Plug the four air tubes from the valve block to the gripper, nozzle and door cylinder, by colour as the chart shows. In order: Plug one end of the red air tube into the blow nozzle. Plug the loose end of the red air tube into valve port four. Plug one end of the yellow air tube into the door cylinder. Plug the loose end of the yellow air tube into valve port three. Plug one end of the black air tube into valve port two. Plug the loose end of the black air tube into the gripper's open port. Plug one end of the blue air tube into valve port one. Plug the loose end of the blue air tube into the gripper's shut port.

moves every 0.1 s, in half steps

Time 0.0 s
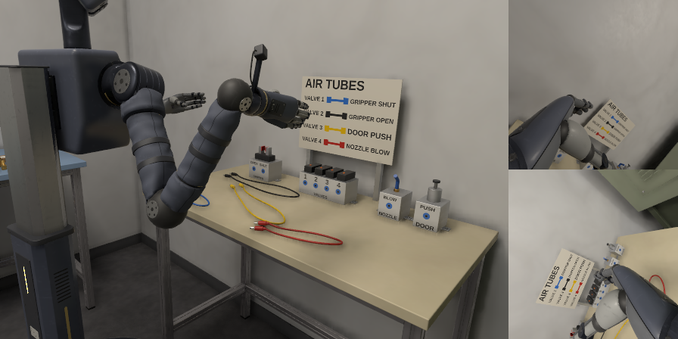C515 R522522489506502600595532494096t515488623i521606624m504606625r487607622l472604602e453582451 L441533623587497451454526415096t515512623i521394624m504394625r487393622l472396602e315570611

hold
B500500497
B500500488
B500500475
R501500498 B500500462
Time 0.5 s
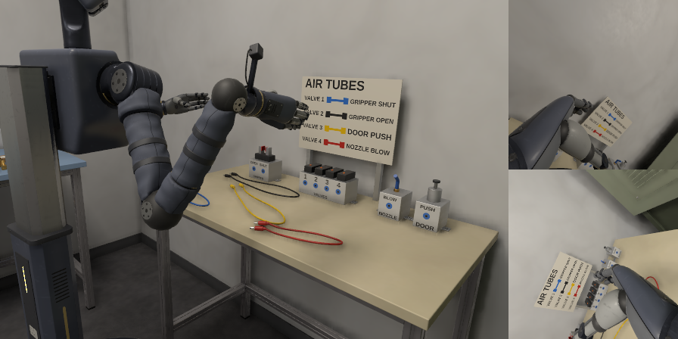C515 R521521482511502599594532489096t515488623i521606624m504606625r487607622l472604602e451582448 L447534620585496447450526418096t515512623i521394624m504394625r487393622l472396602e319570613

R500500496 L503500497 B500500451
R500500496 B500500442
B500500435
R499500497 L501498498 B500500429
B500500425
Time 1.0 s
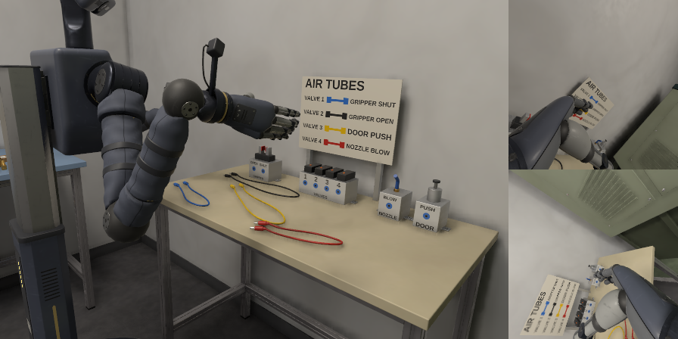C515 R512521451531502595590532470096t515488623i521606624m504606625r487607622l472604602e436582432 L468533602572497431434526430096t515512623i521394624m504394625r487393622l472396602e343571622

B500500422
B500500422
B500500424
B500500429
B500500435
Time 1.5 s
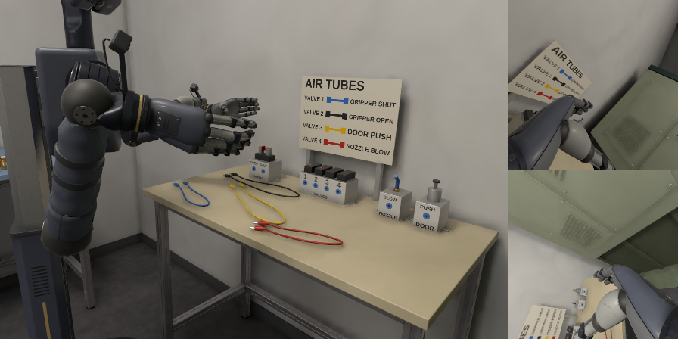C515 R488522411559502581576532444096t515488623i521606624m504606625r487607622l472604602e412582417 L492533567547497412415526453096t515512623i521394624m504394625r487393622l472396602e377571625

B500500443
L499500502 B500500452
R501500503 B500500463
L499500504 B500500474
B500500487
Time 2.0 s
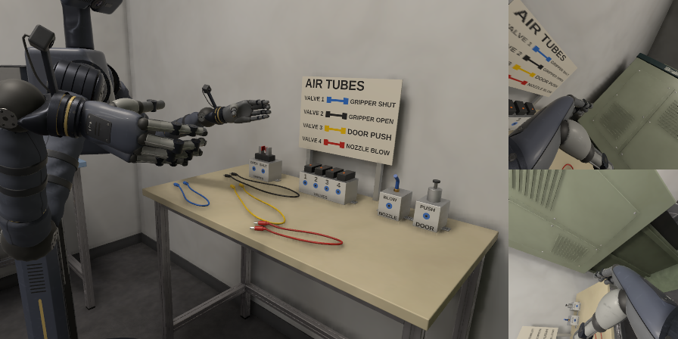C515 R472522395570502572567532433096t515488623i521606624m504606625r487607622l472604602e396582411 L500533549534497406410526466096t515512623i521394624m504394625r487393622l472396602e396571623

R503498503 L499500504 B505500497
B516500501
B531500500
B544500499
B553500500
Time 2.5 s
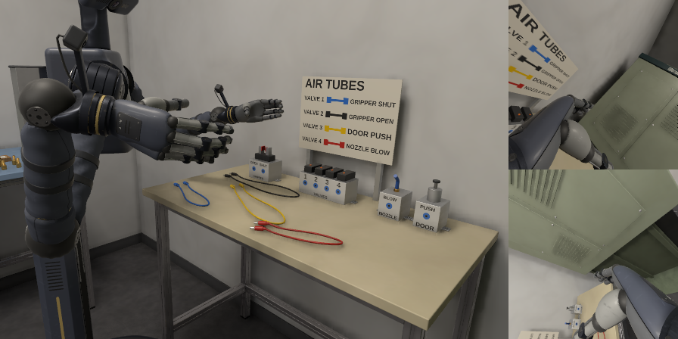C515 R486521398570502571567532433096t515488623i521606624m504606625r487607622l472604602e407582414 L513533553534497406410526466096t515512623i521394624m504394625r487393622l472396602e408571626

B557500500
B555500499
B547500499
B535500499
B521500500
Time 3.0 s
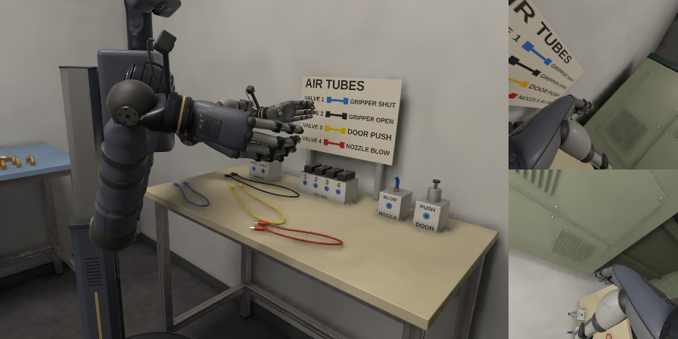C515 R511522405570503571567532433096t515488623i521606624m504606625r487607622l472604602e432582421 L539534559534497406409526467096t515512623i521394624m504394625r487393622l472396602e434570633

B507500502
B500500509
R490498498 B499500519
R499500502 B500500531
L506504507 B500500541
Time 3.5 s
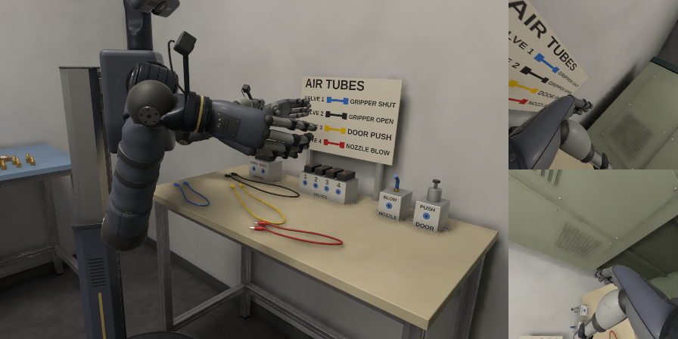C515 R518522412565502576571532438096t515488623i521606624m504606625r487607622l472604602e439582423 L535533568540497408412526461096t515512623i521394624m504394625r487393622l472396602e430570635

B500500550
B500500558
R496498500 B500500566
R497498501 L496498500 B500500572
B500500576
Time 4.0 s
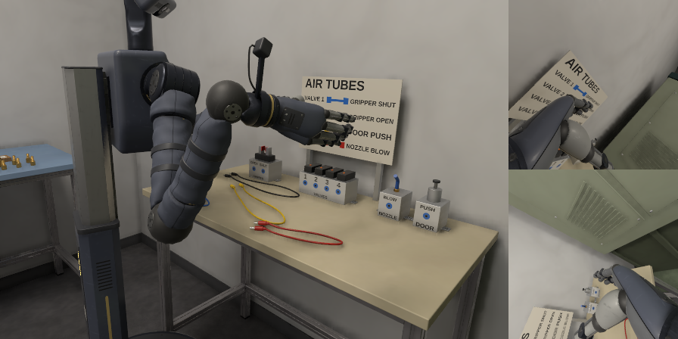C515 R540522441545502589584532456096t515488623i521606624m504606625r487607622l472604602e460582432 L520533596560497420424526441096t515512623i521394624m504394625r487393622l472396602e403570637

R503500503 B500500578
B500500580
B500500580
B500500579
B500500576
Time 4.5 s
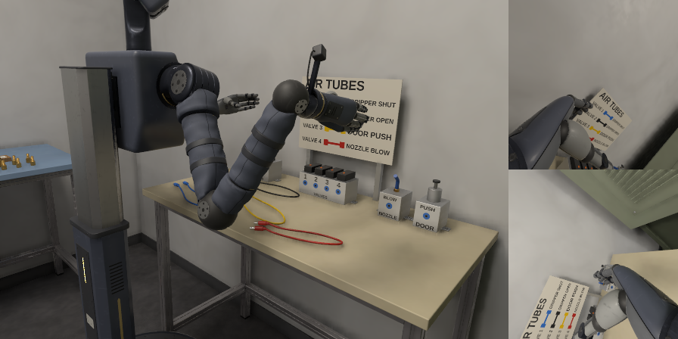C515 R558522483517502598593532483096t515488623i521606624m504606625r487607622l472604602e483582450 L492533625581497442444526421096t515512623i521394624m504394625r487393622l472396602e368570629

B500500571
B500500565
R499500497 B500500558
L501500498 B500500550
B500500541
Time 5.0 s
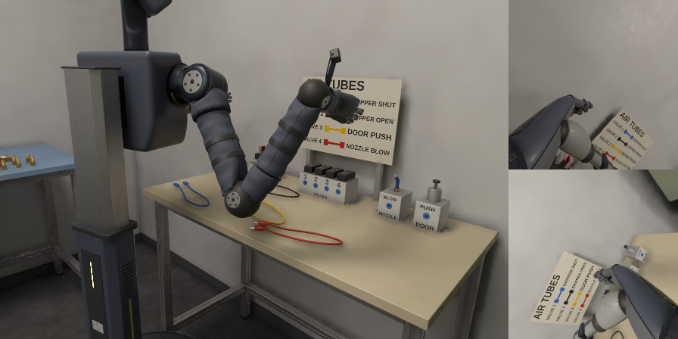C515 R562522514497502600595532502096t515488623i521606624m504606625r487607622l472604602e497582469 L468533640591497459462526411096t515512623i521394624m504394625r487393622l472396602e344570616

R501500498 B500500531
L503500499 B500500520
R501500496 B500500509
L503500499
hold
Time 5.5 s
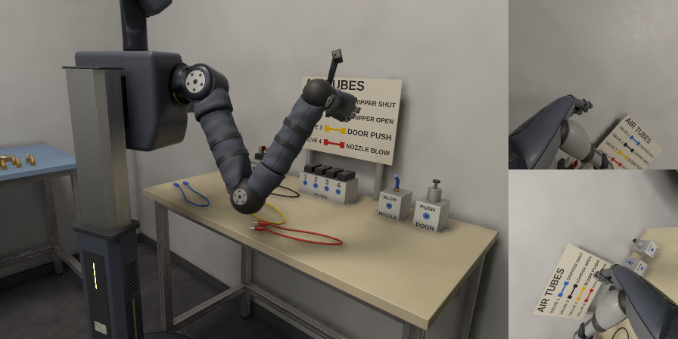C515 R562522523490502599594532509096t515488623i521606624m504606625r487607622l472604602e500582475 L460534643594497466468526409096t515512623i521394624m504394625r487393622l472396602e338570612

hold
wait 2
Ri499500500m500496500
Ri497500500m500476497r500484501l500495502
Ri496500500m501450480r500456492l502471507
Ri495500500m502446456r502439465l506443491
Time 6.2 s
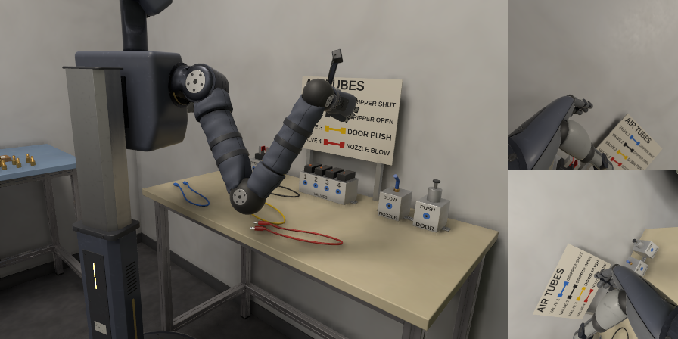C515 R562522523490502599594532509088t515488623i518605624m504577620r487585622l472593607e500582475 L461534643594497466468526409096t515512623i521394624m504394625r487393622l472396602e338570612

Rm502468458r503455448l507443463
Rm501489475l504470455
Rl500494469
Rm500499495l500500491
Rr500500496l501500496
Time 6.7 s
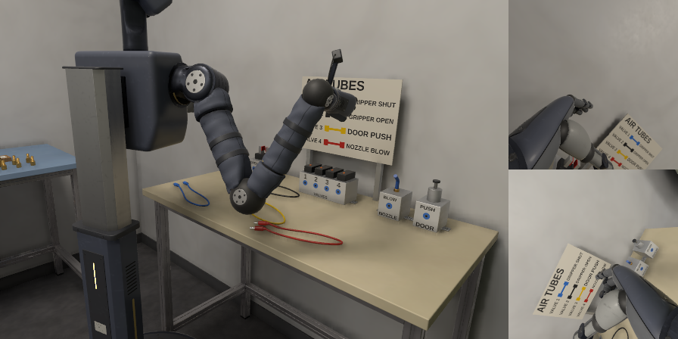C515 R562522523490502599594532509072t515488623i515605624m506543577r490540570l478539562e500582475 L461534643594497466468526409096t515512623i521394624m504394625r487393622l472396602e338570612

hold
hold
hold
hold
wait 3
R526516515497512501500t500508502i500486502
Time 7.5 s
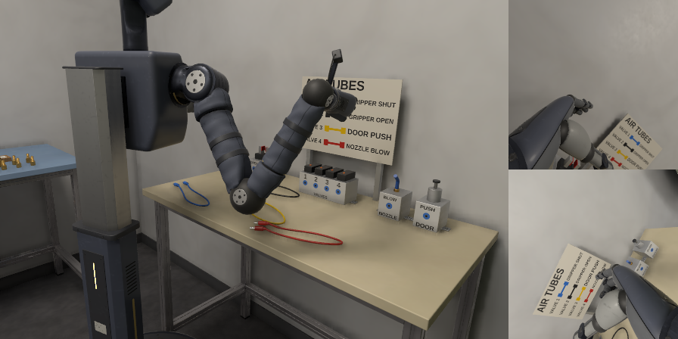C515 R562522523491503600595532507071t515488623i515605624m506543574r490540567l479539560e500582475 L461534643594497466468526409096t515512623i521394624m504394625r487393622l472396602e338570612

R556532531495524502500t500512501i500483498
R572546540494534498500t500511501i500485496
R577554538493542491500t500509498i500488485
R564548528492542477500t500509493i501489485
R542534519492538462500t500512485i502490489
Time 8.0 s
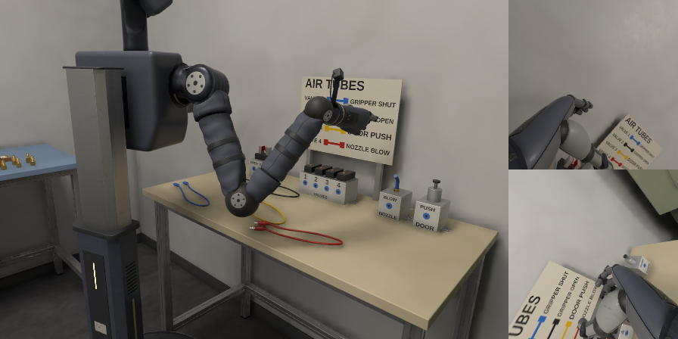C515 R582534532524507597595521475039t516507620i516577609m506543574r490540567l479539560e496587482 L461534643594497466468526409096t515512623i521394624m504394625r487393622l472396602e338570612

R516516515492528451500t501511484i502490496
R491500516492516445500t501511489i501489499
R469488518491506442500t501511495i500495500
R450482523491496442500t500510499i500496501
R433482527488486444500t499501499i500498499r500500499l500500499
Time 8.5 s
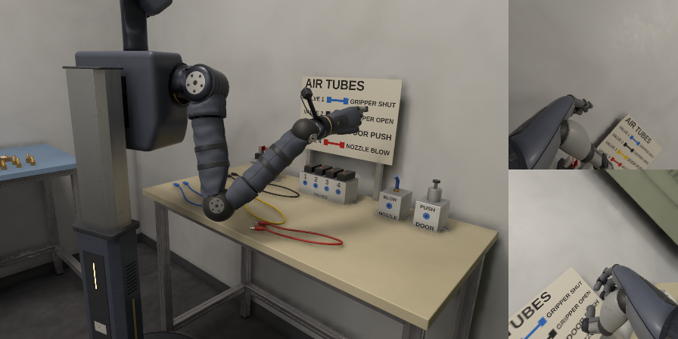C515 R575532538532500595590470469016t517524606i517567608m506543574r490540567l479539560e480593488 L461534643594496466468526409096t515512623i521394624m504394625r487393622l472396602e338570612

R423486529486478445500t500505498i501491496m500500498r500500497l500500498
R422496529485476453500t501501500i500499500m500501500r500501500l500501500e464460403
R424504528483476461500t501502501m500500501r500500501l500500501e467484465
R419512530481472462500t501500500i500501501m500500501r500500501l500500501e467510517
R409522532475466460500t501508497i502492496m500500498r500500498l500500498
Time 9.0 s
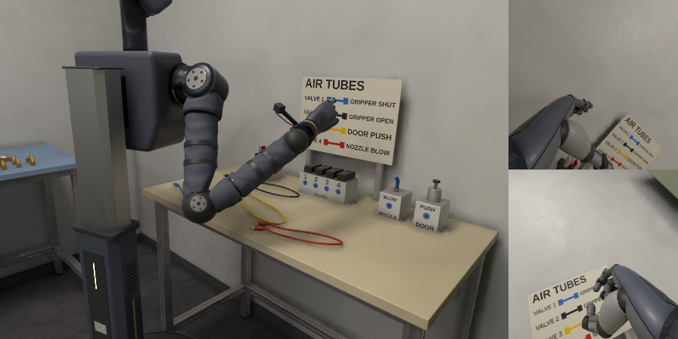C515 R553534546511508599574433497012t517527606i518564607m506543574r490540566l479539560e469588474 L461534643594497466468526409096t515512623i521394624m504394625r487393622l472396602e338570612

R404536528468462461500t500502500i500501500m500501500r499500500l501500500
R403548521464462466500m500500501r500500501l500500501
R409562511461464469500r500500501l500500501
R417572503455464473500
R428582492449466477500
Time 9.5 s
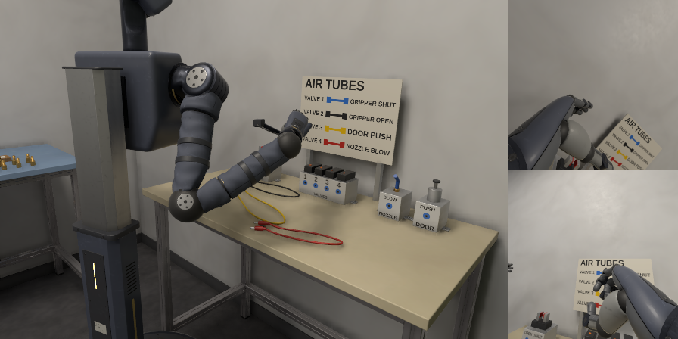C515 R529550549488543589546423543011t517528606i518565607m506544574r490540566l479539560e461587471 L461533643594497466468526409096t515512623i521394624m504394625r487393622l472396602e338570612

R438590482445470480500
R448592468443474486500
R459594458442480489500
R470592445439486490500
R481586434439490490500
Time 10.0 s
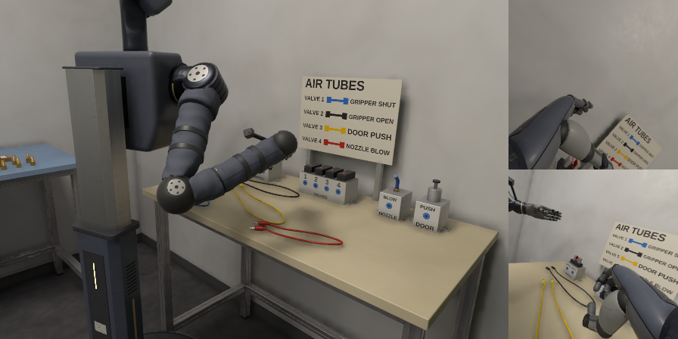C515 R517577537481584552527454584011t517528606i518565607m506544574r490540566l479539560e458574455 L461533643594497466468526409096t515512623i521394624m504394625r487393622l472396602e338570612

R491576427440494493500
R498566424443500496500
R503554424450504497500
R504542426454506496500
R505544446467506497500e487496499
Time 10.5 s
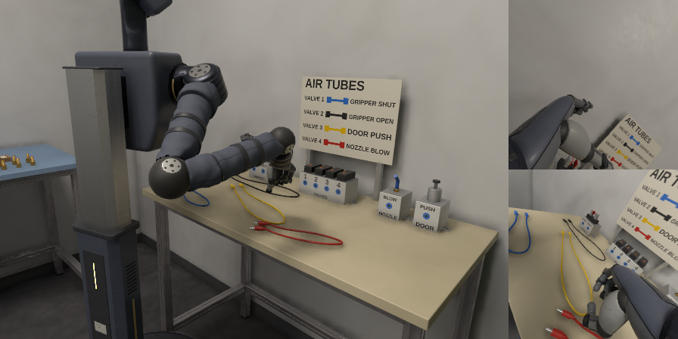C515 R517593515485598508528496596011t517528606i518565607m506544574r490540566l479539560e458561443 L461533643594497466468526409096t515512623i521394624m504394625r487393622l472396602e338570612

R502558475483504500500e478526523
R500564496e478530528
R499560502
R500552500
R500540500
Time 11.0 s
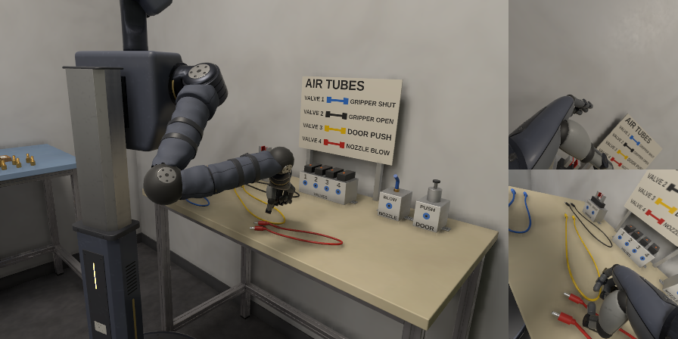C515 R517609514484599504529500596011t517528606i518565607m506544574r490540566l479539560e453566448 L461534643594497466468526409096t515512623i521394624m504394625r487393622l472396602e338570612

R500526500
R500512500
hold
hold
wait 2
R489512506490500503500
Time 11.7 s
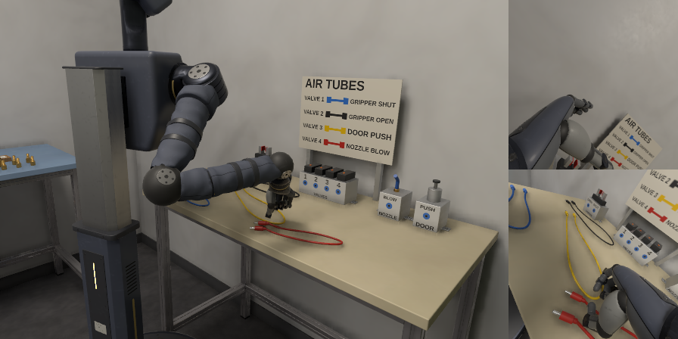C515 R517611514485599504529500596011t517528606i518565607m506544574r490540566l479539560e452567449 L461534643594497466468526409096t515512623i521394624m504394625r487393622l472396602e338570612

R478526513481498503500
R478532513481498505500
R483530510483500506500
R489528506
R495524502
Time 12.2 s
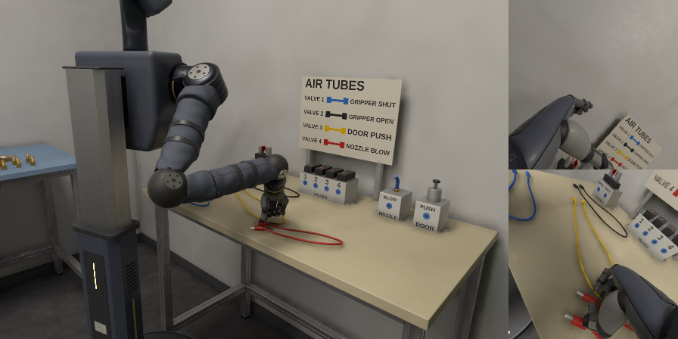C515 R512618516480598490528515595011t517528606i518565607m506544574r490540566l479539560e454569450 L461534643594497466468526409096t515512623i521394624m504394625r487393622l472396602e338570612

R498514499
R498504499
hold
Ri499501501
Rt500504500i500497501
Rt500505500
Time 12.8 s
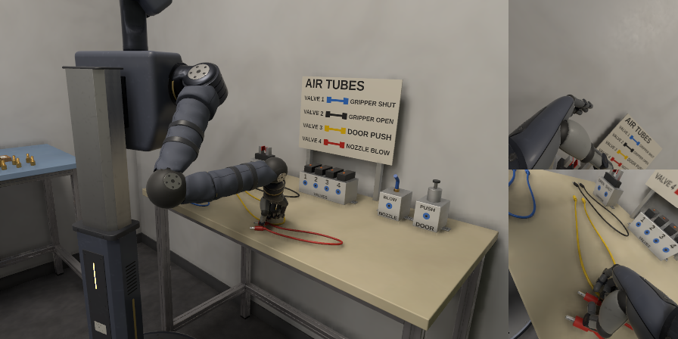C515 R512620516481598491528515595009t517530606i518564607m506543574r490540566l479539560e454569451 L461534643594496466468526409096t515512623i521394624m504394625r487393622l472396602e338570612

Ri500496501
Ri500496501
Rt500502500i500496501
Ri500496500
Rt500502500i500495500
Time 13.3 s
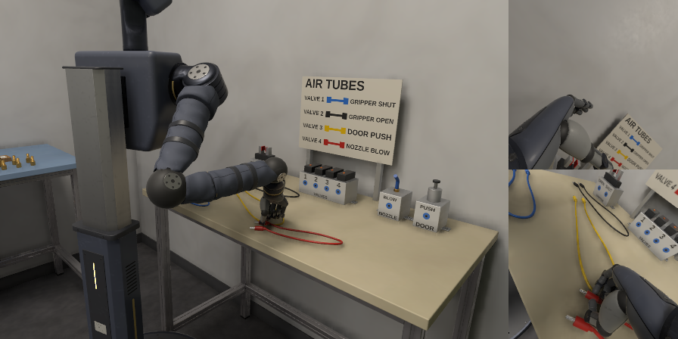C515 R512620516481598490528515595003t517534606i518559608m506543574r490540566l479539560e454569451 L461534643594497466468526409096t515512623i521394624m504394625r487393622l472396602e338570612

Rt500499500i500499500
Rt501508496i501492496m500500498r500500498l500500499
Rt502516491i503485491m500500497r500500497l501500497
R499504497t503522487i504480487m500500497r500500497
R499508497t503522486m500500497r500500497l501501497
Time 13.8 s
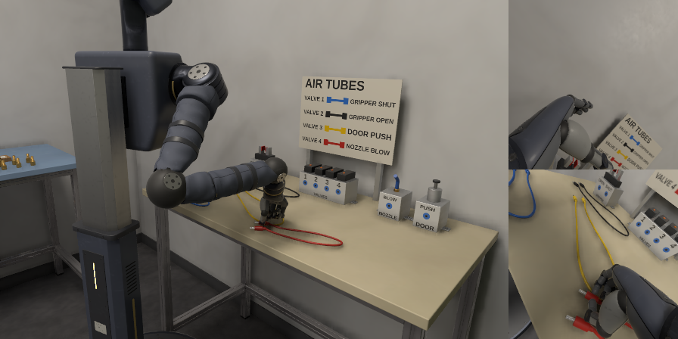C515 R512620516481598490528515595002t518534607i519558607m506544572r490540563l479539557e454569451 L461534643594497466468526409096t515512623i521394624m504394625r487393622l472396602e338570612

R499512497i504480487m500500497r500500497
R499512497m500500497r500500497l500500498
R499510497497500501500m500500497r500500497l500500498
R500498496
R500484496m500500497r500501497l500501498
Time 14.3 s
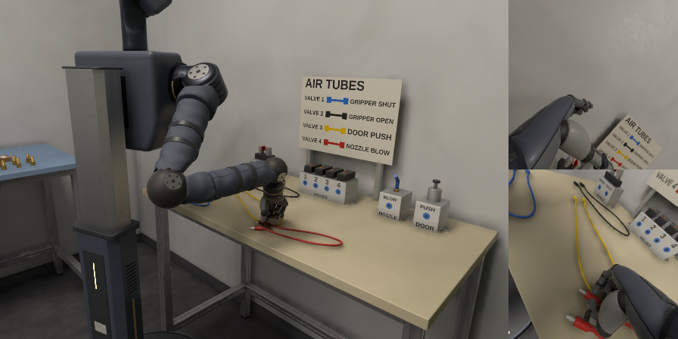C515 R512620516480597490528516595002t518534607i519557607m506544567r490540559l479540554e454569451 L461534643594497466468526409096t515512623i521394624m504394625r487393622l472396602e338570612

R501466498
R500454500t503523484i505480486m500500497l500501498
R498468499m500501498r499501499
hold
R501500503
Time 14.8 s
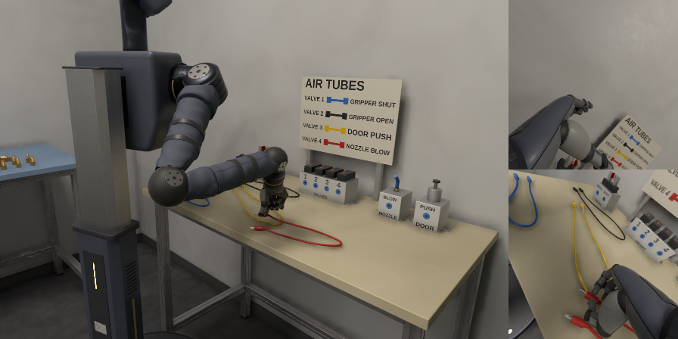C515 R512613516480597489528516595002t518534608i518557608m506544563r490541557l478541551e455567449 L461533643594496466468526409096t515512623i521394624m504394625r487393622l472396602e338570612

R501500503m500501499r500502499 L500500500
R500500500e496504505 L500500500
R503496499
R515476500500508500500
R530452499503518499500
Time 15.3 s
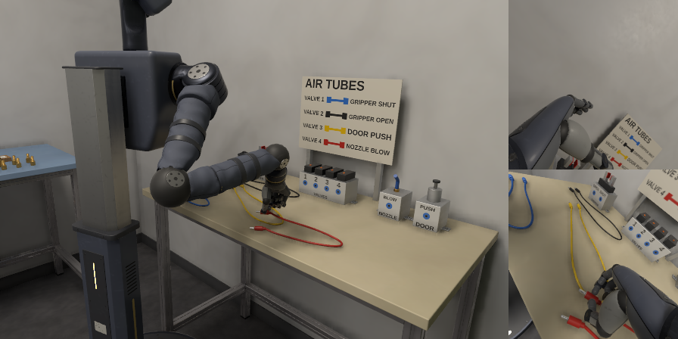C515 R514609516480598491532516594002t518534608i518557608m506545562r490543556l478541551e456568449 L461533643594496466468526409096t515512623i521394624m504394625r487393622l472396602e338570612

R548432500503530499500
R563422499503538499500
R574422500503544499500
R582430501503550499500
R586442500503552497500
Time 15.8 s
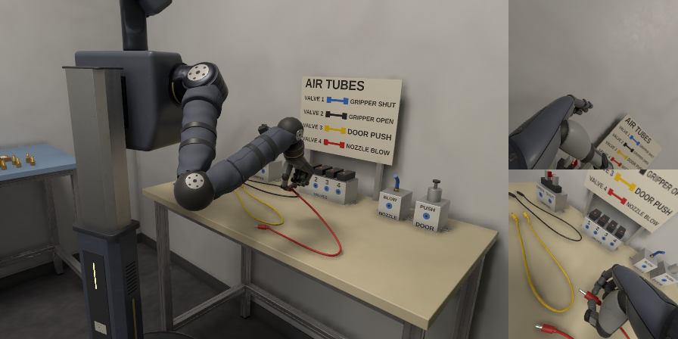C515 R533590516480598502566512574002t518534608i518557608m506545562r490543556l478541551e470570450 L461533643594497466468526409096t515512623i521394624m504394625r487393622l472396602e338570612

R588454501503550497500
R586464500501550496500e566514524
R586470500501552496500e565514526
R588476501501552496500
R588480501501550496500
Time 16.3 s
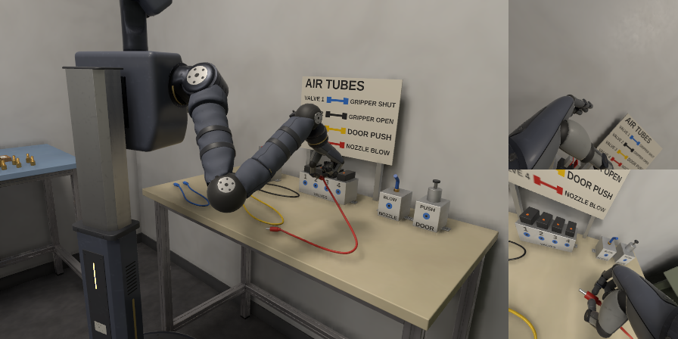C515 R557581516486598512593509536002t518534608i518557608m506545562r490543556l478541551e488573456 L461534643594497466468526409096t515512623i521394624m504394625r487393622l472396602e338570612

R588488501500550496500
R586496500500550494500
R587508503500550494500
R587520503500552496500
R583538503498552495500
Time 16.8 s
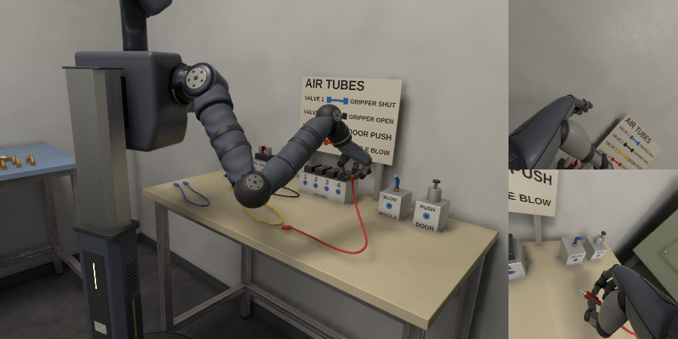C515 R581583517496598518599505489002t518534608i518557608m506545562r490543556l478541551e503573464 L461533643594497466468526409096t515512623i521394624m504394625r487393622l472396602e338570612

R575556502498550495500
R565574505498550495500
R557586508498550495500
R554586515498544495500e519518553
R551576523497536497500e527512556
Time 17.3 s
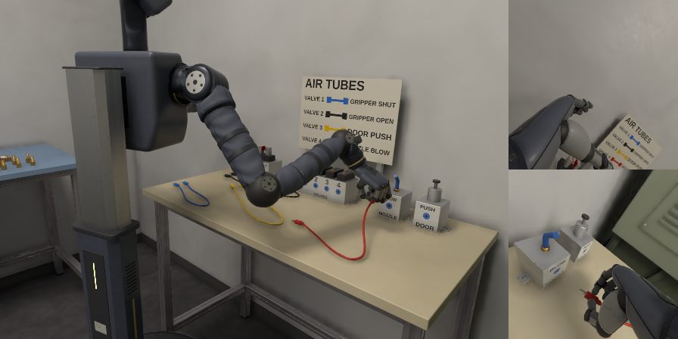C515 R597601518507599516587502451002t518534608i518557608m506545562r490543556l478541551e510578477 L461534643594497466468526409096t515512623i521394624m504394625r487393622l472396602e338570612

R547558532497530497500e532506560
R543540537499522497500
R536524534499512497500
R526516528
R513508516500502500500
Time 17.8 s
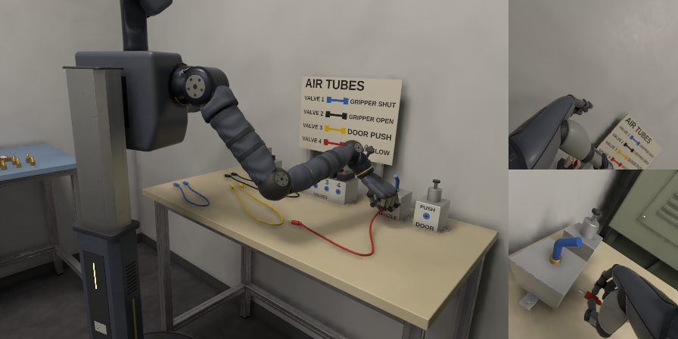C515 R609611527511599513577500436002t518534607i518557608m506545562r490543556l478541551e518578490 L461534643594497466468526409096t515512623i521394624m504394625r487393622l472396602e338570612

hold
hold
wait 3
R499500502
hold
R499500502
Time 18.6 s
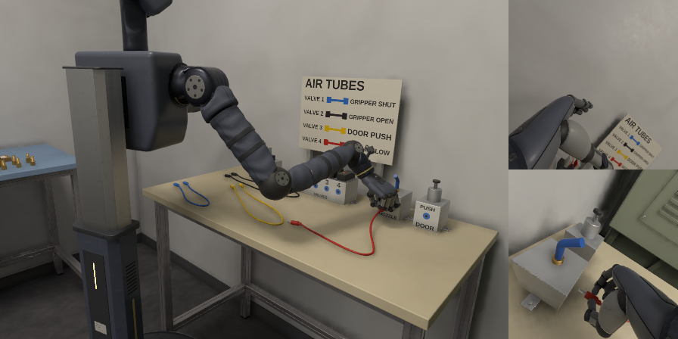C515 R609611527511599513577500436002t518534607i518557608m506545562r490543556l478541551e518578492 L461534643594497466468526409096t515512623i521394624m504394625r487393622l472396602e338570612

hold
hold
R509498506
R515498510
R516498513
R514498514501502498500
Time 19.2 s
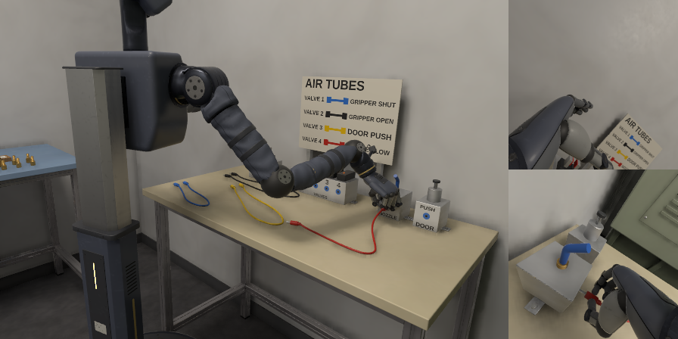C515 R611611529511599513577500436002t518534607i518557608m506545562r490543556l478541551e520577494 L461533643594497466468526409096t515512623i521394624m504394625r487393622l472396602e338570612

hold
R504498510
L501502503
R505500509
R505500509500498500500
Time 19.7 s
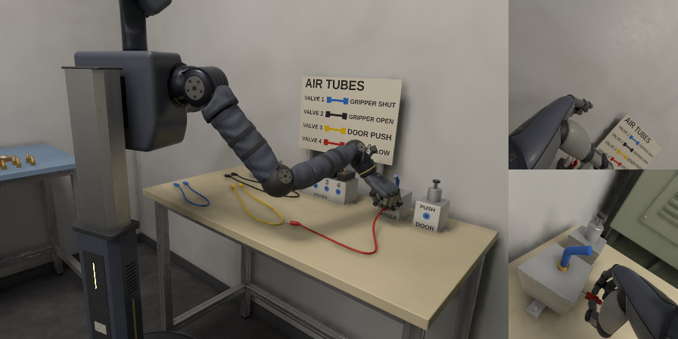C515 R612611529511598513576500435002t517534607i518557608m506545562r490543556l478541551e520577495 L460533643594496466468526409096t515512623i521394624m504394625r487393622l472396602e338570612

hold
R497500501
R491500494t503522485i505479484
R486502486
R484500481 L500500500
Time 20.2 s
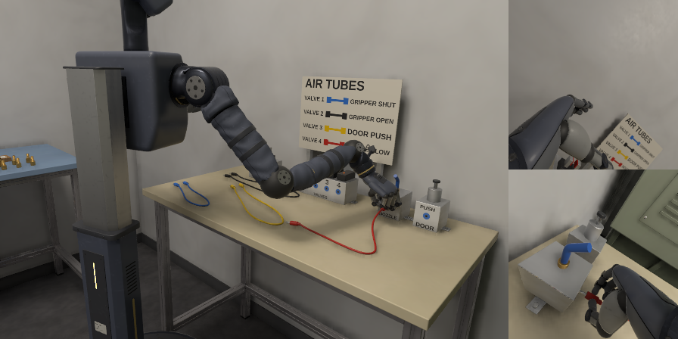C515 R610611529511598513577500436002t517535607i518557608m506545562r490543556l478541551e519578493 L461534644594497466468526409096t515512623i521394624m504394625r487393622l472396602e338570612

hold
R496498494 L501498498
R500500500
hold
hold
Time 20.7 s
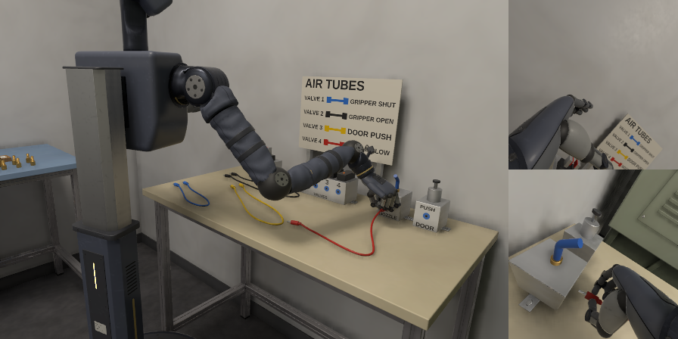C515 R609611527511598513577500436002t517535607i519557608m506545562r490543556l478541551e518578491 L461534643594497466468526409096t515512623i521394624m504394625r487393622l472396602e338570612

hold
R502498505503504497500
R507498509507506494500
R508500512507504492500
R510500513507504494500
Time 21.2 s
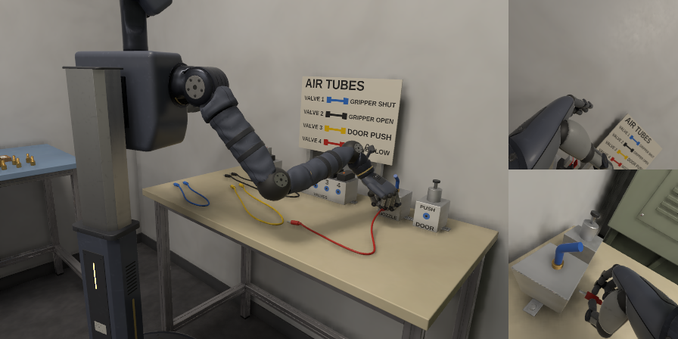C515 R610611529515597517575500434002t517535607i519557608m506545562r490543556l478541551e517579493 L461534643594497466468526409096t515512623i521394624m504394625r487393622l472396602e338570612

R511500511
R509500510501500498500 L498500499
R506498507
hold
hold
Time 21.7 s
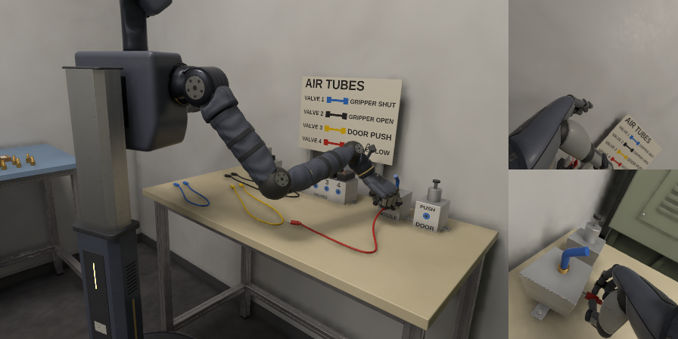C515 R612611531517597518574500433002t517535607i518557608m506545562r490543556l478541551e518579495 L461534643594497466468526409096t515512623i521394624m504394625r487393622l472396602e338570612

hold
R507500509502508501500
R513500516503516503500
R516500519
R515498517500506500500
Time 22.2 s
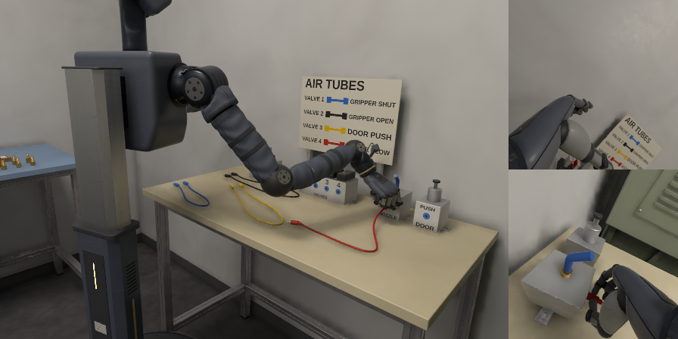C515 R613611532516597518569502428002t515535607i518558609m506545562r490543556l478541551e520578499 L460533643594496466468526409096t515512623i521394624m504394625r487393622l472396602e338570612

R515498517501502498500t505522486i505478483
R516500515
R512498513
L502502505
hold
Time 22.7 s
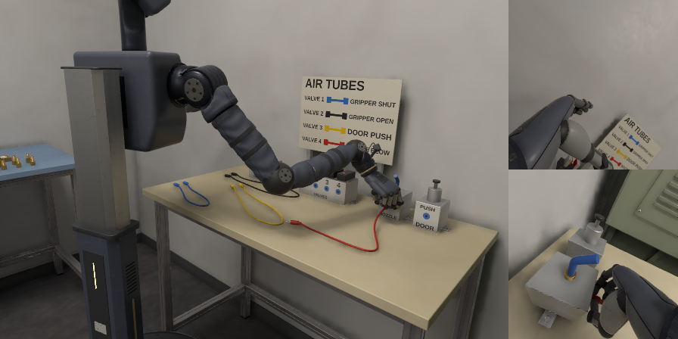C515 R615611533517597518568501427002t514535607i518558609m506545562r490543556l478541551e521577501 L460533643594496465468526409096t515512623i521394624m504394625r487393622l472396602e338570612

hold
R503498503499490497500t508522486i505478482e499496482
R497498497499482497500
R497498497
R497498497498496499500 L500500500
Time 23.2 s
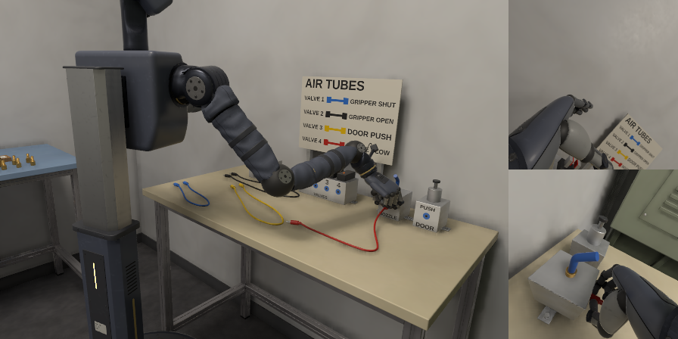C515 R614611533517597519574500433002t515535607i519558609m506545562r490543556l478541551e520577497 L461534643594497466468526409096t515512623i521394624m504394625r487393622l472396602e337570612

hold
Rt507522487 L500500500
Rt505517491i503483487
Rt502506497i501493496
Rt500499500i500501500
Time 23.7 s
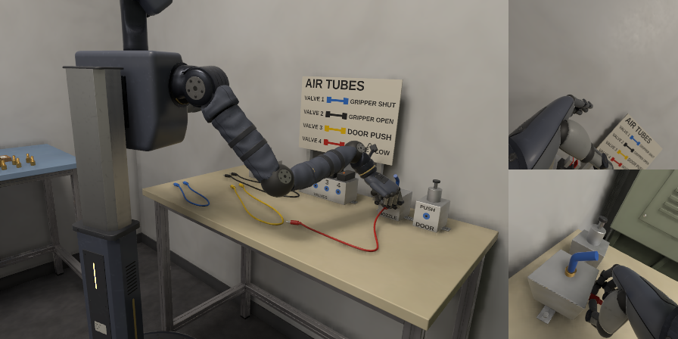C515 R614611533517597518574499433002t516535607i519557609m506545562r490543556l478541551e520577497 L461534643594497466468526409096t515512623i521394624m504394625r487393622l472396602e338570612

Rt499498500i499502500
Rt500496500i500504500
Rt500495501i500505500
R501502498t500495500i499507499m500499505r500498503l500499502
Rt501497499i499504499m500499506r500497504l501498505
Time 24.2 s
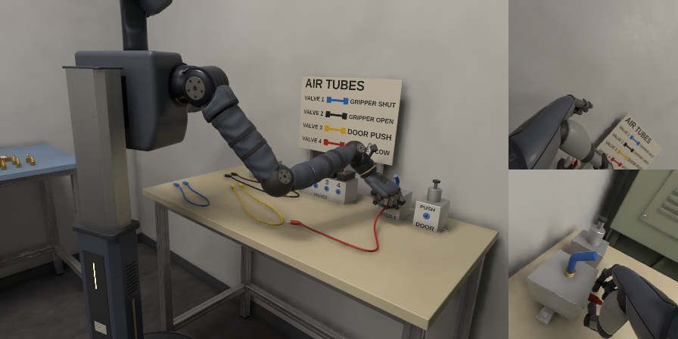C515 R614611533517597518574499433011t516529608i518564609m506545564r490542557l478541552e520577497 L461534643594497466468526409096t515512623i521394624m504394625r487393622l472396602e338570612

Rt501499499m500500506r500500505l500499504
Rm500500506r500500503
R498494499m500499505r500500502l500500502
R493474495m500499504r500500502 L498500499
R486452486r500500502
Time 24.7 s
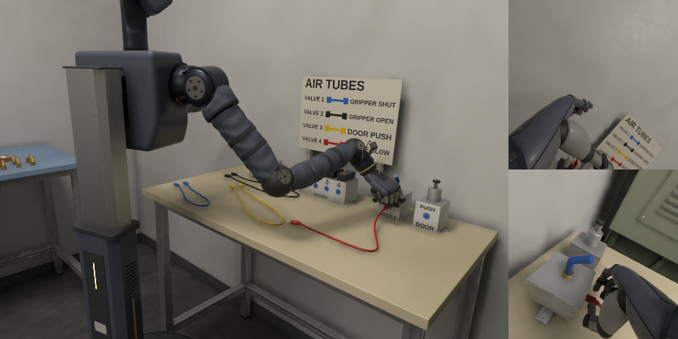C515 R613607532517597518574499433012t517528607i518565608m506543573r490541563l478540557e520577496 L461534643594497466468526409096t515512623i521394624m504394625r487393622l472396602e338570612

R477442476r500500502l500500502
R471440471r500500502
R474444474r500500502
R483448482l501500501e506490479
R491454490r500499501 L502500501
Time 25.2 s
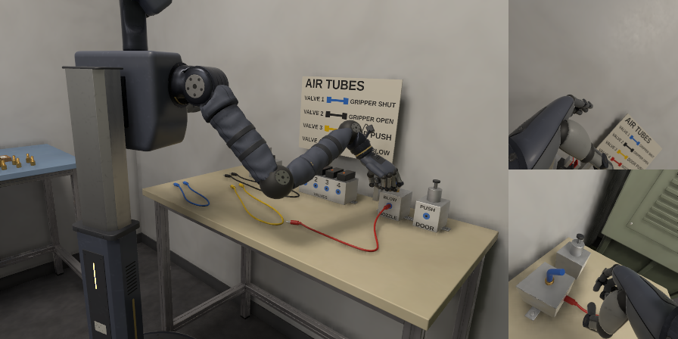C515 R607592526518597518574499433012t517528606i518566608m506543574r490541565l478540559e519576489 L461534643594497466468526409096t515512623i521394624m504394625r487393622l472396602e338570612

R498462495
R501478498
R500492500
hold
hold
R510526480493502486500
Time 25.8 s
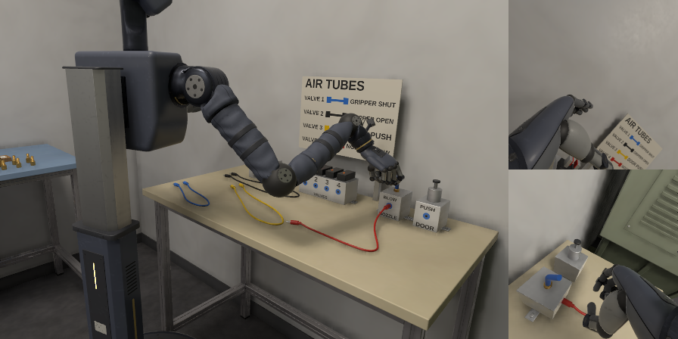C515 R607588525517597518574499433012t517528606i518566608m506543574r490540566l479540559e521575489 L461534643594497466468526409096t515512623i521394624m504394625r487393622l472396602e338570612

R519550458485506468500
R522556446481502456500
R520544445480494449500e438518445
R511528457479484446500e438510440
R502512473481474447500e439506443
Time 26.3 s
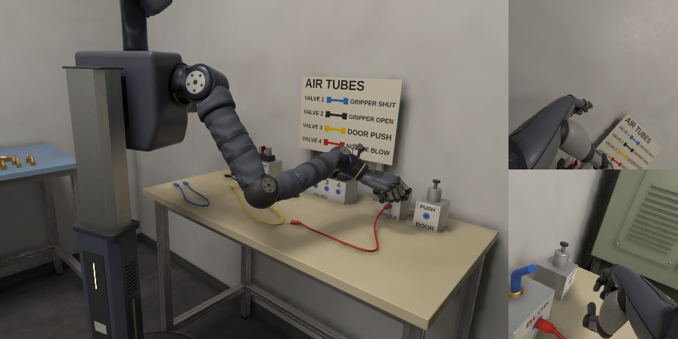C515 R614599513553585504568460439012t517528606i518566608m506543574r490540566l479540559e507579477 L461534643594497466468526409096t515512623i521394624m504394625r487393622l472396602e338570612

R495496491485466451500e442502446
R485486505488460456500e447496450
R475482520489454463500
R466480531490448470500
R456478538490444477500
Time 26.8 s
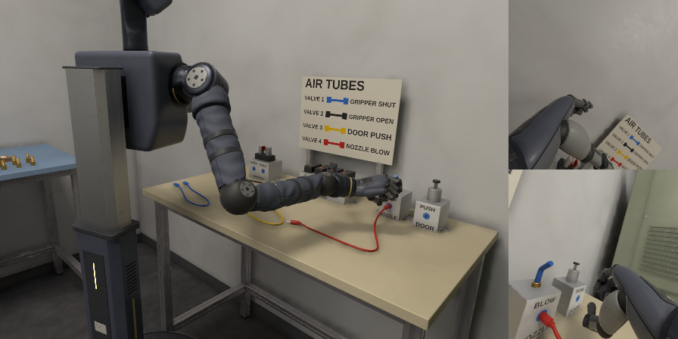C515 R610595516576561521565429472012t517528606i518566608m506543574r490540566l479540559e493578464 L461534643594497466468526409096t515512623i521394624m504394625r487393622l472396602e338570612

R448480544490444481500e459488464
R437484548489442489500e458490470
R430490545489440496500e452500485
R423494540486440503500e451504493
R419498536482442508500e462498487
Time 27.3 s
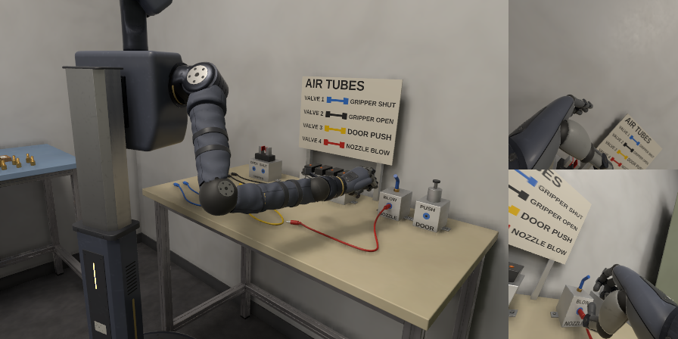C515 R592592529560560552563424515012t517528606i518566608m506543574r490540566l479540559e482576457 L461533643594496466468526409096t515512623i521394624m504394625r487393622l472396602e338570612

R415498528478444511500e485470464
R413502519476448516500e506438442
R411506507472452521500
R411506496467454523500e526406435
R412504484464458526500e518418449
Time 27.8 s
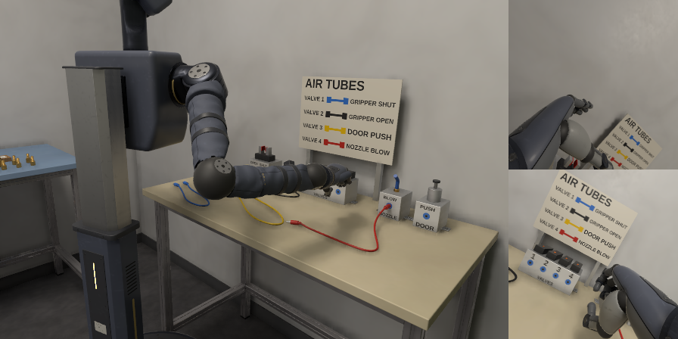C515 R567594533522581554556444561012t517528606i518566608m506543574r490540566l479540559e483558442 L461534643594497466468526409096t515512623i521394624m504394625r487393622l472396602e338570612

R414504472458466528500e506436464
R421500460454474529500e499454476
R430494450453478526500e496468483
R443490444454486522500e494478489
R456492450460492518500e493492495
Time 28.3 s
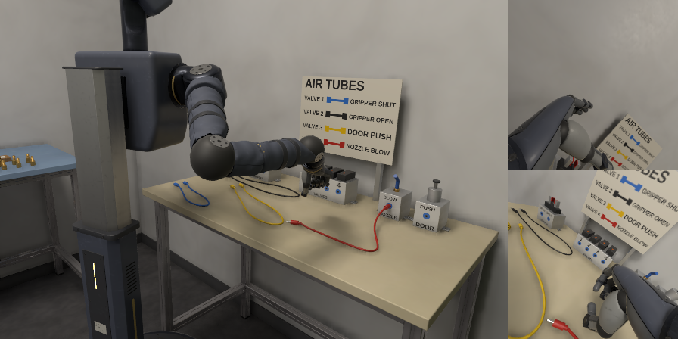C515 R545595520491598518548488587012t517528606i518566608m506543574r490540566l479540559e482547436 L461534643594496466468526409096t515512623i521394624m504394625r487393622l472396602e338570612

R476522469476496512500e487530512
R493552491e477568530
R499562502e475572535
R501556503e476560533
R501544503e478552532
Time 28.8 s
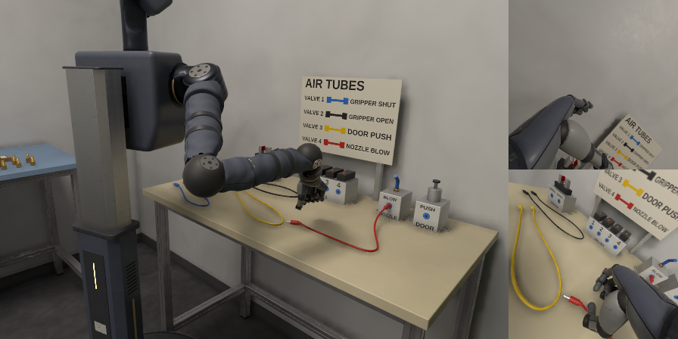C515 R542605515485599508547500588012t517528606i518566608m506543574r490540566l479540559e476560442 L461534643594497466468526409096t515512623i521394624m504394625r487393622l472396602e338570612

R499534502e481544531
R499520502e488526519
R500506500e495510507
hold
hold
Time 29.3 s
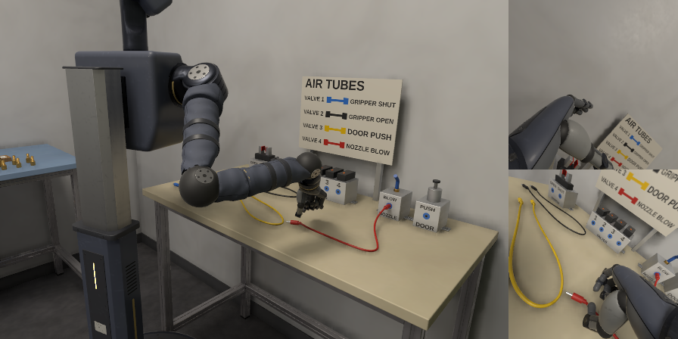C515 R542611516486599508547500588012t517528606i518566608m506543574r490540566l479540559e473566447 L461534643594497466468526409096t515512623i521394624m504394625r487393622l472396602e338570612

hold
hold
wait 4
R491514505e485518516
R481530510e471534529
R478536511498498499500e472530526
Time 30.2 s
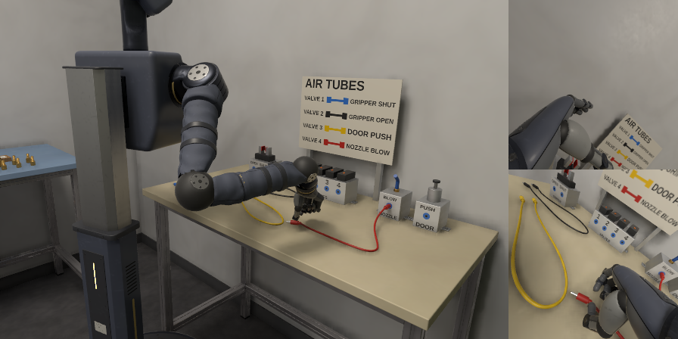C515 R539615517486599508547500588012t517528606i518566608m506543574r490540566l479540559e470570450 L461534643594497466468526409096t515512623i521394624m504394625r487393622l472396602e338570612

R486532507
R492528503
R497522501
R498512499
R500504500
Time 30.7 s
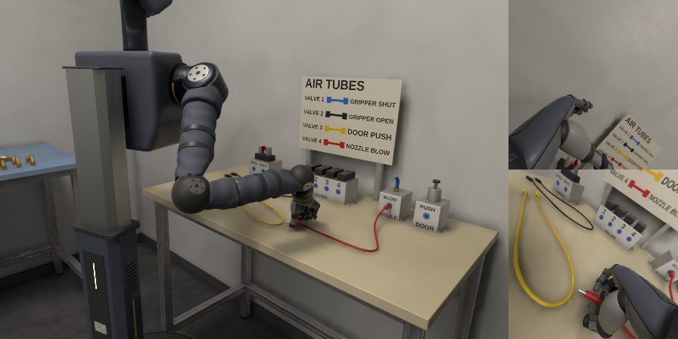C515 R538621518486599507546500589012t517528606i518566608m506543574r490540566l479540559e468573452 L461534643594497466468526409096t515512623i521394624m504394625r487393622l472396602e338570612

hold
hold
Rt500504500i500495500
Rt500505500
Rt501504500i501495500
Rt501502500i501495500
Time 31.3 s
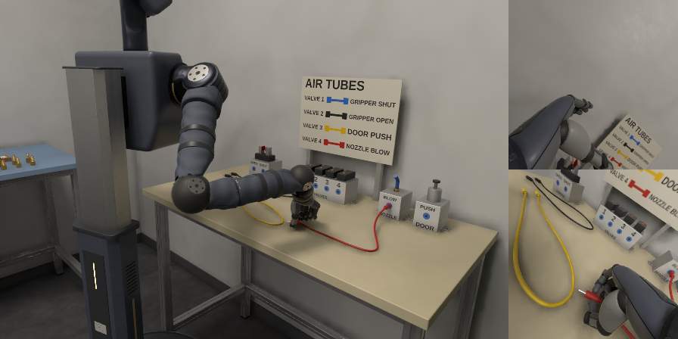C515 R538621518486599507546500589005t517533607i518560608m506543574r490540566l479540559e468573452 L461534643594497466468526409096t515512623i521394624m504394625r487393622l472396602e338570612

Rt500502500i500495500
Rt500501500i500494500
Rt500506496i501493495m500500499r500500499l500500499
Rt502514491i503486490m500500497r500500497l500500497
Rt503520487i505482486m500500497
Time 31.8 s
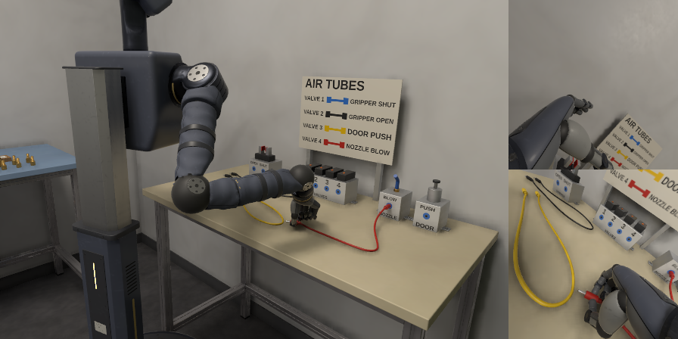C515 R538621518486599507546500589001t518534605i519556608m506544572r490540564l479540557e468573452 L461534643594497466468526409096t515512623i521394624m504394625r487393622l472396602e338570612

R500506500i504482487m500500497r500500497l501500497
R500510500t502521488i504480486m500500497r500500497
R500508500m500500497l501501498
R498504499m500500497r500500497l500500498
R498492499
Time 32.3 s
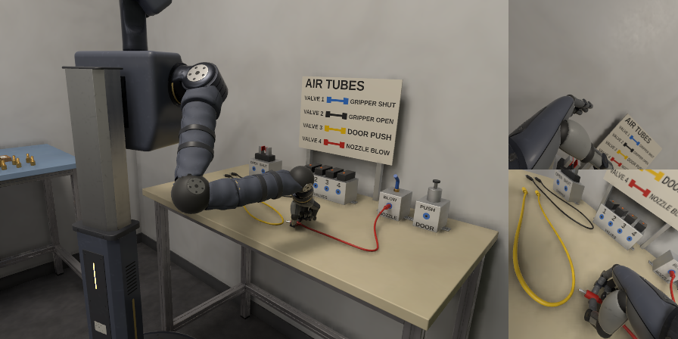C515 R538621518486599507546500589000t518535606i519557608m507544567r490540560l479540554e468573452 L461534643594496466468526409096t515512623i521394624m504394625r487393622l472396602e338570612

R500476500m500500497r500501497l500500498
R500460500
R498456499
R500470500m500501498r500501499l500501499
hold
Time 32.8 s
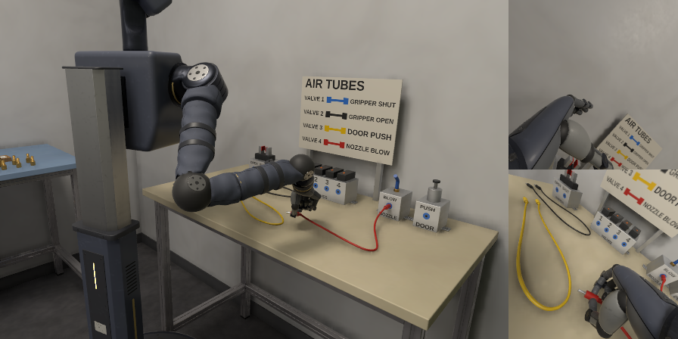C515 R538613518486599507546500589000t517535606i519556608m507544564r490541557l479541552e469571450 L461534643594496466468526409096t515512623i521394624m504394625r487393622l472396602e338570612

hold
Rr499501499l500501499
hold
hold
hold
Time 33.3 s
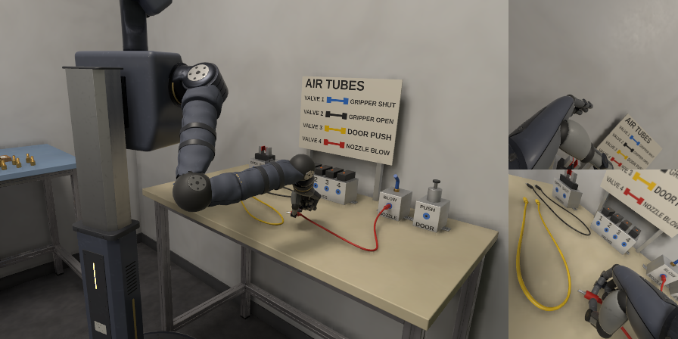C515 R538613518486599507546500589000t517535606i519556608m507545563r490542556l478542551e469571450 L461534643594497466468526409096t515512623i521394624m504394625r487393622l472396602e338570612

hold
hold
hold
hold
R504492506500486500500
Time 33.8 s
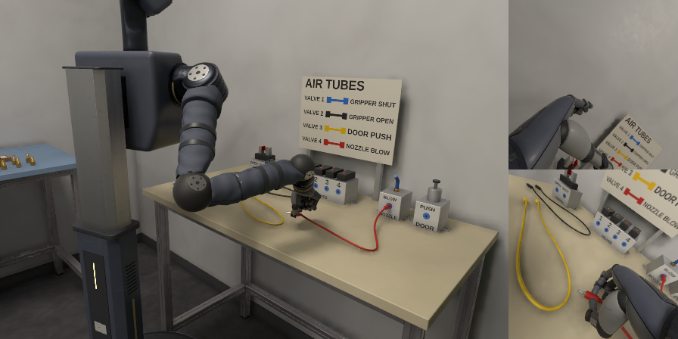C515 R538613518486599507545500589000t517535606i519556608m507545563r490542556l478542551e469571450 L461534643594497466468526409096t515512623i521394624m504394625r487393622l472396602e338570612

R508482512500468500500
R511478515500456500500
R513480516502452501500
R513480516502448501500
R512480518500448500500
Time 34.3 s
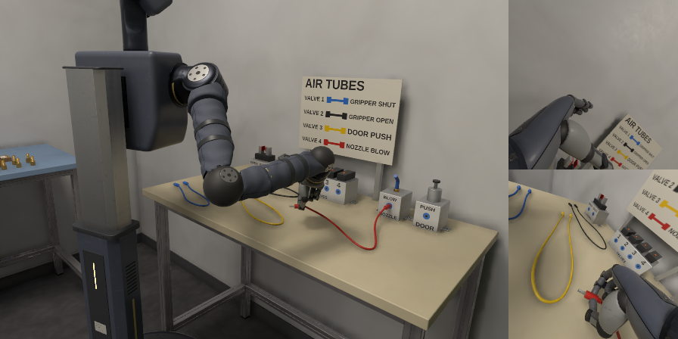C515 R541607522484599501504500600000t517535606i519556608m507545563r490542556l478542551e486567449 L461534643594497466468526409096t515512623i521394624m504394625r487393622l472396602e338570612

R512484518500448500500
R514486519500448500500
R514488519500448500500
R512490518499448502500
R512492518499448502500
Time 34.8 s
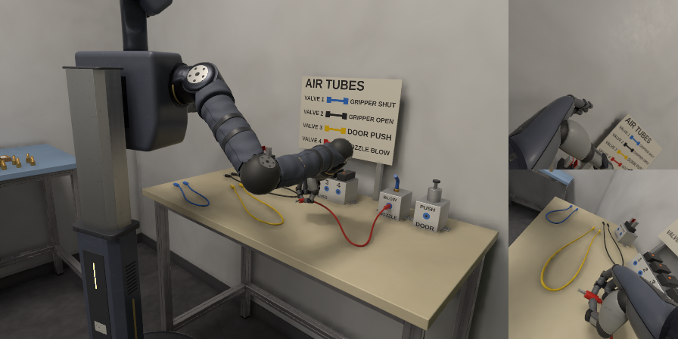C515 R544604526485599493456500590000t517535606i519556608m507545563r490542556l478542551e507561454 L461534643594497466468526409096t515512623i521394624m504394625r487393622l472396602e338570612

R512494518500448500500
R512496518500448500500
R512496518500448500500
R512496518500448500500
R510498517500448500500
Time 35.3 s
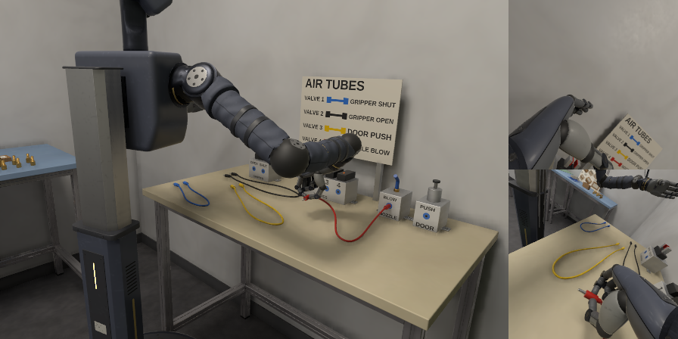C515 R547603530489599487422500562001t518535606i519556608m507545563r490542556l478542551e525553464 L461534643594497466468526409096t515512623i521394624m504394625r487393622l472396602e338570612

R510500517500448500500e559452541
R510500517501448498500e556446542
R510500517501448498500e550452546
R510500517500448500500e544458550
R511500515500448500500e534476550
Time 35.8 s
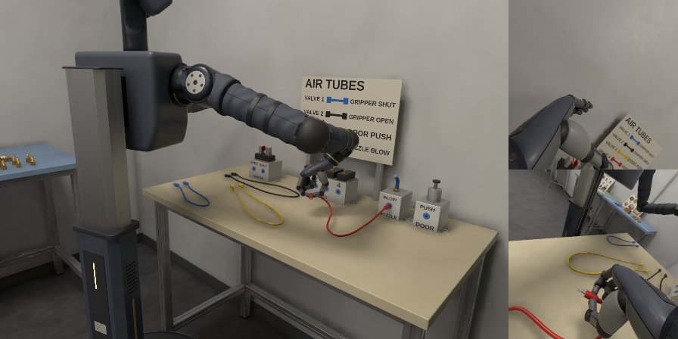C515 R551604535497599484402500518001t518535606i519556608m507545563r490542556l478542551e539541476 L461534643594497466468526409096t515512623i521394624m504394625r487393622l472396602e338570612

R511502515500448500500e522494548
R509504515500448500500e516504545
R509502515500448500500e514506545
R509504515500446500500e511506541
R509504515500446500500e510502539
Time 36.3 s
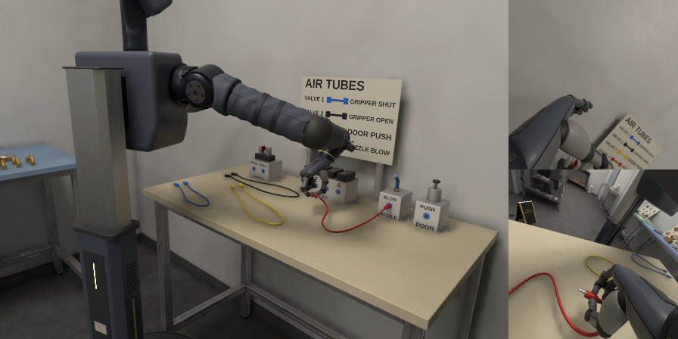C515 R554605539506599485407500464001t518535606i519556608m507545563r490542556l478542551e544541489 L461534643594497466468526409096t515512623i521394624m504394625r487393622l472396602e338570612

R510504517500448500500e509498536
R510504517501448498500e510494534
R511504515501448498500e510492530 L498500499
R509504515500448500500e508490527
R510504513500448500500e507488525 L500500500
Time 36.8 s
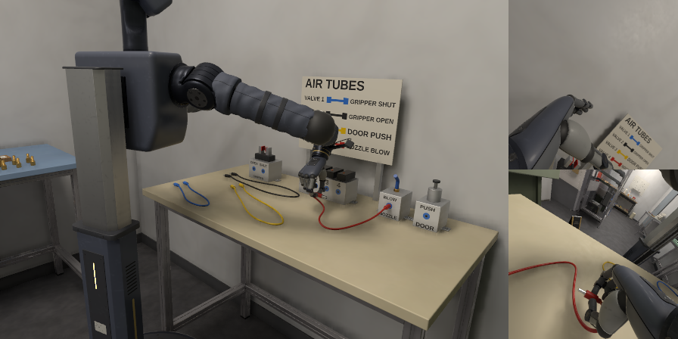C515 R557606543512599489434500425001t518535606i519556608m507545563r490542556l478542551e546540497 L461534643594497466468526409096t515512623i521394624m504394625r487393622l472396602e338570612

R512504513498448499500e508484523
R512504513498448499500e506488517
R511504515500448500500e504494512
R511504515500448500500
R513504516501448498500
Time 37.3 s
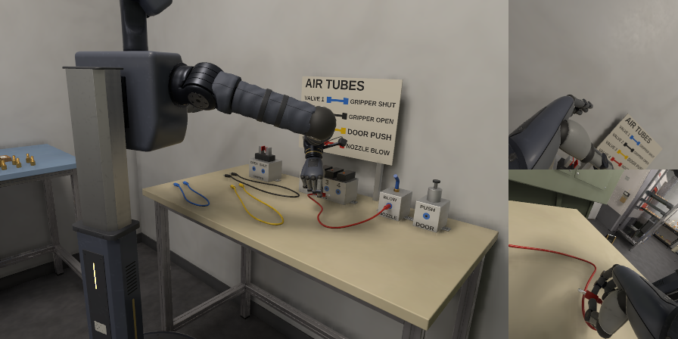C515 R561607547516599496478499403001t518535606i519556608m507545563r490542556l478542551e548537502 L461534643594497466468526409096t515512623i521394624m504394625r487393622l472396602e338570612

R513504516501448498500
R514506514500448500500
R516504515500448500500
R517504518500448500500
R516506519501448498500
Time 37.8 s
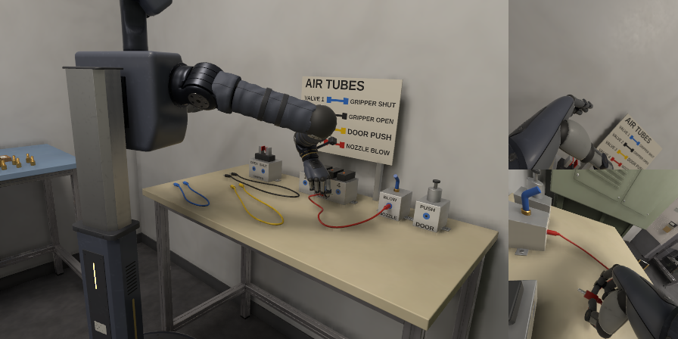C515 R565608552516599504526499403001t518535606i519556608m507545563r490542556l478542551e548536501 L461534643594497466468526409096t515512623i521394624m504394625r487393622l472396602e338570612

R517506518501448498500
R519506518502448501500
R519506518502452501500t504520487i505480484r500501500
R517506518500458500500
R515506517500468500500
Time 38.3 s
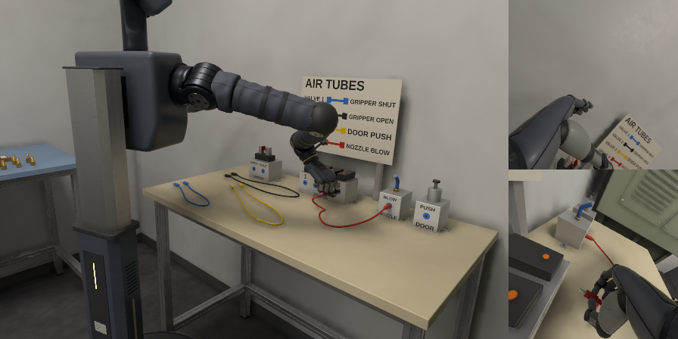C515 R569610557513599510562500422001t519535606i518556608m507545563r490543556l478542551e548534498 L461534643594497466468526409096t515512623i521394624m504394625r487393622l472396602e338570612

R519506518501480498500
R520508521
R514506514500498500500
hold
hold
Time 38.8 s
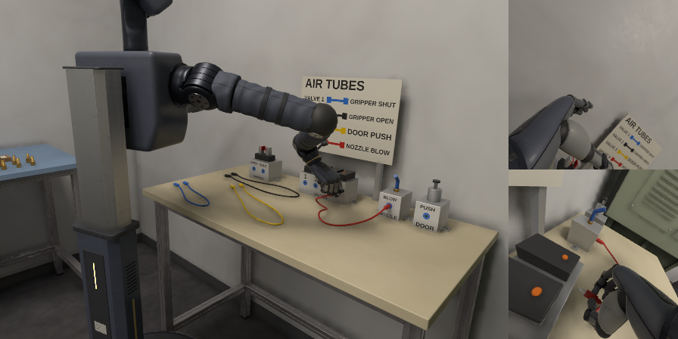C515 R573612561512599511569500428001t519535606i519556608m507545563r490543556l478542551e548535500 L461534643594497466468526409096t515512623i521394624m504394625r487393622l472396602e338570612

hold
hold
R503500503502492501500
R508498507503484499500
R510498508501484498500
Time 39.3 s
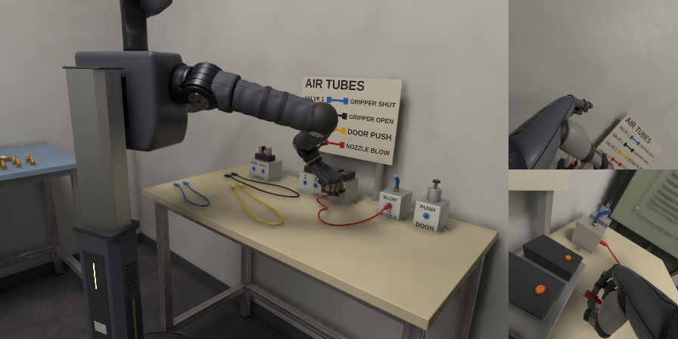C515 R574611562512598513574500433001t519535606i519556608m507545563r490543556l478542551e548534499 L461534643594497466468526409096t515512623i521394624m504394625r487393622l472396602e338570612

R509500510500486500500
R511500511500492500500
R513498512t501520488
R507498509
hold
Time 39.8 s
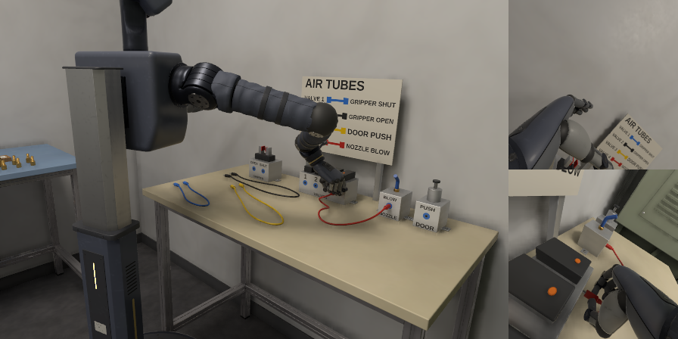C515 R576612564511599513577500436001t519535606i518556608m507545563r490543556l478542551e548534499 L461534643594497466468526409096t515512623i521394624m504394625r487393622l472396602e338570612

R501498503
R500498504
R502500505
R506500511502508501500
R510498517504514501500
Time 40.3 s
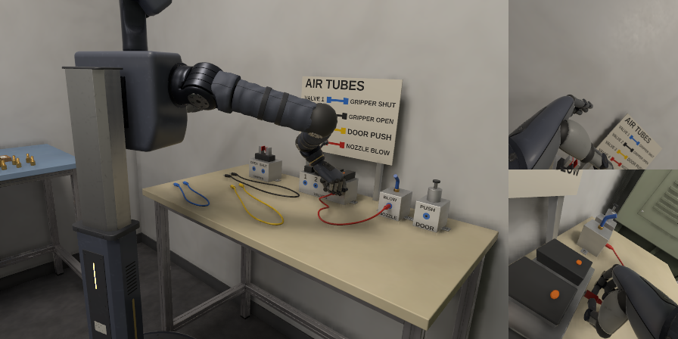C515 R577612565511598513575501433001t519535606i518556608m507545563r490543556l478542551e548535500 L461533643594497466468526409096t515512623i521394624m504394625r487393622l472396602e338570612

R514498519502512501500
R515498517
R515498517
R514498519
R511498515 L502502505
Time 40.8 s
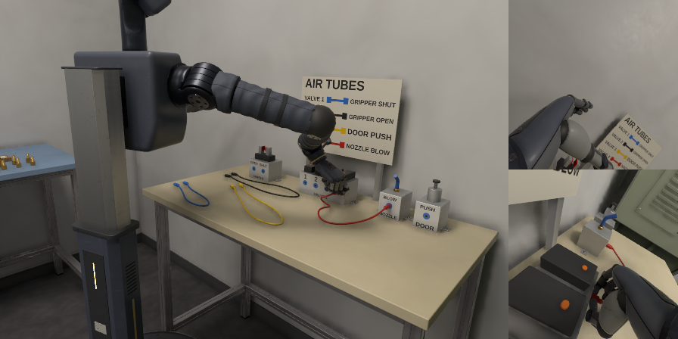C515 R579612566512598513572501431001t516535606i518557608m507545563r490543556l478542551e548537503 L460533643594496466468526409096t515512623i521394624m504394625r487393622l472396602e338570612

hold
R510498513t504521487i505480485
hold
R508498512502498501500
R502498505500490500500
R496498499498484499500
R495498496498488499500
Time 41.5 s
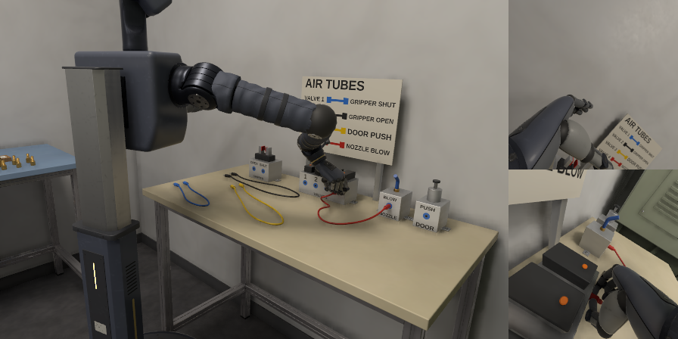C515 R578612566511598514576500435001t517535606i518557608m507545563r490543556l478542551e548536502 L461534643594497466468526409096t515512623i521394624m504394625r487393622l472396602e338570612

L500500500
R496498499
hold
Rt501516491i503484489
Rt500506497i501494497
Rt500499500i500501500
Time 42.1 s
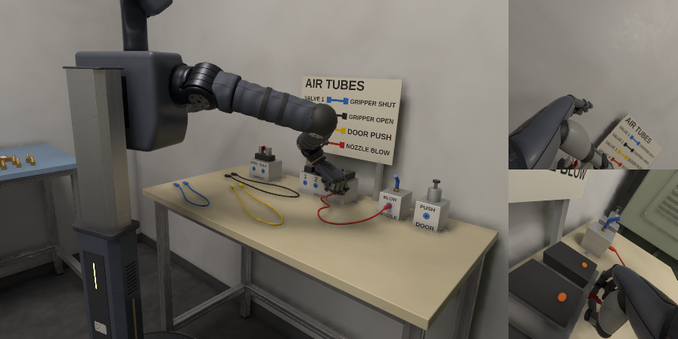C515 R578611566511598513577500437002t518534606i519557609m507545563r490543556l478542551e548535501 L461534643594497466468526409096t515512623i521394624m504394625r487393622l472396602e338570612

Rt500498500i499502500
Rt500496501i500503500
Rt500496501i500503500
Rt499494501i499508499m500499505r500498503l500498504
Rt499498499i499506499m500500506r500497504l500499503
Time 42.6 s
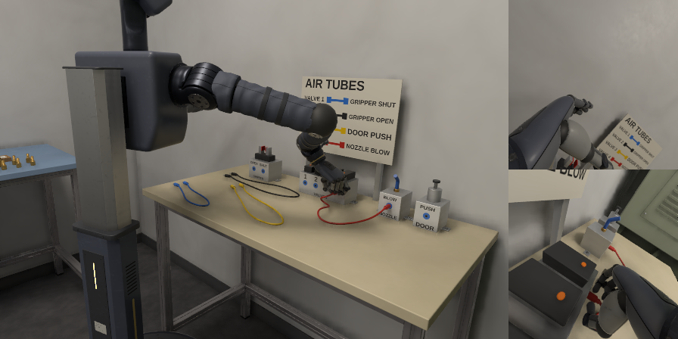C515 R578611566511598513577500437012t518528608i518564608m507544566r490542558l478541553e548535501 L461534643594497466468526409096t515512623i521394624m504394625r487393622l472396602e338570612

Ri499503499m500500506r500498506l501498505
Rm500500506l501500503
R499494497l500500503
R491470490500498500500m500500503r500500502l500500502
R479444483500496500500r500500502
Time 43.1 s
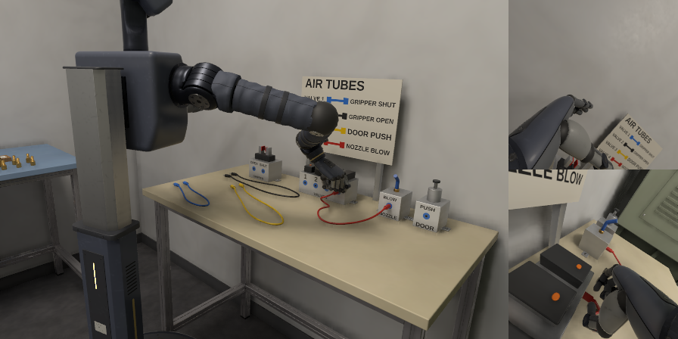C515 R577607564511598514578500437012t517528606i517566608m507544573r490540564l478540558e548534499 L461534643594497466468526409096t515512623i521394624m504394625r487393622l472396602e338570612

R452438485500486500500r500500502l500500501
R424448495500476500500m500500501r500500502l500500501
R403470521500466500500
R395492546499462502500
R394506559497458501500l501499501
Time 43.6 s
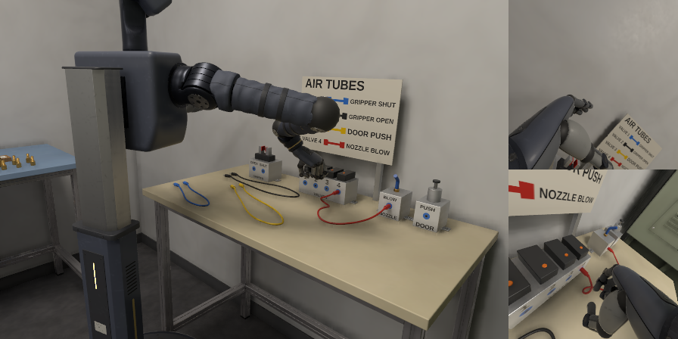C515 R554598569507598516592500461012t517529606i517566608m507544574r490540566l478540559e548530496 L461533643594497466468526409096t515512623i521394624m504394625r487393622l472396602e338570612

R396510559497456501500
R395510561499456502500
R395510561500454500500
R397512562500454500500e489538565
R399514563500454500500e487532568
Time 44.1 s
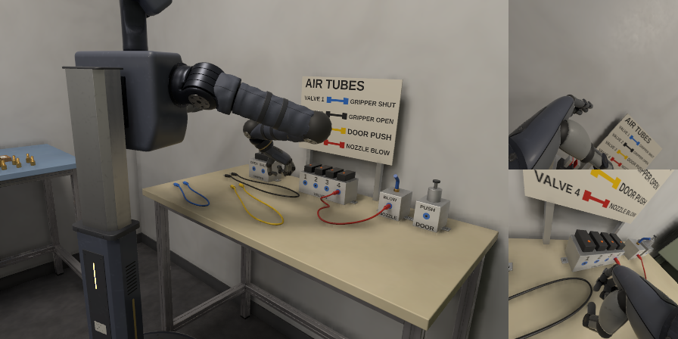C515 R526601586500599516600499502012t517529606i517566608m507544574r490540566l479539560e547541511 L461533643594497466468526409096t515512623i521394624m504394625r487393622l472396602e338570612

R399516563499456502500e482534570
R402518560499460502500e476538570
R411520555500466500500e473534567
R420520548500472500500e477516568
R432522539502478501500e481504563
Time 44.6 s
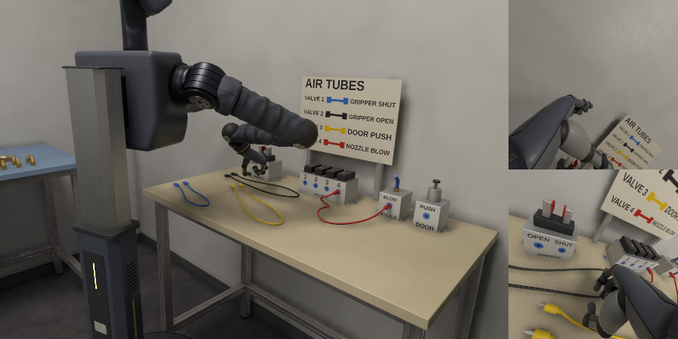C515 R502606601495599515594500534012t517529606i517566608m507544574r490540566l479539560e541549530 L461534643594497466468526409096t515512623i521394624m504394625r487393622l472396602e338570612

R443522533502482501500e485494559
R457520526500488500500e485490552
R468516520499492502500e487488542
R483510510e493492523
R495504502
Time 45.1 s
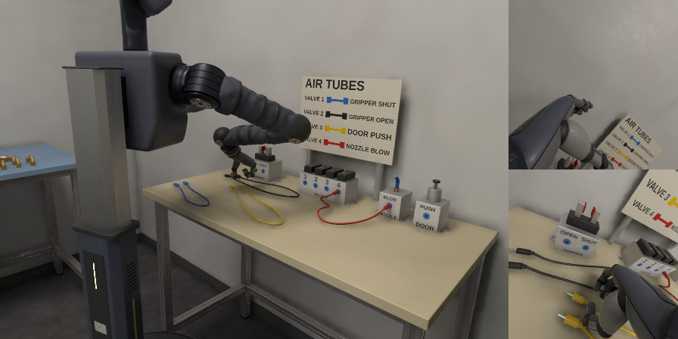C515 R493611606493599514591500542012t517529606i517566608m507544574r490540566l479539560e537548543 L461534643594496466468526409096t515512623i521394624m504394625r487393622l472396602e338570612

hold
hold
hold
hold
R498512510497500507500
R494526519491498516500
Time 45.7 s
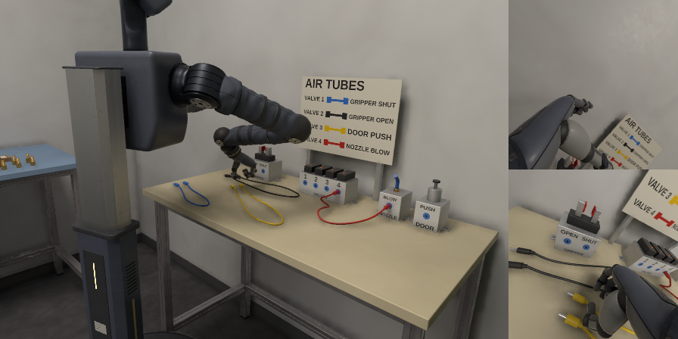C515 R493612607491599514591503542012t517529606i517566608m507544574r490540566l479539560e537548543 L461534643594496466468526409096t515512623i521394624m504394625r487393622l472396602e338570612

R494534519490498520500
R496532516493500517500
R499528508496500509500
R499524502
R500514500
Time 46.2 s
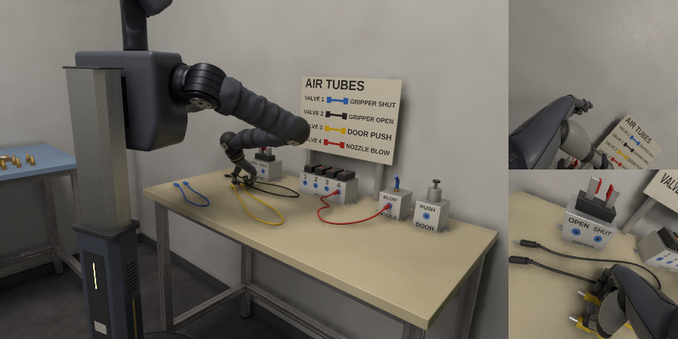C515 R491619610480598508589515542012t517529606i517566608m507544574r490540566l479539560e536550543 L461534643594497466468526409096t515512623i521394624m504394625r487393622l472396602e338570612

hold
hold
hold
R497502501
Rt500505500i500495500
hold
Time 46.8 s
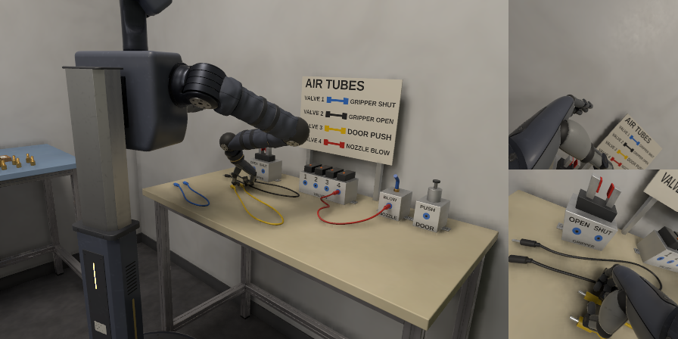C515 R491620610480598508590515542010t517530606i517565608m507544574r490540566l479539560e536550543 L461534643594497466468526409096t515512623i521394624m504394625r487393622l472396602e338570612

hold
Ri501495500
Rt500501500i501495500
Rt500501500i501495500
R499502497t500502500i500495500
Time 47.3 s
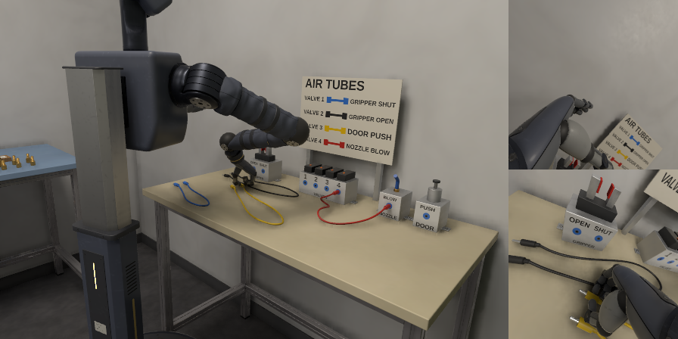C515 R491620611480598508590515542003t517534606i519559608m507544574r490540566l479539560e536550543 L461534643594497466468526409096t515512623i521394624m504394625r487393622l472396602e338570612

Rt501500500i500499500
Rt501508495i501491495m500500498r500500498l500500499
Rt502517490i503484489m500500497r500500497l500500497
R501504498t503522486i505479486m500500497r500500497l501500497
R501510498m500500497r500500497l501501497
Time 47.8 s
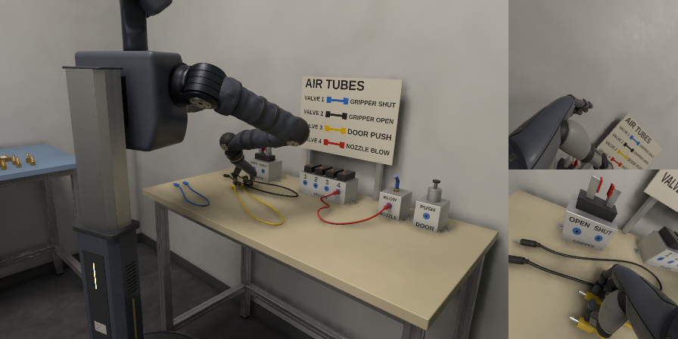C515 R491620610480598508589515542002t518534607i519558608m507544572r490540563l479539557e536550543 L461534643594497466468526409096t515512623i521394624m504394625r487393622l472396602e338570612

R500514500i504479485m500500497r500500497
R499514497497500501500t503523485m500500497r500500497l500500498
R499510497m500500497r500500497l500500498
R499498497
R499482497i504480486m500500497r500501497l500501498
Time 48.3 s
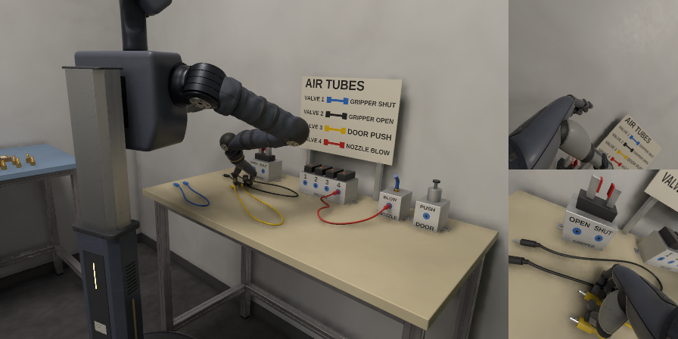C515 R491620611480598508589515542002t518534608i519557608m507544567r490540559l479540554e536550543 L461533643594497466468526409096t515512623i521394624m504394625r487393622l472396602e338570612

R499464497
R500454500t502524483i504480486m500500497l500501498
R501470498
R500490500m500501498r500501499l500501499
hold
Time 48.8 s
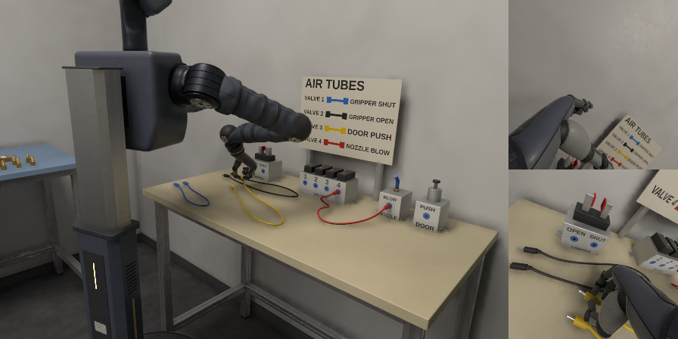C515 R491613610479598508589516542002t518533608i519557608m507544563r490541557l478541551e538547543 L461533643594497466468526409096t515512623i521394624m504394625r487393622l472396602e338570612

hold
Rr499502499
R501494496
R513472488500504500500
R526446478501506498500
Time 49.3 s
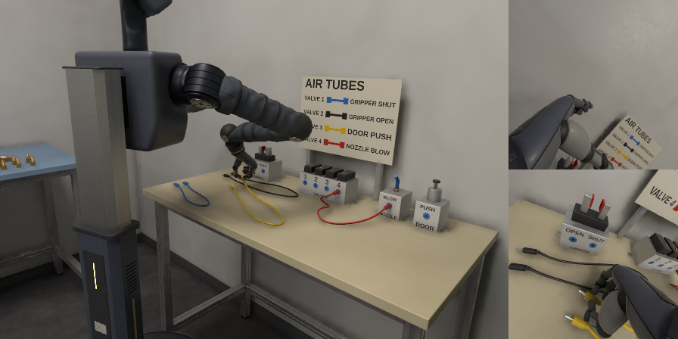C515 R492612610479598507589516542003t518533608i519557608m507545563r490543556l478542551e539545542 L461534643594496466468526409096t515512623i521394624m504394625r487393622l472396602e338570612

R537424467501510496500
R545412458501514496500
R554410451501514496500
R561414445501516496500
R567420441500518496500
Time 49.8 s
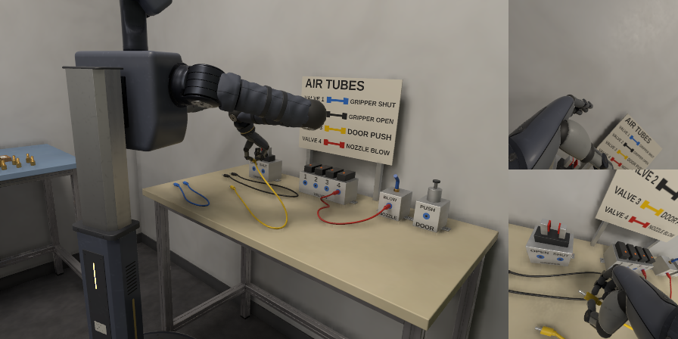C515 R505588598484598512595512530003t518533608i519557608m507545563r490543556l478542551e547534528 L461534643594496466468526409096t515512623i521394624m504394625r487393622l472396602e338570612

R572430434500518496500
R578440430500520494500
R581450427500522494500
R585462424500522494500
R585472422499520493500
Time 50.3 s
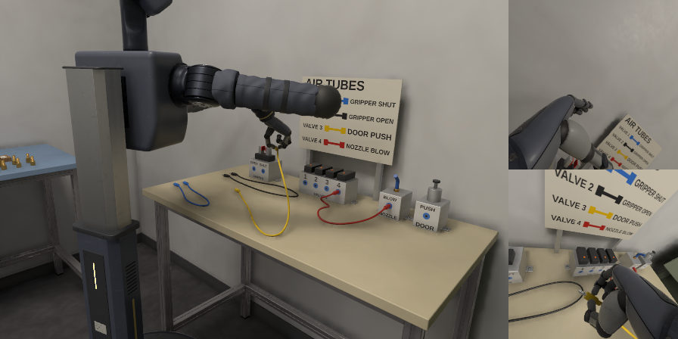C515 R527573579492598515599506512003t518533608i519557608m507545563r490543556l478542551e550522502 L461534643594496466468526409096t515512623i521394624m504394625r487393622l472396602e338570612

R588476421499522493500
R588478421500522494500
R588480421500522494500
R588480421499524493500
R588482421499524493500
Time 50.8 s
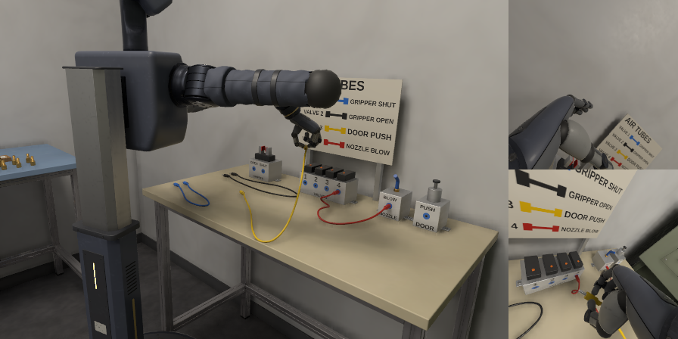C515 R551567557501599516600501491003t518533608i519557608m507545563r490543556l478542551e542512473 L461533643594497466468526409096t515512623i521394624m504394625r487393622l472396602e338570612

R587488423499524493500e461482432
R588498421497524492500
R590508422499524493500
R587522423499522493500
R585532424497522492500
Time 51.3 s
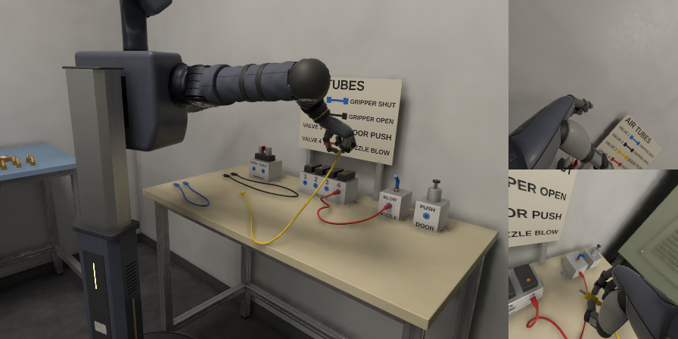C515 R575568536510599513595495470003t518533608i519556607m507545563r490543556l478542551e532507459 L461534643594497466468526409096t515512623i521394624m504394625r487393622l472396602e338570612

R583542428496522494500e490496487
R580552431496522494500e499506497
R576562434499522493500
R573568437499520493500
R572572439496520494500
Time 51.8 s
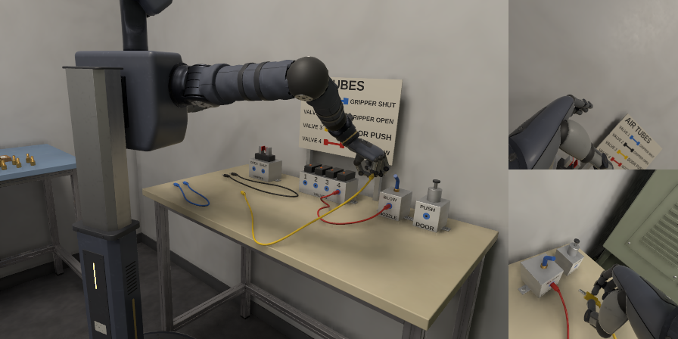C515 R597583517517598508587489452003t518533608i519556607m507545563r490543556l478542551e532507459 L461534643594497466468526409096t515512623i521394624m504394625r487393622l472396602e338570612

R572572439496518494500
R574572444498516495500
R574570450497516497500
R573566463497514497500
R569558478497512497500
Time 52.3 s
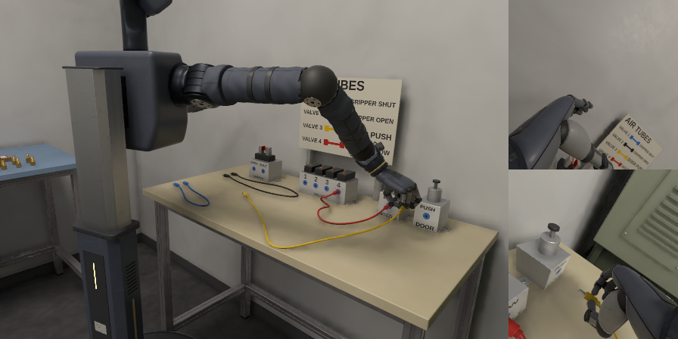C515 R617602502521598502578485439003t518533609i519556607m507545563r490543556l478542551e540512470 L461534643594497466468526409096t515512623i521394624m504394625r487393622l472396602e338570612

R563548499497510497500
R553536517499508497500
R539524527
R526514526
R512504518
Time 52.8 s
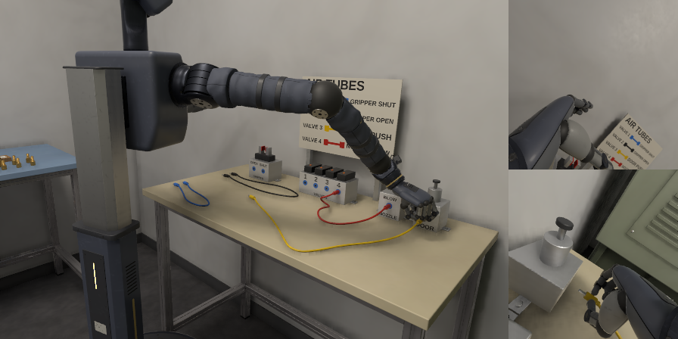C515 R630611505522597500574483435003t518533609i519556607m507545563r490543556l478542551e547520484 L461534643594497466468526409096t515512623i521394624m504394625r487393622l472396602e338570612

R503500508
hold
hold
Rt503525481i504481487
hold
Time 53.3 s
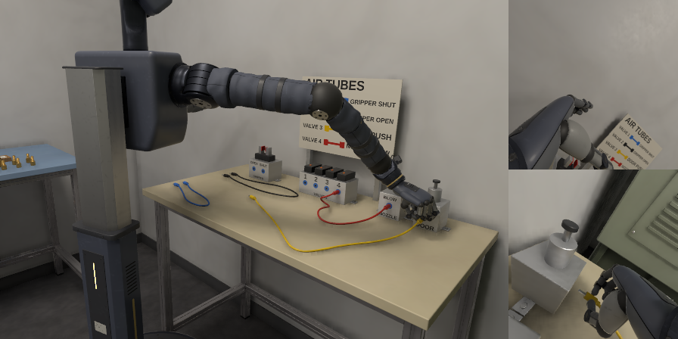C515 R630611506523597500574483435003t518533609i519556607m507545563r490543556l478542551e547521485 L461534643594497466468526409096t515512623i521394624m504394625r487393622l472396602e338570612

hold
R506498502494502504500
R510498506490504509500
R512498513490504509500
R512498513493504508500
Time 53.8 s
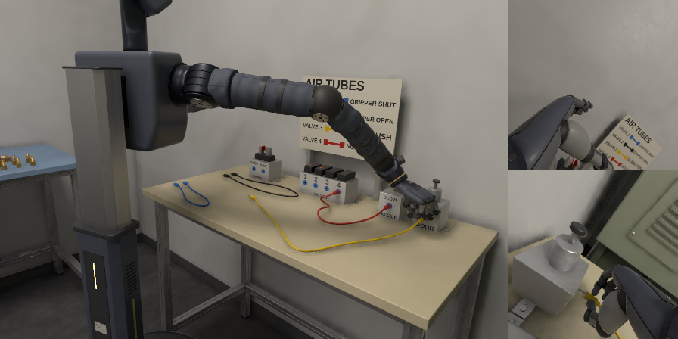C515 R632610506519598495574483435003t519533609i519556607m507545563r490543556l478542551e548523489 L461533643594497466468526409096t515512623i521394624m504394625r487393622l472396602e338570612

R511500515496502505500
R510498513
R507498509
hold
R504502510
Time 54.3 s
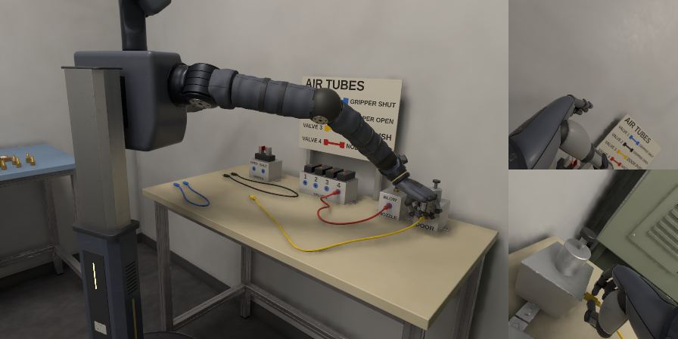C515 R633610508516598492573483434003t518533609i519556607m507545563r490543556l478542551e549525493 L460533643594496466468526409096t515512623i521394624m504394625r487393622l472396602e338570612

R504502510
L501502503
hold
Ri504481488
R501502507
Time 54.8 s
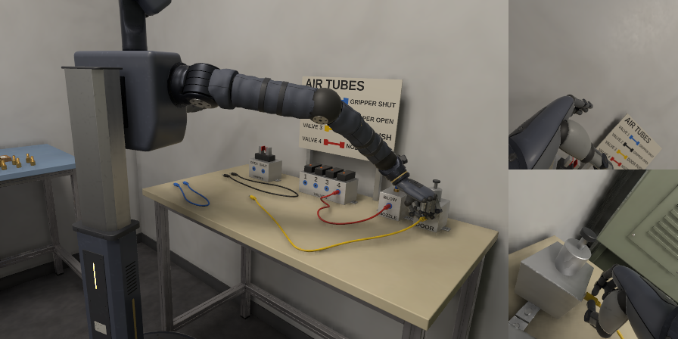C515 R633610508516598492573483434003t518533609i519556607m507545563r490543556l478542551e549525493 L460533643594496466468526409096t515512623i521394624m504394625r487393622l472396602e338570612

R494502498
R489502491
R485500483
R488498482 L501498498
R491498490 L499498497
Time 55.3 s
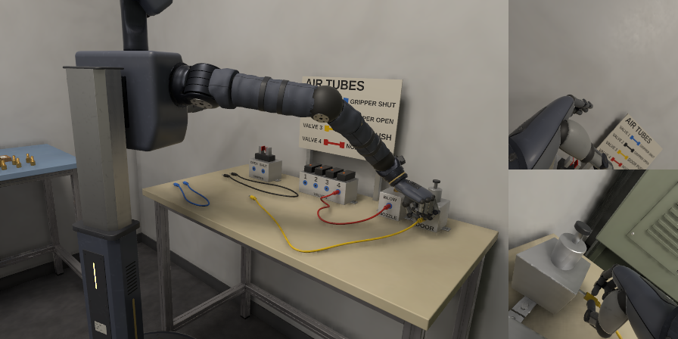C515 R631610506516598492573483434003t518533609i519555607m507545563r490543556l478542551e548523489 L461534643594497466468526409096t515512623i521394624m504394625r487393622l472396602e338570612

hold
Rt503526480i504482489
R502500501
hold
hold
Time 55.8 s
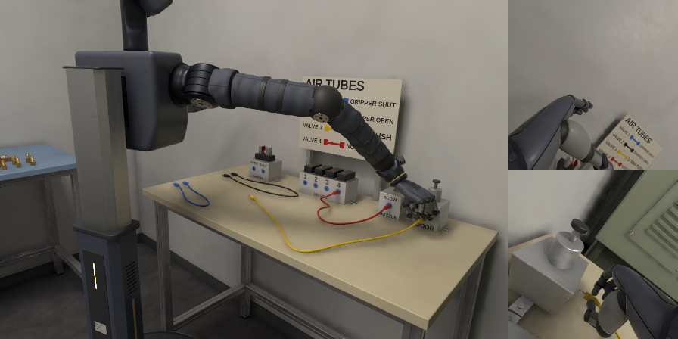C515 R631610506516598492573483434003t518533609i519556607m507545563r490543556l478542551e548523489 L461534643594497466468526409096t515512623i521394624m504394625r487393622l472396602e338570612

hold
hold
R503498503
R507498509500498500500
R508498512
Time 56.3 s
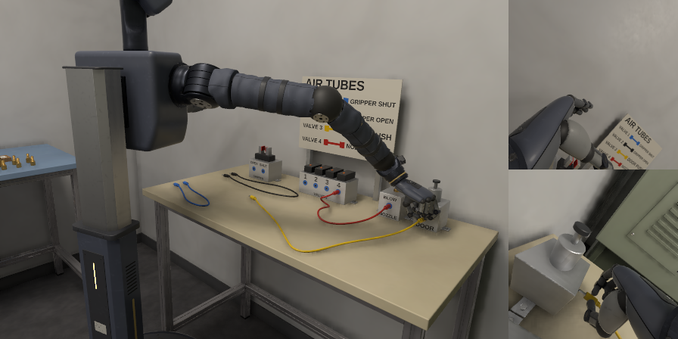C515 R632610507516598493574483435003t519533609i519556607m507545563r490543556l478542551e548523490 L461534643594497466468526409096t515512623i521394624m504394625r487393622l472396602e338570612

R510498513500498500500
R510498513
R508500512
R506500507
Rt502526479
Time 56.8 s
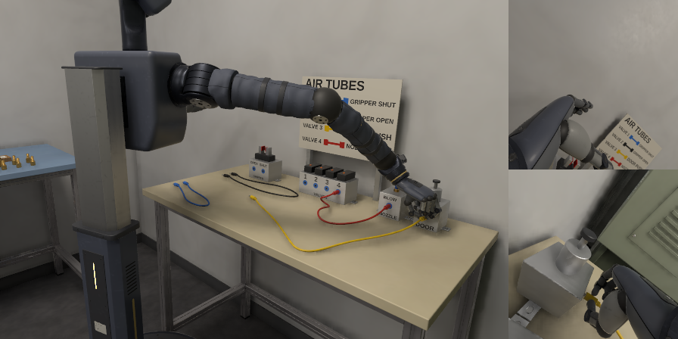C515 R633610508516598492574483435003t518533609i519556608m507545563r490543556l478542551e549524492 L460533643594496466468526409096t515512623i521394624m504394625r487393622l472396602e338570612

L501502503
hold
hold
R504502510
R508502512
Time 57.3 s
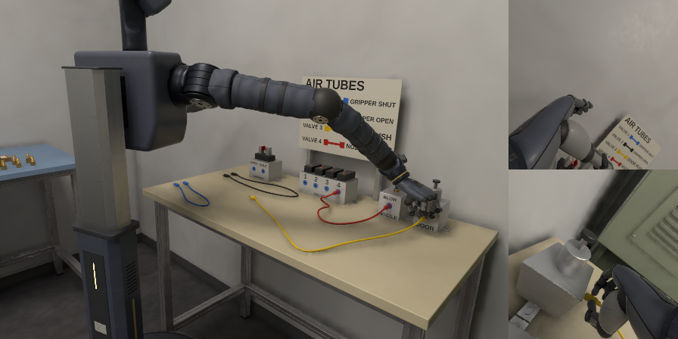C515 R634610508516598492574483435003t517533609i518556608m507545563r490543556l478542551e549524492 L460533643594496466468526409096t515512623i521394624m504394625r487393622l472396602e338570612

R507502514
hold
R504504512500498500500t505524480i505479485
Rt506522483i505478483
R501500503t505519487i506476480
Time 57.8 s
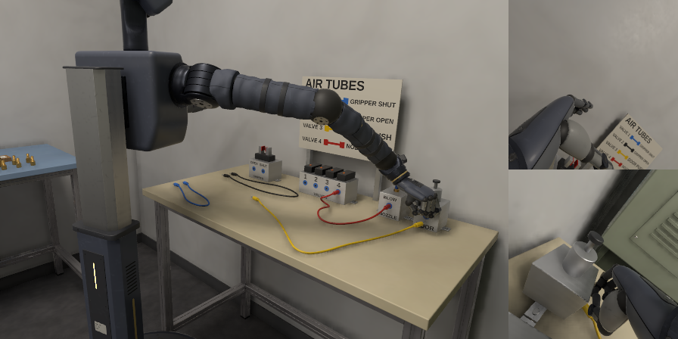C515 R635610511516598492575483436000t518547596i519551607m507545562r490543556l478542551e549525494 L461534644594497466468526409096t515512623i521394624m504394625r487393622l472396602e338570612

R498498495t504514495i505480484 L501498498
R486498481t502506504i504484488
R474500472t502505505
R470500468t500498509i501493495m500500501r500500501
R472500469t500497508i502494494m500500502r500499502l501499501
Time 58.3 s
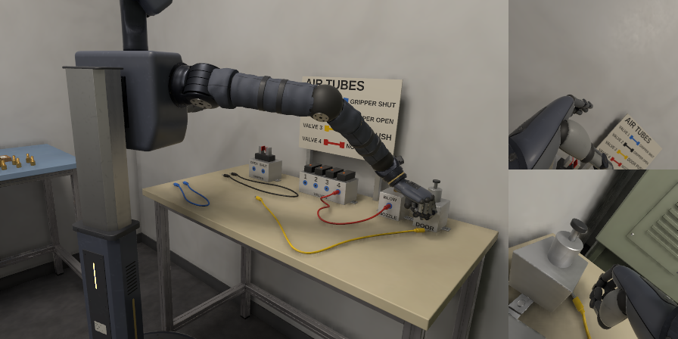C515 R629610505516598492574483435000t519554595i520548608m507545563r490543556l478542551e548522488 L461533643594497466468526409096t515512623i521394624m504394625r487393622l472396602e338570612

R480500479t500496509i501494495m500499503r500499503l501499502
Rt500494509i501495496m500499503l501499503
Rt500493509i501496496m500499503r500499502
Rt499491510i500499497m500500504r500499503l500499502
Ri500498496m500500504r500499503l500499502
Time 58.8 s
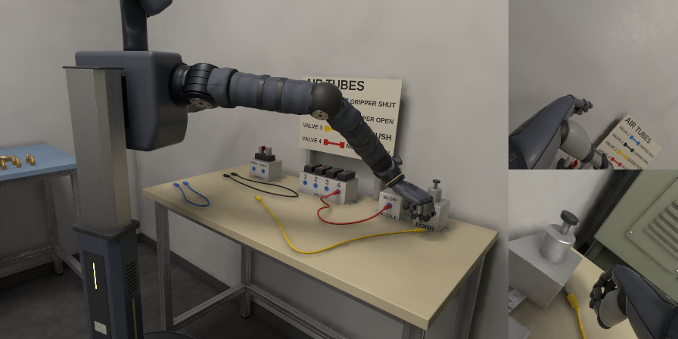C515 R628610503516598492574483435000t519554596i519550609m507544568r490541561l478540555e547521485 L461534643594497466468526409096t515512623i521394624m504394625r487393622l472396602e338570612

R500498500t500495508i502494494
Rt500497506i502490492m499500500r501500500l501500500
Rt500496507i502491493m500500499r500500499
Rt499491509i500497496m500500499
Rt499489510i500499498m500500501r500500501l500500501
Rt499492509i501496496m500500502r500500502l500500502
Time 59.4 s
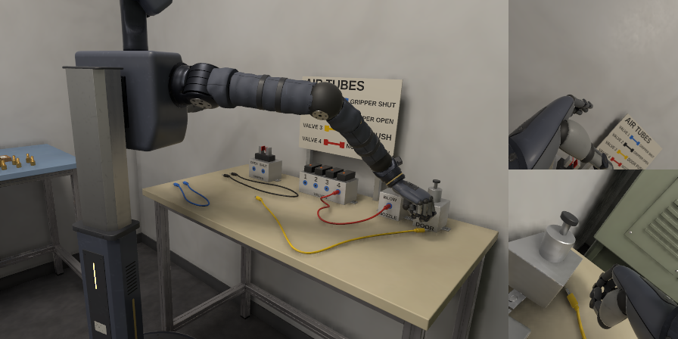C515 R628610503516598492574483435000t519554596i519550609m507544569r490541561l479540555e547521485 L461534643594497466468526409096t515512623i521394624m504394625r487393622l472396602e338570612

Rt500496507i502492493m500500501r500500501l500500501
Rm500500499r500500499l500500499
Rt500494508i502495495
Rt499492509i501496496
hold
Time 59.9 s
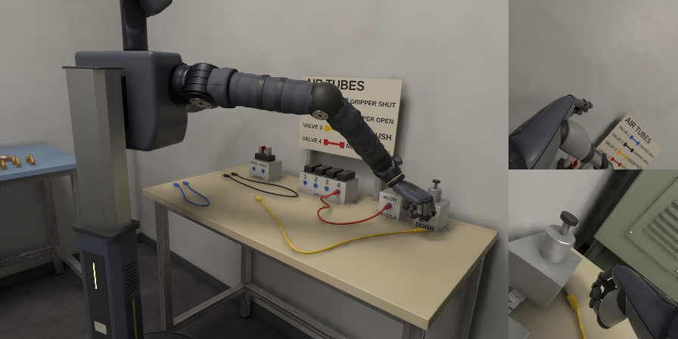C515 R628610503516598492574483435000t520554596i520550610m506544569r490541561l478539556e547521485 L461533643594497466468526409096t515512623i521394624m504394625r487393622l472396602e338570612

Rt499493508i500496495
Rt499494508i501494495
Rt500495507i502494494
hold
Rt499493508i500496495
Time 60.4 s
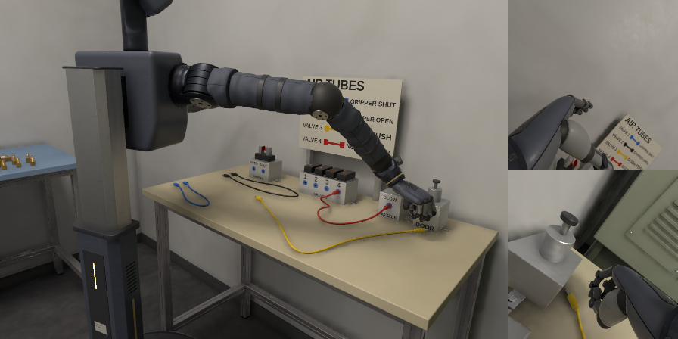C515 R628610503516598492574483435000t520554597i524550609m506543569r490541561l478539555e547521485 L461533643594497466468526409096t515512623i521394624m504394625r487393622l472396602e338570612

Rt498495507i497495495
Ri498494494
Rl501501500
Rt500494507i500494494
hold
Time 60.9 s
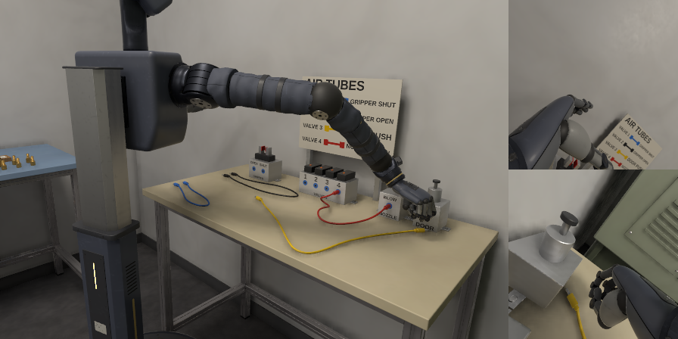C515 R628610503516598492574483435000t519554597i522550609m506543569r490541561l479540555e547521485 L461533643594497466468526409096t515512623i521394624m504394625r487393622l472396602e338570612

Rt499495507
Rt499496506i498493494
hold
Rt499494507i499495495
Rt501495507i502494494
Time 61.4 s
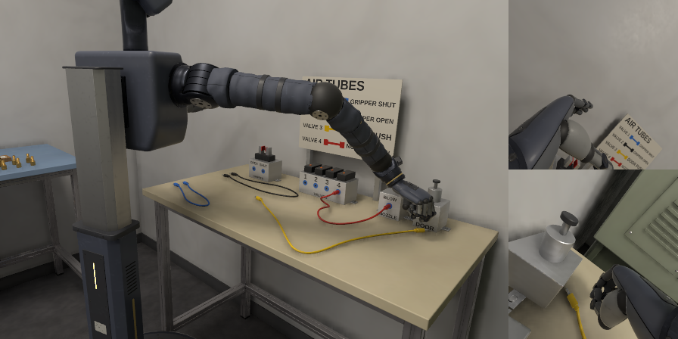C515 R628610503516598492574483435000t517553597i519550610m506543569r490541561l479540555e547521485 L461533643594497466468526409096t515512623i521394624m504394625r487393622l472396602e338570612

Rt501496507i502493494
Ri500493493
Ri500493494
hold
hold
Rt501495507i502494494
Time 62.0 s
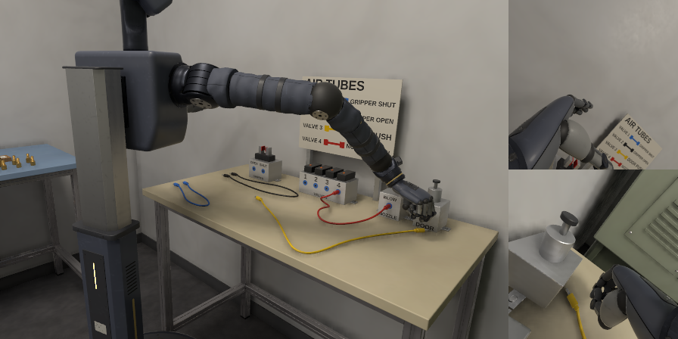C515 R628610503516598492574483435000t518553597i519551610m506543569r490541561l479540555e547521485 L461533643594497466468526409096t515512623i521394624m504394625r487393622l472396602e338570612

hold
hold
Rt499497506i498493493
Ri498492493r500500499
Ri498493493m500500499
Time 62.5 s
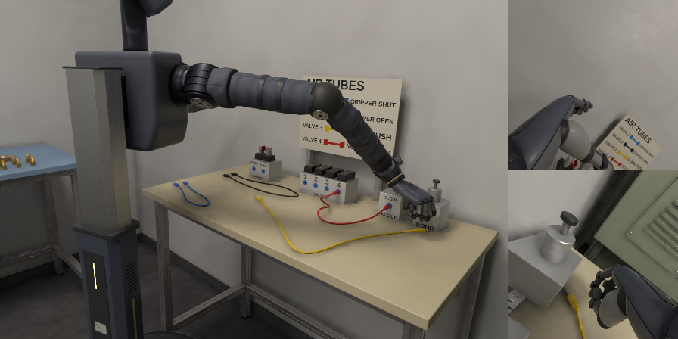C515 R628610503516598492574483435000t519554597i520551610m506543569r490541561l479540555e547521485 L461533643594497466468526409096t515512623i521394624m504394625r487393622l472396602e338570612

Rt499494507i499495494
Ri501495495m500501500
Rt501496506i502492493m500500501
Rt501498505i502490491m500500501
Rm500500499l500500499
Rt501497506i502491492
Ri502492493
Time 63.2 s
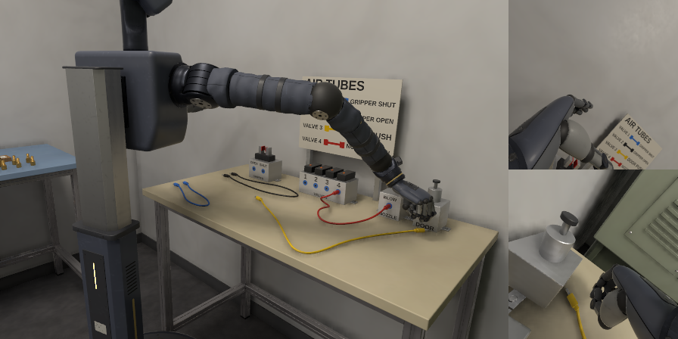C515 R628610503516598492574483435000t518553596i519550609m507544568r490541560l479540555e547521485 L461533643594497466468526409096t515512623i521394624m504394625r487393622l472396602e338570612

hold
Rt501496506
hold
Rt501497506
Ri502491492
hold
Ri502492493e497506497
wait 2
Re496504499
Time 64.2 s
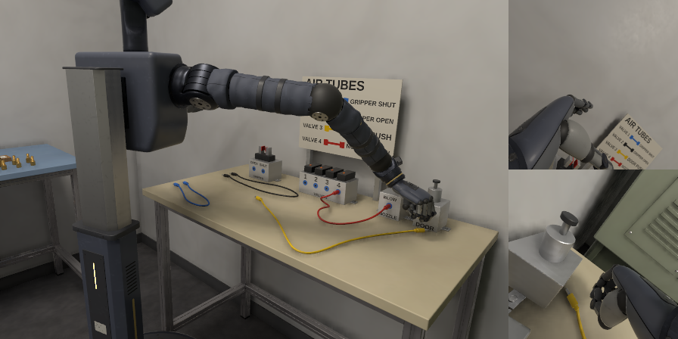C515 R628610503516598492574483435000t518553596i519550609m507544568r490541560l479540555e547521484 L461534643594497466468526409096t515512623i521394624m504394625r487393622l472396602e338571612

Re495508496
hold
Re495508496
hold
Re498512495
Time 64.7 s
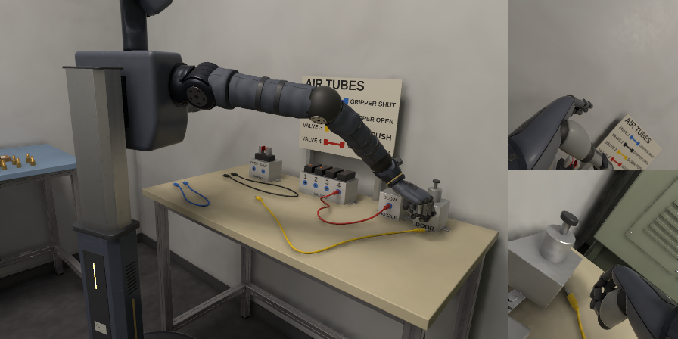C515 R628610502516598492574483435000t518553596i519550609m507544568r490541560l479540555e546523483 L461533643594496466468526409096t515512623i521394624m504394625r487393622l472396602e338570612

hold
Re498510495
Re495514491
hold
R500500500e496514494
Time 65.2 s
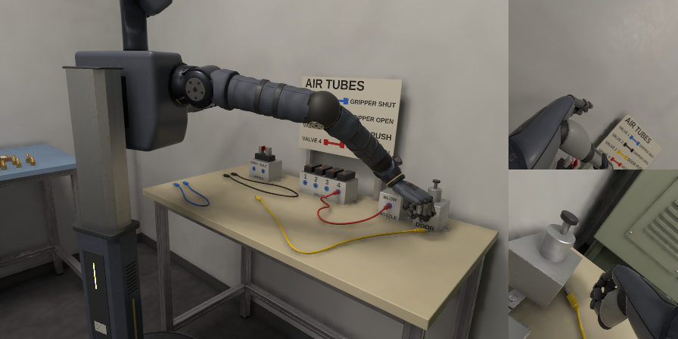C515 R628610503516598492574483435000t518553596i519550609m507544568r490541560l479540555e545526481 L461533643594497466468526409096t515512623i521394624m504394625r487393622l472396602e338570611

Re493518491
Re493522491
Re491522490
Re489526489
R487492506503502499500t501495507i502494494m500500501l500500501
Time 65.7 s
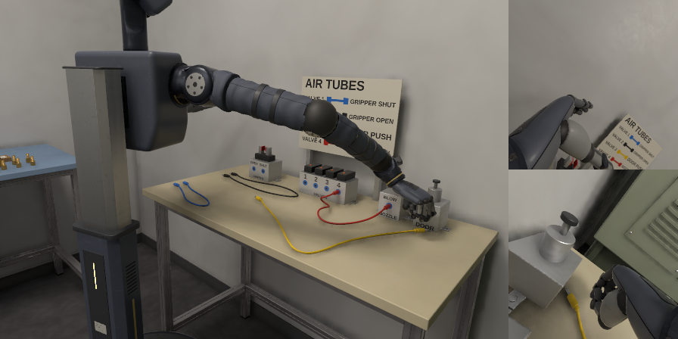C515 R628610503516598492574483435000t518553596i519550609m507544568r490541560l479540555e543532479 L461534643594497466468526409096t515512623i521394624m504394625r487393622l472396602e338570612

R467474517506506496500t500488508i500502496m500500502r500500502l500500502
R449462531511510494500t499480510i498511498m500500506r500498503l500499504
R436460537514512493500t498476510i496514499r500498503l500499504e524356548
R433460538514514493500i499510499m500500504r500500502e512370555 L497502503
R427452535519518490500t500491502i499505500r500500502e499392540
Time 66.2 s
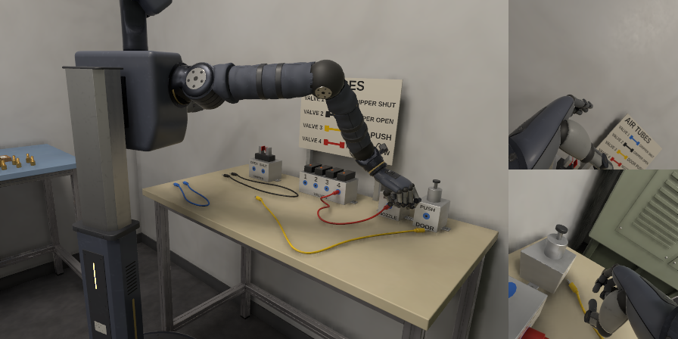C515 R615601511522597500568485428008t517532606i518564608m507544574r490539564l478539559e547505485 L461534643594496466468526409096t515512623i521394624m504394625r487393622l472396602e338570612

R416446537522522487500r500501501e489410521
R409440539524524484500r500501501
R406442540523526479500r500501501 L499498497
R407442544523526479500
R408442547523526479500
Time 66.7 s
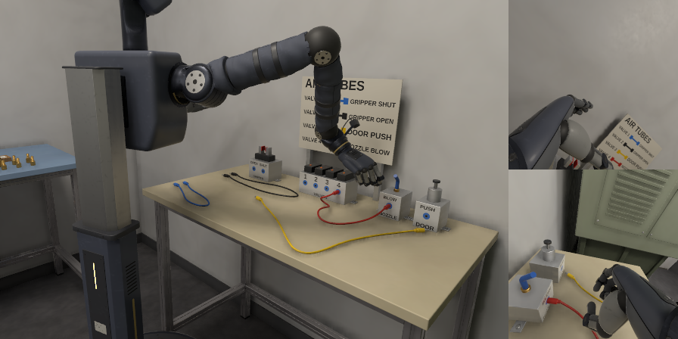C515 R592586523540591514548492413011t517529606i518565608m507544574r490540566l478539559e543487488 L461533643594496466468526409096t515512623i521394624m504394625r487393622l472396602e338570612

R412444546520524478500
R418448542517522479500
R426454539516518483500e506506513
R434458536512514486500e508508518
R442464531509512489500e507502526
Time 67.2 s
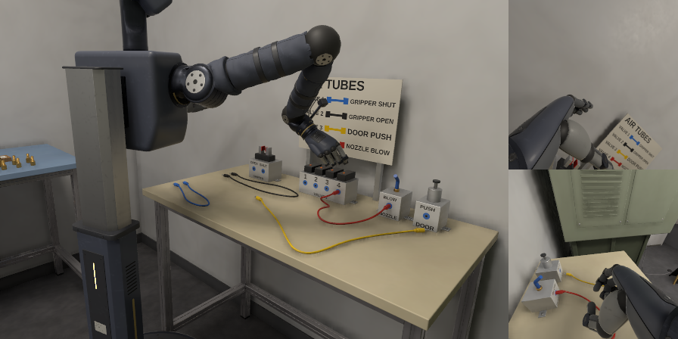C515 R571572534558580518531498405011t517529606i518565608m507544574r490540566l478539559e544488490 L461534643594497466468526409096t515512623i521394624m504394625r487393622l472396602e338570612

R453470524506510491500e505488536
R472482517e502486531
R488492508e501494513
Re499498502
hold
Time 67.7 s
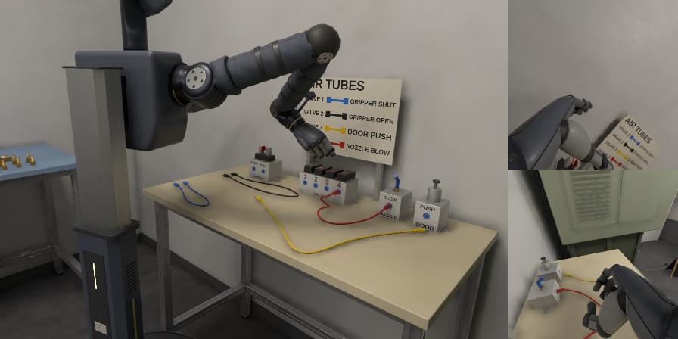C515 R565568538562577517527499404011t517529606i518565608m507544574r490540566l478539559e545486496 L461534643594496466468526409096t515512623i521394624m504394625r487393622l472396602e338570612

R501500498
B498500497
B495500489
B491500478
R500500494 L502498494 B488500467
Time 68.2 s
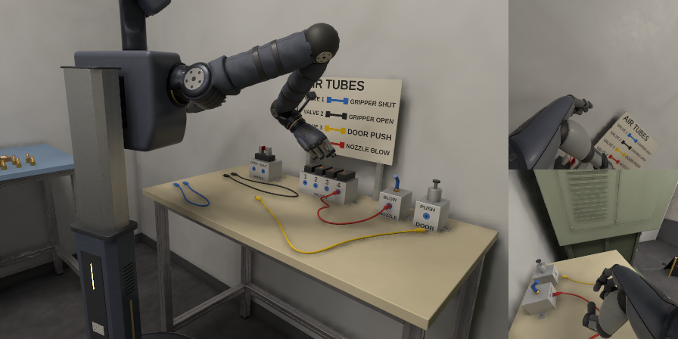C515 R564568532562577515524499403011t517529606i518565608m507544574r490540566l478539559e543486490 L464534641593496463465526410096t515512623i521394624m504394625r487393622l472396602e340570612

B484501457
R500500494 B480501448
B477501442
R497498497501500498500 L499498497 B474501436
B472502429
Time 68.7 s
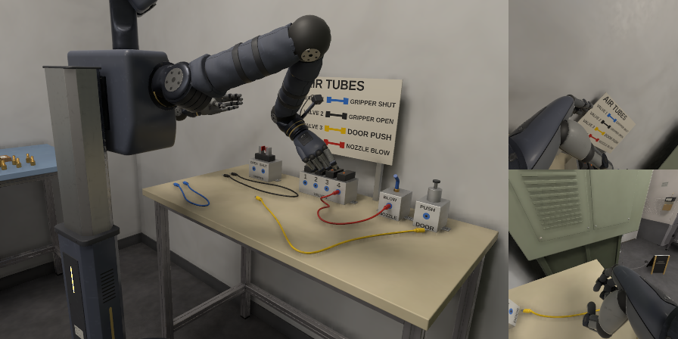C515 R559568491564577503505500400011t517529606i518565608m507544574r490540566l478539559e529485454 L481534618584497445448526419096t515512623i521394624m504394625r487393622l472396602e354571614

B470502424
R499500497 B469502421
B468503420
B468503418
B468503420
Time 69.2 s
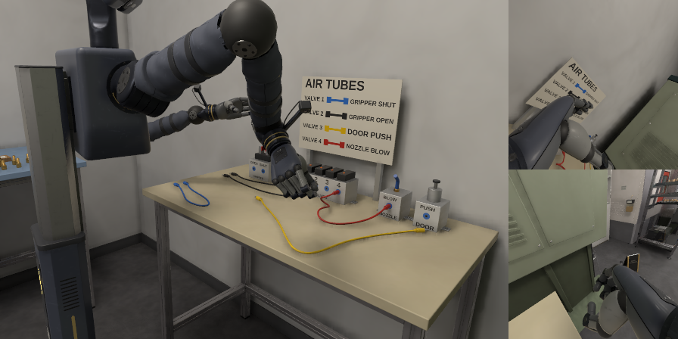C515 R535568434562577484475500403011t517529606i518565608m507544574r490540566l478539559e496486408 L498534578564497423426526438096t515512623i521394624m504394625r487393622l472396602e376571612

B468503423
B470502425
B472502430
B474502435
B476502441
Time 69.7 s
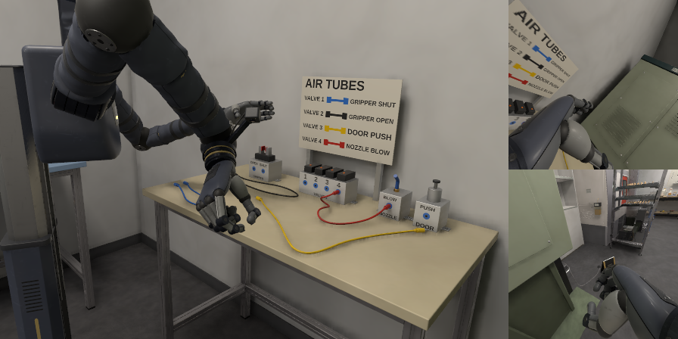C515 R498568390556577468450500414011t517529606i518565608m507544574r490540566l478539559e454486375 L502533538540497409412526460096t515512623i521394624m504394625r487393622l472396602e394571604

B479501449
R501500503 B483501458
L500502504 B486501466
R505500504 L502502505 B490501475
B494501485
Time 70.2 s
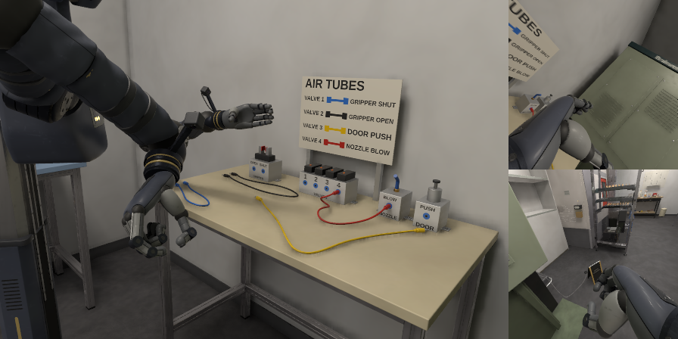C515 R474568371550576460437500422011t517529606i518565608m507544574r490540566l478539559e428486363 L500533517526497404407526474096t515512623i521394624m504394625r487393622l472396602e403571599

R503500503 L501500503 B500501494
B509501499
B521501500
B534500497
B545500495
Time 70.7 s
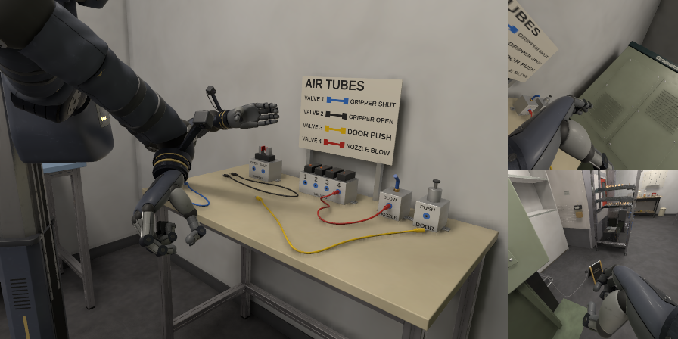C515 R480568372550576459437500422011t517529606i518565608m507544574r490540566l478539559e435486364 L506533518526496404407526474096t515512623i521394624m504394625r487393622l472396602e411571600

R509502499 B554500496
B560500498
R502500501 B563500498
B563500498
L499500502 B561500498
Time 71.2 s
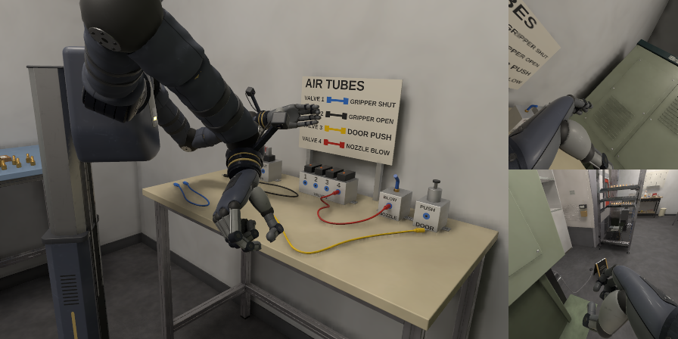C515 R512568378550577459437500423011t517529606i518565608m507544574r490540566l478539559e466486370 L539534523526497403407526474096t515512623i521394624m504394625r487393622l472396602e442570606

B556500499
B548500499
B538500499
B526500499
B513500499
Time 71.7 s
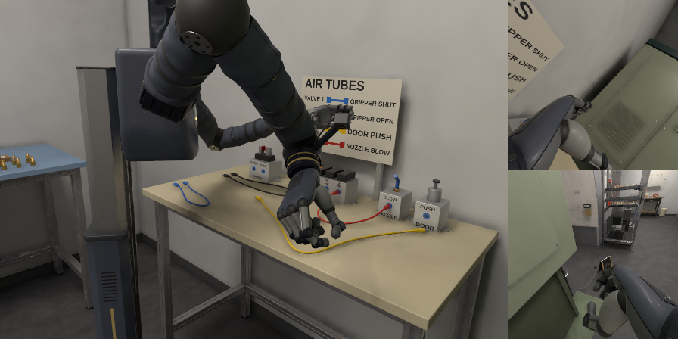C515 R536568382549577459437499423011t517529606i518565608m507544574r490540566l478539559e489486374 L563534528526497403407526474096t515512623i521394624m504394625r487393622l472396602e466570610

B503500502
B500500511
B499500521
R503500503 B500500530
L504504506 B500500538
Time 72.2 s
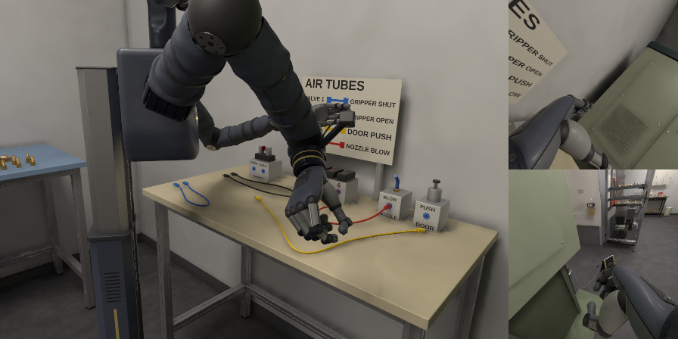C515 R541568387552577462440500420011t517529606i518565608m507544574r490540566l478539559e496486377 L561533533530497405408526470096t515512623i521394624m504394625r487393622l472396602e461570611

R503500503 L502502505 B500500545
R499498502 B500500551
B500500558
L497498501 B499500564
R501500503 B499500569
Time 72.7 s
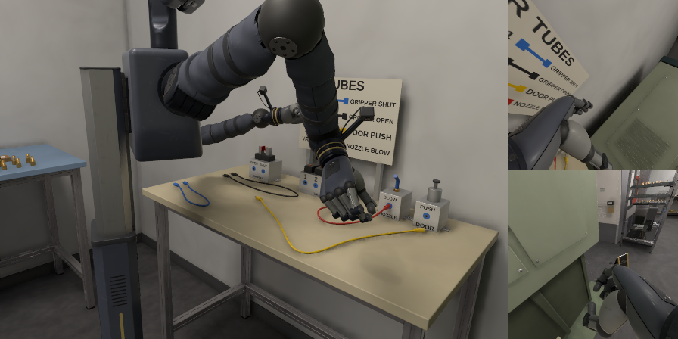C515 R561568411558577472457500410011t517529606i518565608m507544574r490540566l478539559e519486392 L551533559548497413416526452096t515512623i521394624m504394625r487393622l472396602e438570615

R501500503 B500500573
L499500502 B500500577
B500500580
B500500582
B500500583
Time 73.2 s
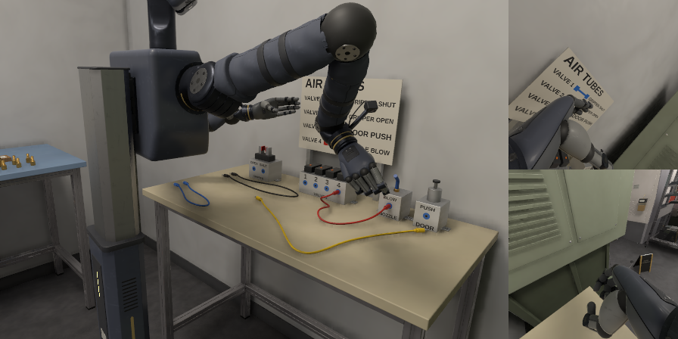C515 R581568452564577490485500401011t517529606i518565608m507544574r490540566l478539559e545486422 L529534591571497430433526430096t515512623i521394624m504394625r487393622l472396602e403570613

B499500583
L498500499 B499500583
B500500581
B500500578
B500500573
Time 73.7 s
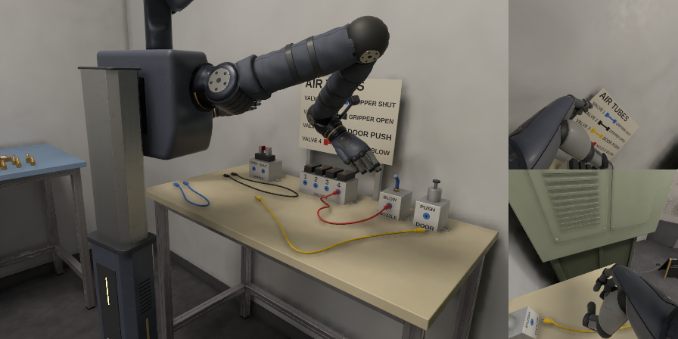C515 R587568499564577510516500401011t517529606i518565608m507544574r490540566l478539559e563486460 L496534616589497455457526413096t515512623i521394624m504394625r487393622l472396602e370570599

R500500500 B500500569
B500500564
B499500558
B499500550
L503500499 B500500543
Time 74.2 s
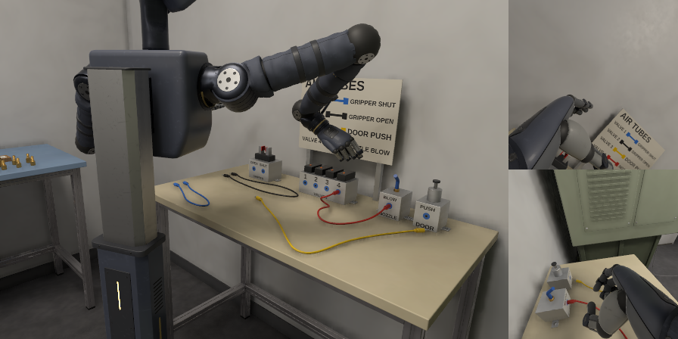C515 R583568535560577524538500407011t517529606i518565608m507544574r490540566l478539559e568486491 L467534627597497477478526406096t515512623i521394624m504394625r487393622l472396602e348570582

R501500496 B500500535
B500500527
B500500519
L501498498 B500500510
R501500498 L503498499
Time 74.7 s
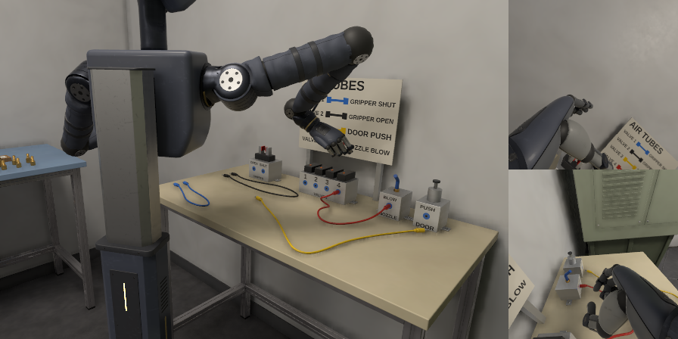C515 R579568548557577529546500411011t517529606i518565608m507544574r490540566l478539559e568486503 L455534630599497486487526404096t515512623i521394624m504394625r487393622l472396602e341570574

hold
R501500498
hold
L498500499
hold
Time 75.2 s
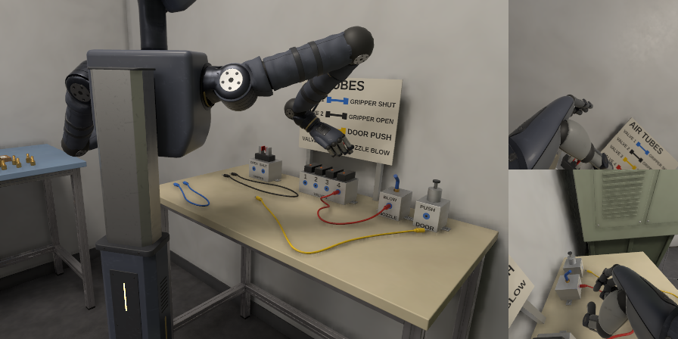C515 R579568548557577530546500411011t517529606i518565608m507544574r490540566l478539559e568486503 L456534630599497486487526404096t515512623i521394624m504394625r487393622l472396602e342570574

hold
hold
R520516482499502504500
R542530465496504509500
R558542452492506514500
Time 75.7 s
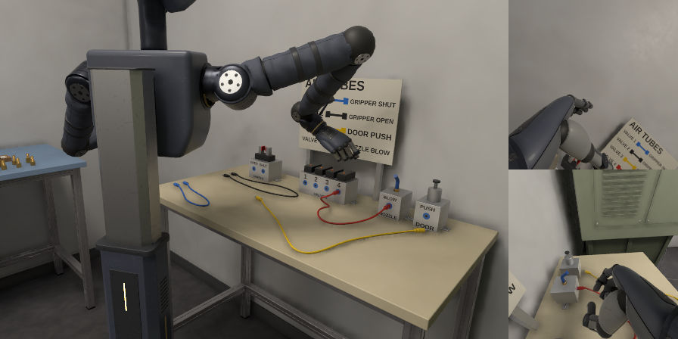C515 R585573543554580527544500410011t517529606i518565608m507544574r490540566l478539559e568486499 L455534630599496486487526404096t515512623i521394624m504394625r487393622l472396602e342570574

R568550443491508518500
R574554439489510521500
R575554438488510523500
R575556438490510526500
R577558438490510526500
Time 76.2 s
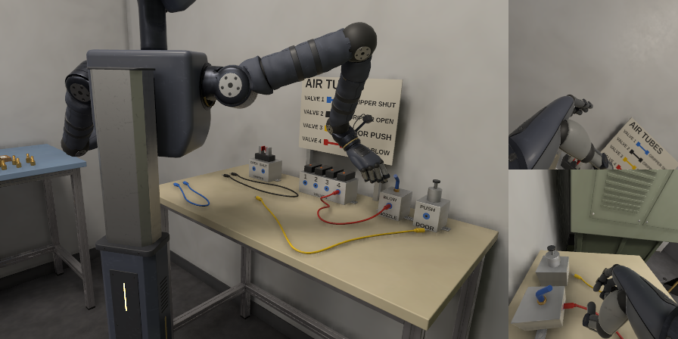C515 R604588526538592515536500407011t517529606i518565608m507544574r490540566l478539559e567485493 L455534630599497486487526404096t515512623i521394624m504394625r487393622l472396602e342570574

R573560441490510524500
R568560443490510524500
R561556449492510520500
R555550455493508517500
R545546462495506513500
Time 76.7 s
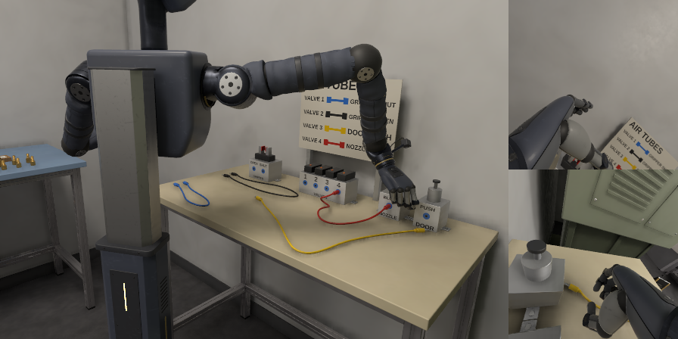C515 R620604512520598506528500404011t517529606i518565608m507544574r490540566l478539559e570497491 L456534630599497486487526404096t515512623i521394624m504394625r487393622l472396602e342570574

R536540469498504510500
R528534474498502506500
R521526480
R511514489499500502500
R503504497500500500500
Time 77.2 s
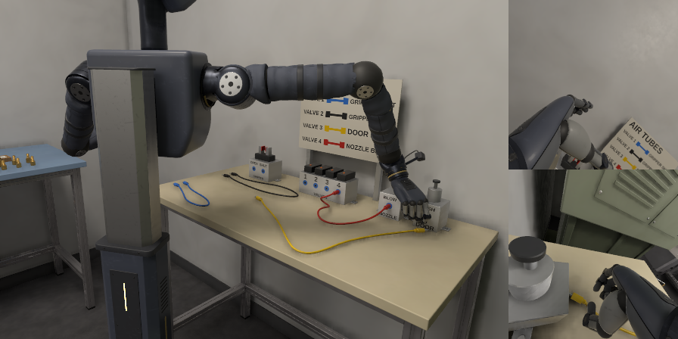C515 R626611507515599504527500404011t517529606i518565608m507544574r490540566l478539559e572507489 L456534630599497486487526404096t515512623i521394624m504394625r487393622l472396602e342570574

hold
hold
hold
hold
R512514507
R523530512
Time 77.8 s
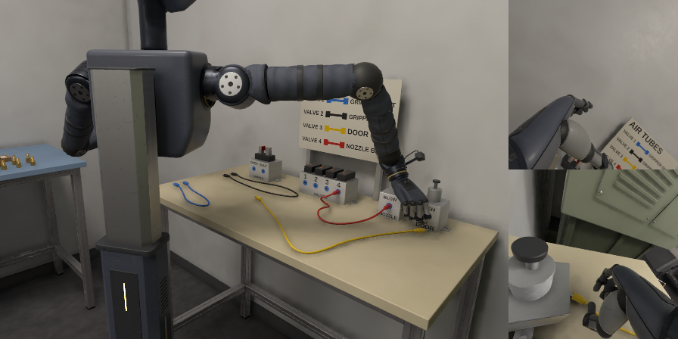C515 R627612507516599504527500404011t517529606i518565608m507544574r490540566l478539559e572510488 L455534630599496486487526404096t515512623i521394624m504394625r487393622l472396602e342570574

R522538509
R517534505
R507528503
R501520503
R499510502
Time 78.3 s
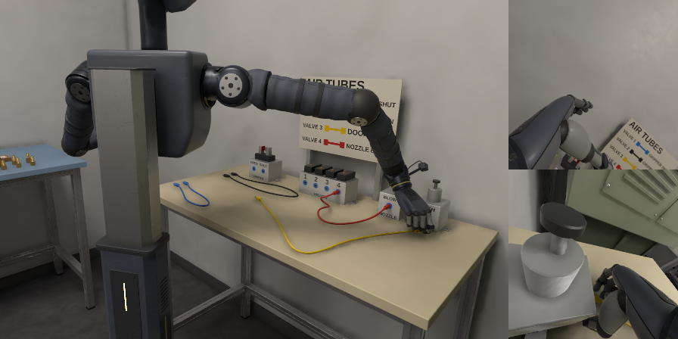C515 R631620509515599504527500404011t517529606i518565608m507544574r490540566l478539559e571525486 L456534630599497486487526404096t515512623i521394624m504394625r487393622l472396602e342570574

R500504500500502500500
hold
R500500500
hold
hold
hold
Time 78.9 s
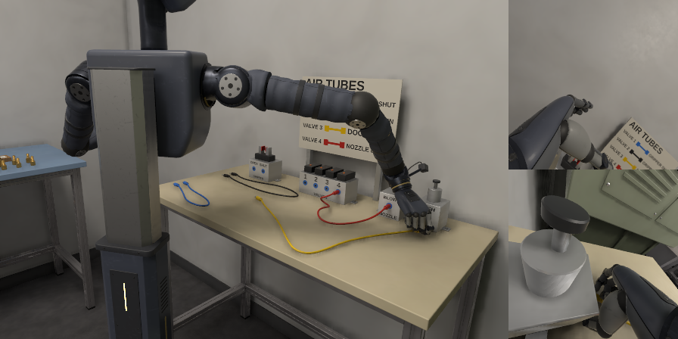C515 R631621509515599504526500403011t517529606i518565608m507544574r490540566l478539559e571526486 L455534630599497486487526404096t515512623i521394624m504394625r487393622l472396602e342570574

R501498498
hold
hold
hold
R494472500
R486448497
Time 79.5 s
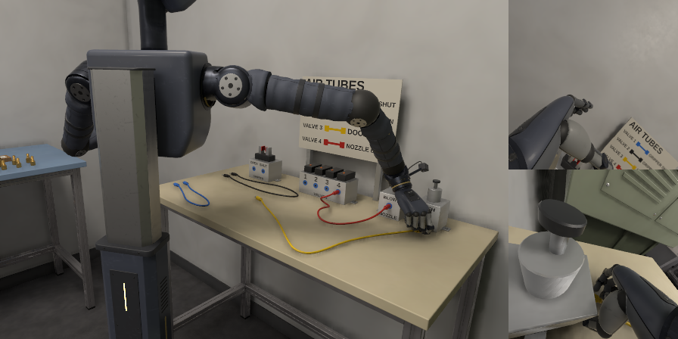C515 R630619508515599504526500403011t517529606i518565608m507544574r490540566l478539559e571523486 L456534630599497486487526404096t515512623i521394624m504394625r487393622l472396602e342570574

R479448494
R471466491500500500500
R481482494
R493494497
hold
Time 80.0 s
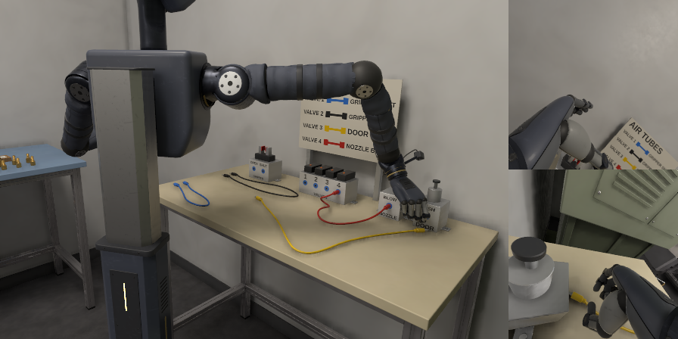C515 R626610507516599504526500404011t517529606i518565608m507544574r490540566l478539559e572507489 L455534630599496486487526404096t515512623i521394624m504394625r487393622l472396602e342570574

hold
hold
hold
R513514505
R527530509
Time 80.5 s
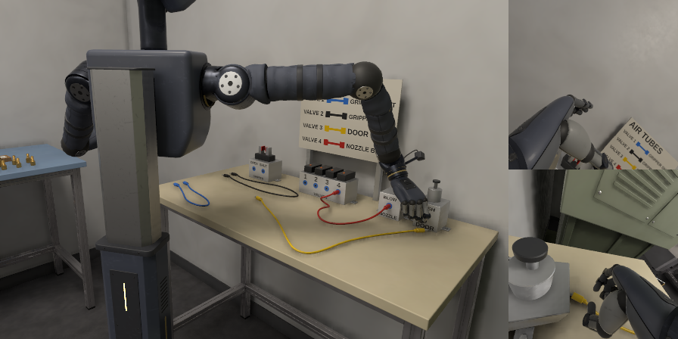C515 R627611508516599504526500404011t517529606i518565608m507544574r490540566l478539559e572510488 L455534630599496486487526404096t515512623i521394624m504394625r487393622l472396602e342570574

R526540506
R520536504
R510528502
R501520503
R499512502
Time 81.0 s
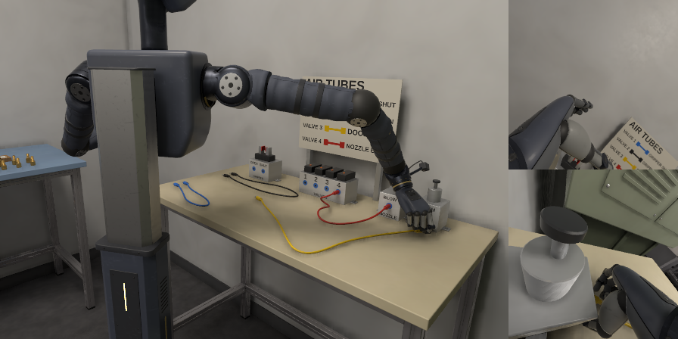C515 R631620509515599504526500404011t517529606i518565608m507544574r490540566l478539559e571525486 L456534630599497486487526404096t515512623i521394624m504394625r487393622l472396602e342570574

hold
hold
hold
Rt500504500i500496500
Rt500505500i500495500
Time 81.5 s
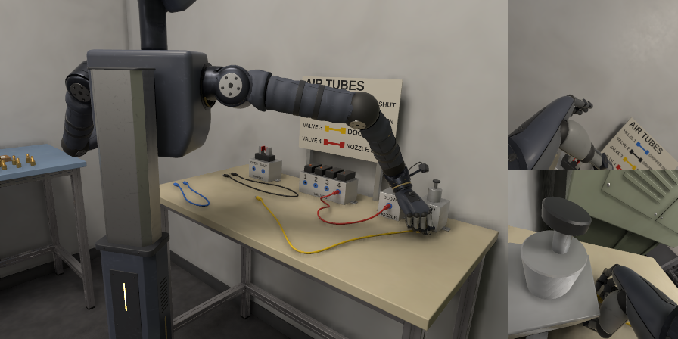C515 R631621509515599504526500404010t517530606i517565608m507544574r490540566l478539559e571526486 L456534630599497486487526404096t515512623i521394624m504394625r487393622l472396602e342570574

Ri501495500
Ri501495500
Rt500501500i501495500
Rt500502500i500497500
Rt501505497i501493496m500500499r500500499l501500499
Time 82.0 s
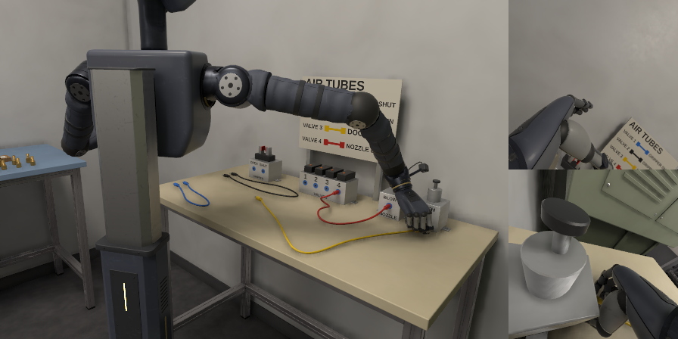C515 R631620509515599504526500404003t517534607i519558609m507544574r490540566l478539559e571526486 L455534630599497486487526404096t515512623i521394624m504394625r487393622l472396602e342570574

Rt502513492i503487491m500500497r500500497l501500497
Rt503519487i505481485
R500506500i504481486m500500497r500500497l501500497
R500510500t502521487i505479486m500500497r500500497
R500508500t501517490i504483489m500500497l500500498
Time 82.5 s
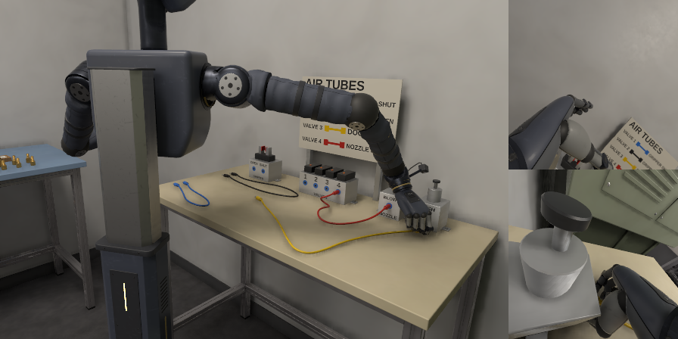C515 R631621509516599504526500404001t519534606i519558607m507544570r491540562l479539556e570527486 L455533630599496486487526404096t515512623i521394624m504394625r487393622l472396602e342570574

R500504500i503483490m500500497r499500497l500500498
R498494499t501519488i504481488m500500497l500500498
R498480495500498500500t501521487i504479486m500500497r500501497l500501498
R489468485500488500500t501519488i504481487m500500497l500501498
R476464475501474498500t501515491i503485490m500500497r500501498l500501498
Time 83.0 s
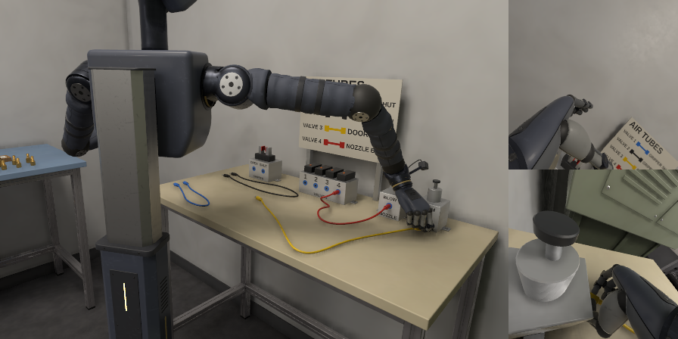C515 R630618507516599505530500405001t519534607i519557609m507544565r490541558l479540552e571518487 L456534630599497486487526404096t515512623i521394624m504394625r487393622l472396602e342570574

R465468464501462498500t500511494i502489493m500500497r500501498l500501498
R460476456500454500500t500513492i503487491m500501498
R461482452499454502500t500515491i503485490r499501499l500501499
R462488455499460502500t501517489i503483488r499502500l500501500
R468492461500468500500t501519488i504481487
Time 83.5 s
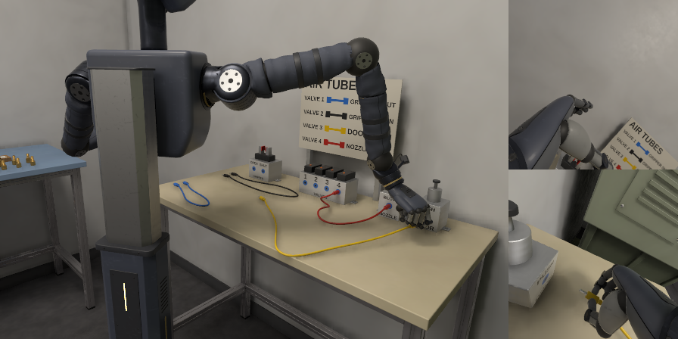C515 R620612496514599510564499423002t518534606i518557608m507545562r490542556l478542550e570492496 L455534630599496486487526404096t515512623i521394624m504394625r487393622l472396602e342570574

R473494470502476501500t502521486i505480485
R485496483t501520487i504481486
Rt500515491i503484490r500500499
Rt500511494i503488493m500501499r500501498l500500499
Rt500510495i502490494r500500499
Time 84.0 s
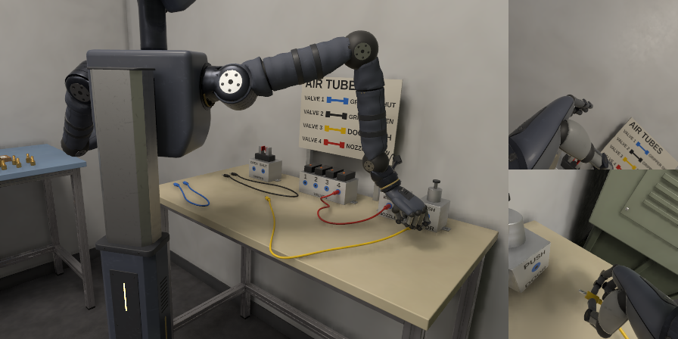C515 R617611492512598513571500430002t518534606i519557609m507545562r490543556l478542551e569489495 L455534630599497486487526404096t515512623i521394624m504394625r487393622l472396602e342570574

R500500500m499500500
Rm500500501l501500501
hold
hold
hold
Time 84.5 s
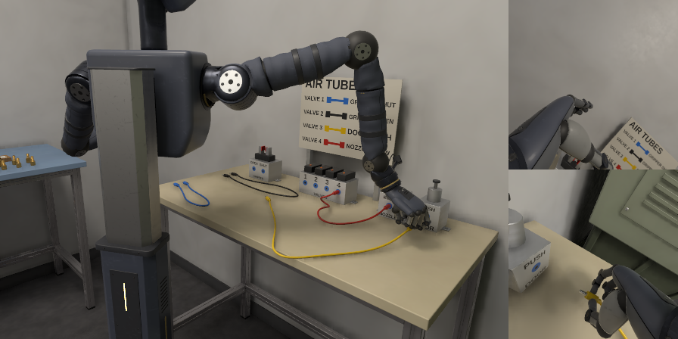C515 R617611492512598512571500430002t517534606i521557609m507546562r490543555l478542550e569489495 L455534630599497486487526404096t515512623i521394624m504394625r487393622l472396602e342570574

hold
R500500500
hold
R500500500
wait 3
R500500500500498500500
hold
Rt502510495i499490493
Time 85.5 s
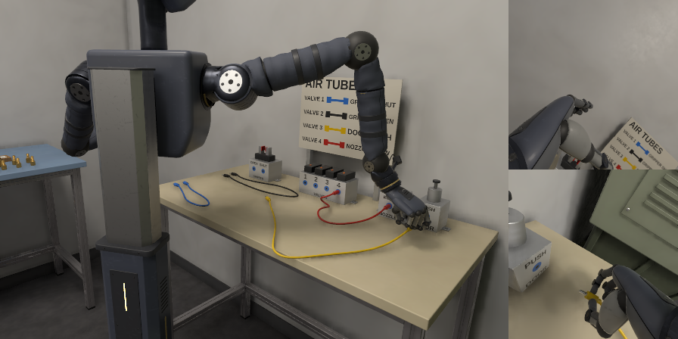C515 R617611492512598513572500431002t517534606i521557609m507546562r490543555l478542551e569489495 L455534630599497486487526404096t515512623i521394624m504394625r487393622l472396602e342570574

hold
hold
hold
hold
hold
hold
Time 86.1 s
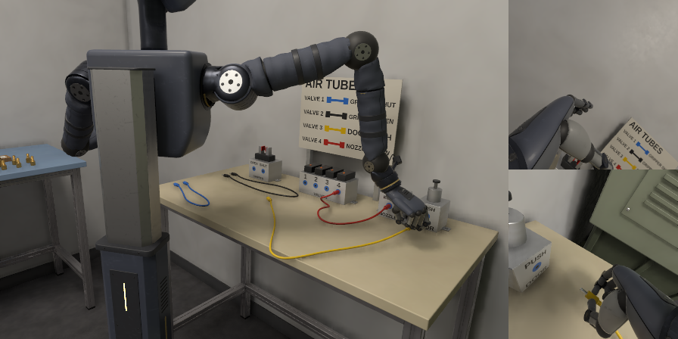C515 R617611492512598513572500431003t519534607i518557608m507546562r490543555l478542551e569489495 L455534630599497486487526404096t515512623i521394624m504394625r487393622l472396602e342570574

R503500503
R521500522
R539500542497500501500e506516517
R545500548e508522518
R542502545t501512493i502489493
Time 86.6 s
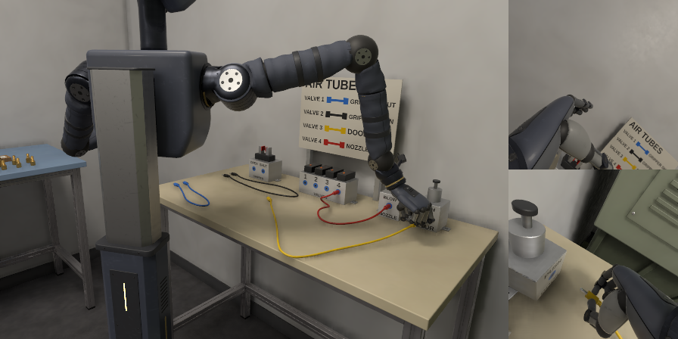C515 R624611499512599511572499430003t519534607i518557608m507546562r490543555l478542551e570492497 L455534630599497486487526404096t515512623i521394624m504394625r487393622l472396602e342570574

R537500537t501514492i503487492
R528500526500500500500t501515491i503486491
R514500514t501516490i503485490
R504498506
hold
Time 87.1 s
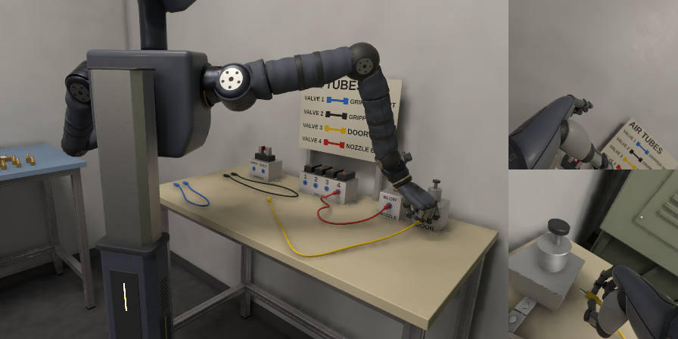C515 R630612506511599511572500430002t519534607i520557608m507546562r490543555l478542551e571496497 L456534630599497486487526404096t515512623i521394624m504394625r487393622l472396602e342570574

Rt501516491
hold
hold
R505500504500496500500
R511498511500490500500
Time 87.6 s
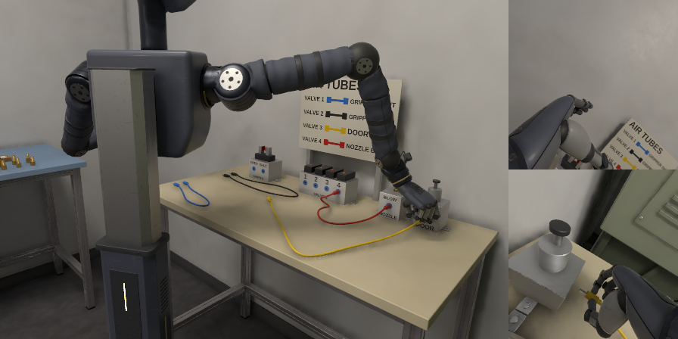C515 R630611506511599512573500431002t518534607i520557608m507546562r490543555l478542551e571496497 L455534630599497486487526404096t515512623i521394624m504394625r487393622l472396602e342570574

R513498512500490500500
R511500511500492500500
R511500511
R513498512
R507498509
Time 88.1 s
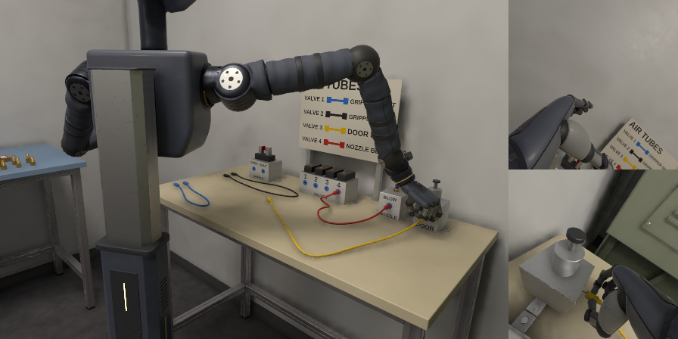C515 R633611509510599512576500435002t518534607i520557608m507546562r490543555l478542551e571498496 L455534630599497486487526404096t515512623i521394624m504394625r487393622l472396602e342570574

Rt502516490i502484489
Rt503518488i503482487
Rt503520487i504481486
Ri504481486
R502500501t502519488i504483488
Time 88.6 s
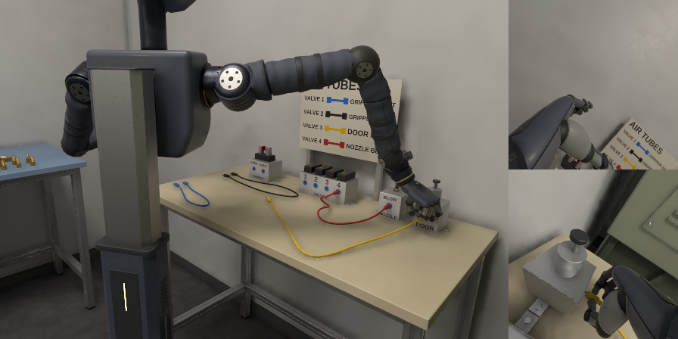C515 R633611510511599512576500436002t519534606i518557608m507546562r490543555l478542551e571498496 L455534630599497486487526404096t515512623i521394624m504394625r487393622l472396602e342570574

R509500506502506501500t502520487i505481486
R513500512502514501500t502521486
R514498514502512501500
R516498515502506501500i505480485
R516498515t503521487
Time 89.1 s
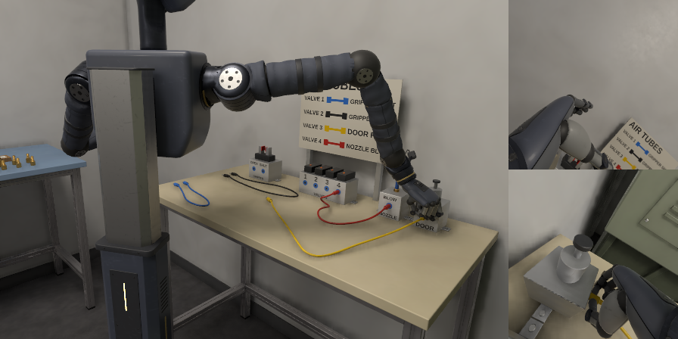C515 R635611511511599512572501430002t517535606i518557608m507546562r490543555l478542551e572501495 L455533630599496486487526404096t515512623i521394624m504394625r487393622l472396602e342570574

R516498515
hold
hold
hold
R504498501499492497500
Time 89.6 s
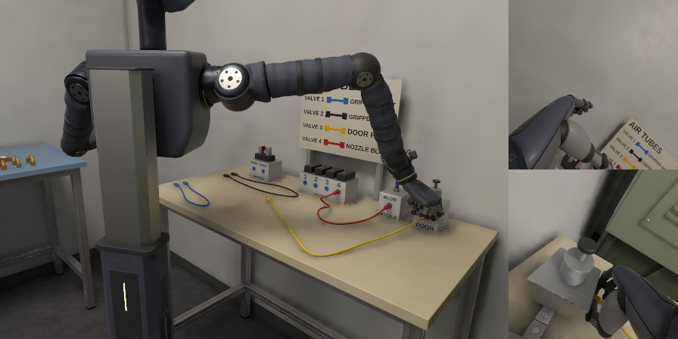C515 R636612512511599513571501430002t516535606i518557609m507546562r490543555l478542551e572502494 L455533630599496485487526404096t515512623i521394624m504394625r487393622l472396602e342570574

R498498495499484497500
R496498494498488499500
hold
Rt503519488i504481486
Rt502515491i503484489
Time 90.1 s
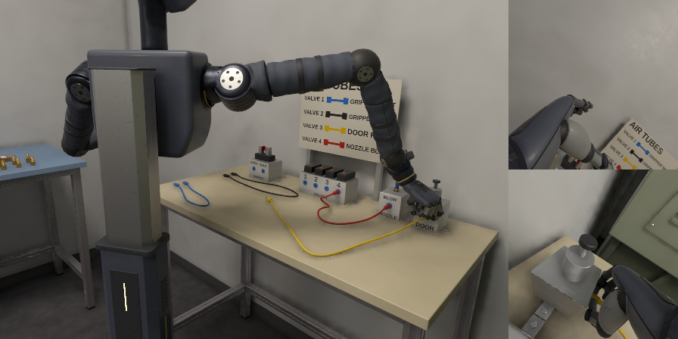C515 R636612512511599513577500436002t518535606i519557609m507546562r490543555l478542551e571500496 L456534630599497486487526404096t515512623i521394624m504394625r487393622l472396602e342570574

Rt502513493i503487492
Rt500505498i500495498
Rt500499500i500501500
Rt500498500i500502500
Rt500496501i500503500
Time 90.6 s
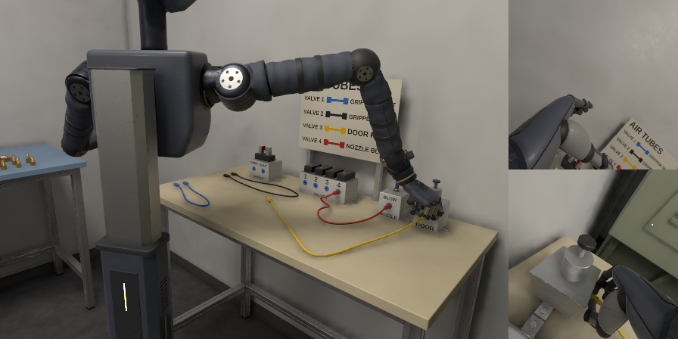C515 R635611512511599512576500436004t519533607i518558609m507546562r490543555l478542551e571500496 L455534630599497486487526404096t515512623i521394624m504394625r487393622l472396602e342570574

Rt499496501i499504500
Rt499493500i499507499m500499505r500498504l500498504
Rt499497499m500499506r500499503l500499503
Rt500500499m500500506r500498506l501498505
Rm500500506l500499503
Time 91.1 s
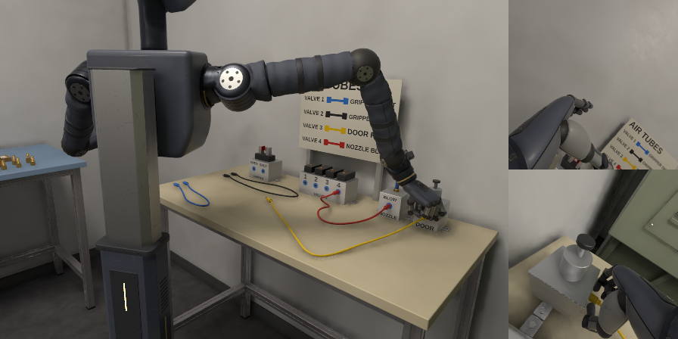C515 R635611511511599512576500436013t518527607i517566608m507545568r490541559l478540554e571500496 L456534630599497486487526404096t515512623i521394624m504394625r487393622l472396602e342570574

Rt500501500m500499505
Rm500499504r500500502l500500502e500504489
Rr500500502e499508476
Rr500500502l501500502e499512471
Rr500500502e499514471
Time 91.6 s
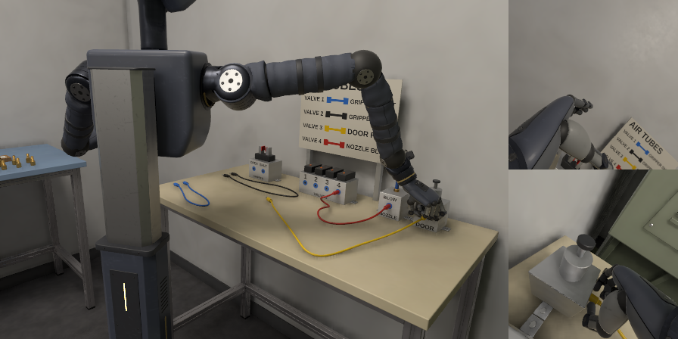C515 R635611511511599513576500436012t518528607i517566608m507544574r490541564l478540558e571501492 L455534630599497486487526404096t515512623i521394624m504394625r487393622l472396602e342570574

Rr500500502l501500501e499514476
R500500500l500500501e498512478
Re498514478
hold
Re499510487
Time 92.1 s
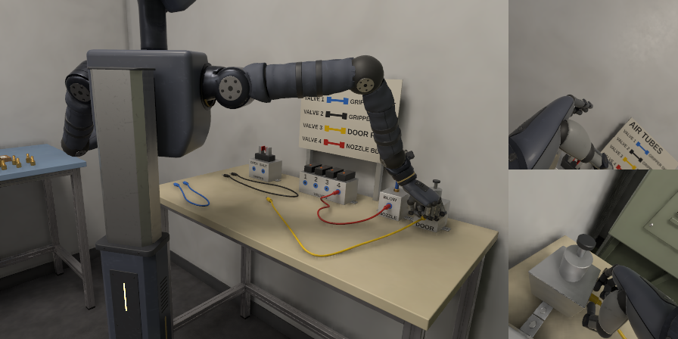C515 R635611511511599513576500436012t518528607i517566608m507544574r490540566l478540559e571504486 L455534630599497486487526404096t515512623i521394624m504394625r487393622l472396602e342570574

hold
Re498512484
hold
Re497508486
hold
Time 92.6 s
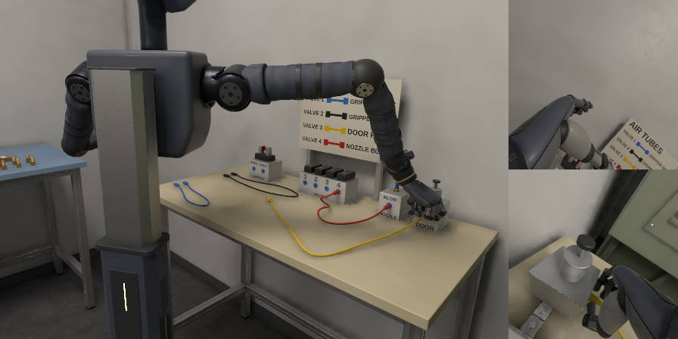C515 R635611511511599512576500436012t518528607i517566608m507544574r490541566l478540559e570507482 L455533630599497486487526404096t515512623i521394624m504394625r487393622l472396602e342570574

Re498510488
hold
Re498510488
hold
Re498508488
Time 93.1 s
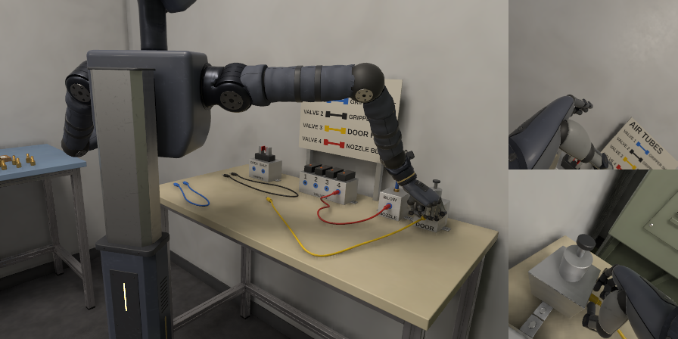C515 R635611512511599513576500436012t518528607i517566608m507544574r490541566l478540559e570509480 L455534630599497486487526404096t515512623i521394624m504394625r487393622l472396602e342571574

hold
R498492499e498508484
R489466491
R474442494
R446438511
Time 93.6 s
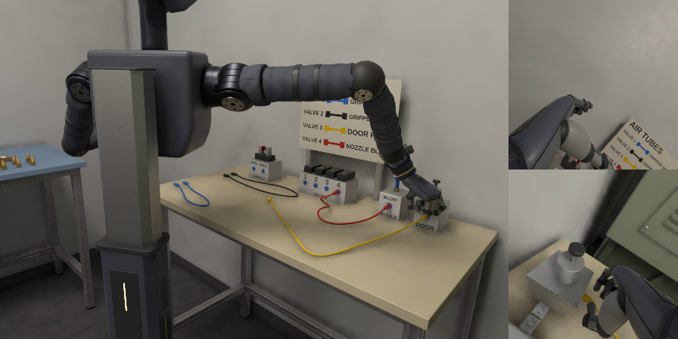C515 R633605510511599512576500435012t518528607i517566608m507544574r490541566l478540559e567507473 L456534630599497486487526404096t515512623i521394624m504394625r487393622l472396602e342570574

R423450540
R415472567
R414490584
R415502593
R417504594
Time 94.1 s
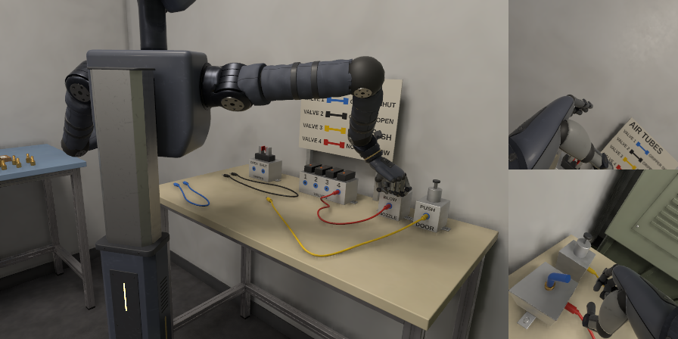C515 R611598528511599512576499436012t518528607i517566608m507544574r490541566l478540559e568506474 L455534630599497486487526404096t515512623i521394624m504394625r487393622l472396602e342570574

R416504591
R414504590
R410506589
R409508586500496500500
R408508579500488500500
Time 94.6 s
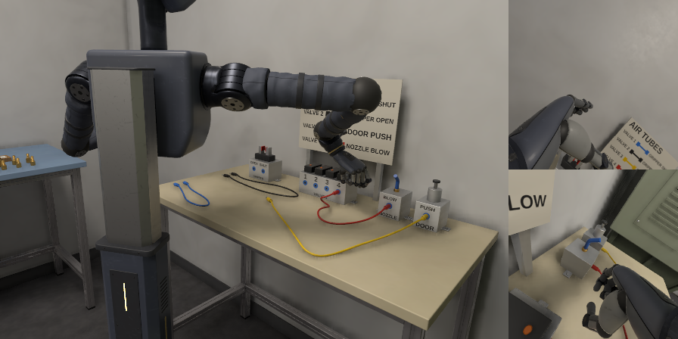C515 R588599552511599512577499436012t518528607i517566608m507544574r490541566l478540559e572519490 L455534630599497486487526404096t515512623i521394624m504394625r487393622l472396602e342570574

R404508571500476500500e503536562
R396508559499462502500e500522558
R392508549499452502500e498522549
R388508532500446500500e497524533
R388510515500442500500e497522523
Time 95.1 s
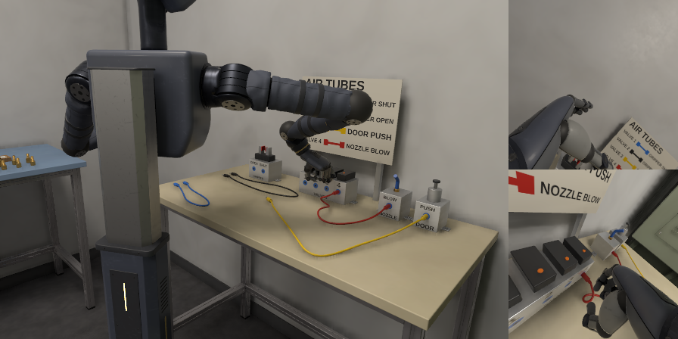C515 R560601567506599515595499468012t518528607i517566608m507544574r490541566l478540559e572527505 L455534630599497486487526404096t515512623i521394624m504394625r487393622l472396602e342570574

R391512497499438502500e495520513
R394516485499438502500e496518509
R401520479500446500500
R411520481502454501500
R428522486499466502500
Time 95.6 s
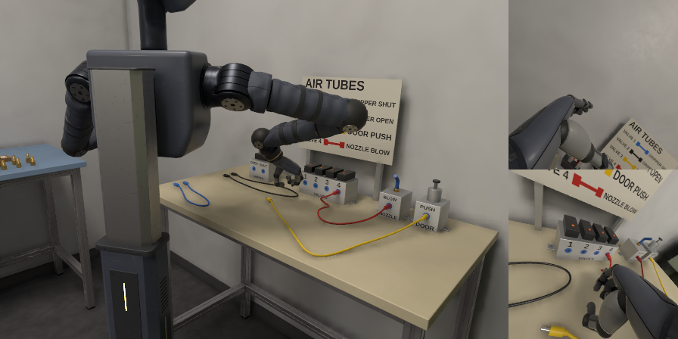C515 R532605564498599516598499520012t518528607i517566608m507544574r490541566l478540559e570533509 L455533630599497486487526404096t515512623i521394624m504394625r487393622l472396602e342570574

R443524492499476502500e492516536
R454522496500482500500e492502553
R464520505500488500500e489498558
R478514506e492500540
R492506503500498500500e495500517
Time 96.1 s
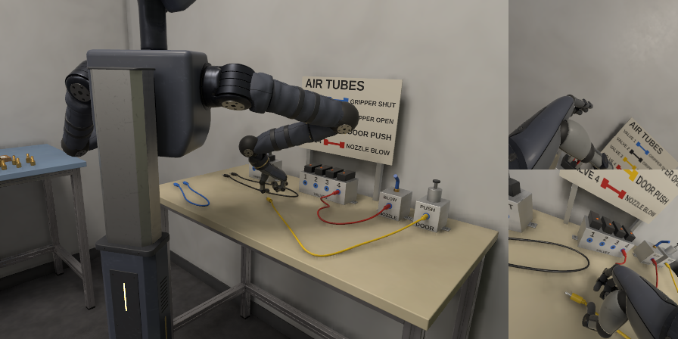C515 R521611564495599515594500534012t518528607i517566608m507544574r490541566l478540559e568535521 L455534630599497486487526404096t515512623i521394624m504394625r487393622l472396602e342570574

hold
hold
hold
hold
R494514510499498502500
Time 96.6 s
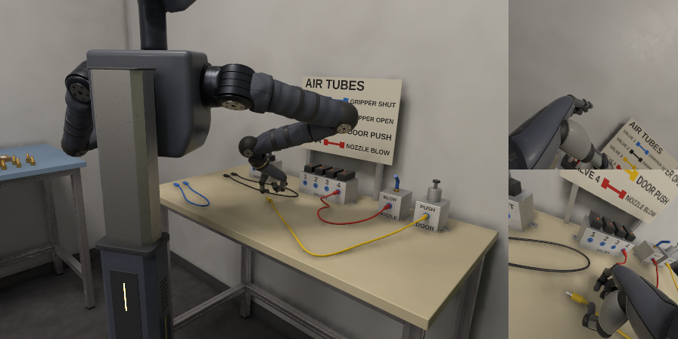C515 R520611564495599515594499534012t518528607i517566608m507544574r490541566l478540559e568535521 L456534630599497486487526404096t515512623i521394624m504394625r487393622l472396602e342570574

R491530522500496500500e490508530
R493536523500496500500e484506541
R495532517e485502537
R496526509e491500529
R497520503e491500522
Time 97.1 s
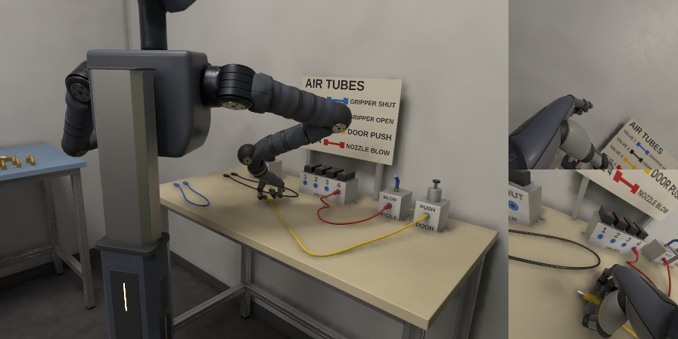C515 R518619569494599515593500537012t518528607i517566608m507544574r490541566l478540559e565536530 L455534630599497486487526404096t515512623i521394624m504394625r487393622l472396602e342570574

R500510500e496498511
R500504500
hold
hold
Rt500504500i501496500
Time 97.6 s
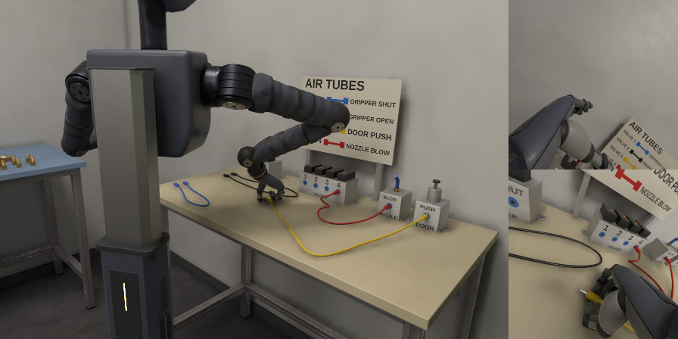C515 R518621569494599515593500537012t518528607i517566608m507544574r490541566l478540559e564536531 L455534630599497486487526404096t515512623i521394624m504394625r487393622l472396602e342570574

Rt500505500i501495500
Ri501495500
Ri500495500
Ri500495500
Rt500502500i501495500
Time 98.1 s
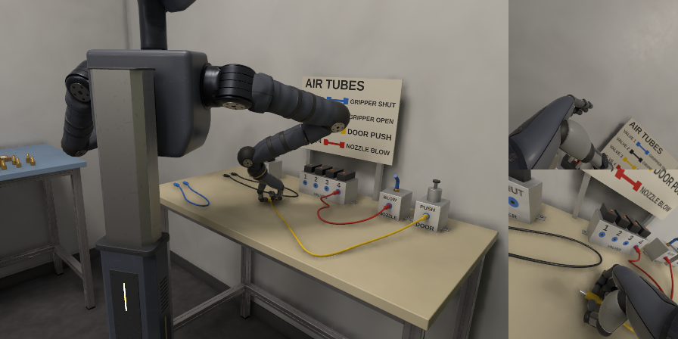C515 R518621569494599515593500537003t518533607i518558608m507544574r490541566l478540559e564536531 L455534630599497486487526404096t515512623i521394624m504394625r487393622l472396602e342570574

Rt500501498i501497498
R500506500t501510494i502490493m500500498r500500498l501500498
R500510500t502518489i503484488m500500497r500500497e495498513
R501508498t503520488i504482487m500500497r500500497l501500497
R500502500t502520489i504480487m500500497r500500497
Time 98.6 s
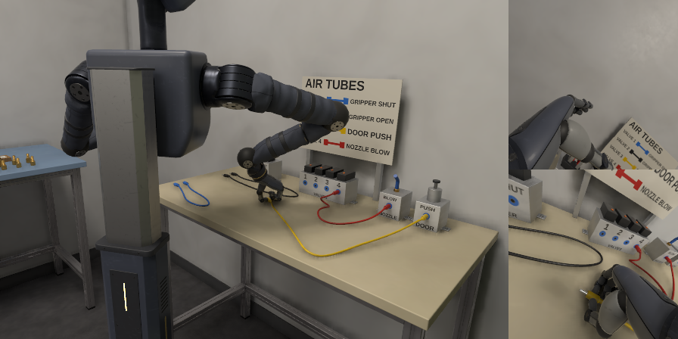C515 R518622569494599515593500537001t518535605i519557607m507544571r490540563l479540557e564536533 L455534630599496486487526404096t515512623i521394624m504394625r487393622l472396602e342570574

R500492500m500500497r500500497l500500498
R500476500m500500497r500500497l500500498
R500460500t502520488m500500497r500500497l500501498
R500454500
R500470500m500500497r500501497l500501498
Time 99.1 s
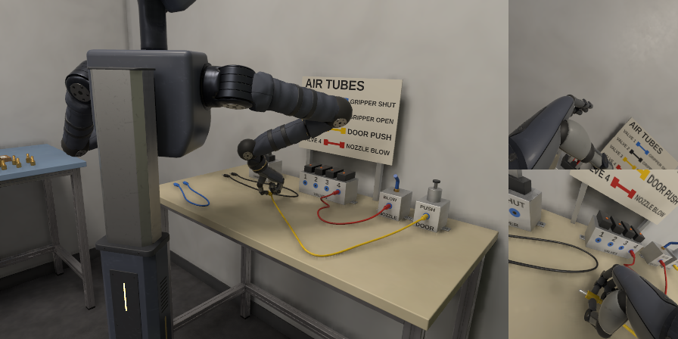C515 R518614569494599515593500537000t518535606i519557608m507544566r490540559l479541554e565532531 L455534630599496486487526404096t515512623i521394624m504394625r487393622l472396602e342570574

R500490500
hold
Rm500501498r500501499l500501498
R503496499500502500500
R515478495500512500500
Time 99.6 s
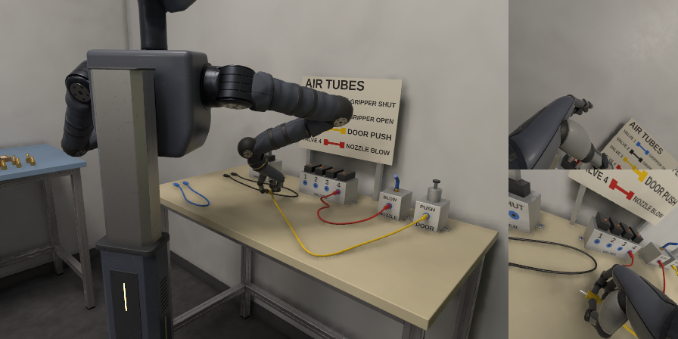C515 R519612569494599515594500535001t518535606i519557608m507545563r490542556l478542551e566532530 L455534630599497486487526404096t515512623i521394624m504394625r487393622l472396602e342570574

R532462491500526500500i504481485r499501499
R548458487500538500500
R558464485500546500500
R561476484500550500500
R562490486500550500500
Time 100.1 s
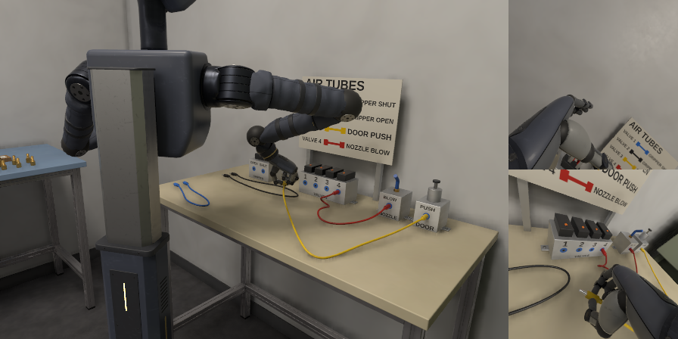C515 R533604565500599516600500497001t518535606i519557608m507545563r490543556l478542551e570526521 L455534630599497486487526404096t515512623i521394624m504394625r487393622l472396602e342570574

R562502486501550498500
R559508487501550498500
R560514490500550500500
R561516492500550500500
R562518501500548500500
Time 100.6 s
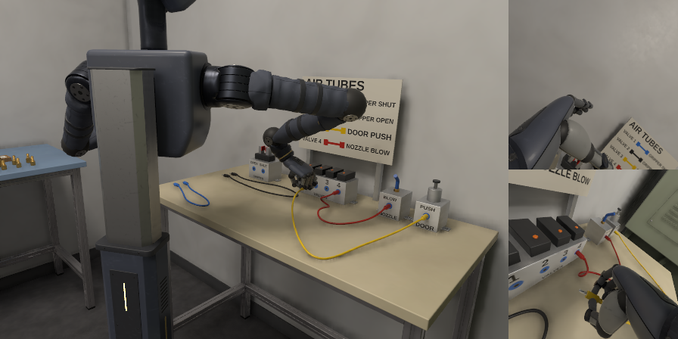C515 R550607562508599515588500452001t518535606i519557608m507545563r490543556l478542551e571525515 L455534630599497486487526404096t515512623i521394624m504394625r487393622l472396602e342570574

R563518510500546500500e499494508
R556516521500538500500e498496516
R546514530501530498500
R536512529501518498500
R526510526500506500500
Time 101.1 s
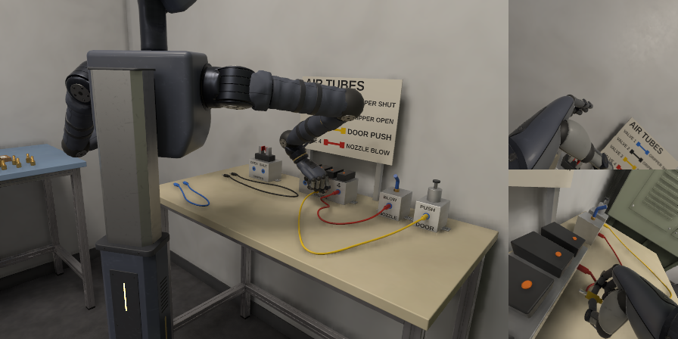C515 R563611568512599512571500430001t518535606i519557608m507545563r490543556l478542551e570525519 L455534630599497486487526404096t515512623i521394624m504394625r487393622l472396602e342571574

R516506515
R505502504500500500500
hold
hold
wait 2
R504500506501500498500
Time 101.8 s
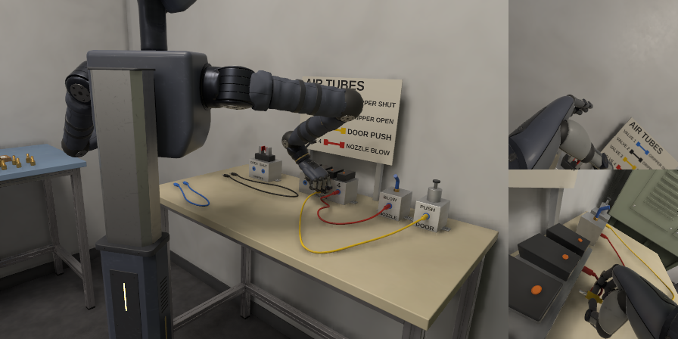C515 R564612569512599512571500430001t518535606i519557608m507545563r490543556l478542551e570526520 L455534630599497486487526404096t515512623i521394624m504394625r487393622l472396602e342571574

R506500511
R508500512503500499500
R510498513503502497500
R513498512
R513500512
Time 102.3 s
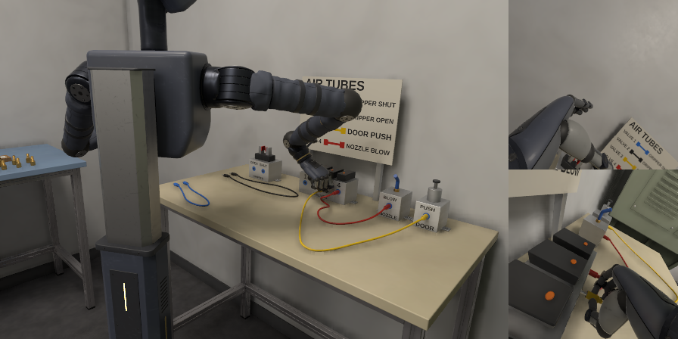C515 R567612572514598514571500429001t518535606i519557608m507545563r490543556l478542551e570526522 L455534630599497486487526404096t515512623i521394624m504394625r487393622l472396602e342571574

R508500507
hold
hold
hold
R506498511502508501500
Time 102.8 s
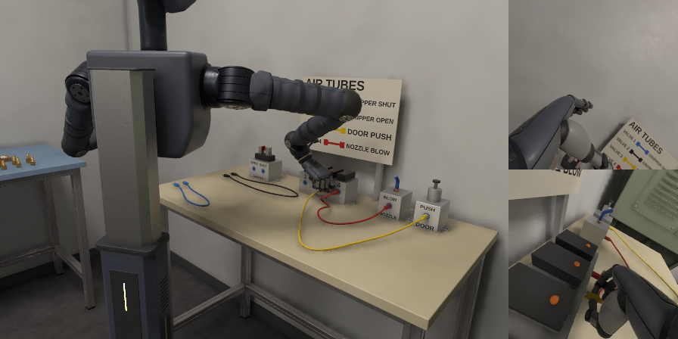C515 R568612573514598514571500429001t517535606i519557608m507545563r490543556l478542551e570526522 L455533630599497486487526404096t515512623i521394624m504394625r487393622l472396602e342571574

R510498517503514503500
R512500518501512503500
R515500517t505520488i505480484
R515498517
R515498517
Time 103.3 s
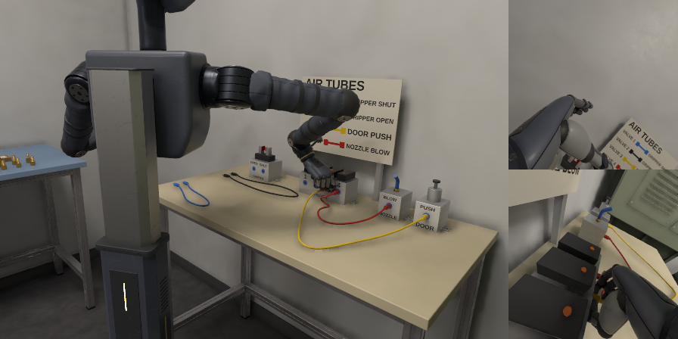C515 R570612575514598513565501424001t516535606i518557608m507545563r490543556l478542551e569527524 L455533629599496486487526404096t515512623i521394624m504394625r487393622l472396602e342571574

hold
Rt505520487i505480485
hold
hold
R503498503501492498500
R495498496499484497500
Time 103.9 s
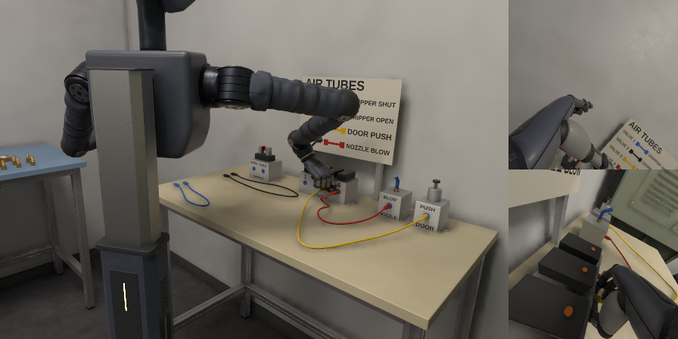C515 R570612575514598513566501425001t516535606i518557608m507545563r490543556l478542551e569527524 L455533629599496486487526404096t515512623i521394624m504394625r487393622l472396602e342571574

R493498495498488499500
hold
hold
R496498499
Rt501516491i503484489
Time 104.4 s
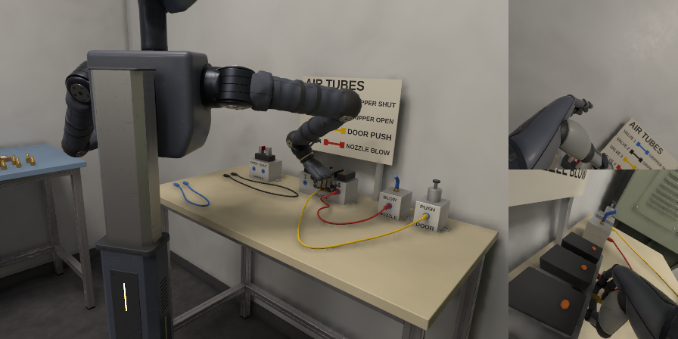C515 R570612575514598514571500429001t518535606i518557608m507545563r490543556l478542551e569526523 L456534630599497486487526404096t515512623i521394624m504394625r487393622l472396602e342571574

Rt500506497i501494497
Rt500499500i500501500
Rt500498500i499502500
Rt500496501i499503500
Rt500495501i499503500
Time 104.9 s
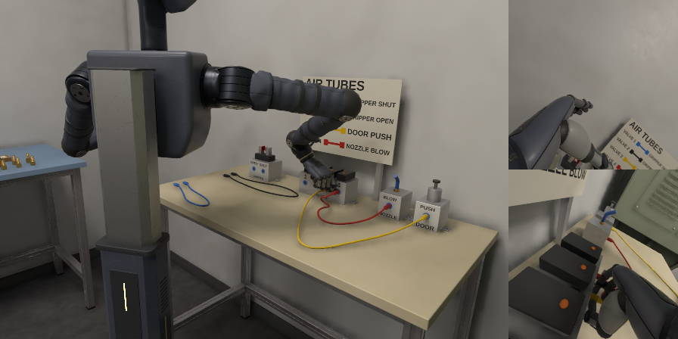C515 R569612575514598514571500429005t518532606i518560609m507545563r490543556l478542551e569526523 L455534630599497486487526404096t515512623i521394624m504394625r487393622l472396602e342571574

Rt500495501i499507499m500499505r500500503l500498504
Rt500498499m500499506r500499504l500499503
Ri500503499m500500506r500498507l501498506
Rm499500506r500500504l501500503
R498496499m499500505r500501503l500500503
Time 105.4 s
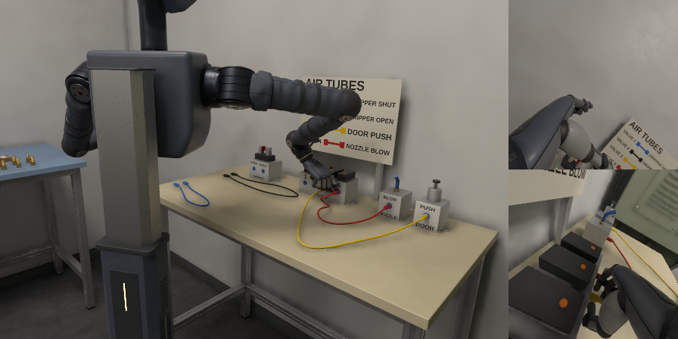C515 R569612575514598514571500429012t518528606i518566608m507544570r490541562l478540556e569526523 L455534630599497486487526404096t515512623i521394624m504394625r487393622l472396602e342571574

R492474493r500500502l500500502
R486452486m500500502r500500502
R477442476
R472440469r500499501l501500501
R476444473r500499501
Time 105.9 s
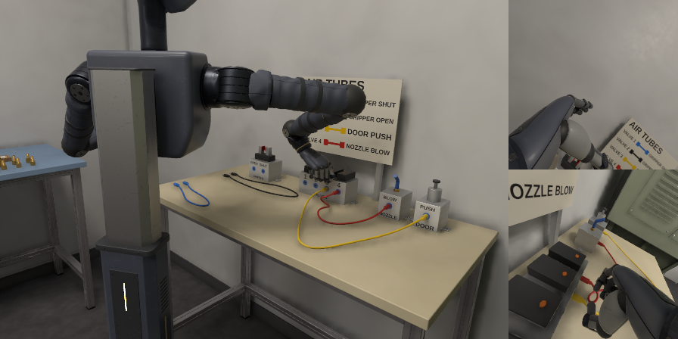C515 R565600570514598514571500429012t518529606i518566608m506544574r490541565l478540558e571522517 L455534630599496486487526404096t515512623i521394624m504394625r487393622l472396602e342571574

R483448482
R491456490r500499501l500499501
R497464497
R498480499
R500492500
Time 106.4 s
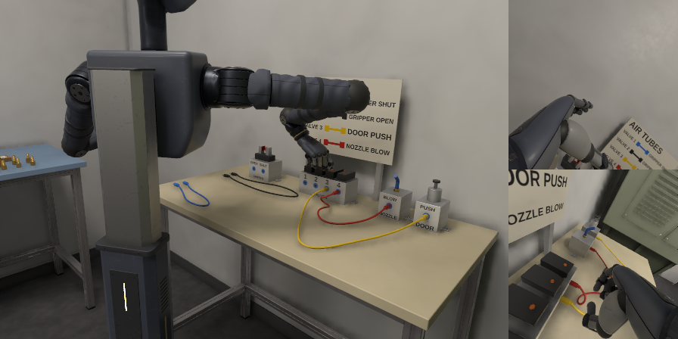C515 R562589568514598514571500429012t518529606i518566608m506544574r490540566l478539560e572520513 L455534630599497486487526404096t515512623i521394624m504394625r487393622l472396602e342571574

hold
hold
R477504521501490503500
R449508540504478506500e492502542
R428512555505470509500e488502556
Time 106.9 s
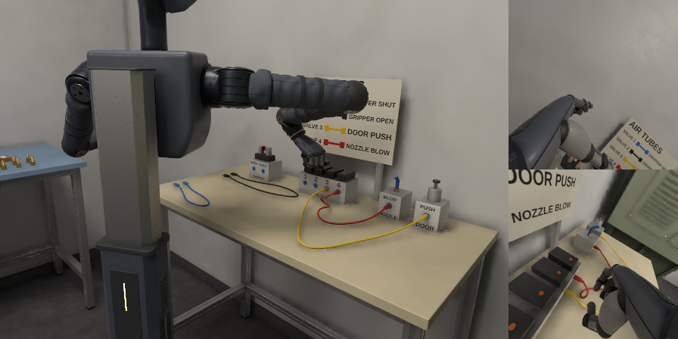C515 R557590572511598516576502435012t518529606i518566608m506544574r490540566l478539560e571520517 L456533630599497486487526404096t515512623i521394624m504394625r487393622l472396602e342571574

R417512561504466510500e482506566
R407512564502462512500
R404510562502458512500
R401508559503456510500
R399508558503454510500
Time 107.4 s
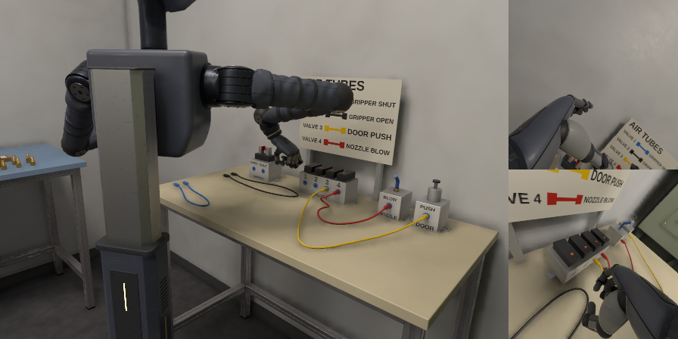C515 R532593589495598519593511466012t518529606i518566608m506544574r490540566l478539560e565522536 L455534630599497486487526404096t515512623i521394624m504394625r487393622l472396602e342570574

R397510558501452507500
R399510558500448506500e456504571
R404510561500448504500e456498566
R409510565501448503500
R418508570501446498500
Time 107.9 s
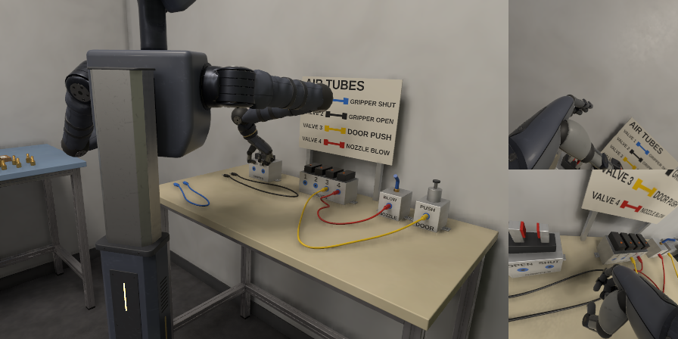C515 R505596605482598513598516513012t518529606i518566608m506544574r490540566l478539560e553524554 L455534630599497486487526404096t515512623i521394624m504394625r487393622l472396602e342570574

R425508578501446496500
R434506588504448495500
R443502598505450493500
R453494606507452492500
R464488611511454489500
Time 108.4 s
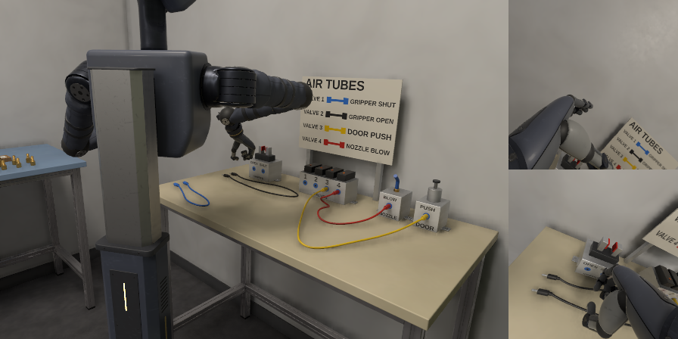C515 R489597627483598507584511553012t518529606i518566608m506544574r490540566l478539560e539523568 L455534630599497486487526404096t515512623i521394624m504394625r487393622l472396602e342570574

R479482606511462489500
R489486591511470489500
R497518555509482493500
R501552518
R504564500502500501500
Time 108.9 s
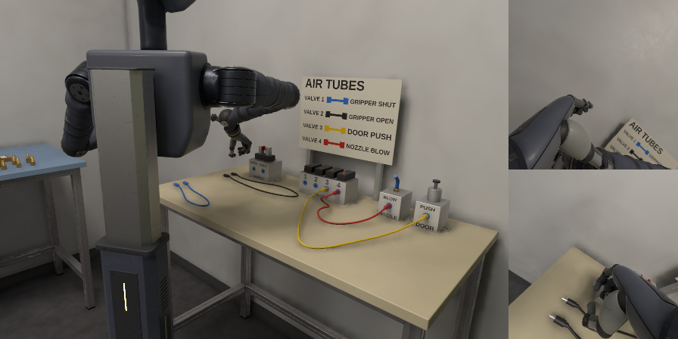C515 R484600648489599510566500575012t518529606i518566608m506544574r490540566l478539560e530525573 L455534630599496486487526404096t515512623i521394624m504394625r487393622l472396602e342570574

R504556500
R503548499
R501536498
R500518500
R500506500
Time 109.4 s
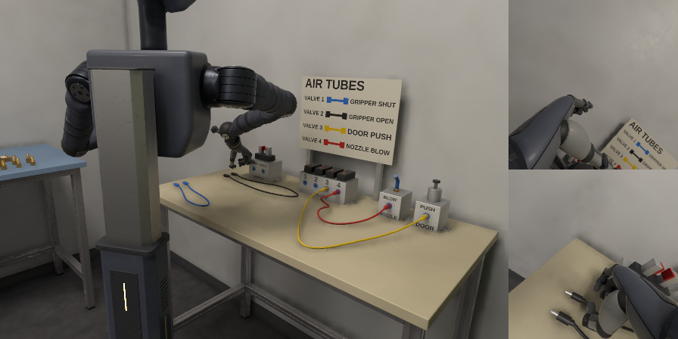C515 R485611648488599510566500575012t518529606i518566608m506544574r490540566l478539560e528531573 L455534630599497486487526404096t515512623i521394624m504394625r487393622l472396602e342570574

hold
hold
hold
R493514508507500494500
R485526516514500486500
R481532516517500485500
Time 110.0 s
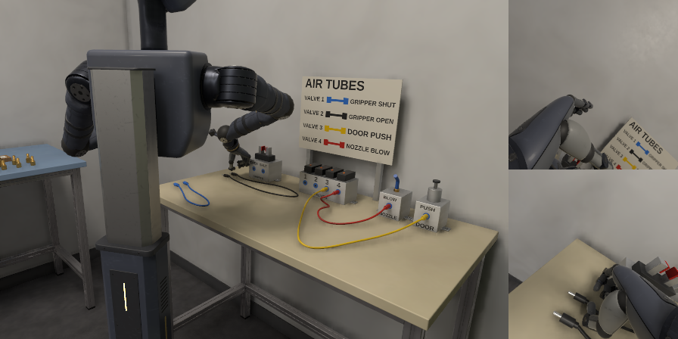C515 R484613650491599514566496575012t518529606i518566608m506544574r490540566l478539560e524533575 L456534630599497486487526404096t515512623i521394624m504394625r487393622l472396602e342570574

R483532515513502488500
R491530507509502493500
R497524503
R502514501
hold
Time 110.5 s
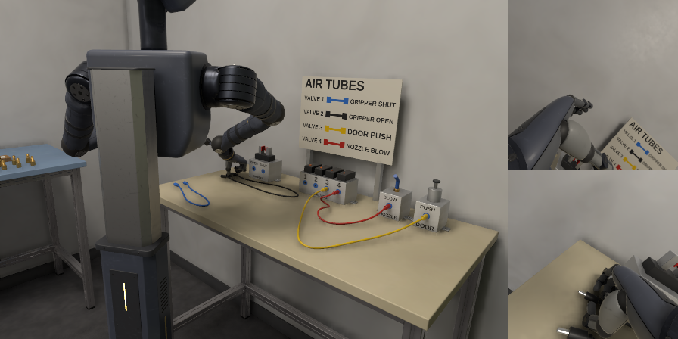C515 R482621653499598522566484573012t518529606i518566608m506544574r490540566l478539560e518539576 L455534630599497486487526404096t515512623i521394624m504394625r487393622l472396602e342570574

hold
hold
hold
Rt499505500i500495500
hold
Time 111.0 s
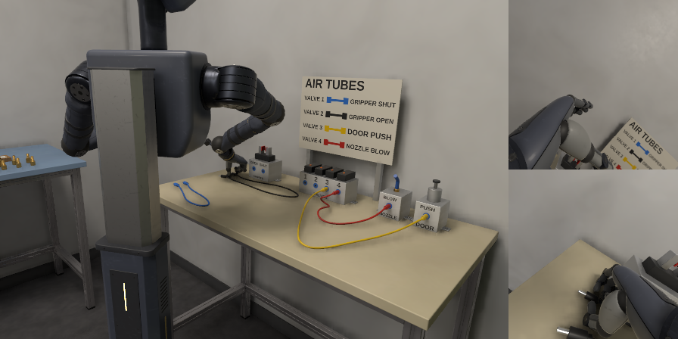C515 R482621653499597522566484573008t517531606i518563608m506544574r490540566l478539560e518539576 L455534630599497486487526404096t515512623i521394624m504394625r487393622l472396602e342570574

Rt500504500i500495500
Ri501495500
Ri501495500
Rt500502500i500495500
Rt500501499i500497498
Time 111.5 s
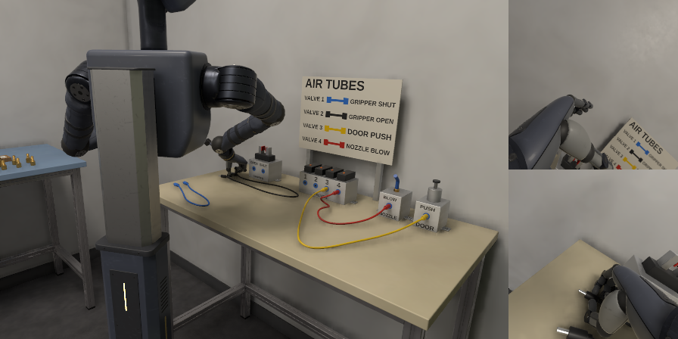C515 R482621653499597522566484573002t517534606i518558609m506544574r490540566l478539560e518539576 L455534630599497486487526404096t515512623i521394624m504394625r487393622l472396602e342570574

Rt501510494i502490493m500500497r500501498l501501498
Rt503518489i504484488r500500497
Rt503520488i504482487m500500497r500500497l501500497
R498502499t503522487i505480486m500500497r500500497l501500497
R498508499m500500497r500500497
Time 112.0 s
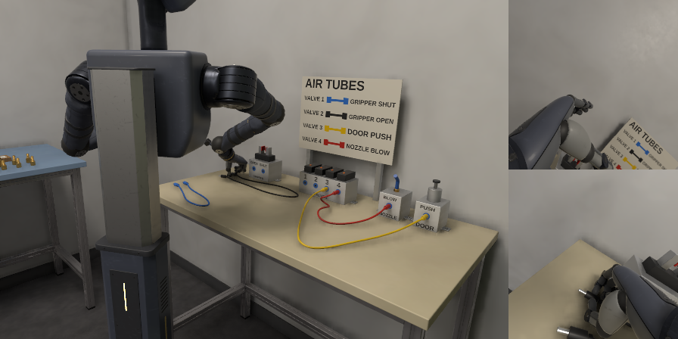C515 R481621653499597522566484573001t518535606i518557608m506544570r490540562l479539556e518539576 L455534630599497486487526404096t515512623i521394624m504394625r487393622l472396602e342570574

R500510500m500500497r500500497l500500498
Rm500500497r500500497l500500498
R500500500
R500486500m500500497r500501497l500501498
R500468500
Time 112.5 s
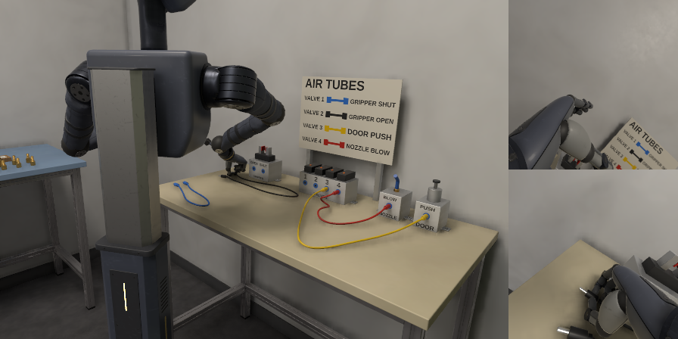C515 R481620653499598522566484573000t519535606i518557608m506544566r490540559l479540553e518539576 L455534630599497486487526404096t515512623i521394624m504394625r487393622l472396602e342570574

R500454500
R501460498m500501498r500501499l500501499
R501480498
hold
R499500502t501520487r500501499l500501499
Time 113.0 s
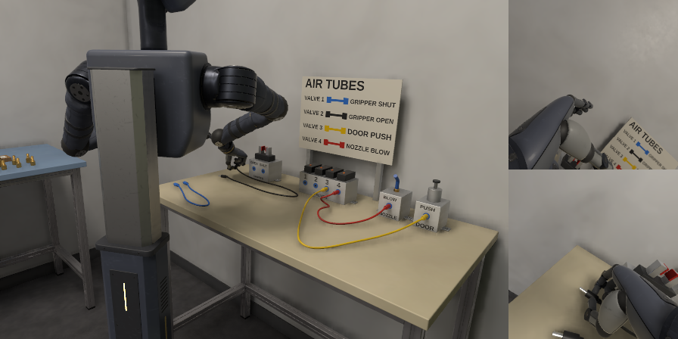C515 R481613652499597522566484573001t519535606i518557608m506545563r490542557l478541552e521534576 L455534630599497486487526404096t515512623i521394624m504394625r487393622l472396602e342570574

hold
R507486494
R518462483
R533440472
R545424464
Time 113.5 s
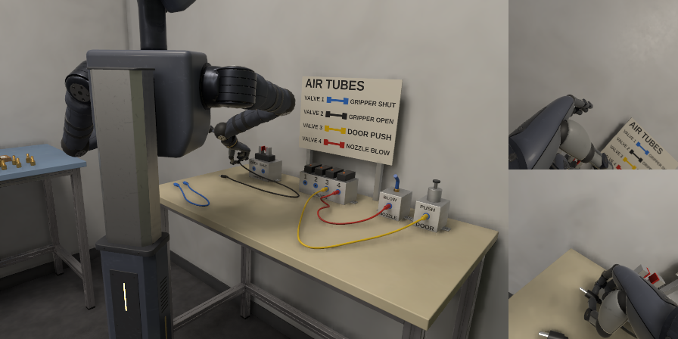C515 R486604648499597523566484573001t519535606i518557608m506545563r490542556l478542551e527529574 L455534630599496486487526404096t515512623i521394624m504394625r487393622l472396602e342570574

R552418456
R559416450
R564418444
R568422439
R571430436
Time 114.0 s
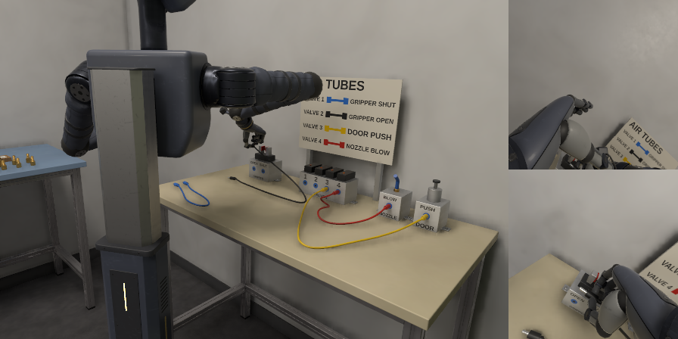C515 R503582634499597523566484573001t519535606i518557608m506545563r490542556l478542551e547515562 L455534630599496486487526404096t515512623i521394624m504394625r487393622l472396602e342570574

R573438430
R575446427
R575452422
R573460420497506501500
R569468420497518501500e540486413
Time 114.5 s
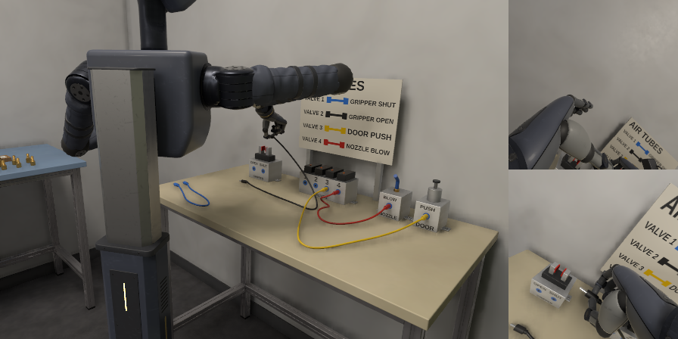C515 R522569613499597522569485571001t519535606i518557608m506545563r490542556l478542551e565508536 L456534630599497485487526404096t515512623i521394624m504394625r487393622l472396602e342570574

R567474419497532503500
R566478417495542502500
R562486415495548502500
R556496419496552505500
R550512425498554506500
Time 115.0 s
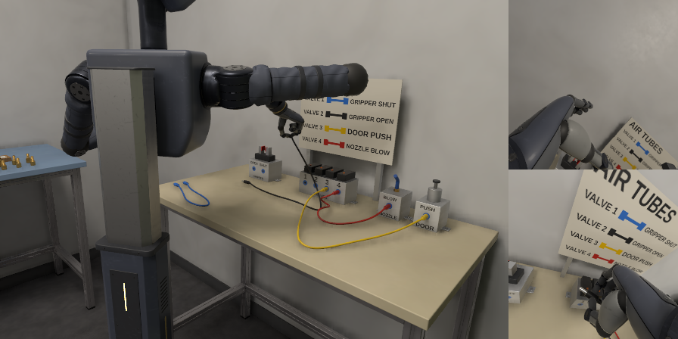C515 R539565591503598520592489538001t519535606i518557608m506545563r490542556l478542551e571508518 L455534630599496486487526404096t515512623i521394624m504394625r487393622l472396602e342570574

R543526431498552506500
R536542439496552505500
R528554447497552503500
R517566457499552504500
R510576465500552504500e497518535
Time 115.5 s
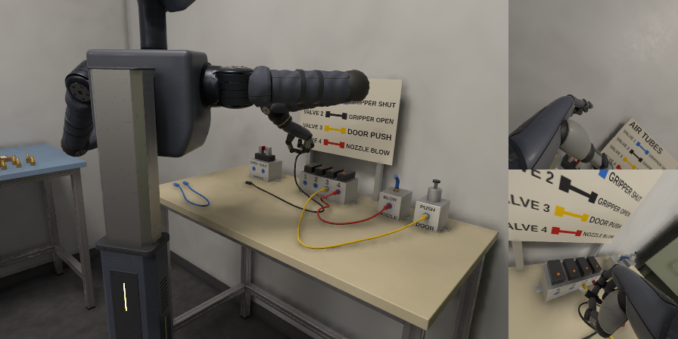C515 R546579576507598516599494491001t519535606i518557608m506545563r490542556l478542551e572513515 L455534630599497486487526404096t515512623i521394624m504394625r487393622l472396602e342570574

R505586472500552506500e492518542
R503592477500550504500e489530543
R504594484502548505500e489536539
R510592491502544505500
R520580504501538503500
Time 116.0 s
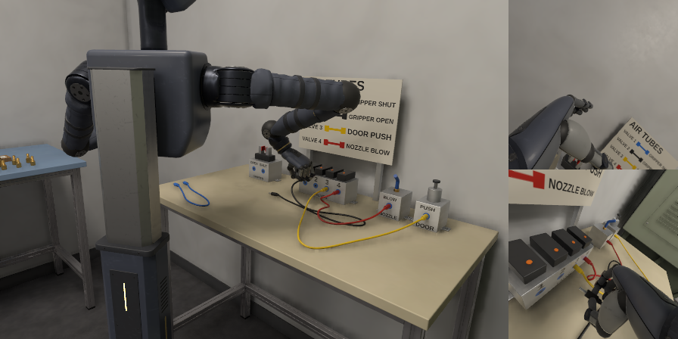C515 R548604572510599513586498449001t519535606i518557608m506545563r490542556l478542551e569521526 L455534630599497486487526404096t515512623i521394624m504394625r487393622l472396602e342570574

R527560518501530503500
R528540526501520503500
R527522528501510503500
R521510522
hold
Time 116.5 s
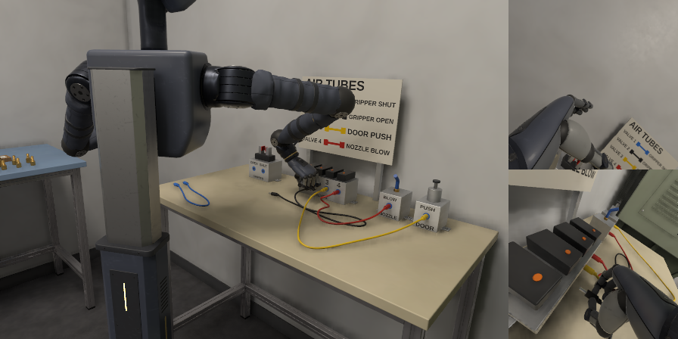C515 R555612578510599513579500438001t519535606i518557608m506545563r490542556l478542551e567525531 L455534630599497486487526404096t515512623i521394624m504394625r487393622l472396602e342570574

hold
hold
R500498500
R502498501501500498500
R504500506
R507500509503502499500
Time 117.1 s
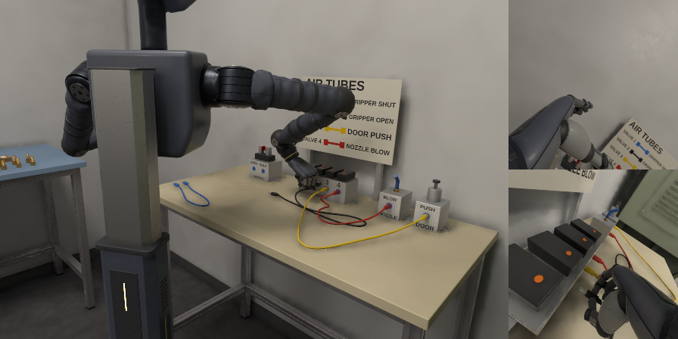C515 R555612578511599513579500438001t519535606i518557608m506545563r490542556l478542551e567525531 L455534630599497486487526404096t515512623i521394624m504394625r487393622l472396602e342570574

R509500510503502497500
R511500511
R513500512501502498500
R510498513
R506498507t500520487i505479485r499501500
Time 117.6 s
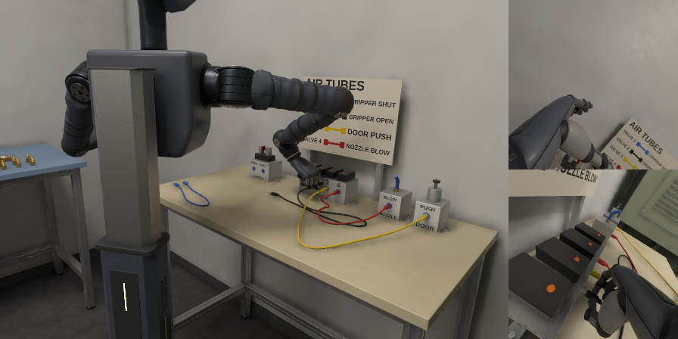C515 R558612581512598514578499437001t518535606i518557608m506545563r490542556l478542551e566525532 L455534630599497486487526404096t515512623i521394624m504394625r487393622l472396602e342570574

R503498503
hold
hold
hold
R505500509502508501500
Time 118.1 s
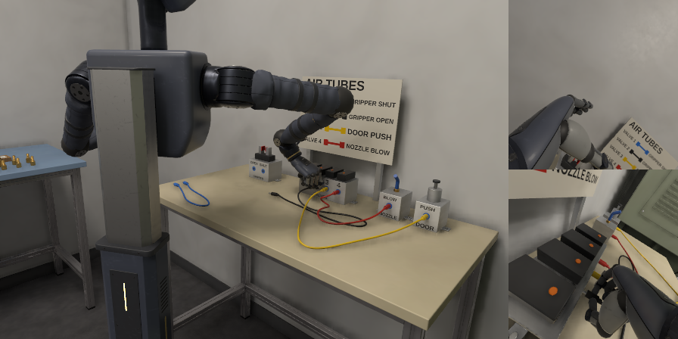C515 R559612581513598514578499437000t517536606i518557608m506545563r489543556l478542551e566525532 L455534630599497486487526404096t515512623i521394624m504394625r487393622l472396602e342570574

R511500515503514503500
R512500518501512503500
R513500516
R513500516
R513500516
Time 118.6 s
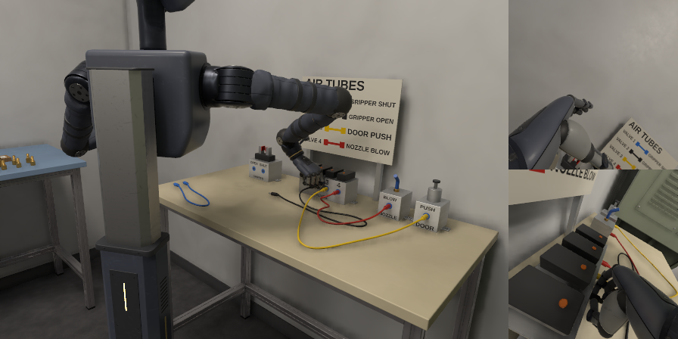C515 R561612584512598514573501431000t515536606i518557608m506545563r489543556l478542551e566525534 L455533629599496486487526404096t515512623i521394624m504394625r487393622l472396602e342570574

R512500513
hold
hold
hold
R503498503501490498500
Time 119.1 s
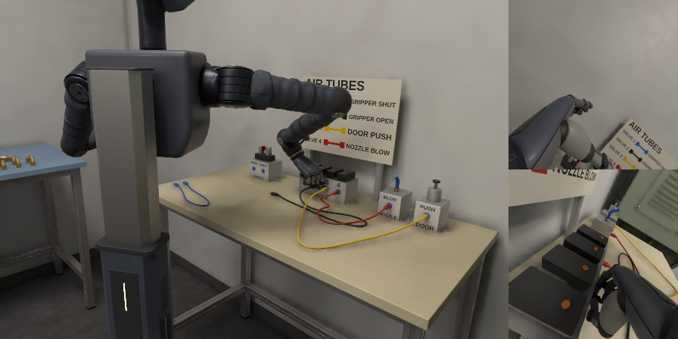C515 R561612584512598514573501432000t515536606i518557609m506545563r489543556l478542551e566525534 L455533629599496486487526404096t515512623i521394624m504394625r487393622l472396602e342570574

R497498497499484497500
R495500496498488499500
hold
hold
Rt502515491i504483489
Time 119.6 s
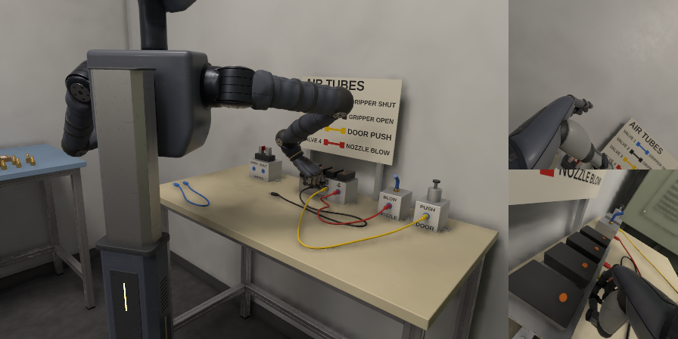C515 R561612584512598515577500437000t517536606i518557608m506545563r489543556l478542551e566525533 L456534630599497486487526404096t515512623i521394624m504394625r487393622l472396602e342570574

Rt500505497i501494497
Rt500499500i500501500
Rt500498500i500502500
Rt500497500i500503500
Rt499496500i499503500
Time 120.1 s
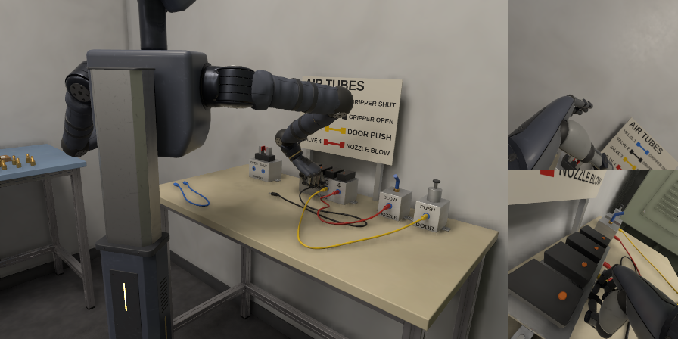C515 R560612584512598515578500437005t517533606i518561609m506545563r489543556l478542551e566525533 L455534630599497486487526404096t515512623i521394624m504394625r487393622l472396602e342570574

Rt500494500i499507499m500499505r500498503l501498503
Rt500497500i499505499m500498507r501497504l501497504
Rm500498507r500500505l500499504
Rm500500506r500500503l500499502
R500494500m500501504l500500502
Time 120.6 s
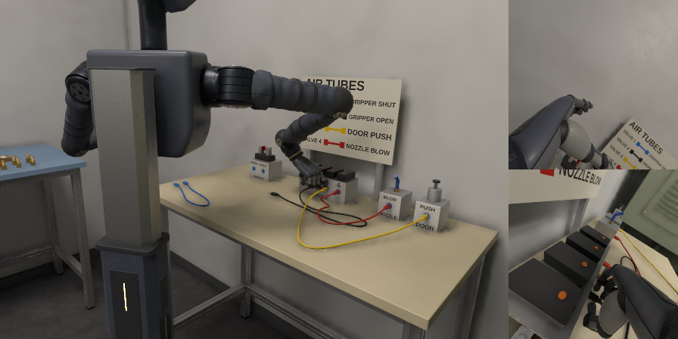C515 R560612583512598515578500437011t517529606i517566608m506543571r490541561l478540555e566525533 L455534630599497486487526404096t515512623i521394624m504394625r487393622l472396602e342570574

R494472493m500501503r500500502
R485448483503500497500i500499500r500500502l501500502
R478432469513504490500r500500502
R478426463523506481500r500500502l500500502
R494418467529510475500r500500502l500500502
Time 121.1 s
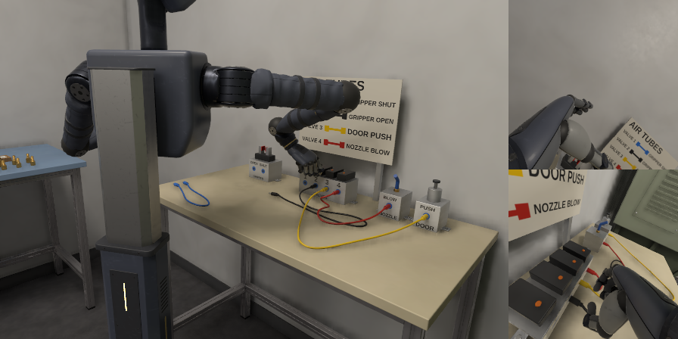C515 R556596577522594526576500435011t517529606i517565608m506543574r490541564l478539558e569521526 L455534630599496485487526404096t515512623i521394624m504394625r487393622l472396602e342570574

R514414476531512472500e513474462
R526418484531510472500r500499501
R528428490526508474500
R527440492519506480500
R524452495514506486500
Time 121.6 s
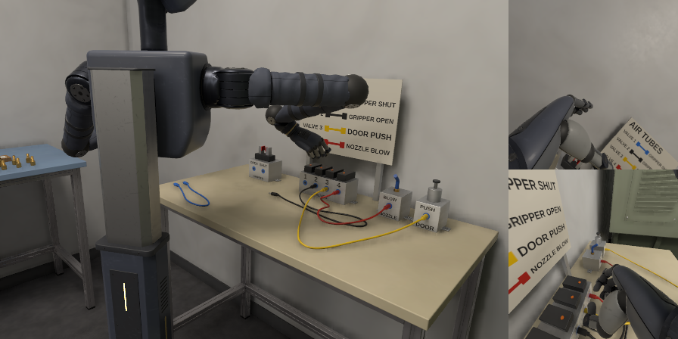C515 R563577575543580543571500430011t517529606i517565608m506543574r490540566l478539559e572516516 L455534630599497486487526404096t515512623i521394624m504394625r487393622l472396602e342571574

R514472497507504492500
hold
hold
hold
R500500500
hold
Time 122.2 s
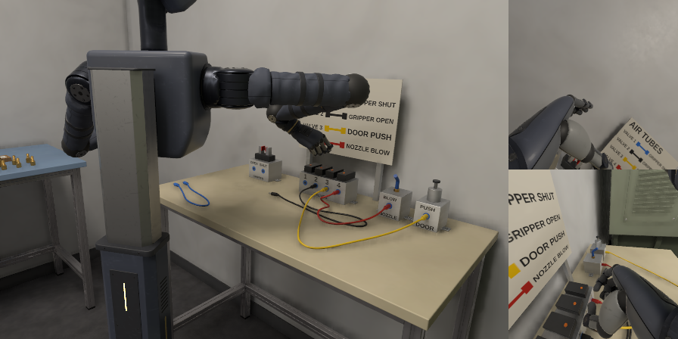C515 R565573574546577544570500428011t517529606i517565608m506543574r490540566l478539559e572515514 L455534630599497486487526404096t515512623i521394624m504394625r487393622l472396602e342571574

B500500495
B500500485
B500500473
R503500497 L503500499 B500500463
L505500498 B500500454
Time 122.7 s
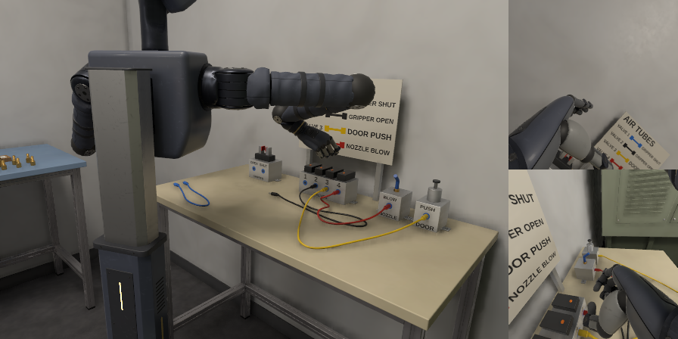C515 R571573562550577540563499422011t517529606i517565608m506543574r490540566l478539559e573515505 L467534627597496477479526406096t515512623i521394624m504394625r487393622l472396602e348571580

B500500445
R501500498 B500500438
B500500431
L501498498 B500500426
B500500423
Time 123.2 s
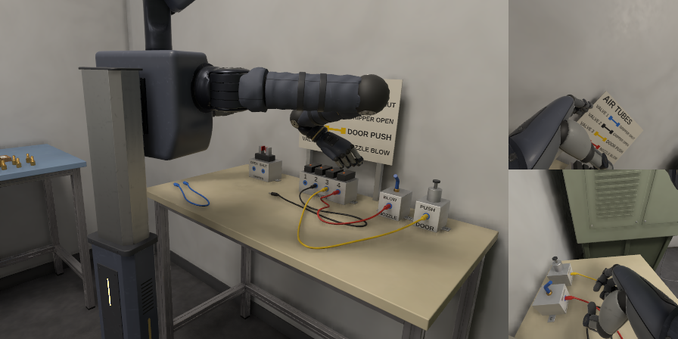C515 R583573525558577526542499409011t517529606i517565608m506543574r490540566l478539559e570515470 L499533614588496453456526414096t515512623i521394624m504394625r487393622l472396602e370571597

B500500421
B500500420
B500500420
B500500423
B500500426
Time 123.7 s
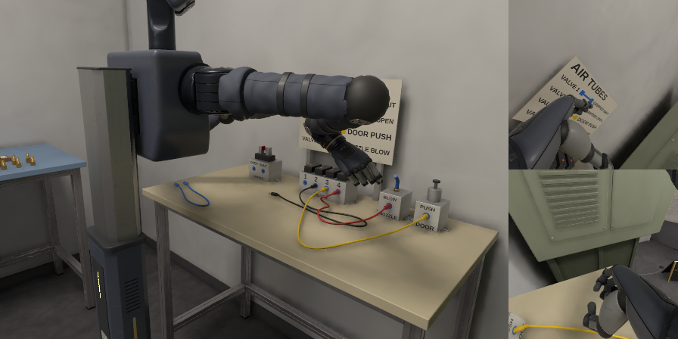C515 R585573480563577509514500401011t517529606i517565608m506543574r490540566l478539559e556515431 L530533590571497430433526431096t515512623i521394624m504394625r487393622l472396602e402571611

B500500432
B500500438
B500500446
B500500455
L499500504 B500500465
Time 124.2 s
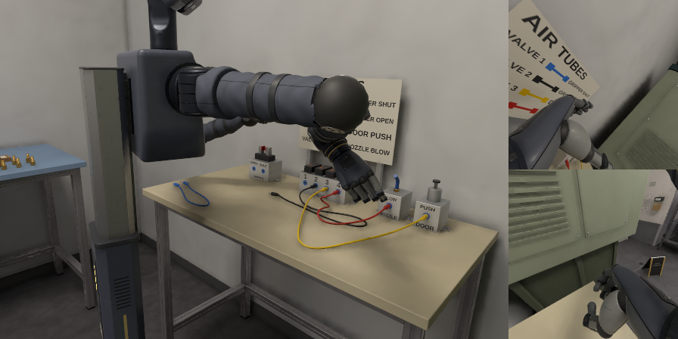C515 R578573449564577495493500400011t517529606i517565608m506543574r490540566l478539559e539515405 L547533567555497417420526446096t515512623i521394624m504394625r487393622l472396602e428571614

B500500475
R500500504 B500500486
L499500504
hold
hold
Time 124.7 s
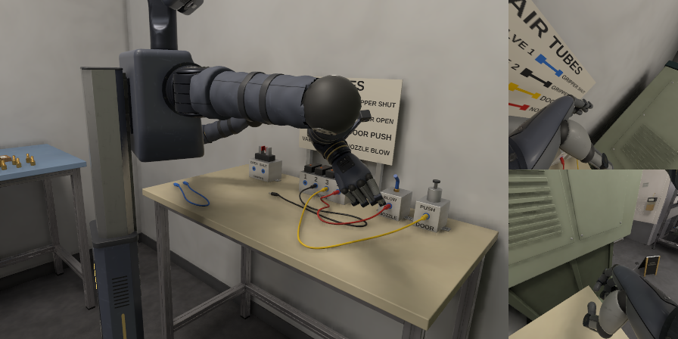C515 R576573444564577493490500401011t517529606i517565608m506543574r490540566l478539559e534515400 L549534564552497415418526449096t515512623i521394624m504394625r487393622l472396602e433571615

L498500499
hold
hold
hold
hold
Li499500500m500513500r500505501
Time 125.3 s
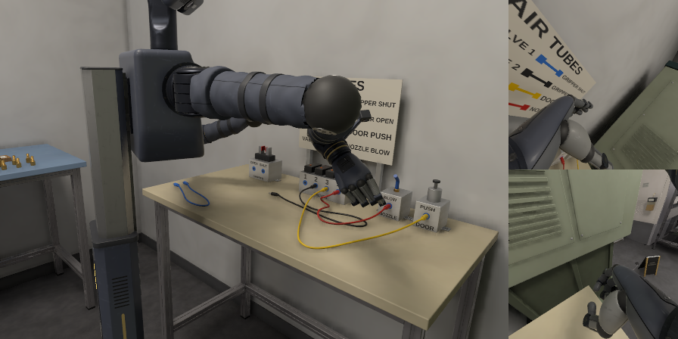C515 R576573444564577493490499401011t517529606i517565608m506543574r490540566l478539559e534515400 L549534564552497415418526449096t515512623i521394624m504394625r487393622l472396602e433571615

Li496500500m500539491r500528499l501515506
Li495500500m501556468r501560478l505546502
Li496500500m502544454r502557452l507562477
Lm502521462r505531448l505545454
Lm501505481r502506469l503516459
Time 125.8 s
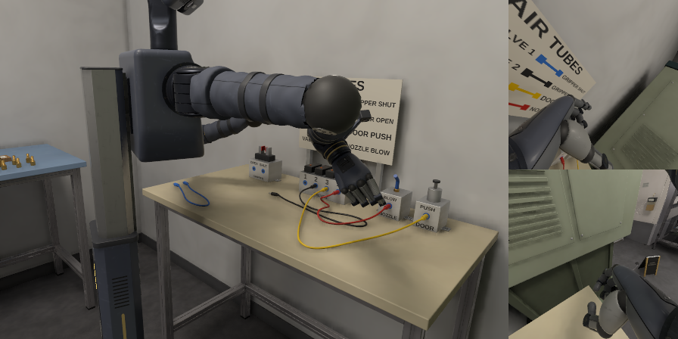C515 R576573444564577493490500401011t517529606i517565608m506544574r490540566l478539559e534515400 L549534564552497415418526449072t515512623i516395624m506456578r490460571l478463571e433571615

Lr500500490l501501482
Lm500500498r500500498l501499495
L506506490504502495500t500494501i499511501l501499497
L521520459516506487500t500488501i499517499r500500499
L531536435526512478500t500487501i500515496
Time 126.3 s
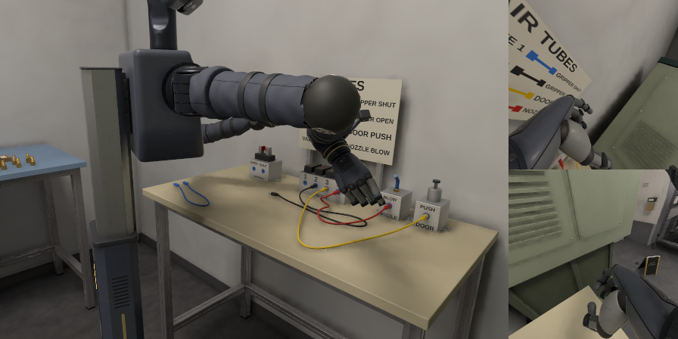C515 R576573444564577493490499401011t517529606i517565608m506543574r490540566l478539559e534515400 L550536560550499414418532452059t515506624i515406625m506457574r490460566l479461560e436569616

L526544426533518472500t500489497i500513485e561428540
L513548432538520470500t500489492i501512485e560426533
L497550434541524469500t500487483i501510489e558434521
L485552440541528467500i502510496e555440514
L476556447543532468500t501490490i501506499
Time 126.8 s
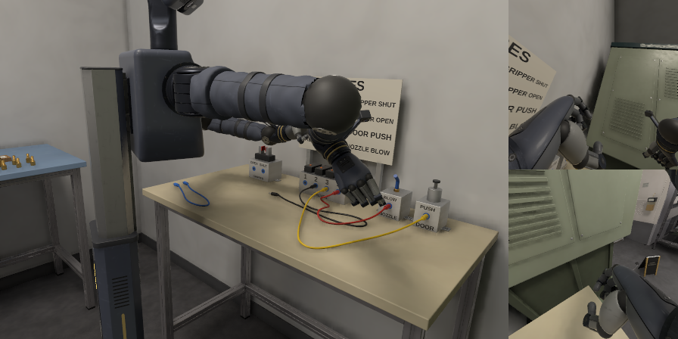C515 R576573444564577493490499401011t517529606i517565608m506544574r490540566l478539559e535515400 L551551540532520407428569490027t516484608i517428608m506457574r490460566l479461560e452552623

L471558454542534470500t501490497i500505500
L469560464542534472500t501489499i500505500
L466560471542536472500t500499499i501503499
L464562481541538473500t500495498i501509496m500500497r500499498l500500498
L463562491543540474500t500499500i500501500m500499500r499500500l500501500
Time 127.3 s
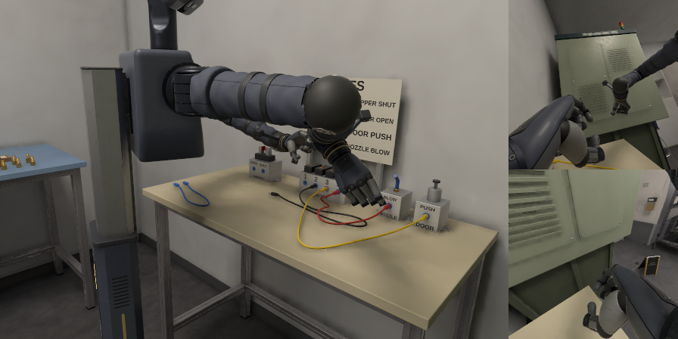C515 R576573444564577493490500401011t517529606i517565608m506543574r490540566l478539559e535515400 L541569532511549414454580539012t517474605i518437605m506457573r490460565l479461559e463540622

L462562502542540476500t501498501m500500501r500500501l500500501
L465562512541542478500t501500500i500501501r500500501l500500501
L467560523541542478500t501492497i502509496m500500498r500499498l500499498
L468556532541544480500t500499500i500500501m500500501r499500500l501500500
L470552542540544482500i499496502m500500501r500500501l500500501
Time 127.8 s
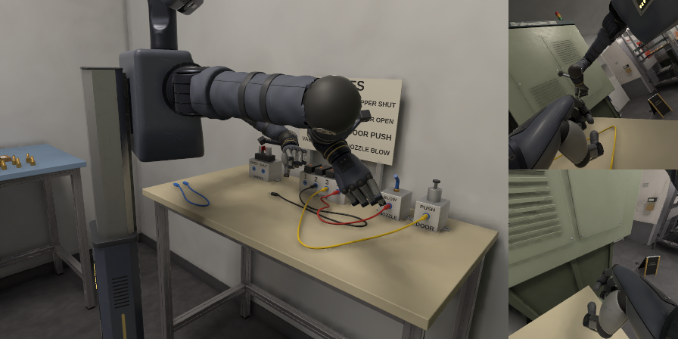C515 R576573444564577493490499401011t517529606i517565608m506543574r490540566l478539559e534515400 L531586539495578437494563578007t518470605i518438607m506457574r490460565l479461559e472530619

L475548552540544482500
L480540561541546484500t500501501
L483532569542546487500
L488524577541546489500e535450473
L494516584541548490500e534452469
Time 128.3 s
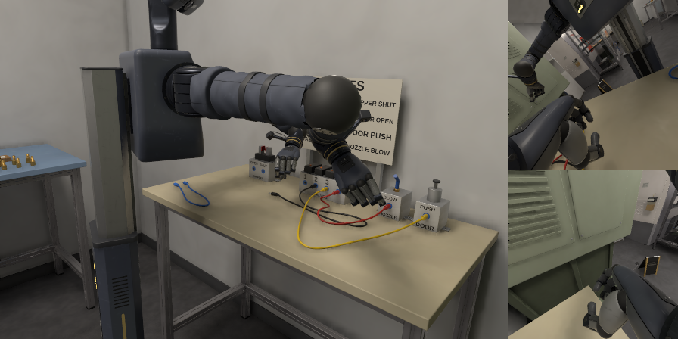C515 R576573444564577493490499401011t517529606i517565608m506543574r490540566l478539559e534516400 L526596559488596474536529589011t517472607i517435608m506457574r490459566l478461560e480519614

L499502588540546492500e529458471
L504492586539544494500e522470477
L506484580538540498500e519480480
L510488567530532499500
L507522537517518500500
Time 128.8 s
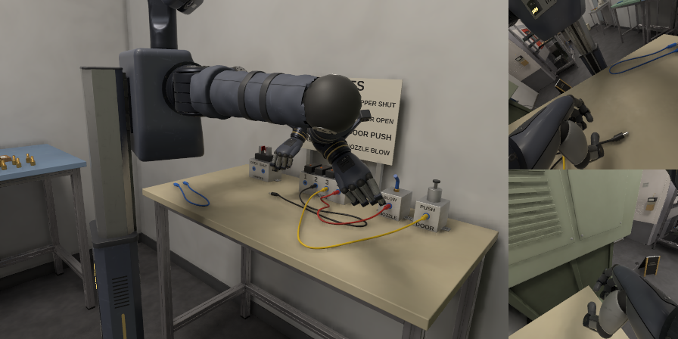C515 R576573444564577493490500401011t517529606i517565608m506544574r490540566l478539559e535515400 L528595582488599510566500575011t517472607i517435608m506457574r490459566l478461560e486512608

Re498500499 L501556509e508548490
L499566497e503554493
L500556500e504542491
L500544500e504528489
L498534499e503526493
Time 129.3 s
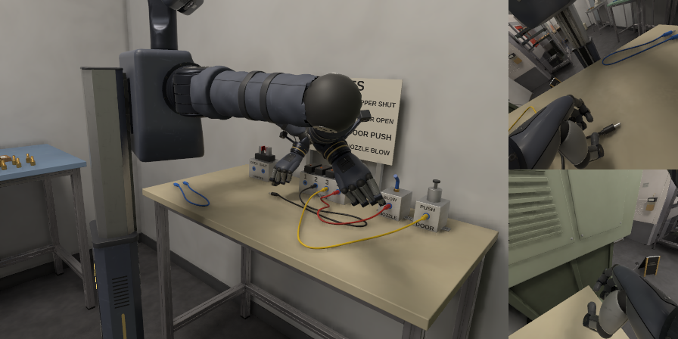C515 R576573444564577493490499401011t517529606i517565608m506544574r490540566l478539559e535515401 L528609582488599511567500574011t517472607i517435608m506457574r490459566l478461560e488523605

L501518498
hold
hold
hold
hold
L494514510500502500500
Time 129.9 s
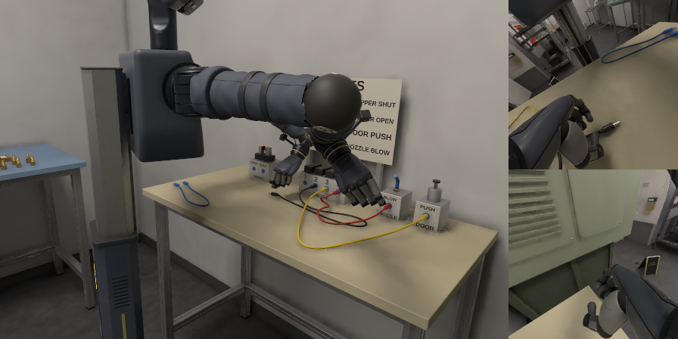C515 R576573444564577493490500401011t517529606i517565608m506543574r490540566l478539559e535515401 L528611582488599511567500574011t517472607i517435608m506457574r490459566l478461560e488525604

L488528519500506500500
L487534521
L491532516501504498500
L495528507
L499520502
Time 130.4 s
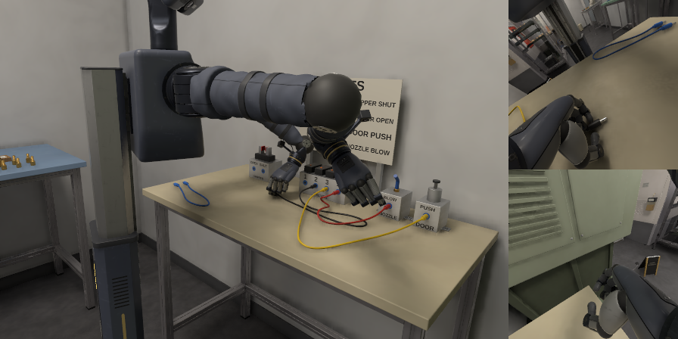C515 R576573444564577493490499401011t517529606i517565608m506543574r490540566l478539559e535515401 L526620586489599511570500572011t517472607i517435608m506457574r490459566l478461560e487530604

L500512500
hold
hold
hold
L503472497
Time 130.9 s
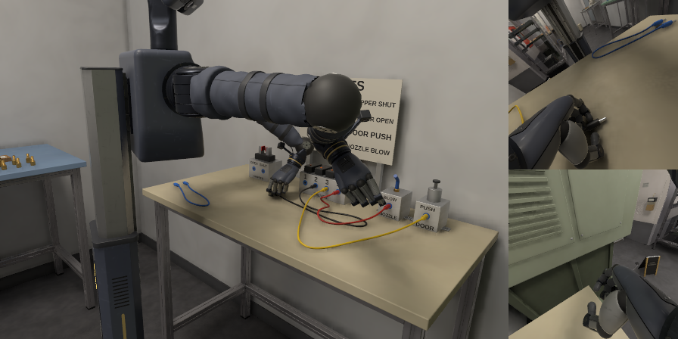C515 R576573444564577493490499401011t517529606i517565608m506543574r490540566l478539559e535515401 L526620586489599511570500572011t517472607i517435608m506457574r490459566l478461560e487531603

L509448493
L517452485
L521470480499500502500e506502490
L516484487
L506496496
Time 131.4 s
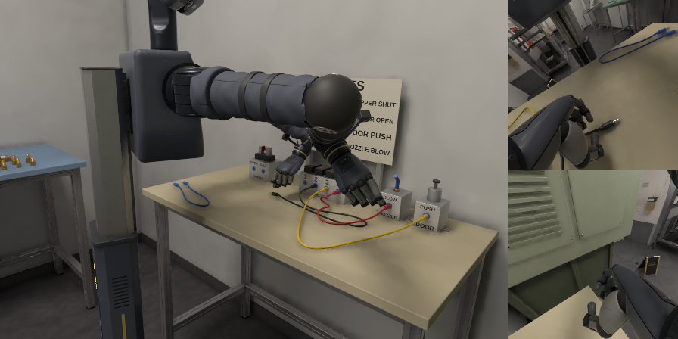C515 R576573444564577493490500401011t517529606i517565608m506543574r490540566l478539559e535515401 L530611583489599511570500572011t517472607i517435608m506457574r490459566l478461560e488527603

hold
hold
hold
hold
L489514511500502500500
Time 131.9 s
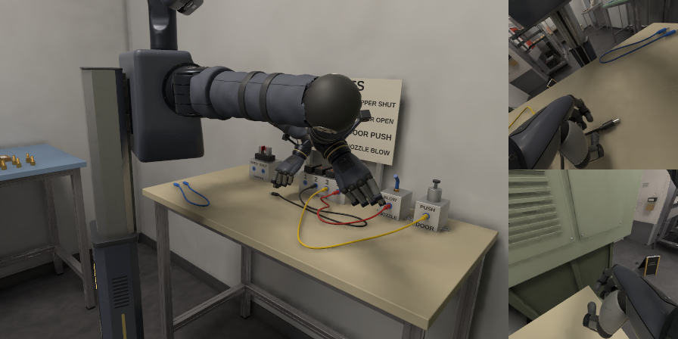C515 R576573444564577493490500401011t517529606i517565608m506544574r490540566l478539559e535515401 L530611583489599511570500572011t517472607i517435608m506457574r490459566l478461560e488527603

L482530519
L481536520500504500500
L488532514
L493526508
L497520501
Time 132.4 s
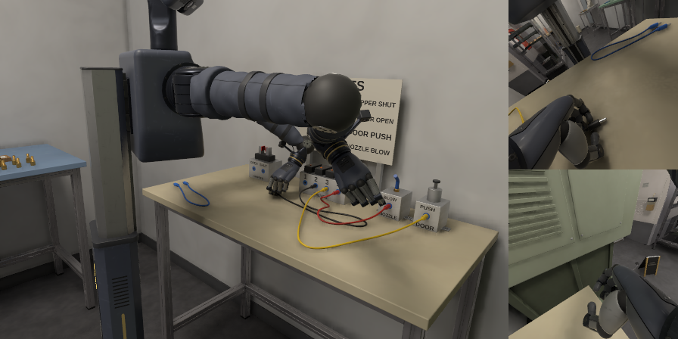C515 R576573444564577493490499401011t517529606i517565608m506543574r490540566l478539559e535515401 L526619587489599511571500570011t517472607i517435608m506457574r490459566l478461560e487532604

L498512499
hold
hold
hold
Lt500496500i500504500
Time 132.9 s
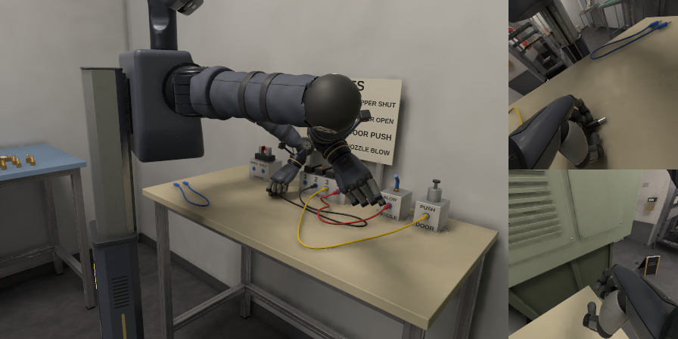C515 R576573444564577493490500401011t517529606i517565608m506543574r490540566l478539559e535515401 L526621587489599511571500570011t517471607i517435608m506457574r490459566l478461560e487533603

Lt500495500i501505500
Li501505500
Li501505500
L498500499t500499500i500505500
Lt500498500i500501500
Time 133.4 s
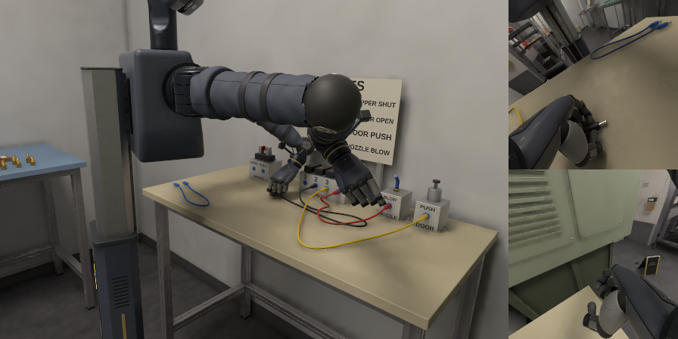C515 R576573444564577493490500401011t517529606i517565608m506544574r490540566l478539559e535515401 L526621586489599511571500570003t517467607i518442609m506457574r490459566l478461560e487533604

Lt501494496i501507496m500500498r500500498l501500499
L500500500t502486491i503514490m500500497r500500497l501500497
Lt503481487i505519486m500500497r500500497
L500506500t502482489i504518487m500500497r500500497l501500497
L500510500t501480488i504520487m500500497r500500497
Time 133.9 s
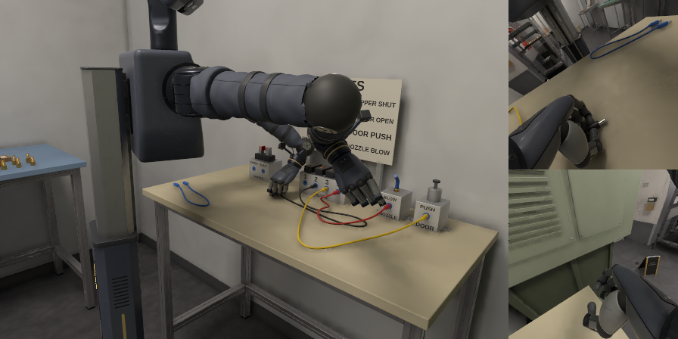C515 R576573444564577493490500401011t517529606i517565608m506543574r490540566l478539559e535515401 L526621586489599511571500570000t519464605i518443607m506456570r490460562l479461556e487533603

L500508500m500500497r500500497l500500498
L500504500t501481489m500500497r500500497l500500498
L500492500e490502509
L500478500m500500497r500499497l500499498
L499462502
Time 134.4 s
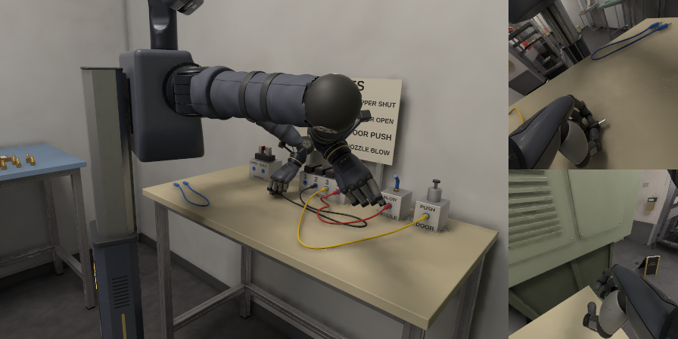C515 R576573444564577493490499401011t517529606i517565608m506543574r490540566l478539559e535515401 L526619586489599511571500570000t518464606i519443608m506456566r490459558l479460553e486533605

L498454499i504521485m500500497l500499498
L498468499m500499498r499499498l500499498
hold
hold
Lm500499499r500498499
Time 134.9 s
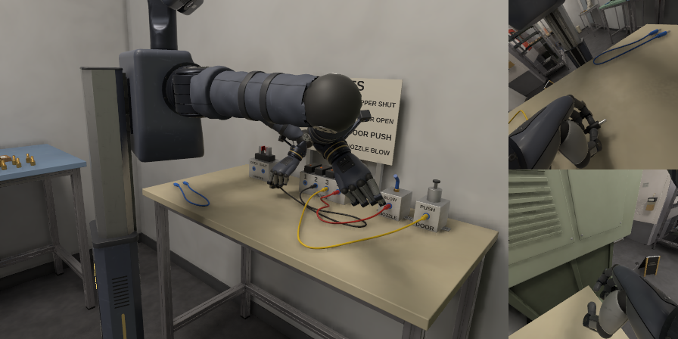C515 R576573444564577493490500401011t517529606i517565608m506543574r490540566l478539559e535515401 L526613586489599511571500570000t518464606i519443608m506455563r490458556l478459551e485529607

L497496501500502500500
L484480508500514500500
L468462520500528500500
L456460530500538500500
L447466535500546500500
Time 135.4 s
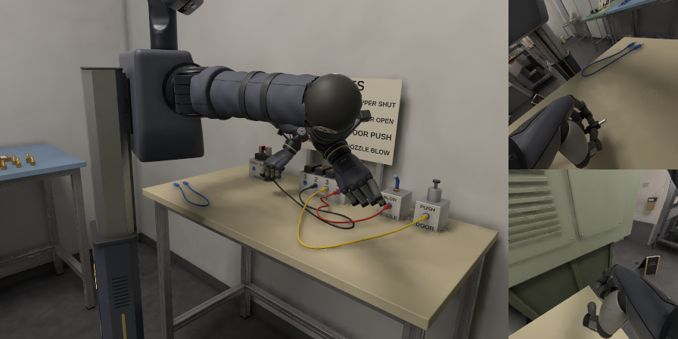C515 R576573444564577493490500401011t517529606i517565608m506544574r490540566l478539559e535515401 L519606591492599514585500553001t518464606i519443608m506455562r490457555l478459551e482523612

L443478535499550502500
L445486534499550502500
L448494533502550501500
L448498533502550501500
L449500531499550502500
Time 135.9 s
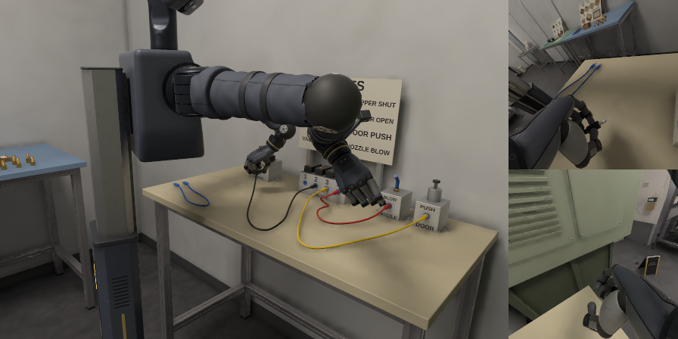C515 R576573444564577493490500401011t517529606i517565608m506543574r490540566l478539559e535515401 L504604600499599516600500508001t518464606i519443608m506455562r490457555l478459551e474515620

L449502531500550500500
L448506533502550501500
L448508533502550501500
L447508535502548501500e451502530
L448510537500548500500e436514537
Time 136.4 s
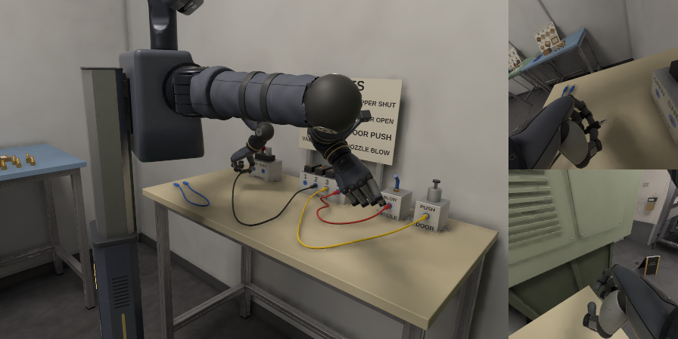C515 R576573444564577493490500401011t517529606i517565608m506543574r490540566l478539559e535515401 L492605609506599516594500466001t518464606i519443608m506455562r490457555l478459551e463512627

L447512541500548500500e429514536
L448514544502546501500e428514534
Re502502501 L457516543502538501500e429520525
L470518542500530500500e436522519
L491516537500518500500e459522510
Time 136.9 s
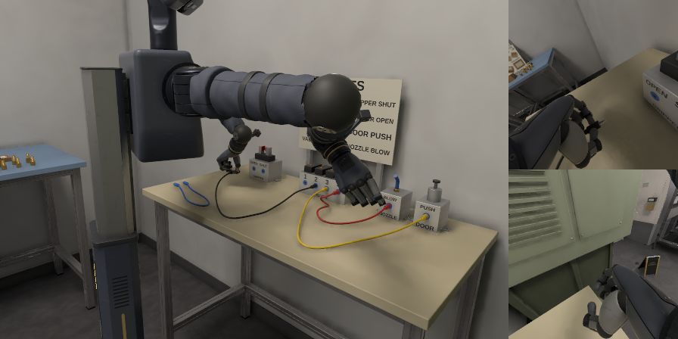C515 R576573444564577493490500401011t517529606i517565608m506544574r490540566l478539559e535515401 L480610621512599512573500432001t518464606i519443608m506455562r490457555l478459551e444517635

L507516531e483514504
L510510517e500506500
Le500504500
hold
hold
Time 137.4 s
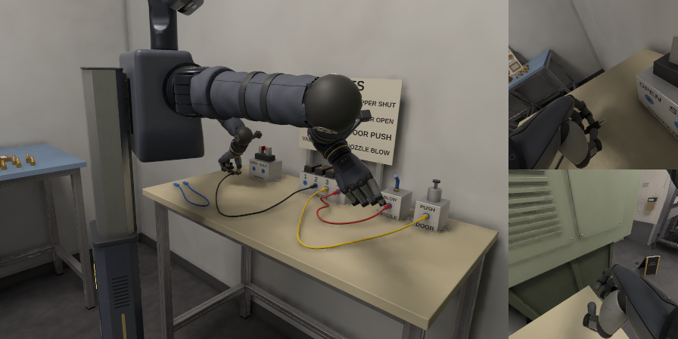C515 R576573444564577493490500401011t517529606i517565608m506543574r490540566l478539559e535515400 L482612624512599512572500431001t518464606i519443608m506455562r490457555l478459551e442519636

hold
hold
hold
L522500520500504500500
L544500541500506500500
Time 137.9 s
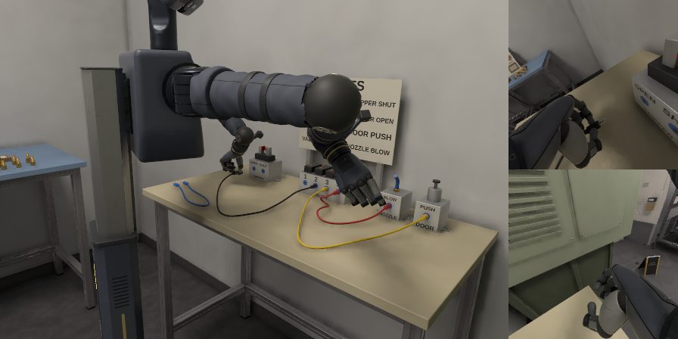C515 R576573444564577493490500401011t517529606i517565608m506543574r490540566l478539559e535515401 L485612627512599512571500430001t518464606i519443608m506455562r490457555l478459551e443519635

L550498546500506500500
L546498540500504500500
L539498533500504500500
L526500526e503510499
L514500514e496514500
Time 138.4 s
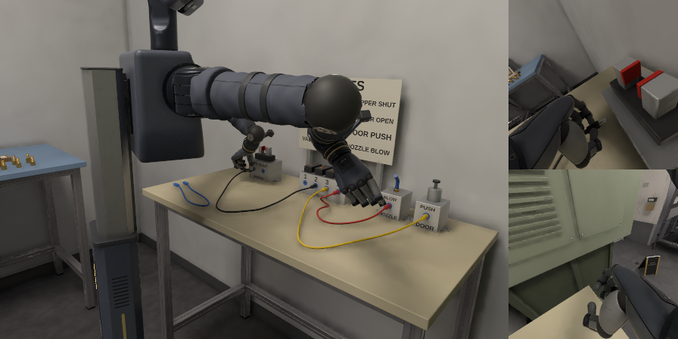C515 R576573444564577493490500401011t517529606i517565608m506544574r490540566l478539559e535515400 L495612636512599511569500428001t518464606i519443608m506455562r490457555l478459551e446519634

hold
hold
hold
hold
L505498504t501482489i504521484
L509498510
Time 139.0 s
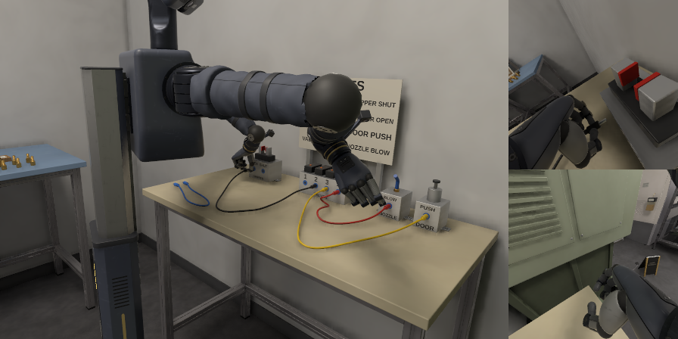C515 R576573444564577493490499401011t517529606i517565608m506543574r490540566l478539559e535515401 L495612636512599511569500428001t518464606i519443608m506455562r490457555l478459551e446520634

L511500511
L511500511
L513500512
L513500512
L507500509
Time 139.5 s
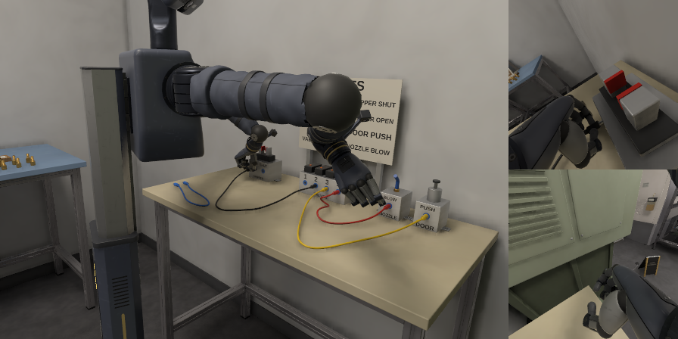C515 R576573444564577493490500401011t517529606i517565608m506543574r490540566l478539559e535515401 L498612640512599512569500428001t518464606i519443608m506455562r490457555l478459551e447521634

L505498504501502498500
hold
hold
L509498506501492498500
L514498512499484497500
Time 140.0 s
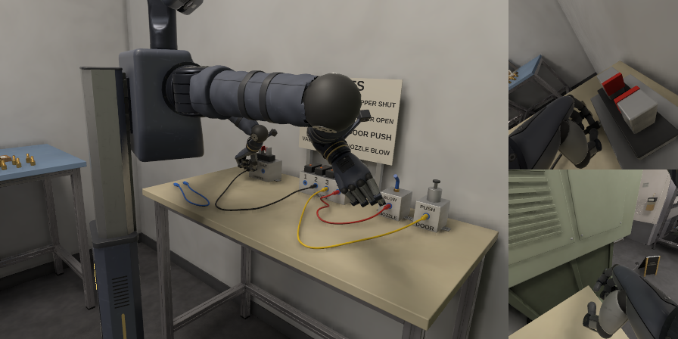C515 R576573444564577493490500401011t517529606i517565608m506544574r490540566l478539559e535515401 L499612640513598512570500429001t518464606i519443608m506455562r490457555l478459551e448521634

L517498516499488497500
L517498516
L517498516
L516498515500500500500
L513498512
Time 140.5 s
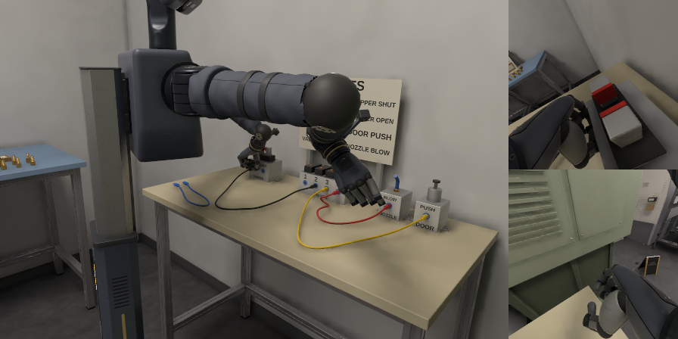C515 R576573444564577493490500401011t517529606i517565608m506543574r490540566l478539559e535515401 L501612642513598512574499433001t516464606i519443608m506455562r490457555l478459551e450521633

hold
hold
hold
L504498501502508501500
L497498497502516501500t505482490i505521483
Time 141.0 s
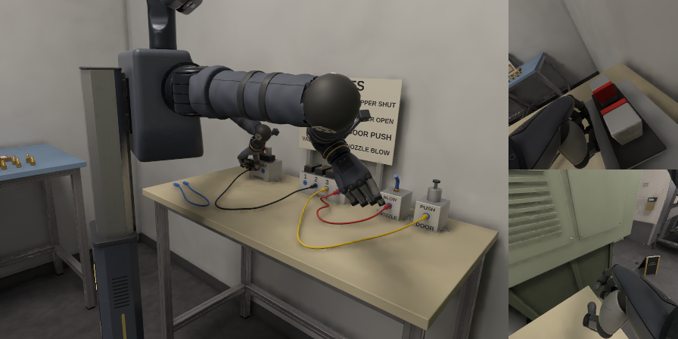C515 R576573444564577493490500401011t517529606i517565608m506544574r490540566l478539559e535515401 L501612642513598512572500430001t517464606i519443608m506455562r490457555l478459551e449521633

L496498494
L498498495
L500498496500502500500
hold
Lt502486493i504517488
Lt500495498i501506497
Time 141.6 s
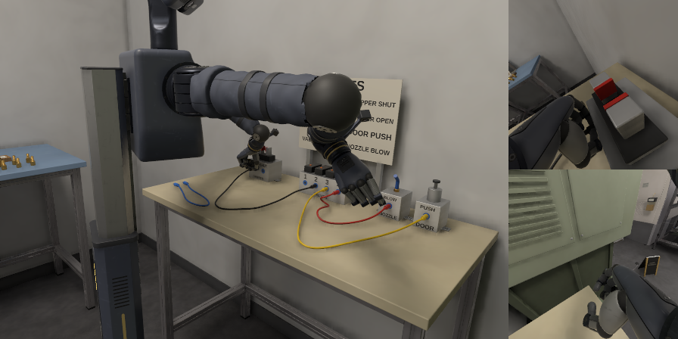C515 R576573444564577493490499401011t517529606i517565608m506544574r490540566l478539559e535515401 L501612642513598512569499428001t518465606i518443608m506455562r490457555l478459551e448521634

Lt500501500i500499500
Lt500502500i500498500
L499500497t500503500i500497499
Lt500504500i500497499
Lt499505500i499493499m500501505r500502504l500500503
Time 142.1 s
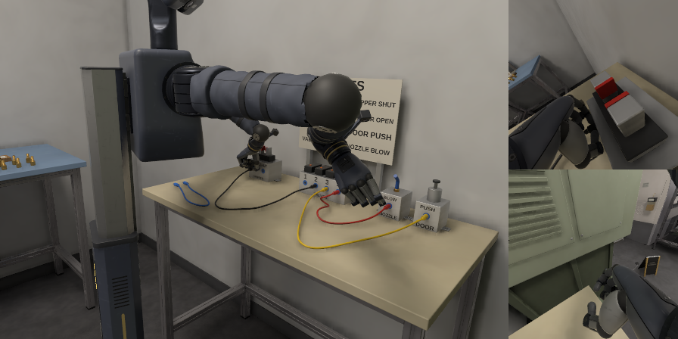C515 R576573444564577493490500401011t517529606i517565608m506543574r490540566l478539559e535515401 L501612641513598512569499427008t518469606i518438608m506455563r490457556l478459551e448521634

Lt499503500i499495500m500502507l500501503
Lm500502507r500502507l501502506
Lm500500506r500501504l500501503
L498496499m500500505r500500504l500500503
L492472493502498501500r500500502l500500502
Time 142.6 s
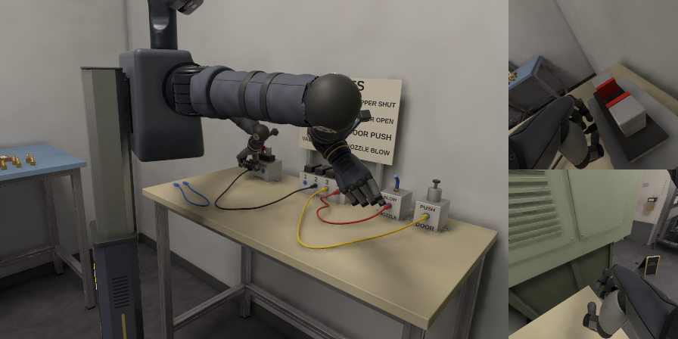C515 R576573444564577493490499401011t517529606i517565608m506543574r490540566l478539559e535515401 L500611641513598512569500427011t517471606i517434608m506457573r490459563l478460557e448521634

L483448484502494501500r500500502
L466442471500480500500r500500502
L448450457497464501500l501500501
L428468454497452501500
Re501500498 L413490454499444502500r500501501e462500508
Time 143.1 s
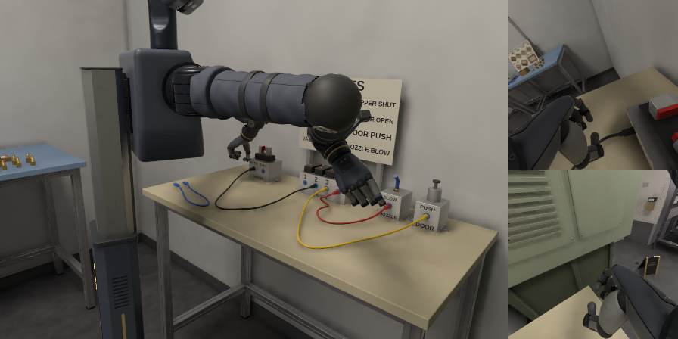C515 R576573444564577493490500401011t517529606i517565608m506544574r490540566l478539559e535515401 L487599632509598515587500450011t517471606i517434608m506457574r490459566l479460559e440516636

L408504456499438502500e460506508
L411510460499436502500
L414514461497436501500
L415516464497438501500
L414518463500438500500
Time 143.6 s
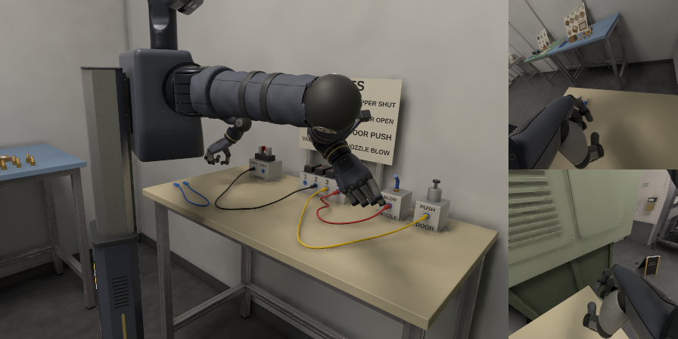C515 R576573444564577493490500401011t517529606i517565608m506543574r490540566l478539559e535515401 L463602622499599517600500506011t517471606i517434608m506457574r490460566l479460559e427519638

L414520463500438500500
L415522464497442501500
L419524465497448501500
L428526471498456499500
L439526475498466499500
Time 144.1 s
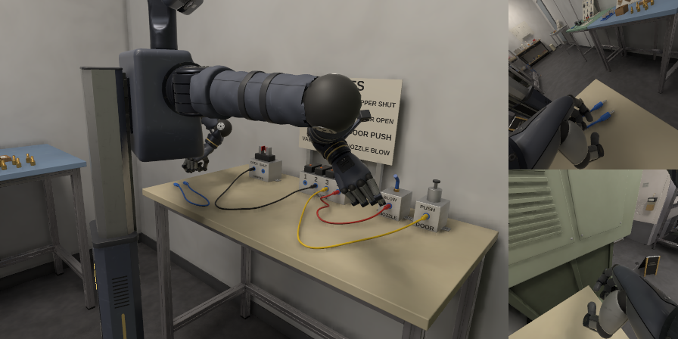C515 R576573444564577493490500401011t517529606i517565608m506543574r490540566l478539559e535515400 L441608613492599514586500551011t517471606i517434608m506457574r490460566l479460559e408521637

L453522479498478499500
L466518484500488500500
L481510493500494500500
hold
L500500500
hold
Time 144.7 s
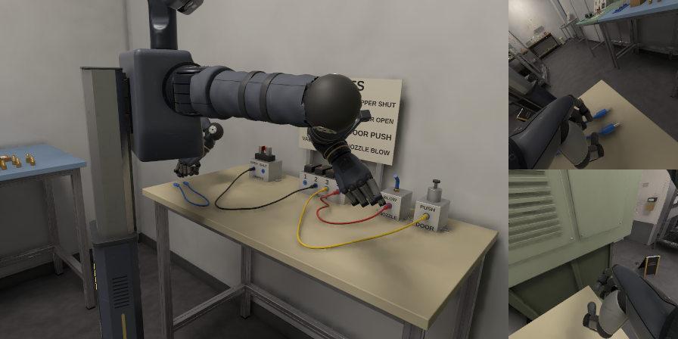C515 R576573444564577493490500401011t517529606i517565608m506543574r490540566l478539559e535515400 L435611610491599513581500558011t517471606i517434608m506457574r490460566l479460559e401521635

hold
L496514509494500509500
L494526519489500517500
L494532521486502518500e544510509
L495532517490502515500
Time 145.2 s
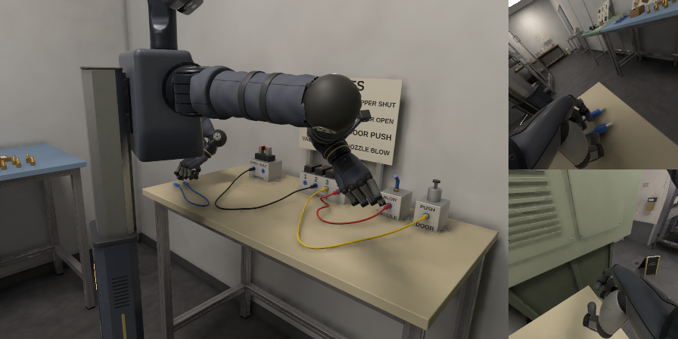C515 R576573444564577493490499401011t517529606i517565608m506544574r490540566l478539559e535515400 L433617613480598506581513557011t517471606i517434608m506457574r490460566l479460559e407523636

L497528512494500509500
L497524503
L497514501
hold
hold
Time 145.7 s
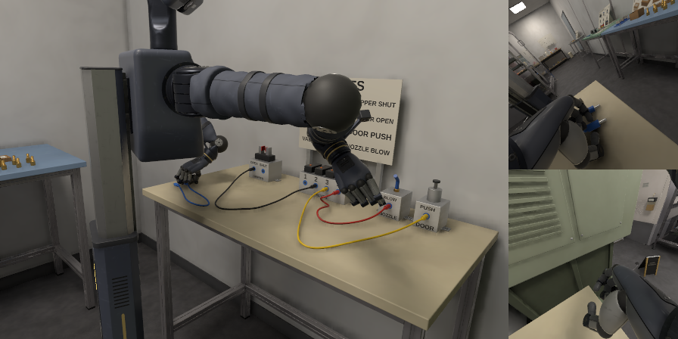C515 R576573444564577493490500401011t517529606i517565608m506543574r490540566l478539559e535515400 L433621614478597504580516557011t517471606i517434608m506457574r490460566l479460559e412525637

hold
Lt500495500i501505500
hold
Li500505500
Li500505500
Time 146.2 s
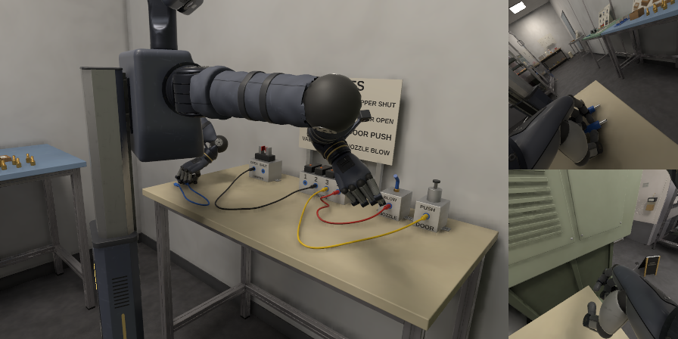C515 R576573444564577493490500401011t517529606i517565608m506543574r490540566l478539559e535515400 L433621614478597504580516557004t517467606i518439608m506457574r490460566l479460559e412525637

Li500505500
Lt500499500i500503500
L500504500t501498499i501504498r500500499
L500508500t501489494i502511493m500500497r500500497l500500498
L500510500t502482489i504517488
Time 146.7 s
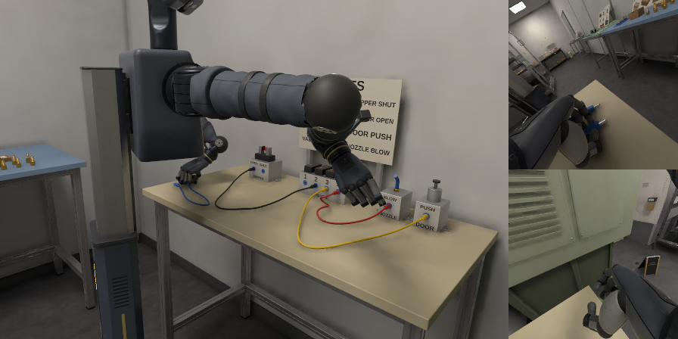C515 R576573444564577493490500401011t517529606i517565608m506544574r490540566l478539559e535515400 L433621614478597504580516557001t518465605i518442607m506457573r490460565l479460559e412525637

Lt502481489i504518488m500500497r500500497l500500497
L500498500t502480489i504520488m500500497r500500497
L500484500t502481489m500500497r500500497l501499498
L500468500i504520487m500500497r500500497l501499498
L498456499m500500497r500500497l500499498
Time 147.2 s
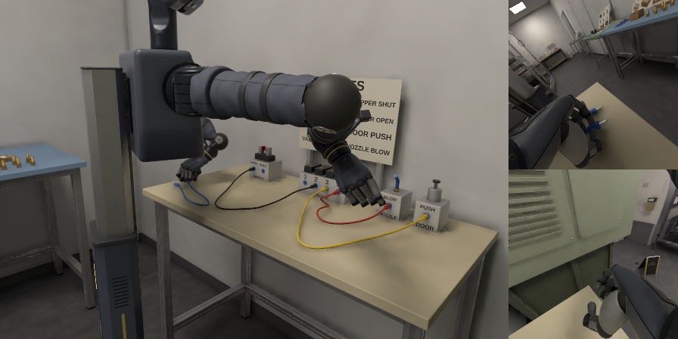C515 R576573444564577493490499401011t517529606i517565608m506543574r490540566l478539559e535515401 L433617614478598504580516557000t518465606i519443608m507457568r490460560l479459554e410524637

L498462499
L500480500i504519486m500500497r500499497l500500498
hold
Lm500499498l500499498
L500502500
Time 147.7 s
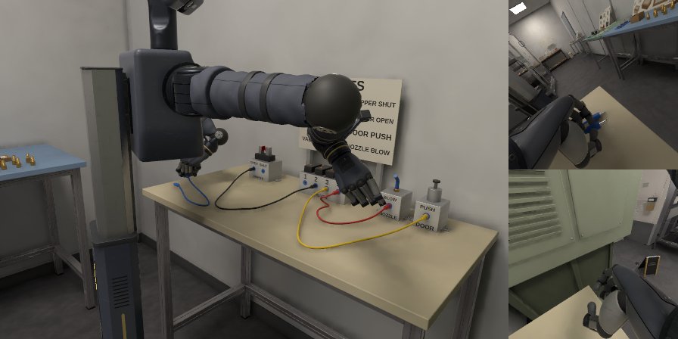C515 R576573444564577493490499401011t517529606i517565608m506544574r490540566l478539559e535515401 L433613614478598504580516557000t518465606i519443608m507456564r490459557l478459552e407522636

Lm500499499r499498499
L501496498500502500500
L515476495501506498500
L530454489501510498500
L549438481501516496500
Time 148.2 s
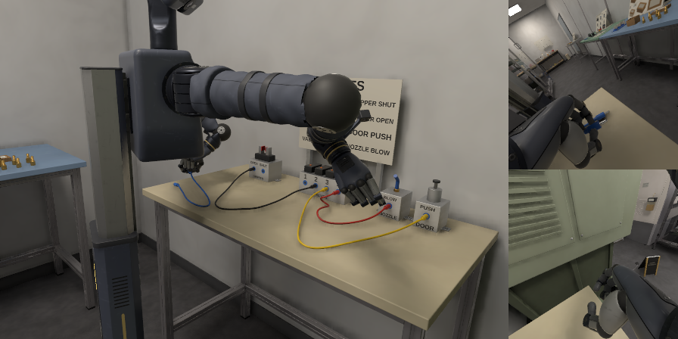C515 R576573444564577493490499401011t517529606i517565608m506543574r490540566l478539559e535515401 L438607612480598506584514553001t518465606i519443608m507455563r490458556l478458551e408521637

L564430476504522495500
L577430471504528495500e565482509
L586436468502532494500e588478507
L593446467503534493500e601484500
L599456464503534493500
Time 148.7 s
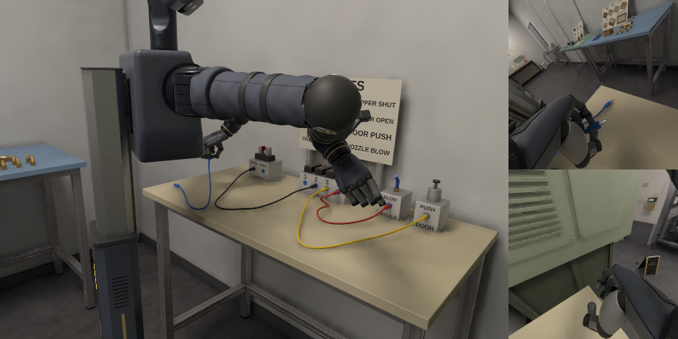C515 R576573444564577493490499401011t517529606i517565608m506544574r490540566l478539559e535515400 L458591605487598513595508531001t518465606i519443608m507455563r490458556l478458551e426517638

L602466461501536492500
Re500500500 L604472462502538490500e616468476
L604480462502538490500e612460468
L604486462500538489500e611458454
L604496462499540491500e599470452
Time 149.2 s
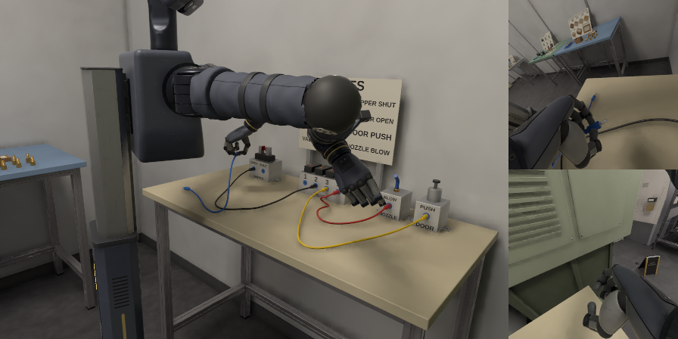C515 R576573444564577493490499401011t517529606i517565608m506543574r490540566l478539559e535515400 L489584594502599516600499492001t518465606i519443608m507455563r490458556l478458551e457509630

L606504463497540490500
L603518464497540490500
L602528466498538488500
L597544468498538488500
L592556470496536490500
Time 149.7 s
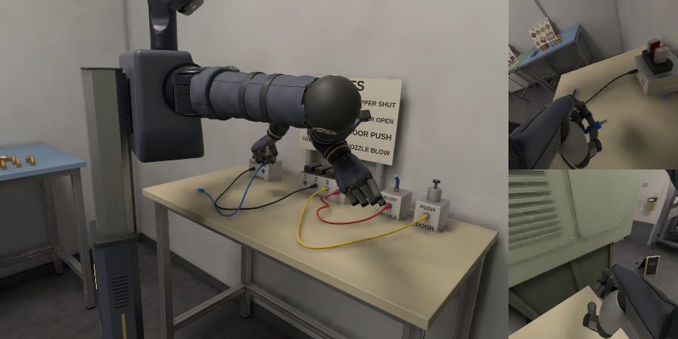C515 R576573444564577493490499401011t517529606i517565608m506544574r490540566l478539559e535515400 L517591584515598511590491458001t518465606i519443608m507455563r490458556l478458551e478511616

L586566474495534491500
L583570482497530492500
L578564495497526492500
L571556507496522494500
L559544520498518495500
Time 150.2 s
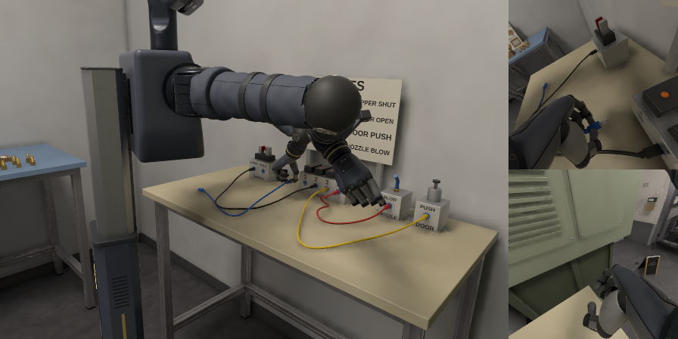C515 R576573444564577493490500401011t517529606i517565608m506543574r490540566l478539559e535515400 L538608581522598503576485437001t518465606i519443608m507455563r490458556l478458551e489521603

L549532528498514495500
L539522531
L527514528
L513506516
L504500506500502500500
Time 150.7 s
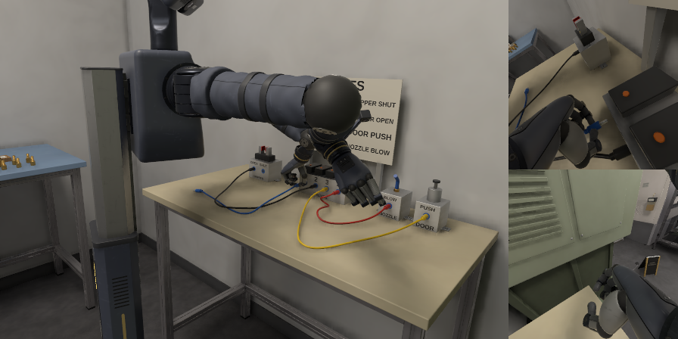C515 R576573444564577493490500401011t517529606i517565608m506543574r490540566l478539559e535515400 L546612587524597501573483434001t518465606i519443608m507455563r490458556l478458551e491525600

hold
L499500502501500498500
hold
hold
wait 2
L504498501
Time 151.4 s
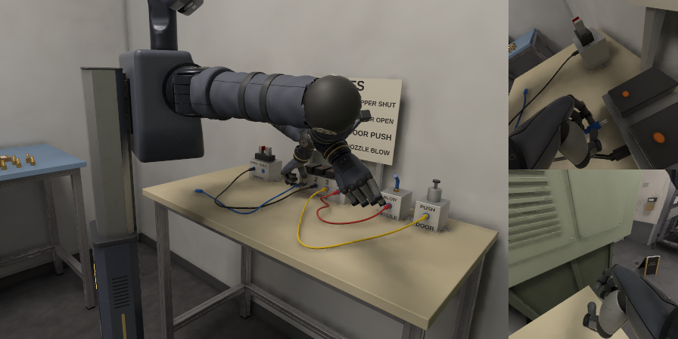C515 R576573444564577493490500401011t517529606i517565608m506543574r490540566l478539559e535515400 L546612587524597501573483434001t518465606i519443608m507455563r490458556l478458551e491525600

L509498506
L510498508501500498500
L511500511
L512500513503500499500
L512500513
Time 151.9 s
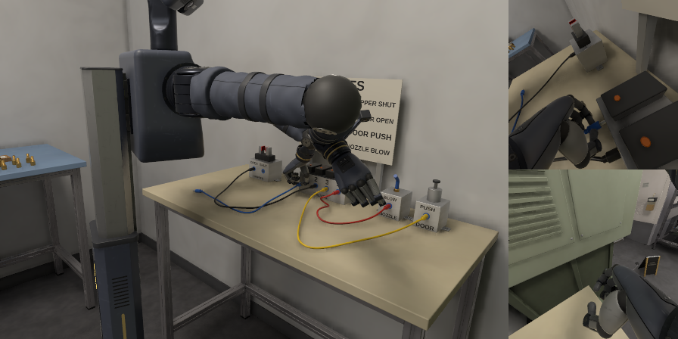C515 R576573444564577493490500401011t517529606i517565608m506543574r490540566l478539559e535515400 L549612590525597502573483433001t518465606i519443608m507455563r490458556l478458551e491526599

hold
hold
hold
L508500507498492499500
L514500514496486500500
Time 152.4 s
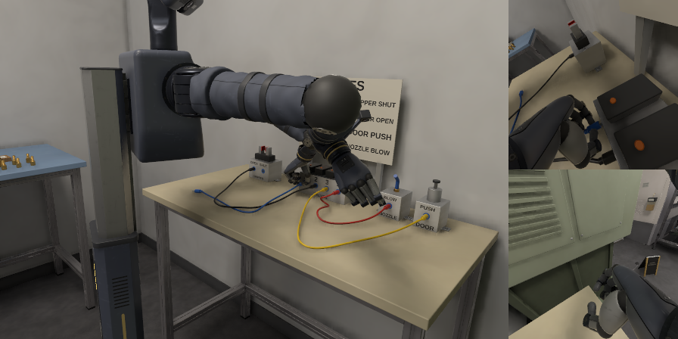C515 R576573444564577493490500401011t517529606i517565608m506543574r490540566l478539559e534515400 L550612591525597502574482435001t517465606i519443608m507455563r490458556l478458551e492526598

L516500515496488500500
L515500517
L515500517
L515500517
L512500513
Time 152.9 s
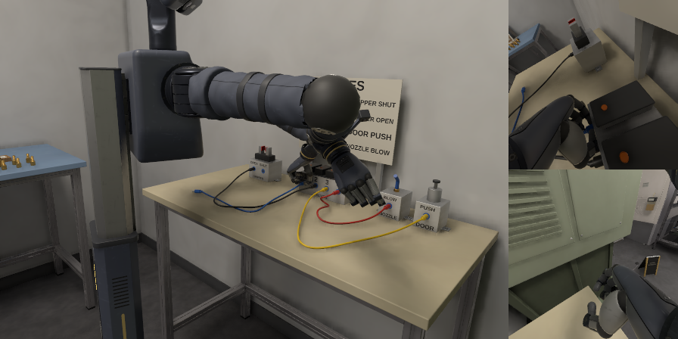C515 R576573444564577493490500401011t517529606i517565608m506543574r490540566l478539559e534515400 L552612593525597502577481439000t516464606i518443608m507455563r490458556l478458551e492528597

hold
hold
hold
L501500503503508499500t506481489i505520485r500499500
L494500498504516500500
L493500495
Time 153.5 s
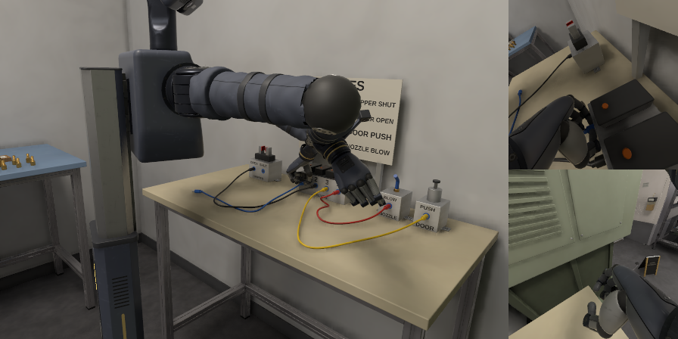C515 R576573444564577493490500401011t517529606i517565608m506544574r490540566l478539559e535515400 L552612593525597502574482435000t517464606i518443608m507455563r490457556l478458551e492526598

hold
hold
Lt503485491i504516489
Lt501495497i501506497
Lt500501500i500499500
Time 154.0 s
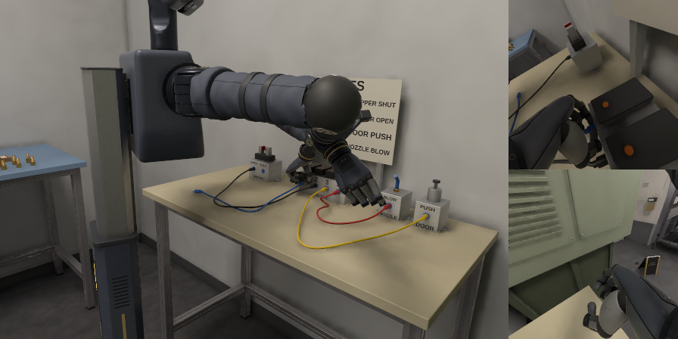C515 R576573444564577493490499401011t517529606i517565608m506544574r490540566l478539559e535515400 L552612592525597502573483434001t518465606i518443608m507455563r490457556l478458551e492526598

Lt500502500i500498500
Lt500503500i500497500
Lt499504500i499496500
Lt499506501i499493499m500501505r500502503l501502502
Lt499503500m500500506r500503504l500501502
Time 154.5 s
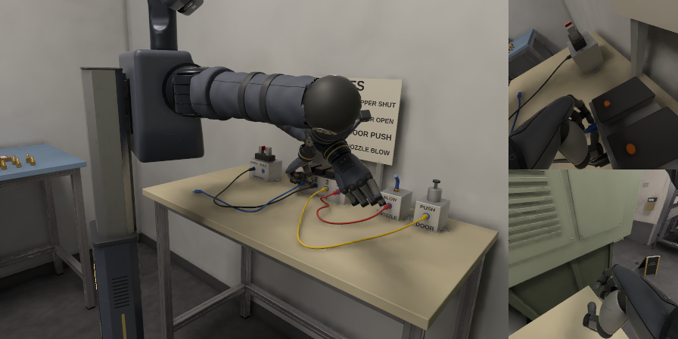C515 R576573444564577493490500401011t517529606i517565608m506544574r490540566l478539559e534515400 L551612592525597502573483434009t517471606i518437608m507456564r490458557l478459552e492526598

Lt500501500i500497500m500500506r500502506l500502505
Lm500500506l500500504
L498496499r500501503l500500502
L491472496i500501500m500500503r500500502l500500502
L479448489502496501500r500500502
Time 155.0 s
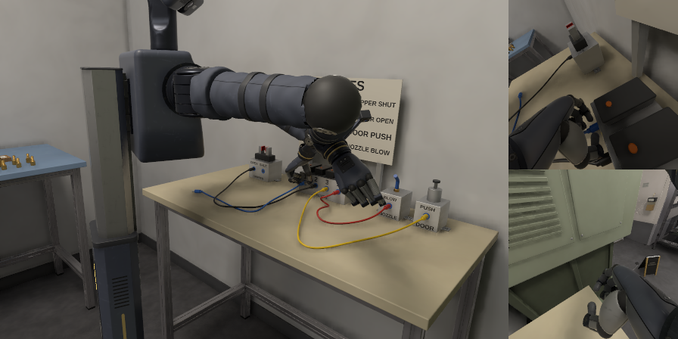C515 R576573444564577493490500401011t517529606i517565608m506543574r490540566l478539559e534515400 L551609591525597502573483434012t517472606i518434608m507456573r490460563l478460557e491525599

L457440478502482501500r500500502
L435450469501466503500r500500502l501500501
L413468476500452504500l501500501
L396486484501444507500
L392500491501440507500l500501501
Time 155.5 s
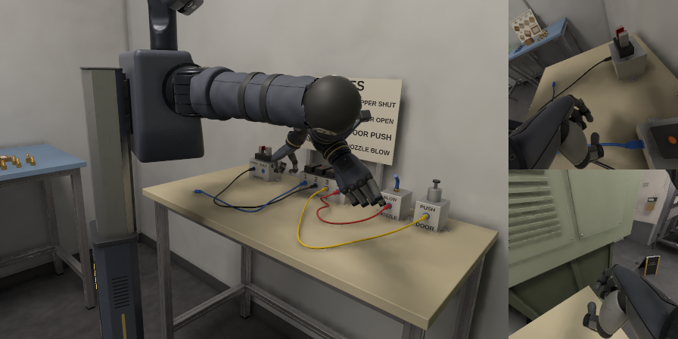C515 R576573444564577493490500401011t517529606i517565608m506544574r490540566l478539559e535515400 L532598586521597511591485461011t517472606i518435608m507456574r490460566l479460559e485518609

L395506494500440506500
L398510497499440508500
L402510497499438508500
L406510499497438507500
L406512499497438507500
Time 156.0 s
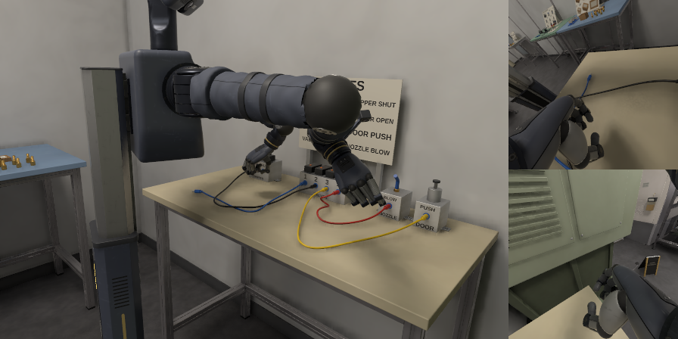C515 R576573444564577493490500401011t517529606i517565608m506544574r490540566l478539559e534515400 L504600585507598519598491515011t517472606i518435608m507456574r490460566l478461559e471522622

L405512500495438507500
L403512500495438507500
L399514500496440505500
L399518500496442505500
L403520500494448504500
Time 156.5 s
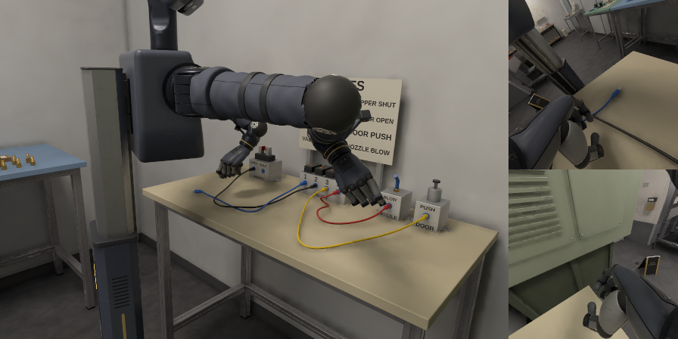C515 R576573444564577493490500401011t517529606i517565608m506544574r490540566l478539559e534515400 L477604585492599515576496565011t517472606i518435608m507456574r490460566l478461559e445525634

L411522501495456502500e397500521
L424522502497464503500e413498512
L437522501497472503500e426500507
L451520499497482501500e445502502
L463518500498490499500
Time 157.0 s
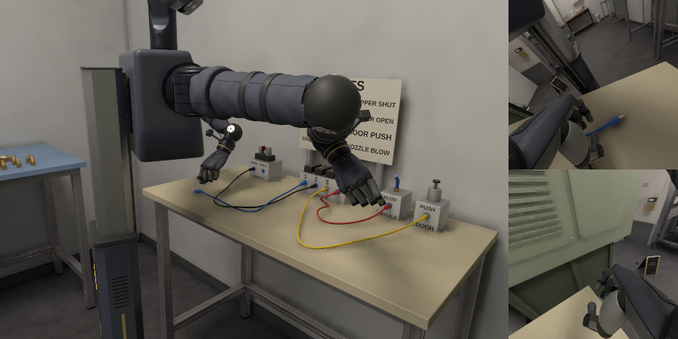C515 R576573444564577493490500401011t517529606i517565608m506543574r490540566l478539559e535515400 L458610585487599509552500585011t517472606i518435608m507456574r490460566l478461559e423525637

L478510500500496500500
hold
hold
hold
hold
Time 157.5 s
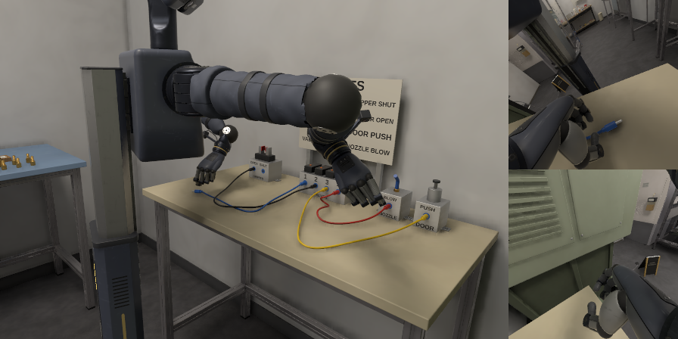C515 R576573444564577493490500401011t517529606i517565608m506543574r490540566l478539559e535515400 L455611585486599508550500586011t517472606i518435608m507456574r490460566l478461559e421525637

hold
L488514508500498500500
L477528514
L474534516
L480532511
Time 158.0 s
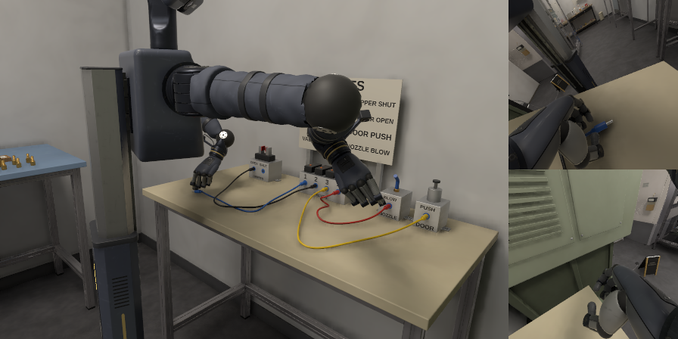C515 R576573444564577493490500401011t517529606i517565608m506543574r490540566l478539559e535515400 L451617588486599508550500587011t517472606i518435608m507456574r490460566l478461559e418526637

L489528506
L497522503
L500512500
hold
hold
Lt500496500i500504500
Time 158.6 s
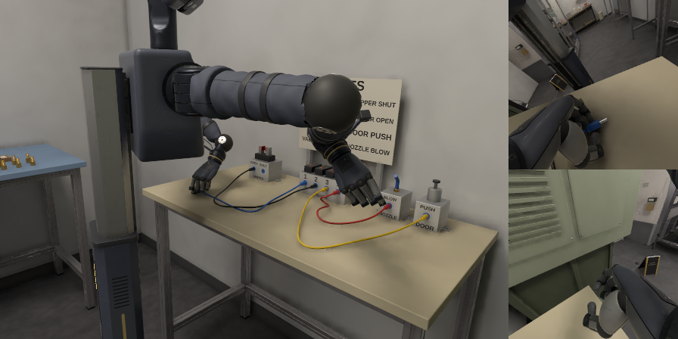C515 R576573444564577493490500401011t517529606i517565608m506543574r490540566l478539559e535515400 L450621589486599508550500587011t517472606i518435608m507456574r490460566l478461559e418528637

Lt500495500i500505500
Li500505500
Li501505500
Lt500499500i501505500
Lt500501500i500501499
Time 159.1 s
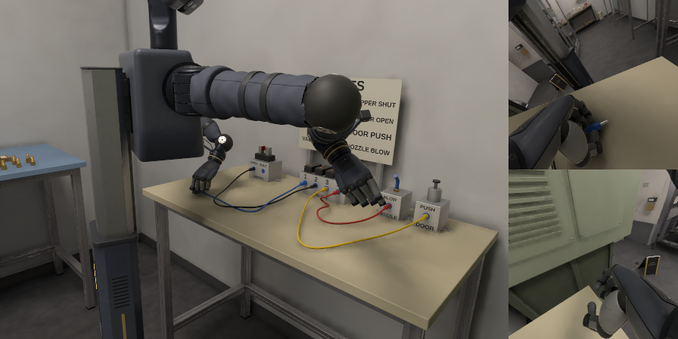C515 R576573444564577493490500401011t517529606i517565608m506543574r490540566l478539559e535515400 L450621589486599508550500587004t517467607i518441609m507456574r490460566l478461559e418528637

Lt501494496i501507495m500500499r500499499l501500499
Lt502485492i503514491m500500497r500500497l501500497
L500502500t503480488i504518488
L500506500m500500497r500500497l501500497
L500510500t502480488i504520487m500500497r500500497
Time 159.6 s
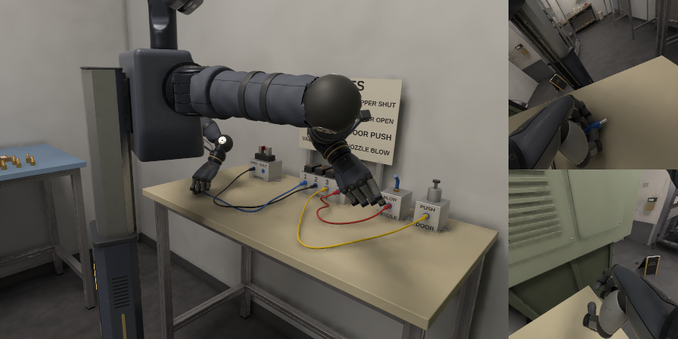C515 R576573444564577493490500401011t517529606i517565608m506544574r490540566l478539559e535515400 L450621589486599508550500587001t518465605i519443607m507456570r490460563l479461556e418528637

L500508500m500500497r500500497l501499498
L498504499m500500497r500500497l500500498
L498490499m500500497r500500497l500500498
L498476499
L500462500m500500497r500499498l500499498
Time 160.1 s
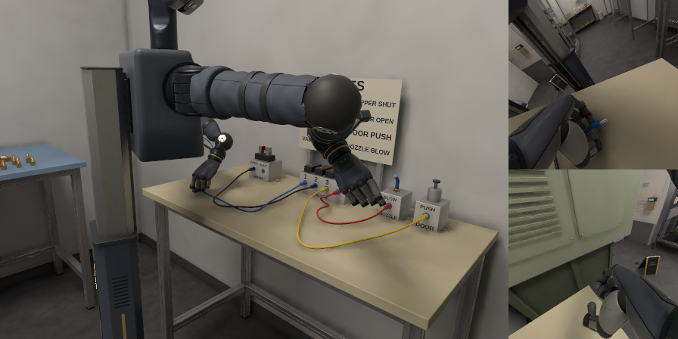C515 R576573444564577493490499401011t517529606i517565608m506543574r490540566l478539559e535515400 L450619588486599508550500587000t518465606i519443608m507456566r490460559l479461553e418528637

L500456500
L498470499
Li504520486m500499499r500499499l500499499
hold
hold
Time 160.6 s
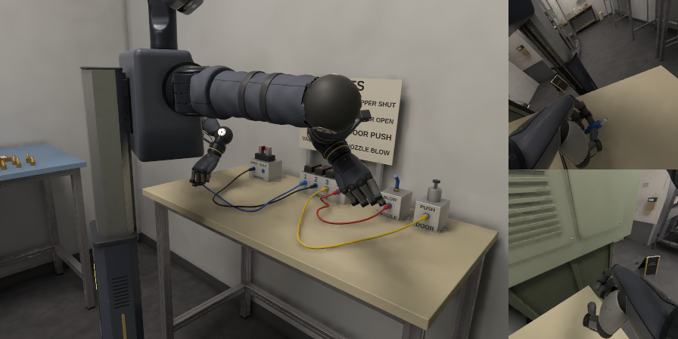C515 R576573444564577493490499401011t517529606i517565608m506543574r490540566l478539559e535515400 L450613588486599508550500587001t518465606i519443608m507455563r490459557l478459551e415525637

L497470503r499499499l500499500
L492438503
L490412504
L489400506500502500500
L496404509499514502500
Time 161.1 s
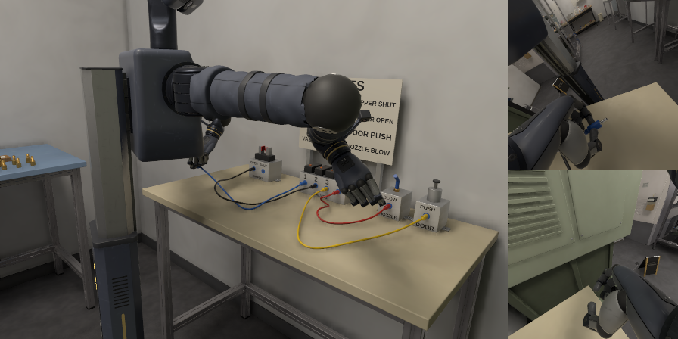C515 R576573444564577493490500401011t517529606i517565608m506543574r490540566l478539559e535515400 L448596590487599508550499586001t518465606i519443608m507455563r490458556l478458551e405520636

L506416513499530502500
L528430522499542502500e546480510
L551446529499550502500
L564472533501552503500
L566498533502552501500
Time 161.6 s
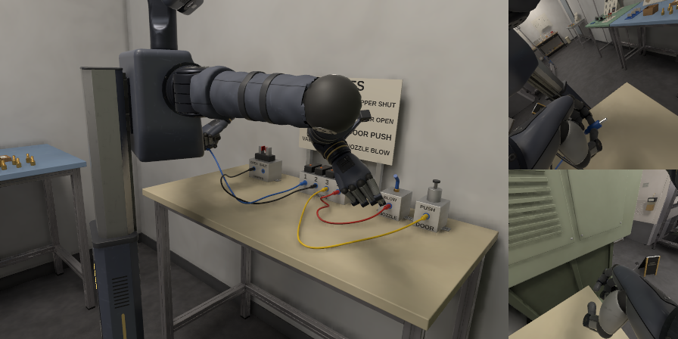C515 R576573444564577493490499401011t517529606i517565608m506543574r490540566l478539559e535515400 L459580597491599513582500558001t518465606i519443608m507455563r490458556l478458551e418515638

L564516533500554500500
L562524529500554500500
L558528528500552500500e575502491
L556530527500552500500e569492489
L553532528501554498500e563488489
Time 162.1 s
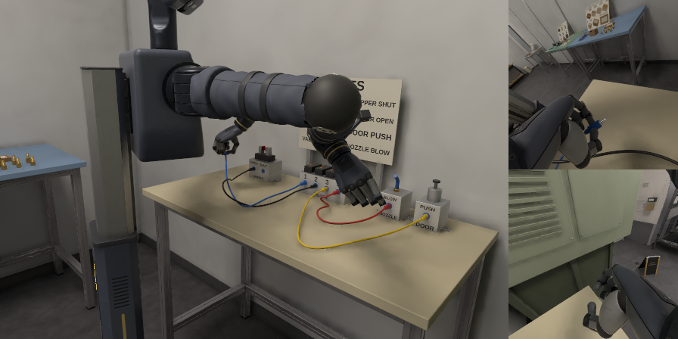C515 R576573444564577493490500401011t517529606i517565608m506543574r490540566l478539559e535515400 L476587605497599515599501512001t518465606i519443608m507455563r490458556l478458551e439516636

L549538528501554498500e557494486
L547542528501552498500
L545546527501552498500
L544550529501554498500
L546554531500554500500
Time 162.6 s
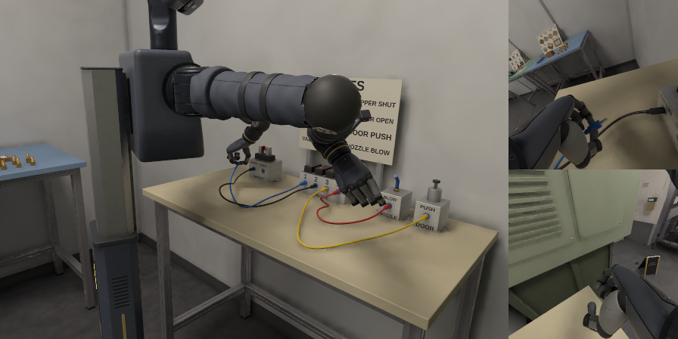C515 R576573444564577493490500401011t517529606i517565608m506543574r490540566l478539559e535515400 L489599613506599515593500463001t518465606i519443608m507455563r490458556l478458551e451517633

L550554537500552500500
L550550542501548498500
L549540544501542498500
L545530544501534498500
L536522538501520498500
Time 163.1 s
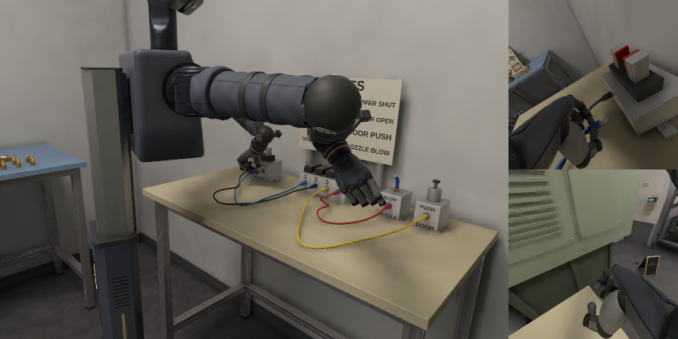C515 R576573444564577493490500401011t517529606i517565608m506543574r490540566l478539559e535515400 L502610624511599512572500431001t518465606i519443608m507455563r490458556l478458551e457521630

L527514530501508498500
L515506517
hold
hold
L500498500
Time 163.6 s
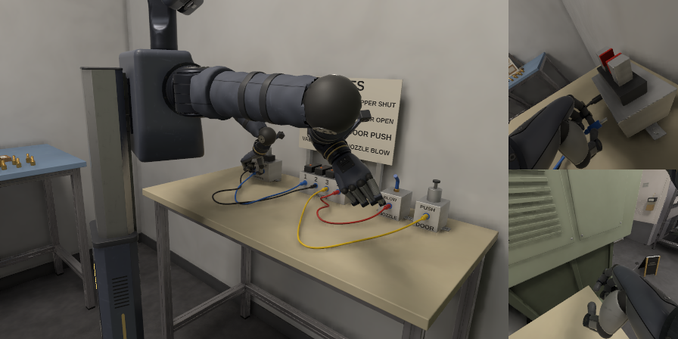C515 R576573444564577493490500401011t517529606i517565608m506543574r490540566l478539559e535515400 L505612626512599512571500430001t518465606i519443608m507455563r490458556l478458551e458521630

hold
hold
L503500503500504500500
L508500507500506500500
L509498510500506500500
L511498511
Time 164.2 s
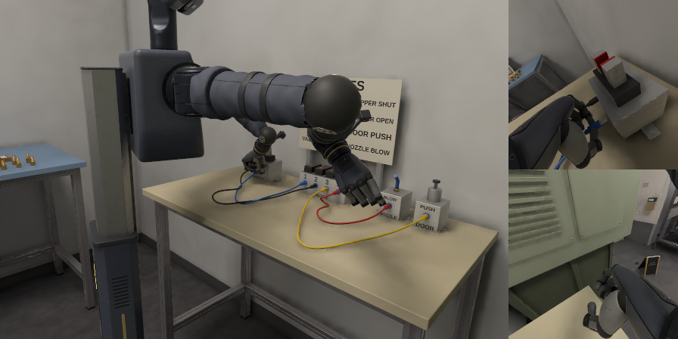C515 R576573444564577493490500401011t517529606i517565608m506543574r490540566l478539559e535515400 L507612628512599511568500427001t518465606i519443608m507455563r490458556l478458551e458521630

L512500513500502500500
L513502512
hold
L503498503
hold
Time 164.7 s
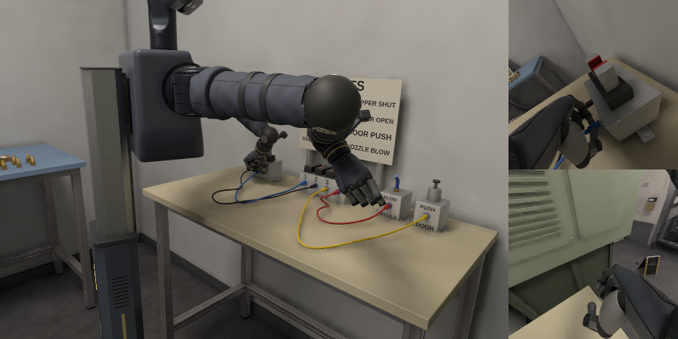C515 R576573444564577493490500401011t517529606i517565608m506543574r490540566l478539559e535515400 L508612630512599511568500427001t518465606i518443608m507455563r490458556l478458551e459521629

hold
L508500507499492497500
L514500512499484497500
L517498516
L517498518t502481489i505520485r500499499
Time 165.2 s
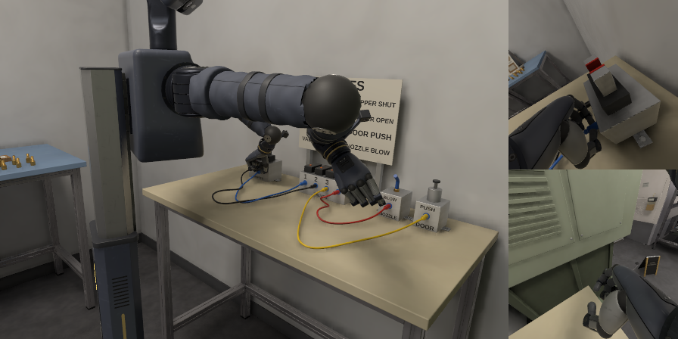C515 R576573444564577493490500401011t517529606i517565608m506544574r490540566l478539559e535515400 L510612631512599511573499432001t517464606i518443608m507455563r490458556l478458551e460522628

L517500518
L517500518
hold
hold
L503498503500508500500
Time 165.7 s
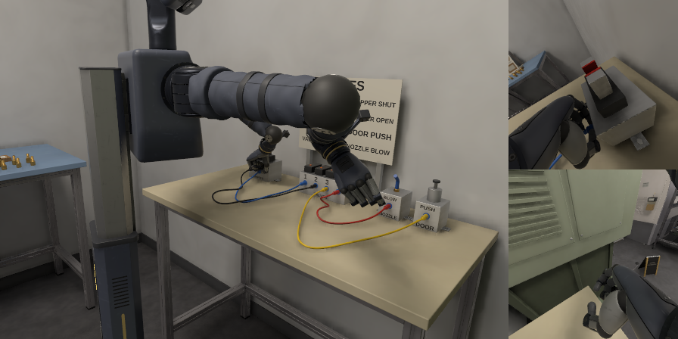C515 R576573444564577493490500401011t517529606i517565608m506544574r490540566l478539559e535515400 L511612632512599512573499432000t516464605i518443608m507455563r490457556l478458551e460522628

L497498497502514501500
L497500497502512501500
hold
L499498497
hold
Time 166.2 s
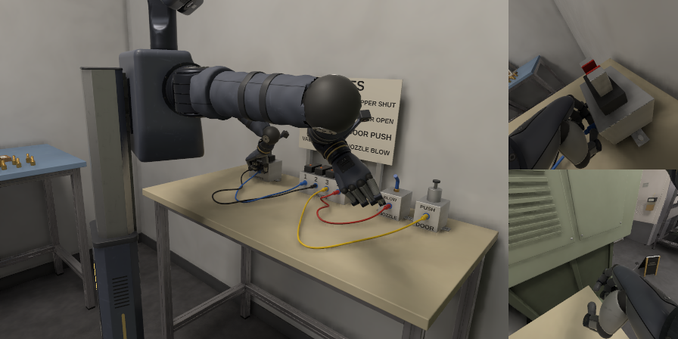C515 R576573444564577493490499401011t517529606i517565608m506543574r490540566l478539559e535515400 L510612632513599512568500427001t518465606i518443608m507455563r490457556l478458551e459521629

Lt502485492i504516489
Lt500495498i501506497
Lt500501500i500499500
Lt500502500i500498500
Lt500503500i500497499
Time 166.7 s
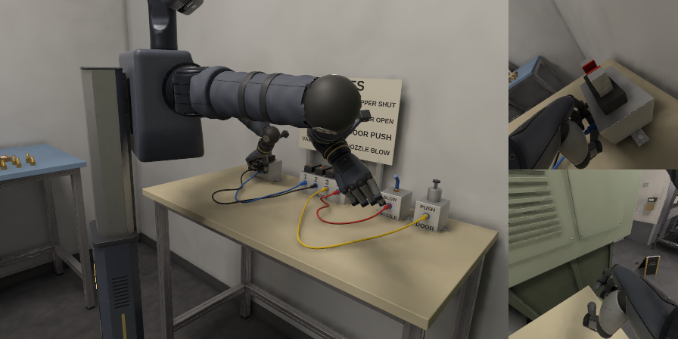C515 R576573444564577493490500401011t517529606i517565608m506543574r490540566l478539559e535515400 L510611632513599512568500427003t518466606i518441609m507455563r490457556l478458551e459521629

Lt500504500i500497499
Lt499506500i499493499m500501505r500502504l501502503
Lt499503500i499495500m500501506r500501504l500501503
Lt500501500m500500506r500502507l500502505
Lm499500506
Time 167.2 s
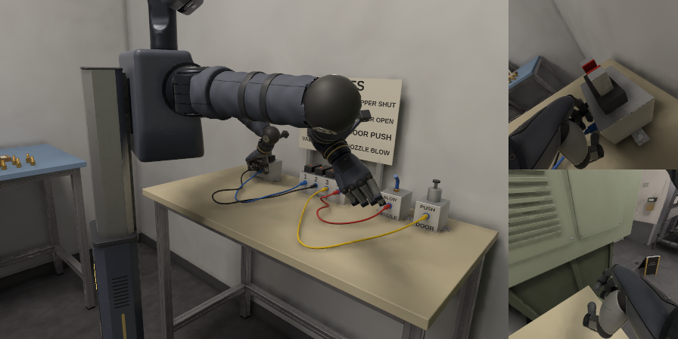C515 R576573444564577493490500401011t517529606i517565608m506543574r490540566l478539559e535515400 L510612632512599512568500427012t517472606i517434608m507456570r490460562l478460556e459521629

L498496499r500501505
L494476493m500501503r500500502l501500502
L486454488501498498500r500500502
L478448480502490490500m500500501l501500502
L473452476501482481500
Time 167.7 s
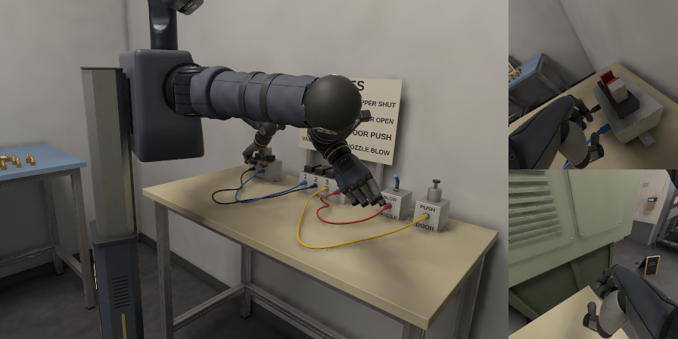C515 R576573444564577493490500401011t517529606i517565608m506543574r490540566l478539559e535515400 L507603628517598513571497430011t517472606i517434608m506457574r490460566l479461559e455517631

L470448477505474472500l500500501
L471442482508468464500l500500501
L472440489511466463500
L476440495514466465500
L481442499515470469500
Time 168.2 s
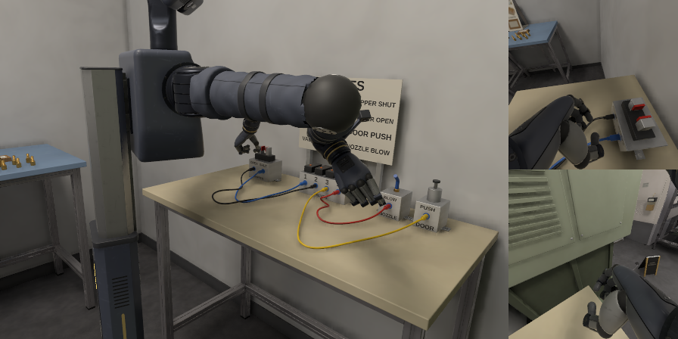C515 R576573444564577493490500401011t517529606i517565608m506544574r490540566l478539559e535515400 L501586626541586531584477452011t517472606i517434608m506457574r490460566l479461560e442513636

L483446500513474473500
L487452501511478479500
L488458502509482484500
L493476501506490491500
hold
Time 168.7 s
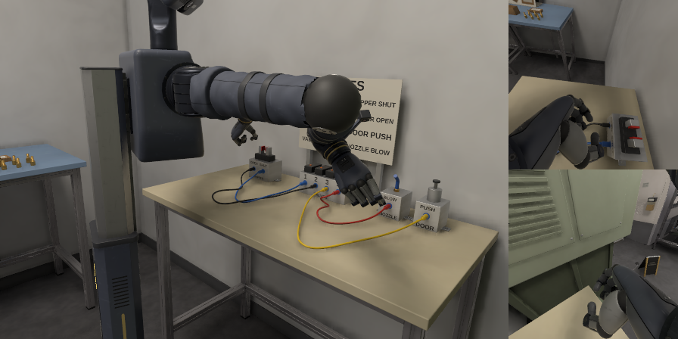C515 R576573444564577493490500401011t517529606i517565608m506543574r490540566l478539559e535515400 L498576627548576544587467463011t517472606i517434608m506457574r490460566l479461560e437510637

hold
hold
hold
hold
hold
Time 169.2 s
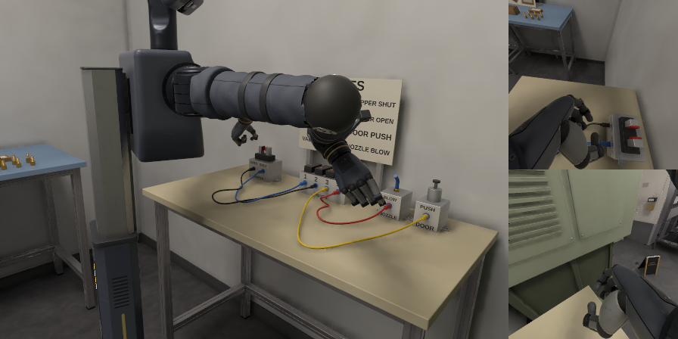C515 R576573444564577493490500401011t517529606i517565608m506543574r490540566l478539559e535515400 L498576626547576544587468463011t517472606i517434608m506457574r490460566l479461560e437510637

hold
hold
hold
hold
hold
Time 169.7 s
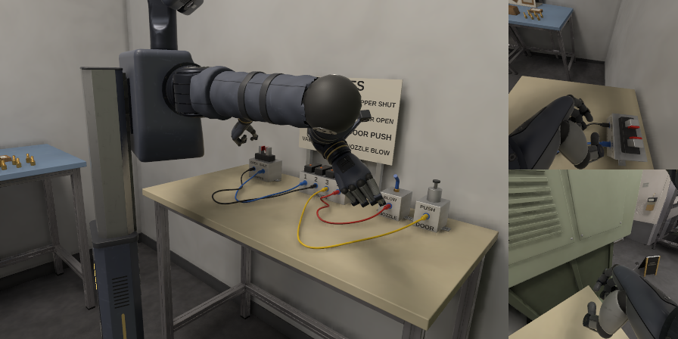C515 R576573444564577493490500401011t517529606i517565608m506543574r490540566l478539559e535515400 L498576626547576544587468463011t517472606i517434608m506457574r490460566l479461560e437510637

done
